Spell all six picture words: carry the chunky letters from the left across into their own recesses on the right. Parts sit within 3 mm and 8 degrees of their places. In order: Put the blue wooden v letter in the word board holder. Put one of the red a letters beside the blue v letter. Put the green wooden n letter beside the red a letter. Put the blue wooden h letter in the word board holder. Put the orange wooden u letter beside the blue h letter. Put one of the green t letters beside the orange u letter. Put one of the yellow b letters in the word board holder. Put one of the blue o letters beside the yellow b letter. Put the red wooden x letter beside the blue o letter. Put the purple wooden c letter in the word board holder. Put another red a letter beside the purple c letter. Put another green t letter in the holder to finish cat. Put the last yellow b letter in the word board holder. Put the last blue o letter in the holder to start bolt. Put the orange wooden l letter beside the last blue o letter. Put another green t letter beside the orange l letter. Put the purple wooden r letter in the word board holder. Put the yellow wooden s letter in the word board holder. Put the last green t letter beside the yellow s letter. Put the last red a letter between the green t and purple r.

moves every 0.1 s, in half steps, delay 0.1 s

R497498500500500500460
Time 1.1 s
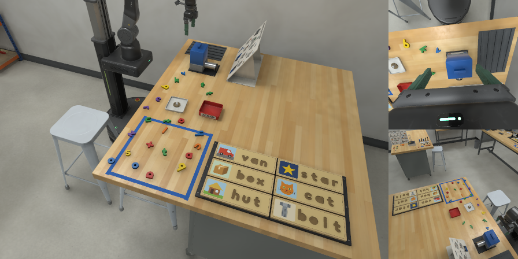C547 R498694642500600500532500595110e414613673

R498500499500498500460
R497500498500496500460
R496500492500488500460
R492498484500476500476
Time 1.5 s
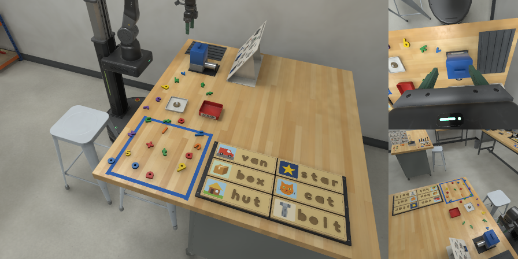C547 R498694642500600500531500595076e414613673

R489508477500466500500
R485520472500458500500
R485544469500454500500
R487568471500454500500
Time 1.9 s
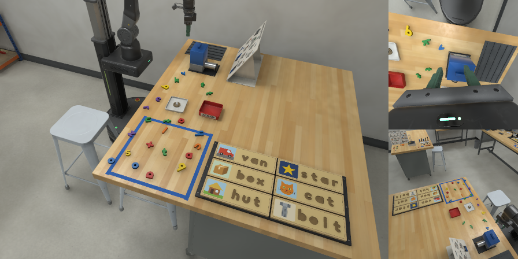C547 R496697636500600500502500600052e414613672

R487588471500454500500
R486598468498454499500
R486602468498452499500
R485602469500452500500
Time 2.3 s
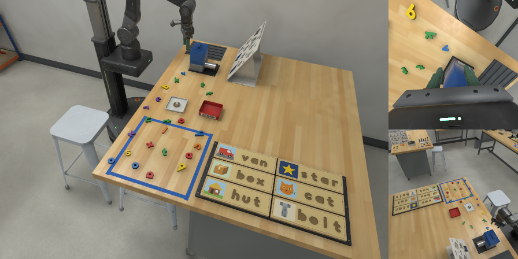C547 R493718629500600500466500594052e420615669

R485600469500454500500
R485600469498454499500
R487592473498458499500
R489578477498464499500
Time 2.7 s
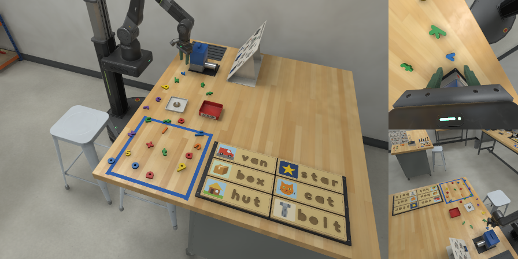C547 R490741622500600500435500576052e432620662

R492554484498474499500
R493528493500486500500
R496510499
R497502500
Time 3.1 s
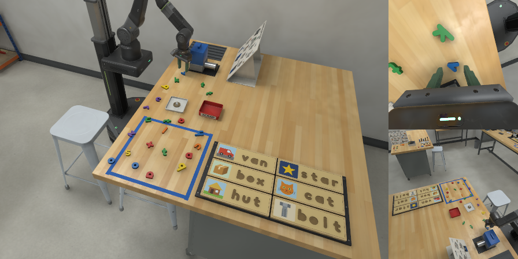C547 R489751619500600500423500564052e439624657

hold
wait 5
R496498502
hold
R499498502
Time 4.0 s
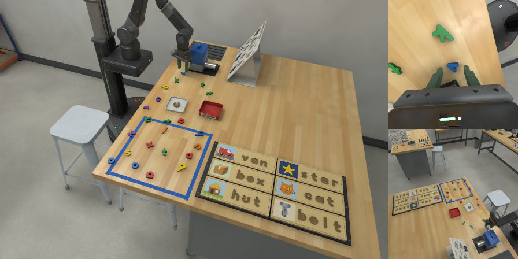C547 R489751619500600500423500564052e440624657

hold
R499502502
R499510502
R497520500500498500500
R497526500
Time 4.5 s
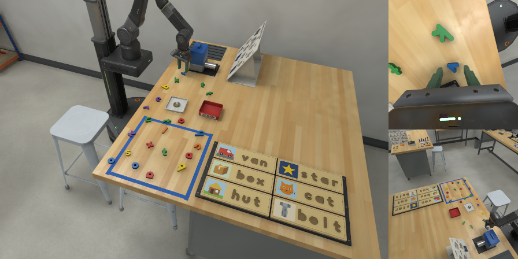C547 R489752619500600500423500564052e440624657

R499524502
R499518502
R499512502
hold
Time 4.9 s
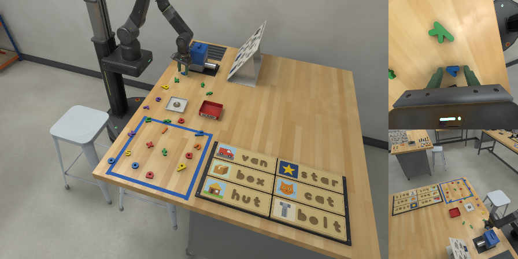C547 R489758619499600500423499564052e444627656

hold
R497498500498500499480
hold
hold
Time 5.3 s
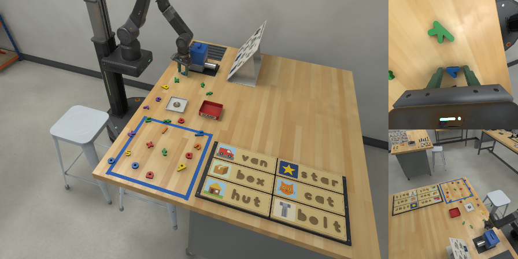C547 R489759619500600500423500564052e444627655

hold
hold
hold
hold
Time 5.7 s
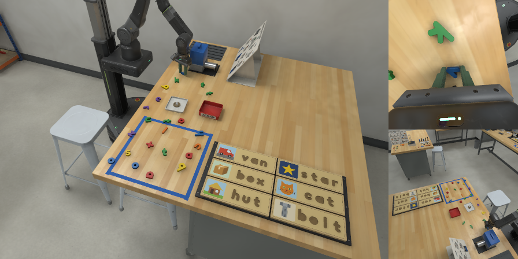C547 R489759619500600499423500564034e444627656

R499492502500500500497
R499482502
R498468496501504498497
R499456487501512498500
R502452470500526500500
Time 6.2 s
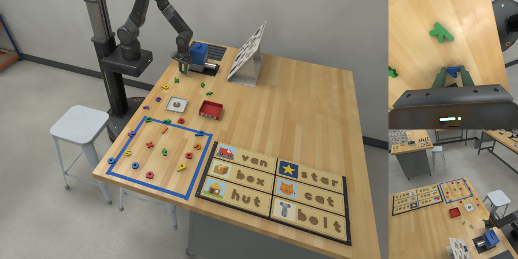C547 R489755619500600500424500564034e442625656

R508456451500542500500
R512470435500556500500
R518486427502564501500
R524494429502568501500
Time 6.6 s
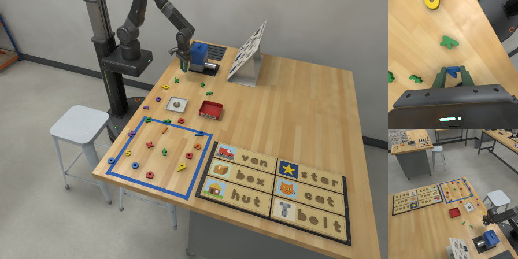C547 R491746609501600500447500585034e439624653

R529498432499570502500
R534498436497570500500
R541498440498568499500
R544498446500568500500
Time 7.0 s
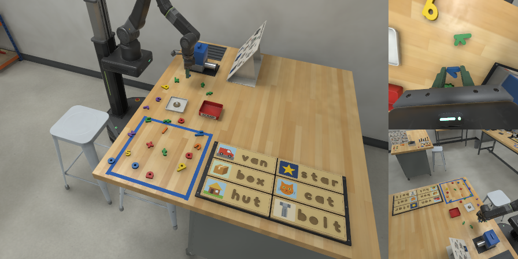C547 R497745593500600500498500600034e445630645

R549500449500570500500
R556500454498570499500
R559498459498568499500
R561498463500566500500
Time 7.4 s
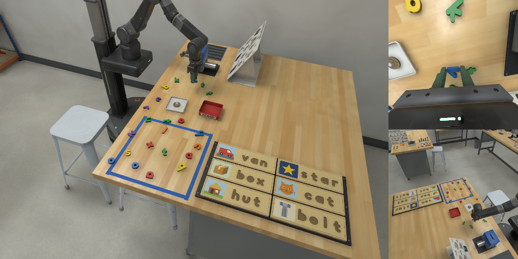C547 R509745581500600500549500587034e453639637

R562498468500562500500
R554500477498552499500
R542498486498540499500
R526498492498526499500
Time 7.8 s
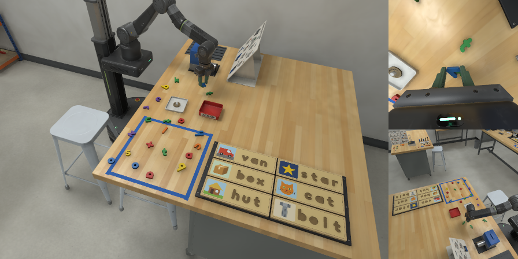C547 R522745574499600500583501555034e461649632

R512498497498512499500
R504498501501504498500
hold
hold
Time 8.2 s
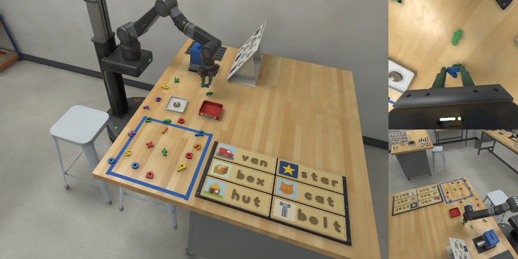C547 R526745572500600500590500544034e464652631

hold
B499500500
B494500500
B485499500
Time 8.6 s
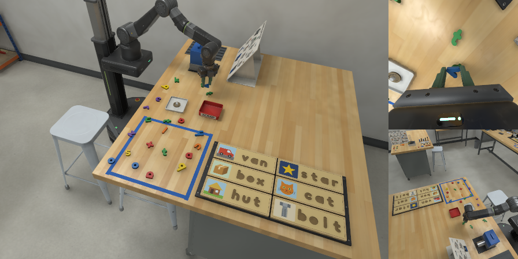C547 R526745572500600500590500544034e463652631

B475498500
B465497500
B456497500
B449497500
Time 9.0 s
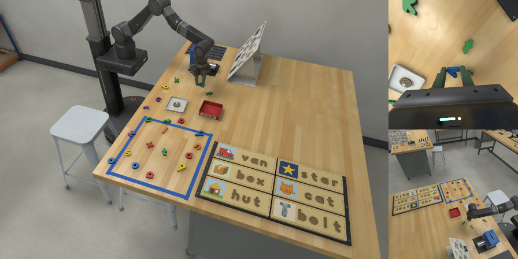C547 R514745575500600500590500544034e453652634

B444496500
B439496500
B435496500
B434495501
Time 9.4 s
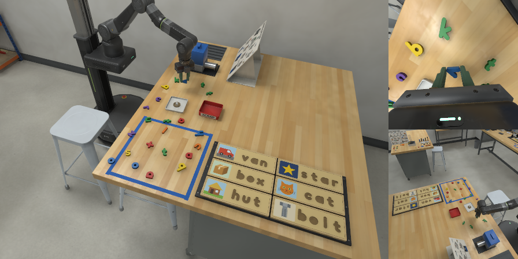C547 R489745582500600500590500544034e429652641

B435495501
R500500500 B436496500
B439496500
B444496500
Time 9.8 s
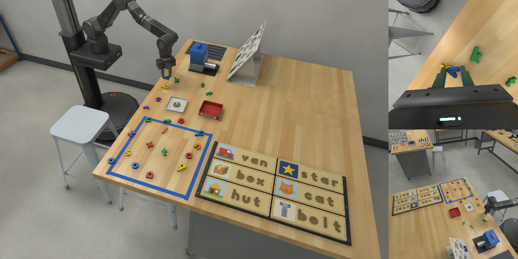C547 R464745589500600500590500545034e401652648

B450496500
B457497500
B466498500
B475498500
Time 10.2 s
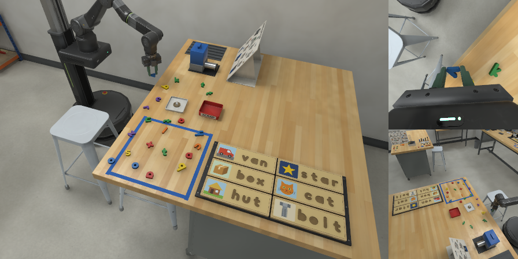C547 R440745595500600500590500545034e379653654

B485499500
hold
hold
hold
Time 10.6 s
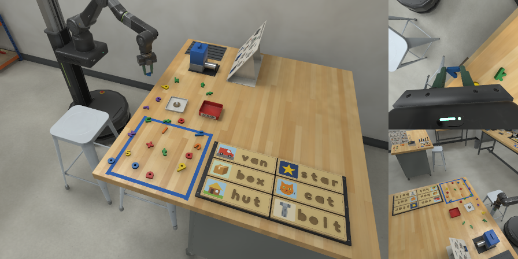C547 R435745597500600500590500545034e372653656

hold
hold
hold
hold
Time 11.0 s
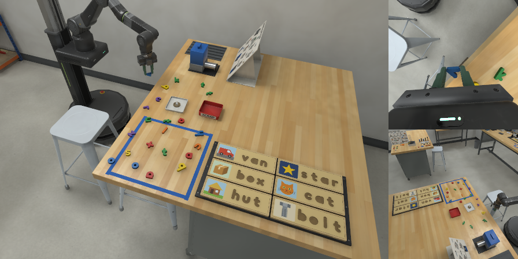C547 R435745597500600500590500545034e372652656

B499500500
B490499500
B475498500
B460497500
B451497500
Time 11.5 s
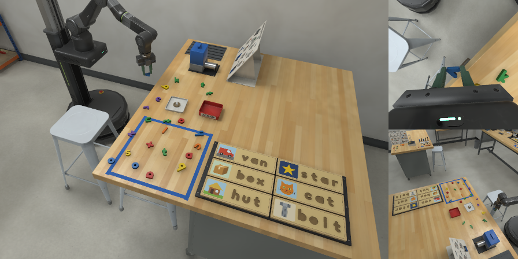C547 R431746598500600501590500545034e367652657

B449497501
B453497501
B463497500
B478498500
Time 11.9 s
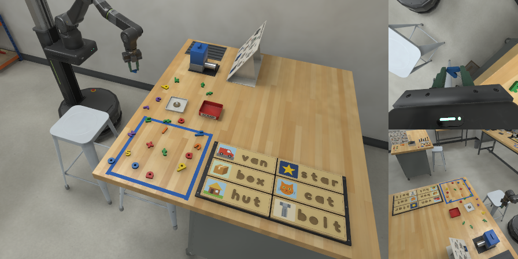C547 R409745604500600500589500545034e346652663

hold
B499497502
B498493504
B494489507
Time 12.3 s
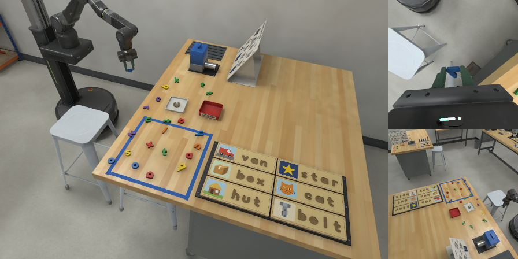C547 R404746605500600500589500545034e341653664

B491485509
B489481511
B487478514
B485474517
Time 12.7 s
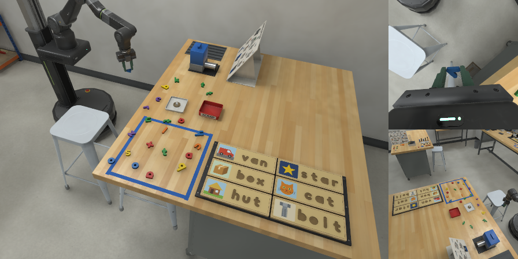C547 R401745604500600500588500547034e336652661

B484470519
B482466520
B480463522
B478460525
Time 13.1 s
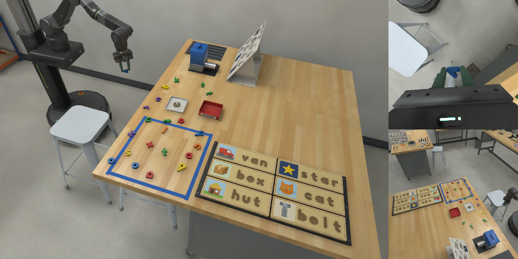C547 R397745603500600500586500552034e328652656

B476457527
B475454529
B474451530
B473448531
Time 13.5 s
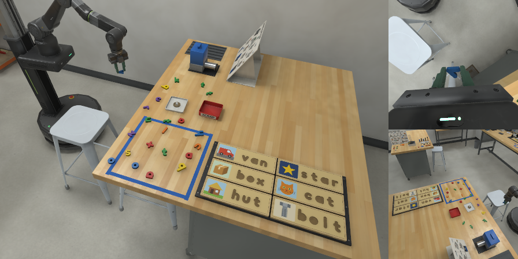C547 R389745600500600500581500559034e317652647

B471446533
B470444535
B469442536
B468440537
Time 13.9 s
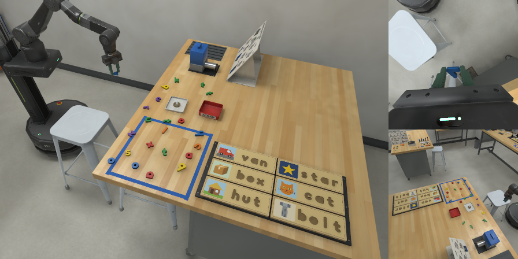C547 R382745596500600500575500566034e304652635

B468439537
B467437538
B467436539
B466436540
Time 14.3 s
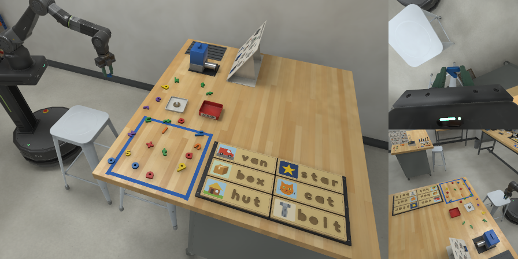C547 R372745589500600500566500575034e292652619

B466436540
B466435540
B466435539
B466435539
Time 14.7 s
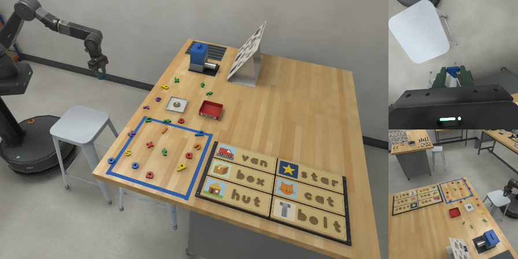C547 R365745582500600500557500582034e280652602

B467436539
B467437539
B467438538
B468439537
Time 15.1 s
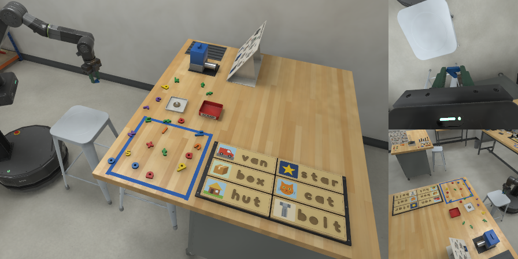C547 R357745574500600500547500588034e271652583

B469441536
B470443536
B470445535
B471447533
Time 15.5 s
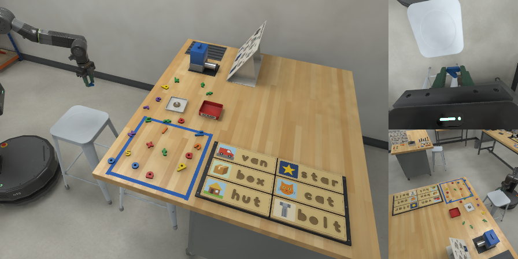C547 R351745564500600500535500594034e264652564

B473449531
B475452529
B476455528
B477458526
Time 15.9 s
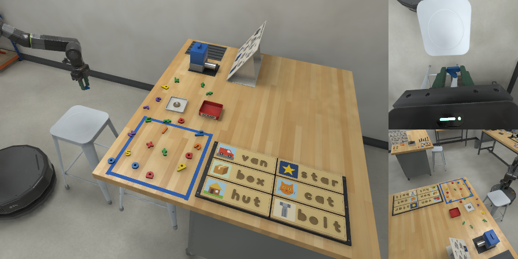C547 R346745556500600500526500597034e261652548

B478461524
B480464522
B483467520
B485471518
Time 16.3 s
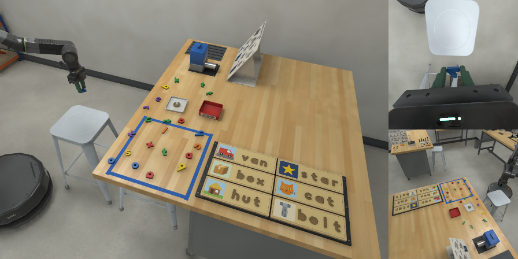C547 R343745549500600500518500598034e259652535

B486475515
B488479513
B490483511
B492487508
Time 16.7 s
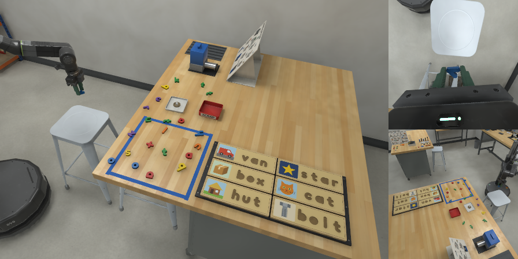C547 R342745545500600500514500599034e258652526

B495491506
B497494504
hold
B501497500
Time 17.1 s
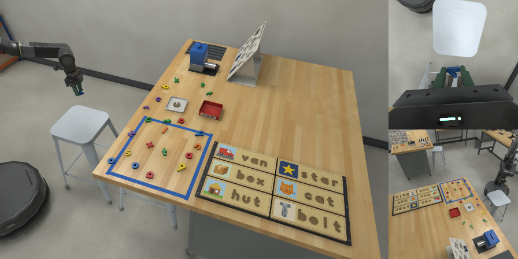C547 R342745543500600500511500599034e258652523

B502494500
B503490501
B504485502
B506481503
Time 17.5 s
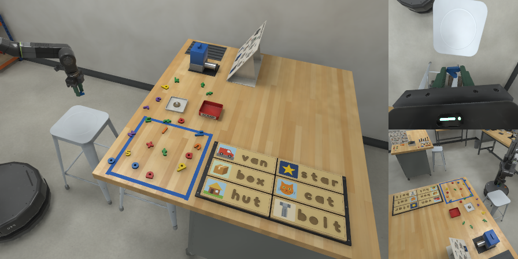C547 R344745542500600500511500599034e260652521

B507477503
B508474503
B509470504
B510466504
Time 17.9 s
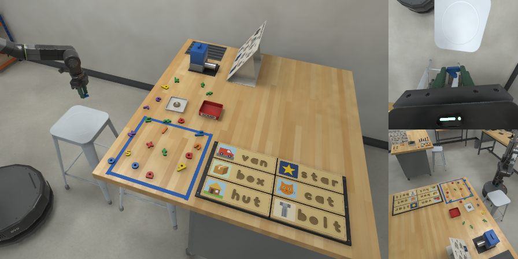C547 R352745538500600500510500599034e268652516

B511463504
B512460505
B513456506
B514453506
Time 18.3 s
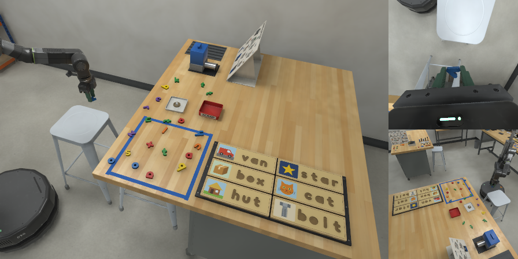C547 R365745531500600500509500600034e281652508

B515450506
B515447506
B516445507
B517442507
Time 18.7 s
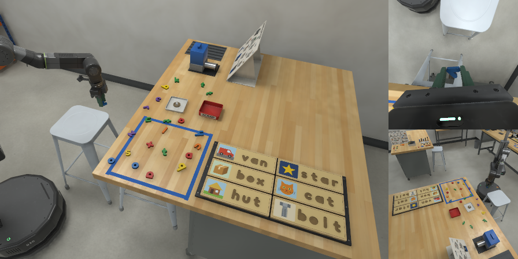C547 R380745522500600500507500600034e300652497

B518440508
B519438508
B519436508
B520435508
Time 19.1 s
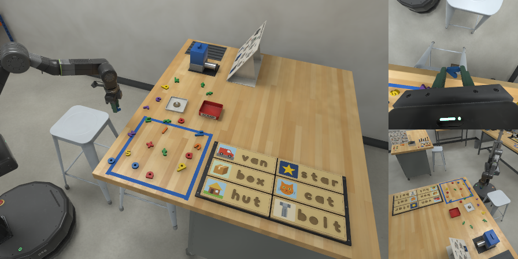C547 R404745510500600500504500600034e322652484

B520433508
B520432508
B521431509
B521430509
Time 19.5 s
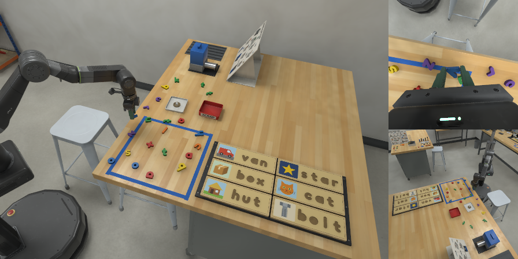C547 R426745500500600500502500600034e348652470

B521430509
B521430509
B521429509
B521429509
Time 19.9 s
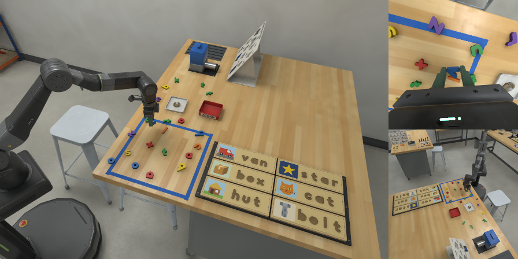C547 R455745487500600500499500600034e375652456

B521430508
B521431508
B521432509
B520433509
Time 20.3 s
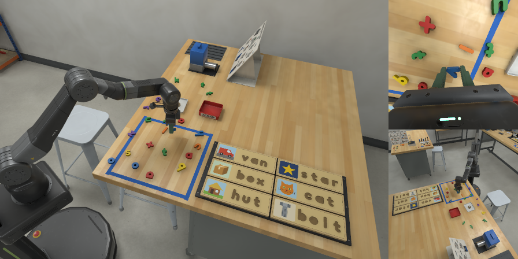C547 R479745477500600500497500600034e402652443

B520434508
B519435508
B519437508
B518440508
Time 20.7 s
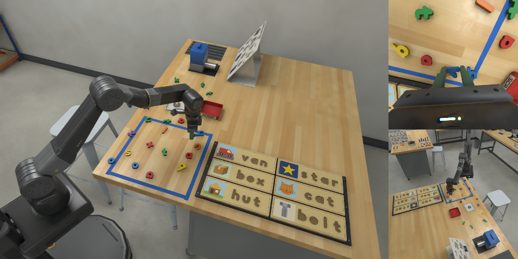C547 R505745468500600500494500600034e429652432

B517442507
B517444507
B516446507
B515449506
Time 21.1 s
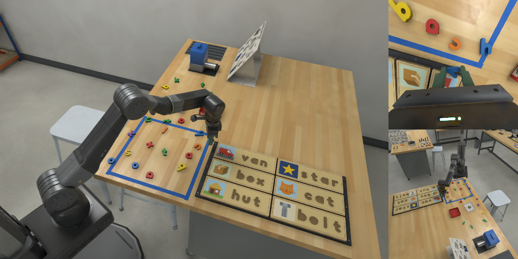C547 R530745459500600500491500600034e452652422

B514452506
B513455506
B512458505
B512462504
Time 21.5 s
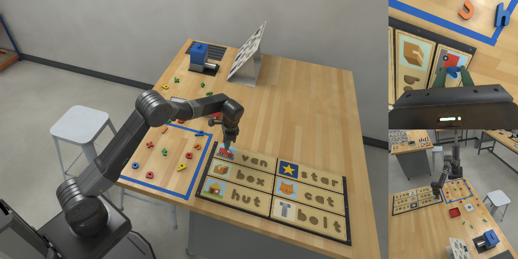C547 R547745453500600500490500599034e472652414

B511465504
B509469504
B508473504
B507476503
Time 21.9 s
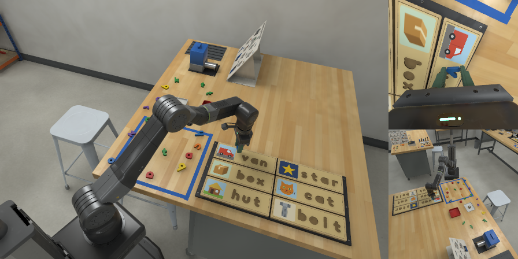C547 R563746448500600500488500599034e486652409

B506480503
B505484502
B503488501
B502492501
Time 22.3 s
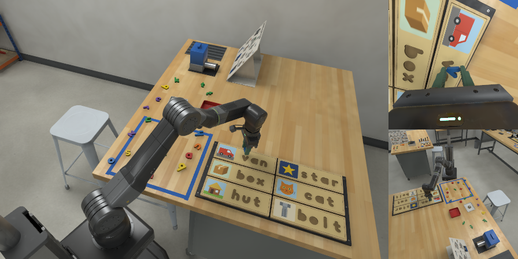C547 R571745446500600500487500599034e495652406

B501496501
hold
hold
hold
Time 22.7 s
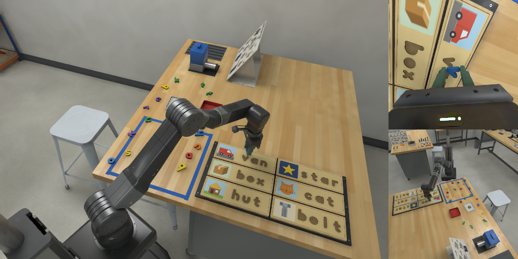C547 R573745446500600500487500599034e497652405

hold
R495500496
R492500494
R489506487
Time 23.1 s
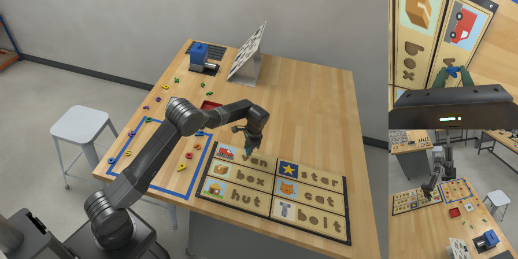C547 R573746445500600500487500599034e496652405

R487514483
R488516486
R491512491
R495506496
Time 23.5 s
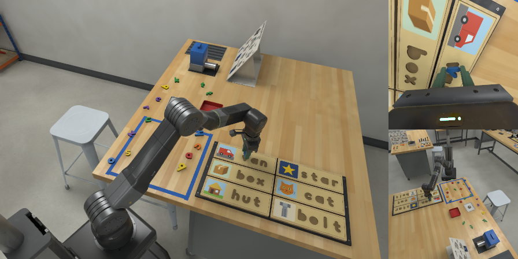C547 R571749442500600500487500599034e496651404

hold
hold
R496502499
R496508499500498500500
R497512498
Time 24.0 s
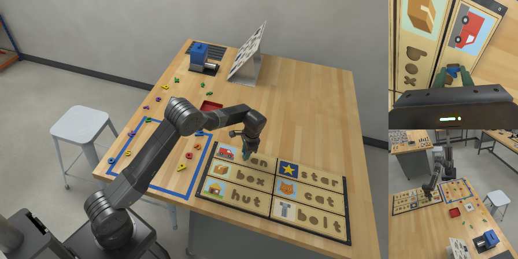C547 R570750442500600500487500599034e496651404

R498510499
R498506499
R498504499
hold
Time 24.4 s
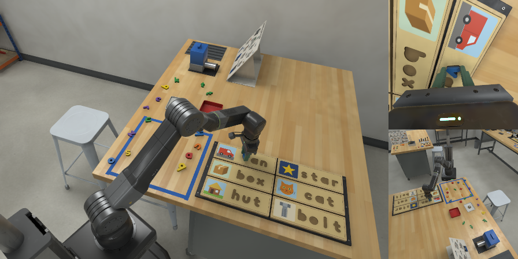C547 R570752442500600500486500599034e496651405

hold
R497498500
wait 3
R498504499
R498508499
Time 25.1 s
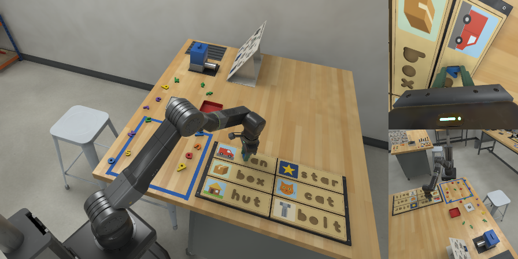C547 R570753442500600500486500599034e496652405

R498508499
R498504499
R498502499
hold
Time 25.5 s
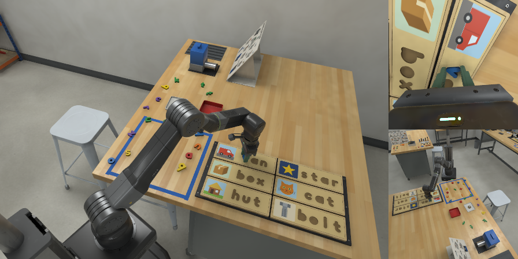C547 R570755442500600500486500599034e497652405

R497500500
hold
hold
R497500500500500500515
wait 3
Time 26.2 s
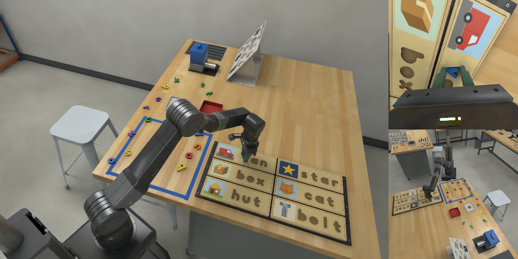C547 R570755442500600500486500599045e497653405

hold
hold
R498492499
R498486499
R493476503
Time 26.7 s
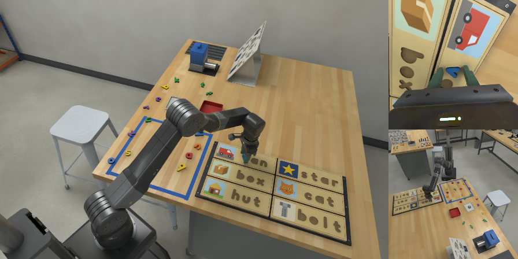C547 R570755442500600500486500599049e497653405

R483468510500496500500
R465468524500488500500
R443476545500480500500
R421486561500472500500
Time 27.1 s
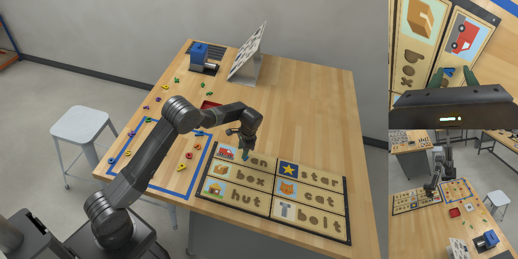C547 R565748446500600500480500598049e493649405

R409492572500468500500
R403496576500466500500
R403498576500466500500
R403500576500466500500
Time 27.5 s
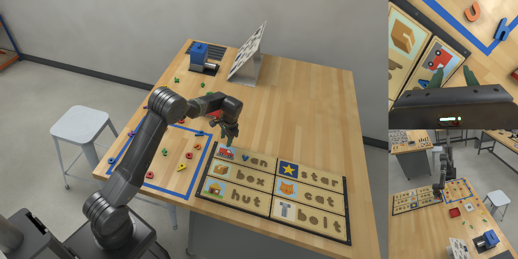C547 R545747463500600500456500590049e482645411

R403500576502466501500
R403498576502466501500
R403498576500466500500
R403502576500464500500
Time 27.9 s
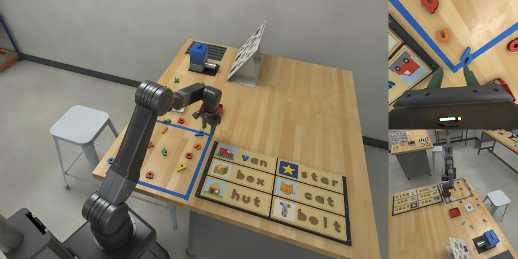C547 R524747480500600500434500575049e471644419

R405504574502464501500
R406508573502466501500
R411510569502468501500
R424510561500474500500
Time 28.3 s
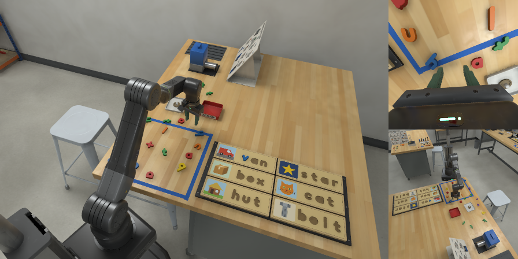C547 R502749497500600500416500555049e460646427

R442510547500480500500
R460508528502486501500
R479506512502492501500
R492502504
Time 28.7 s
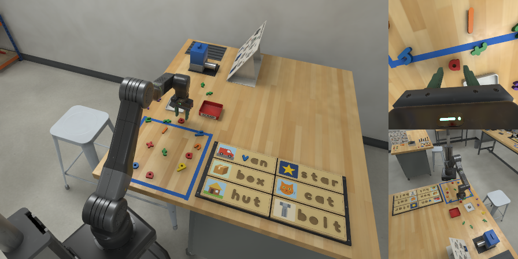C547 R491751506500600499410500543049e453650433

hold
hold
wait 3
R502498497
hold
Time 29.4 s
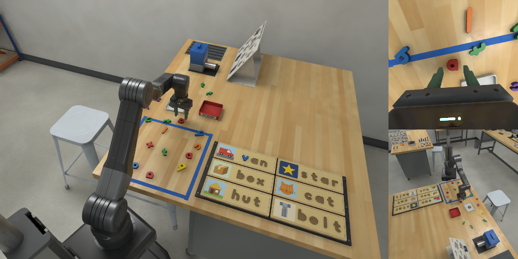C547 R490751507500600500409500542049e453651433

hold
hold
R502508497
R502520497
R500526497
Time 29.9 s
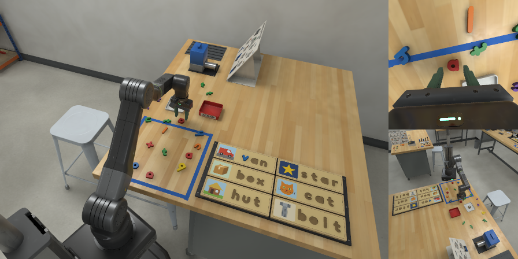C547 R491753507500600500409500542049e453651433

R500524497
R500520497
R500512497
R500504497
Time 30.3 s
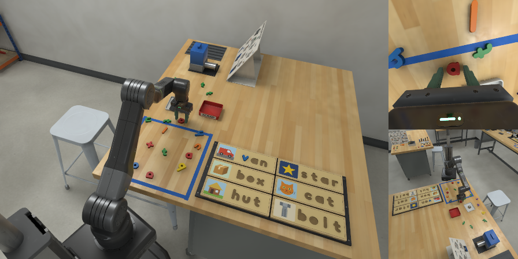C547 R491758507500600500409500542049e454653435

hold
hold
R501498498500500500481
hold
hold
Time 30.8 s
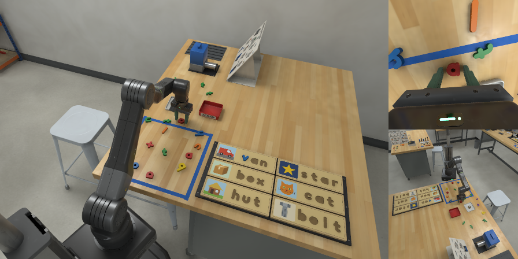C547 R491759507500600500409500542049e454654435

hold
hold
hold
R500496497
R500488497500500500496
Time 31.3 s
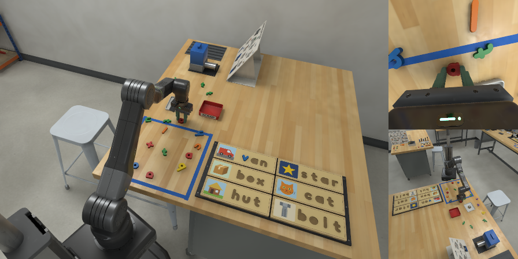C547 R491759507500600500409500542033e454654435

R501476496
R507462490500506500500
R518454486500518500500
R538456471500536500500
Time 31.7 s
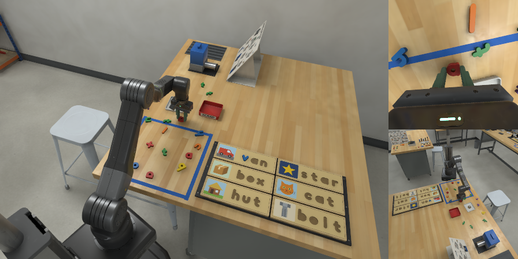C547 R492754506500600500410500544033e454651434

R556462457500552500500
R570476444500564500500
R575488441500572500500
R579496439500574500500
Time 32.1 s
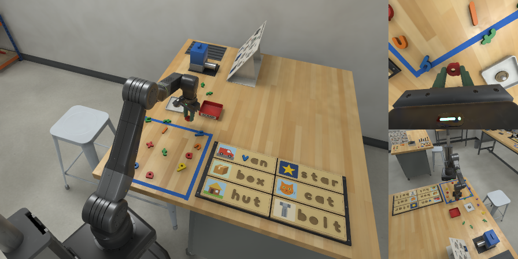C547 R503746498500600500433500574033e459646427

R581498440500574500500
R579498439500576500500
R579498439498576499500
R579498439498574499500
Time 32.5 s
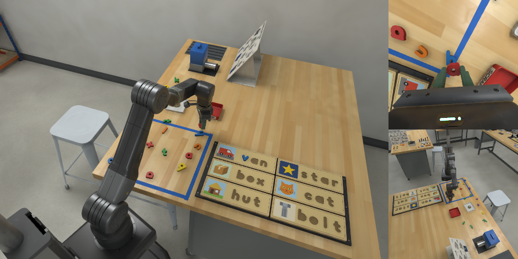C547 R519746486499600500477500597033e468644421

R578500440501574498500
R578500440501576498500
R579498439498576499500
R579498439498574499500
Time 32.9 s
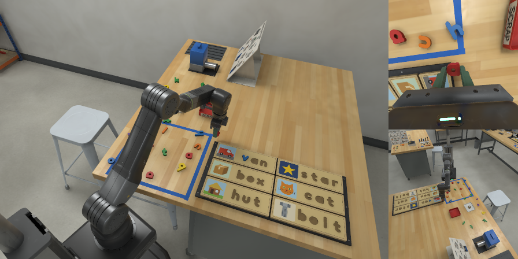C547 R539746471500600501542500591033e477645416

R578500440500574500500
R578500440500576500500
R578504440500576500500
R578506440501574498500
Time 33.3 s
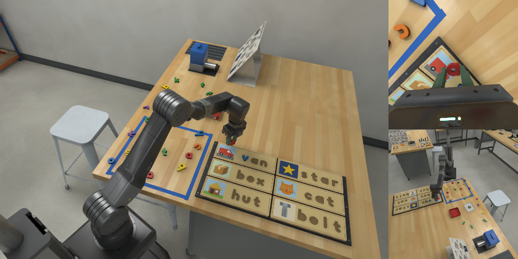C547 R554746459499600500581500558033e487648410

R575506441500574497500
R570506444498568499500
R562506451500560500500
R550506462500548500500
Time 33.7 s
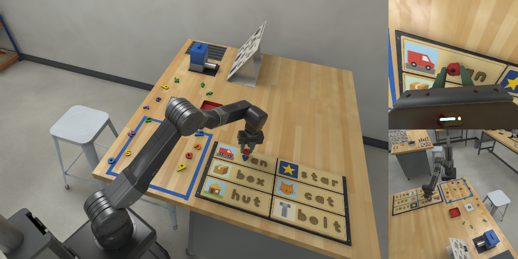C547 R574748445500600500600500499033e497653406

R533504472498534499500
R518504486500520497500
R506502495501510498500
R500500497
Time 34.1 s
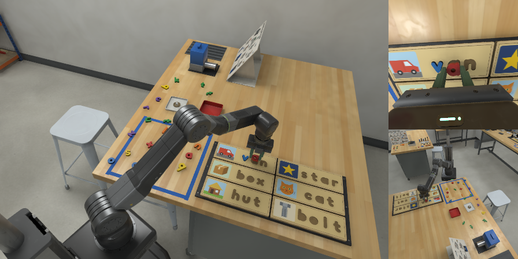C547 R582749438500600500596500471033e503657403

hold
hold
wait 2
R496498502
R494498501
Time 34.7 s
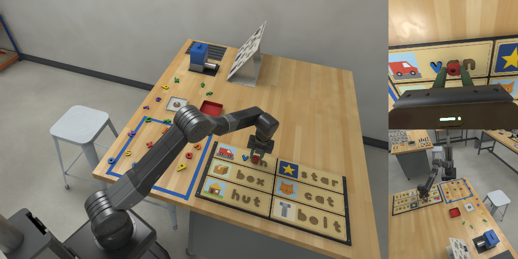C547 R583750438500600500595500469033e503657403

R494498501
hold
hold
hold
R498502499
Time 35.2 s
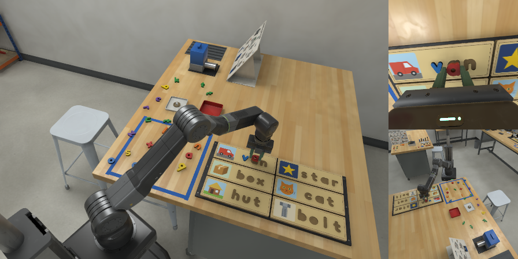C547 R582750439500600500595500469033e503657403

R500508497
R500510497
R498510499
R497508500
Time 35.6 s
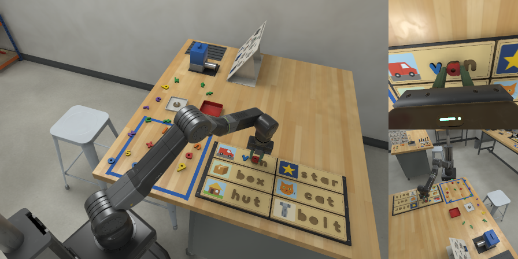C547 R583752438500600500595500469033e503658403

R497504500
hold
hold
R498502499
R497508498500502500500
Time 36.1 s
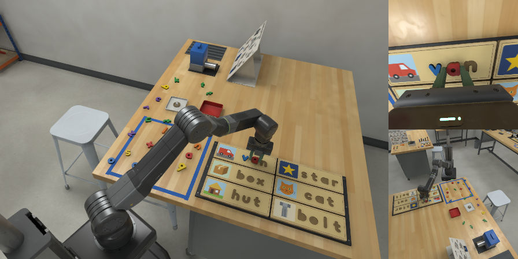C547 R582753438500600500595500469033e504659404

R496508499
R497504500
R497502500
R498500499
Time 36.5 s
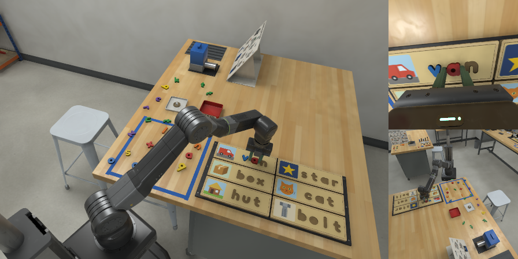C547 R582755438500600500595500469033e504659404

hold
hold
R497500500500500500510
R497500500500500500505
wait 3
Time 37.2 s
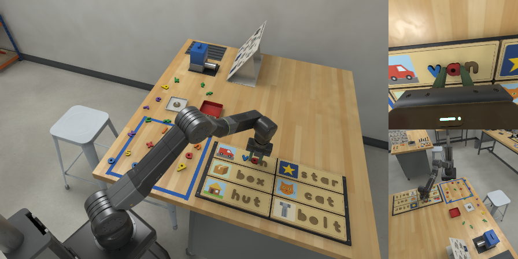C547 R582755438500600500595500469041e504659404

hold
R498492499
R498484499
R492476501500496500500
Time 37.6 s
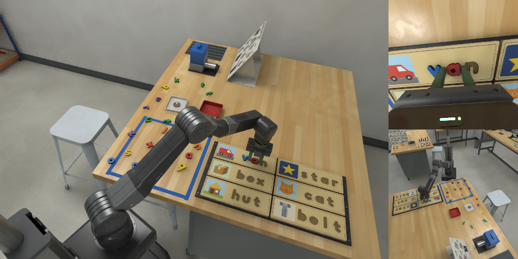C547 R582755438500600500595500469038e504659404

R483468507500490500500
R463468517500478500500
R435476529500462500500
R412484543500448500500
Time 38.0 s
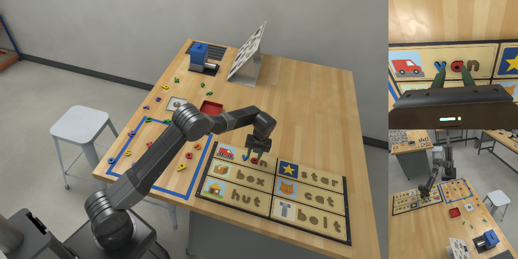C547 R579749440500600500597500477038e501655404

R400490549500440500500
R395496550500436500500
R392498550500434500500
R391498552500434500500
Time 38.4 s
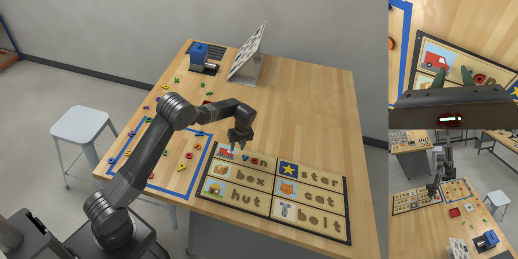C547 R558747451500600500598500522038e488645407

R392500550500436500500
R394498552500436500500
R394498552502434501500
R395498550502434501500
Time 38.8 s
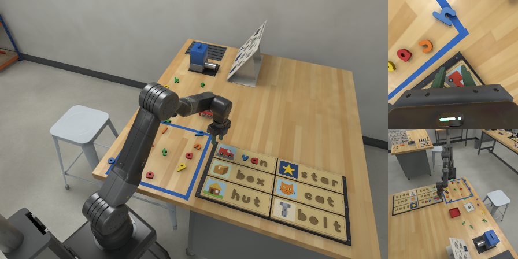C547 R537747461501600500579500562038e474639411

R395498550499436502500
R394498552499436502500
R392500550502436501500
R393500549502434501500
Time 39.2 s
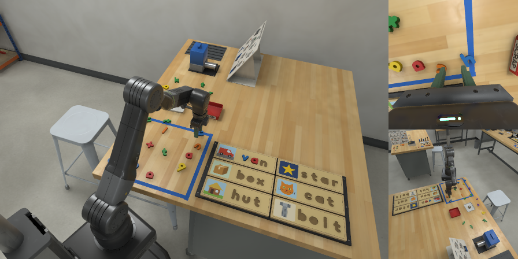C547 R513747473500600500538500592038e462636415

R395500550500434500500
R397502551500436500500
R395504550502436501500
R395506550500434503500
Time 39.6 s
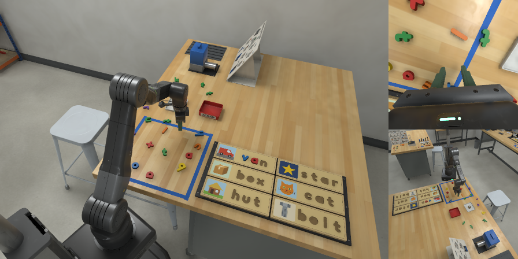C547 R487748486500600500482500598038e450636419

R395506550499434502500
R396508548500436500500
R397508547502436501500
R407506544502442501500
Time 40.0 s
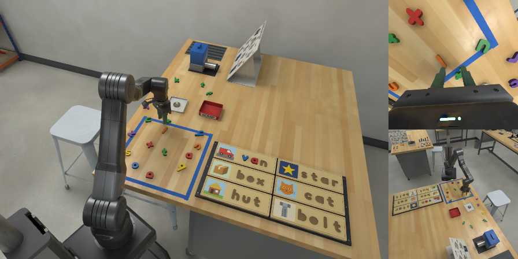C547 R463749498500600499436501577038e438639425

R423506535500452500500
R445504525502466501500
R472502512502482501500
R490500503
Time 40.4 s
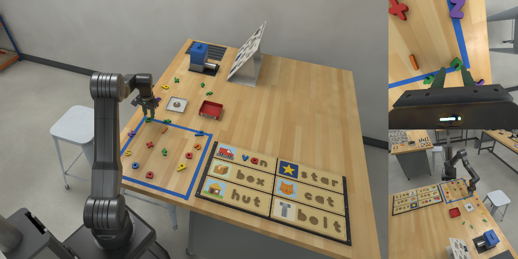C547 R446751506500600500412500548038e430643429

R497498500500498500500
hold
hold
hold
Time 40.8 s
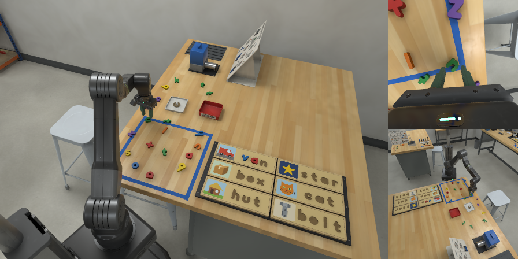C547 R444751507500600500411500545038e429643430

hold
R502498497
R504498495
R504498495
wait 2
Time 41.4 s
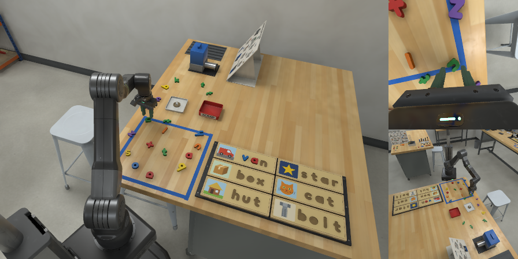C547 R445751507500600500411500545038e429643430

R502502497502500501515
R502506497
R500512497
R500518497
R500522497
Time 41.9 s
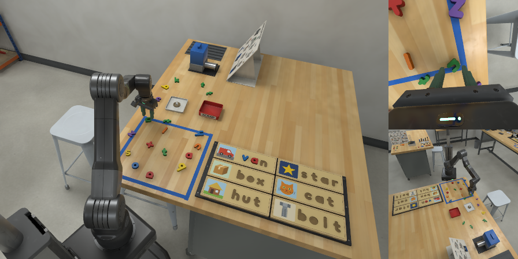C547 R445753507500600500411499545052e429644430

R501522496
R501516496
R501510498
hold
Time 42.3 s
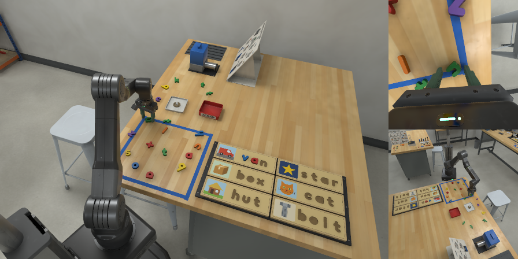C547 R445758506500600500411500545053e429646432

hold
hold
R500498497500500500481
hold
hold
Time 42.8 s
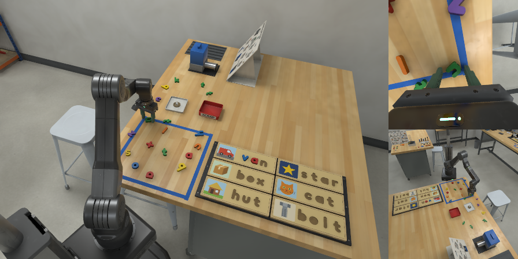C547 R445759507500600500411500545053e429646432

hold
R500496497
R500488497
R502476497500502500497
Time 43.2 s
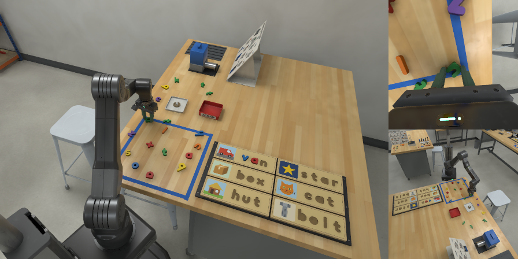C547 R445759507500600500411500545036e429646432

R513462492500506500497
R525454486500510500500
R550454472500520500500
R575460461500530500500
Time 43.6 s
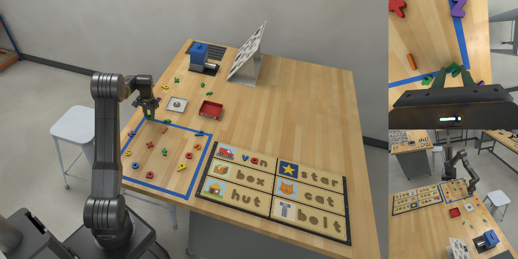C547 R447753506500600500412500548036e431642429

R597476451500538500500
R605490447500544500500
R609496445500544500500
R609498445498544499500
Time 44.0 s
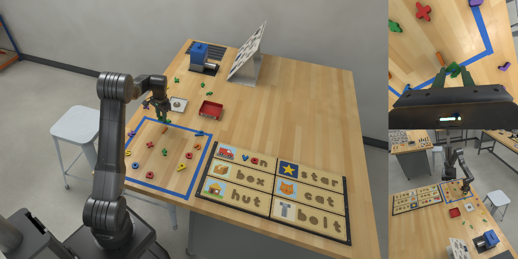C547 R464746497499600500427499568036e440637422

R609498445498546499500
R607498444500544500500
R607498444501544498500
R609498445501544498500
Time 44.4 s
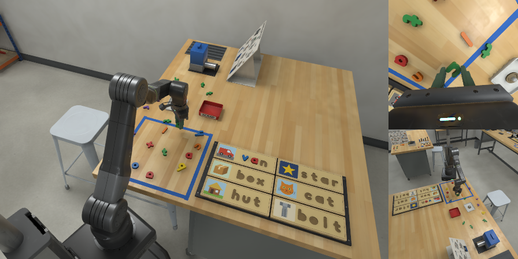C547 R492746484499600500458500591036e452636418

R609498445500544500500
R609500445498544499500
R609498445498544499500
R607498444500544500500
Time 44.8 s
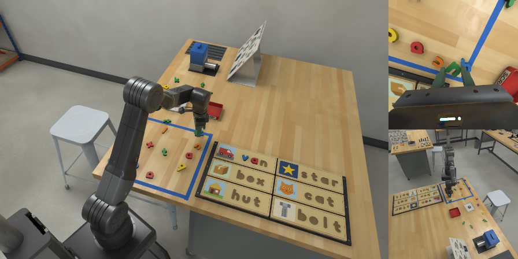C547 R513746473499600501487499599036e465637413

R607498447500546500500
R607500447500544497500
R607502447500544497500
R607502447500544500500
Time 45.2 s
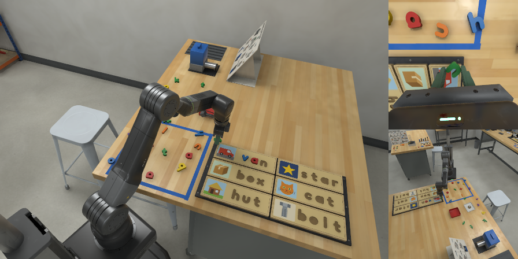C547 R541746460499600500526500596036e478641410

R607504444500544500500
R607504444498544499500
R605504447500544497500
R602506451501544498500
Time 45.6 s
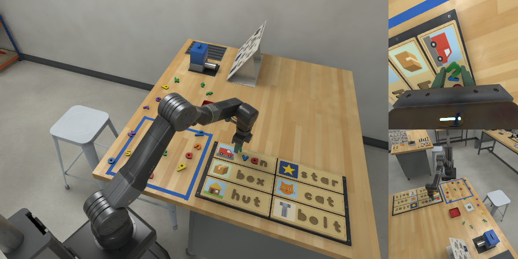C547 R565747448499600500558500582036e492649406

R593506453500540500500
R581506460498532499500
R559504469500524497500
R541504478501518498500
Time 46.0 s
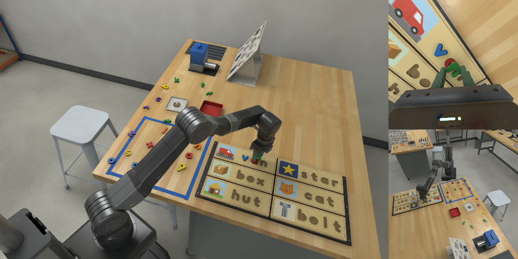C547 R584748439499600500578501563036e506661403

R521502488501510498500
R508502496500504500500
hold
R498498499
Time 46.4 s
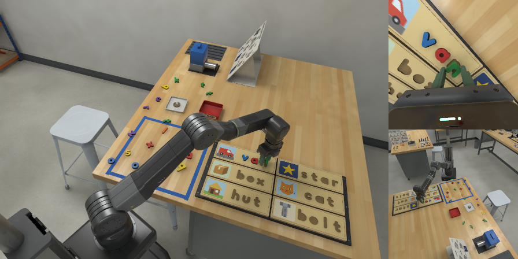C547 R593750434499600500585500553036e510665402

hold
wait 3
R496498502
R493498503
hold
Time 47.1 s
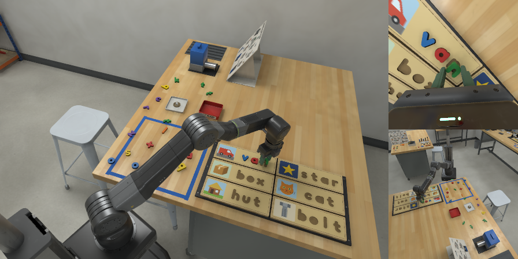C547 R593750434500600500585500553036e510665402

hold
R497496500
hold
R497500500
R498508499
R498514499
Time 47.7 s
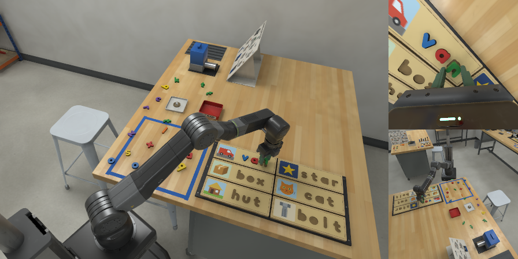C547 R592750435500600500585500553036e510665402

R498516499
R498516499
R498512499
R497508500
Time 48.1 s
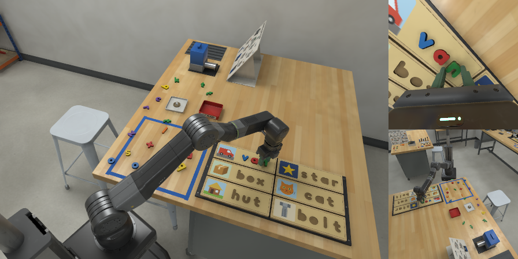C547 R593754435500600500585500553036e510667402

hold
R497500500
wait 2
R497498498500500500512
hold
R497498500
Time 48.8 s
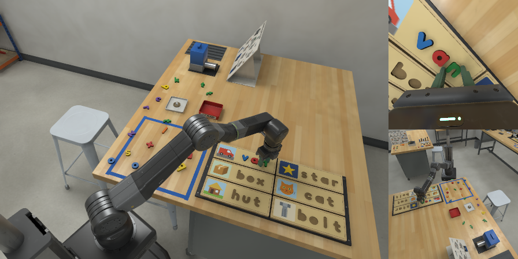C547 R593755435500600500585500553036e511667403

hold
R497496500
R498488499
R494478501
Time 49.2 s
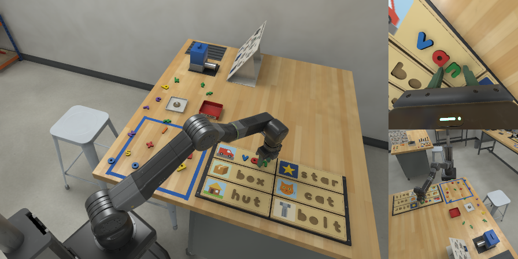C547 R593755435499600500585500553048e511667403

R485470507501496498500
R468466517500488500500
R444472533498478499500
R422480550498468499500
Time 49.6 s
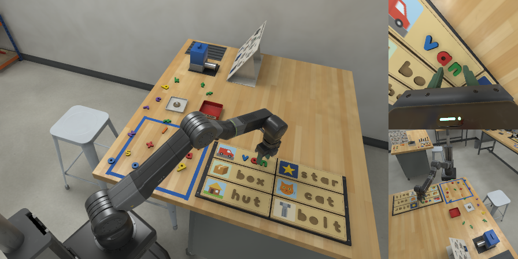C547 R590749436500600501582500557048e508663403

R404488561500460500500
R396496566500458500500
R393498566500458500500
R393498566502456501500
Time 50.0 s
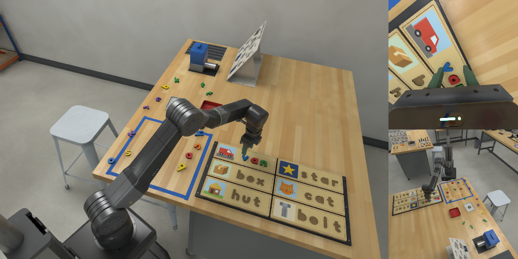C547 R573747448500600500566500575048e495652408

R393498566502456501500
R393500566500458500500
R395500567500458500500
R396504566499456502500
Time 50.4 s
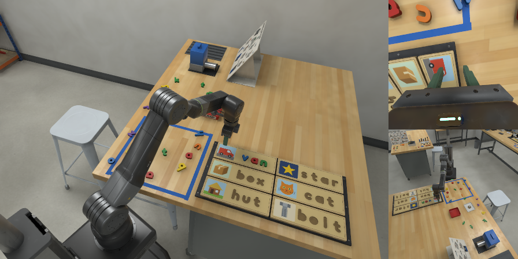C547 R549747463500600501537499593048e481646413

R398508562500458500500
R406512558502462501500
R420510549502468501500
R443510535500476500500
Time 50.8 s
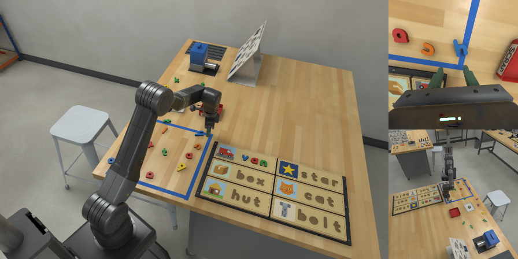C547 R524749479500600500502500600048e470644419

R467508518500486500500
R485506507500494503500
R494502501
R498498499500500500500
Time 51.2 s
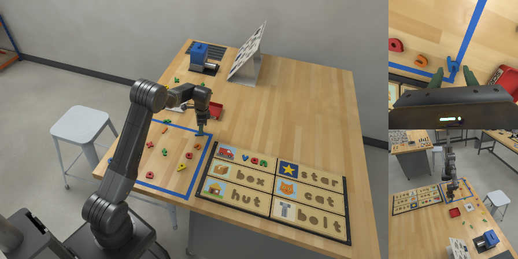C547 R516751484500600500490500599048e466645422

hold
hold
hold
hold
R502500497
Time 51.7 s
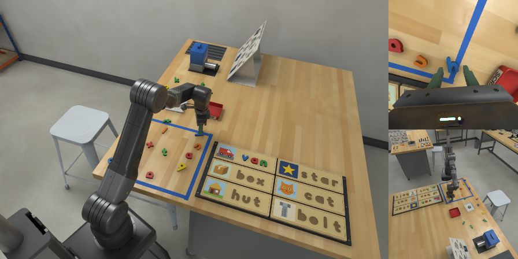C547 R516751484500600500489500599048e466645422

hold
hold
hold
R500508497
R500520497
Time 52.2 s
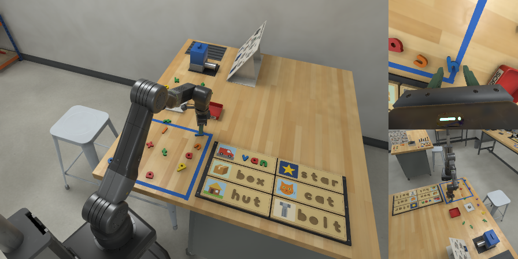C547 R516751484500600500489500599048e466645423

R501526498
R501524498
R500520497
R498512499
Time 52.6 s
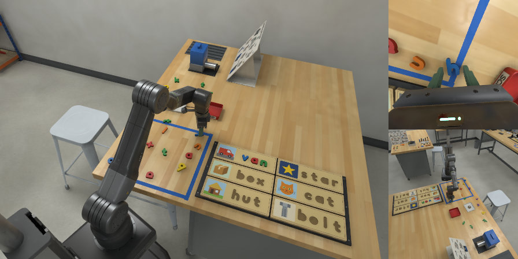C547 R516757484500600500489500599048e467647424

R498504499
hold
hold
R500498497500498500480
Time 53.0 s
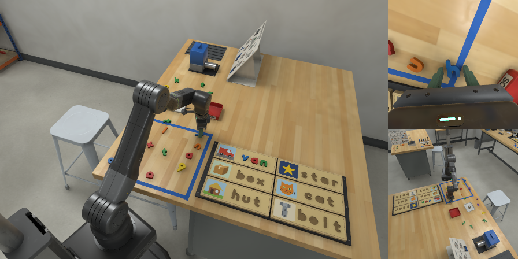C547 R516759484500600500489500599048e467648425

hold
hold
hold
hold
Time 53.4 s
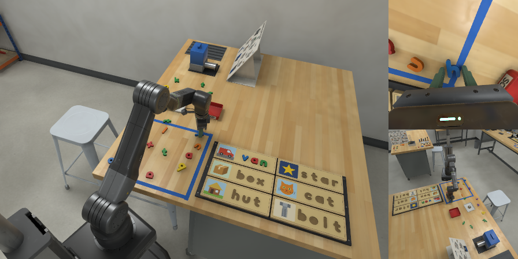C547 R516759484500600500489500599032e467648425

hold
hold
R498488499500500500496
R500476497500502500500
R504462488501508498500
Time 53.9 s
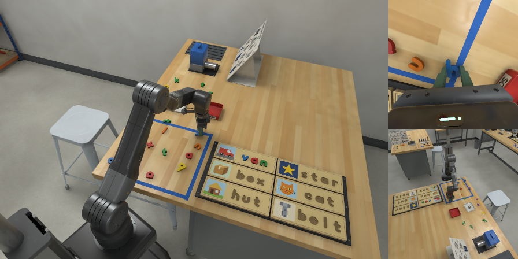C547 R516757484500600500489500599031e467647425

R510454475500514500500
R520454448500530500500
R531464423500546500500
R539476405500556500500
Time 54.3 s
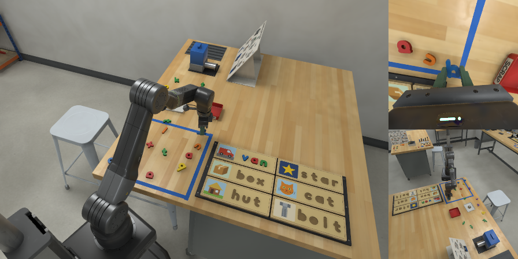C547 R520748476500600500507500600031e467641418

R543490396500562500500
R543496393500566500500
R543498393500566500500
R543498393500566500500
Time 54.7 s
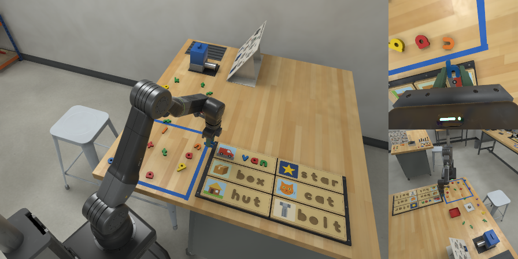C547 R529746453500600501553499585031e470634406

R543498393497566500500
R543498393497566500500
R543500393498564499500
R543502393498564499500
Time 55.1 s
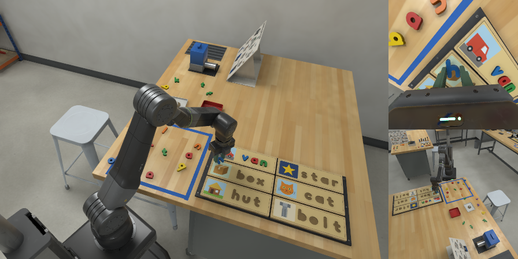C547 R539746429500600500588500548031e475630395

R543504393500566500500
R543508393500566500500
R541510396498562499500
R536510410498554499500
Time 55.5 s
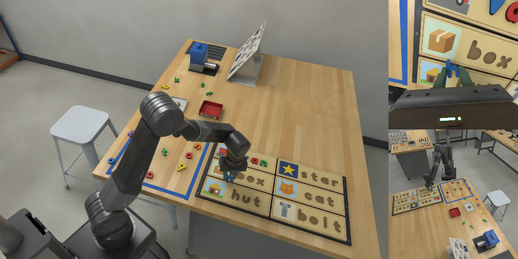C547 R549747405499600501600501499031e481629385

R528508427498546499500
R518504451498530499500
R508502476498514499500
hold
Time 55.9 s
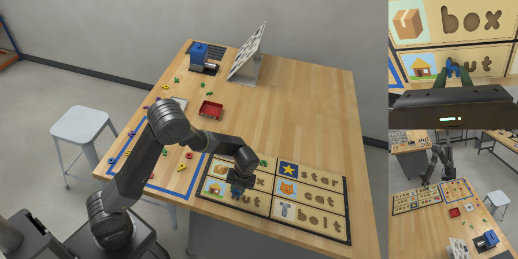C547 R555749391500600500595500470031e486630378

hold
R497498500
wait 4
R494498501
hold
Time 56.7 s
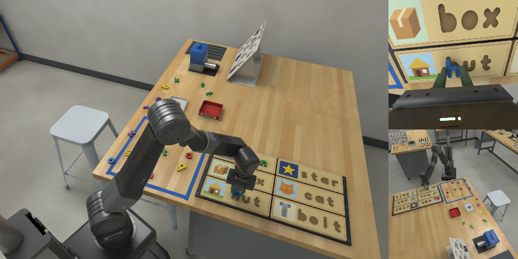C547 R555750391500600500595500469031e486630378

hold
hold
R498506499
R500514500500498500500
R498518499
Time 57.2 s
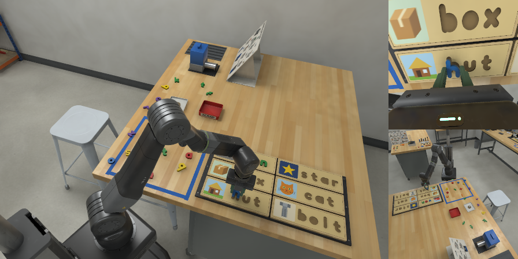C547 R555750391500600500595500469031e486630378

R498516499
R498512499501500498500
R497508500
R496504499
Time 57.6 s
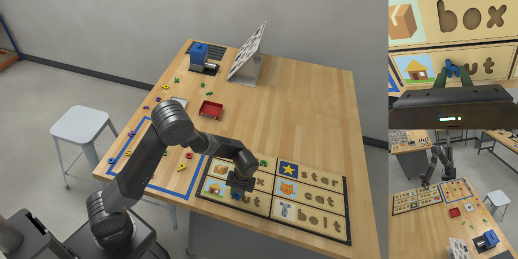C547 R555754391500600500595500470031e488632379

R496504499
hold
hold
hold
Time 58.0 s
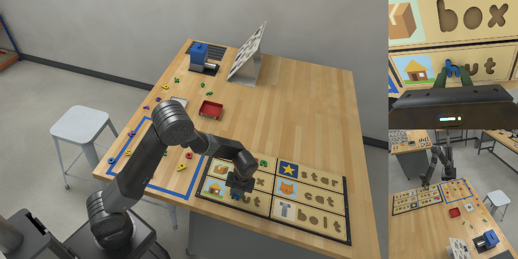C547 R555755391500600500595500470031e489632379

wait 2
R498492499
R498486499
R497482500
R497484500
R497490500
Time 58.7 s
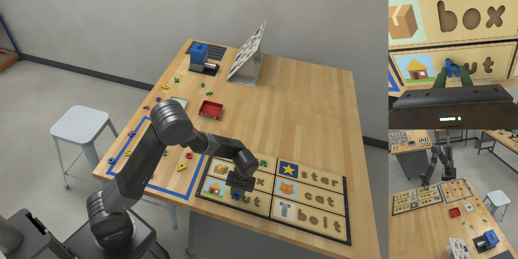C547 R555753391501600500595500470031e487631379

hold
hold
R497504498500498500500
R497508498
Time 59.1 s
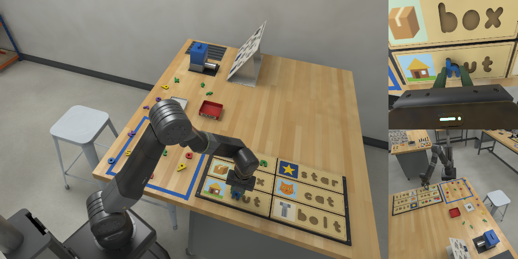C547 R555752391500600500595500470031e487631378

R497510498500498500500
R496512499
R497508500
R497504500
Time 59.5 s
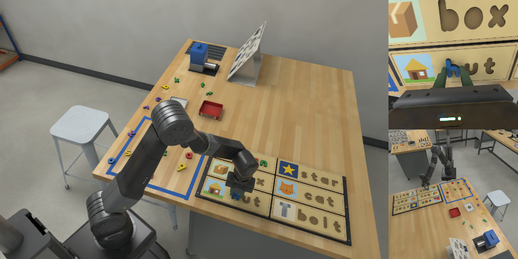C547 R555754391500600500596500471031e488632379

hold
R497502498
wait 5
R498498499
hold
hold
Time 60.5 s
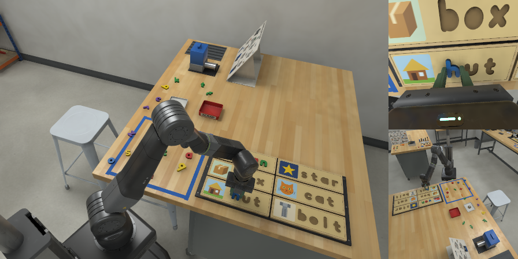C547 R555755391500600500596500471031e489632379

hold
R497498500500500500517
hold
hold
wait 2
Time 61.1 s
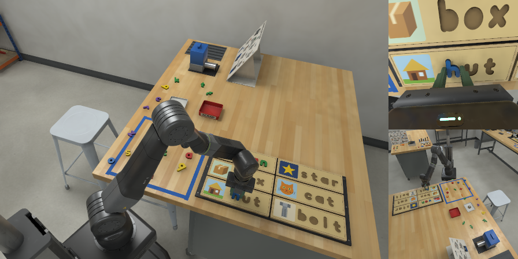C547 R555755391500600500596500471042e489632379

hold
hold
R497494498
R496488499
R495476504500496500500
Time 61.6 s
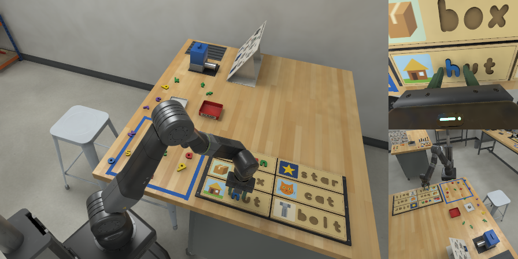C547 R555754391500600500596500471048e489632379

R490468510500488500500
R482470524500472500500
R474476540500454500500
R465484551500440500500
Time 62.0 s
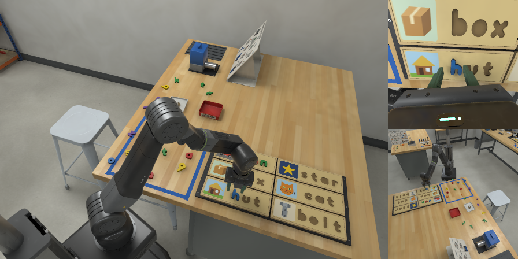C547 R553748395500600500599500487048e485629379

R459494560500430500500
R460498562501428498500
R462498564501428498500
R460498562502428501500
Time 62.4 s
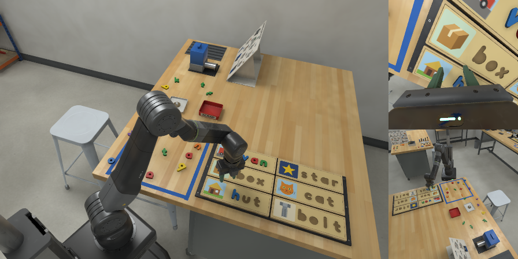C547 R544747408501600500592499539048e479628384

R458500561500426503500
R460500562500426500500
R460498562500428500500
R460498562500428500500
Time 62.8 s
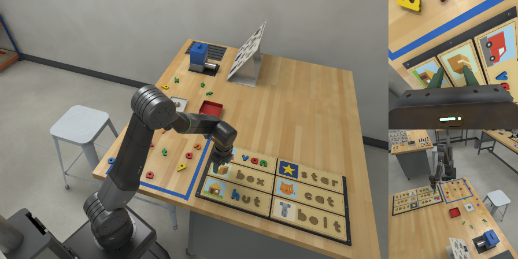C547 R537747421500600500562500579048e474628390

R460498562502428501500
R460500562502428501500
R460502562500428500500
R460504562500426500500
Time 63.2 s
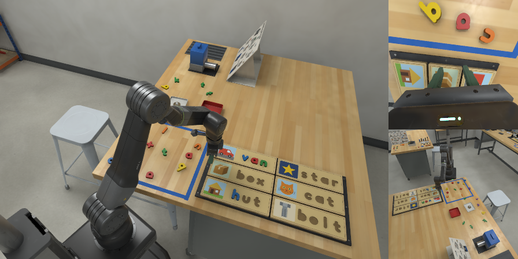C547 R527747437500600500503500600048e470628396

R460508562502426501500
R461510561502428501500
R461508561500428500500
R465508556500436500500
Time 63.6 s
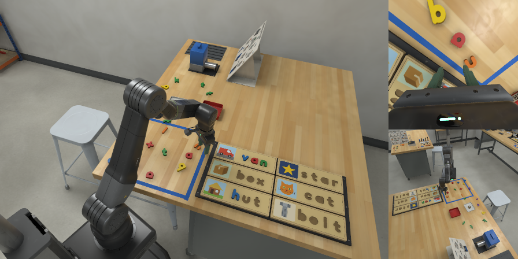C547 R519749451500600500449500586048e466631403

R469508547502446501500
R479506529502462501500
R489504515501480498500
R496502505501492498500
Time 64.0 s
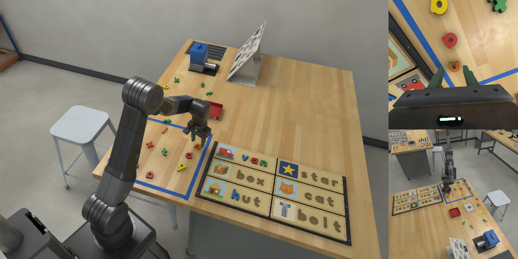C547 R513751460500600499421500562048e464633409

hold
R498498499
hold
hold
R501506498
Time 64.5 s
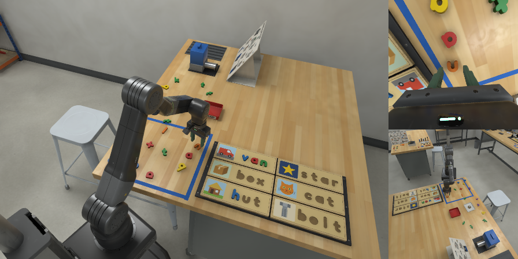C547 R513751461500600500420500560048e463633409

R501518498
R501524498
R501526498
R500522497
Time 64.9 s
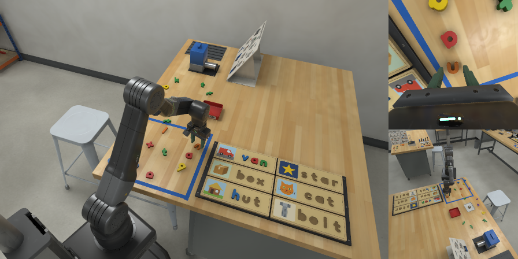C547 R513754461500600500420500560048e464635411

R498514499
R498506499
hold
hold
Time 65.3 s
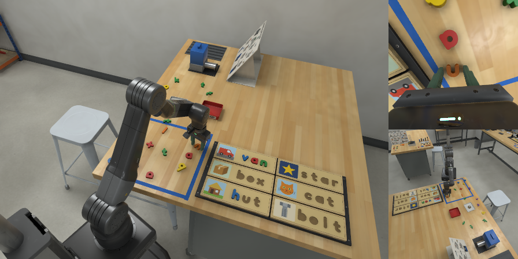C547 R513759461500600500420500560048e466636413

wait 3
R500500497
hold
R501498498
hold
hold
R498500499500500500481
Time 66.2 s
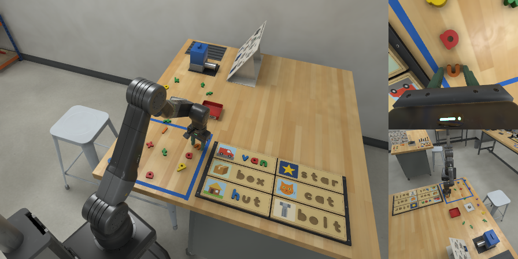C547 R513759461500600500420500560048e466636413

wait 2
R500498497
hold
R498498499500500500496
R498494499
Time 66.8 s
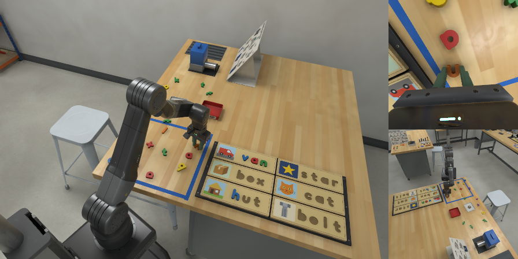C547 R513759461500600500420500560031e466637413

R498486499
R501474496500502500500
R504460491500508500500
R511454481500518500500
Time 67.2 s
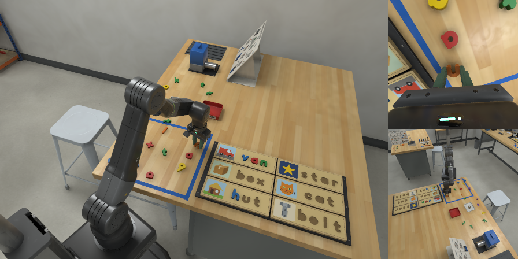C547 R514755460500600500421500562031e465635411

R525456466500536500500
R536466450500554500500
R543480437500566500500
R545492431500572500500
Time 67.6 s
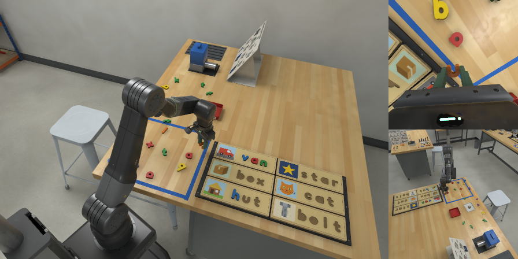C547 R520746452500600500445500584031e465631404

R546496432500574500500
R546498432500572500500
R546500432500572500500
R546500432498574499500
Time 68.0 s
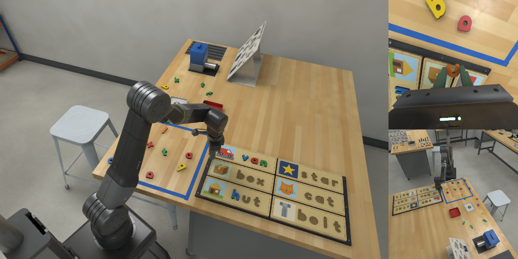C547 R530746437499600501499499600031e470629397

R546498432498574499500
R546498432500572500500
R546498432500572500500
R546500432498574499500
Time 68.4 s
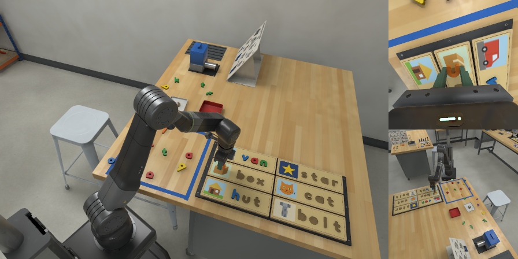C547 R540746423499600501547500588031e476629391

R546502432498574499500
R545502434500572500500
R545504434500572500500
R546506432498574499500
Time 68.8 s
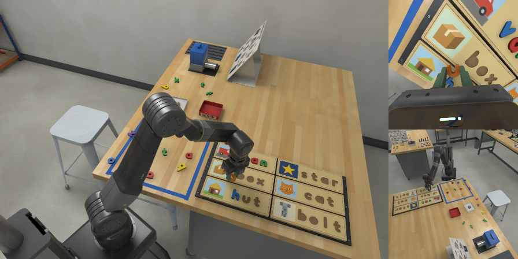C547 R551746409499600501588500548031e482630385

R544508433498574499500
R541508436498570499500
R537506445498560499500
R529504457500546497500
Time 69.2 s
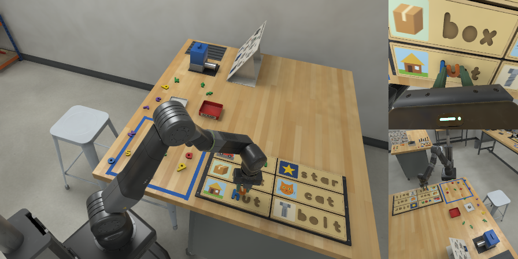C547 R562749392500600500599500488031e490633379

R516504475501528498500
R507500487500514500500
hold
hold
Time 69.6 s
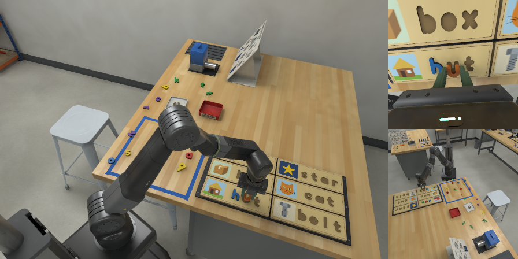C547 R566749387500600500595500469031e493634377

hold
hold
hold
R494498501
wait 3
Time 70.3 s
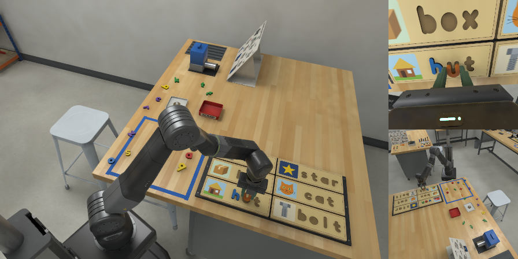C547 R566750387500600500595500469031e493634377

R497506500500502500500
R496514499500504500500
R497518498
R497518498
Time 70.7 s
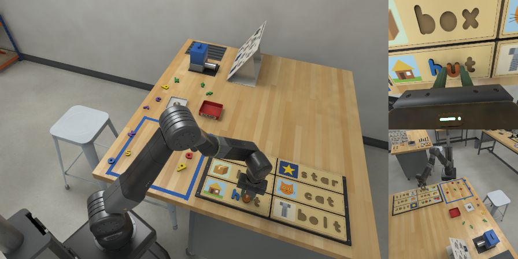C547 R566752387500600500595500468031e494635377

R497514500
R497508500
R496504499
hold
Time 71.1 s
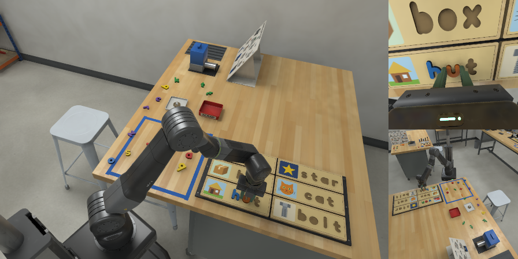C547 R566755387500600500595500468031e495637378

hold
R498498499501500498510
R498498499501500498505
R497500500500500500500
hold
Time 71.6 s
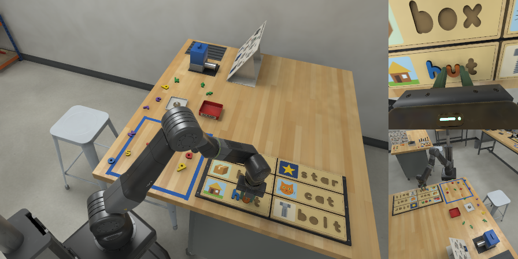C547 R566755387500600500595500468035e495636377

hold
hold
R497496500
R497490500
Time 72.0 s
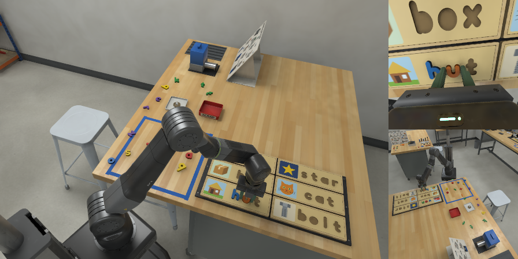C547 R566755387500600500595500468036e495637378

R499480502
R505470506
R515464516
R537470534
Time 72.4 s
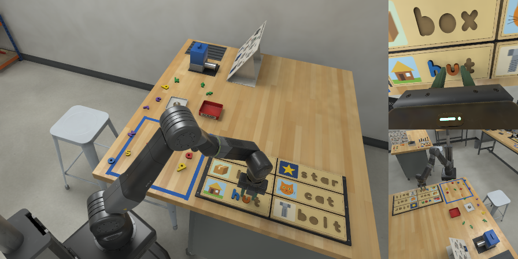C547 R567750388500600500595500468036e494635377

R557480554
R574490568500502500500
R581496573
R583498577
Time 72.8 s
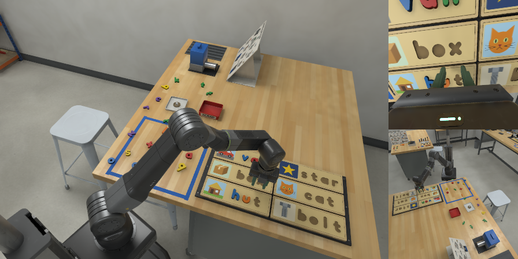C547 R581747401500600500594500467036e500642383

R579498575
R569498565501502498500
R559498552
R535498533
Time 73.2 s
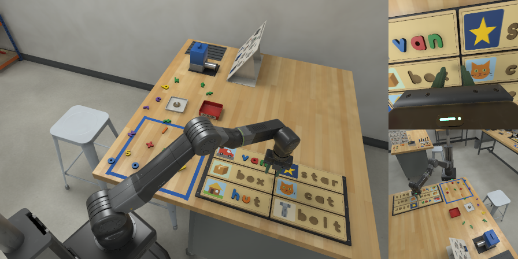C547 R598747417500600500594500466036e511660392

R515498516
R504496505
hold
hold
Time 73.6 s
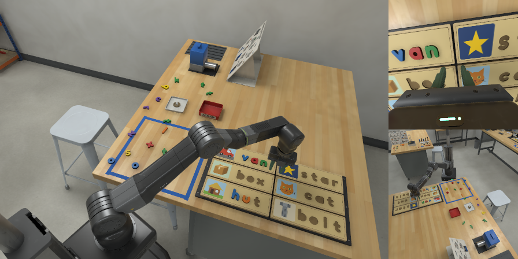C547 R602747420500600500594500466036e515667395

hold
B499502500
B498506499
B497510499
B496513498
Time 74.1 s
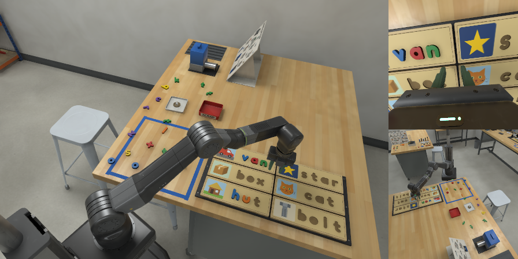C547 R602747420500600500594500466036e514667395

B495517498
B493521497
B492525496
B491529496
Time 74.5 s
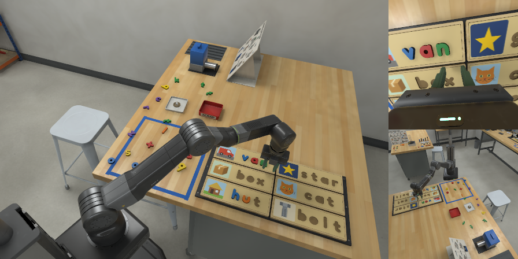C547 R593747422500600500594500465036e507667397

B490532496
B488535495
B487539495
B487542495
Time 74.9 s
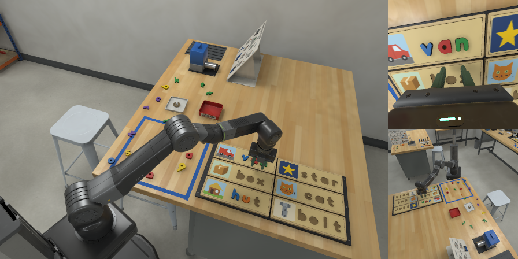C547 R580747425500600500593500464036e494667401

B486545494
B485548493
B484551493
B483554493
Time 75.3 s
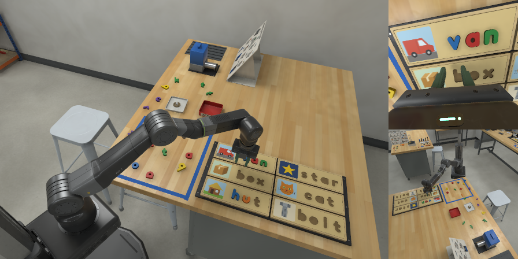C547 R561747429500600500593500462036e475667407

B482557492
B481559492
B481560492
B480562492
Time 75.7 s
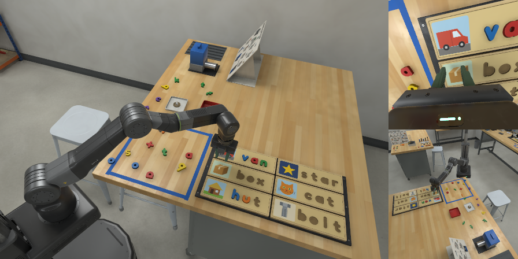C547 R538747435500600500592500460036e452667415

B480564491
B479566491
B479567491
B479568491
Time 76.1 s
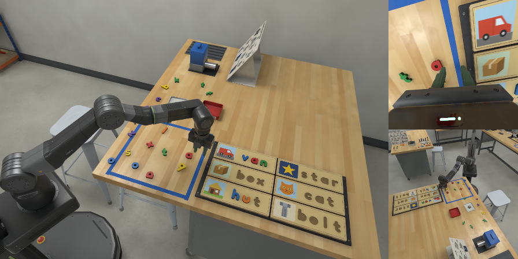C547 R515747442500600500591500458036e426667425

B478569491
B478570490
B478570490
B478570491
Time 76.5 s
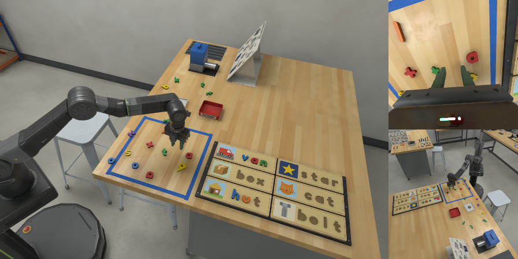C547 R488747450500600500589500455036e398667436

B478570491
B478570490
B478570490
B478569491
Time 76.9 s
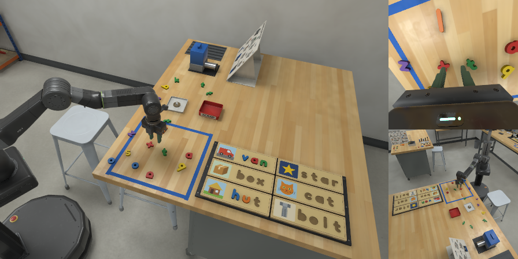C547 R457747461500600500588500452036e370667448

B478568491
B479567491
B480566491
B480564491
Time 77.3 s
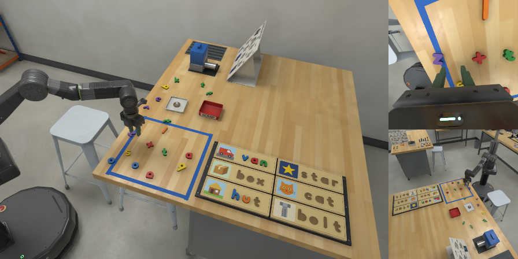C547 R434747470500600500587500450036e343667461

B480562491
B481561492
B481559492
B482556493
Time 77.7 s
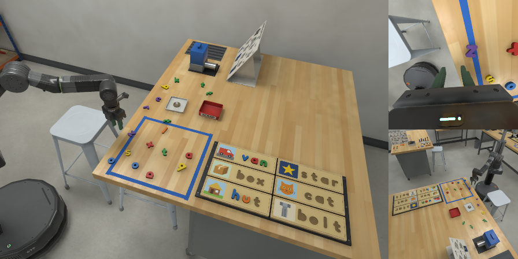C547 R407747481500600500585500447036e319667473

B483553493
B484551493
B485549493
B486545494
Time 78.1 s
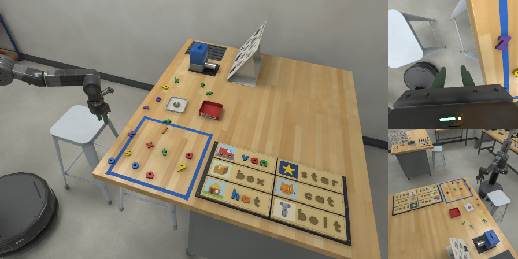C547 R387747490500600500584500446036e298667485

B486542494
B487539495
B489536495
B490532496
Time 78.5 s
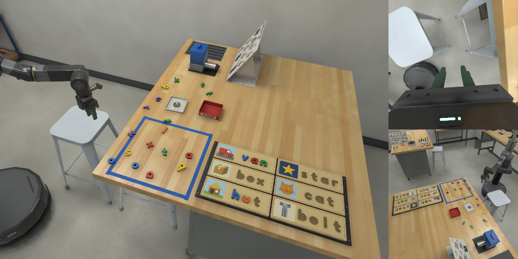C547 R371747498500600500583500444036e282667494

B491528496
B492525497
B493522497
B494518497
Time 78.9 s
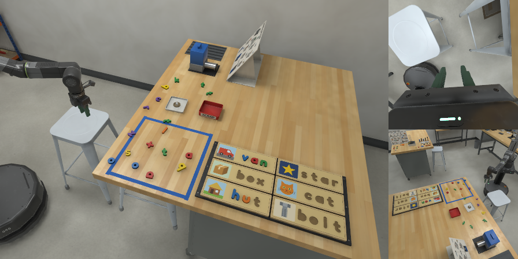C547 R361747503500600500582500443036e271667500

B495513498
B497509499
B498506499
hold
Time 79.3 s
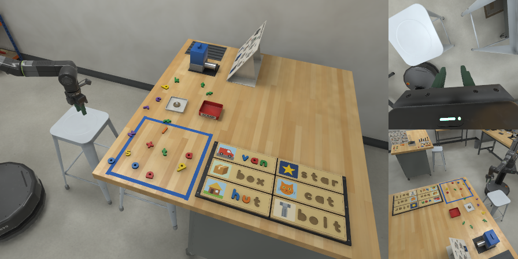C547 R356747505500600500582500443036e266667503

B502502499
B505505498
B508510496
B510514494
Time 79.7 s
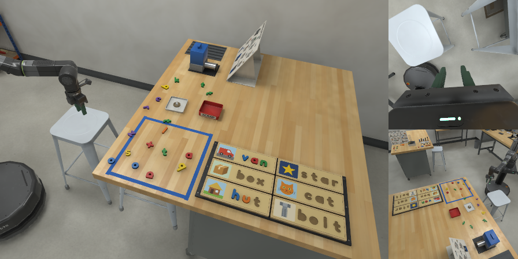C547 R357747506500600500582500442036e266667505

B513518492
B516521490
B519525489
B522528487
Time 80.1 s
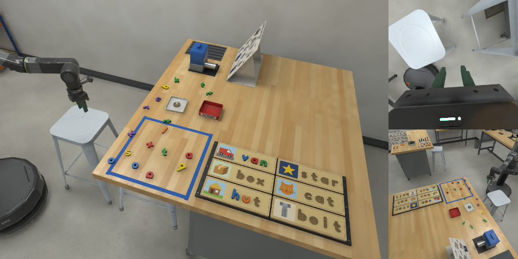C547 R357747511500600500580500440036e266667512

B524531485
B526534484
B529538483
B531541482
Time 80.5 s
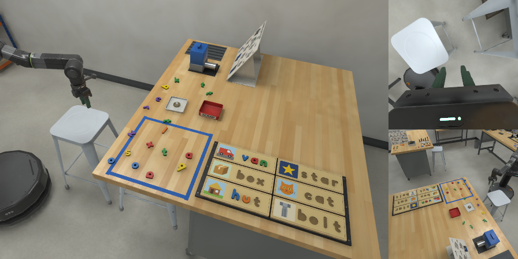C547 R359747520500600500577500436036e268667524

B533543481
B535545479
B537547478
B539550477
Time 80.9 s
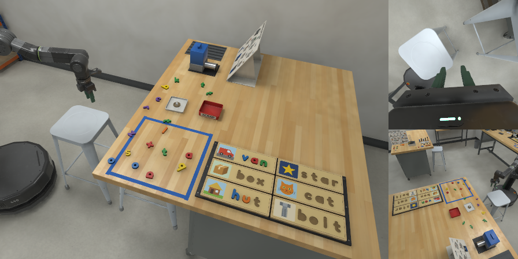C547 R362747533500600500573500432036e271667542

B540552476
B541553475
B542554475
B543555475
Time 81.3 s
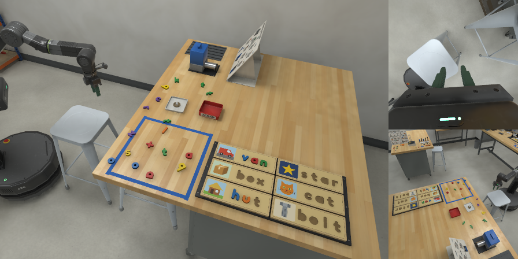C547 R366747547500600500568500426036e277667562

B544556474
B545557474
B545558474
B545558473
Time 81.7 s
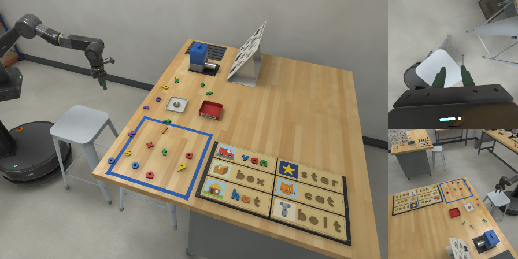C547 R372747560500600500562500422036e284667585

B545557473
B545556474
B544556474
B543555474
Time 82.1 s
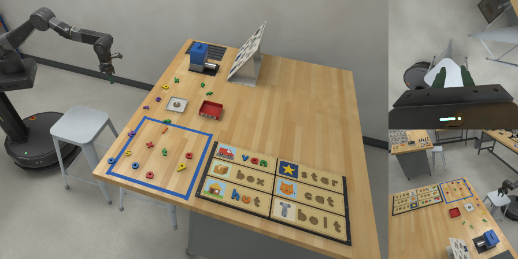C547 R381747577500600500555500416036e294667606

B542554475
B541553476
B540552477
B538549477
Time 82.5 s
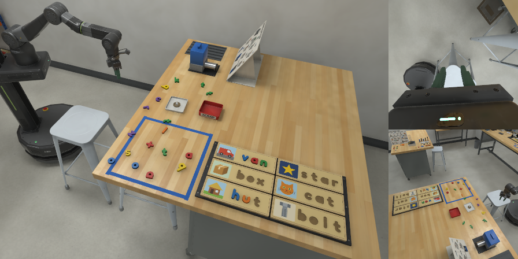C547 R389747590500600500548500412036e305667626

B537547478
B535545480
B533543481
B530540481
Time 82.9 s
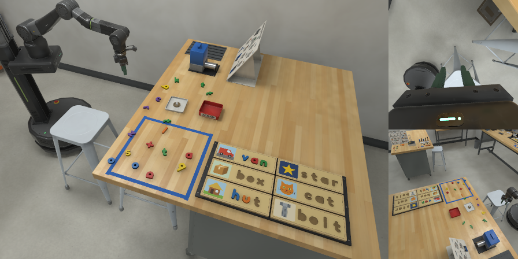C547 R397747601500600500542500409036e316667643

B528537483
B526534485
B524530486
B521527487
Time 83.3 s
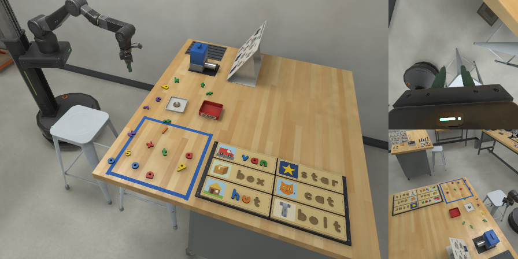C547 R402747608500600500538500407036e325667656

B518524489
B515521491
B513517492
B510513494
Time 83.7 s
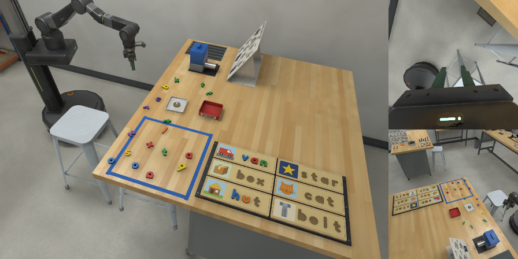C547 R407747614500600500534500406036e331667664

B507509496
B504505498
B502502499
B505500499
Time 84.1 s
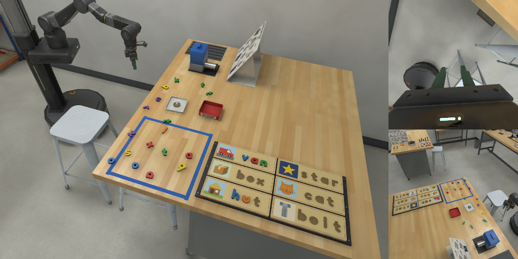C547 R409747615500600500533500406036e334667667

B512498498
B521497497
B528497496
B535496495
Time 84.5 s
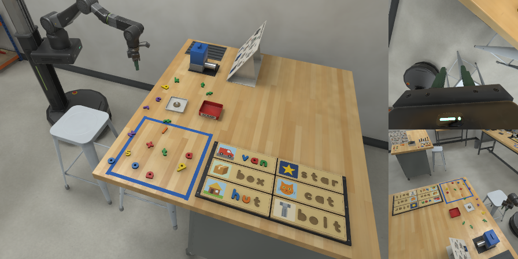C547 R413747614500600500533500406036e339668666

B542495494
B548495493
B553494492
B557493491
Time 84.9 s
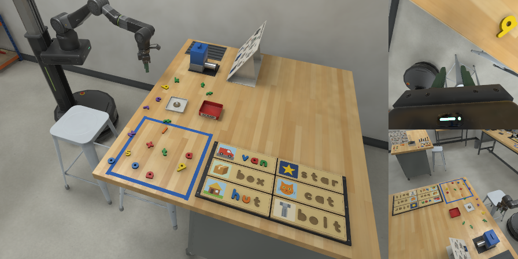C547 R433747608500600500531500405036e357668662

B561493491
B565493490
B567492490
B569492490
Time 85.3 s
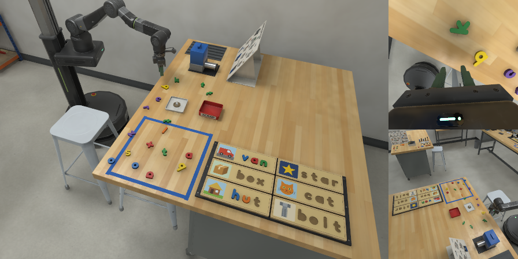C547 R454747600500600500528500404036e383668656

B569492490
B568492490
B567492490
B565492490
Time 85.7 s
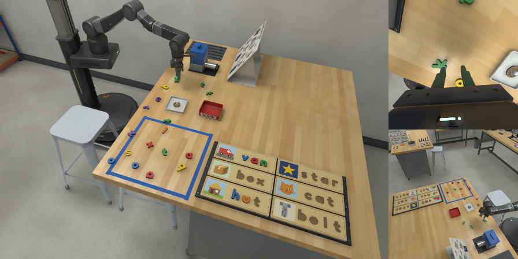C547 R485747589500600500525500403036e412667648

B562492491
B558493492
B554494492
B549495492
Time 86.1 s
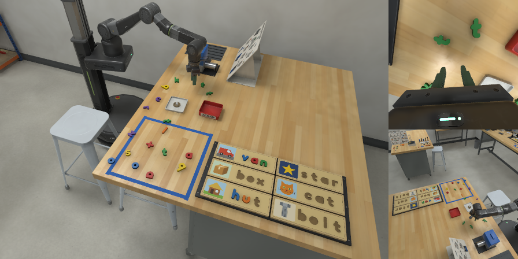C547 R509747579500600500522500402036e438667640

B542495494
B535496495
B529497496
B522498497
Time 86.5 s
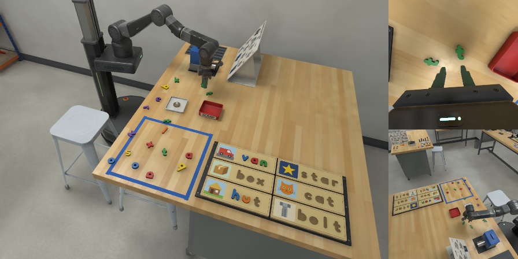C547 R524747572500600500520500402036e456667634

B514498498
B506499499
hold
hold
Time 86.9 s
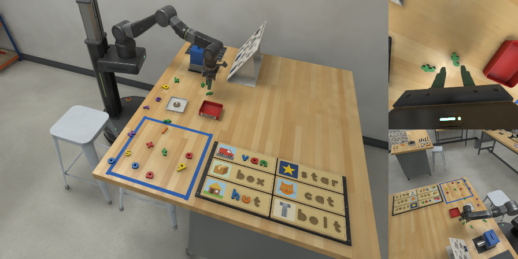C547 R529747570500600500520500402036e462667632

hold
hold
R511504498500502500500
R521510495500504500500
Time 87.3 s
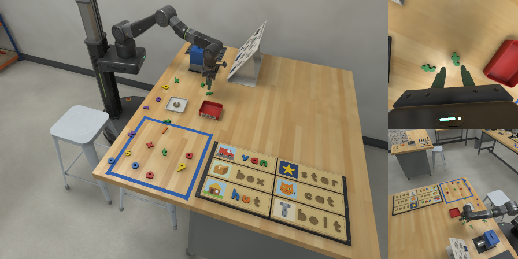C547 R529747570500600500520500402036e462667632

R518518496
R510522500500502500500
R503524502
R500526503
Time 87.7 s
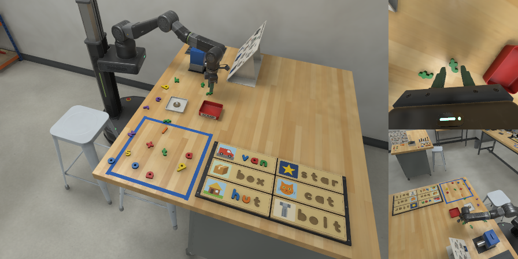C547 R533752569500600500517500402036e465674631

R499526502
R499524502
R499516502
R496508502
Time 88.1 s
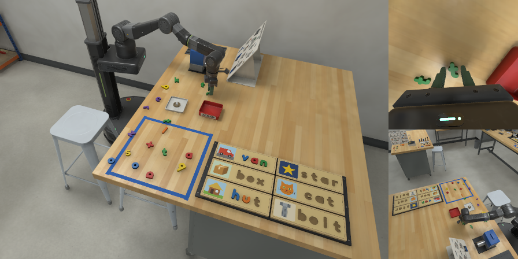C547 R533757569500600500517500402036e466677630

R496502502
hold
hold
R499498502498500499487
hold
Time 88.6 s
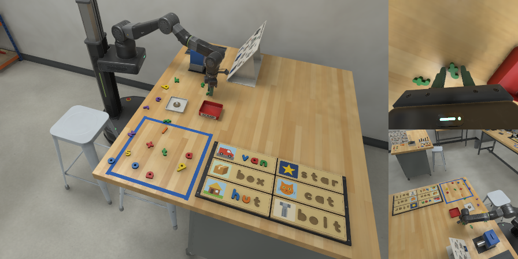C547 R533759569500600500517500402036e466677630

hold
hold
hold
R498498503500500500496
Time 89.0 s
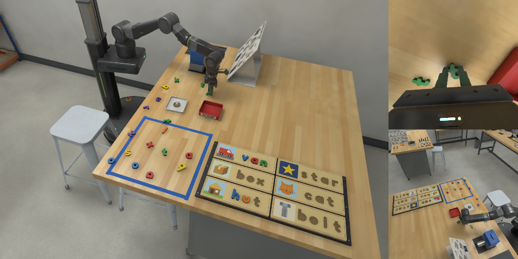C547 R533759569501600500517500402025e466677630

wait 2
R499490502
R499480502
R493466500
R482452497500502500500
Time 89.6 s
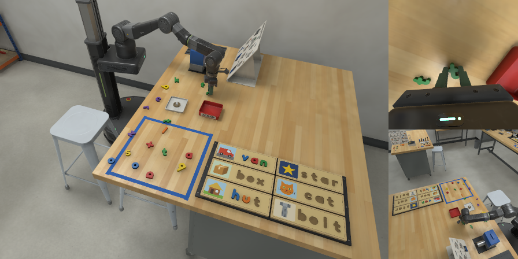C547 R533757569501600500517500402025e466676630

R462446487
R438446477500504500500
R416458466500508500500
R400474460500508500500
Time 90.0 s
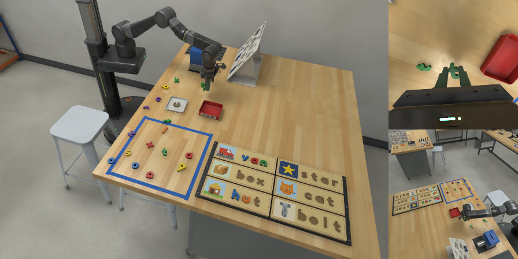C547 R525746566501600500515500401025e460666630

R394488458500508500500
R393494460500510500500
R393498460499510502500
R394498458500508503500
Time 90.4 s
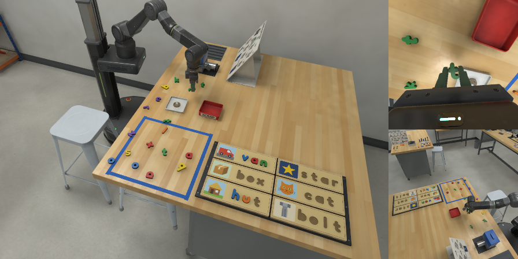C547 R502743557501600500509500400025e447654626

R394498458502508501500
R394498458500508500500
R394496458497508500500
R394496458499510502500
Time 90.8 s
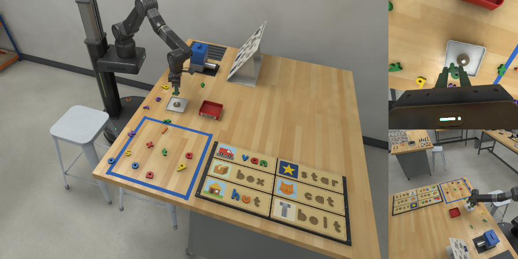C547 R479743547501600500502500400025e436649621

R394498458500510500500
R394500458500508500500
R394500458500508500500
R396504459499508502500
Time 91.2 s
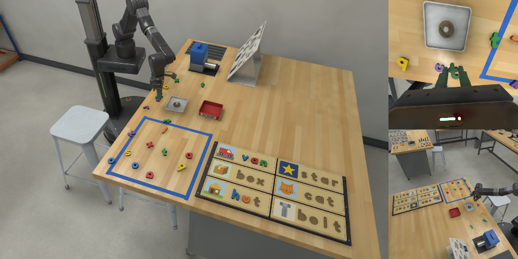C547 R458743538501600500496500400025e424646616

R408506463499508502500
R425506471500506500500
R447506481500504500500
R471506492
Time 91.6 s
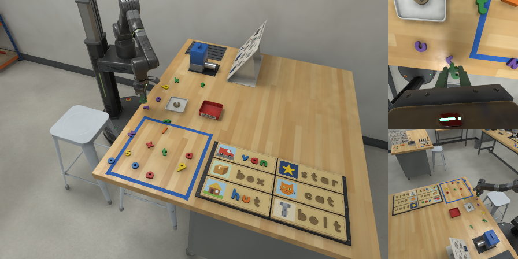C547 R437744529501600500490500401025e415646610

R490502497499502502500
R497500500
hold
hold
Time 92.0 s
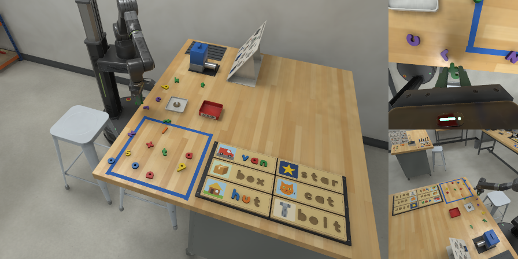C547 R431745527500600500488500401025e414647609

hold
B498500500
B492501500
B484502500
R495496504 B475504500
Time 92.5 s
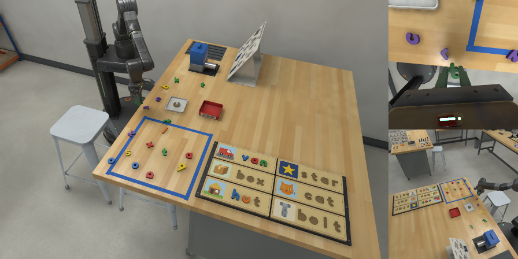C547 R430746527500600500488500401025e412647609

B467505500
B460505500
B453506500
B447507500
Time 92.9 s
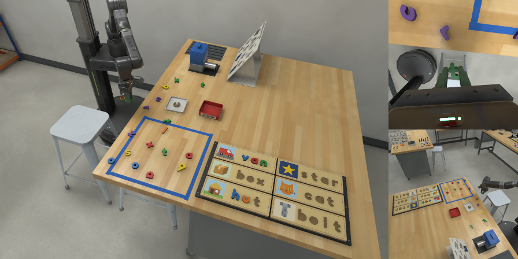C547 R414745531500600500488500401025e399647613

B442508500
B438508500
B435509500
B434509499
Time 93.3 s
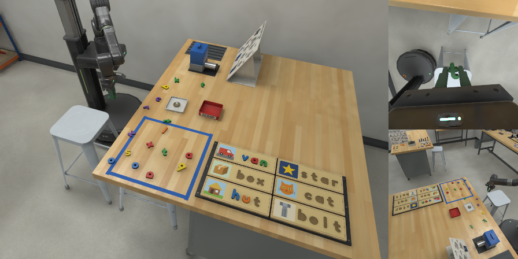C547 R388745538500600500488500401025e374647619

B433509499
B433509500
B433509500
B436509500
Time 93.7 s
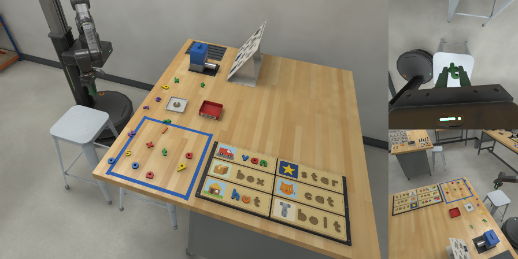C547 R358745545500600500488500401025e344647627

B440508500
B444508500
B449507500
B456506500
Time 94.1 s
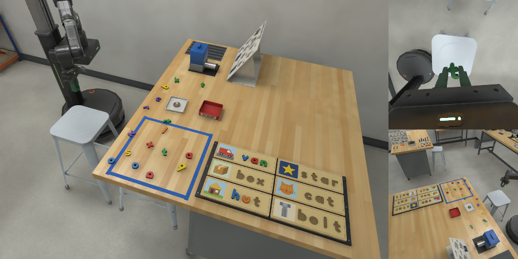C547 R332745552500600500488500401025e318647634

B463505500
B470504500
B478503500
B487502500
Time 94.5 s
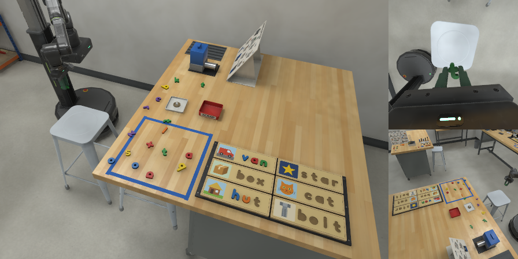C547 R317745556500600500488500401025e301647638

B495500500
B498498501
B496495503
B492491506
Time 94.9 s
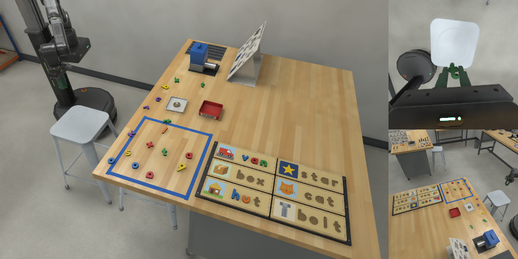C547 R315746556500600500488500401025e297647639

B489487509
B486484511
B484481513
B481477515
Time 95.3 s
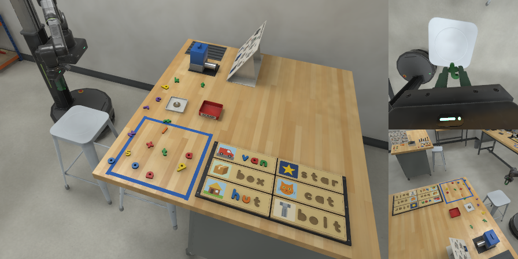C547 R314746553500600500491500400025e294647635

B478474518
B476470520
B473467522
B471464524
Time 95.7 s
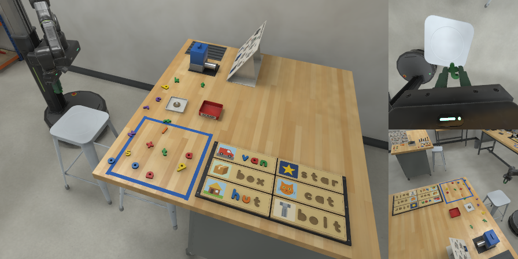C547 R312745547500600500496500400025e288647627

B469462526
B467459527
B464457529
B462454531
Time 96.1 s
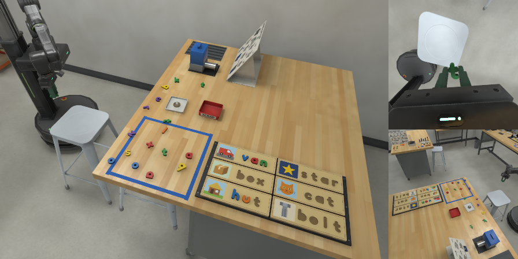C547 R309745535500600500505500400025e279647615

B461452532
B460450533
B459448534
B458446536
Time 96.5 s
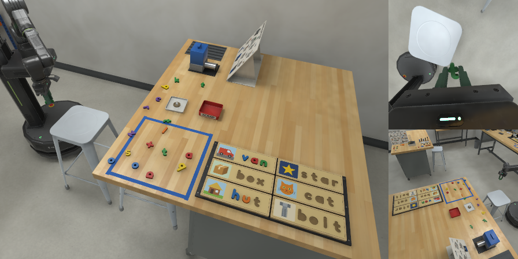C547 R307745522500600500515500401025e269647598

B456445537
B455445537
B455444537
B455443537
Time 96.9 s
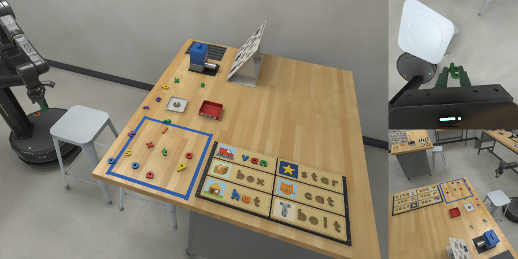C547 R307745507500600500526500404025e261647579

B455443538
B455443538
B454443538
B455443537
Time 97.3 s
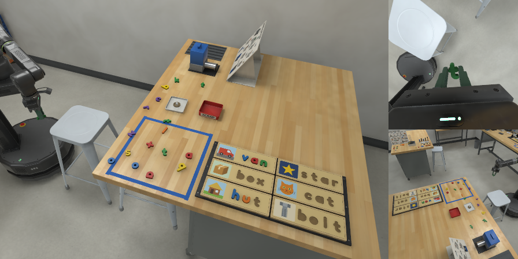C547 R309745491500600500538500407025e254647557

B456444537
B456446537
B457447536
B458448534
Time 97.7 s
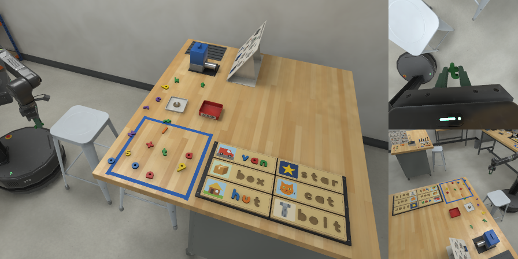C547 R312746477500600500548500412025e250647536

B459449533
B461451533
B463453531
B464456529
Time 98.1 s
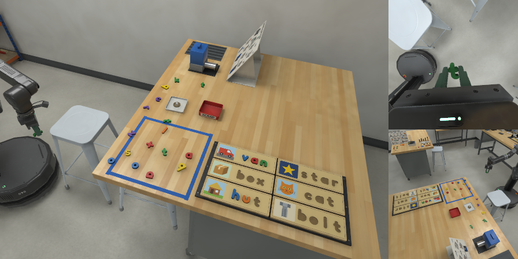C547 R316745465500600500556500417025e249647516

B466459528
B468461527
B470463525
B473467522
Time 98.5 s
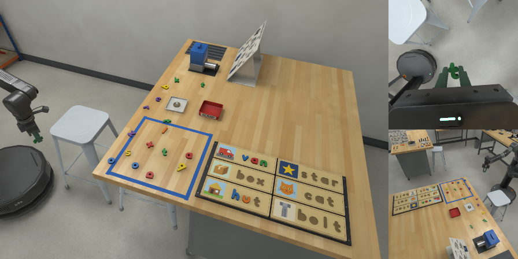C547 R321745454500600500564500423025e249647499

B475470520
B478473518
B480476516
B483480514
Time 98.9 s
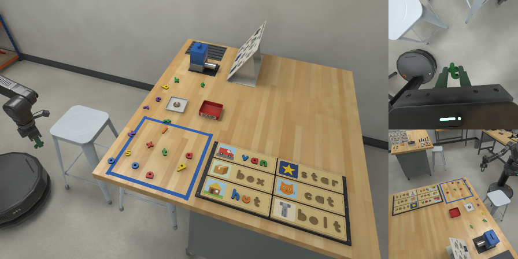C547 R324745446500600500568500427025e250647487

B486483512
B489487509
B492490506
B495494504
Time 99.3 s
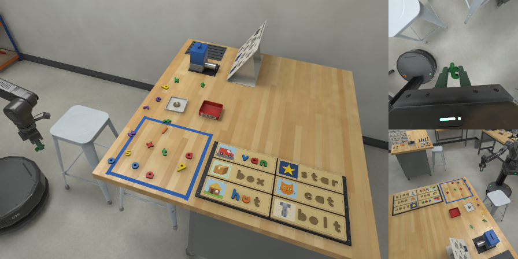C547 R327745443500600500570500429025e251647480

hold
B500498501
B500494501
B500490502
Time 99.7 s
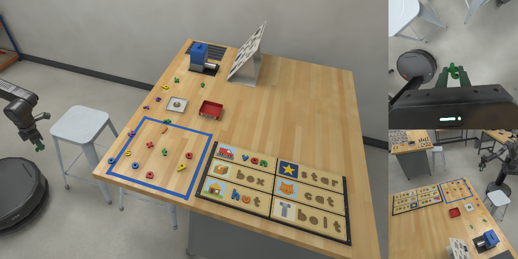C547 R327745442500600500571500430025e252647479

B501486503
B502482505
B502478506
B502474506
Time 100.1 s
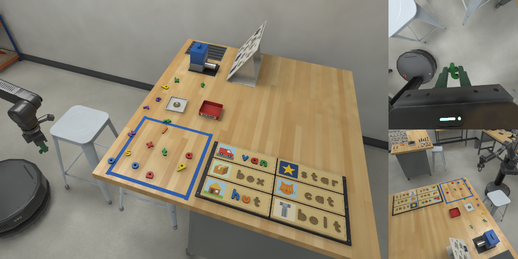C547 R333745440500600500572500431025e256647476

B502470507
B502466509
B503462510
B503459510
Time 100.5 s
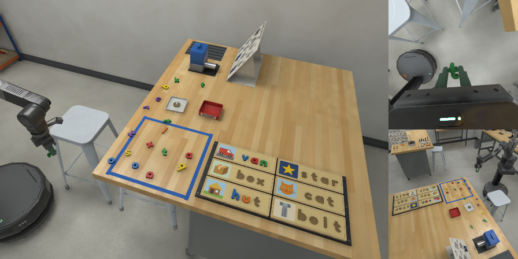C547 R345745435500600500574500432025e267647469

B503455510
B504452512
B504449513
B504446513
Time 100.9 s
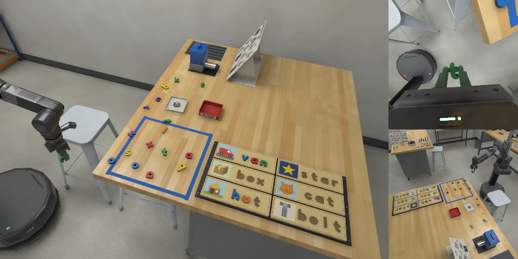C547 R363745428500600500576500435025e283647460

B504444514
B505441514
B505439515
B505437516
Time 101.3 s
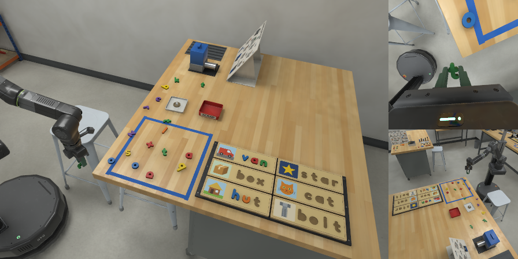C547 R382745421500600500578500438025e303647449

B505435516
B506433516
B506431517
B506430517
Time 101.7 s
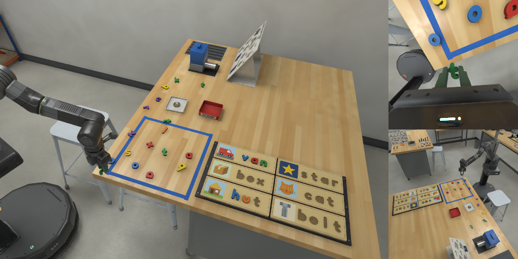C547 R411745413500600500582500442025e327647438

B506429517
B506429518
B506428518
B506428518
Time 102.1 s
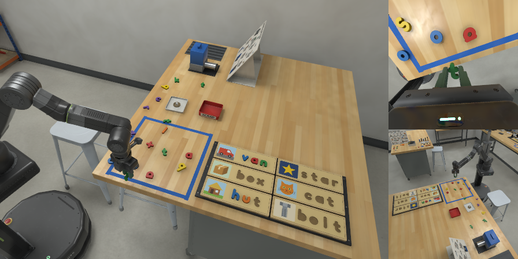C547 R440746407500600500585500447025e355647427

B506428518
B506428518
B506429517
B505430517
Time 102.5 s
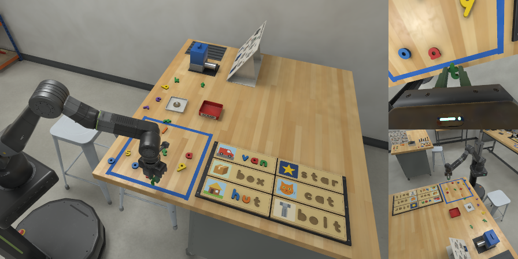C547 R469745402500600500588500452025e383647417

B505430517
B506431517
B506433516
B505435516
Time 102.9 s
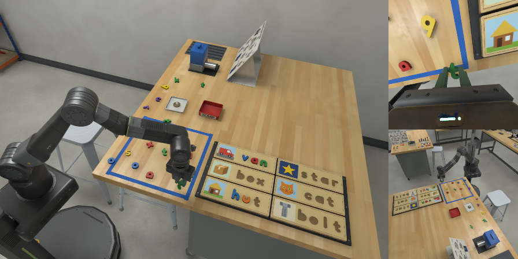C547 R498746398500600500590500456025e411647409

B505437516
B505439515
B505441514
B505444514
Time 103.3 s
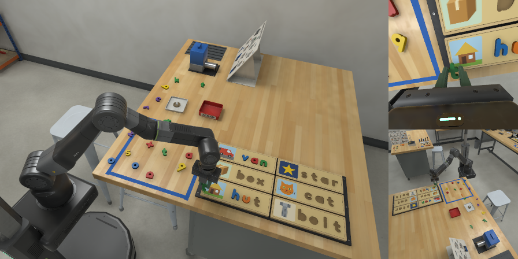C547 R523745397500600500592500461025e436647403

B504447514
B504449513
B504452511
B503456510
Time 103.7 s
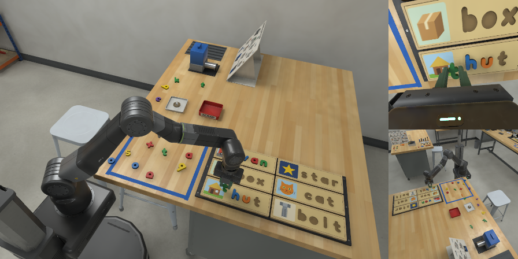C547 R545745396500600500594500465025e458647399

B503459510
B503463510
B502467509
B502470507
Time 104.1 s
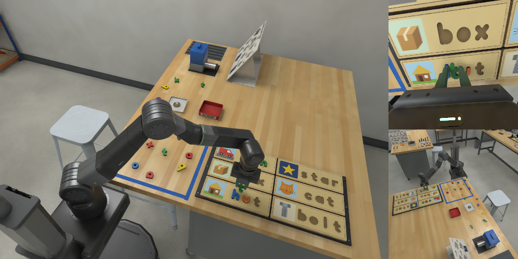C547 R561746397500600500595500467025e475647397

B502474506
B502478505
B501482505
B501486504
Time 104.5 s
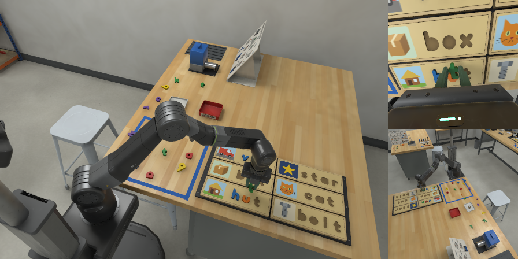C547 R571745397500600500595500469025e486647396

B501490502
B500495501
hold
hold
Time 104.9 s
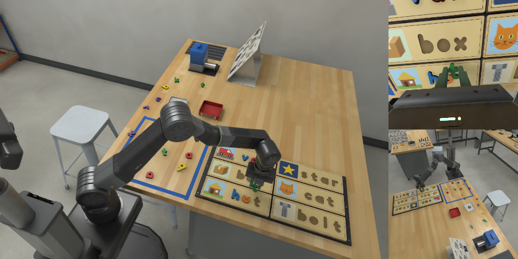C547 R575746397500600500595500470025e490647395

hold
hold
R500500490
R501500478
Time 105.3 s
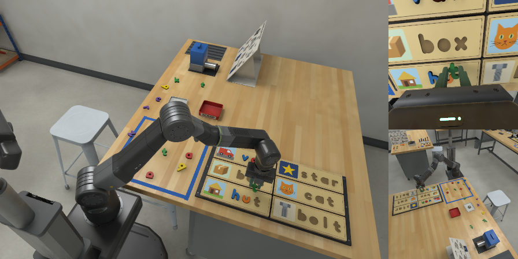C547 R574746397500600500595500470025e490647395

R506506457500502500500
R510512445
R508516454
R503514472
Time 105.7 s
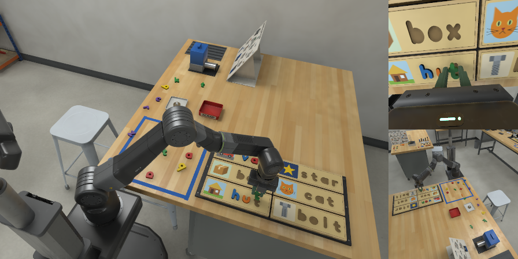C547 R576748388500600500595500469025e492648391

R499506487
R498500496
hold
hold
R498506499500502500500
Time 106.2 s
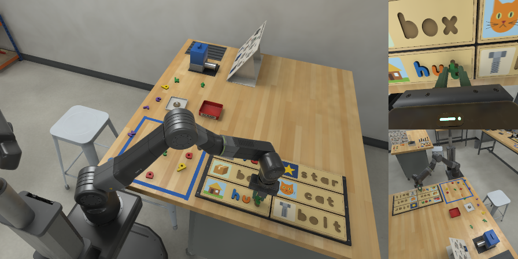C547 R577749385500600500595500469025e494649389

R500516500500504500500
R500520500
R498518499
R496512499
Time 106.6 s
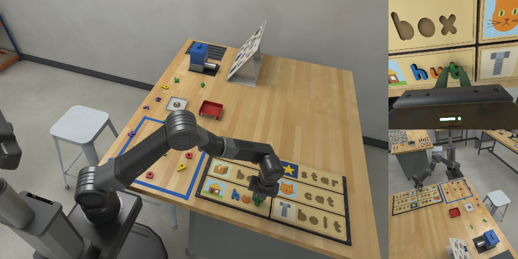C547 R577753385500600500595500467025e495651390

R497508500
R500504500
hold
hold
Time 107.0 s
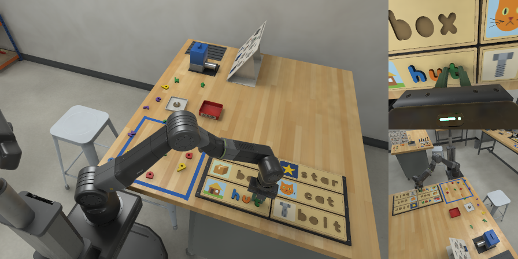C547 R577755385500600500595500467025e496652390

hold
R497500500500500500510
R497500500500500500509
hold
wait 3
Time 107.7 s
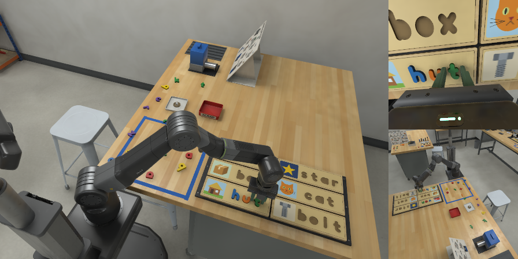C547 R577755385500600500595500467034e496652390

R498492499
R498480499
R495466504501498498500
R490454510501490498500
R481450526503476500500
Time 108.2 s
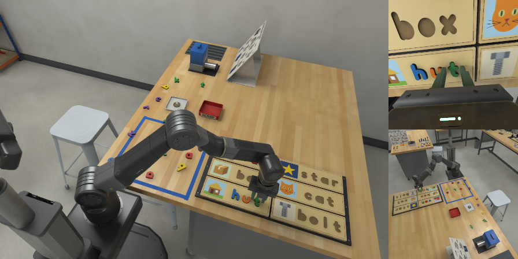C547 R577752385500600500595500468034e494650390

R470452548503460500500
R462462566506444499500
R455480576507434500500
R453492579506432502500
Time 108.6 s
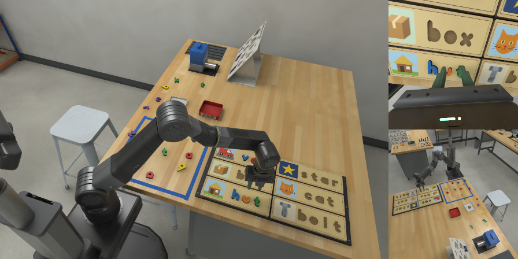C547 R571742395500600503600500497034e487643393

R450496580506430502500
R450496580508430503500
R450498580506430505500
R451498581506430505500
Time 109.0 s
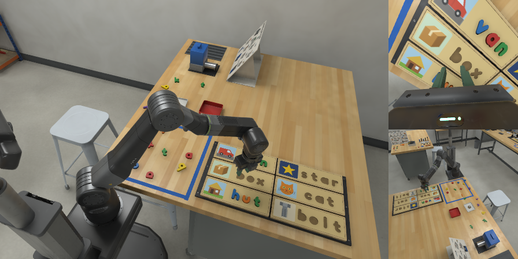C547 R561740413496600507587500549034e481639400

R450498580506430505500
R451498578505430506500
R451498578504430508500
R451498578503430507500
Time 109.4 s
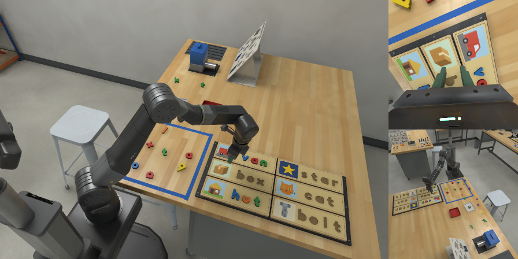C547 R550740432488599507548500587034e477638408

R451498578503430507500
R449498577501430508500
R449498577500430507500
R451496578498430506500
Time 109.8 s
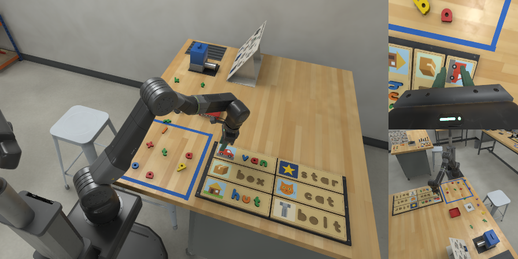C547 R541740447481598501503500600034e474641418

R452498576497430508500
R452498576497430508500
R452498576498430506500
R451498575496430505500
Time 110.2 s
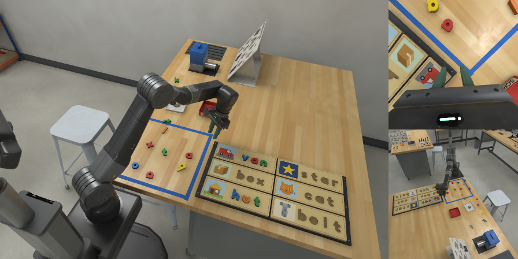C547 R529740467479597486444500583034e469645431

R452498576495430504500
R452498576495430504500
R452498576493430503500
R454498578493430503500
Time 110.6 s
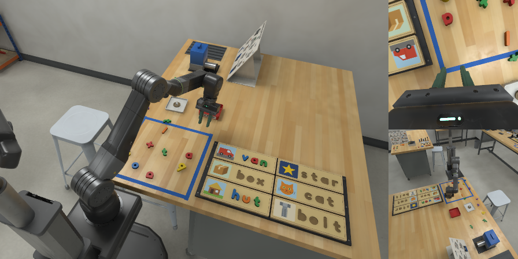C547 R519740485487595472409500541034e462650443

R454498578494430501500
R454498578494430498500
R454498578494430498500
R454500578494432498500
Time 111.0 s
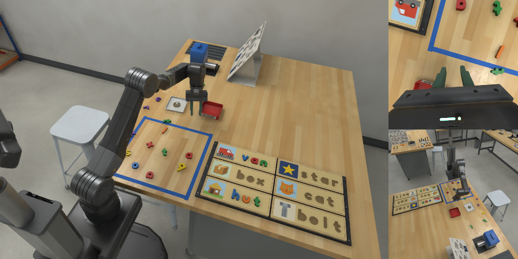C547 R509740502504593465401500488034e452655454

R455498579494432498500
R455496579495430496500
R454498580496428495500
R454498580497430493500
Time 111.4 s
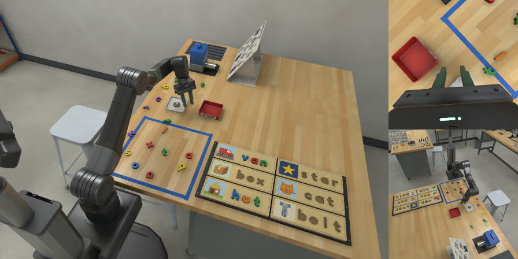C547 R499740521525591468421499438034e442659462

R455498579497430493500
R455498579497430493500
R454500580497430493500
R456502582500430493500
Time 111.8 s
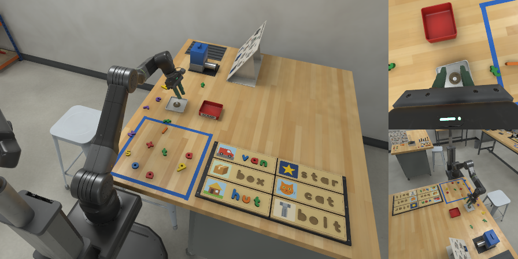C547 R489740539543589484465500406034e431661467

R456504582502430494500
R454506580502430494500
R453512582503430492500
R454516580505430494500
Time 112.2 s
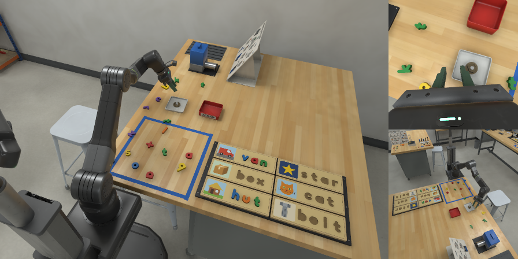C547 R479741558549587509519499402034e424663469

R456520574505434496500
R462520566505442496500
R467520555505450496500
R475518541506460499500
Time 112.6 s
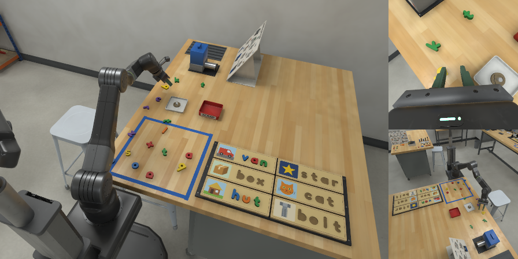C547 R469745575542584534564499423034e421666471

R485516528504472501500
R493512517503484500500
R495508506
R497504500502498501500
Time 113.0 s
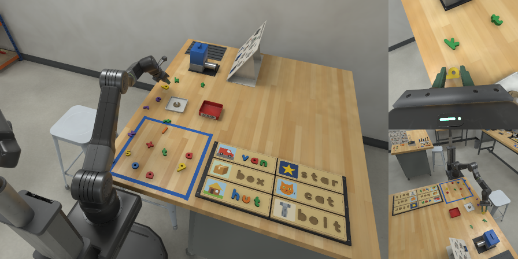C547 R464749583534583545580500440034e421669473

hold
hold
R501498498500500500500
hold
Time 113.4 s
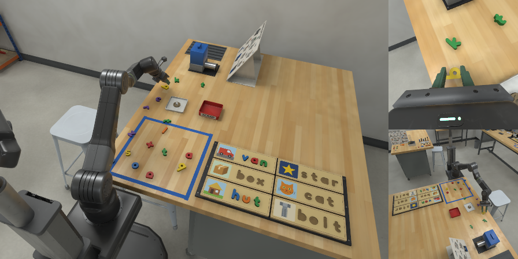C547 R464750583534582546580500440034e421669473

hold
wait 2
R504498495
hold
hold
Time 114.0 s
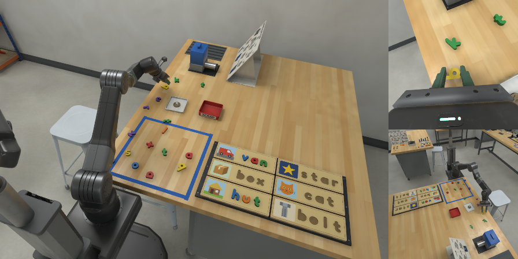C547 R464750583534582546580500440034e421669473

hold
R501502498500500500515
R502506497
R501512496
R500518497
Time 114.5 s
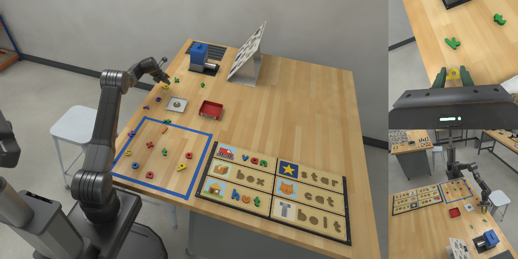C547 R465751583534582545580500440034e422670473

R500522497
R501522498
R501516498
R500510497
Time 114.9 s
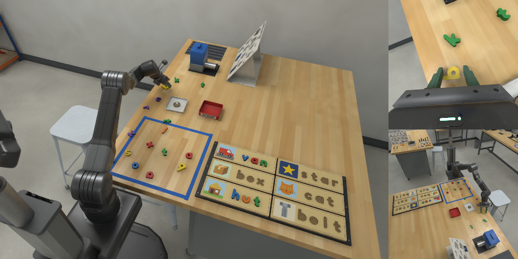C547 R465756583534582545580500441049e422672474

R500504497
hold
hold
hold
R500498497500498500481
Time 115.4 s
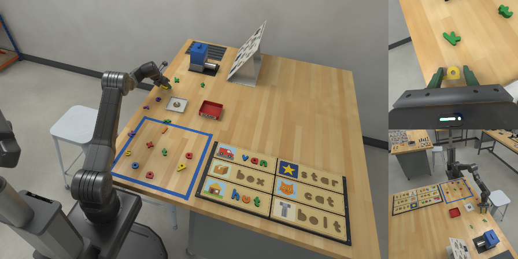C547 R465757583534582545580500440049e422673474

hold
hold
hold
hold
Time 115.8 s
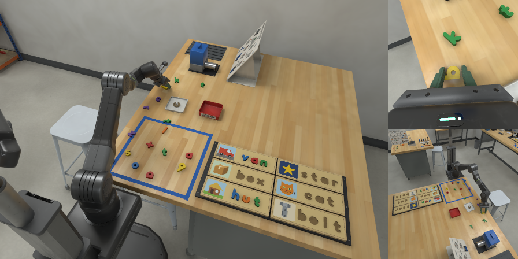C547 R465757583533583546581500441033e422672474

hold
R501492498500500500496
R501480498
R503462492500502500500
R508448481500504500500
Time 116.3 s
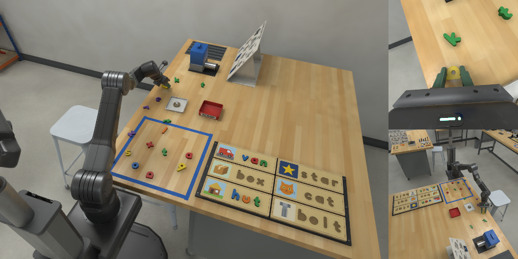C547 R465756583533583546581500441033e422672474

R523440462500508500500
R540438435500514500500
R552446411500518500500
R559462397500522500500
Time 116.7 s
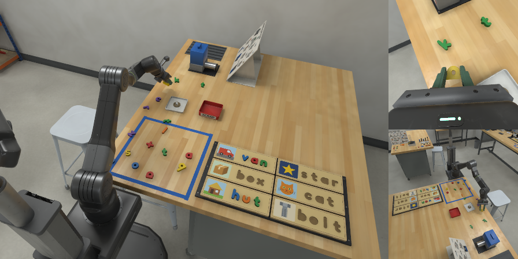C547 R469745577535582544578500437033e423660467

R566480392500524500500
R567492390498524499500
R565498389498524499500
R565498389500524500500
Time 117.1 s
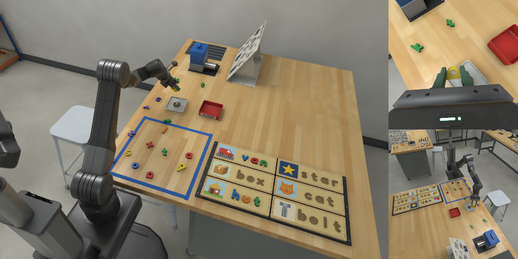C547 R484738551543582537565500424033e429646455

R565498389500524500500
R564500391497524500500
R564500391497524500500
R564498391500524500500
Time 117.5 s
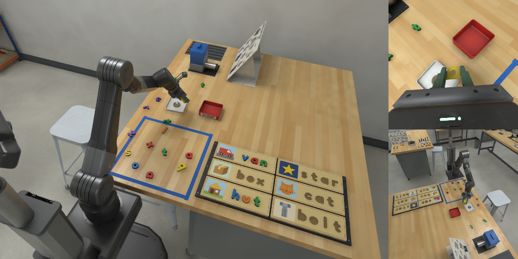C547 R497738530549582530552500414033e434637444

R564498391501524498500
R564498388498524499500
R562498390500524500500
R564498391500524500500
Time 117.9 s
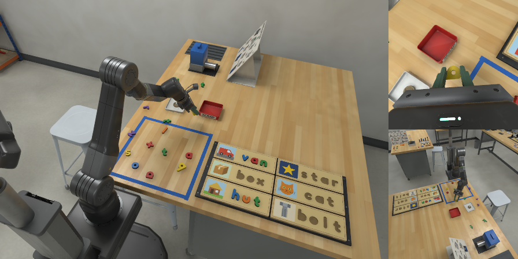C547 R513738502553582519533500406033e441632434

R564500391498524499500
R564498391498524499500
R562498390500522500500
R561498391500522500500
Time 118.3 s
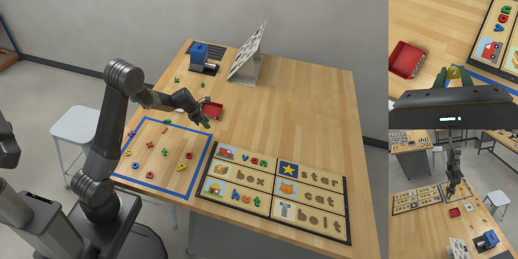C547 R528738478556582509515500401033e447629425

R563496392498524499500
R561498391498524499500
R562502390500524500500
R562508390500524500500
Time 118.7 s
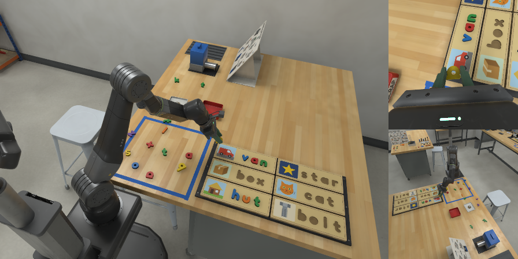C547 R540738457556583500500500400033e454628417

R561516391498524499500
R560522393498524499500
R557526401498522499500
R548528416500518497500
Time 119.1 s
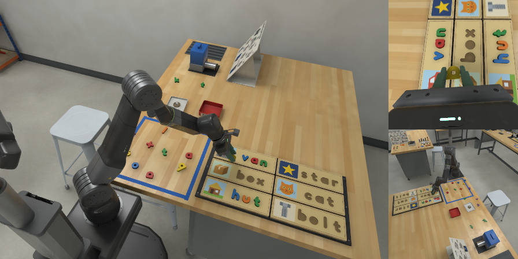C547 R556742429555583488479500402033e464630410

R532524442501512498500
R516516467500508500500
R506508485
R501502496
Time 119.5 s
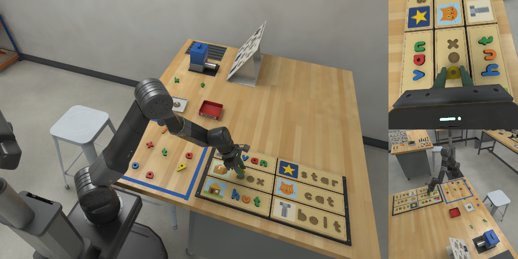C547 R565748416553583483469500405033e472634407

hold
hold
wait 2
R494498501
hold
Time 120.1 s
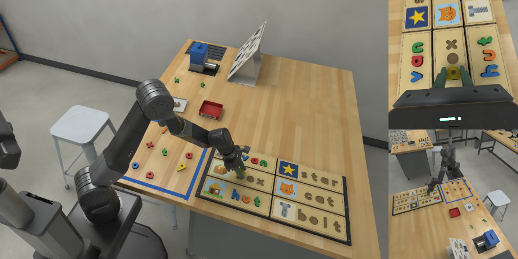C547 R565748415553583482469500405033e473635407

hold
hold
R498506499
R498514499
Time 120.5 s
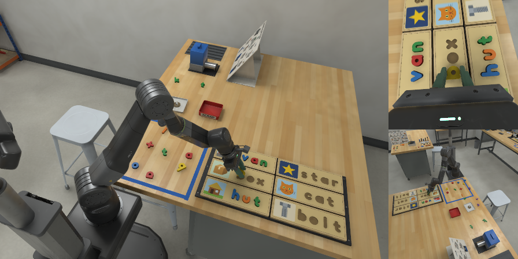C547 R565748415554583482469500405033e473634407

R497520500
R496520499
R497514498
R498508499
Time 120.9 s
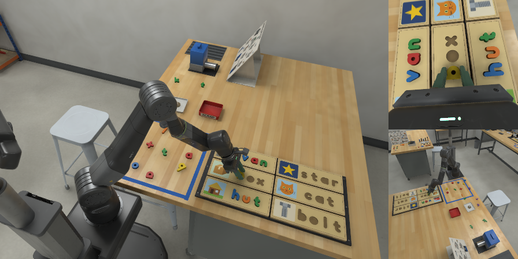C547 R564753415553583482469500405033e475636407

hold
R498500499
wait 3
R497500500
hold
hold
R498500499500500500517
hold
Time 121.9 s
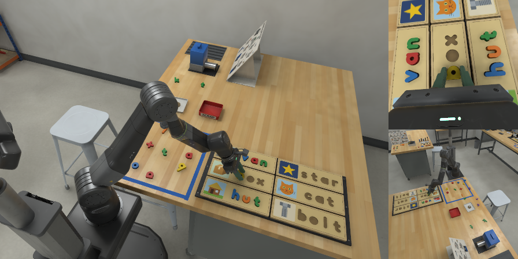C547 R565754415554583482469500405033e476637408

hold
hold
hold
R497500498
R497496498
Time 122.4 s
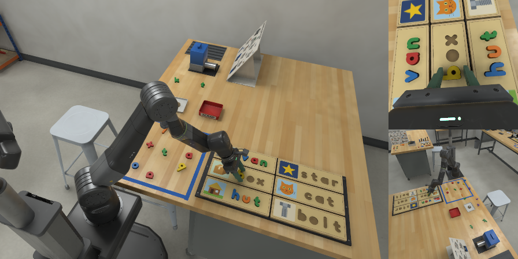C547 R565754416554583482469500405049e476637408

R497488498
R492474501
R480466503
R458466504502500504500
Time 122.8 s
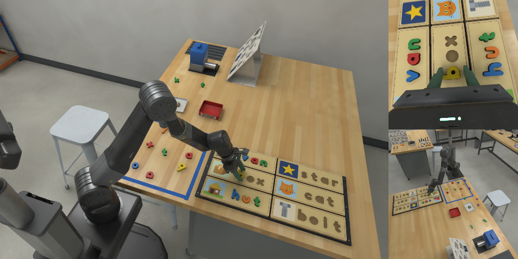C547 R564751415554583482469500405050e474636407

R431474507503500507500
R406484511503502510500
R389494514503502512500
R382500513505500514500
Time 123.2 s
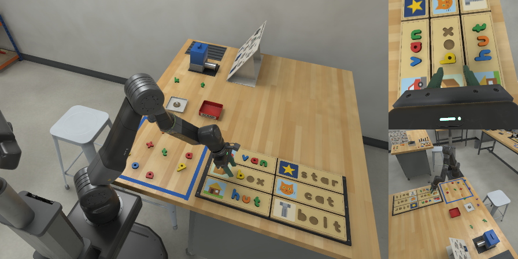C547 R550746417550585484468500405050e463628406

R379500514505502514500
R379500514503502512500
R381502515503502512500
R381502515504502515500
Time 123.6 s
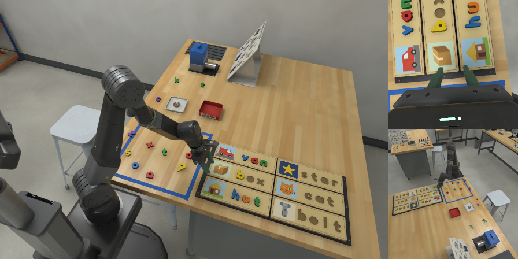C547 R524746421542590486468500405050e449621405

R379500514504500515500
R379500514505500514500
R379502514505502514500
R379502517505502514500
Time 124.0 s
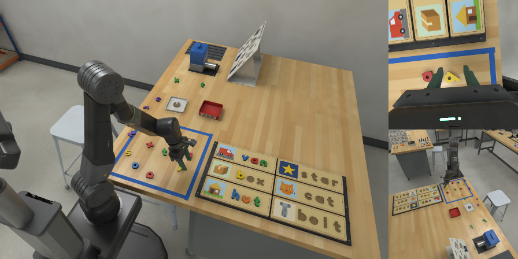C547 R501746423534593488467500406050e434616402

R379502517504502515500
R381502515504502515500
R381504515507500515500
R381504515507500515500
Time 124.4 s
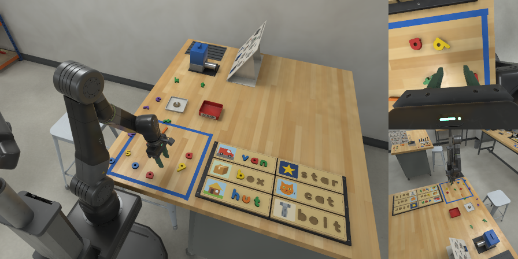C547 R471746427524597491466500406050e422613397

R379506517504502515500
R379510517504502515500
R379510517504502515500
R381510515505502516500
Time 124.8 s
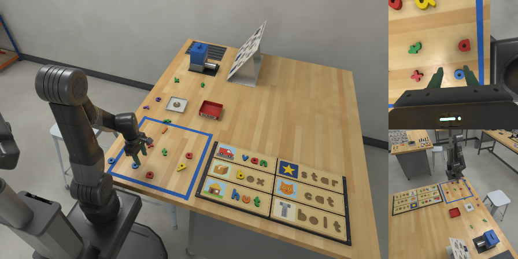C547 R445748431514599495465500406050e414612391

R382510516507502515500
R389510516505500514500
R403508514503500512500
R429506510503502510500
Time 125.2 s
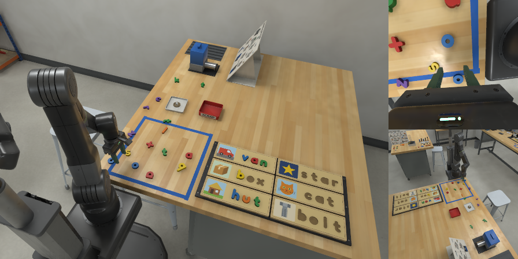C547 R422750433507600498464501407050e409611389

R461506506501502508500
R483504503501500506500
hold
R499498502
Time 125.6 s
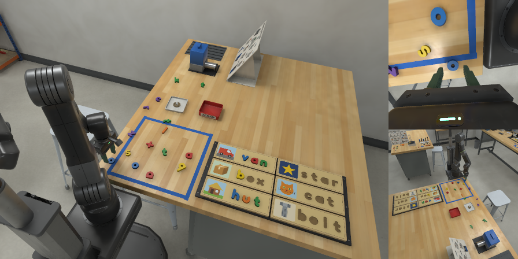C547 R409751435501600500464500407050e407612391

hold
hold
R500500500
hold
R503502500
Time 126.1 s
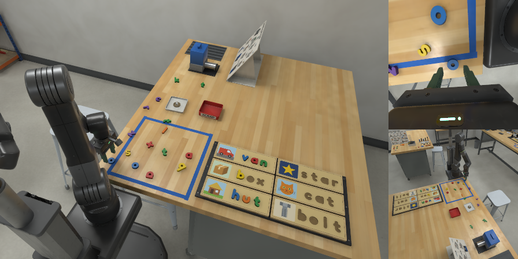C547 R409751435500600500464500407050e407612391

hold
hold
hold
R500510500
R500520500
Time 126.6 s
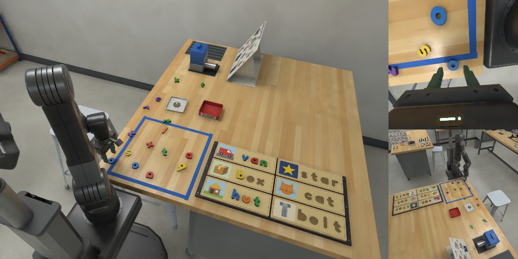C547 R409751435500600500464500407050e407612391

R500526500
R500526500
R500522500
R501514498
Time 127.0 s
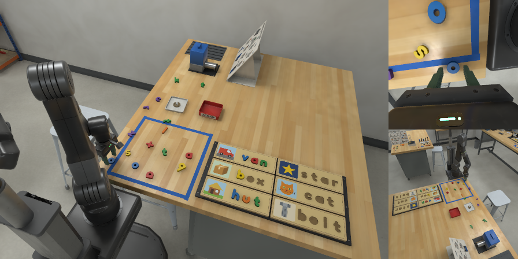C547 R409757435500600500464500407050e404613399

R501506498
hold
hold
R500500500500500500481
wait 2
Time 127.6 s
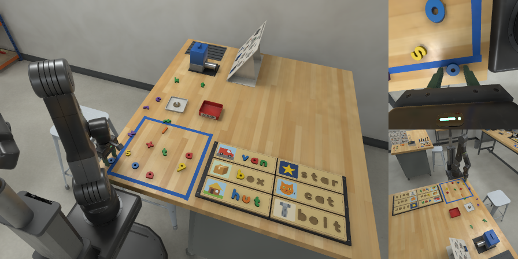C547 R409759435500600500464500407050e403614402

hold
hold
R503498500500500500497
hold
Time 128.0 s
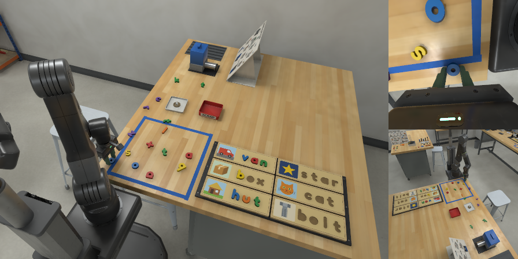C547 R409759435500600500464500407033e403614402

R500490500
R501478498
R511464498
R527454497
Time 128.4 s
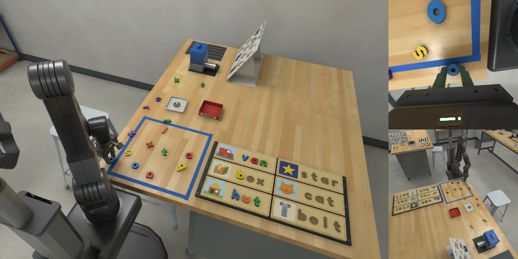C547 R409756435500600500464500407033e404613398

R555456493
R583464488
R602478485
R613492483500498497500
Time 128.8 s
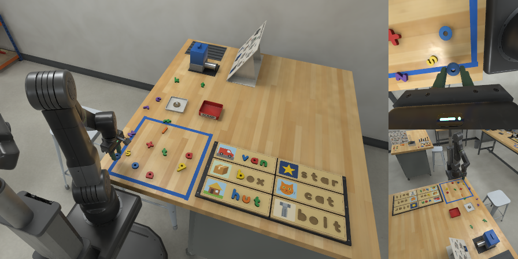C547 R420747434499600500464500407033e411611384

R618498484
R619500485500498497500
R621502483
R621502483
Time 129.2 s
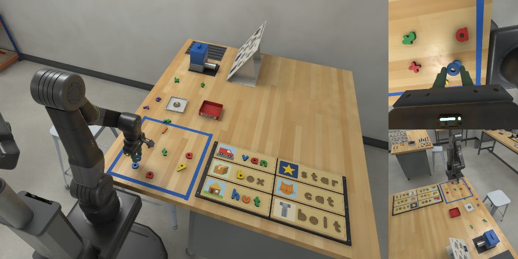C547 R446746430499600501465500406033e415611387

R618500484
R618500484500498497500
R619502482
R621502483
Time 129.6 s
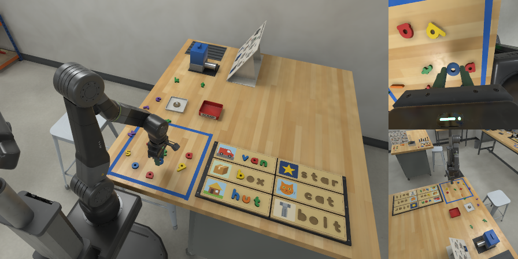C547 R472746427499600501465501406033e426613395

R618502484497498498500
R618502484
R618502484500498497500
R618502484
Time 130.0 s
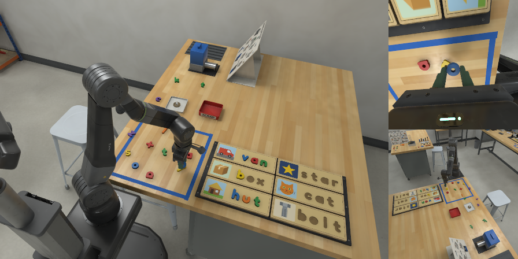C547 R499746423500600500466500406033e442618400

R618502484
R618504484500498500500
R617506485
R615506484
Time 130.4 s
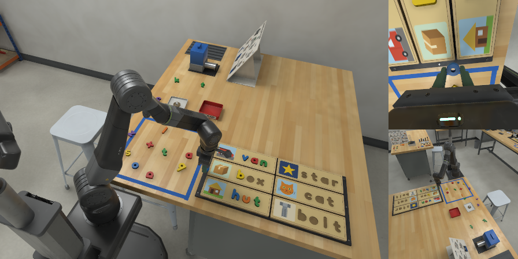C547 R522746420500600500467500406033e459625402

R615506484500498497500
R613508483
R612508482
R607506486
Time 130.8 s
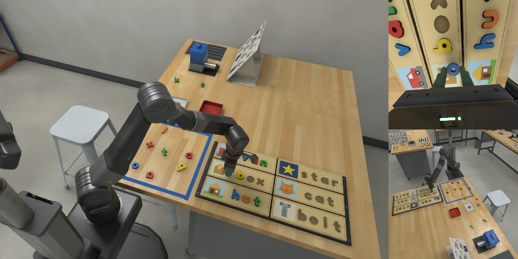C547 R548748416500600500469500405033e476636403

R588504487
R564504490
R537502493
R517502497500498500500
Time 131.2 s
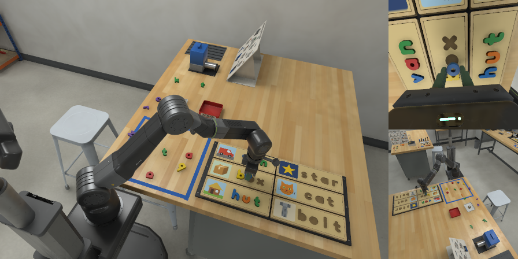C547 R570749413500600500469500405033e489648403

hold
hold
hold
hold
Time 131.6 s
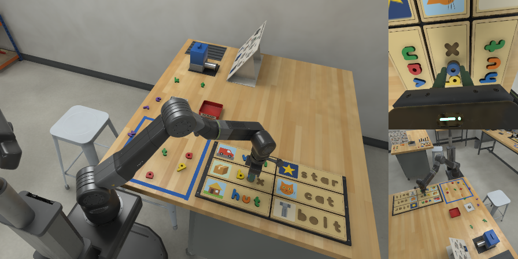C547 R574750413500600500469500405033e491650403

hold
hold
R496496499
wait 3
R497506498
R497514498
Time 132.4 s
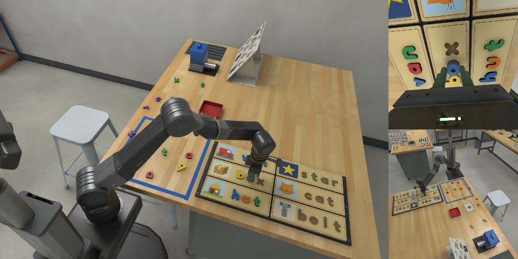C547 R574750413500600500469500405033e491650403

R498518499
R498516499
R497512498
R497508498
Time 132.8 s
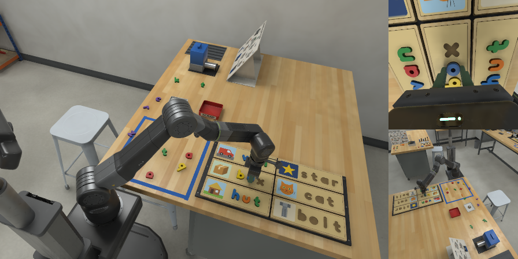C547 R574754412500600500469500405033e492651403

R498504499
hold
hold
hold
R497498500501500498524
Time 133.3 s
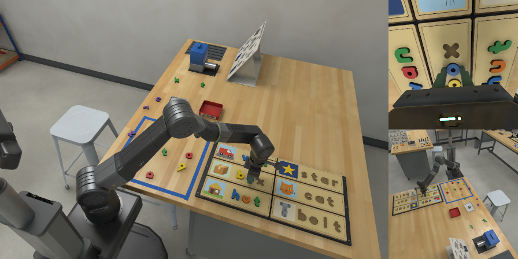C547 R574755412500600500469500405033e493652403

hold
hold
hold
hold
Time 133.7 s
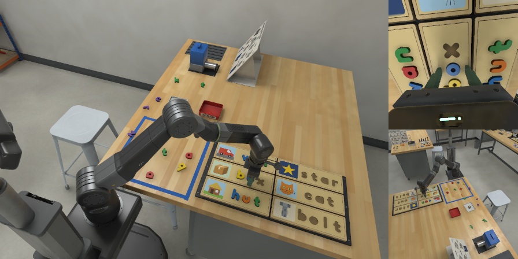C547 R574755412500600501469501405057e492652403

hold
R498494499
R497486498
R492476501
R482468504
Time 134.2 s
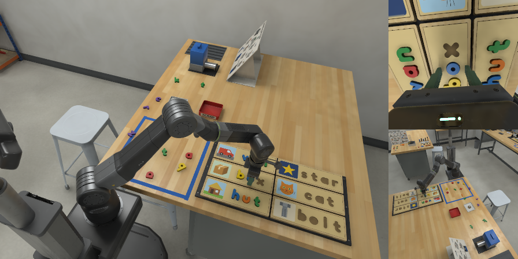C547 R573753412500600500469501405057e492651403

R461468514
R432474525500498500500
R410482536
R396492541499498502500
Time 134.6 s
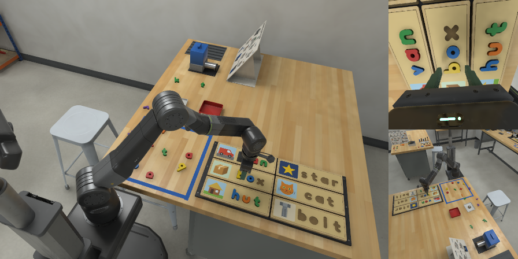C547 R563747417501600501470501405057e485643404

R390498544499496502500
R387498544
R387498544500498500500
R387498544500498500500
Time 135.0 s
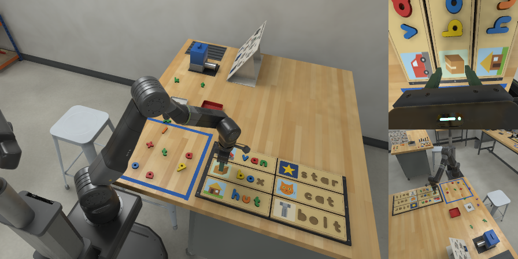C547 R541747426500600500472500404057e469632407

R387498544500498500500
R387498544502496501500
R387500544
R390500544500498500500
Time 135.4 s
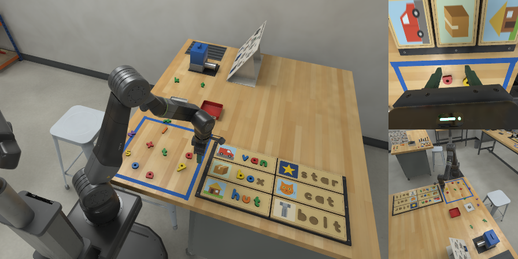C547 R516747436501600500474500403057e454625409

R390500544499498502500
R387500544500496503500
R387504544
R388506545500498500500
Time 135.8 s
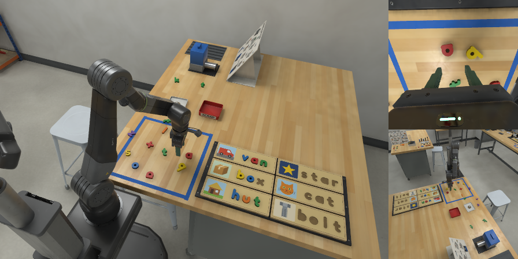C547 R489747447500600500476500403057e440620411

R388508545500498500500
R388510545502496501500
R396510541
R413508536
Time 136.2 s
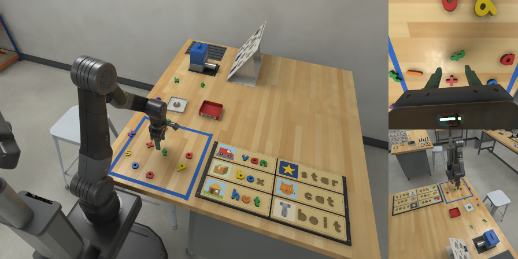C547 R464750457501600500478500402057e428618413

R437506526
R465504514500498503500
R485502507
hold
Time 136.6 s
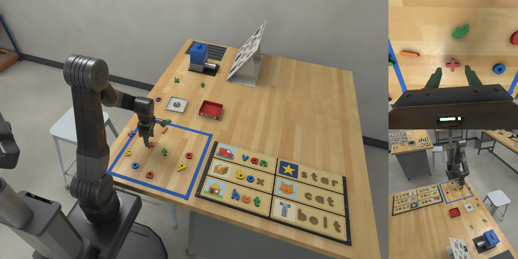C547 R452751462501600500479500402057e422618415

hold
hold
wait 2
R501500498
hold
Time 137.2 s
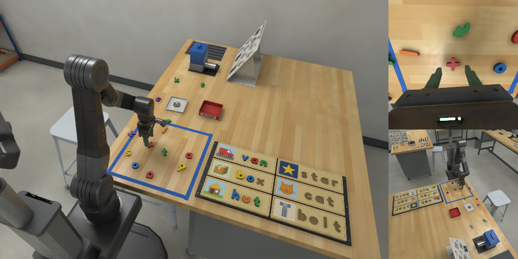C547 R452751462500600500479500402057e422618415

hold
hold
R498512499
R500522497
R501526498
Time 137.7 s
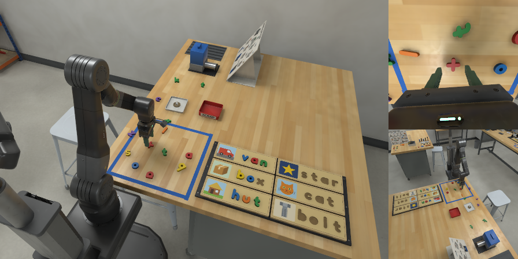C547 R452751462500600500479500402057e423619417

R500526500
R498520499
R498512499
hold
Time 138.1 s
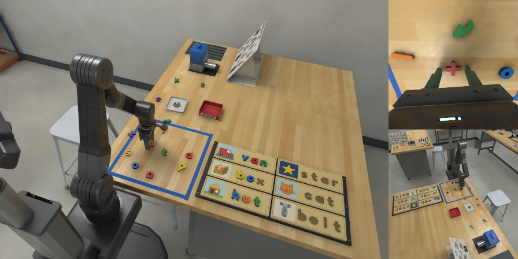C547 R452758462500600500479500402057e424621421

R501502498
hold
hold
R498498499501500498481
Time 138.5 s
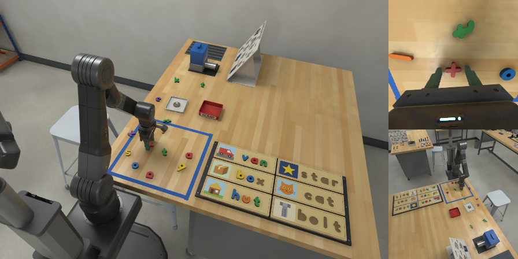C547 R452759462500600500479500402057e424621422

hold
hold
hold
R500498497500500500496
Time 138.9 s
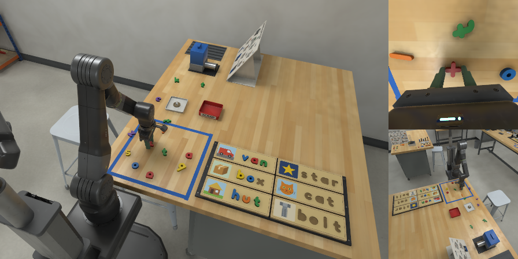C547 R452759462500600500479500402040e424621422

R500488497
R501476498
R511464495500502500500
R525456489500504500500
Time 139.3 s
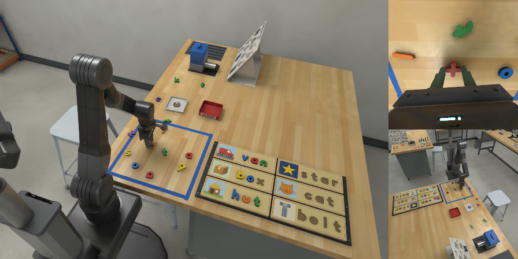C547 R452756462500600500479500402040e424620420

R552456479500510500500
R578462467500514500500
R598476460500516500500
R610490456498520499500
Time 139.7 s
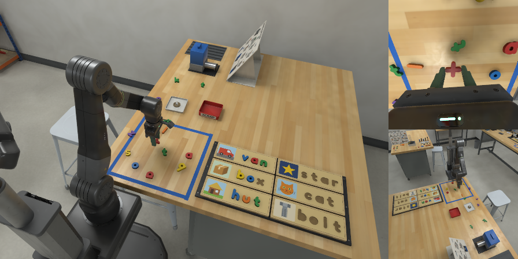C547 R461748458500600500474500403040e426617411

R616498453498520499500
R614500452498520499500
R613500453498520499500
R613500453500520497500
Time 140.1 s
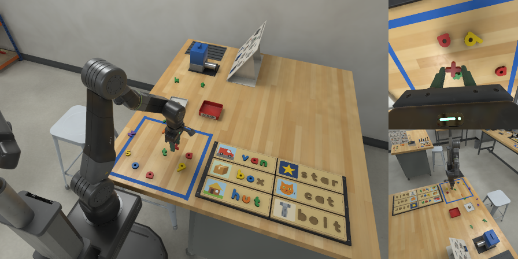C547 R488746447499600500458500409040e438619410

R614500454500520497500
R614500454498520499500
R614502454498520499500
R613502453500520497500
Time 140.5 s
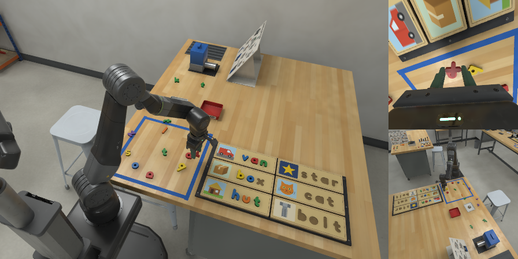C547 R511746439500600500446500416040e452624409

R613500453500520497500
R613500453500520500500
R612502455500520500500
R612504455500520497500
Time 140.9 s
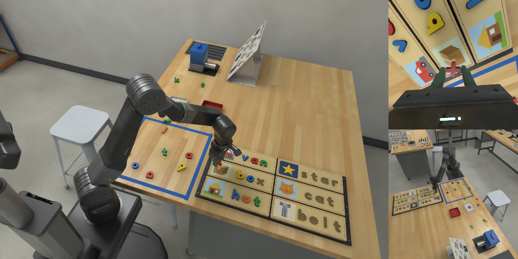C547 R537746428500600500434500425040e468632407

R610506454500520497500
R610508454498520499500
R606508456500518500500
R595508460501516498500
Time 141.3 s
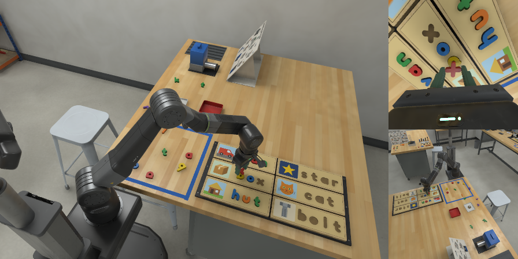C547 R562747418500600500423500436040e485644405

R575506468500514497500
R552504476500510497500
R529504487
R512502494500502500500
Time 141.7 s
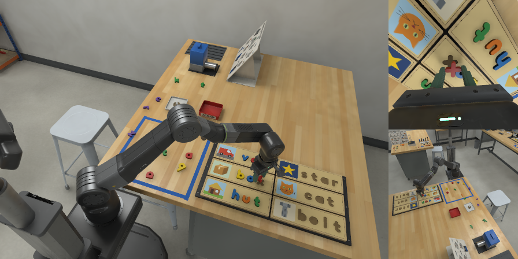C547 R583749410500600500416500446040e497656402

R504500498500502500500
hold
hold
hold
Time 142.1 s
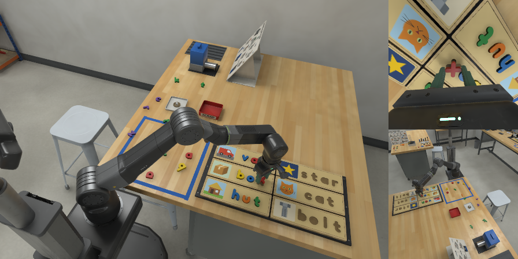C547 R585750409500600500415500447040e498658402

hold
R496498499
R496496499
R496496499
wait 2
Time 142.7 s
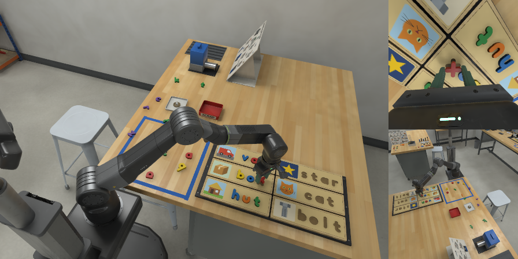C547 R585750409500600500415500447040e498658402

hold
R498506499
R498514499
R498518499
R498516499
R498512499
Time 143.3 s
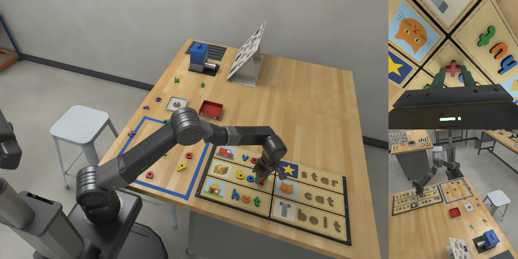C547 R585753409500600500415500447040e499659402

R498508499
hold
R497500500
hold
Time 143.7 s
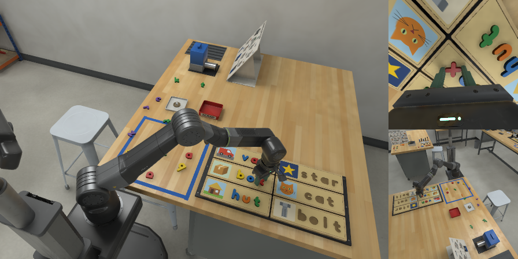C547 R585755409500600500415500447040e499660402

hold
R497500498500500500510
hold
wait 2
R498496499
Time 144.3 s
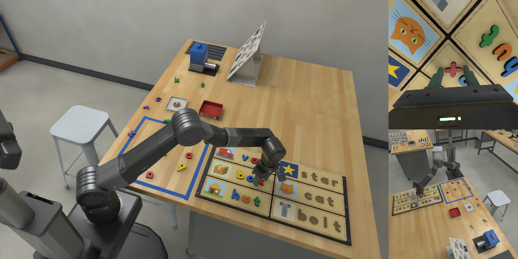C547 R585755409500600500415500447050e499660402

R497488500
R496478502
R490464507
R480456518
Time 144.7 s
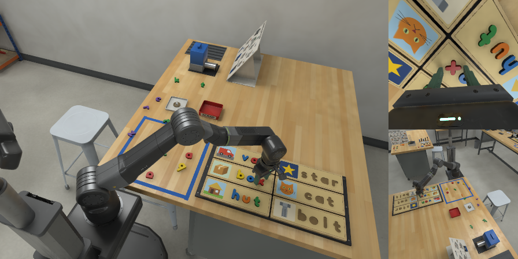C547 R584752409500600500415500447050e499659402

R459458540
R440468563
R425480579
R418492586
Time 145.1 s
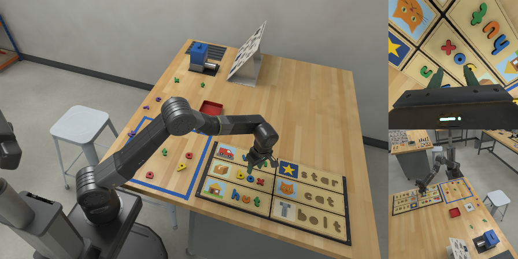C547 R574744420500600500415500447050e491651405

R417498588500502500500
R417498588
R415498587
R415498587
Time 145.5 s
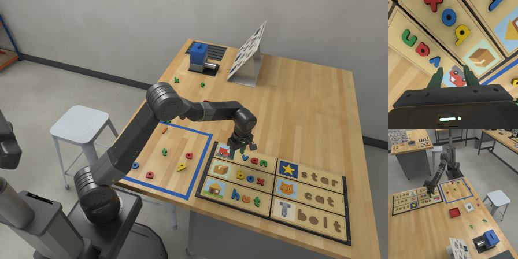C547 R556744440501600499414500448050e479643414

R415498587
R414498588502502501500
R416498590
R417496588
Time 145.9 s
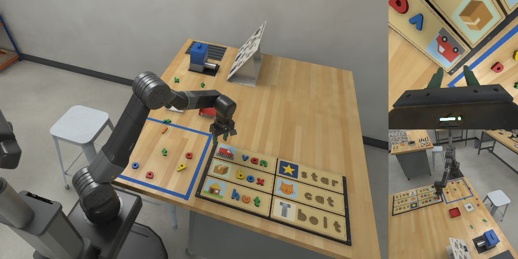C547 R538744460500600500414500449050e468638422

R415498587
R415498587500502500500
R417498588
R417498588
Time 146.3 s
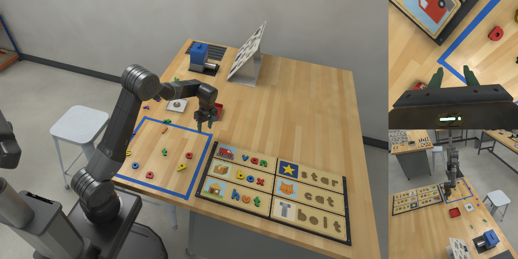C547 R519744480501600499413500450050e458637430

R414500588
R414498588
R417498588502502501500
R417498588
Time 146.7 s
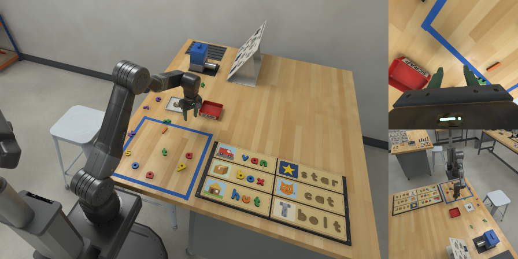C547 R503744498501600499413500450050e449638439

R417498588
R415500587
R417504588
R417508588500502500500
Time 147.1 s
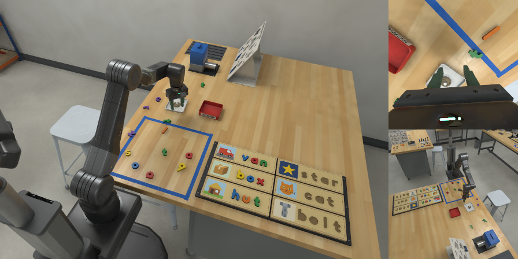C547 R482744521500600500413500451050e440643449

R418512586
R419514585
R427514578
R436516568
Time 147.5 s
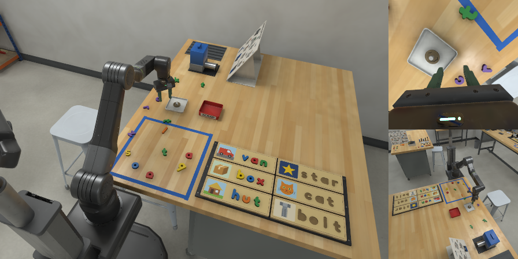C547 R464747540501600499413500451050e431652460

R451514551502502501500
R465512534
R482508519
R493506507
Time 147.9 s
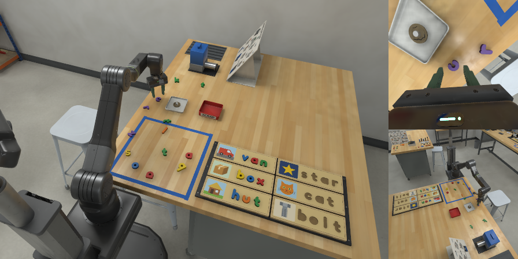C547 R454751551500600499412500452050e425661468

R497502500
hold
R500498497
hold
hold
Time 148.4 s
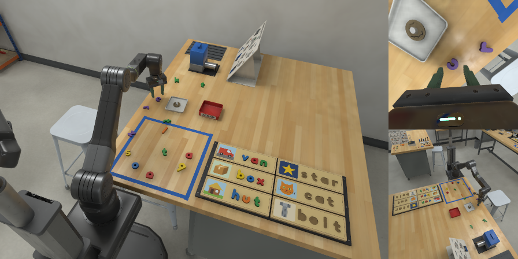C547 R454751551500600500412500452050e425662468

hold
R502498497
hold
R502498497
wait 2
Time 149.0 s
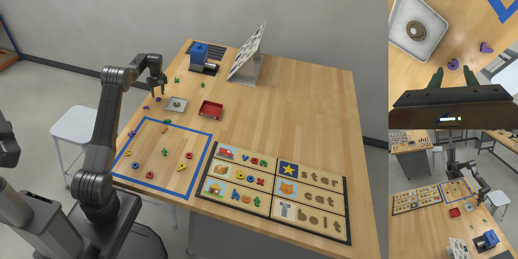C547 R454751551500600500412500452050e425662468

hold
R500510497
R500520497
R501526498
R501526498
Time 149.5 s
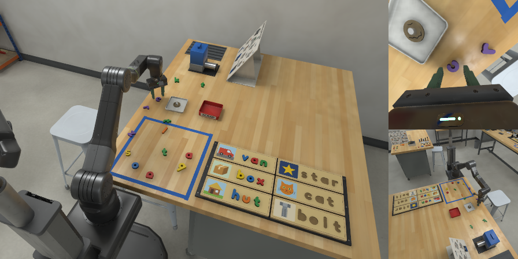C547 R454754551500600500412500452050e425663469

R500520497
R500512497
hold
hold
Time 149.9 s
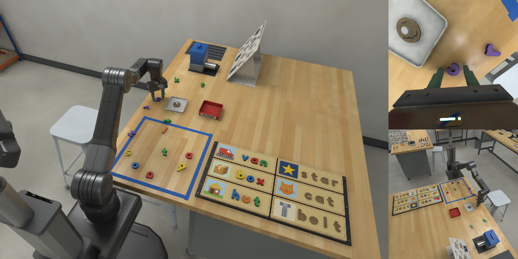C547 R454758551500600500412500452050e426665470

hold
R498498499500500500481
hold
hold
R501498498
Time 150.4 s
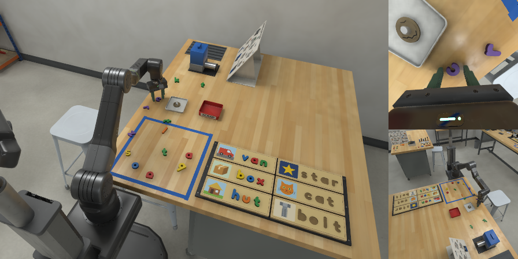C547 R454759551500600499412500452050e425665470

hold
R501498498500500500496
R500492497
R500482497
R505466494500496500500
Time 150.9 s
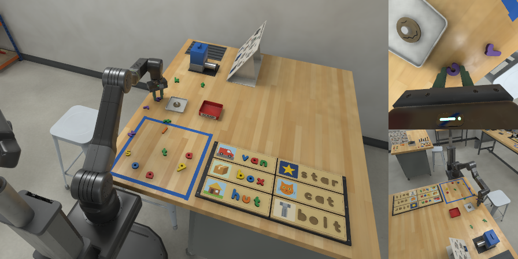C547 R454759551500600499412500452033e425665470

R514450491500492500500
R534444477500486500500
R557446462500474500500
R577456447500464500500
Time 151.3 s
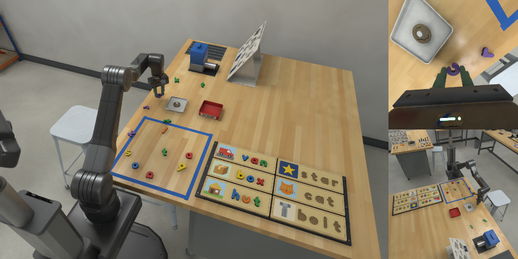C547 R456750550500600499414500448033e427660467

R589472441500458500500
R594486437500454500500
R596494436500454500500
R588496443500458500500
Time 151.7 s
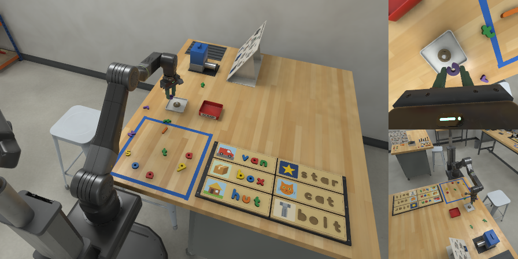C547 R477742537500600500436500423033e436652459

R575500451500464500500
R554500463501474498500
R531498478500486497500
R511496491498494499500
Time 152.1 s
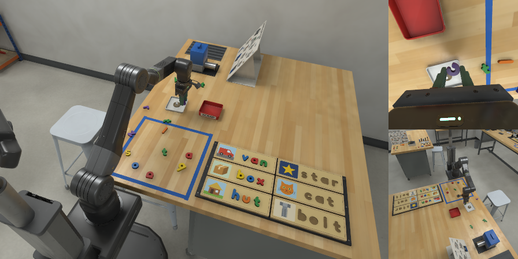C547 R494742526500600500459500409033e445650454

R502498497500498500500
hold
hold
hold
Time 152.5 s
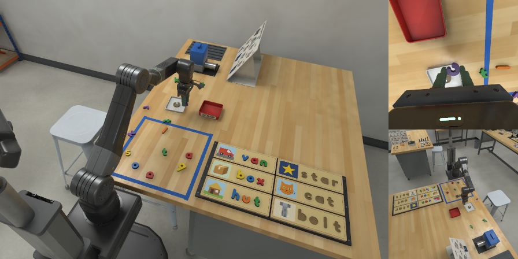C547 R496742525500600500462500407033e446650454

hold
hold
R497498500
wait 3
B500498498
B498491493
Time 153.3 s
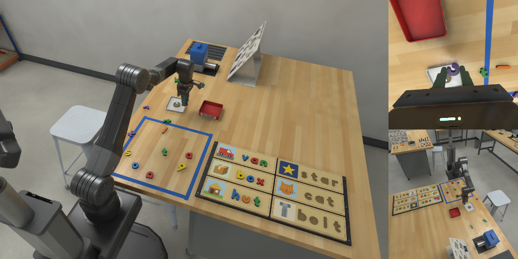C547 R495742525500600500462500407033e446650454

B496481485
R502498494 B495472478
B493463471
R501500498 B491455464
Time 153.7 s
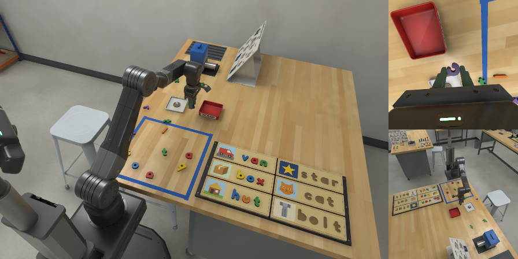C547 R508742517500600500458500409033e456650448

B489449459
B488444454
B486439451
B486436449
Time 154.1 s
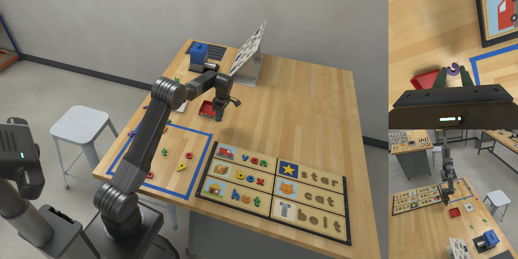C547 R547742492500600500447500415033e486650430

B486435448
B485436448
B485438449
B487441451
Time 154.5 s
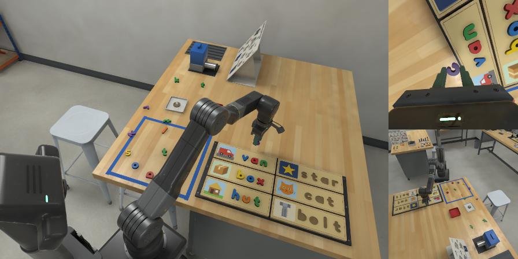C547 R586742458500600500436500423033e521650401

B489445455
B490450460
B491457466
B493466472
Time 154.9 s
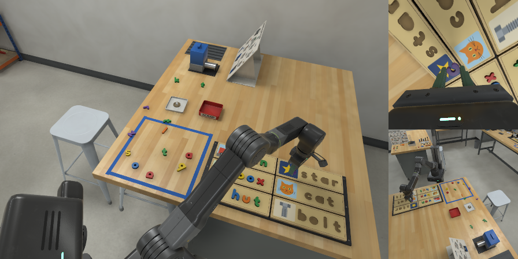C547 R624742413500600500424500435033e547650372

B495475479
B497484487
B499493495
hold
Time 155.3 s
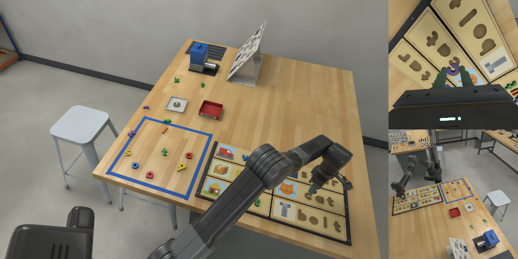C547 R637742392500600500420500440033e558650356

hold
hold
hold
R492504501
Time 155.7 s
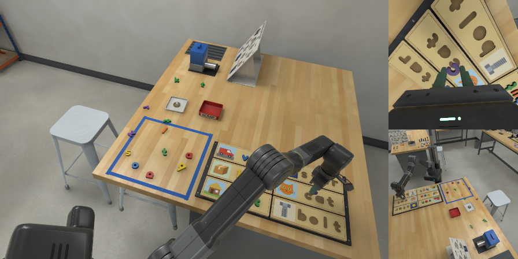C547 R637742392500600500420500440033e558650356

R488510503
R490516503500498500500
R493520503
R494524501
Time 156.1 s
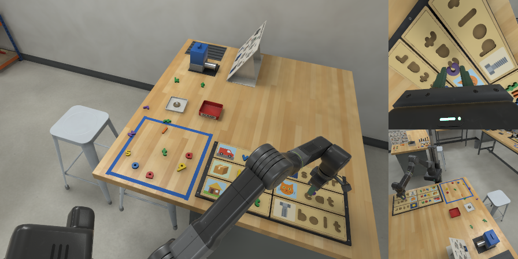C547 R636744392500600500420500440033e558650356

R497526500
R498524499
R498522499
R498516499
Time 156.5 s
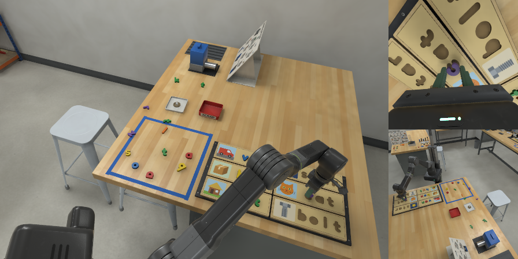C547 R635750393500600500420500439033e559652358

R498508499
R497502498
hold
hold
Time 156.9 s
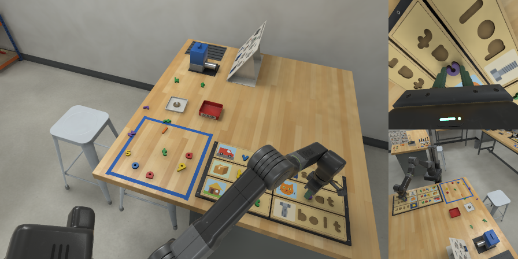C547 R635753392500600500420500439033e560653358

hold
R500502500
R500506500
R498508499
R497506500
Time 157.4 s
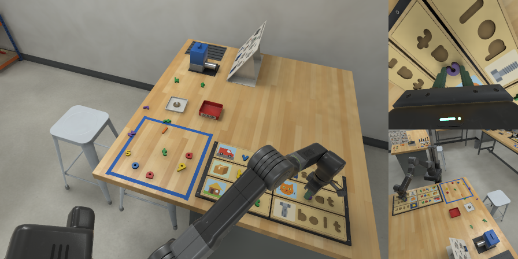C547 R636754392500600500420500439033e560654358

hold
R498500499
R498500499
hold
hold
R498500499500500500517
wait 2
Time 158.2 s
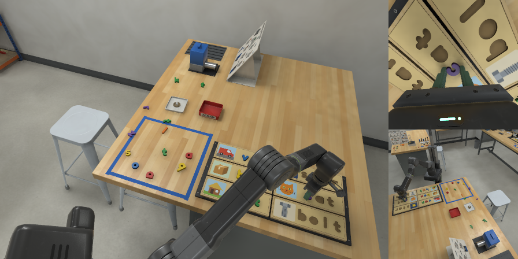C547 R636755393500600500420500439033e560654358

hold
hold
hold
R498494499
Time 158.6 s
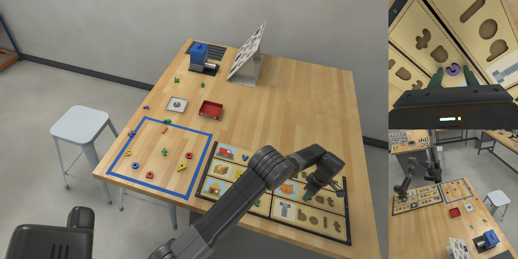C547 R636755393500600500420500439050e560654358

R498486499
R492476501500502500500
R480468503500506500500
R455466504500516500500
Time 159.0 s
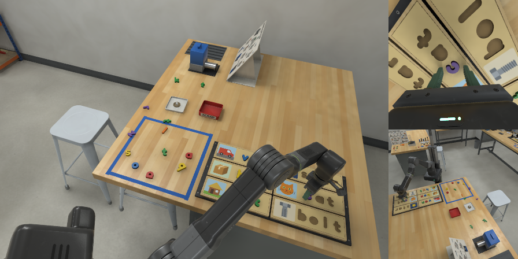C547 R635753393500600500420500440050e559653358

R424474509500528500500
R399484513500538500500
R383492515500546500500
R376496514500548500500
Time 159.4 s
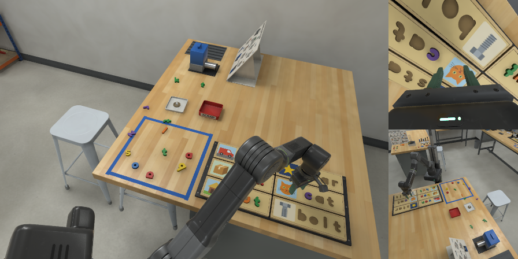C547 R617747395500600500408500461050e549643357

R375498516500548500500
R374500518499548502500
R375500516499550502500
R375498516500550500500
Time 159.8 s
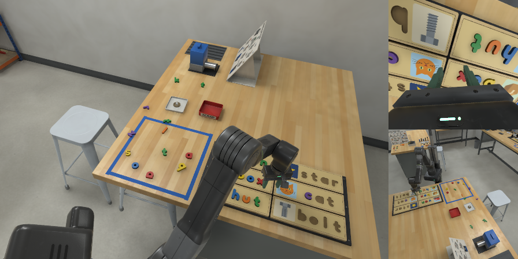C547 R589747399500600500400500498050e532632356

R375498516502548501500
R375498516500548503500
R376498514499548502500
R375498516500550500500
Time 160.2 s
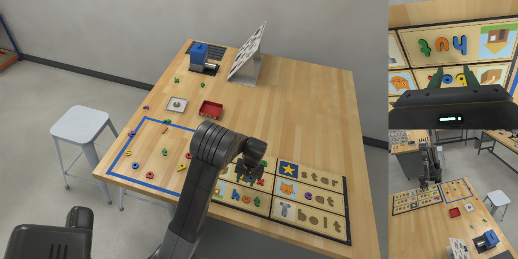C547 R561747403500600500406501535050e517625354

R375498516502550501500
R376498514500548503500
R376500514500548503500
R375500516502548501500
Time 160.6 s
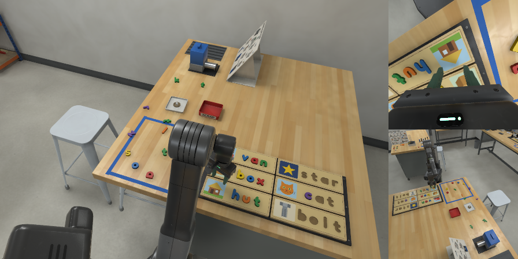C547 R533747407500600500426501567050e503621352

R375502516502550501500
R377504517500550503500
R377506517499548502500
R375506516499548502500
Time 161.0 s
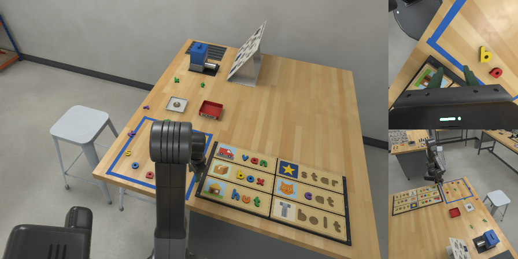C547 R505748410500600500456500590050e491620351

R374506518502550501500
R377506517502550501500
R377508517500548503500
R387508517500544503500
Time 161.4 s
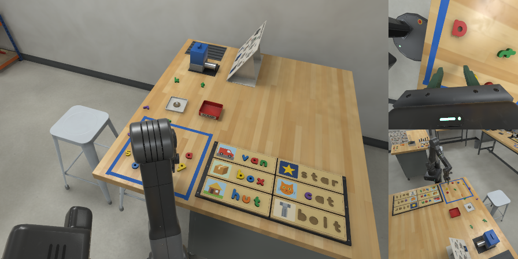C547 R481749414501600500488500599050e479621353

R402506513500538503500
R429504510500528503500
R460502508502516501500
R485502504500508500500
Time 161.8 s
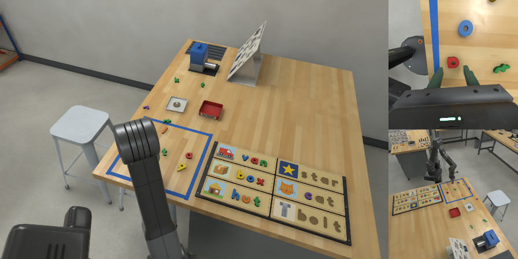C547 R458751417500600500518500598050e469624355

R497500500
hold
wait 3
R503500500
R504500498
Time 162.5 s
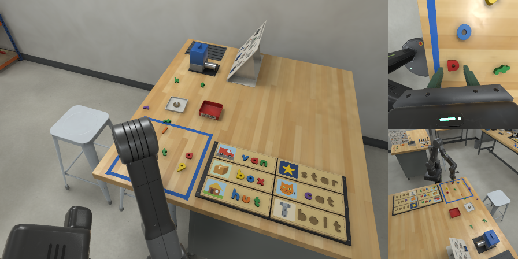C547 R457751417500600500520500598050e468624355

hold
hold
hold
R501510498
R501520498
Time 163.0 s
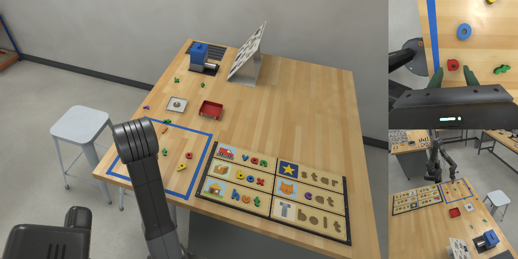C547 R458752417500600500520500598050e468624355

R503526500
R502526497
R501520498
R501512498
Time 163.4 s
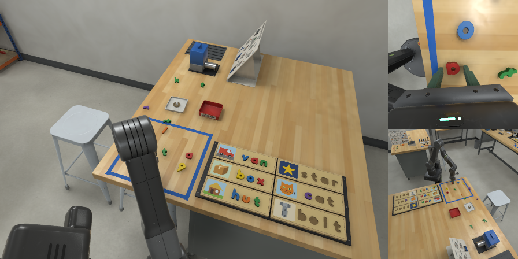C547 R458757417500600500520500598050e466627359

R501506498
hold
hold
R501498498502500501481
hold
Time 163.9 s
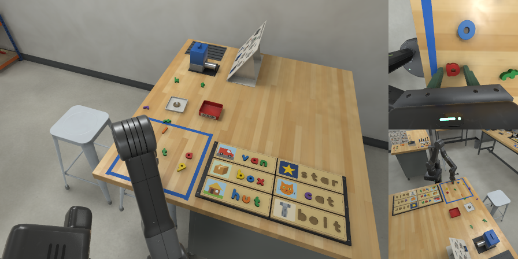C547 R458759417500600500520500598050e466627360

hold
hold
hold
R501500498500500500496
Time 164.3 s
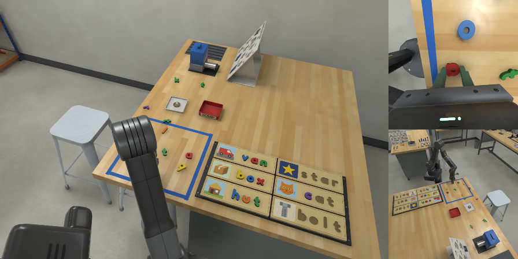C547 R458759417500600500520500598033e466627360

R501498498
R501488498
R504476498500498500500
R512464497500496500500
R528456495500494500500
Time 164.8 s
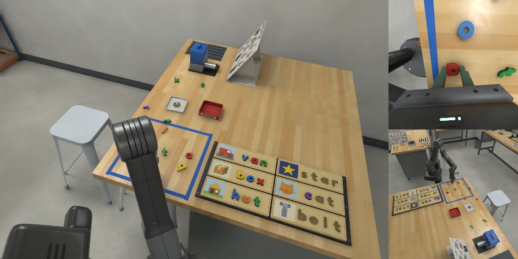C547 R458755417500600500519500598033e467626358

R556456491500488500500
R584462486500482500500
R603476483500478500500
R614490482498476499500
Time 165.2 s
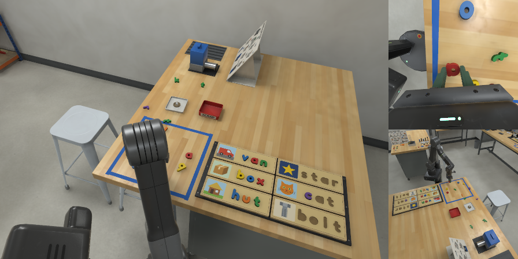C547 R473746415499600501508499600033e475621351

R619498482498474499500
R620500481500474497500
R620500481501474498500
R620500481501474498500
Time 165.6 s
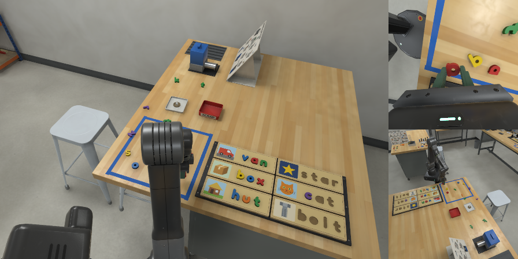C547 R499746411499600500489500599033e486619349

R622500482500474497500
R620500481500472497500
R620500481498472499500
R620498481498474499500
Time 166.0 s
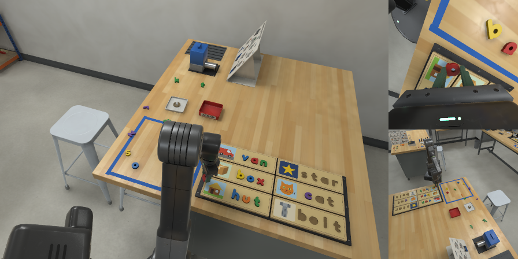C547 R525746407499600500468500595033e497619349

R620500481501474498500
R620500481501474498500
R620500481500474497500
R621500483500474497500
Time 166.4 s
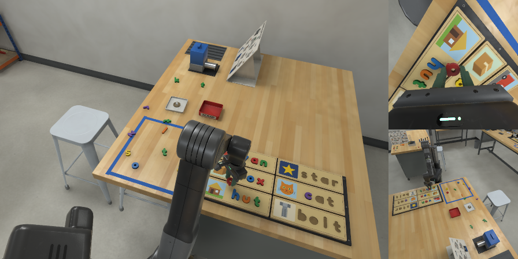C547 R552746403499600500450499587033e509622351

R619500482498474499500
R620500481498472499500
R620500481501472498500
R619502482501474498500
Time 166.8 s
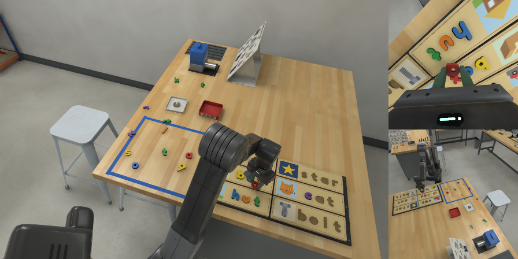C547 R579746399499600500433500574033e523627354

R617504481501474498500
R617504481500474497500
R617504481500474497500
R616506483500474500500
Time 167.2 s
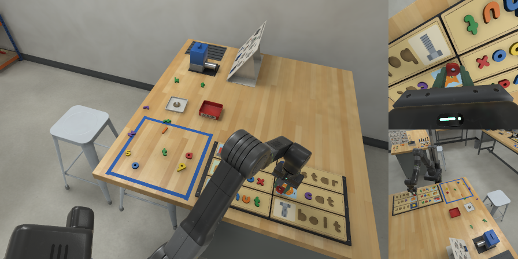C547 R602747395500600500421500561033e538635355

R616506483500474500500
R614506482501476498500
R604504482501478498500
R592504485500478497500
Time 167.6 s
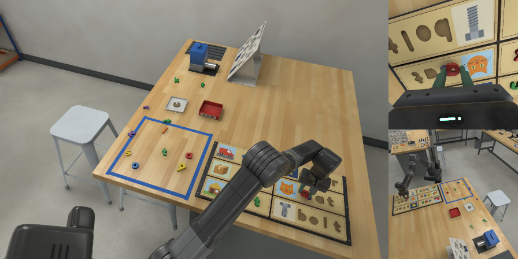C547 R632748391499600500409499542033e554647356

R570504489500484497500
R547504492501490498500
R528502495501494498500
R511500498500496500500
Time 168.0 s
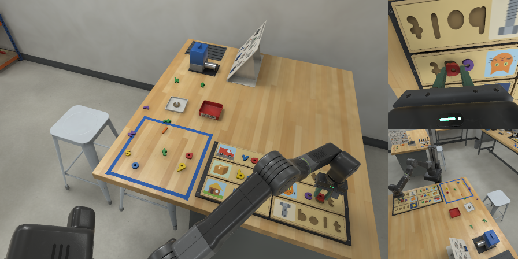C547 R645749389500600500405500532033e565658356

hold
R498498499
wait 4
R496498502
R494498501
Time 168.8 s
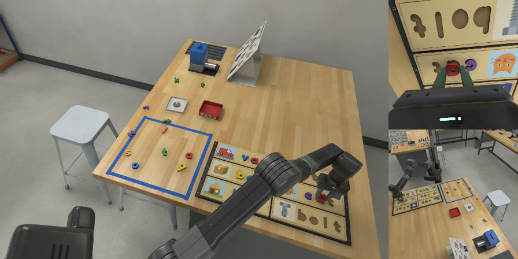C547 R647750388500600500405500531033e566659356

hold
hold
hold
R498506499
R498512499
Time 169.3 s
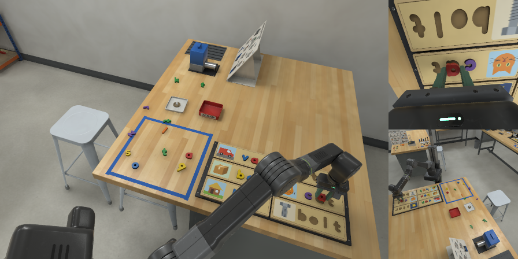C547 R647750389500600500405500531033e566659356

R497516498
R496518499
R497514500
R498508499
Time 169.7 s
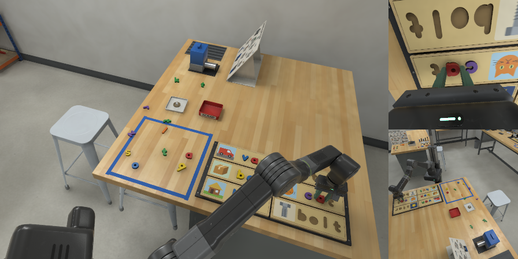C547 R646753388500600500405500531033e566660357

R498506499
hold
hold
R498498499
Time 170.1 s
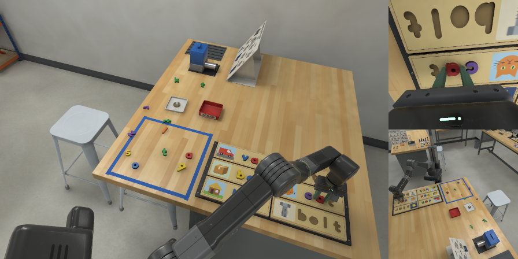C547 R646754389500600500405500531033e567661357

R498490499
R498484499
R498482499
hold
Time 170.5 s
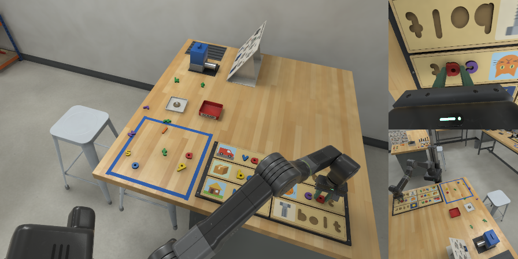C547 R647753389500600500405500531033e566660357

hold
R497498500
hold
hold
R498504499
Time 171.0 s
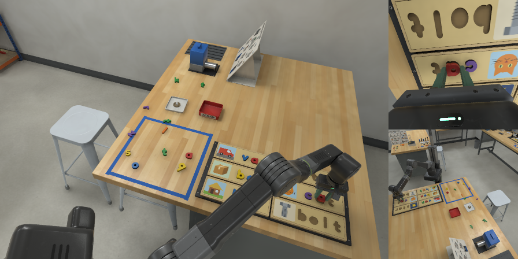C547 R647751389500600500405500531033e566660356

R497508500
R497510500
R497510500
R498510499
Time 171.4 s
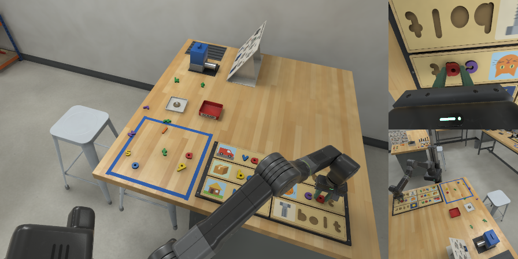C547 R647753389500600500405500531033e566660357

R498506499
hold
R498500499
hold
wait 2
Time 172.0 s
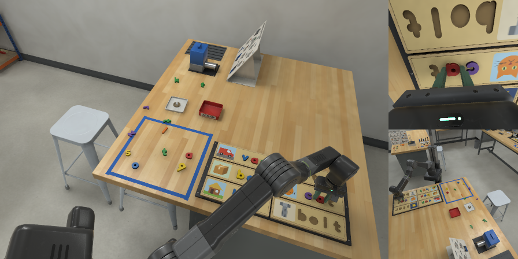C547 R647755389500600500405500531033e567661357

hold
hold
R497500500500500500510
R497500500500500500509
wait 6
R498494499
R497486498
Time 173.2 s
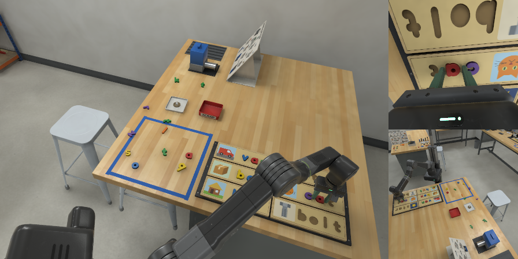C547 R647755389500600500405500531042e567661357

R492476501
R482468504500502500500
R461468514500506500500
R431472524500512500500
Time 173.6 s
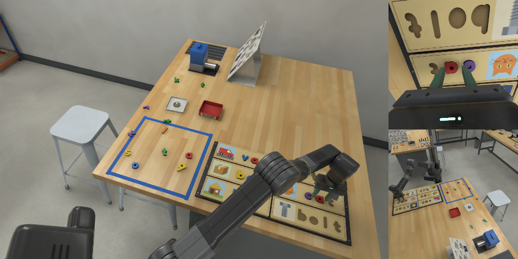C547 R645751389500600500405500531042e565658356

R408482532500516500500
R393492536500518500500
R386498538500518500500
R385498540500518500500
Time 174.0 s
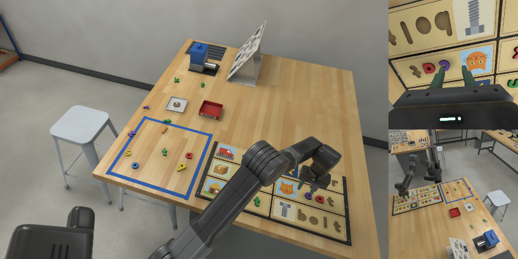C547 R629747395500600500408500540042e553646358

R385498540500518500500
R386498538500518500500
R386498538499520502500
R388498540499520502500
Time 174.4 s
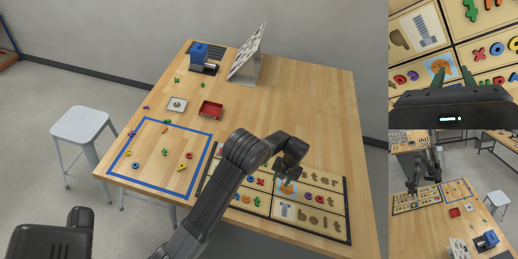C547 R601747405501600500416501554042e537637360

R386498538502518501500
R386498538502518501500
R386498538500518500500
R388500540500518500500
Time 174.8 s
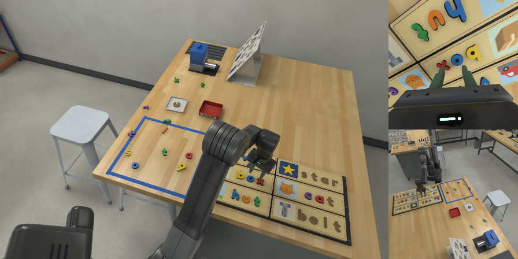C547 R578747413500600500424500565042e524632362

R387500537500518503500
R387498537500518503500
R387498537502520501500
R386500538502520501500
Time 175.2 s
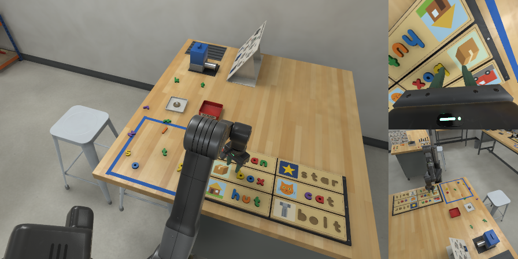C547 R550747423500600499435501576042e511629364

R386500538500518500500
R389502538500518500500
R389504538502518501500
R387506537500518503500
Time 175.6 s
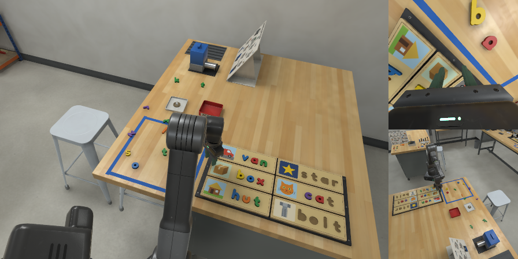C547 R528747431501600499446501584042e498629367

R387506537500518503500
R388506540502518501500
R389506538500520500500
R389506538500520500500
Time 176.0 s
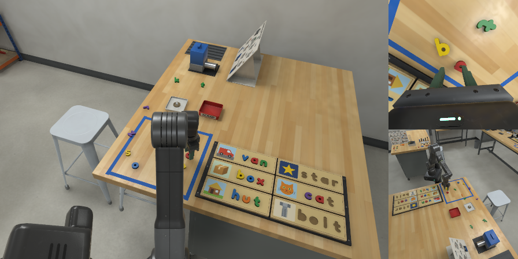C547 R499749441500600500460500592042e487631371

R397506534502516501500
R411504527502514501500
R436502520502510501500
R465502511500506503500
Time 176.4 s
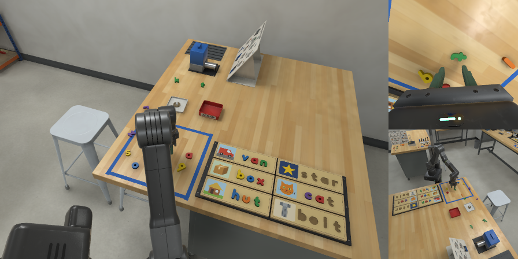C547 R476751449501600500473501596042e475636375

R488500503
R498500499
hold
hold
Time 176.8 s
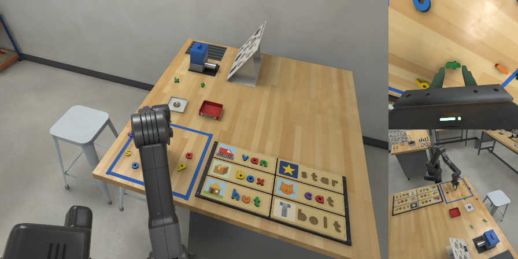C547 R471751451500600500475500597042e473637377

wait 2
R504498498
hold
R502498497
hold
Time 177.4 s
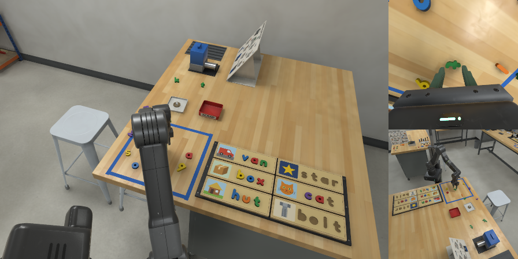C547 R472751451499600500475500597042e473637377

hold
R501504498500500500519
R502508497
R502514497
R501518498
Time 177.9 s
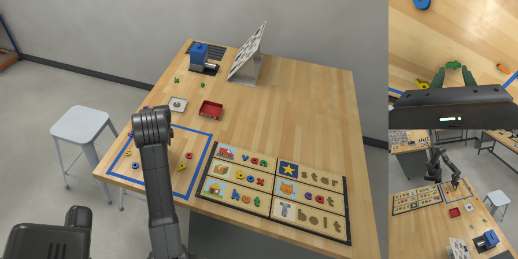C547 R472753451499600500475500597046e473638377

R500522497
R500522497
R501516498
R501510498
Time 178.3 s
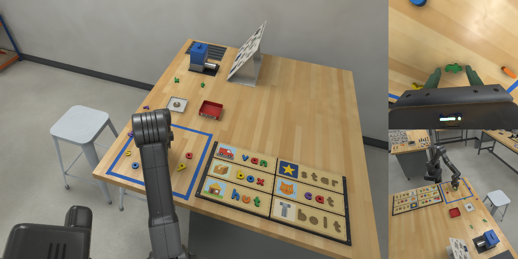C547 R472758451500600499475500597061e473640379

hold
hold
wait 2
R500498497501500498481
hold
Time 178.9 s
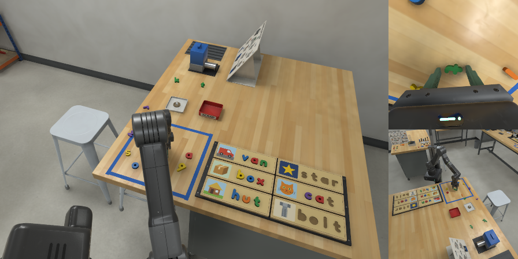C547 R472759451500600500475500597061e473640380

hold
hold
R501498498
R501488498
R504476498500500500497
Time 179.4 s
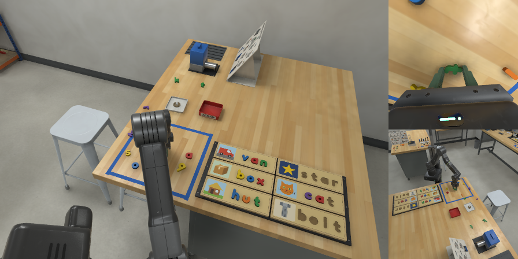C547 R472759451500600500475500597044e472640380

R512464494
R525454489500502500500
R554454480
R583462471500504500500
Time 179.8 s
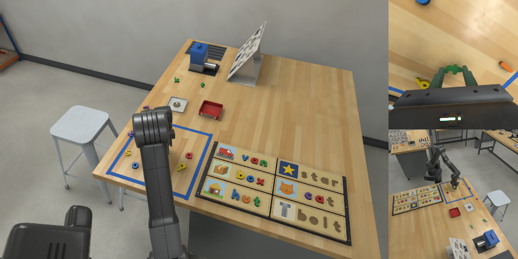C547 R475751450500600500476500597044e475636376

R604476462499506502500
R614488459500506500500
R619496458500506500500
R619500458500504500500
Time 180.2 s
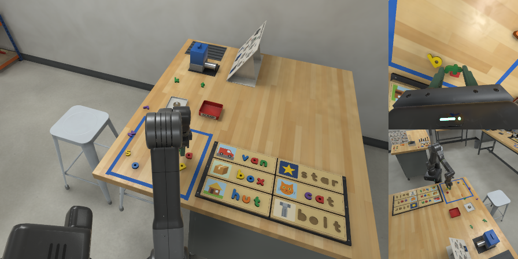C547 R493746443499600500479500598044e486630370

R618500457498504499500
R618498457500506497500
R618498457501506498500
R618498457500506500500
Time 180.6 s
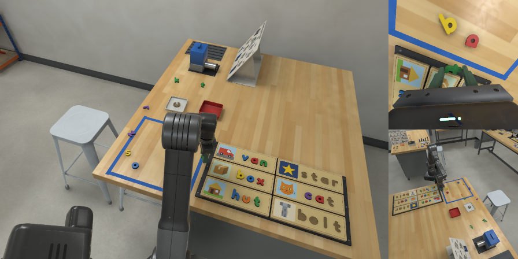C547 R523746433499600500484500599044e498628366

R618498457498506499500
R619498458500506497500
R619498458501504498500
R618498457500504500500
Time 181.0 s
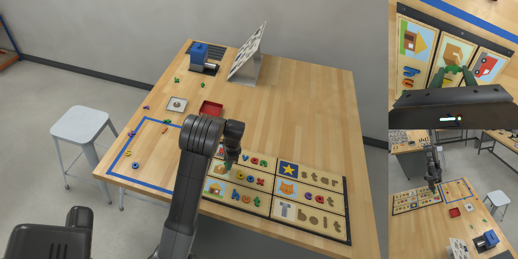C547 R550746424499600500488500599044e511629364

R618500457498506499500
R618500457500506497500
R616498458501506498500
R616498458500506500500
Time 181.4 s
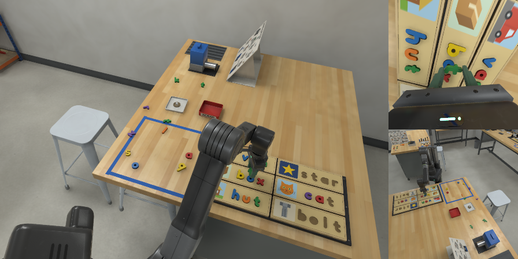C547 R576746415499600500492500600044e524632362

R618500457498506499500
R618500457500506497500
R616502458501506498500
R616504458
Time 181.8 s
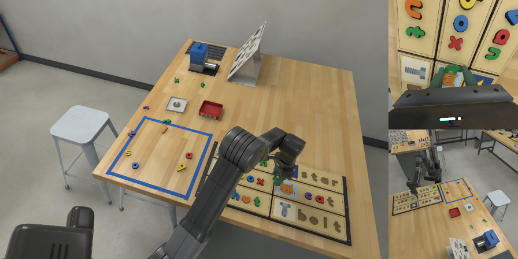C547 R603746405499600500497500600044e539638360

R616504458500504500500
R616504458500506497500
R614506459500506497500
R610506461500506500500
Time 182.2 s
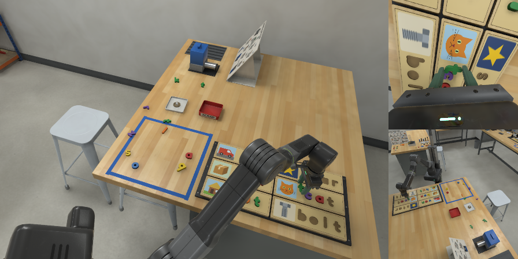C547 R626747397499600500500500600044e555649358

R599506465500506500500
R584506469
R561504477500502497500
R541502485
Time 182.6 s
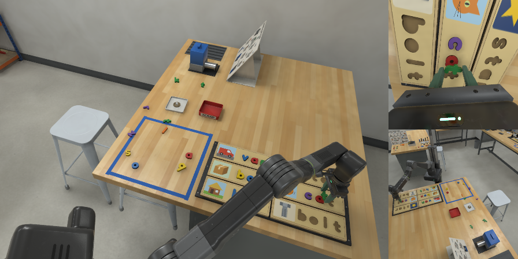C547 R650749389499600500504500600044e569664356

R521500491501502498500
R508500496
R501500498
hold
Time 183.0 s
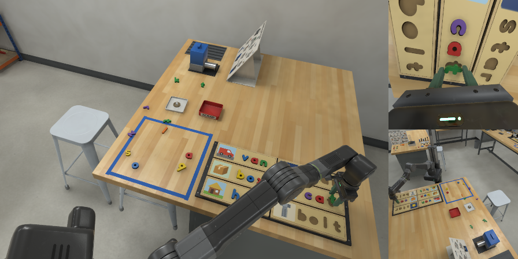C547 R659749386499600500505500600044e573670356

hold
hold
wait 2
R494498501
hold
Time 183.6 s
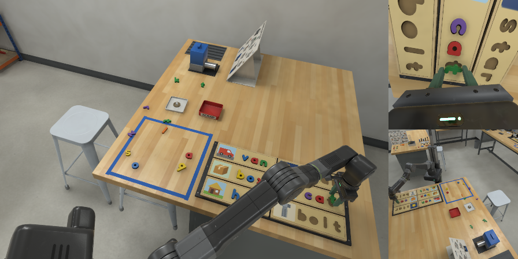C547 R659750386500600500505500600044e573670356

R494496501
hold
R497498500
hold
R498506499
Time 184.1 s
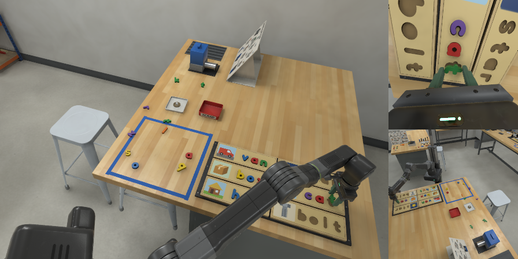C547 R658749386500600500505500600044e573669356

R498512499
R498516499
R498516499
R498514499
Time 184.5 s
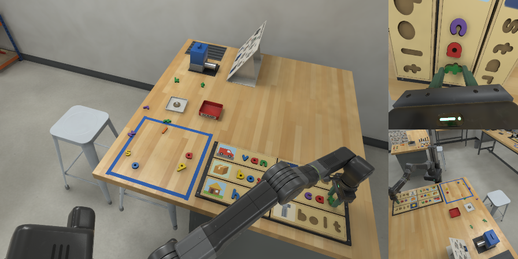C547 R658753386499600500505500600044e574670356

R497510500
R497504500
hold
hold
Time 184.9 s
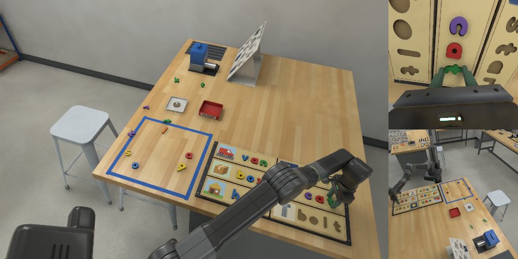C547 R658755386500600500505500600044e574671356

R498500499500500500508
hold
hold
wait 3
R496494499
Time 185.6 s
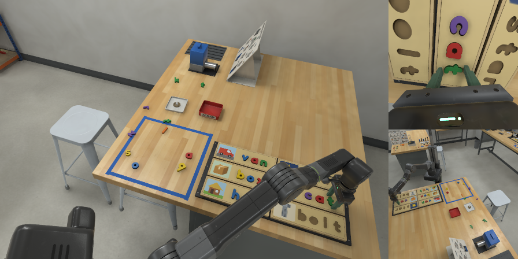C547 R658755386499600500505500600052e574672356

R496486499
R494478501
R485470504500498500500
R464466509500496500500
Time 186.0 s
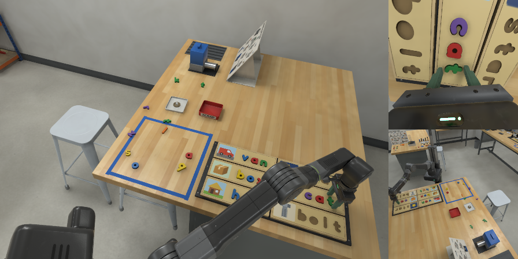C547 R658753386499600500505500600052e573670356

R434472516500494500500
R409482523500490500500
R394492527500488500500
R385496530500488500500
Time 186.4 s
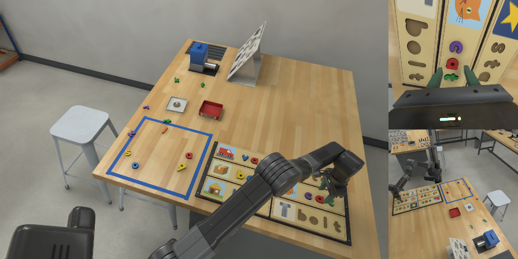C547 R645747390500600500500500600052e564657356

R382498531500488500500
R383498529500488500500
R385498530500488500500
R385498530499488502500
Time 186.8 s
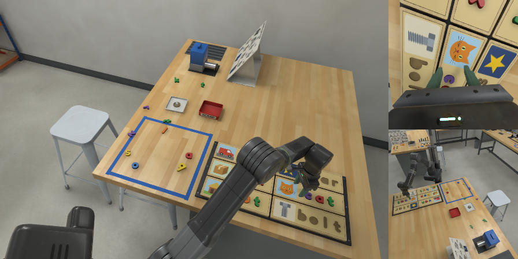C547 R623747396500600500492500600052e548643357

R383498529499488502500
R383498529500490500500
R384498527500490500500
R384498527500488503500
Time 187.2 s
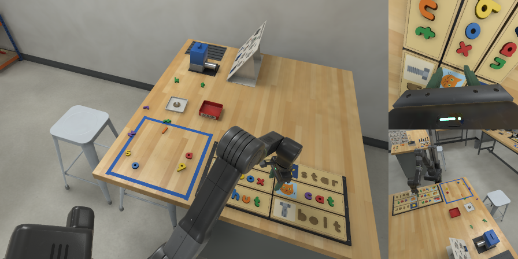C547 R594747403500600500482500598052e533634358

R386498528500488503500
R385498530500488500500
R385498530500488500500
R384500527502488501500
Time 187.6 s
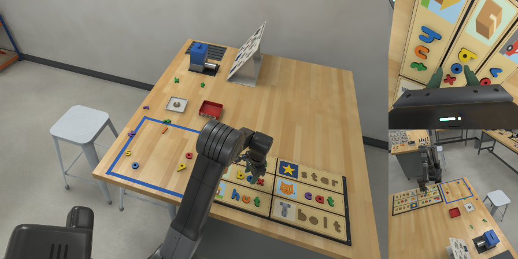C547 R568747410500600500473501596052e519628359

R384502527502488501500
R384502527499488502500
R386504528499488502500
R386506528502488501500
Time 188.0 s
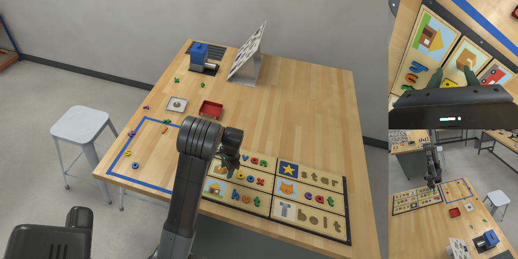C547 R542748417500600499464501593052e506626360

R386506528502488501500
R386506528502488501500
R386508528500488503500
R392508526499488502500
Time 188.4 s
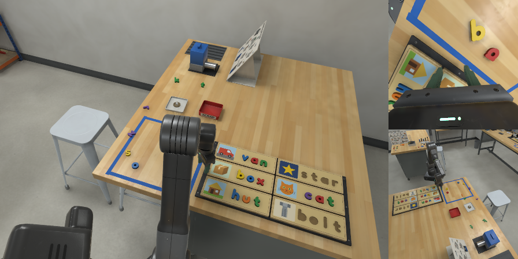C547 R516749424501600500455500590052e494625362

R408506522500490500500
R428504517502492501500
R459502510
R482502504
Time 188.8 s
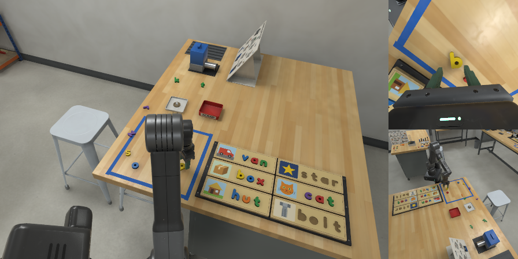C547 R495751429501600500448501586052e485627364

hold
hold
hold
hold
hold
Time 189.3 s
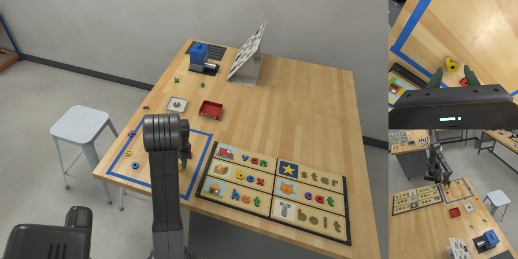C547 R493751430500600500448500586052e484627365

R502498497
R504498495
hold
hold
R501510498
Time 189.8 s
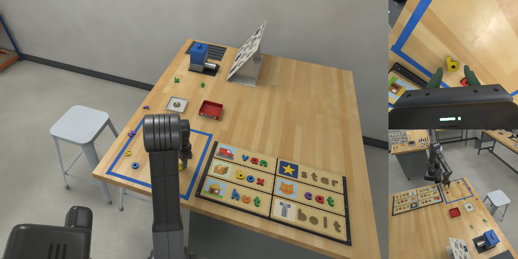C547 R493751430500600500448500586052e484627365

R501522498
R501526498500498500500
R501524498
R500520497
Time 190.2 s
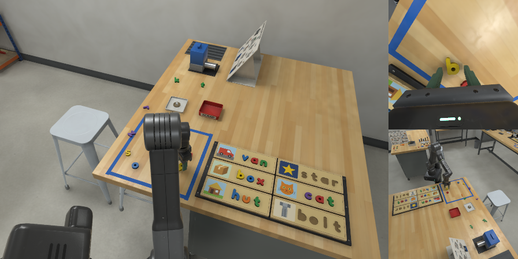C547 R493755430500600500448500585052e484629367

R500514497
hold
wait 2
R501498498500500500478
hold
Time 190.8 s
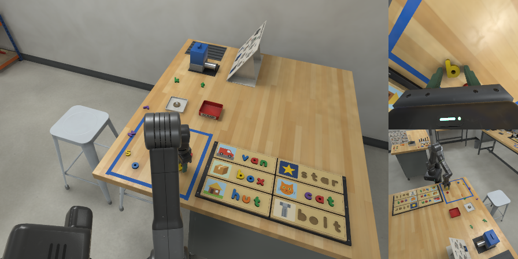C547 R493759430500600500447500585052e483630369

hold
hold
hold
hold
R500494497
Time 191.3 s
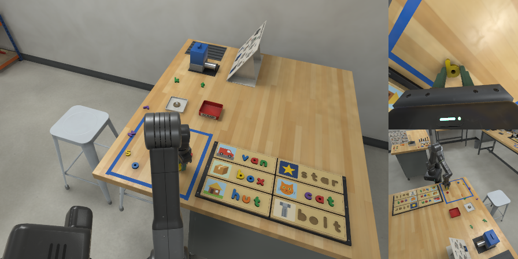C547 R494759430500600500447500585033e483630369

R500484497500500500497
R506470495500504500500
R516456492500508500497
R536452481500520500497
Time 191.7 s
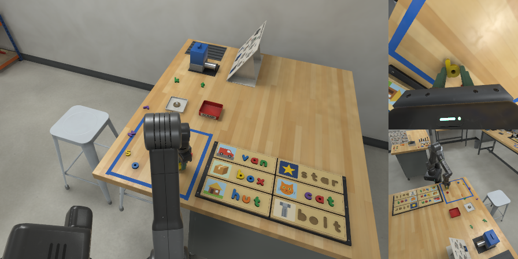C547 R494755429500600500449500586033e484629367

R562456468500534500500
R586470459500546500500
R600484454500554500500
R603494449500556500500
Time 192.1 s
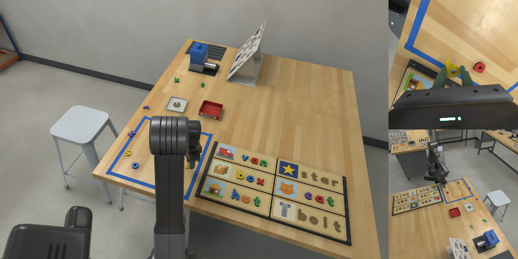C547 R504747425500600500466500594033e490624359

R606498448500556500500
R606500448500558500500
R606500448500558497500
R607498447500558497500
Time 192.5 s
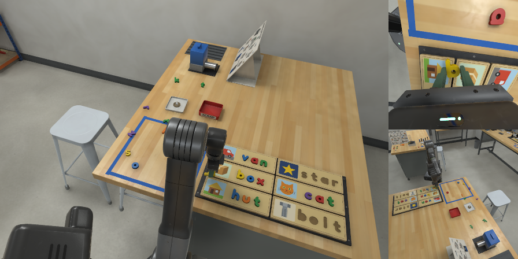C547 R530746412499600500515500599033e501622354

R607498447498558499500
R608500450498558499500
R608500450500558497500
R606500448500558497500
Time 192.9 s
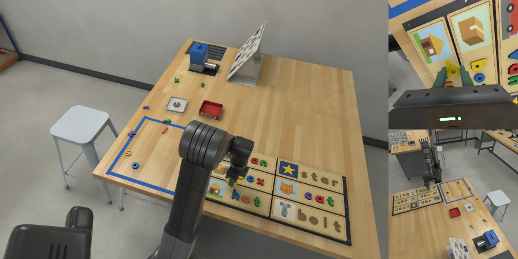C547 R554746401499600500557501582033e512622351

R606500448500558500500
R608500450500556500500
R606504448500556497500
R606506448500558497500
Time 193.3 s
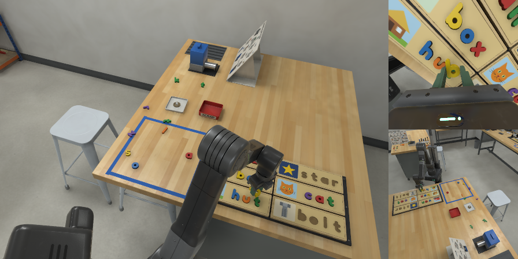C547 R578746390499600500587501550033e524625349

R606506448498558499500
R605506450498558499500
R605508450500558497500
R596508453500552497500
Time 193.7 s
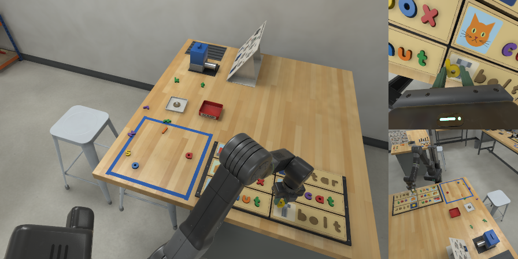C547 R602748379499600500600501507033e538630347

R581508460500544500500
R558506471500532500500
R532502483500518497500
R512500494500508497500
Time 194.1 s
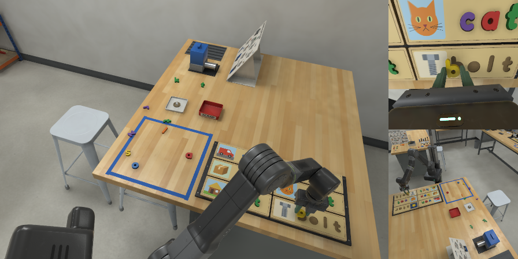C547 R619749370499600500597501475033e550637345

R501500498
hold
hold
hold
hold
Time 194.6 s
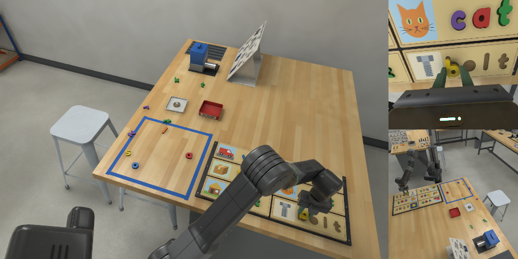C547 R622750369500600500595500469033e551637344

R496498502
R494498501
hold
hold
hold
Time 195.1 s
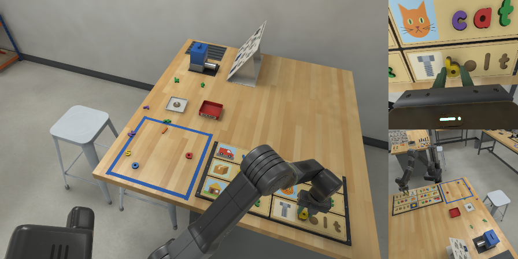C547 R622750369500600500595500469033e550637345

R500506500
R501512498
R500516497
R497516498
R497512500
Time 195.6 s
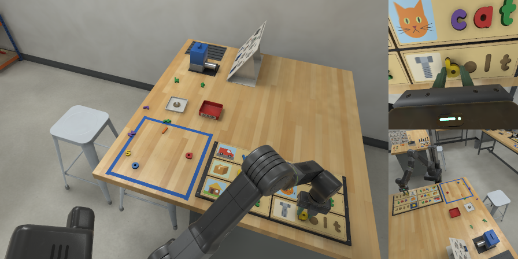C547 R622752369500600500595500469033e552638345

R499508502
hold
R498500499
hold
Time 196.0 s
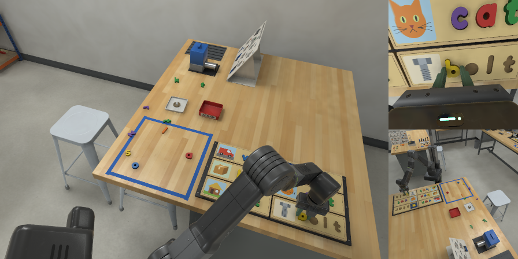C547 R622755369500600500595500469033e552639346

hold
R498500499500498500517
hold
hold
hold
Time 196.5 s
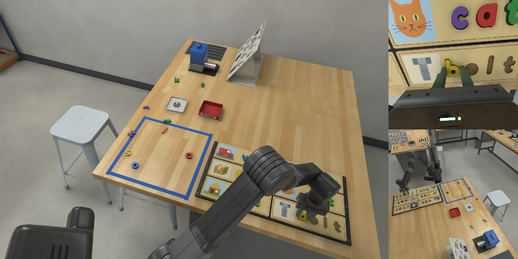C547 R622755369500600500595500470039e553639346

hold
R497498500
R497496500
R497490500
R496482499
R486472502
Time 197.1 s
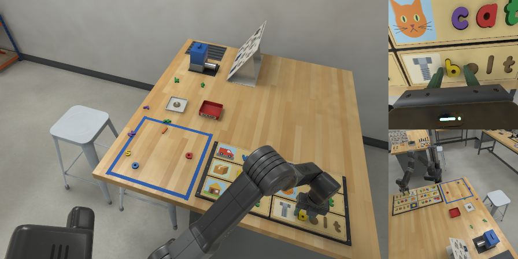C547 R622754369500600500595500470050e552639346

R473468507500496500500
R443472518500490500500
R414480527500484500500
R394488534500480500500
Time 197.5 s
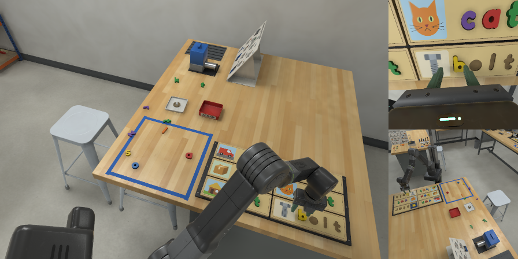C547 R616748371500600500596500474050e546634345

R384496537500478500500
R381500538500478500500
R380498537500478500500
R379498538502478501500
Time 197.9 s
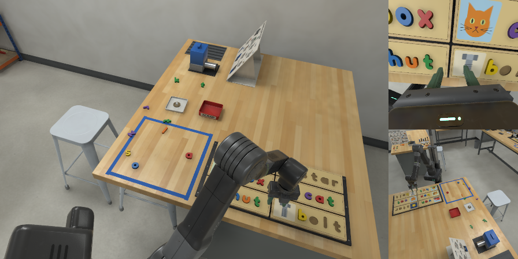C547 R591747379501600500599499490050e531626346

R379498538500480503500
R381500538499480502500
R381500538500478500500
R379498538502478501500
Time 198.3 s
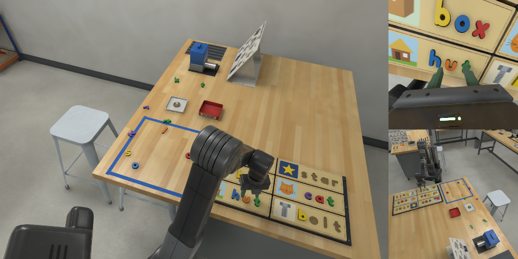C547 R564747388500600500600500506050e516621346

R380498537502478501500
R381498538500478503500
R380498539500478503500
R380500539502478501500
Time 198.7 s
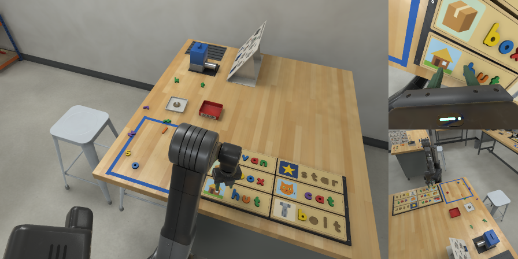C547 R541747396501600500598499521050e503619346

R380500539502478501500
R383500539500478503500
R383500539500478503500
R380502539500478503500
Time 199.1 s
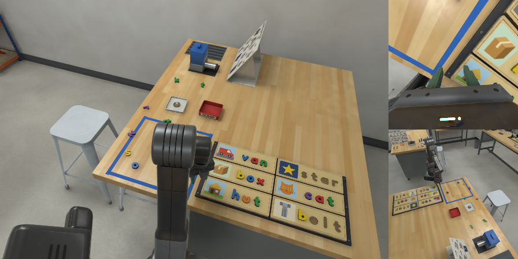C547 R511747405501600500592500540050e492618348

R379502541500478500500
R380504539500478500500
R380506539500478503500
R382508541500480503500
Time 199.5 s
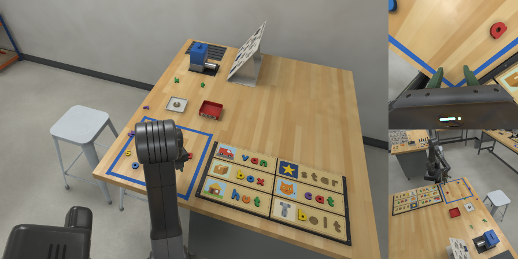C547 R487748413501600500585499553050e480621352

R382508541500480503500
R382508541500478503500
R386506538502478501500
R399506533502480501500
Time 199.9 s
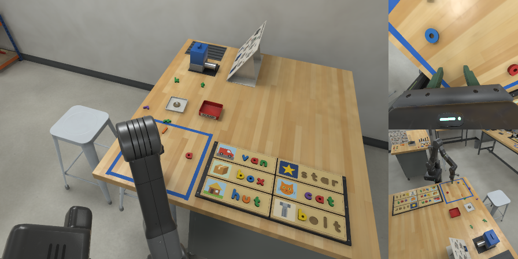C547 R458750423500600500573500568050e468626358

R416504528500484503500
R447504519499490502500
R476502510
R493500503
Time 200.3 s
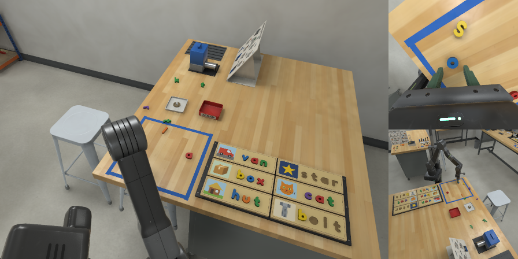C547 R439751429500600500564500577050e459631362

hold
hold
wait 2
R504500498
hold
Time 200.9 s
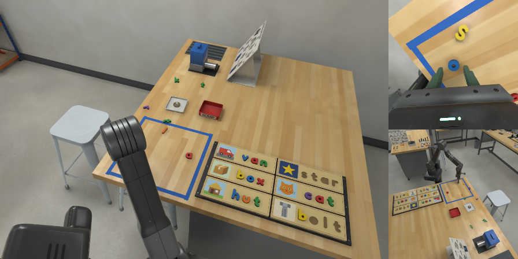C547 R438751429500600500564500577050e458631363

R504498498
hold
hold
R501510498
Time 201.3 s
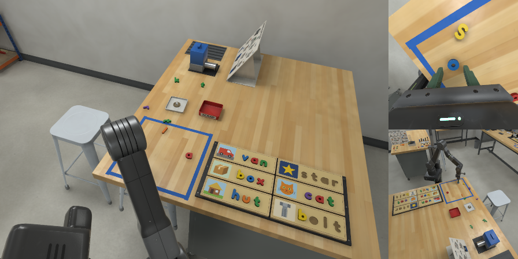C547 R439751429500600500564500577050e458631363

R501522498
R500526500
R500524500
R501520498
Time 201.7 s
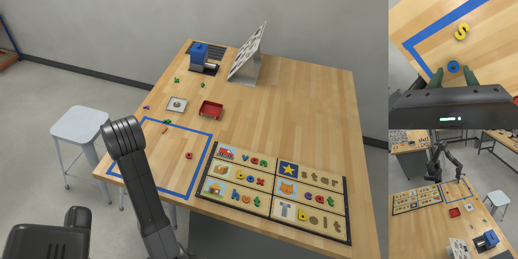C547 R439755429500600500564500577050e457633365

R501514498
hold
hold
hold
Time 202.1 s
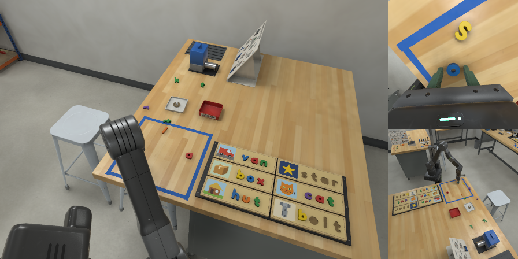C547 R439759429500600500564500577050e456634366

R503498500500498500481
hold
R501500498
hold
R501498498500500500497
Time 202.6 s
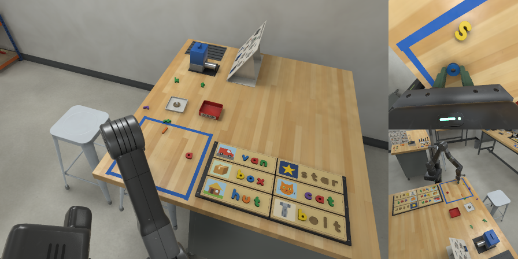C547 R439759429500600500564500577033e456634366

hold
R501494498
R501484498
R508470496
R517456493
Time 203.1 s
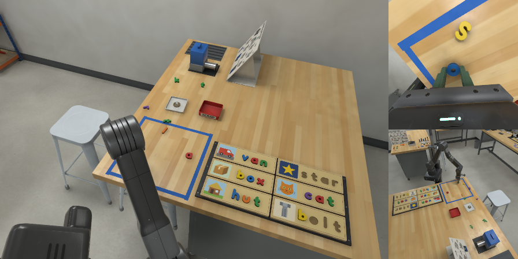C547 R439757429500600500564500577032e457634365

R541454485
R569458476
R595468467
R611482462
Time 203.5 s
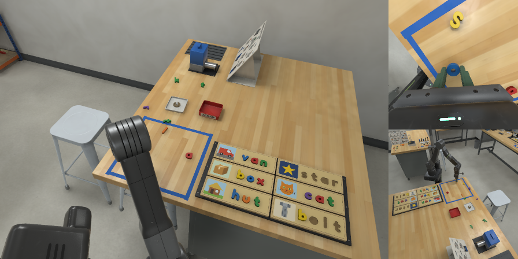C547 R448748426500600500564500577032e464627359

R617494461
R620498461
R620500461
R618500459
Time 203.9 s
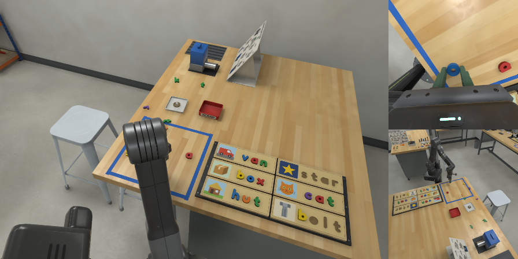C547 R470746419499600500564500577032e476621352

R618500459
R620498461501498498500
R620500461
R618500459
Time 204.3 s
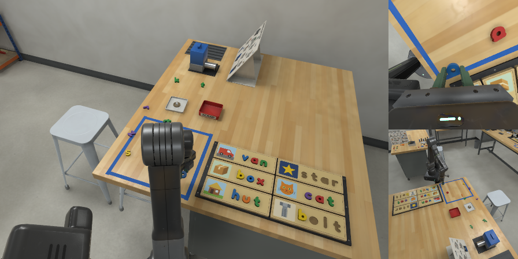C547 R500746409499600500563500578032e487619348

R619500458
R621498459
R620498461
R620500461
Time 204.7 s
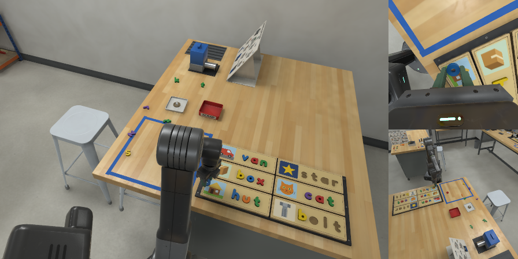C547 R523746401499600500563500578032e498618345

R620500461
R620500461
R620500461
R620502461498498499500
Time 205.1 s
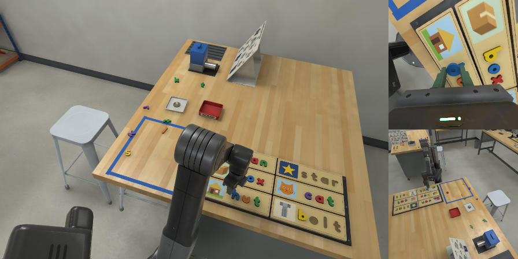C547 R549746392499600500563500578032e510619345

R620502461
R620504461
R620504461
R620506461
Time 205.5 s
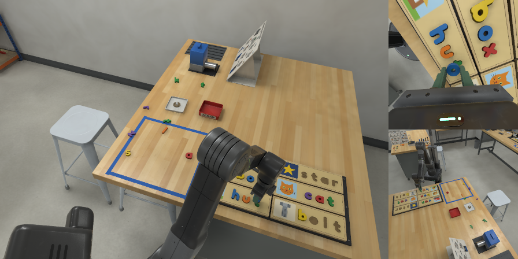C547 R579746383499600500562501578032e524623345

R620506461
R620506461
R617506461500498497500
R615506460
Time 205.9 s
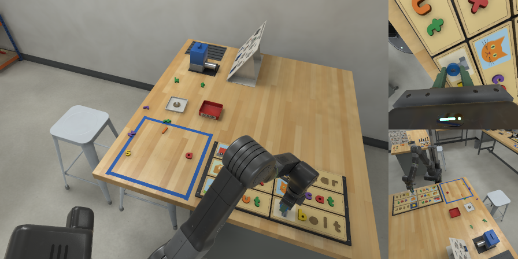C547 R605748374499600500562501578032e540631345

R605506464
R585504470
R558502481
R530502489
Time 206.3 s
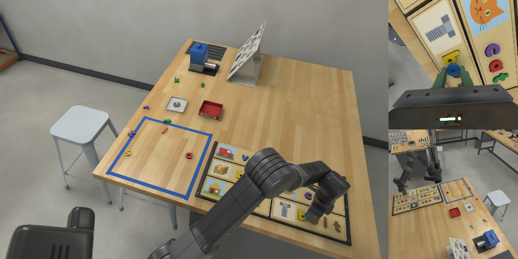C547 R629749366499600500562501579032e554640343

R511500495
hold
hold
hold
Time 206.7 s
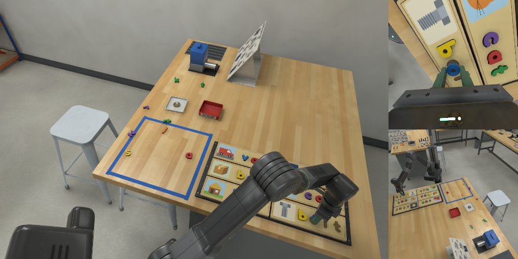C547 R633750364500600500562500579032e557642343

hold
hold
R494498501
hold
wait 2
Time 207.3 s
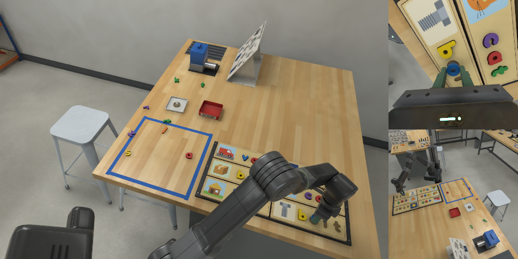C547 R633750365500600500562500579032e557642343

R498506499
R497512498
R497516498
R498516499
R500514500
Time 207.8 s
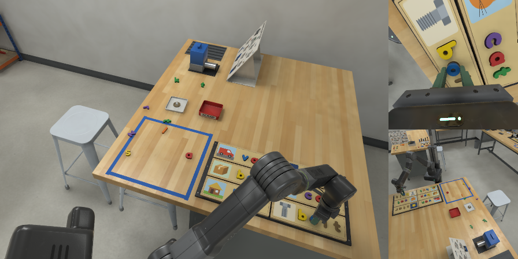C547 R633752364500600500562500579032e558643344

R497508500
R497502500
R497500500
hold
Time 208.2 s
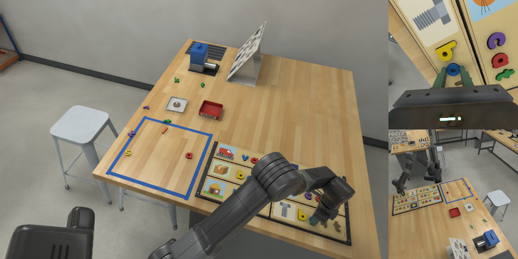C547 R633755364500600500562500579032e559644344

hold
R498498499
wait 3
R497498500500500500508
hold
hold
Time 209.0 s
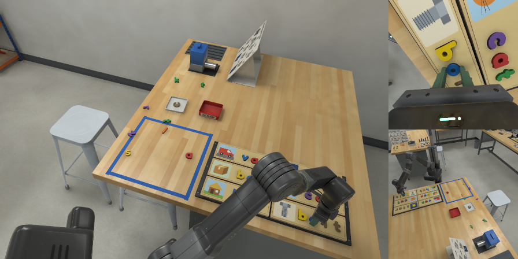C547 R633755364500600500562500579032e559644344

hold
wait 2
R498494499
R498486499
R493476503500498500500
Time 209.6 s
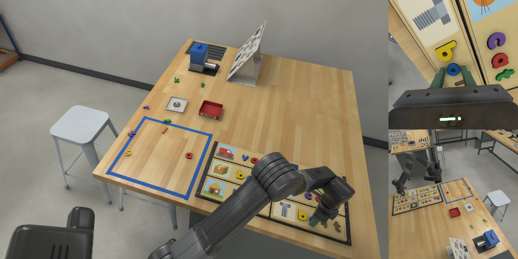C547 R633755364500600500562500579040e559644344

R485468511500496500500
R465468524500490500500
R441476541500482500500
R421486559500476500500
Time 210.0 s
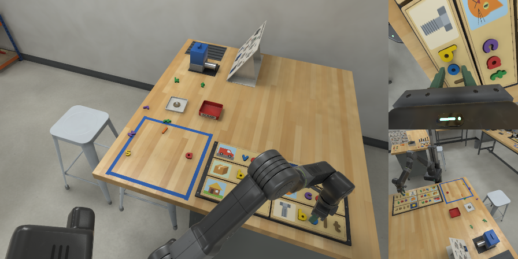C547 R629749367500600500559500581040e554640344

R409494568500472500500
R402498570500470500500
R401498572502470501500
R401498572502472501500
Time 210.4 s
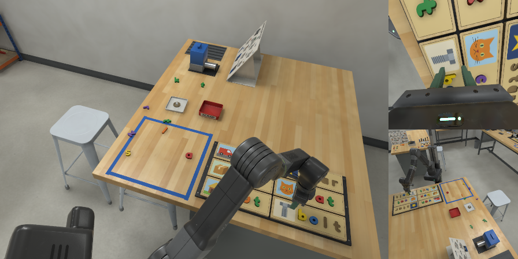C547 R610747382500600500540500591040e542634349

R402498570500472500500
R404498571500470500500
R404498571502470501500
R402498570502470501500
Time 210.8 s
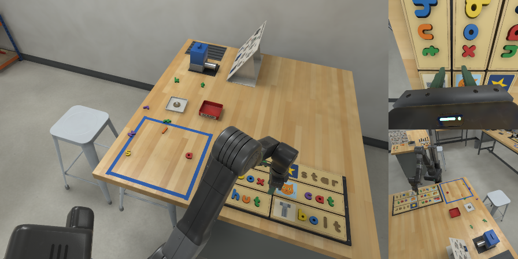C547 R588747398500600500519500598040e530630355

R402498570500470500500
R402500570500470500500
R404500569500472503500
R405498570500472503500
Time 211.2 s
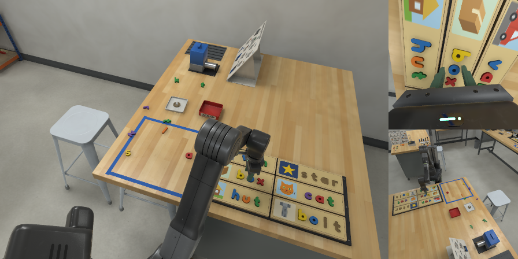C547 R569747412501600500498501600040e519629361

R404498571502470501500
R402498570502470501500
R404498569502470501500
R405500570500470500500
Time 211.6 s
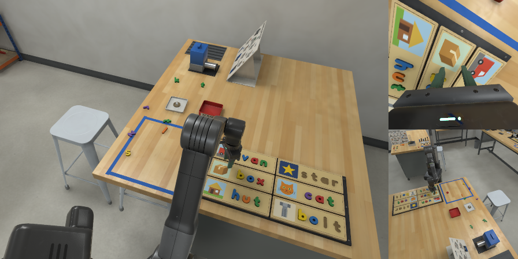C547 R545747430500600500473500596040e509631368

R405500570500470500500
R405500570502472501500
R404500569502472501500
R404502569502470501500
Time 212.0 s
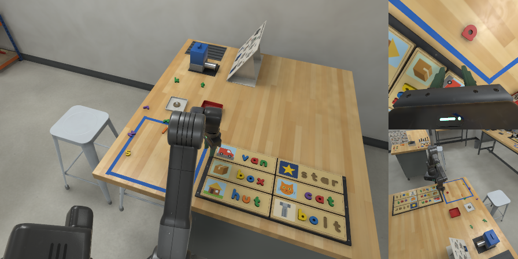C547 R524747447500600499452501588040e498635375

R404502569502470501500
R405504570502470501500
R405506570502470501500
R405506570500470500500
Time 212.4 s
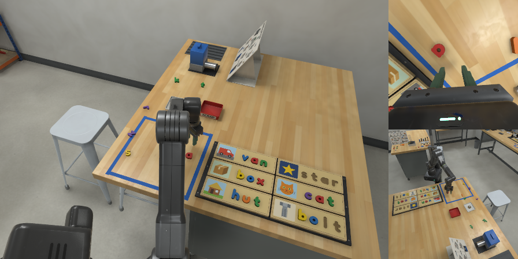C547 R502748463500600500433500574040e488642384

R405506567500472500500
R409506565502472501500
R418504559502474501500
R433504548502480501500
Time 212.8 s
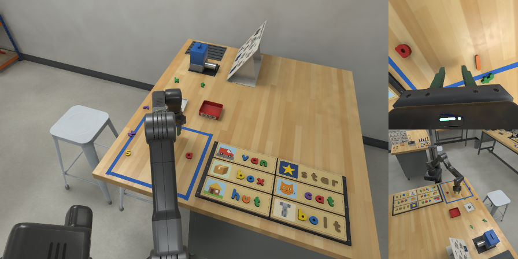C547 R481750479500600499418501557040e477654394

R450504535502484501500
R469502522502490501500
R483500510
R493500503500498500500
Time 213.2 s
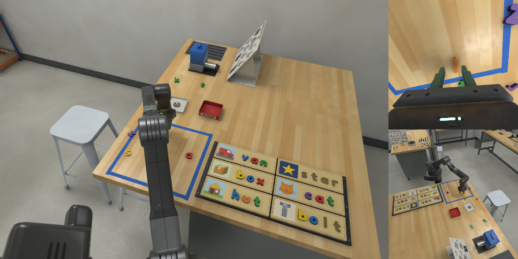C547 R469751487500600500411500546040e471664399

hold
hold
hold
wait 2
R504496495
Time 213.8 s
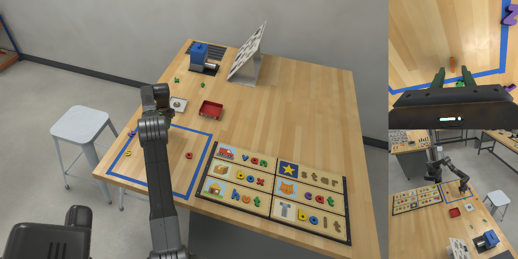C547 R469751488500600500411500545040e471665399

hold
hold
hold
R500510497
R500520497
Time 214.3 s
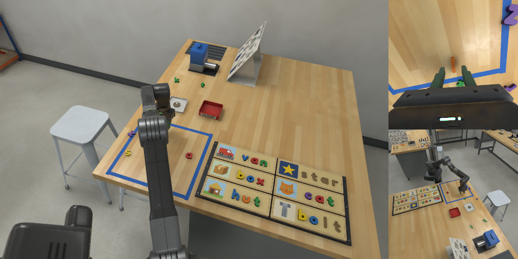C547 R469751488500600500411500545040e471665399

R501524498
R501524498
R501520496
R500512497
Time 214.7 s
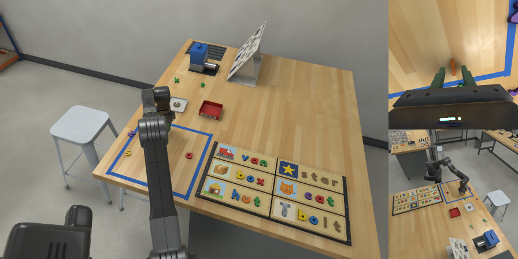C547 R469756488500600500411500545040e471667400

R500504497
R500500497
hold
hold
R500498497500500500468
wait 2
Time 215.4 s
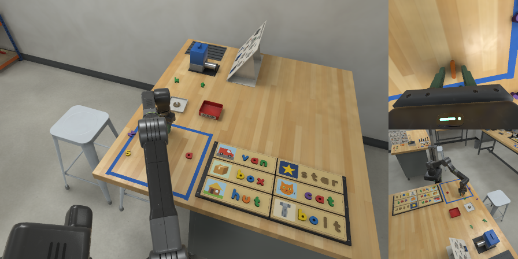C547 R469759488500600500411500545040e470668401

hold
hold
hold
R501492498
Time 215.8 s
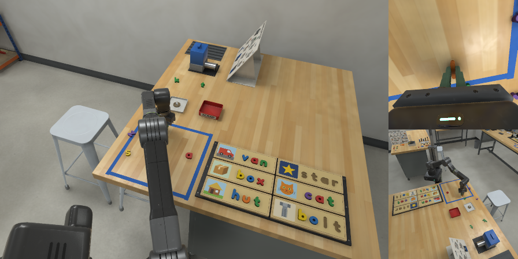C547 R469759488500600499411500545010e470668401

R501482498
R505468494
R515456486
R534452473
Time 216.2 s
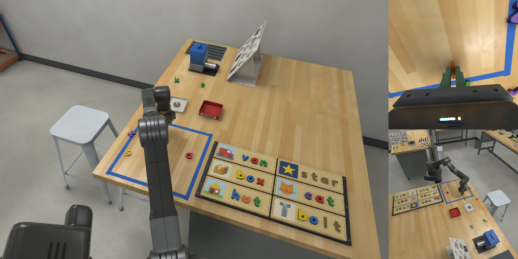C547 R470754487500600500411500545010e471666400

R559456456500498500500
R581468440
R595482430500498500500
R598492425500498500500
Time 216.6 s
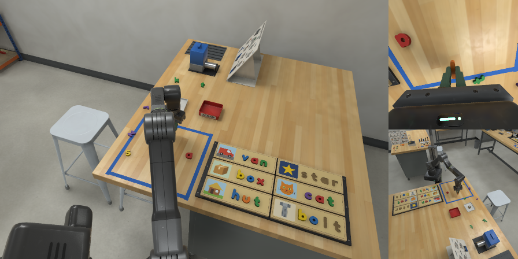C547 R482746479500600500410500544010e478653393

R600496427500496500500
R600498427
R600498427
R601498425498498499500
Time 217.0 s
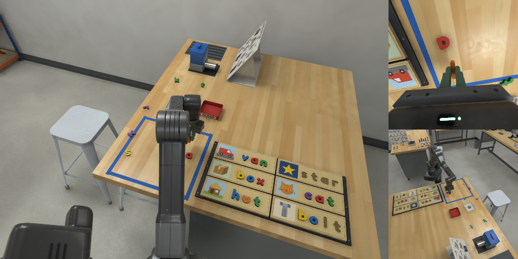C547 R504746463500600500409500542010e489642383

R601498425498496499500
R600498427
R600498427500498500500
R600498427
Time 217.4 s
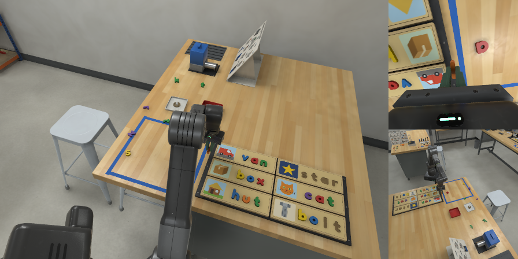C547 R530746445499600500409500541010e500635375

R601496425501498498500
R601498425500496497500
R599498424498496499500
R600498427
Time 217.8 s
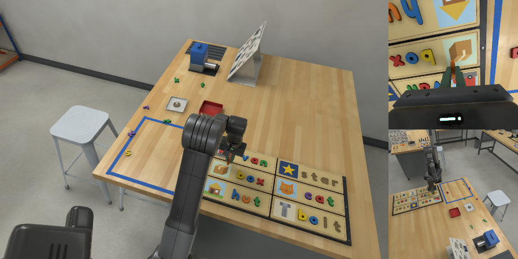C547 R550746430500600500408500539010e511631368

R600498427500498500500
R600498427
R600498427500498497500
R600500427500496497500
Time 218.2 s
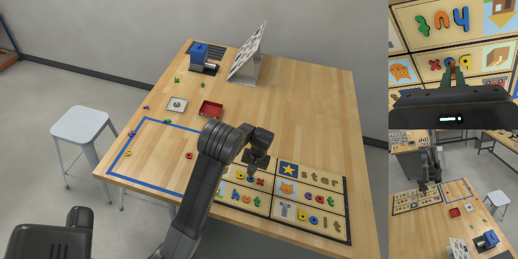C547 R575746412499600500407499537010e522630361

R600502427
R600502427500498500500
R600502427
R600504427498498499500
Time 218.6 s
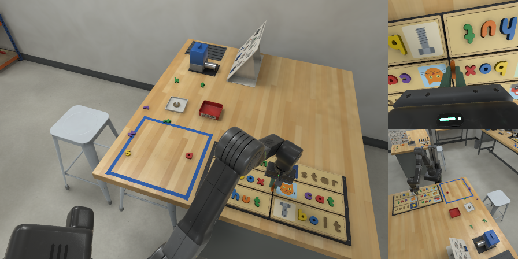C547 R598746396499600500406499535010e534632355

R599506428498496499500
R599504428
R600504427500498497500
R596506429
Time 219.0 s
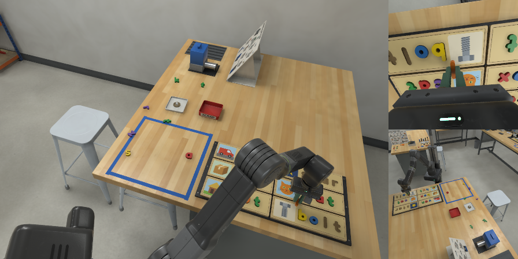C547 R618747382499600500406499533010e547638350

R592506434500498500500
R579504441
R561502453500498497500
R541500468500498497500
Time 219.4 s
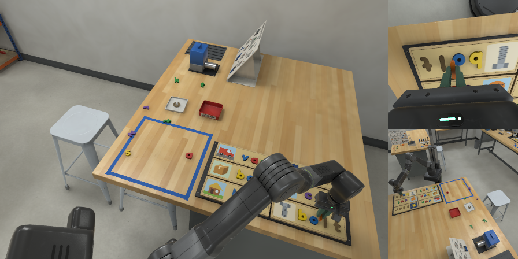C547 R640749366499600500405499532010e560646345

R521500485
R506500495
hold
R498498499
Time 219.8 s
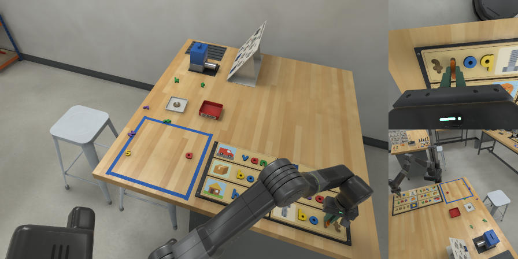C547 R644749363500600500405500531010e564649343

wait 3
R496498502
R495498504
R495498504
hold
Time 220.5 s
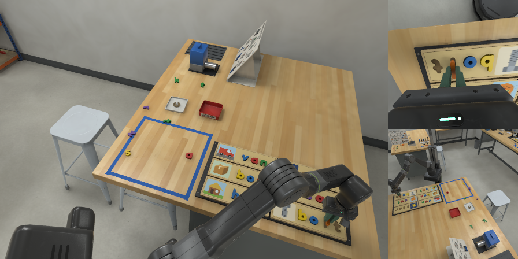C547 R644750363500600500405500531010e564649343

hold
R497506498
R498514496
R498518496
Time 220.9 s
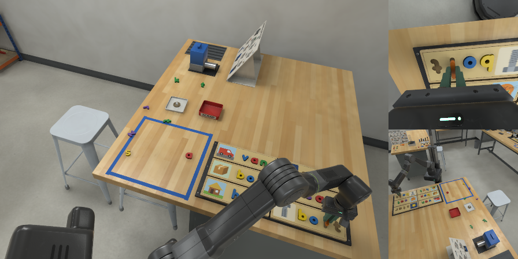C547 R644750363500600500405500531010e564649343

R498518499
R497514500
R497510500
hold
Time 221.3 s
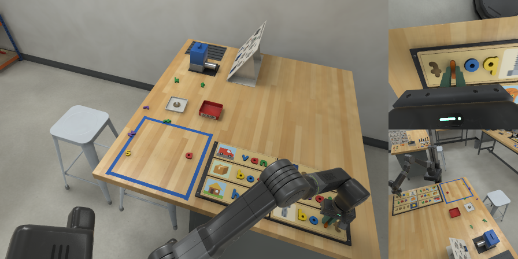C547 R644754363500600500405500531010e565650343

R497500500
hold
hold
R497498500500500500523
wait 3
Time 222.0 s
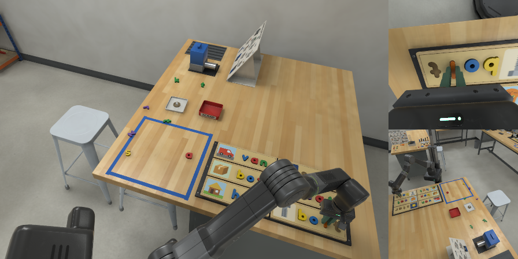C547 R644755363500600500405500531010e566651344

hold
hold
R498494499
R498486499
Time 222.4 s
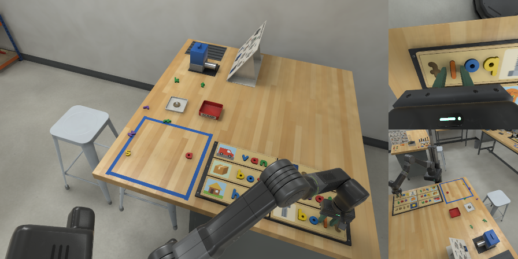C547 R644755363500600500405500531033e566651344

R492476497
R483466490500504500500
R463466476500512500500
R438472460500520500500
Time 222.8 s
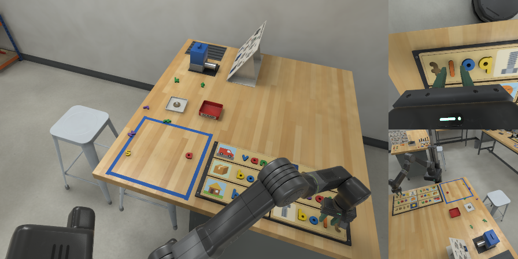C547 R642749361500600500406500533033e563647342

R415482446500528500500
R404492438500532500500
R407498438500532500500
R418498446500528500500
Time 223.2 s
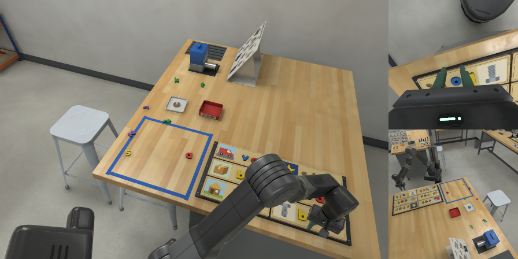C547 R623747349500600500415500553033e551634335

R439498461499520502500
R464498479499510502500
R484500491500504500500
R495500496500502500500
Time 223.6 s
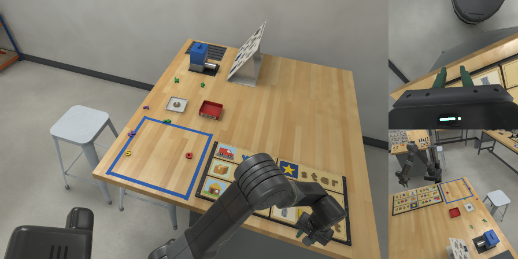C547 R612747342500600500423500563033e543628330

hold
hold
hold
B500501500
B499503500
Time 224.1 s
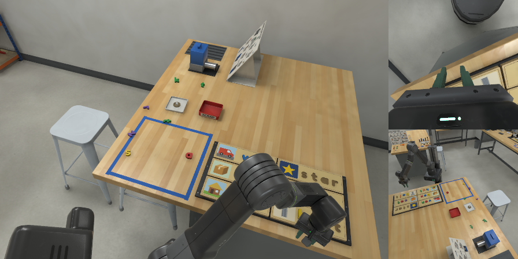C547 R612747341500600500423500564033e543627330

B497506500
B496509499
B495512499
R497498500 B494515499
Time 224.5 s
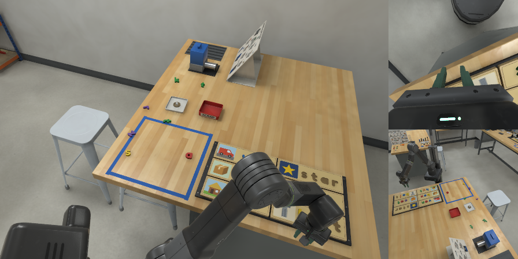C547 R610747342500600500423500564033e541627331

B492518499
B491522499
B490525499
B489527499
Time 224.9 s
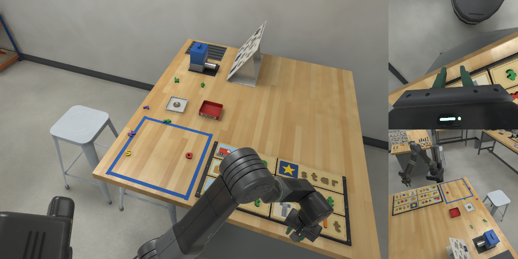C547 R602747345500600500423500564033e533627335

R497498500 B488529498
B486533498
B485536498
B484538498
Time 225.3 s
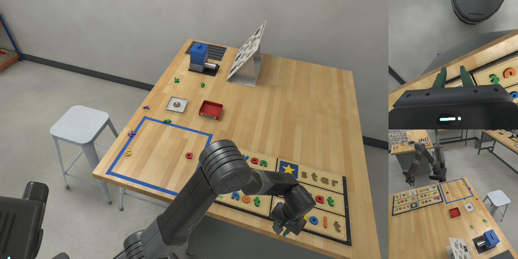C547 R590747351500600500424500564033e520627340

B484540498
B482543498
B481546497
B480548497
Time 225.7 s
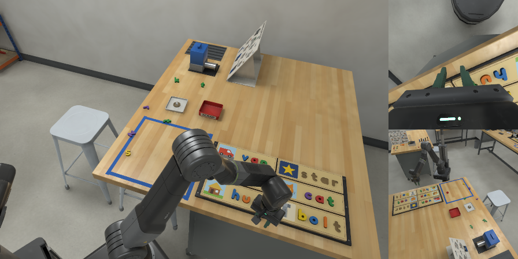C547 R572747359500600500424500565033e503627349

B480550497
B479552497
B478554497
B476556497
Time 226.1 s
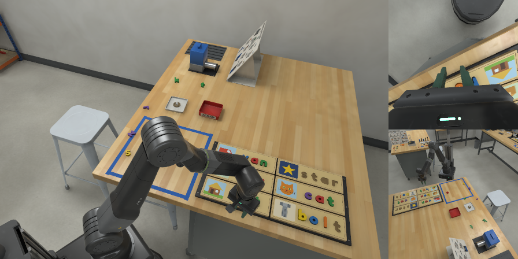C547 R551747369500600500425500566033e482627359

B476558497
B476559497
B475561497
B474562497
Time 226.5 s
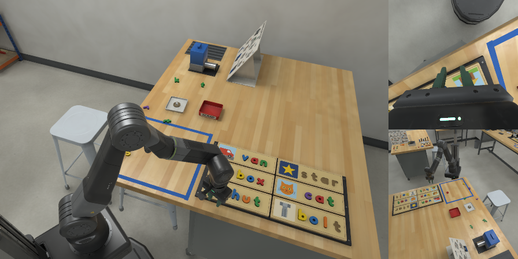C547 R527747380500600500425500566033e457627371

B474563497
B473565496
B473566496
B473567497
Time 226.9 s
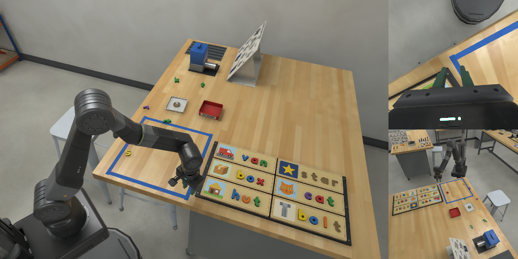C547 R500747393500600500426500567033e430627385

B472567497
B472568496
B472568496
B472569496
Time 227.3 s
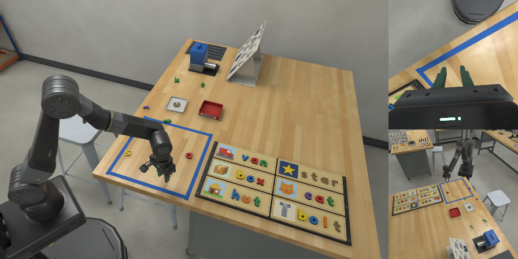C547 R475747405500600500426500568033e402627400

B471569496
B471569496
B472569497
B472569497
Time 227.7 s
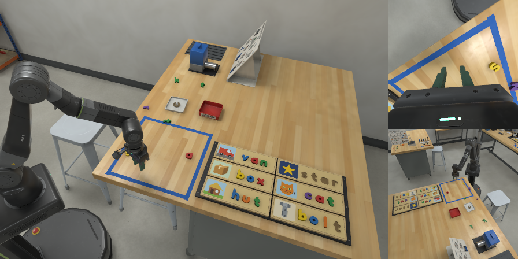C547 R446747420500600500427500569033e373627415

B472568496
B472568496
B472567496
B473566496
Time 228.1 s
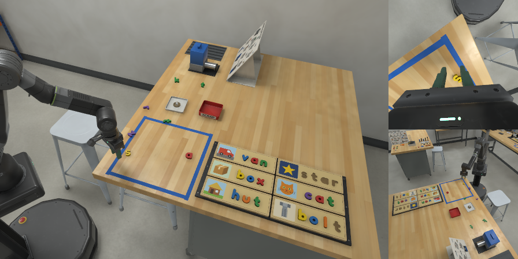C547 R418747435500600500428500570033e345627431

B473565497
B473564497
B474563496
B475562496
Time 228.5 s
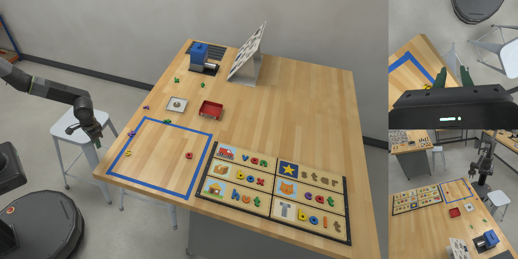C547 R391747450500600500429500570033e317627446

B475561497
B476559497
B477557497
B477555497
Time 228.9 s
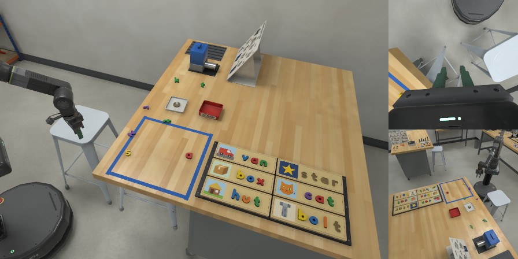C547 R362747465500600500430500571033e292627461

B478553497
B479551497
B479550497
B480547498
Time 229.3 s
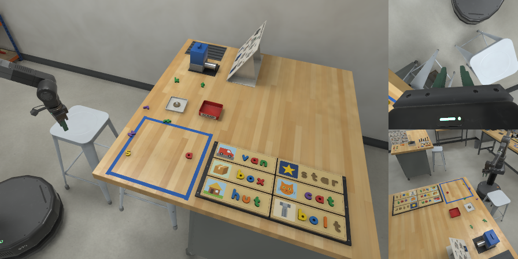C547 R341747477500600500430500572033e271627474

B482545498
B483542498
B484540498
B484537498
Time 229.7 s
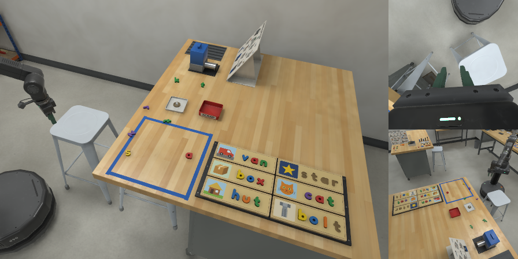C547 R324747487500600500431500572033e252627485

B485534498
B487531498
B489529498
B489526499
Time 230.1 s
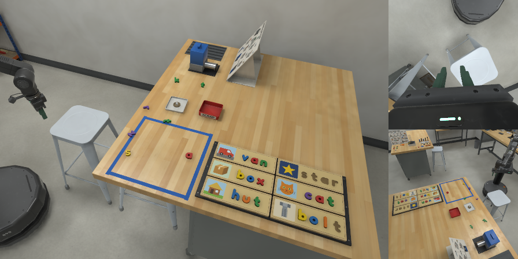C547 R308747496500600500431500573033e238627493

B490523499
B492520499
B493518499
B494514499
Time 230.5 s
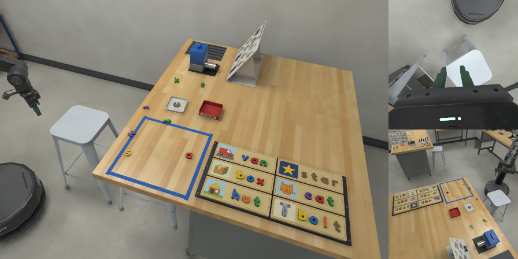C547 R298747502500600500432500573033e229627499

B495511499
B497508500
B498505500
hold
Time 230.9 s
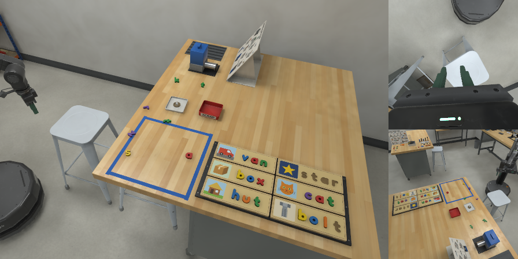C547 R294747505500600500432500573033e224627502

B502502499
B505505499
B509510499
B512514498
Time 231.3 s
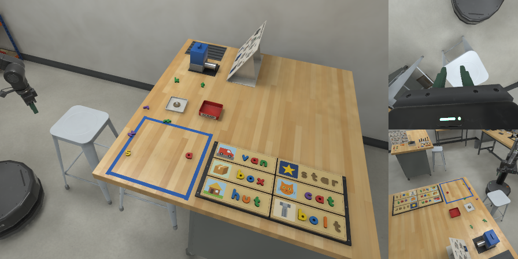C547 R294747506500600500432500573033e224627504

B516517497
B519520496
B522524496
B526527495
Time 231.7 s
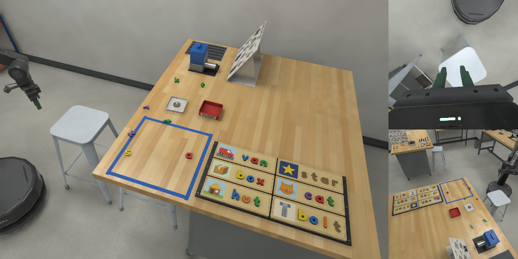C547 R295747515500600500433500574033e225627513

B529530495
B531534494
B534537494
B537539493
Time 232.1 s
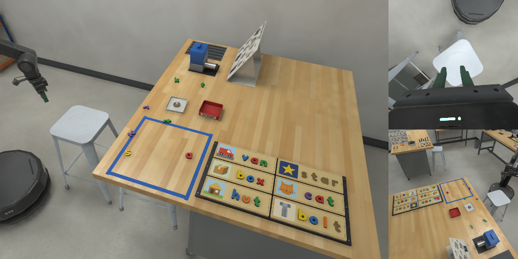C547 R299747531500600500434500575033e229627530

B539541493
B541544492
B543546492
B545548492
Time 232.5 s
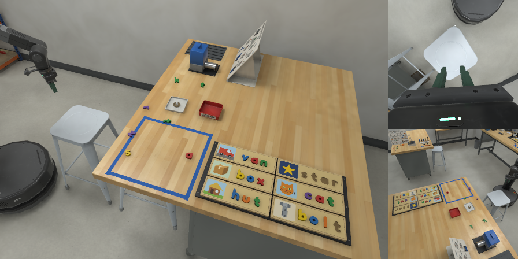C547 R304747552500600500435500576033e234627554

B547549492
B548550491
B548551491
B549552491
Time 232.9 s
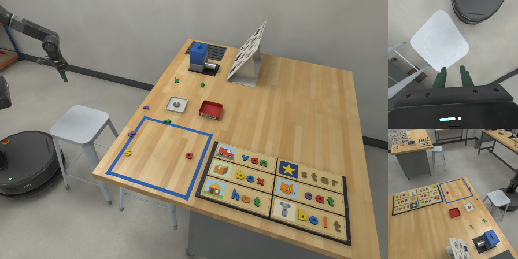C547 R310747575500600500437500578033e241627581

B550553491
B550553491
B549553491
B549552491
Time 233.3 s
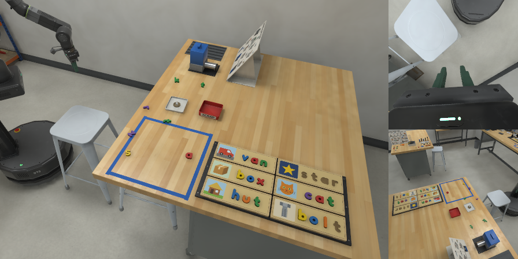C547 R319747606500600500440500580033e249627611

B549552491
B548551491
B547549491
B545548491
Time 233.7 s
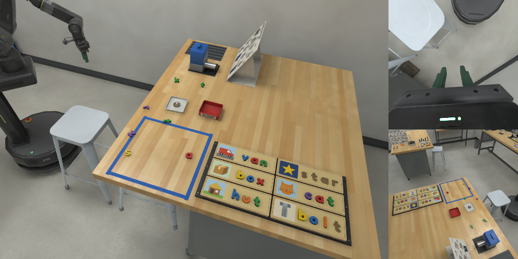C547 R327747633500600500442500581033e257627640

B544547492
B542545493
B540542493
B537540493
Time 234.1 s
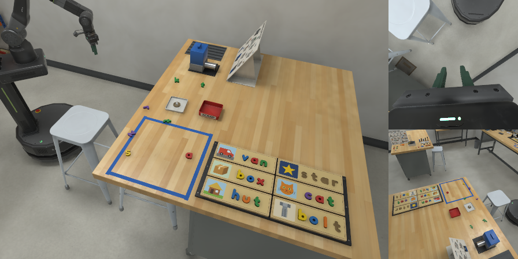C547 R336747657500600500444500583033e266627665

B535537493
B532534494
B530531495
B527529495
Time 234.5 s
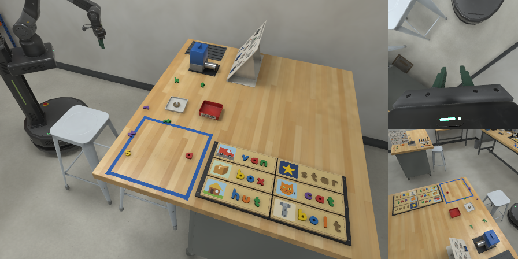C547 R343747676500600500446500584033e273627686

B523525495
B520522496
B517518497
B513514498
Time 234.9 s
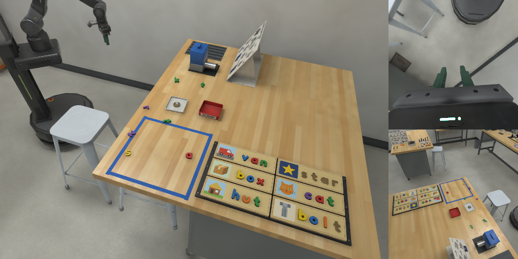C547 R347747688500600500447500585033e279627700

B510510498
B507507499
hold
B503500498
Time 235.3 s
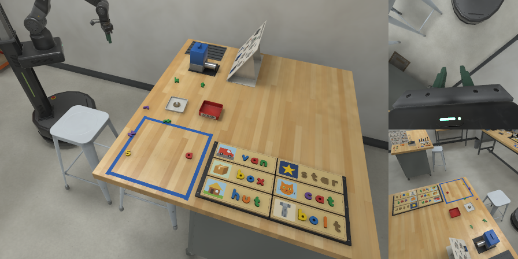C547 R350747694500600500448500585033e281627706

B508498495
B516497491
B524496487
B532494483
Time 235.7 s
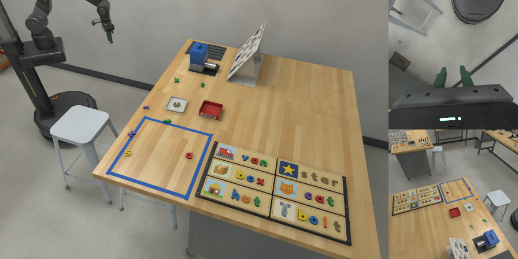C547 R352746693500600500448500586033e285627706

B538493480
B544491476
B549490473
B554489471
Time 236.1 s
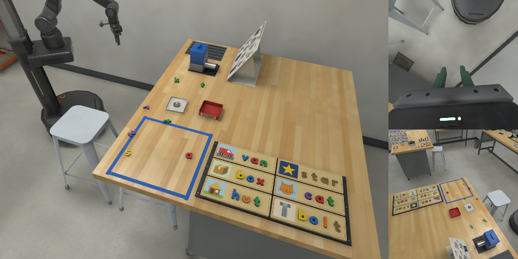C547 R367747689500600500453500588033e302627704

B558488469
B562487466
B565487465
B566486464
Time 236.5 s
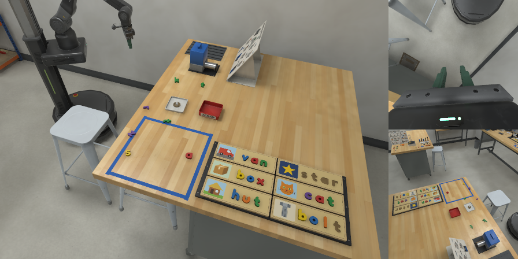C547 R394747677500600500463500593033e328627700

B567486463
B568486463
B568486463
B567486464
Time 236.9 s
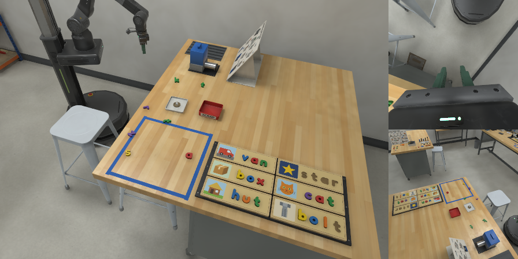C547 R421747661500600500474500597033e358627692

B565486465
B562487466
B558488468
B553489471
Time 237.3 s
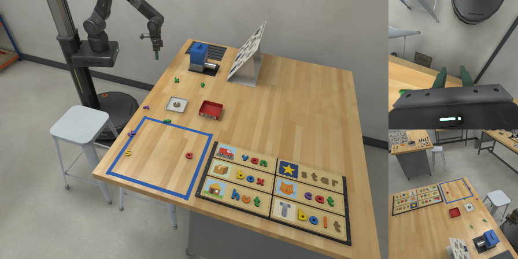C547 R446747643500600500485500599033e386627681

B548490474
B543492477
B537493480
B531494483
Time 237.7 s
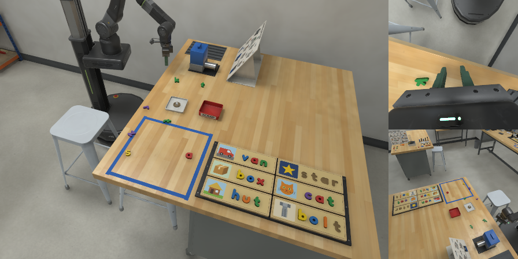C547 R462747628500600500493500600033e406627670

B524496487
B516497491
B508498495
hold
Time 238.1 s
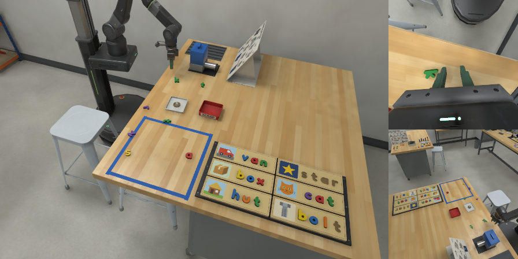C547 R470747620500600500497500600033e416627665

hold
hold
hold
hold
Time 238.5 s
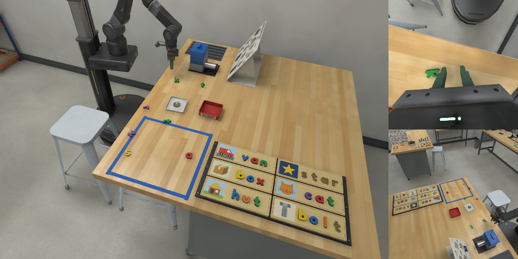C547 R470746619500600500498500600033e416627664

hold
R504498498
R512500494
R533500482
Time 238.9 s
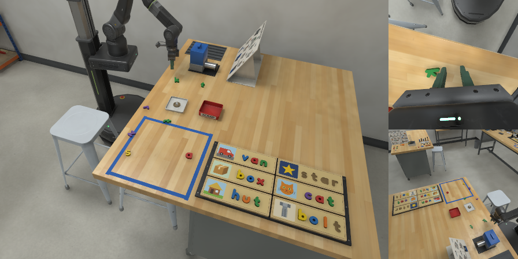C547 R471747619500600500497500600033e417628664

R557500469500502500500
R575500458
R587500452500502500500
R591498450
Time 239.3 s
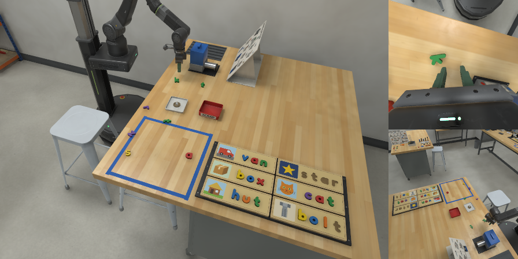C547 R483747612499600500498500600033e425634660

R591498450498502499500
R591498450
R590500451500502497500
R579506456
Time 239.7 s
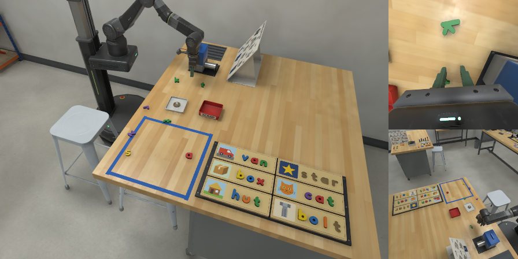C547 R506747599499600500500500600033e438648652

R566510464498502499500
R550512475
R536512484
R519510491
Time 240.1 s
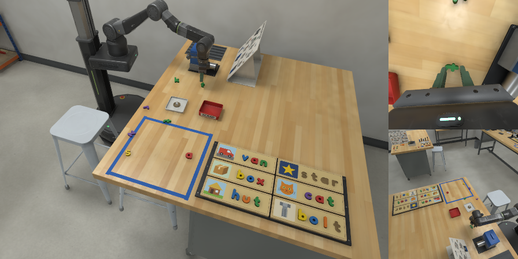C547 R519749592499600500501500600033e448665647

R507508497
hold
R499500502
R499498502
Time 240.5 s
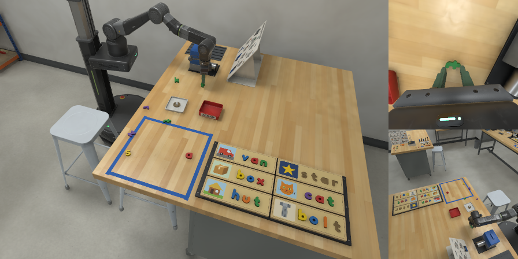C547 R522751590500600500501500600033e451670646

hold
R499498502500500500528
R499502502
R499506502
R499512502
R499516502
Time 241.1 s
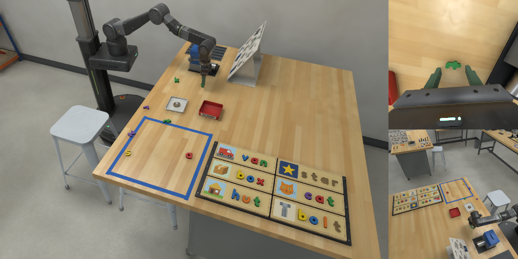C547 R522753590500600500501500600061e451670645

R499520502
R498520503
R498516503
R499510502
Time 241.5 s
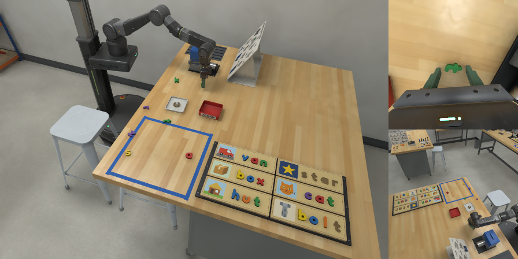C547 R522757590500600500501500600061e452672645

R499504502
hold
hold
R498498503500500500481
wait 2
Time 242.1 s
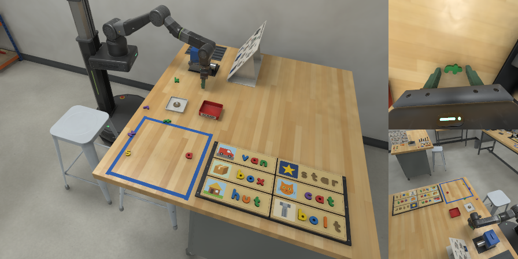C547 R522759590500600500501500600061e452673645

hold
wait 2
R499496502500500500497
R499486502500500500497
R497474500500502500497
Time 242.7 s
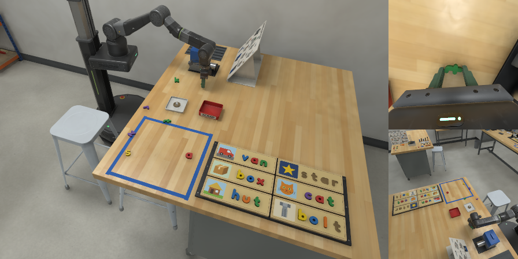C547 R522758590500600500501500600044e452673645

R490456493500506500500
R478446482500512500500
R459442461500524500500
R440448439500536500500
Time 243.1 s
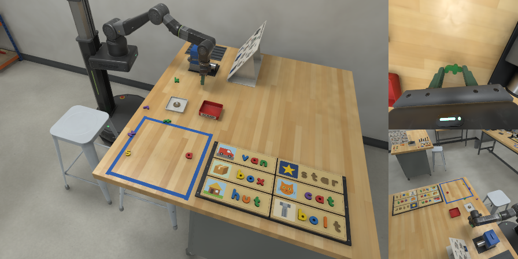C547 R520750588500600500506500600044e450669644

R426464425500546500500
R419480417500552500500
R416490415500554500500
R414496414500554500500
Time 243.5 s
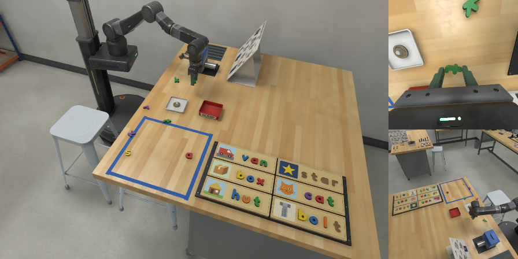C547 R505742572500600500539500592044e441664636

R416498415500552500500
R419498417499550502500
R426498425499546502500
R436498434498540499500
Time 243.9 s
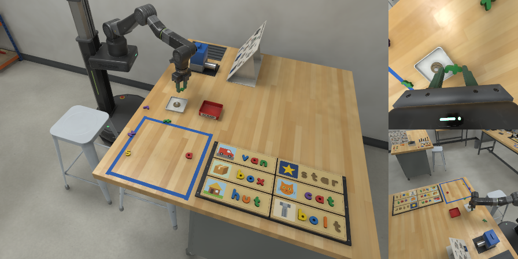C547 R487742552500600501572500569044e433664625

R451498452498532499500
R465498467499522502500
R480498483499512502500
R490498493
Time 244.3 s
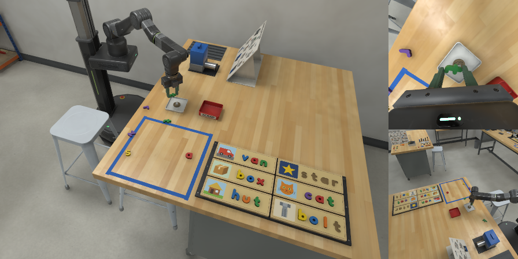C547 R476742540500600500587500549044e428667618

hold
R498498503500500500500
hold
R499496502
hold
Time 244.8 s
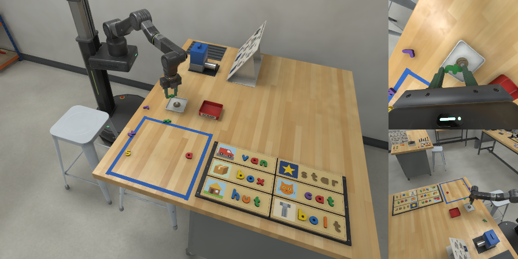C547 R474742539500600500588500547044e428668618

hold
hold
B496500501
B488501503
B480501504
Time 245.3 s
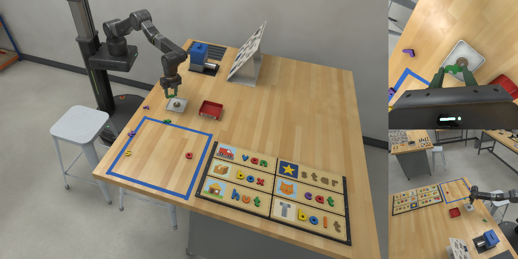C547 R474742539500600500588500547044e427668618

B472502506
B464502508
B457502509
B452502510
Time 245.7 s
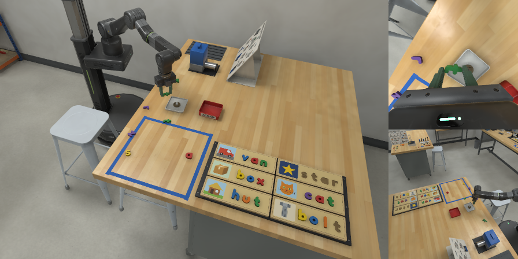C547 R467742543500600500588500548044e416667622

B446503511
B441503513
B438503514
B435504514
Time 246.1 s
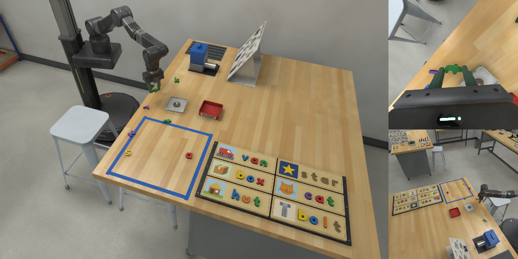C547 R449742551500600500586500551044e395667628

B432504514
B431503514
B432503515
B433503515
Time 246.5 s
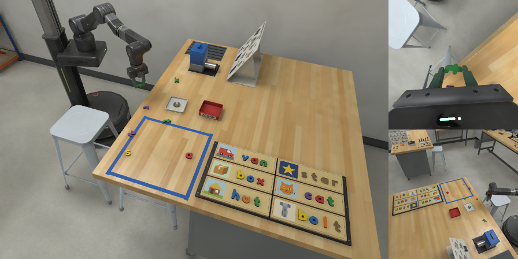C547 R423742561500600500583500555044e369668635

B435503514
B438503513
B441503512
B446503511
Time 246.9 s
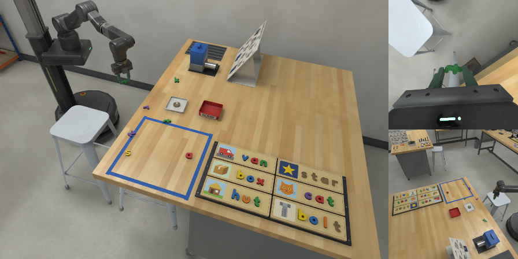C547 R400742569500600500581500559044e343668640

B452503511
B459502509
B465502507
B472502506
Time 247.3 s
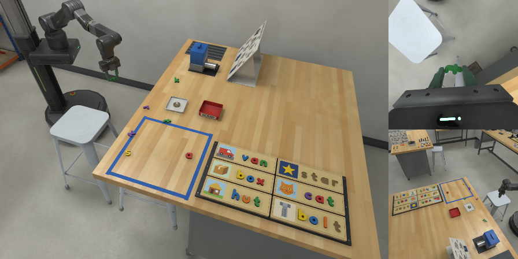C547 R384742574500600500579500561044e323668644

B480501505
B489500503
hold
B499497500
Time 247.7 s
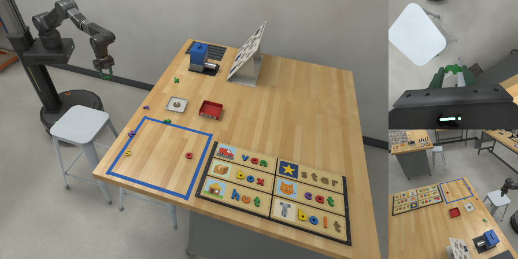C547 R375742577500600500578500563044e314668645

B496493501
B493488502
B490484503
B488479504
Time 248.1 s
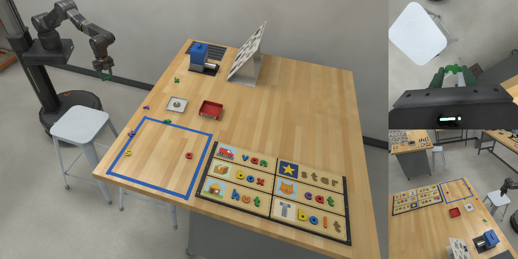C547 R374742575500600500578500563044e313668642

B486475505
B484471505
B481467506
B479462507
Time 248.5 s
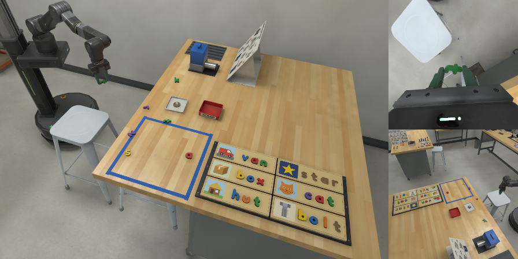C547 R370742565500600500577500564044e308668632

B477459508
B476456508
B474453509
B472450509
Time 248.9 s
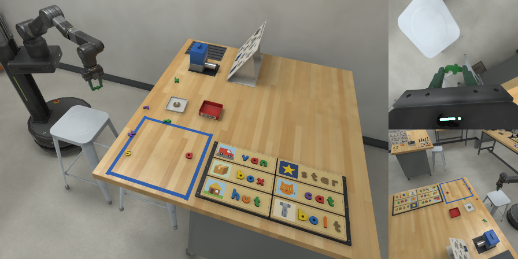C547 R365742552500600500575500566044e301668616

B471447510
B469444510
B468442510
B467441511
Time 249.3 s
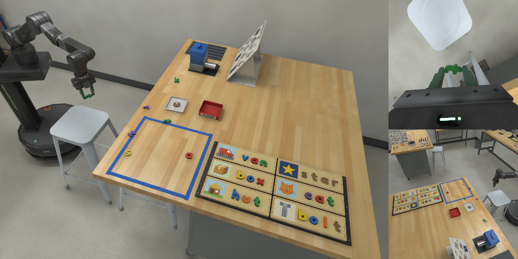C547 R358742530500600500573500568044e292668594

B467439512
R498498503 B466438512
B465437511
B465437511
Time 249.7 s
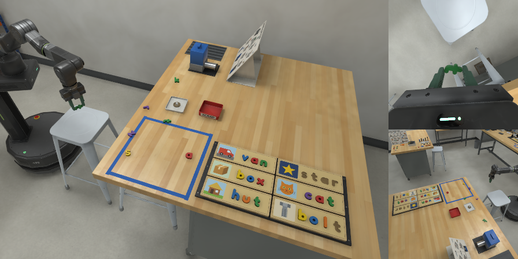C547 R351742507500600500571500571044e283668568

B465437512
B465437512
B465437511
B466438511
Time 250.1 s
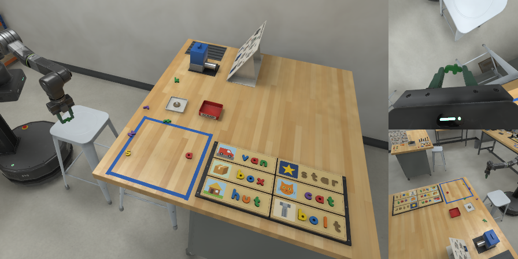C547 R344742482500600500568500573044e274668541

B467439512
B467441511
B468443510
B469445510
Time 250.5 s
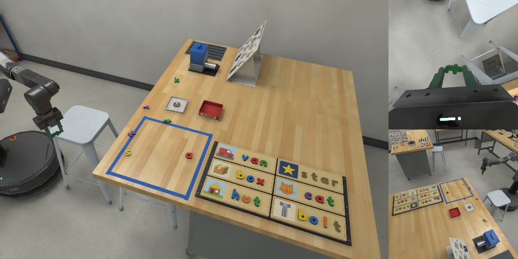C547 R339742458500600500566500576044e267668514

B471447510
B472449510
B474452509
B475456508
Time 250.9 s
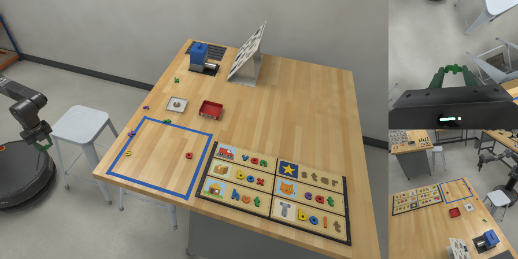C547 R335742437500600500563500578044e261668491

B477459507
B479463507
B481467506
B484471506
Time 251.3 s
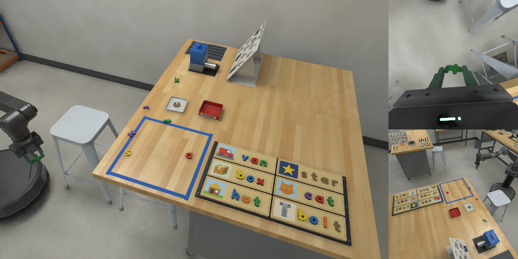C547 R332742420500600500561500579044e257668473

B486474505
B488479504
B491484503
B493488502
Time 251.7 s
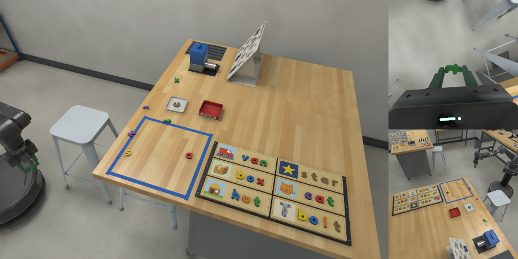C547 R331742411500600500560500580044e255668461

B496492501
hold
B500498501
B502496501
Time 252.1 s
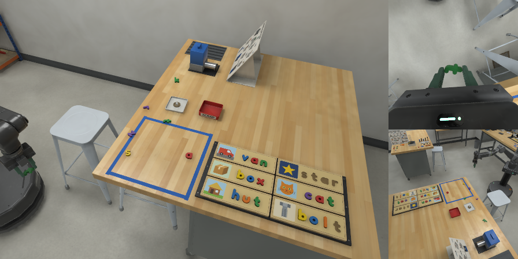C547 R330742406500600500560500580044e254668458

B504493502
B505490503
B506486504
B508483504
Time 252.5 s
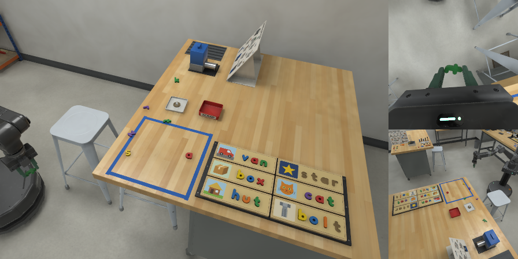C547 R333742405500600500559500581044e257668456

B510480505
B511477506
B513475506
B514472507
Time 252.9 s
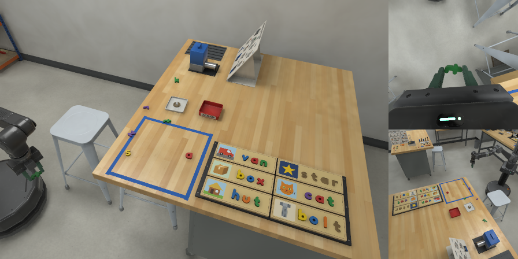C547 R341742401500600500558500581044e264668450

B515469508
B517466509
B519463509
B520461510
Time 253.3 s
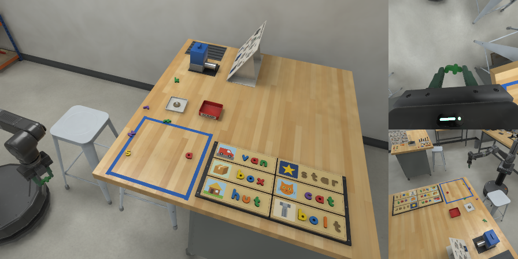C547 R352742396500600500556500583044e276668442

B521459511
B522456511
B523453512
B524451513
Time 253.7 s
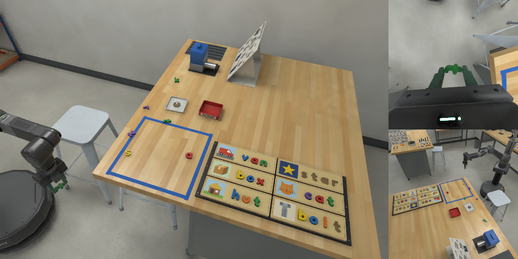C547 R370742388500600500554500584044e292668432

B525450513
B526448513
B528446514
B529444515
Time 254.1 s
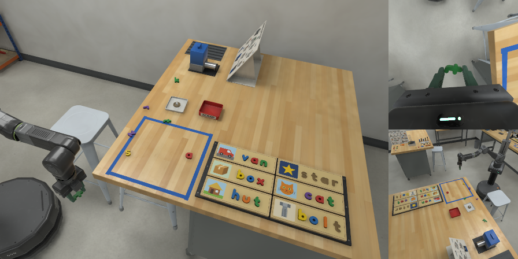C547 R394742379500600500550500587044e312668420

B529442515
B530440515
B531439515
B531439516
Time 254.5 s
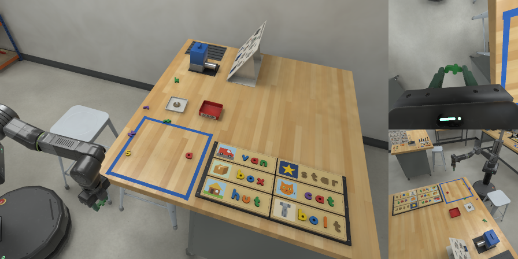C547 R416742371500600500546500589044e336668407

B531438516
B532436517
B533435517
B533435517
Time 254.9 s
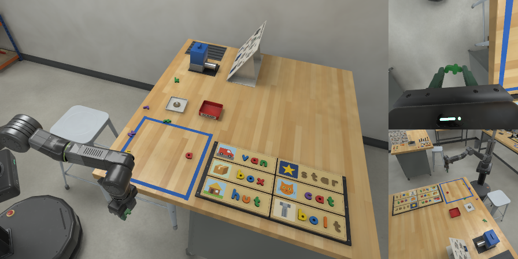C547 R448742361500600500541500591044e363668395

B534434517
B534434517
B534434517
B533434517
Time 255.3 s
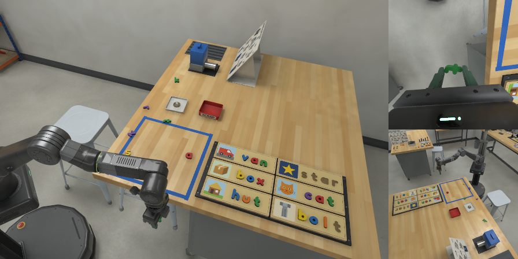C547 R474742355500600500537500593044e391668383

B533433517
B534434517
B534434517
B533435517
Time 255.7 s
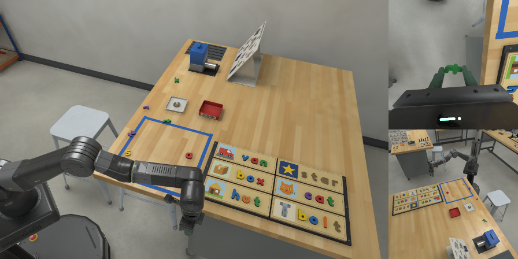C547 R505742349500600500532500595044e421668373

B532435517
B532436516
B532437516
B532438516
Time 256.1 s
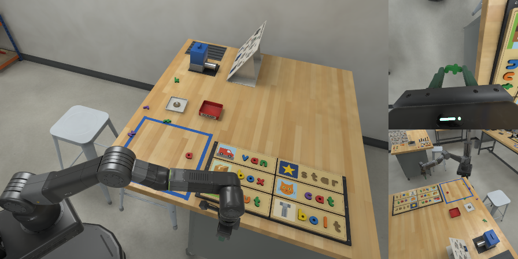C547 R539742344500600500526500597044e450668364

B531439516
B530441515
B529442515
B528444514
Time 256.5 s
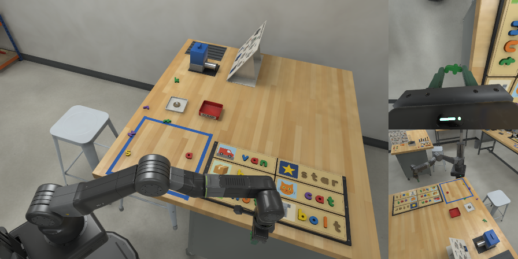C547 R565742343500600500522500598044e478668358

B528446514
B527447514
B526449513
B524451512
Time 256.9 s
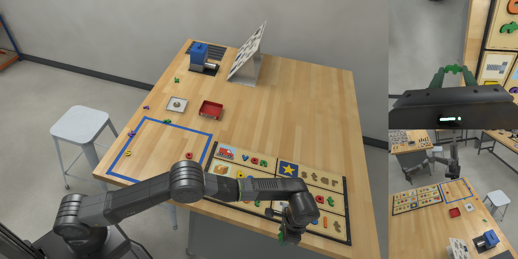C547 R594742342500600500517500599044e503668353

B523454512
B522456512
B521458511
B520460510
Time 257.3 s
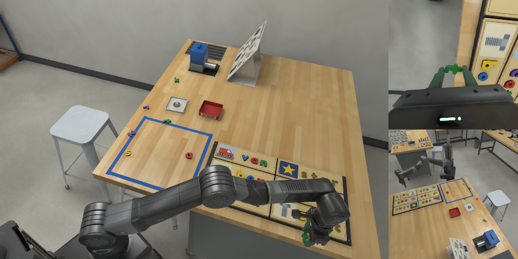C547 R616742342500600500513500599044e524667350

B519463509
B517466509
B515469508
B514471507
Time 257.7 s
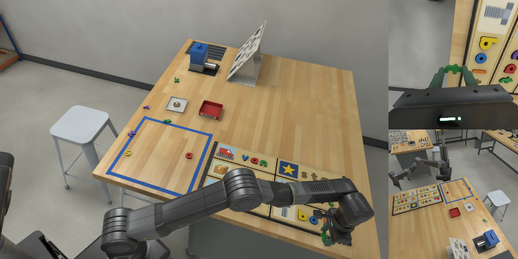C547 R633742343500600500510500599044e542667348

B513474507
B512477506
B510480505
B508483504
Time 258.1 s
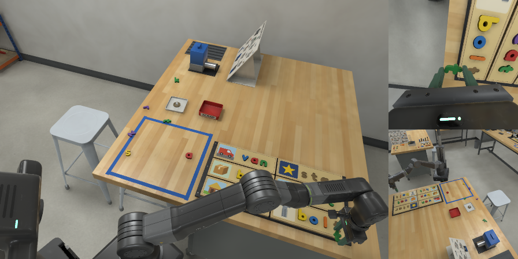C547 R645742343500600500508500600044e554668347

B507486504
B505489503
B504492502
B502496501
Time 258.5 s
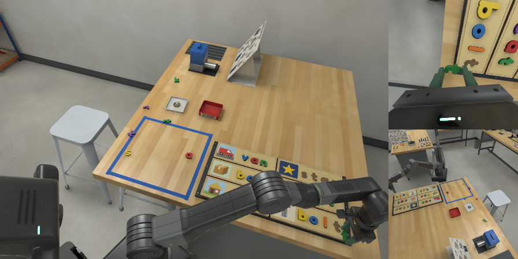C547 R652742344500600500507500600044e561667346

hold
hold
hold
hold
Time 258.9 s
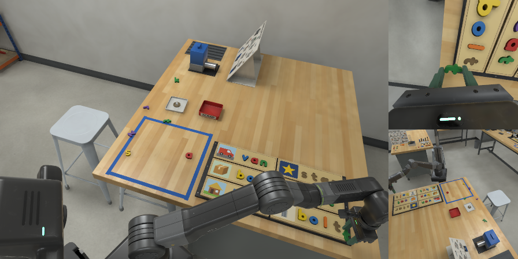C547 R653742344500600500507500600044e562667346

R499500504
R498504513
R501514530
R504522545500498500500
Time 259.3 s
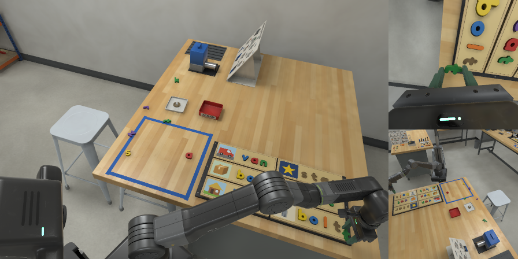C547 R654743346500600500507500600044e562668347

R504526552
R504524550500498500500
R501514533
R500506517
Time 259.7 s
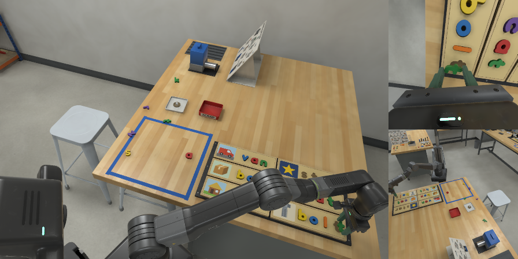C547 R655748356499600500506500600044e564674352

R498500506
hold
hold
R497498500
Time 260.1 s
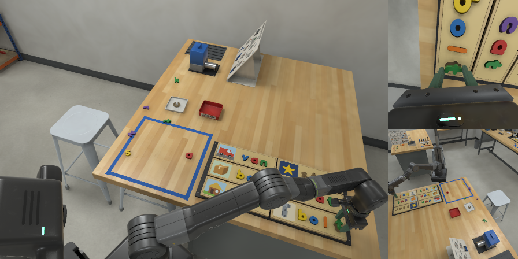C547 R655749359499600500505500600044e564675354

hold
R497506500
R498514499501498498500
R498518499
R497516498
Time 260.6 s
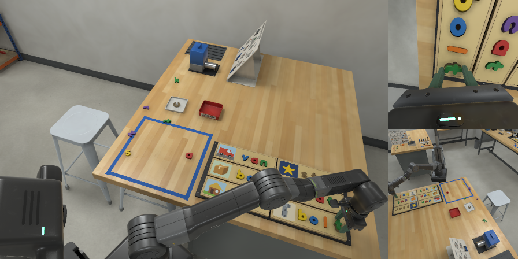C547 R656751359500600500505500600044e564676354

R496512499
R496508499
hold
R497500500
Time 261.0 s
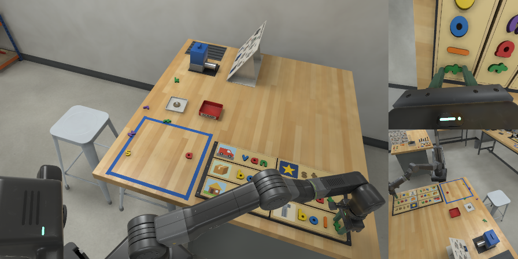C547 R655755359500600500505500600044e565676354

hold
hold
R497498500500500500508
hold
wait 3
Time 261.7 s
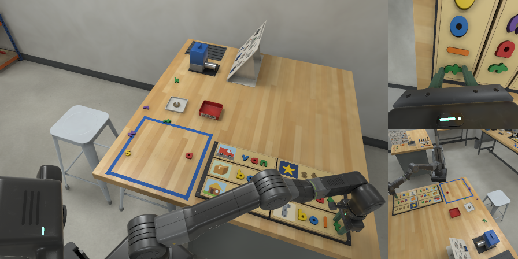C547 R655755359500600500505500600050e565677354

hold
R498492499
R498482499
R496470499500504500500
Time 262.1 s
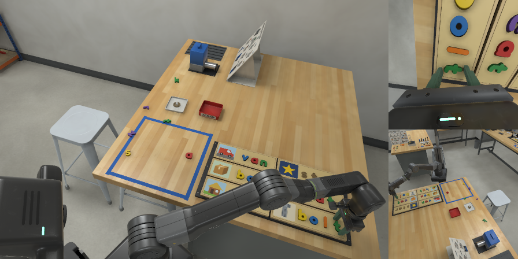C547 R656754359500600500505500600052e565677354

R496458499500510500500
R494456501500522500500
R493460503500540500500
R492470501500554500500
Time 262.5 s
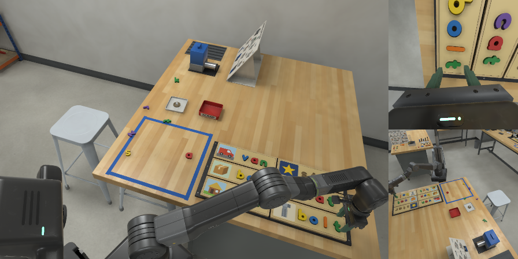C547 R655747359500600500514500599052e564674353

R490484500500562500500
R492496501500564500500
R490498503500566500500
R489498502500562500500
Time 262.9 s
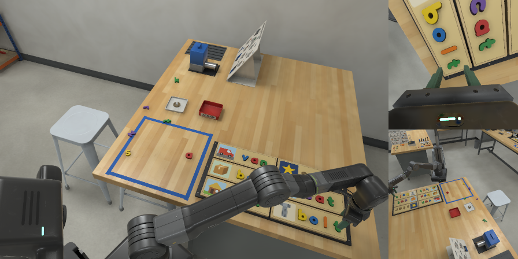C547 R654743359500600500561500579052e562671353

R492496501500554500500
R494498501500538500500
R496500499500522500500
R496498499
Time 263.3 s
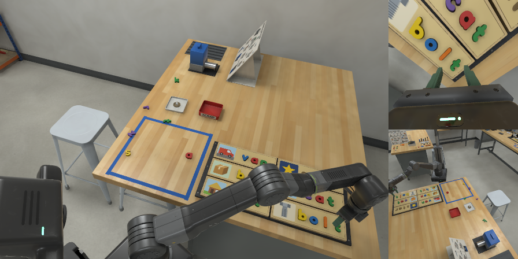C547 R653743360500600500585500552052e561669354

R496496499500502500500
hold
hold
hold
B500500502
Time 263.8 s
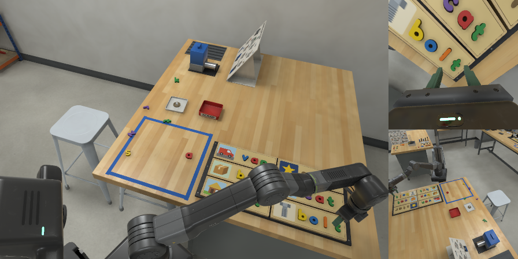C547 R653743359499600500586500550052e561669354

B501500507
B501501514
B502501521
R497498500 B502501528
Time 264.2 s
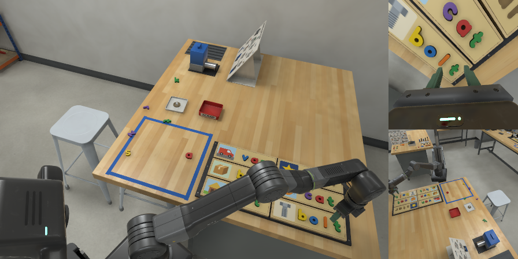C547 R652743364499600500585500552052e560669356

B503502536
B503503542
B504503548
B504503554
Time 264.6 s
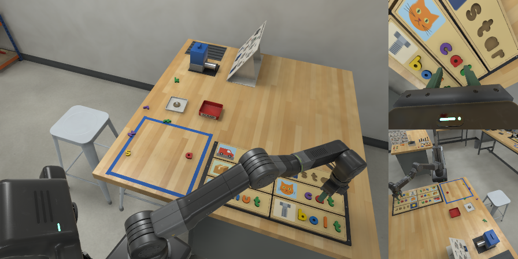C547 R646743386499600500579500561052e556669368

B505503560
B505503564
B505503568
B506504572
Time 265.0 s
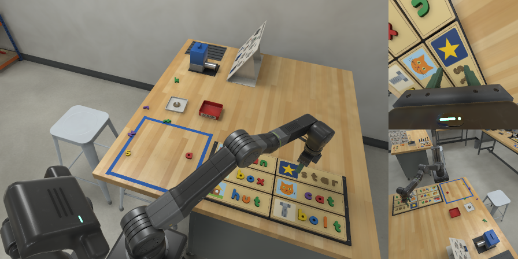C547 R628743426499600500565500576052e546669388

B506504576
B506504578
B506505580
B506505581
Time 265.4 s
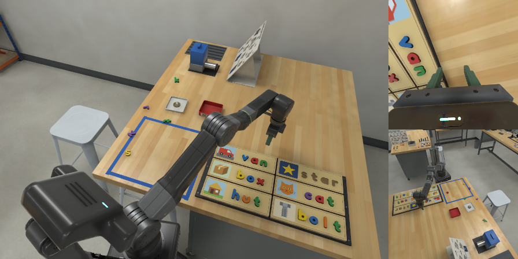C547 R598743467499600500545500589052e527669409

B506504582
B506504581
B507504580
B507504579
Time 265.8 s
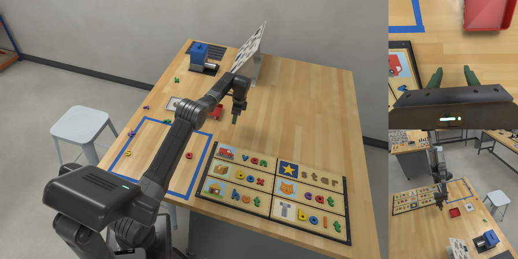C547 R556743500499600500521500598052e502669427

B506504577
B505504574
B505504570
B505504566
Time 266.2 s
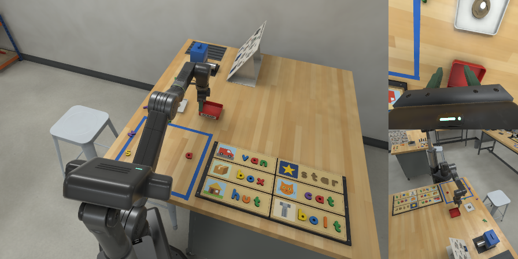C547 R511743521500600500497500600052e475669438

B505504562
B505503557
B504502551
B503502545
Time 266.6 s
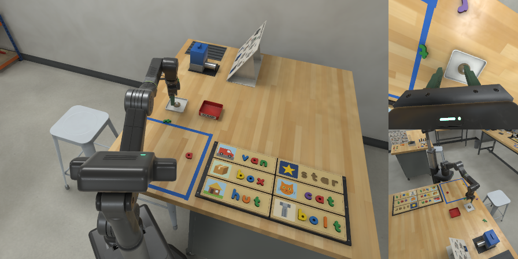C547 R472743530500600500479500598052e452669441

B503502538
B503502531
B502501525
B501501518
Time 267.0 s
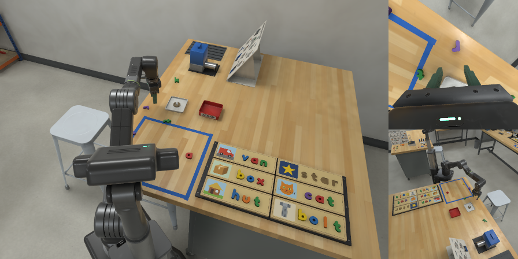C547 R449743532500600500468500595052e437669441

B501501510
hold
hold
hold
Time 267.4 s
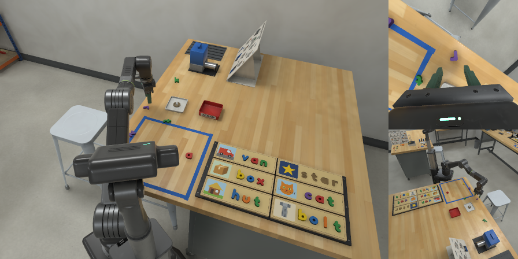C547 R443743532500600500465500594052e433669441

hold
hold
R491506496500498500500
R482514494
R484518496500498500500
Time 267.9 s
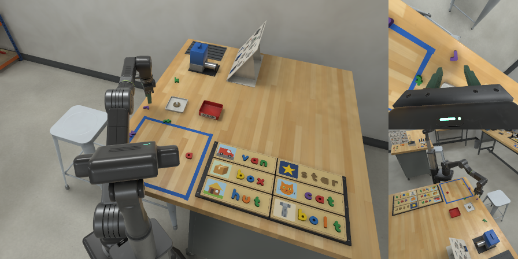C547 R443744532500600499465500594052e433670441

R491520496
R495524496
R497528498
R500530497
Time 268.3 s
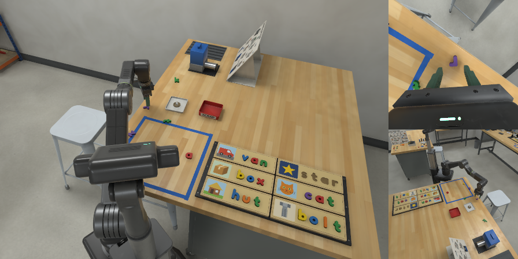C547 R440748532500600499464501593052e431671441

R500530497
R500526497
R500522497
R500514497
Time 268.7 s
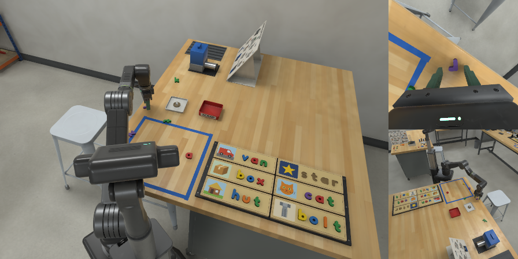C547 R440755532500600499464501593052e431673443

R501506496
R500502497
hold
hold
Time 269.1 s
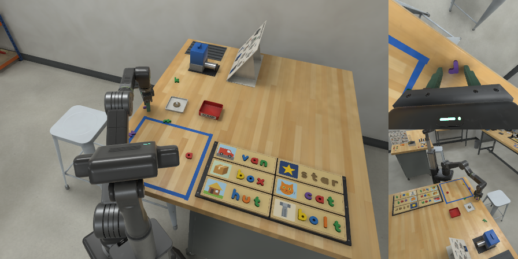C547 R440759532500600499464501593052e431674443

hold
R501496496500498500470
hold
hold
hold
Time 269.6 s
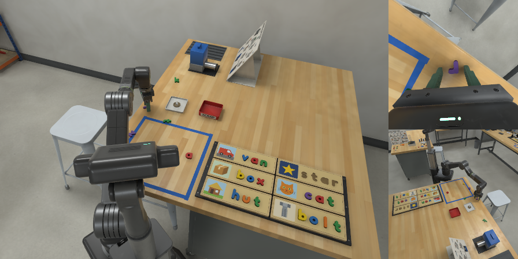C547 R440759531500600499463501593052e431674443

hold
hold
hold
hold
R500492497500500500496
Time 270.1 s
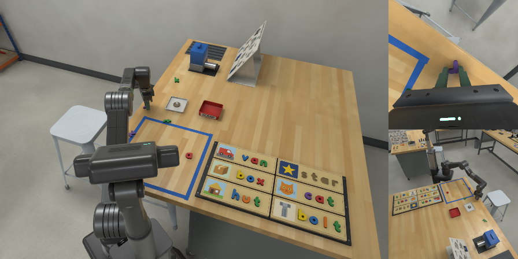C547 R440759531500600499463501593025e431674443

R500480497
R501464498503498500500
R501450498503490500500
R503444500500476500500
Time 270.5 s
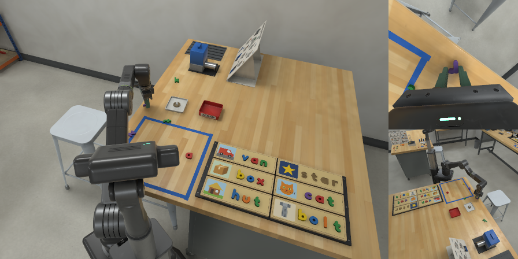C547 R440753532500600500462500592025e431672442

R506446502498458499500
R508456503500444500500
R508472503500434500500
R509486504500428500500
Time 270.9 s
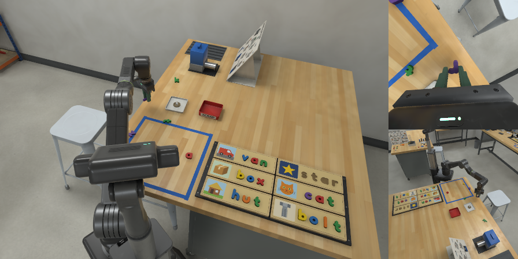C547 R442743533500600500432500573025e432670441

R511494505500428500500
R511496505500428500500
R510498503500428500500
R510500503500428500500
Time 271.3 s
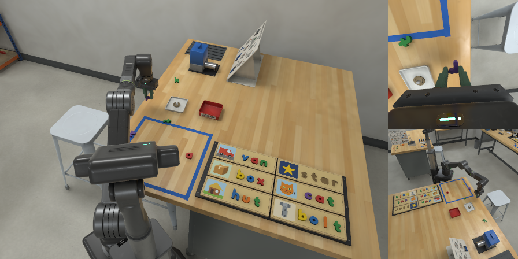C547 R444742534500600499403500525025e433673443

R509498504500428500500
R509498504500428500500
R509498504500428500500
R509498504500434500500
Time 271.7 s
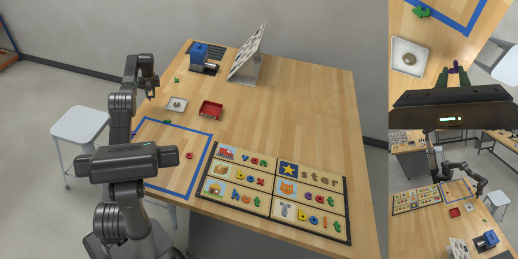C547 R446742536500600499405500470025e434676444

R508498503501444498500
R504498501503458500500
R501496498502476501500
R502496497500490500500
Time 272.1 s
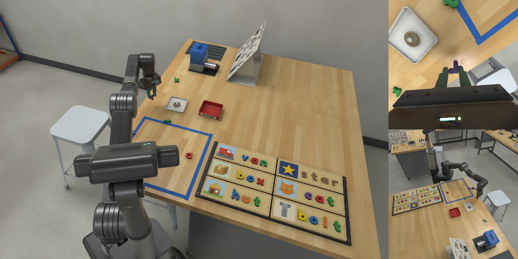C547 R447742537500600500423500437025e435678445

hold
hold
hold
B499499498
B498497492
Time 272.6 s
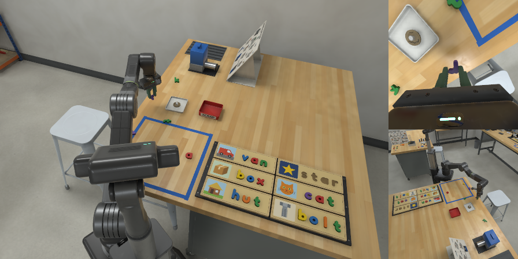C547 R448742537501600500424500435025e435678445

R500498497 B495495482
B492492472
B489489464
B487486456
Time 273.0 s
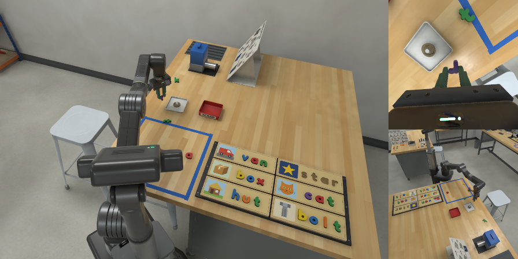C547 R465742537501600500420501440025e444678446

B485484447
B482482440
B480481435
B479479430
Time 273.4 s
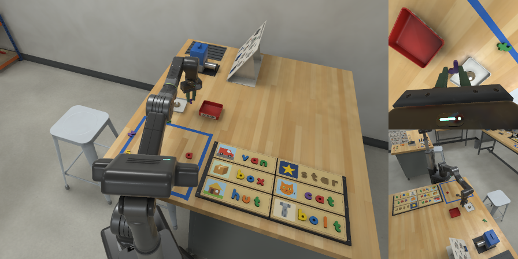C547 R510742530501600500411500454025e471678444

B478478426
B477478423
B476477422
B476477421
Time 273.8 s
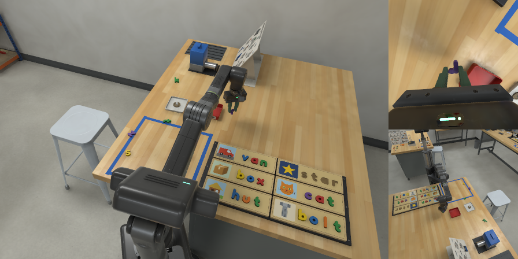C547 R567742509500600499403500476025e509678434

B476477422
B477478423
B478479426
B479480431
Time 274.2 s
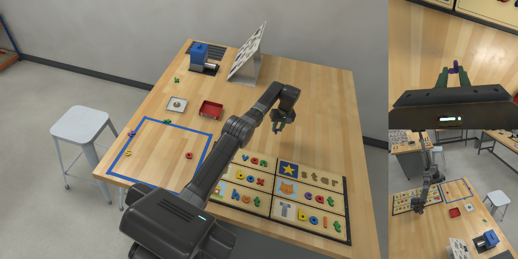C547 R621742473500600500400500500025e546678415

R497498498 B481481436
B483482442
B485485449
B487487456
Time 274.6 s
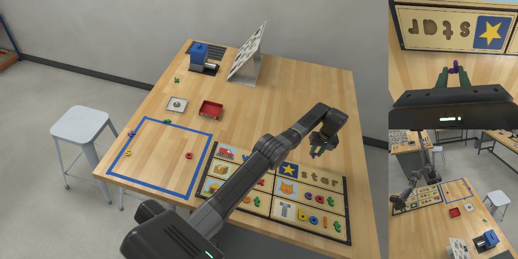C547 R656742436500600500402500519025e573678392

B490489464
B493492474
B495495483
hold
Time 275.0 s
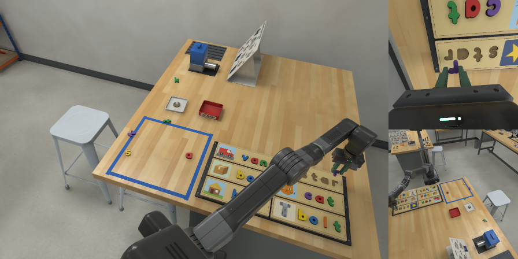C547 R671742415500600500404500529025e586678377

hold
hold
hold
hold
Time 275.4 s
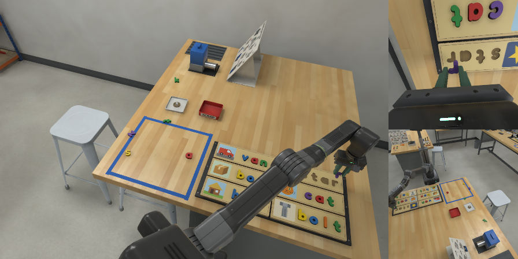C547 R672742414500600499405500530025e587678376

R499504492
R499510484
R499514484
R500518490
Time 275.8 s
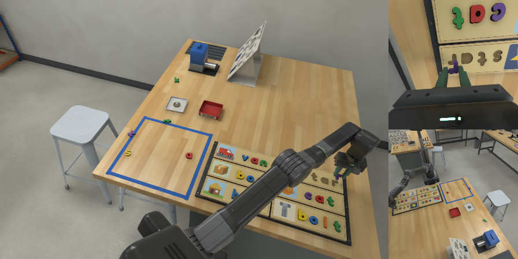C547 R672744412500600499405500530025e587677375

R498524496
R498526499
R497522498
R497520498
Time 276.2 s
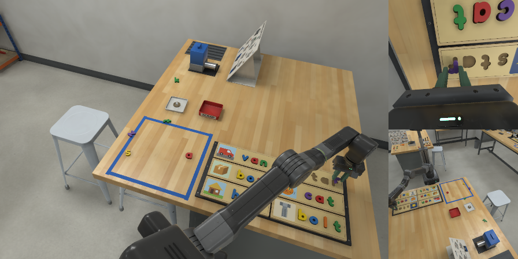C547 R672749411500600499405500530025e587678375

R497514498
R498508499
R498502499
hold
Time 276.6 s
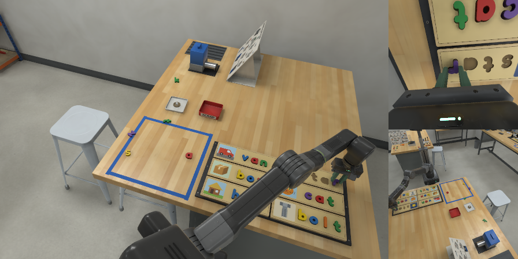C547 R672753411500600499405500530025e588679375

hold
R497502498
R497508498
R498508499
R498504499
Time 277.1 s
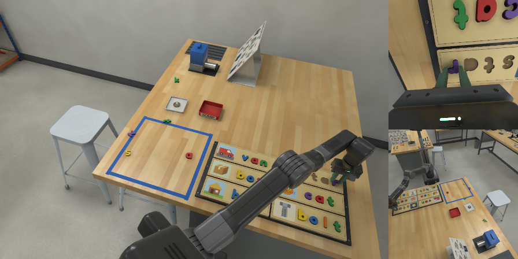C547 R672754411500600499405500530025e588679375

hold
R497500498
hold
hold
R497498500500500500515
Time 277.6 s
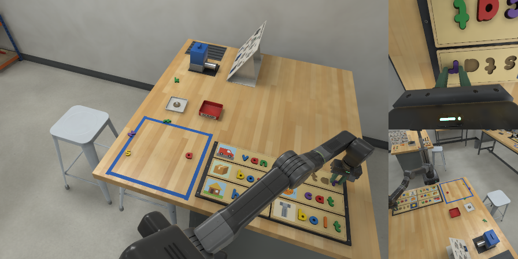C547 R672755411500600499405500530025e588680375

hold
hold
R497498498
hold
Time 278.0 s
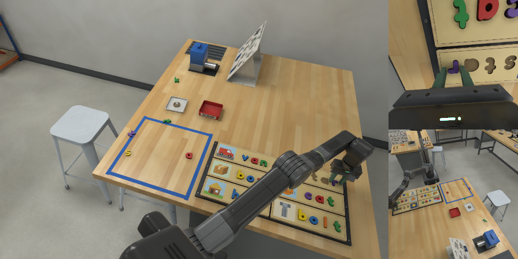C547 R672755411500600499405500530040e588680375

hold
R498494499
R498486499
R491476499
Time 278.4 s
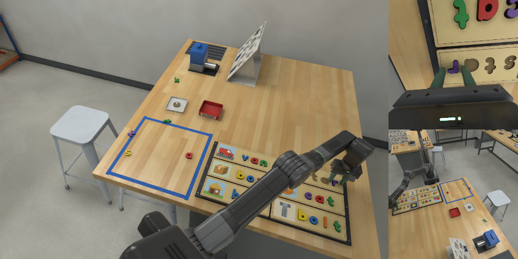C547 R672754411500600499405500530040e588680375

R480466500
R455466504500498500500
R424474509500494500500
R399482513500492500500
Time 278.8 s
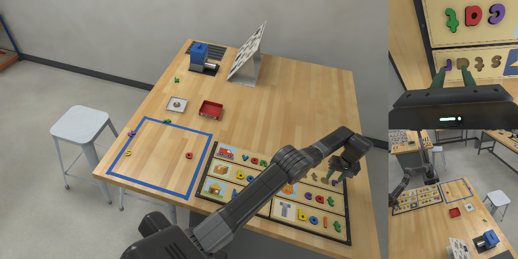C547 R668749412500600499404500529040e584672374

R382490516500492500500
R377496517500492500500
R375498516500494500500
R375498516500494500500
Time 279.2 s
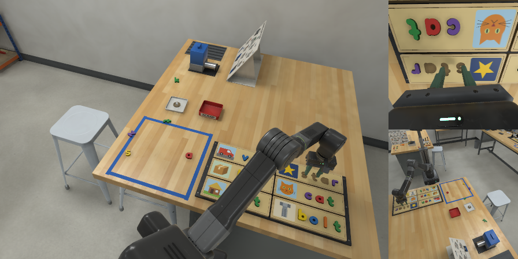C547 R643747415501600500403501523040e568651374

R375498516500492500500
R375498516499492502500
R375498516499492502500
R374498518500492500500
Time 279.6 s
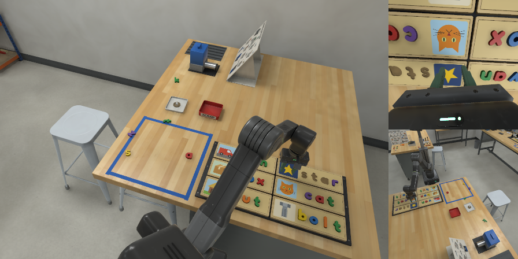C547 R616747419501600499402501518040e552638373

R374498518502492501500
R375498516500492503500
R378498515499492502500
R377498517500492500500
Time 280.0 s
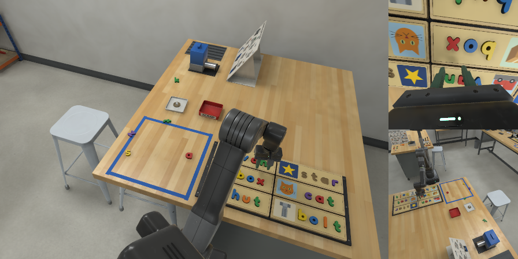C547 R588747423501600500401501512040e537630372

R375498516500492500500
R375498516500492503500
R377498517500492503500
R377498517500492500500
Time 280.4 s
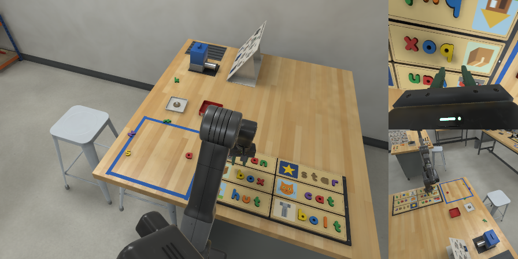C547 R560747427501600499400501505040e522626370

R377498517500492500500
R377498517502492501500
R378500515500492503500
R378500515500492503500
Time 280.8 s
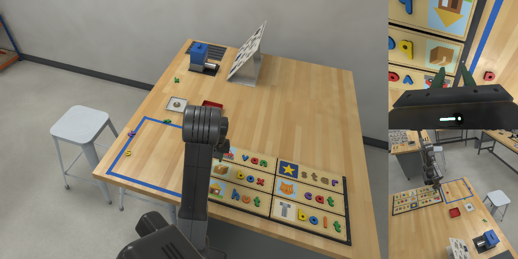C547 R529747432501600500400501498040e509623369

R377500517499492502500
R377500517500492500500
R378502518502492501500
R378504518500492503500
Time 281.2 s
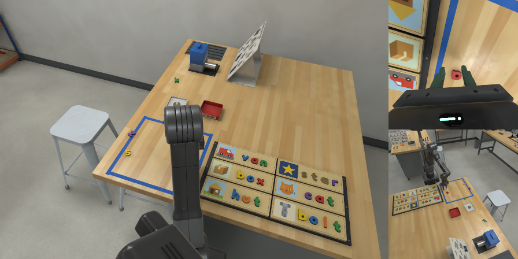C547 R505747435502600499400502493040e497624370

R377506517500492503500
R376504519502492501500
R377504517500492500500
R378506518499492502500
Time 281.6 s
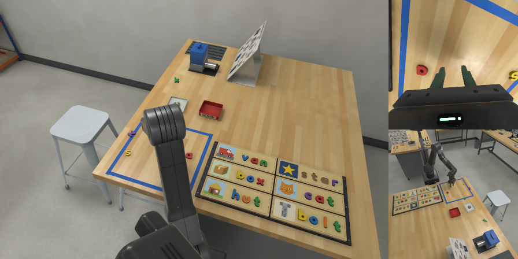C547 R474749440502600500401502486040e484627372

R378506518500492503500
R378506518500492503500
R379504517500492503500
R389504516502494501500
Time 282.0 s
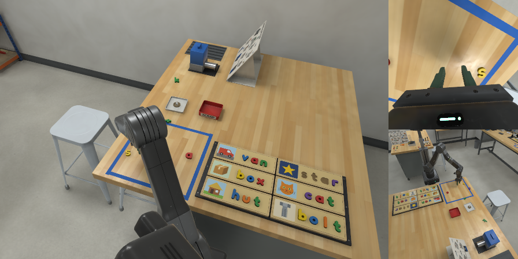C547 R446750444501600499402501480040e471633375

R405502513500494500500
R431502510
R462500505500498503500
R486500499
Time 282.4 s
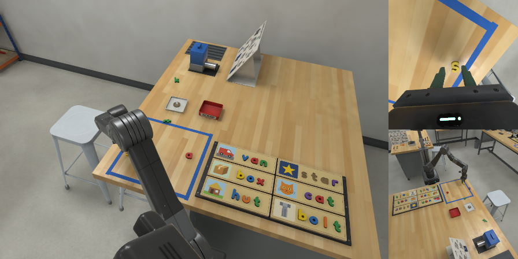C547 R428751447502600499403501477040e460640378

hold
hold
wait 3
R504498498
R506498499
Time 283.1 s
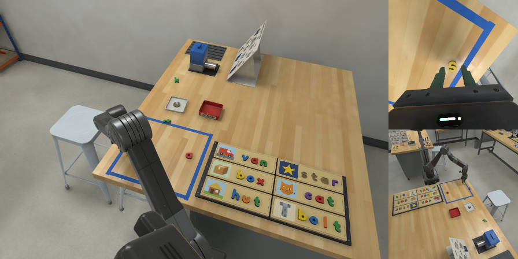C547 R426751447500600500403500476040e459640378

R504498498
hold
hold
R502508497
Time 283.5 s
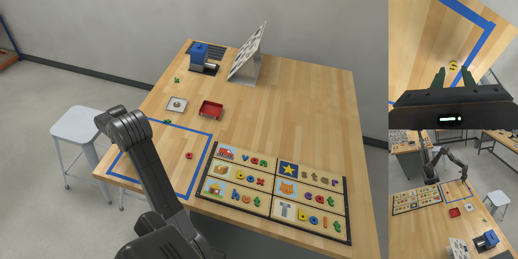C547 R427751447500600500403500476040e459640378

R504520498500498500500
R503526500
R501524498
R501518498
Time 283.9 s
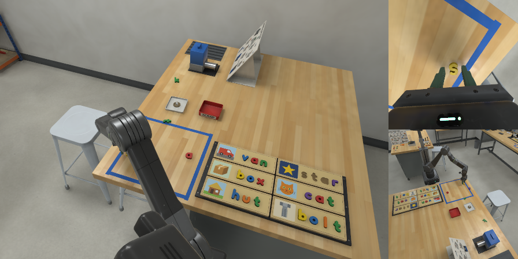C547 R427756447500600499403500475040e458642379

R501512498
R501506498
hold
hold
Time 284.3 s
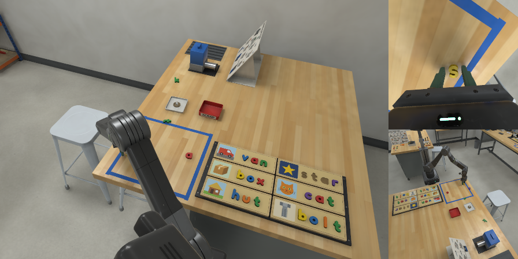C547 R427759447500600499403500475040e457643380

R502496497500500500481
hold
R501498498
hold
R501496498500500500496
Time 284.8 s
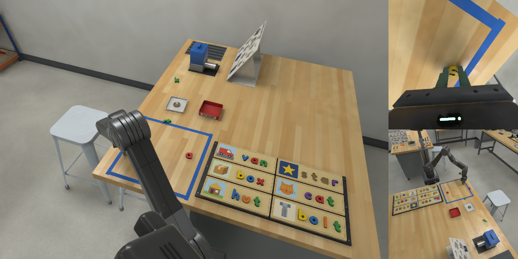C547 R427759447501600499403500475023e457643380

R501488498
R502476497
R512462497
R529454494500502500500
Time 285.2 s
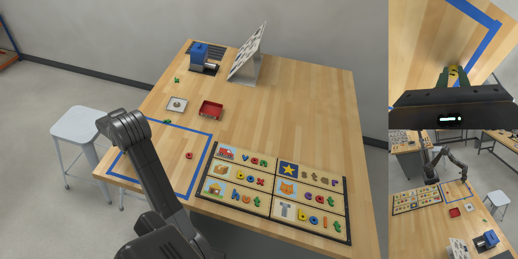C547 R428755447501600499403500475023e458642379

R559454491500504500500
R587462486500506500500
R608476484500508500500
R618490484501508498500
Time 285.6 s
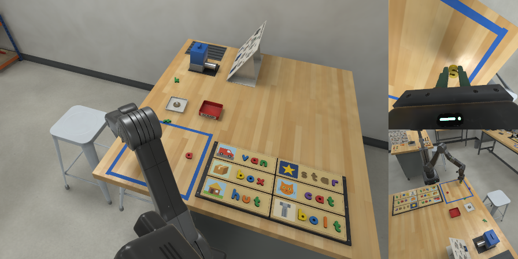C547 R443746445500600500402500479023e467634375

R622496482501508498500
R622498482500508500500
R622498482498508499500
R623498483500508497500
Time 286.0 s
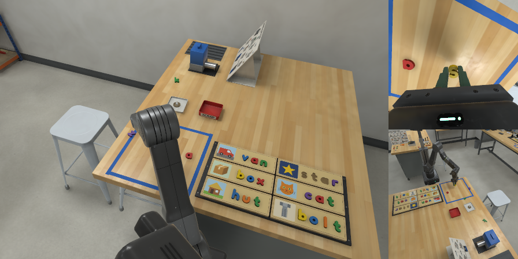C547 R469746441500600500401500485023e480628372

R623498483501508498500
R624498481500508500500
R623500480500508500500
R622498482501506498500
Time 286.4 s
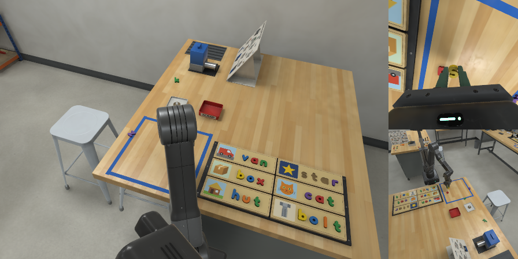C547 R497746437500600500400500491023e493624370

R623498483500506497500
R623498483500508497500
R622500482498508499500
R622498482500508500500
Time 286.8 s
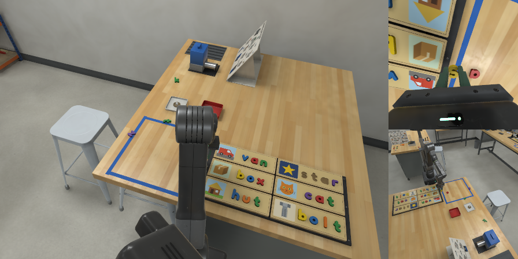C547 R524746434500600500400500497023e504623369

R623498483501508498500
R622498485500508497500
R622500485500508497500
R622500485501508498500
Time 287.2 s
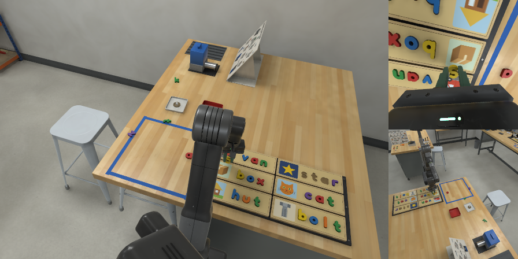C547 R548745430500600499400500502023e517624370

R622500482500508500500
R622502482498508499500
R622504485500508497500
R622504485501508498500
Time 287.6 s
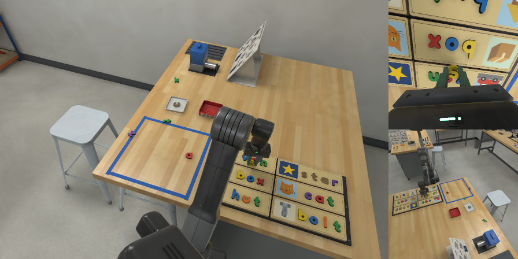C547 R579746426500600499400500509023e530628372

R621504483501508498500
R621506483500508497500
R621506483498508499500
R619506482500508500500
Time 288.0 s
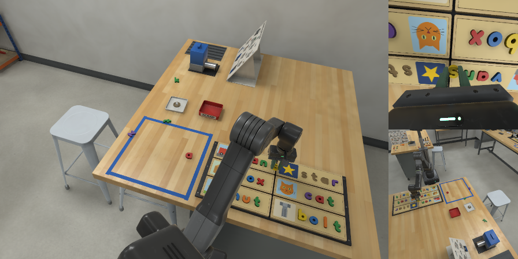C547 R607748423500600499401500515023e545635374

R613504483501508498500
R605504484501506498500
R585504488501504498500
R560502492500504497500
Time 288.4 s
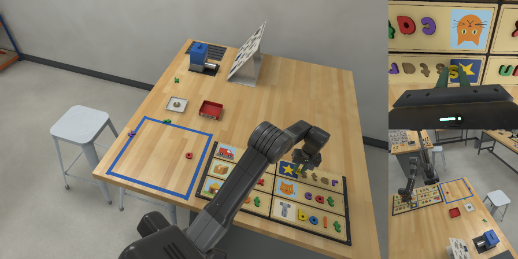C547 R632749420500600500402500520023e561646375

R534500495
R515500496500502500500
hold
hold
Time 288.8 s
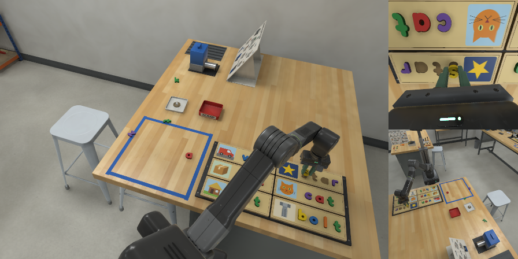C547 R639750419500600499402500522023e567651376

hold
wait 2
R494498501
R493498500
hold
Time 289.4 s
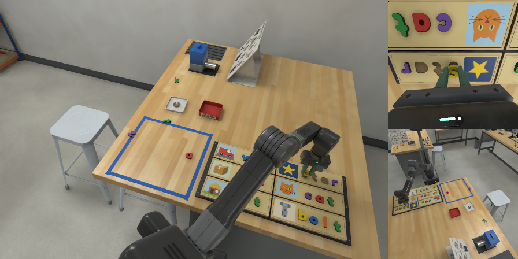C547 R638750419500600499403500522023e566651376

hold
R500506497
R500514497
R498516496
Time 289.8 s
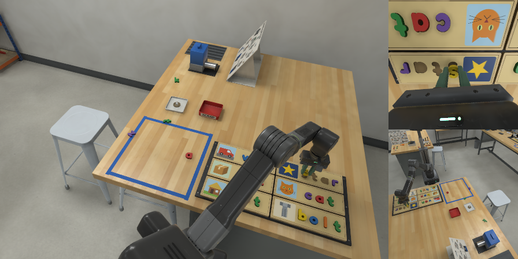C547 R638750419500600499403500522023e567651376

R497516498
R498514499
R498510499
hold
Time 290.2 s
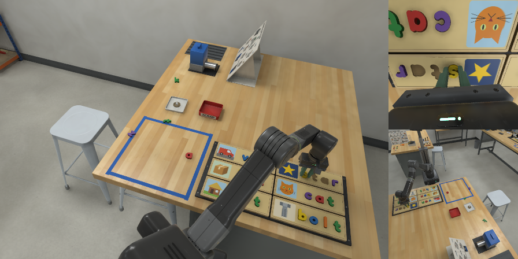C547 R638754418500600499403500522023e568653376

hold
hold
R498498499500502500538
hold
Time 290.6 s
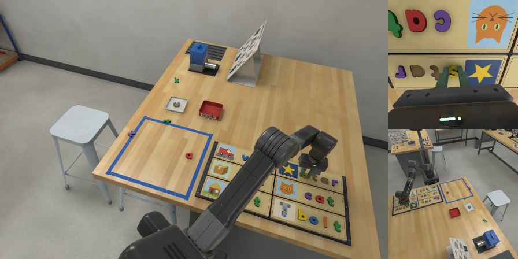C547 R638755418500600499403500523023e568653377

hold
hold
hold
hold
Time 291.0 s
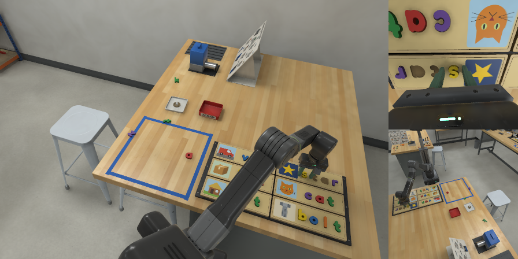C547 R639755418500600499403500523053e568653377

hold
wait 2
R496490499
R496480499
R488472503501498498500
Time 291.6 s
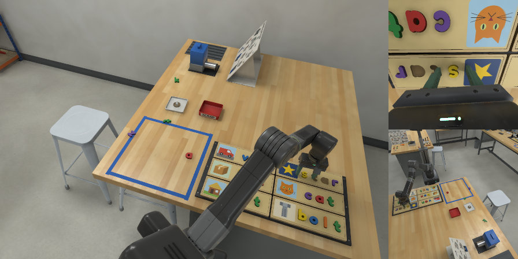C547 R638754418500600499403500523061e568653376

R475468511
R448470524500496500500
R423478538500494500500
R404488547500494500500
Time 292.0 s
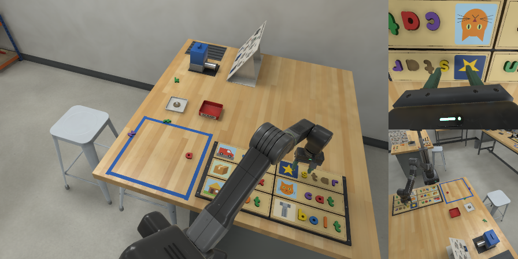C547 R630748423500600500402500521061e562648376

R394496552500494500500
R393498553500492500500
R393498553500492500500
R393498553500492500500
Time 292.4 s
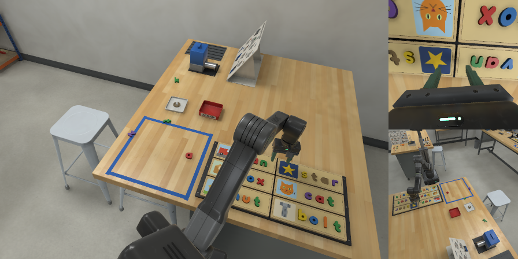C547 R607747435501600499401501515061e550642380

R390498554500492500500
R390498554502492501500
R393498553500492503500
R393498553499494502500
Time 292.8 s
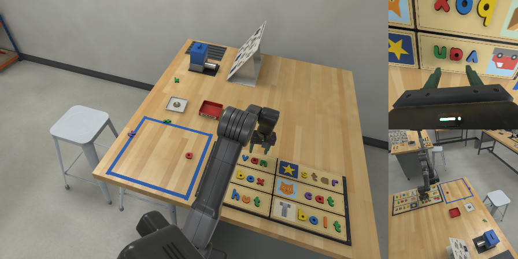C547 R586747445501600500400501510061e537639384

R393498553500494500500
R393498553502492501500
R393498553502492501500
R393498553500492500500
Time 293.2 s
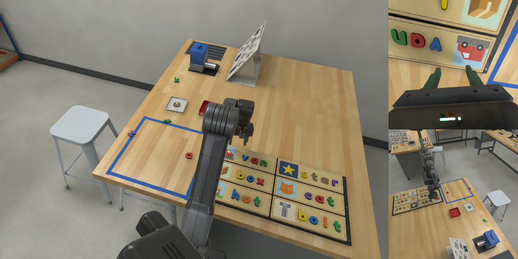C547 R559747459501600499400501504061e525639389

R393500553500492500500
R393500553502492501500
R394498552502492501500
R394500552500492500500
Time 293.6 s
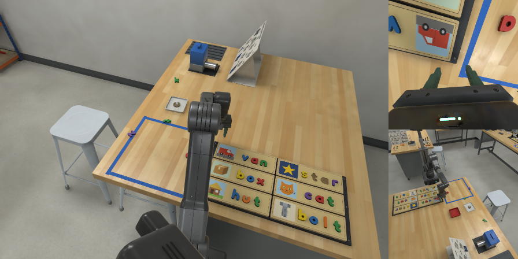C547 R535747472501600500400501498061e513642394

R393502553500492500500
R394502554502492501500
R395504553500492503500
R395506553500494503500
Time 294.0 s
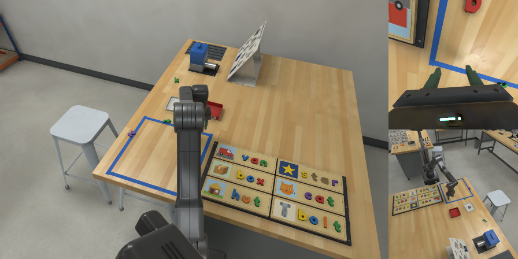C547 R511748484501600499400501491061e501648400

R394506552502494501500
R397506551502492501500
R400506549500492500500
R412506543500494500500
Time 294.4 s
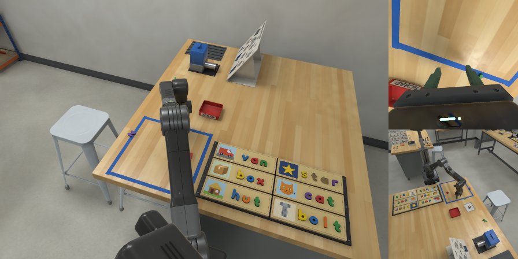C547 R490749495501600499401501487061e489659407

R427506536502494501500
R447504526
R463502517502498501500
R480500510
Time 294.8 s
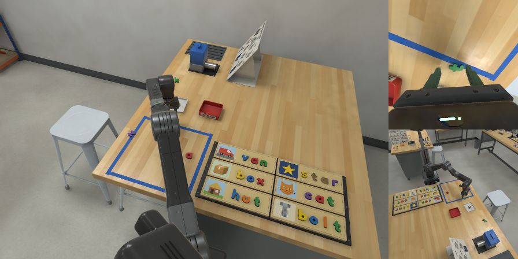C547 R472751504501600499402501482061e480672413

R490500503
hold
hold
R502500497
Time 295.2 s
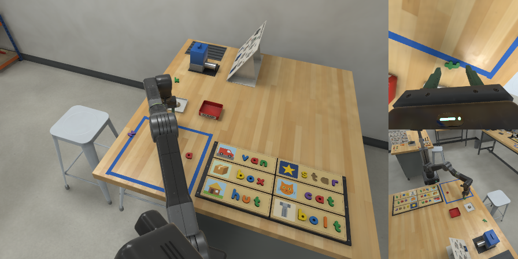C547 R470751505501600500402501482061e478675414

hold
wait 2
R502496497
R505496496
hold
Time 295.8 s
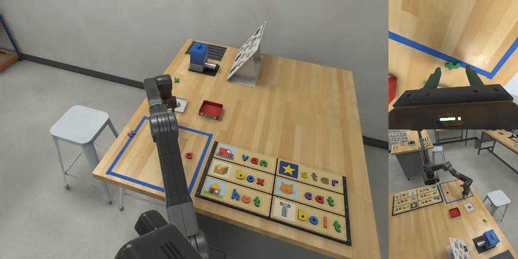C547 R470751505501600500402501482061e478675414

hold
hold
R502510497500498500500
R502520497
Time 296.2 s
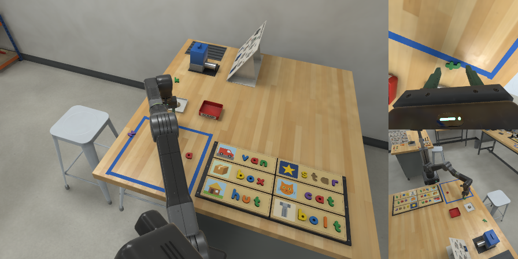C547 R471751505501600500402501482061e478674414

R501526498
R501526498
R502520497
R502510497
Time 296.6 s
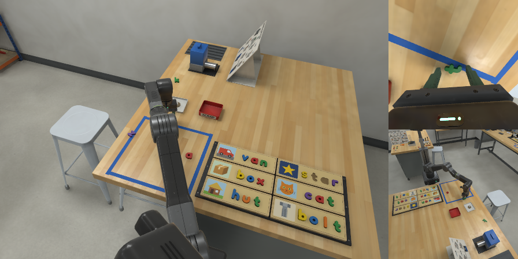C547 R471757505501600500402501481061e478677415

hold
R501500498
hold
hold
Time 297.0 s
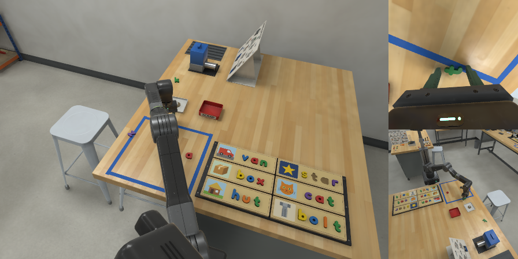C547 R471759505501600500402501481061e478677415

R501496496500500500481
hold
R501498498
hold
hold
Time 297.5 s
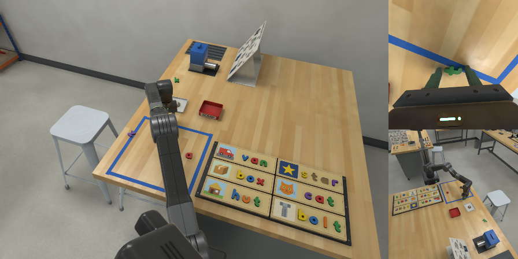C547 R471759505501600500402501481046e478677415

hold
R502496497
R502488497500500500497
R502476497500500500497
R510462493500498500500
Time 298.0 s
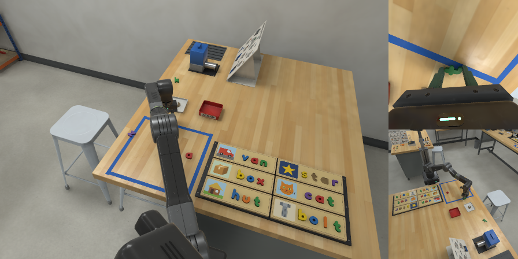C547 R471758505501600499402501481044e478677415

R525452486500494500500
R553452471500488500500
R581460460500484500500
R601474449500480500500
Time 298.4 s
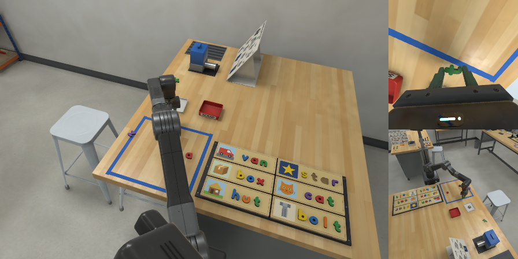C547 R477749502501600499403501476044e482668412

R609488445500478500500
R613496443500476500500
R613498443500476500500
R613496443500476500500
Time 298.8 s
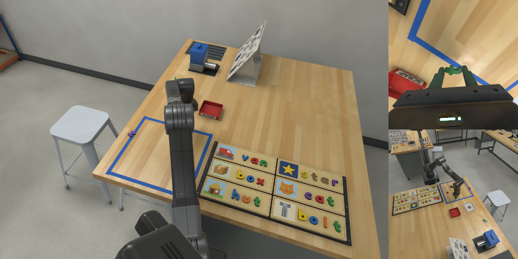C547 R501746490501600500408500460044e494653404

R613496443500476500500
R613498443500476500500
R613500443498476499500
R613498443498478499500
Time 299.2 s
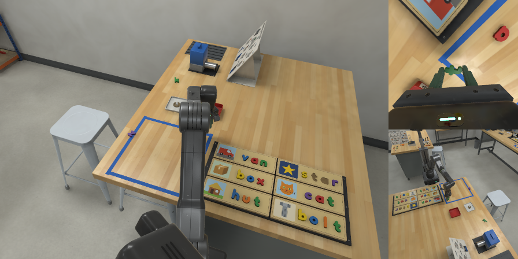C547 R523746480500600500416500446044e507645397

R611498445501478498500
R611498445501476498500
R613498443498476499500
R611498445500476500500
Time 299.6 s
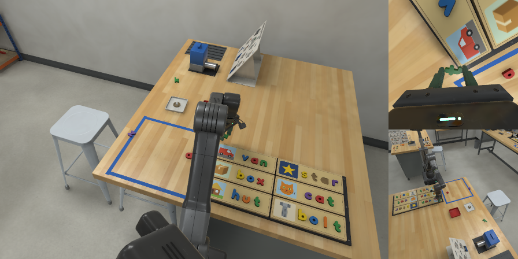C547 R551746466500600500429500430044e519641392

R611498445500476500500
R610498444498476499500
R610498444500476497500
R611500445501476498500
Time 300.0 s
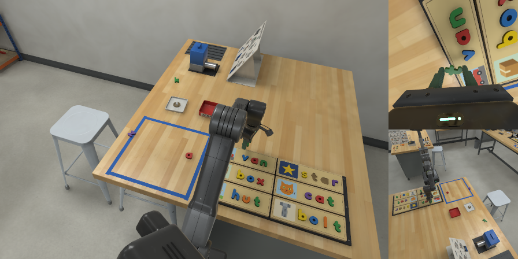C547 R573746455500600500441500419044e532640387

R611502445500476500500
R610502444500476500500
R610502444501476498500
R610504444500478497500
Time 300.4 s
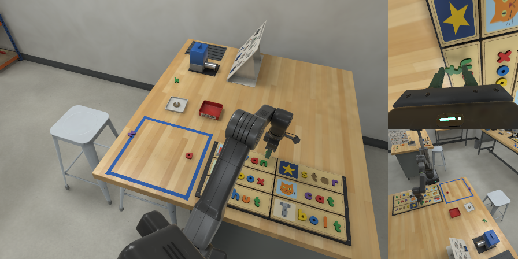C547 R601746442500600500460500408044e545642383

R611506445498478499500
R610506446500476500500
R607504447501476498500
R599504448501478498500
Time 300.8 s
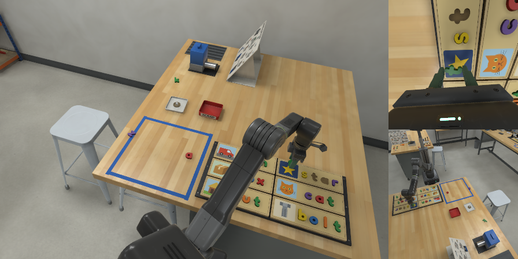C547 R627748429500600500477500403044e559648380

R588504453498480499500
R569504463498484499500
R548504475501490498500
R528500485501494498500
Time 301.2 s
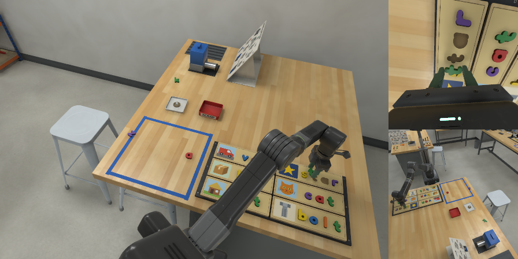C547 R645749420500600500491500400044e571657376

R510500493
hold
R498498499
hold
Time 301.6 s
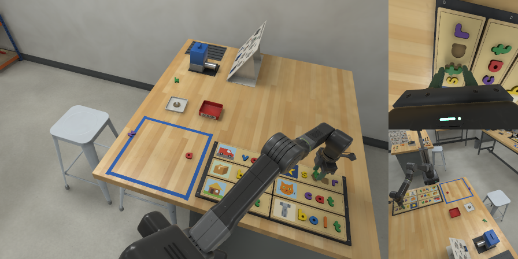C547 R651750418500600500495500400044e574659376

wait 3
R496498499
R494498498
hold
R496496499
hold
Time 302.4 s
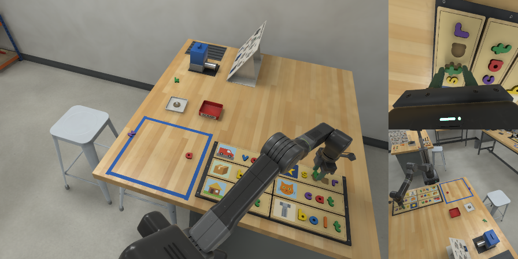C547 R650750418500600500495500400044e574658376

hold
R500506497
R500514497
R498518499
R498516499
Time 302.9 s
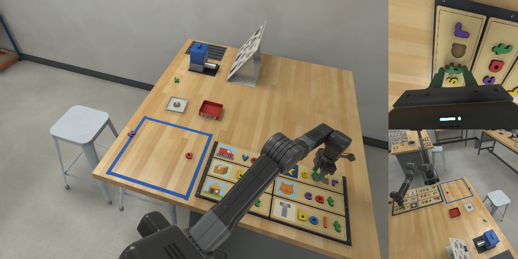C547 R650751417500600500495500400044e574659376

R498512499
R498508499
hold
R498500499
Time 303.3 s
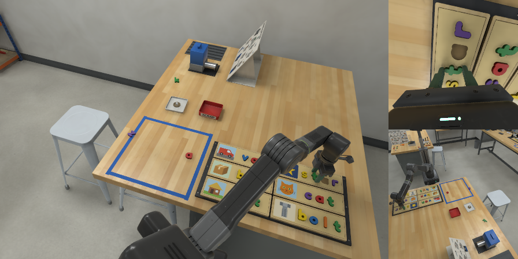C547 R651755417500600500495500400044e575660376

hold
hold
R497498498500500500508
hold
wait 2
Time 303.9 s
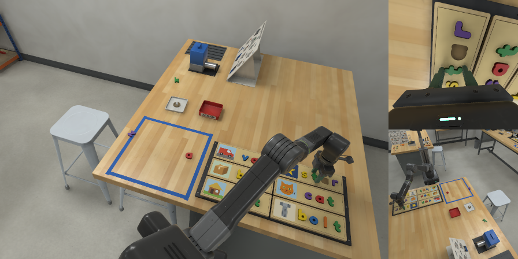C547 R651755417500600500495500400044e575661376

R497496500
R497490500
R496482499
R486472499500504500500
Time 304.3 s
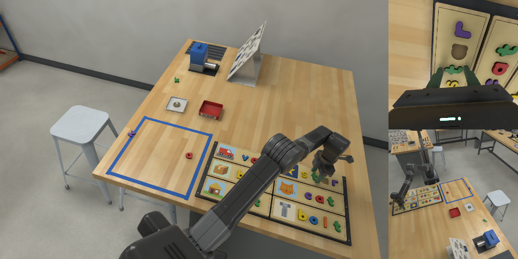C547 R650754418500600500495500400052e575660376

R470466503500508500500
R441470509501518498500
R412480516500528500500
R390488522500534500500
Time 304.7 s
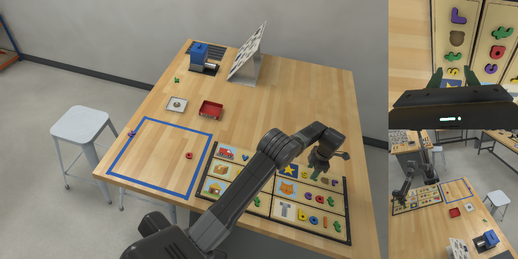C547 R641748419501600501484501401052e569653375

R379494524500538500500
R376496521500540500500
R376498521500540500500
R376498521499540502500
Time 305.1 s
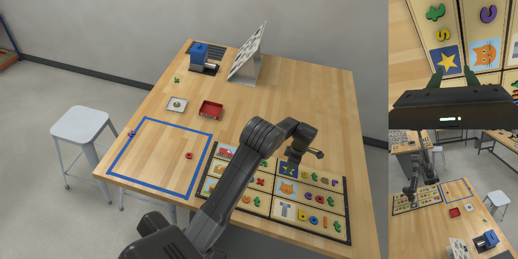C547 R618747424501600500460501408052e554641375

R376498521499540502500
R375498523500542500500
R375498523502542501500
R376498521502540501500
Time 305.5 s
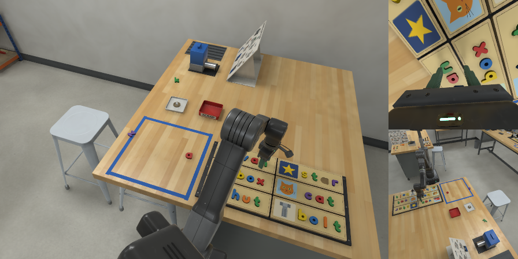C547 R591747429501600500433501426052e538633375

R376498521499540502500
R376500521499540502500
R378500523500540500500
R378502523502540501500
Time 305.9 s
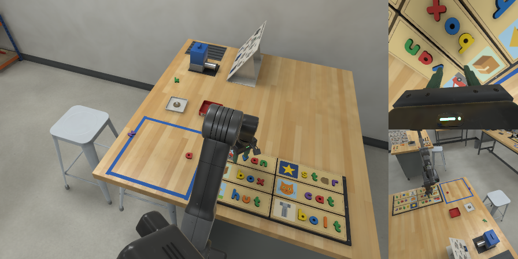C547 R563747434501600500414501450052e524629375

R378504523502540501500
R376506521499540502500
R378508523499540502500
R379508521502540501500
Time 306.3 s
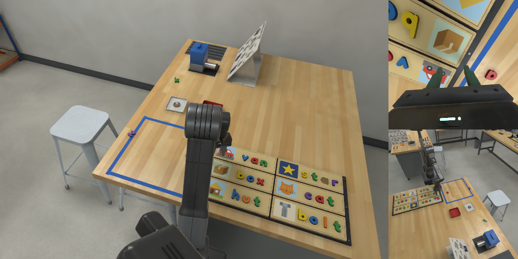C547 R532748440501600499402501483052e511627376

R382508521502540501500
R396508518500536503500
R415508515500528503500
R446504510502518501500
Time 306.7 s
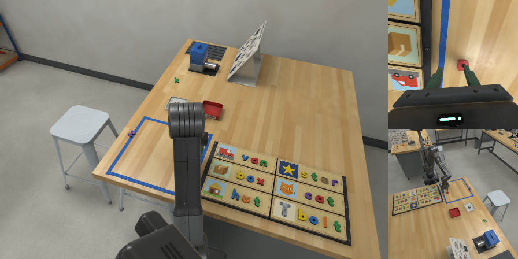C547 R507751445501600499401501511052e499628378

R475502504500510500500
R493500500
hold
R501498498
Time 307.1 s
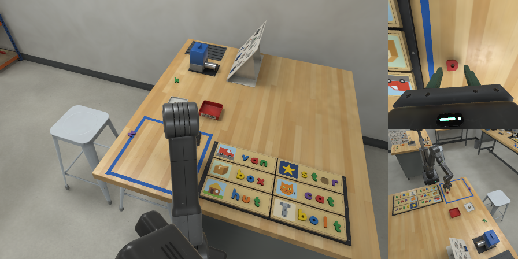C547 R502751446501600499402501518052e495630379

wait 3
R502498497
R505500496
hold
hold
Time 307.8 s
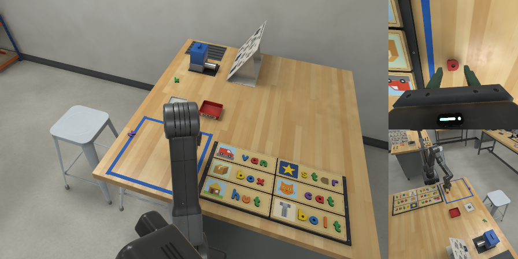C547 R502751446501600499402501517052e495630379

hold
R500508497
R501520498
R501526498
R501524498
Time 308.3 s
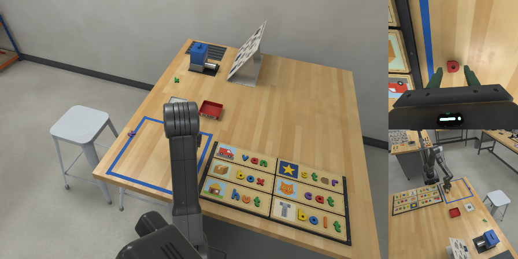C547 R502755446501600499402501517052e495631381

R500518497
R500512497
hold
hold
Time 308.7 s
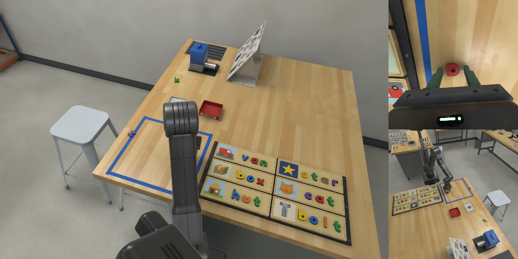C547 R502758446501600499402501517052e495633383

hold
R501498498502500501478
hold
hold
hold
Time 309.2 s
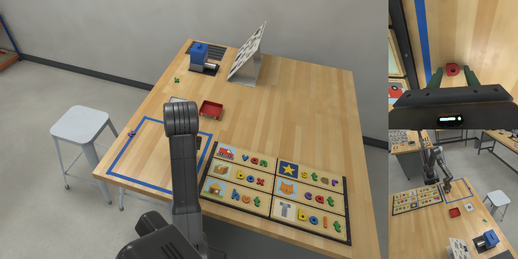C547 R502759446500600500402500517052e495632383

hold
hold
R500494497
R502484497500500500496
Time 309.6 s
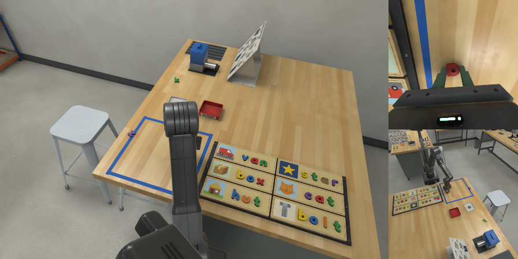C547 R502759446500600500402500517033e495632383

R508470496
R516456495
R539452491
R568456485500502500500
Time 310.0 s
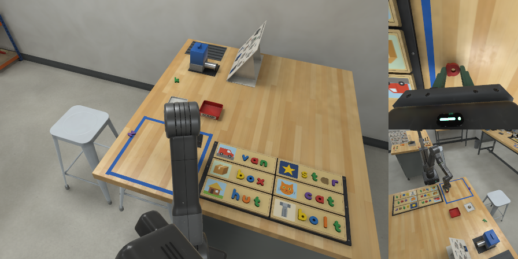C547 R504753446500600500402500517033e496630379

R594470479
R609484475500502500500
R616494473498504499500
R616498473
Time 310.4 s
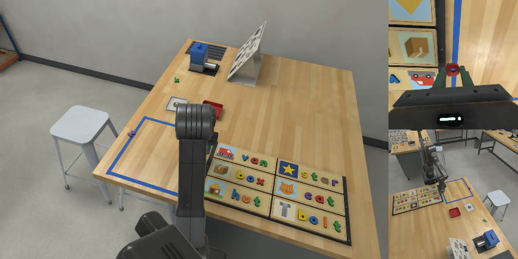C547 R520746443500600500402500518033e506626375

R616498473501502498500
R616498473501504498500
R615498474
R616500475498502499500
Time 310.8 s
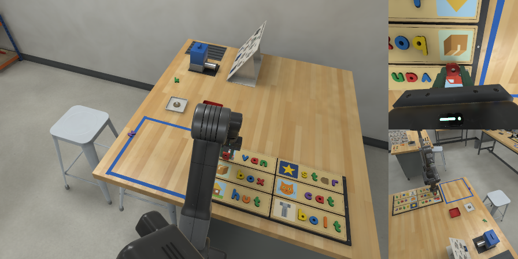C547 R549746436500600500402500521033e517627374

R616500473498504499500
R615500474
R615498474501502498500
R615500474501504498500
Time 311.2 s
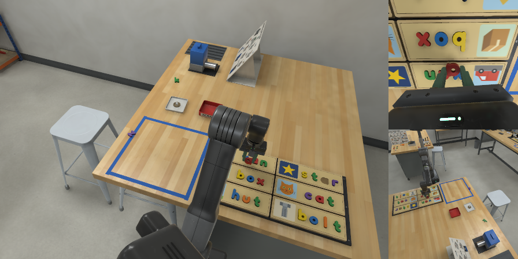C547 R575746431500600499403500523033e530630374

R615498474
R613498473498502499500
R613500473500504500500
R614502476501504498500
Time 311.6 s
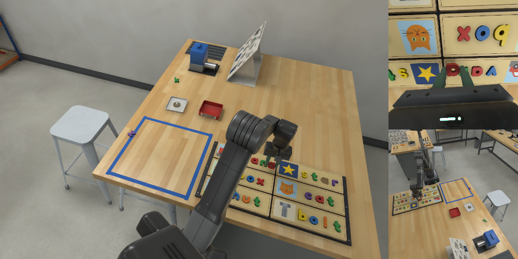C547 R601746425500600499403500525033e544635374

R615502474
R615504474500502497500
R612506475501504498500
R611506476
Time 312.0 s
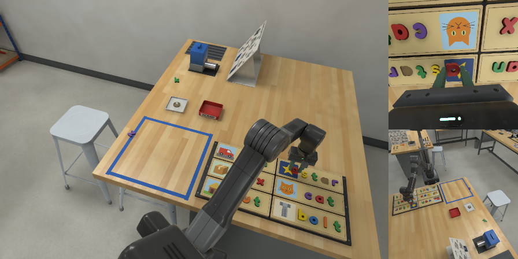C547 R628747420500600499404500528033e559644374

R606504476500502500500
R595506477498504499500
R576506483
R554504487
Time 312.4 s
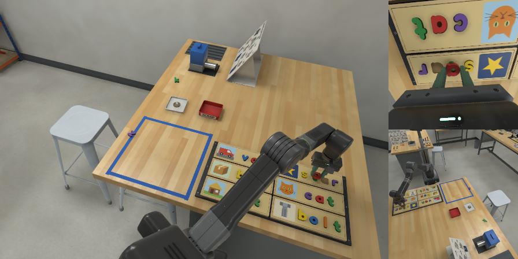C547 R652748415499600499405500530033e574658374

R534502490
R516500495
R504500498
hold
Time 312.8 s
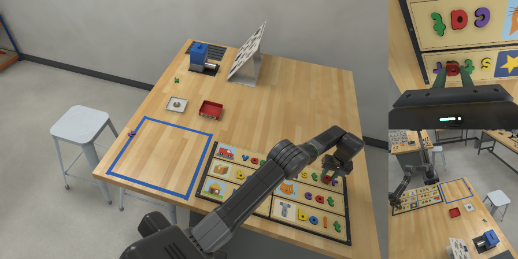C547 R661750413500600499405500530033e580665374

R498498499
hold
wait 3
R494498498
R493496500
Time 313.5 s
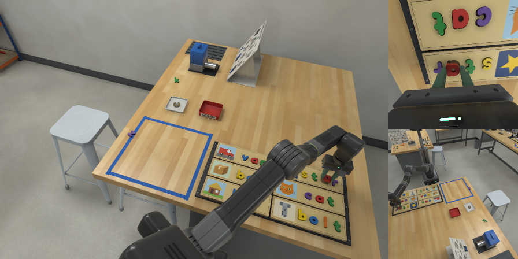C547 R661750413500600499405500530033e580666374

hold
hold
hold
R498506499
R500514497
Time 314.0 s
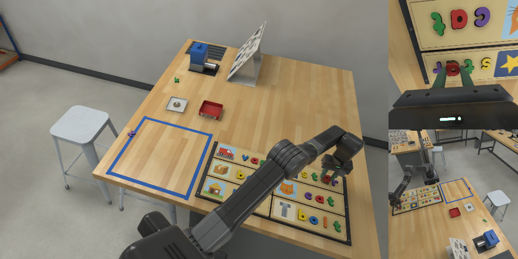C547 R660749413500600499405500530033e580665374

R500518497
R498516499
R497512498
R497508498
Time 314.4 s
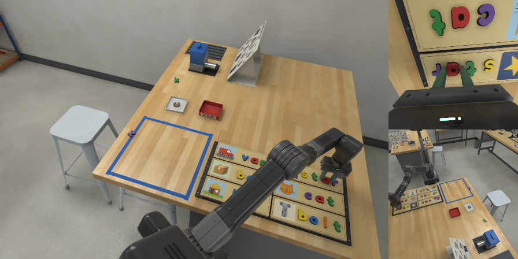C547 R661753413500600499405500530033e581667375

R498504499
hold
hold
R496498499500500500510
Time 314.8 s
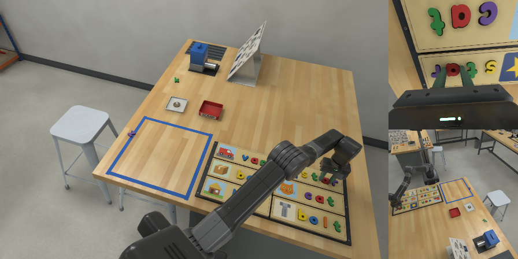C547 R661755413500600499405500530033e581667375

R496498499500500500509
hold
R498498499
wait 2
R497496498
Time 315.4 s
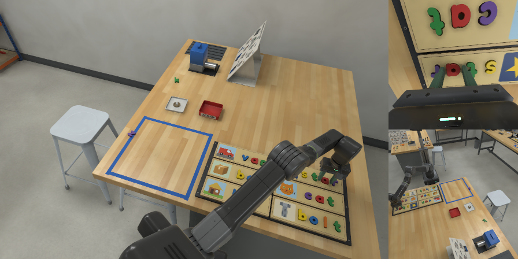C547 R661755413500600499405500530042e581667375

R497486498
R497470498
R494450495
R483434490
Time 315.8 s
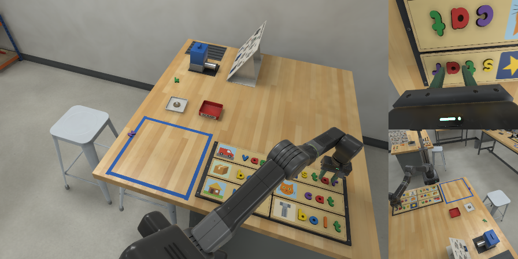C547 R661752413500600499405500530042e580666375

R460418474
R436412456
R413410442
R399416435
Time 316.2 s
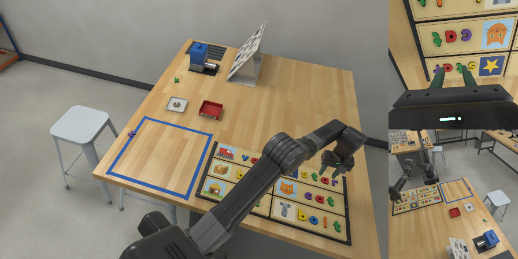C547 R653735407500600499405501530042e572651369

R395426429
R397442431
R410466440
R425484451
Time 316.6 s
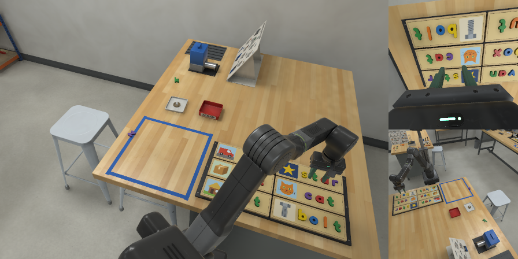C547 R628718391501600500405501530042e552628354

R452494468
R475496484
hold
R497500498
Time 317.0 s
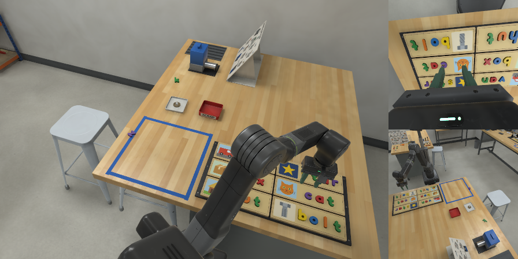C547 R619717385500600499405501530042e543622348

hold
hold
hold
hold
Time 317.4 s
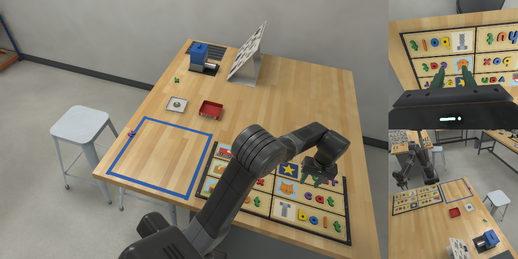C547 R619717385500600499405500530042e543622348

hold
hold
hold
hold
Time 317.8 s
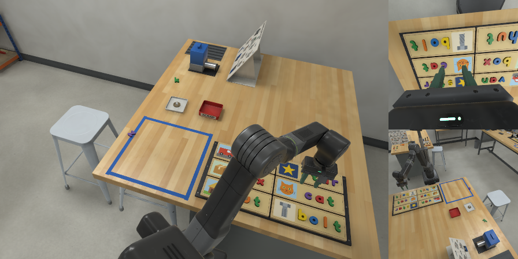C547 R619717385500600499405500530042e543622348

done
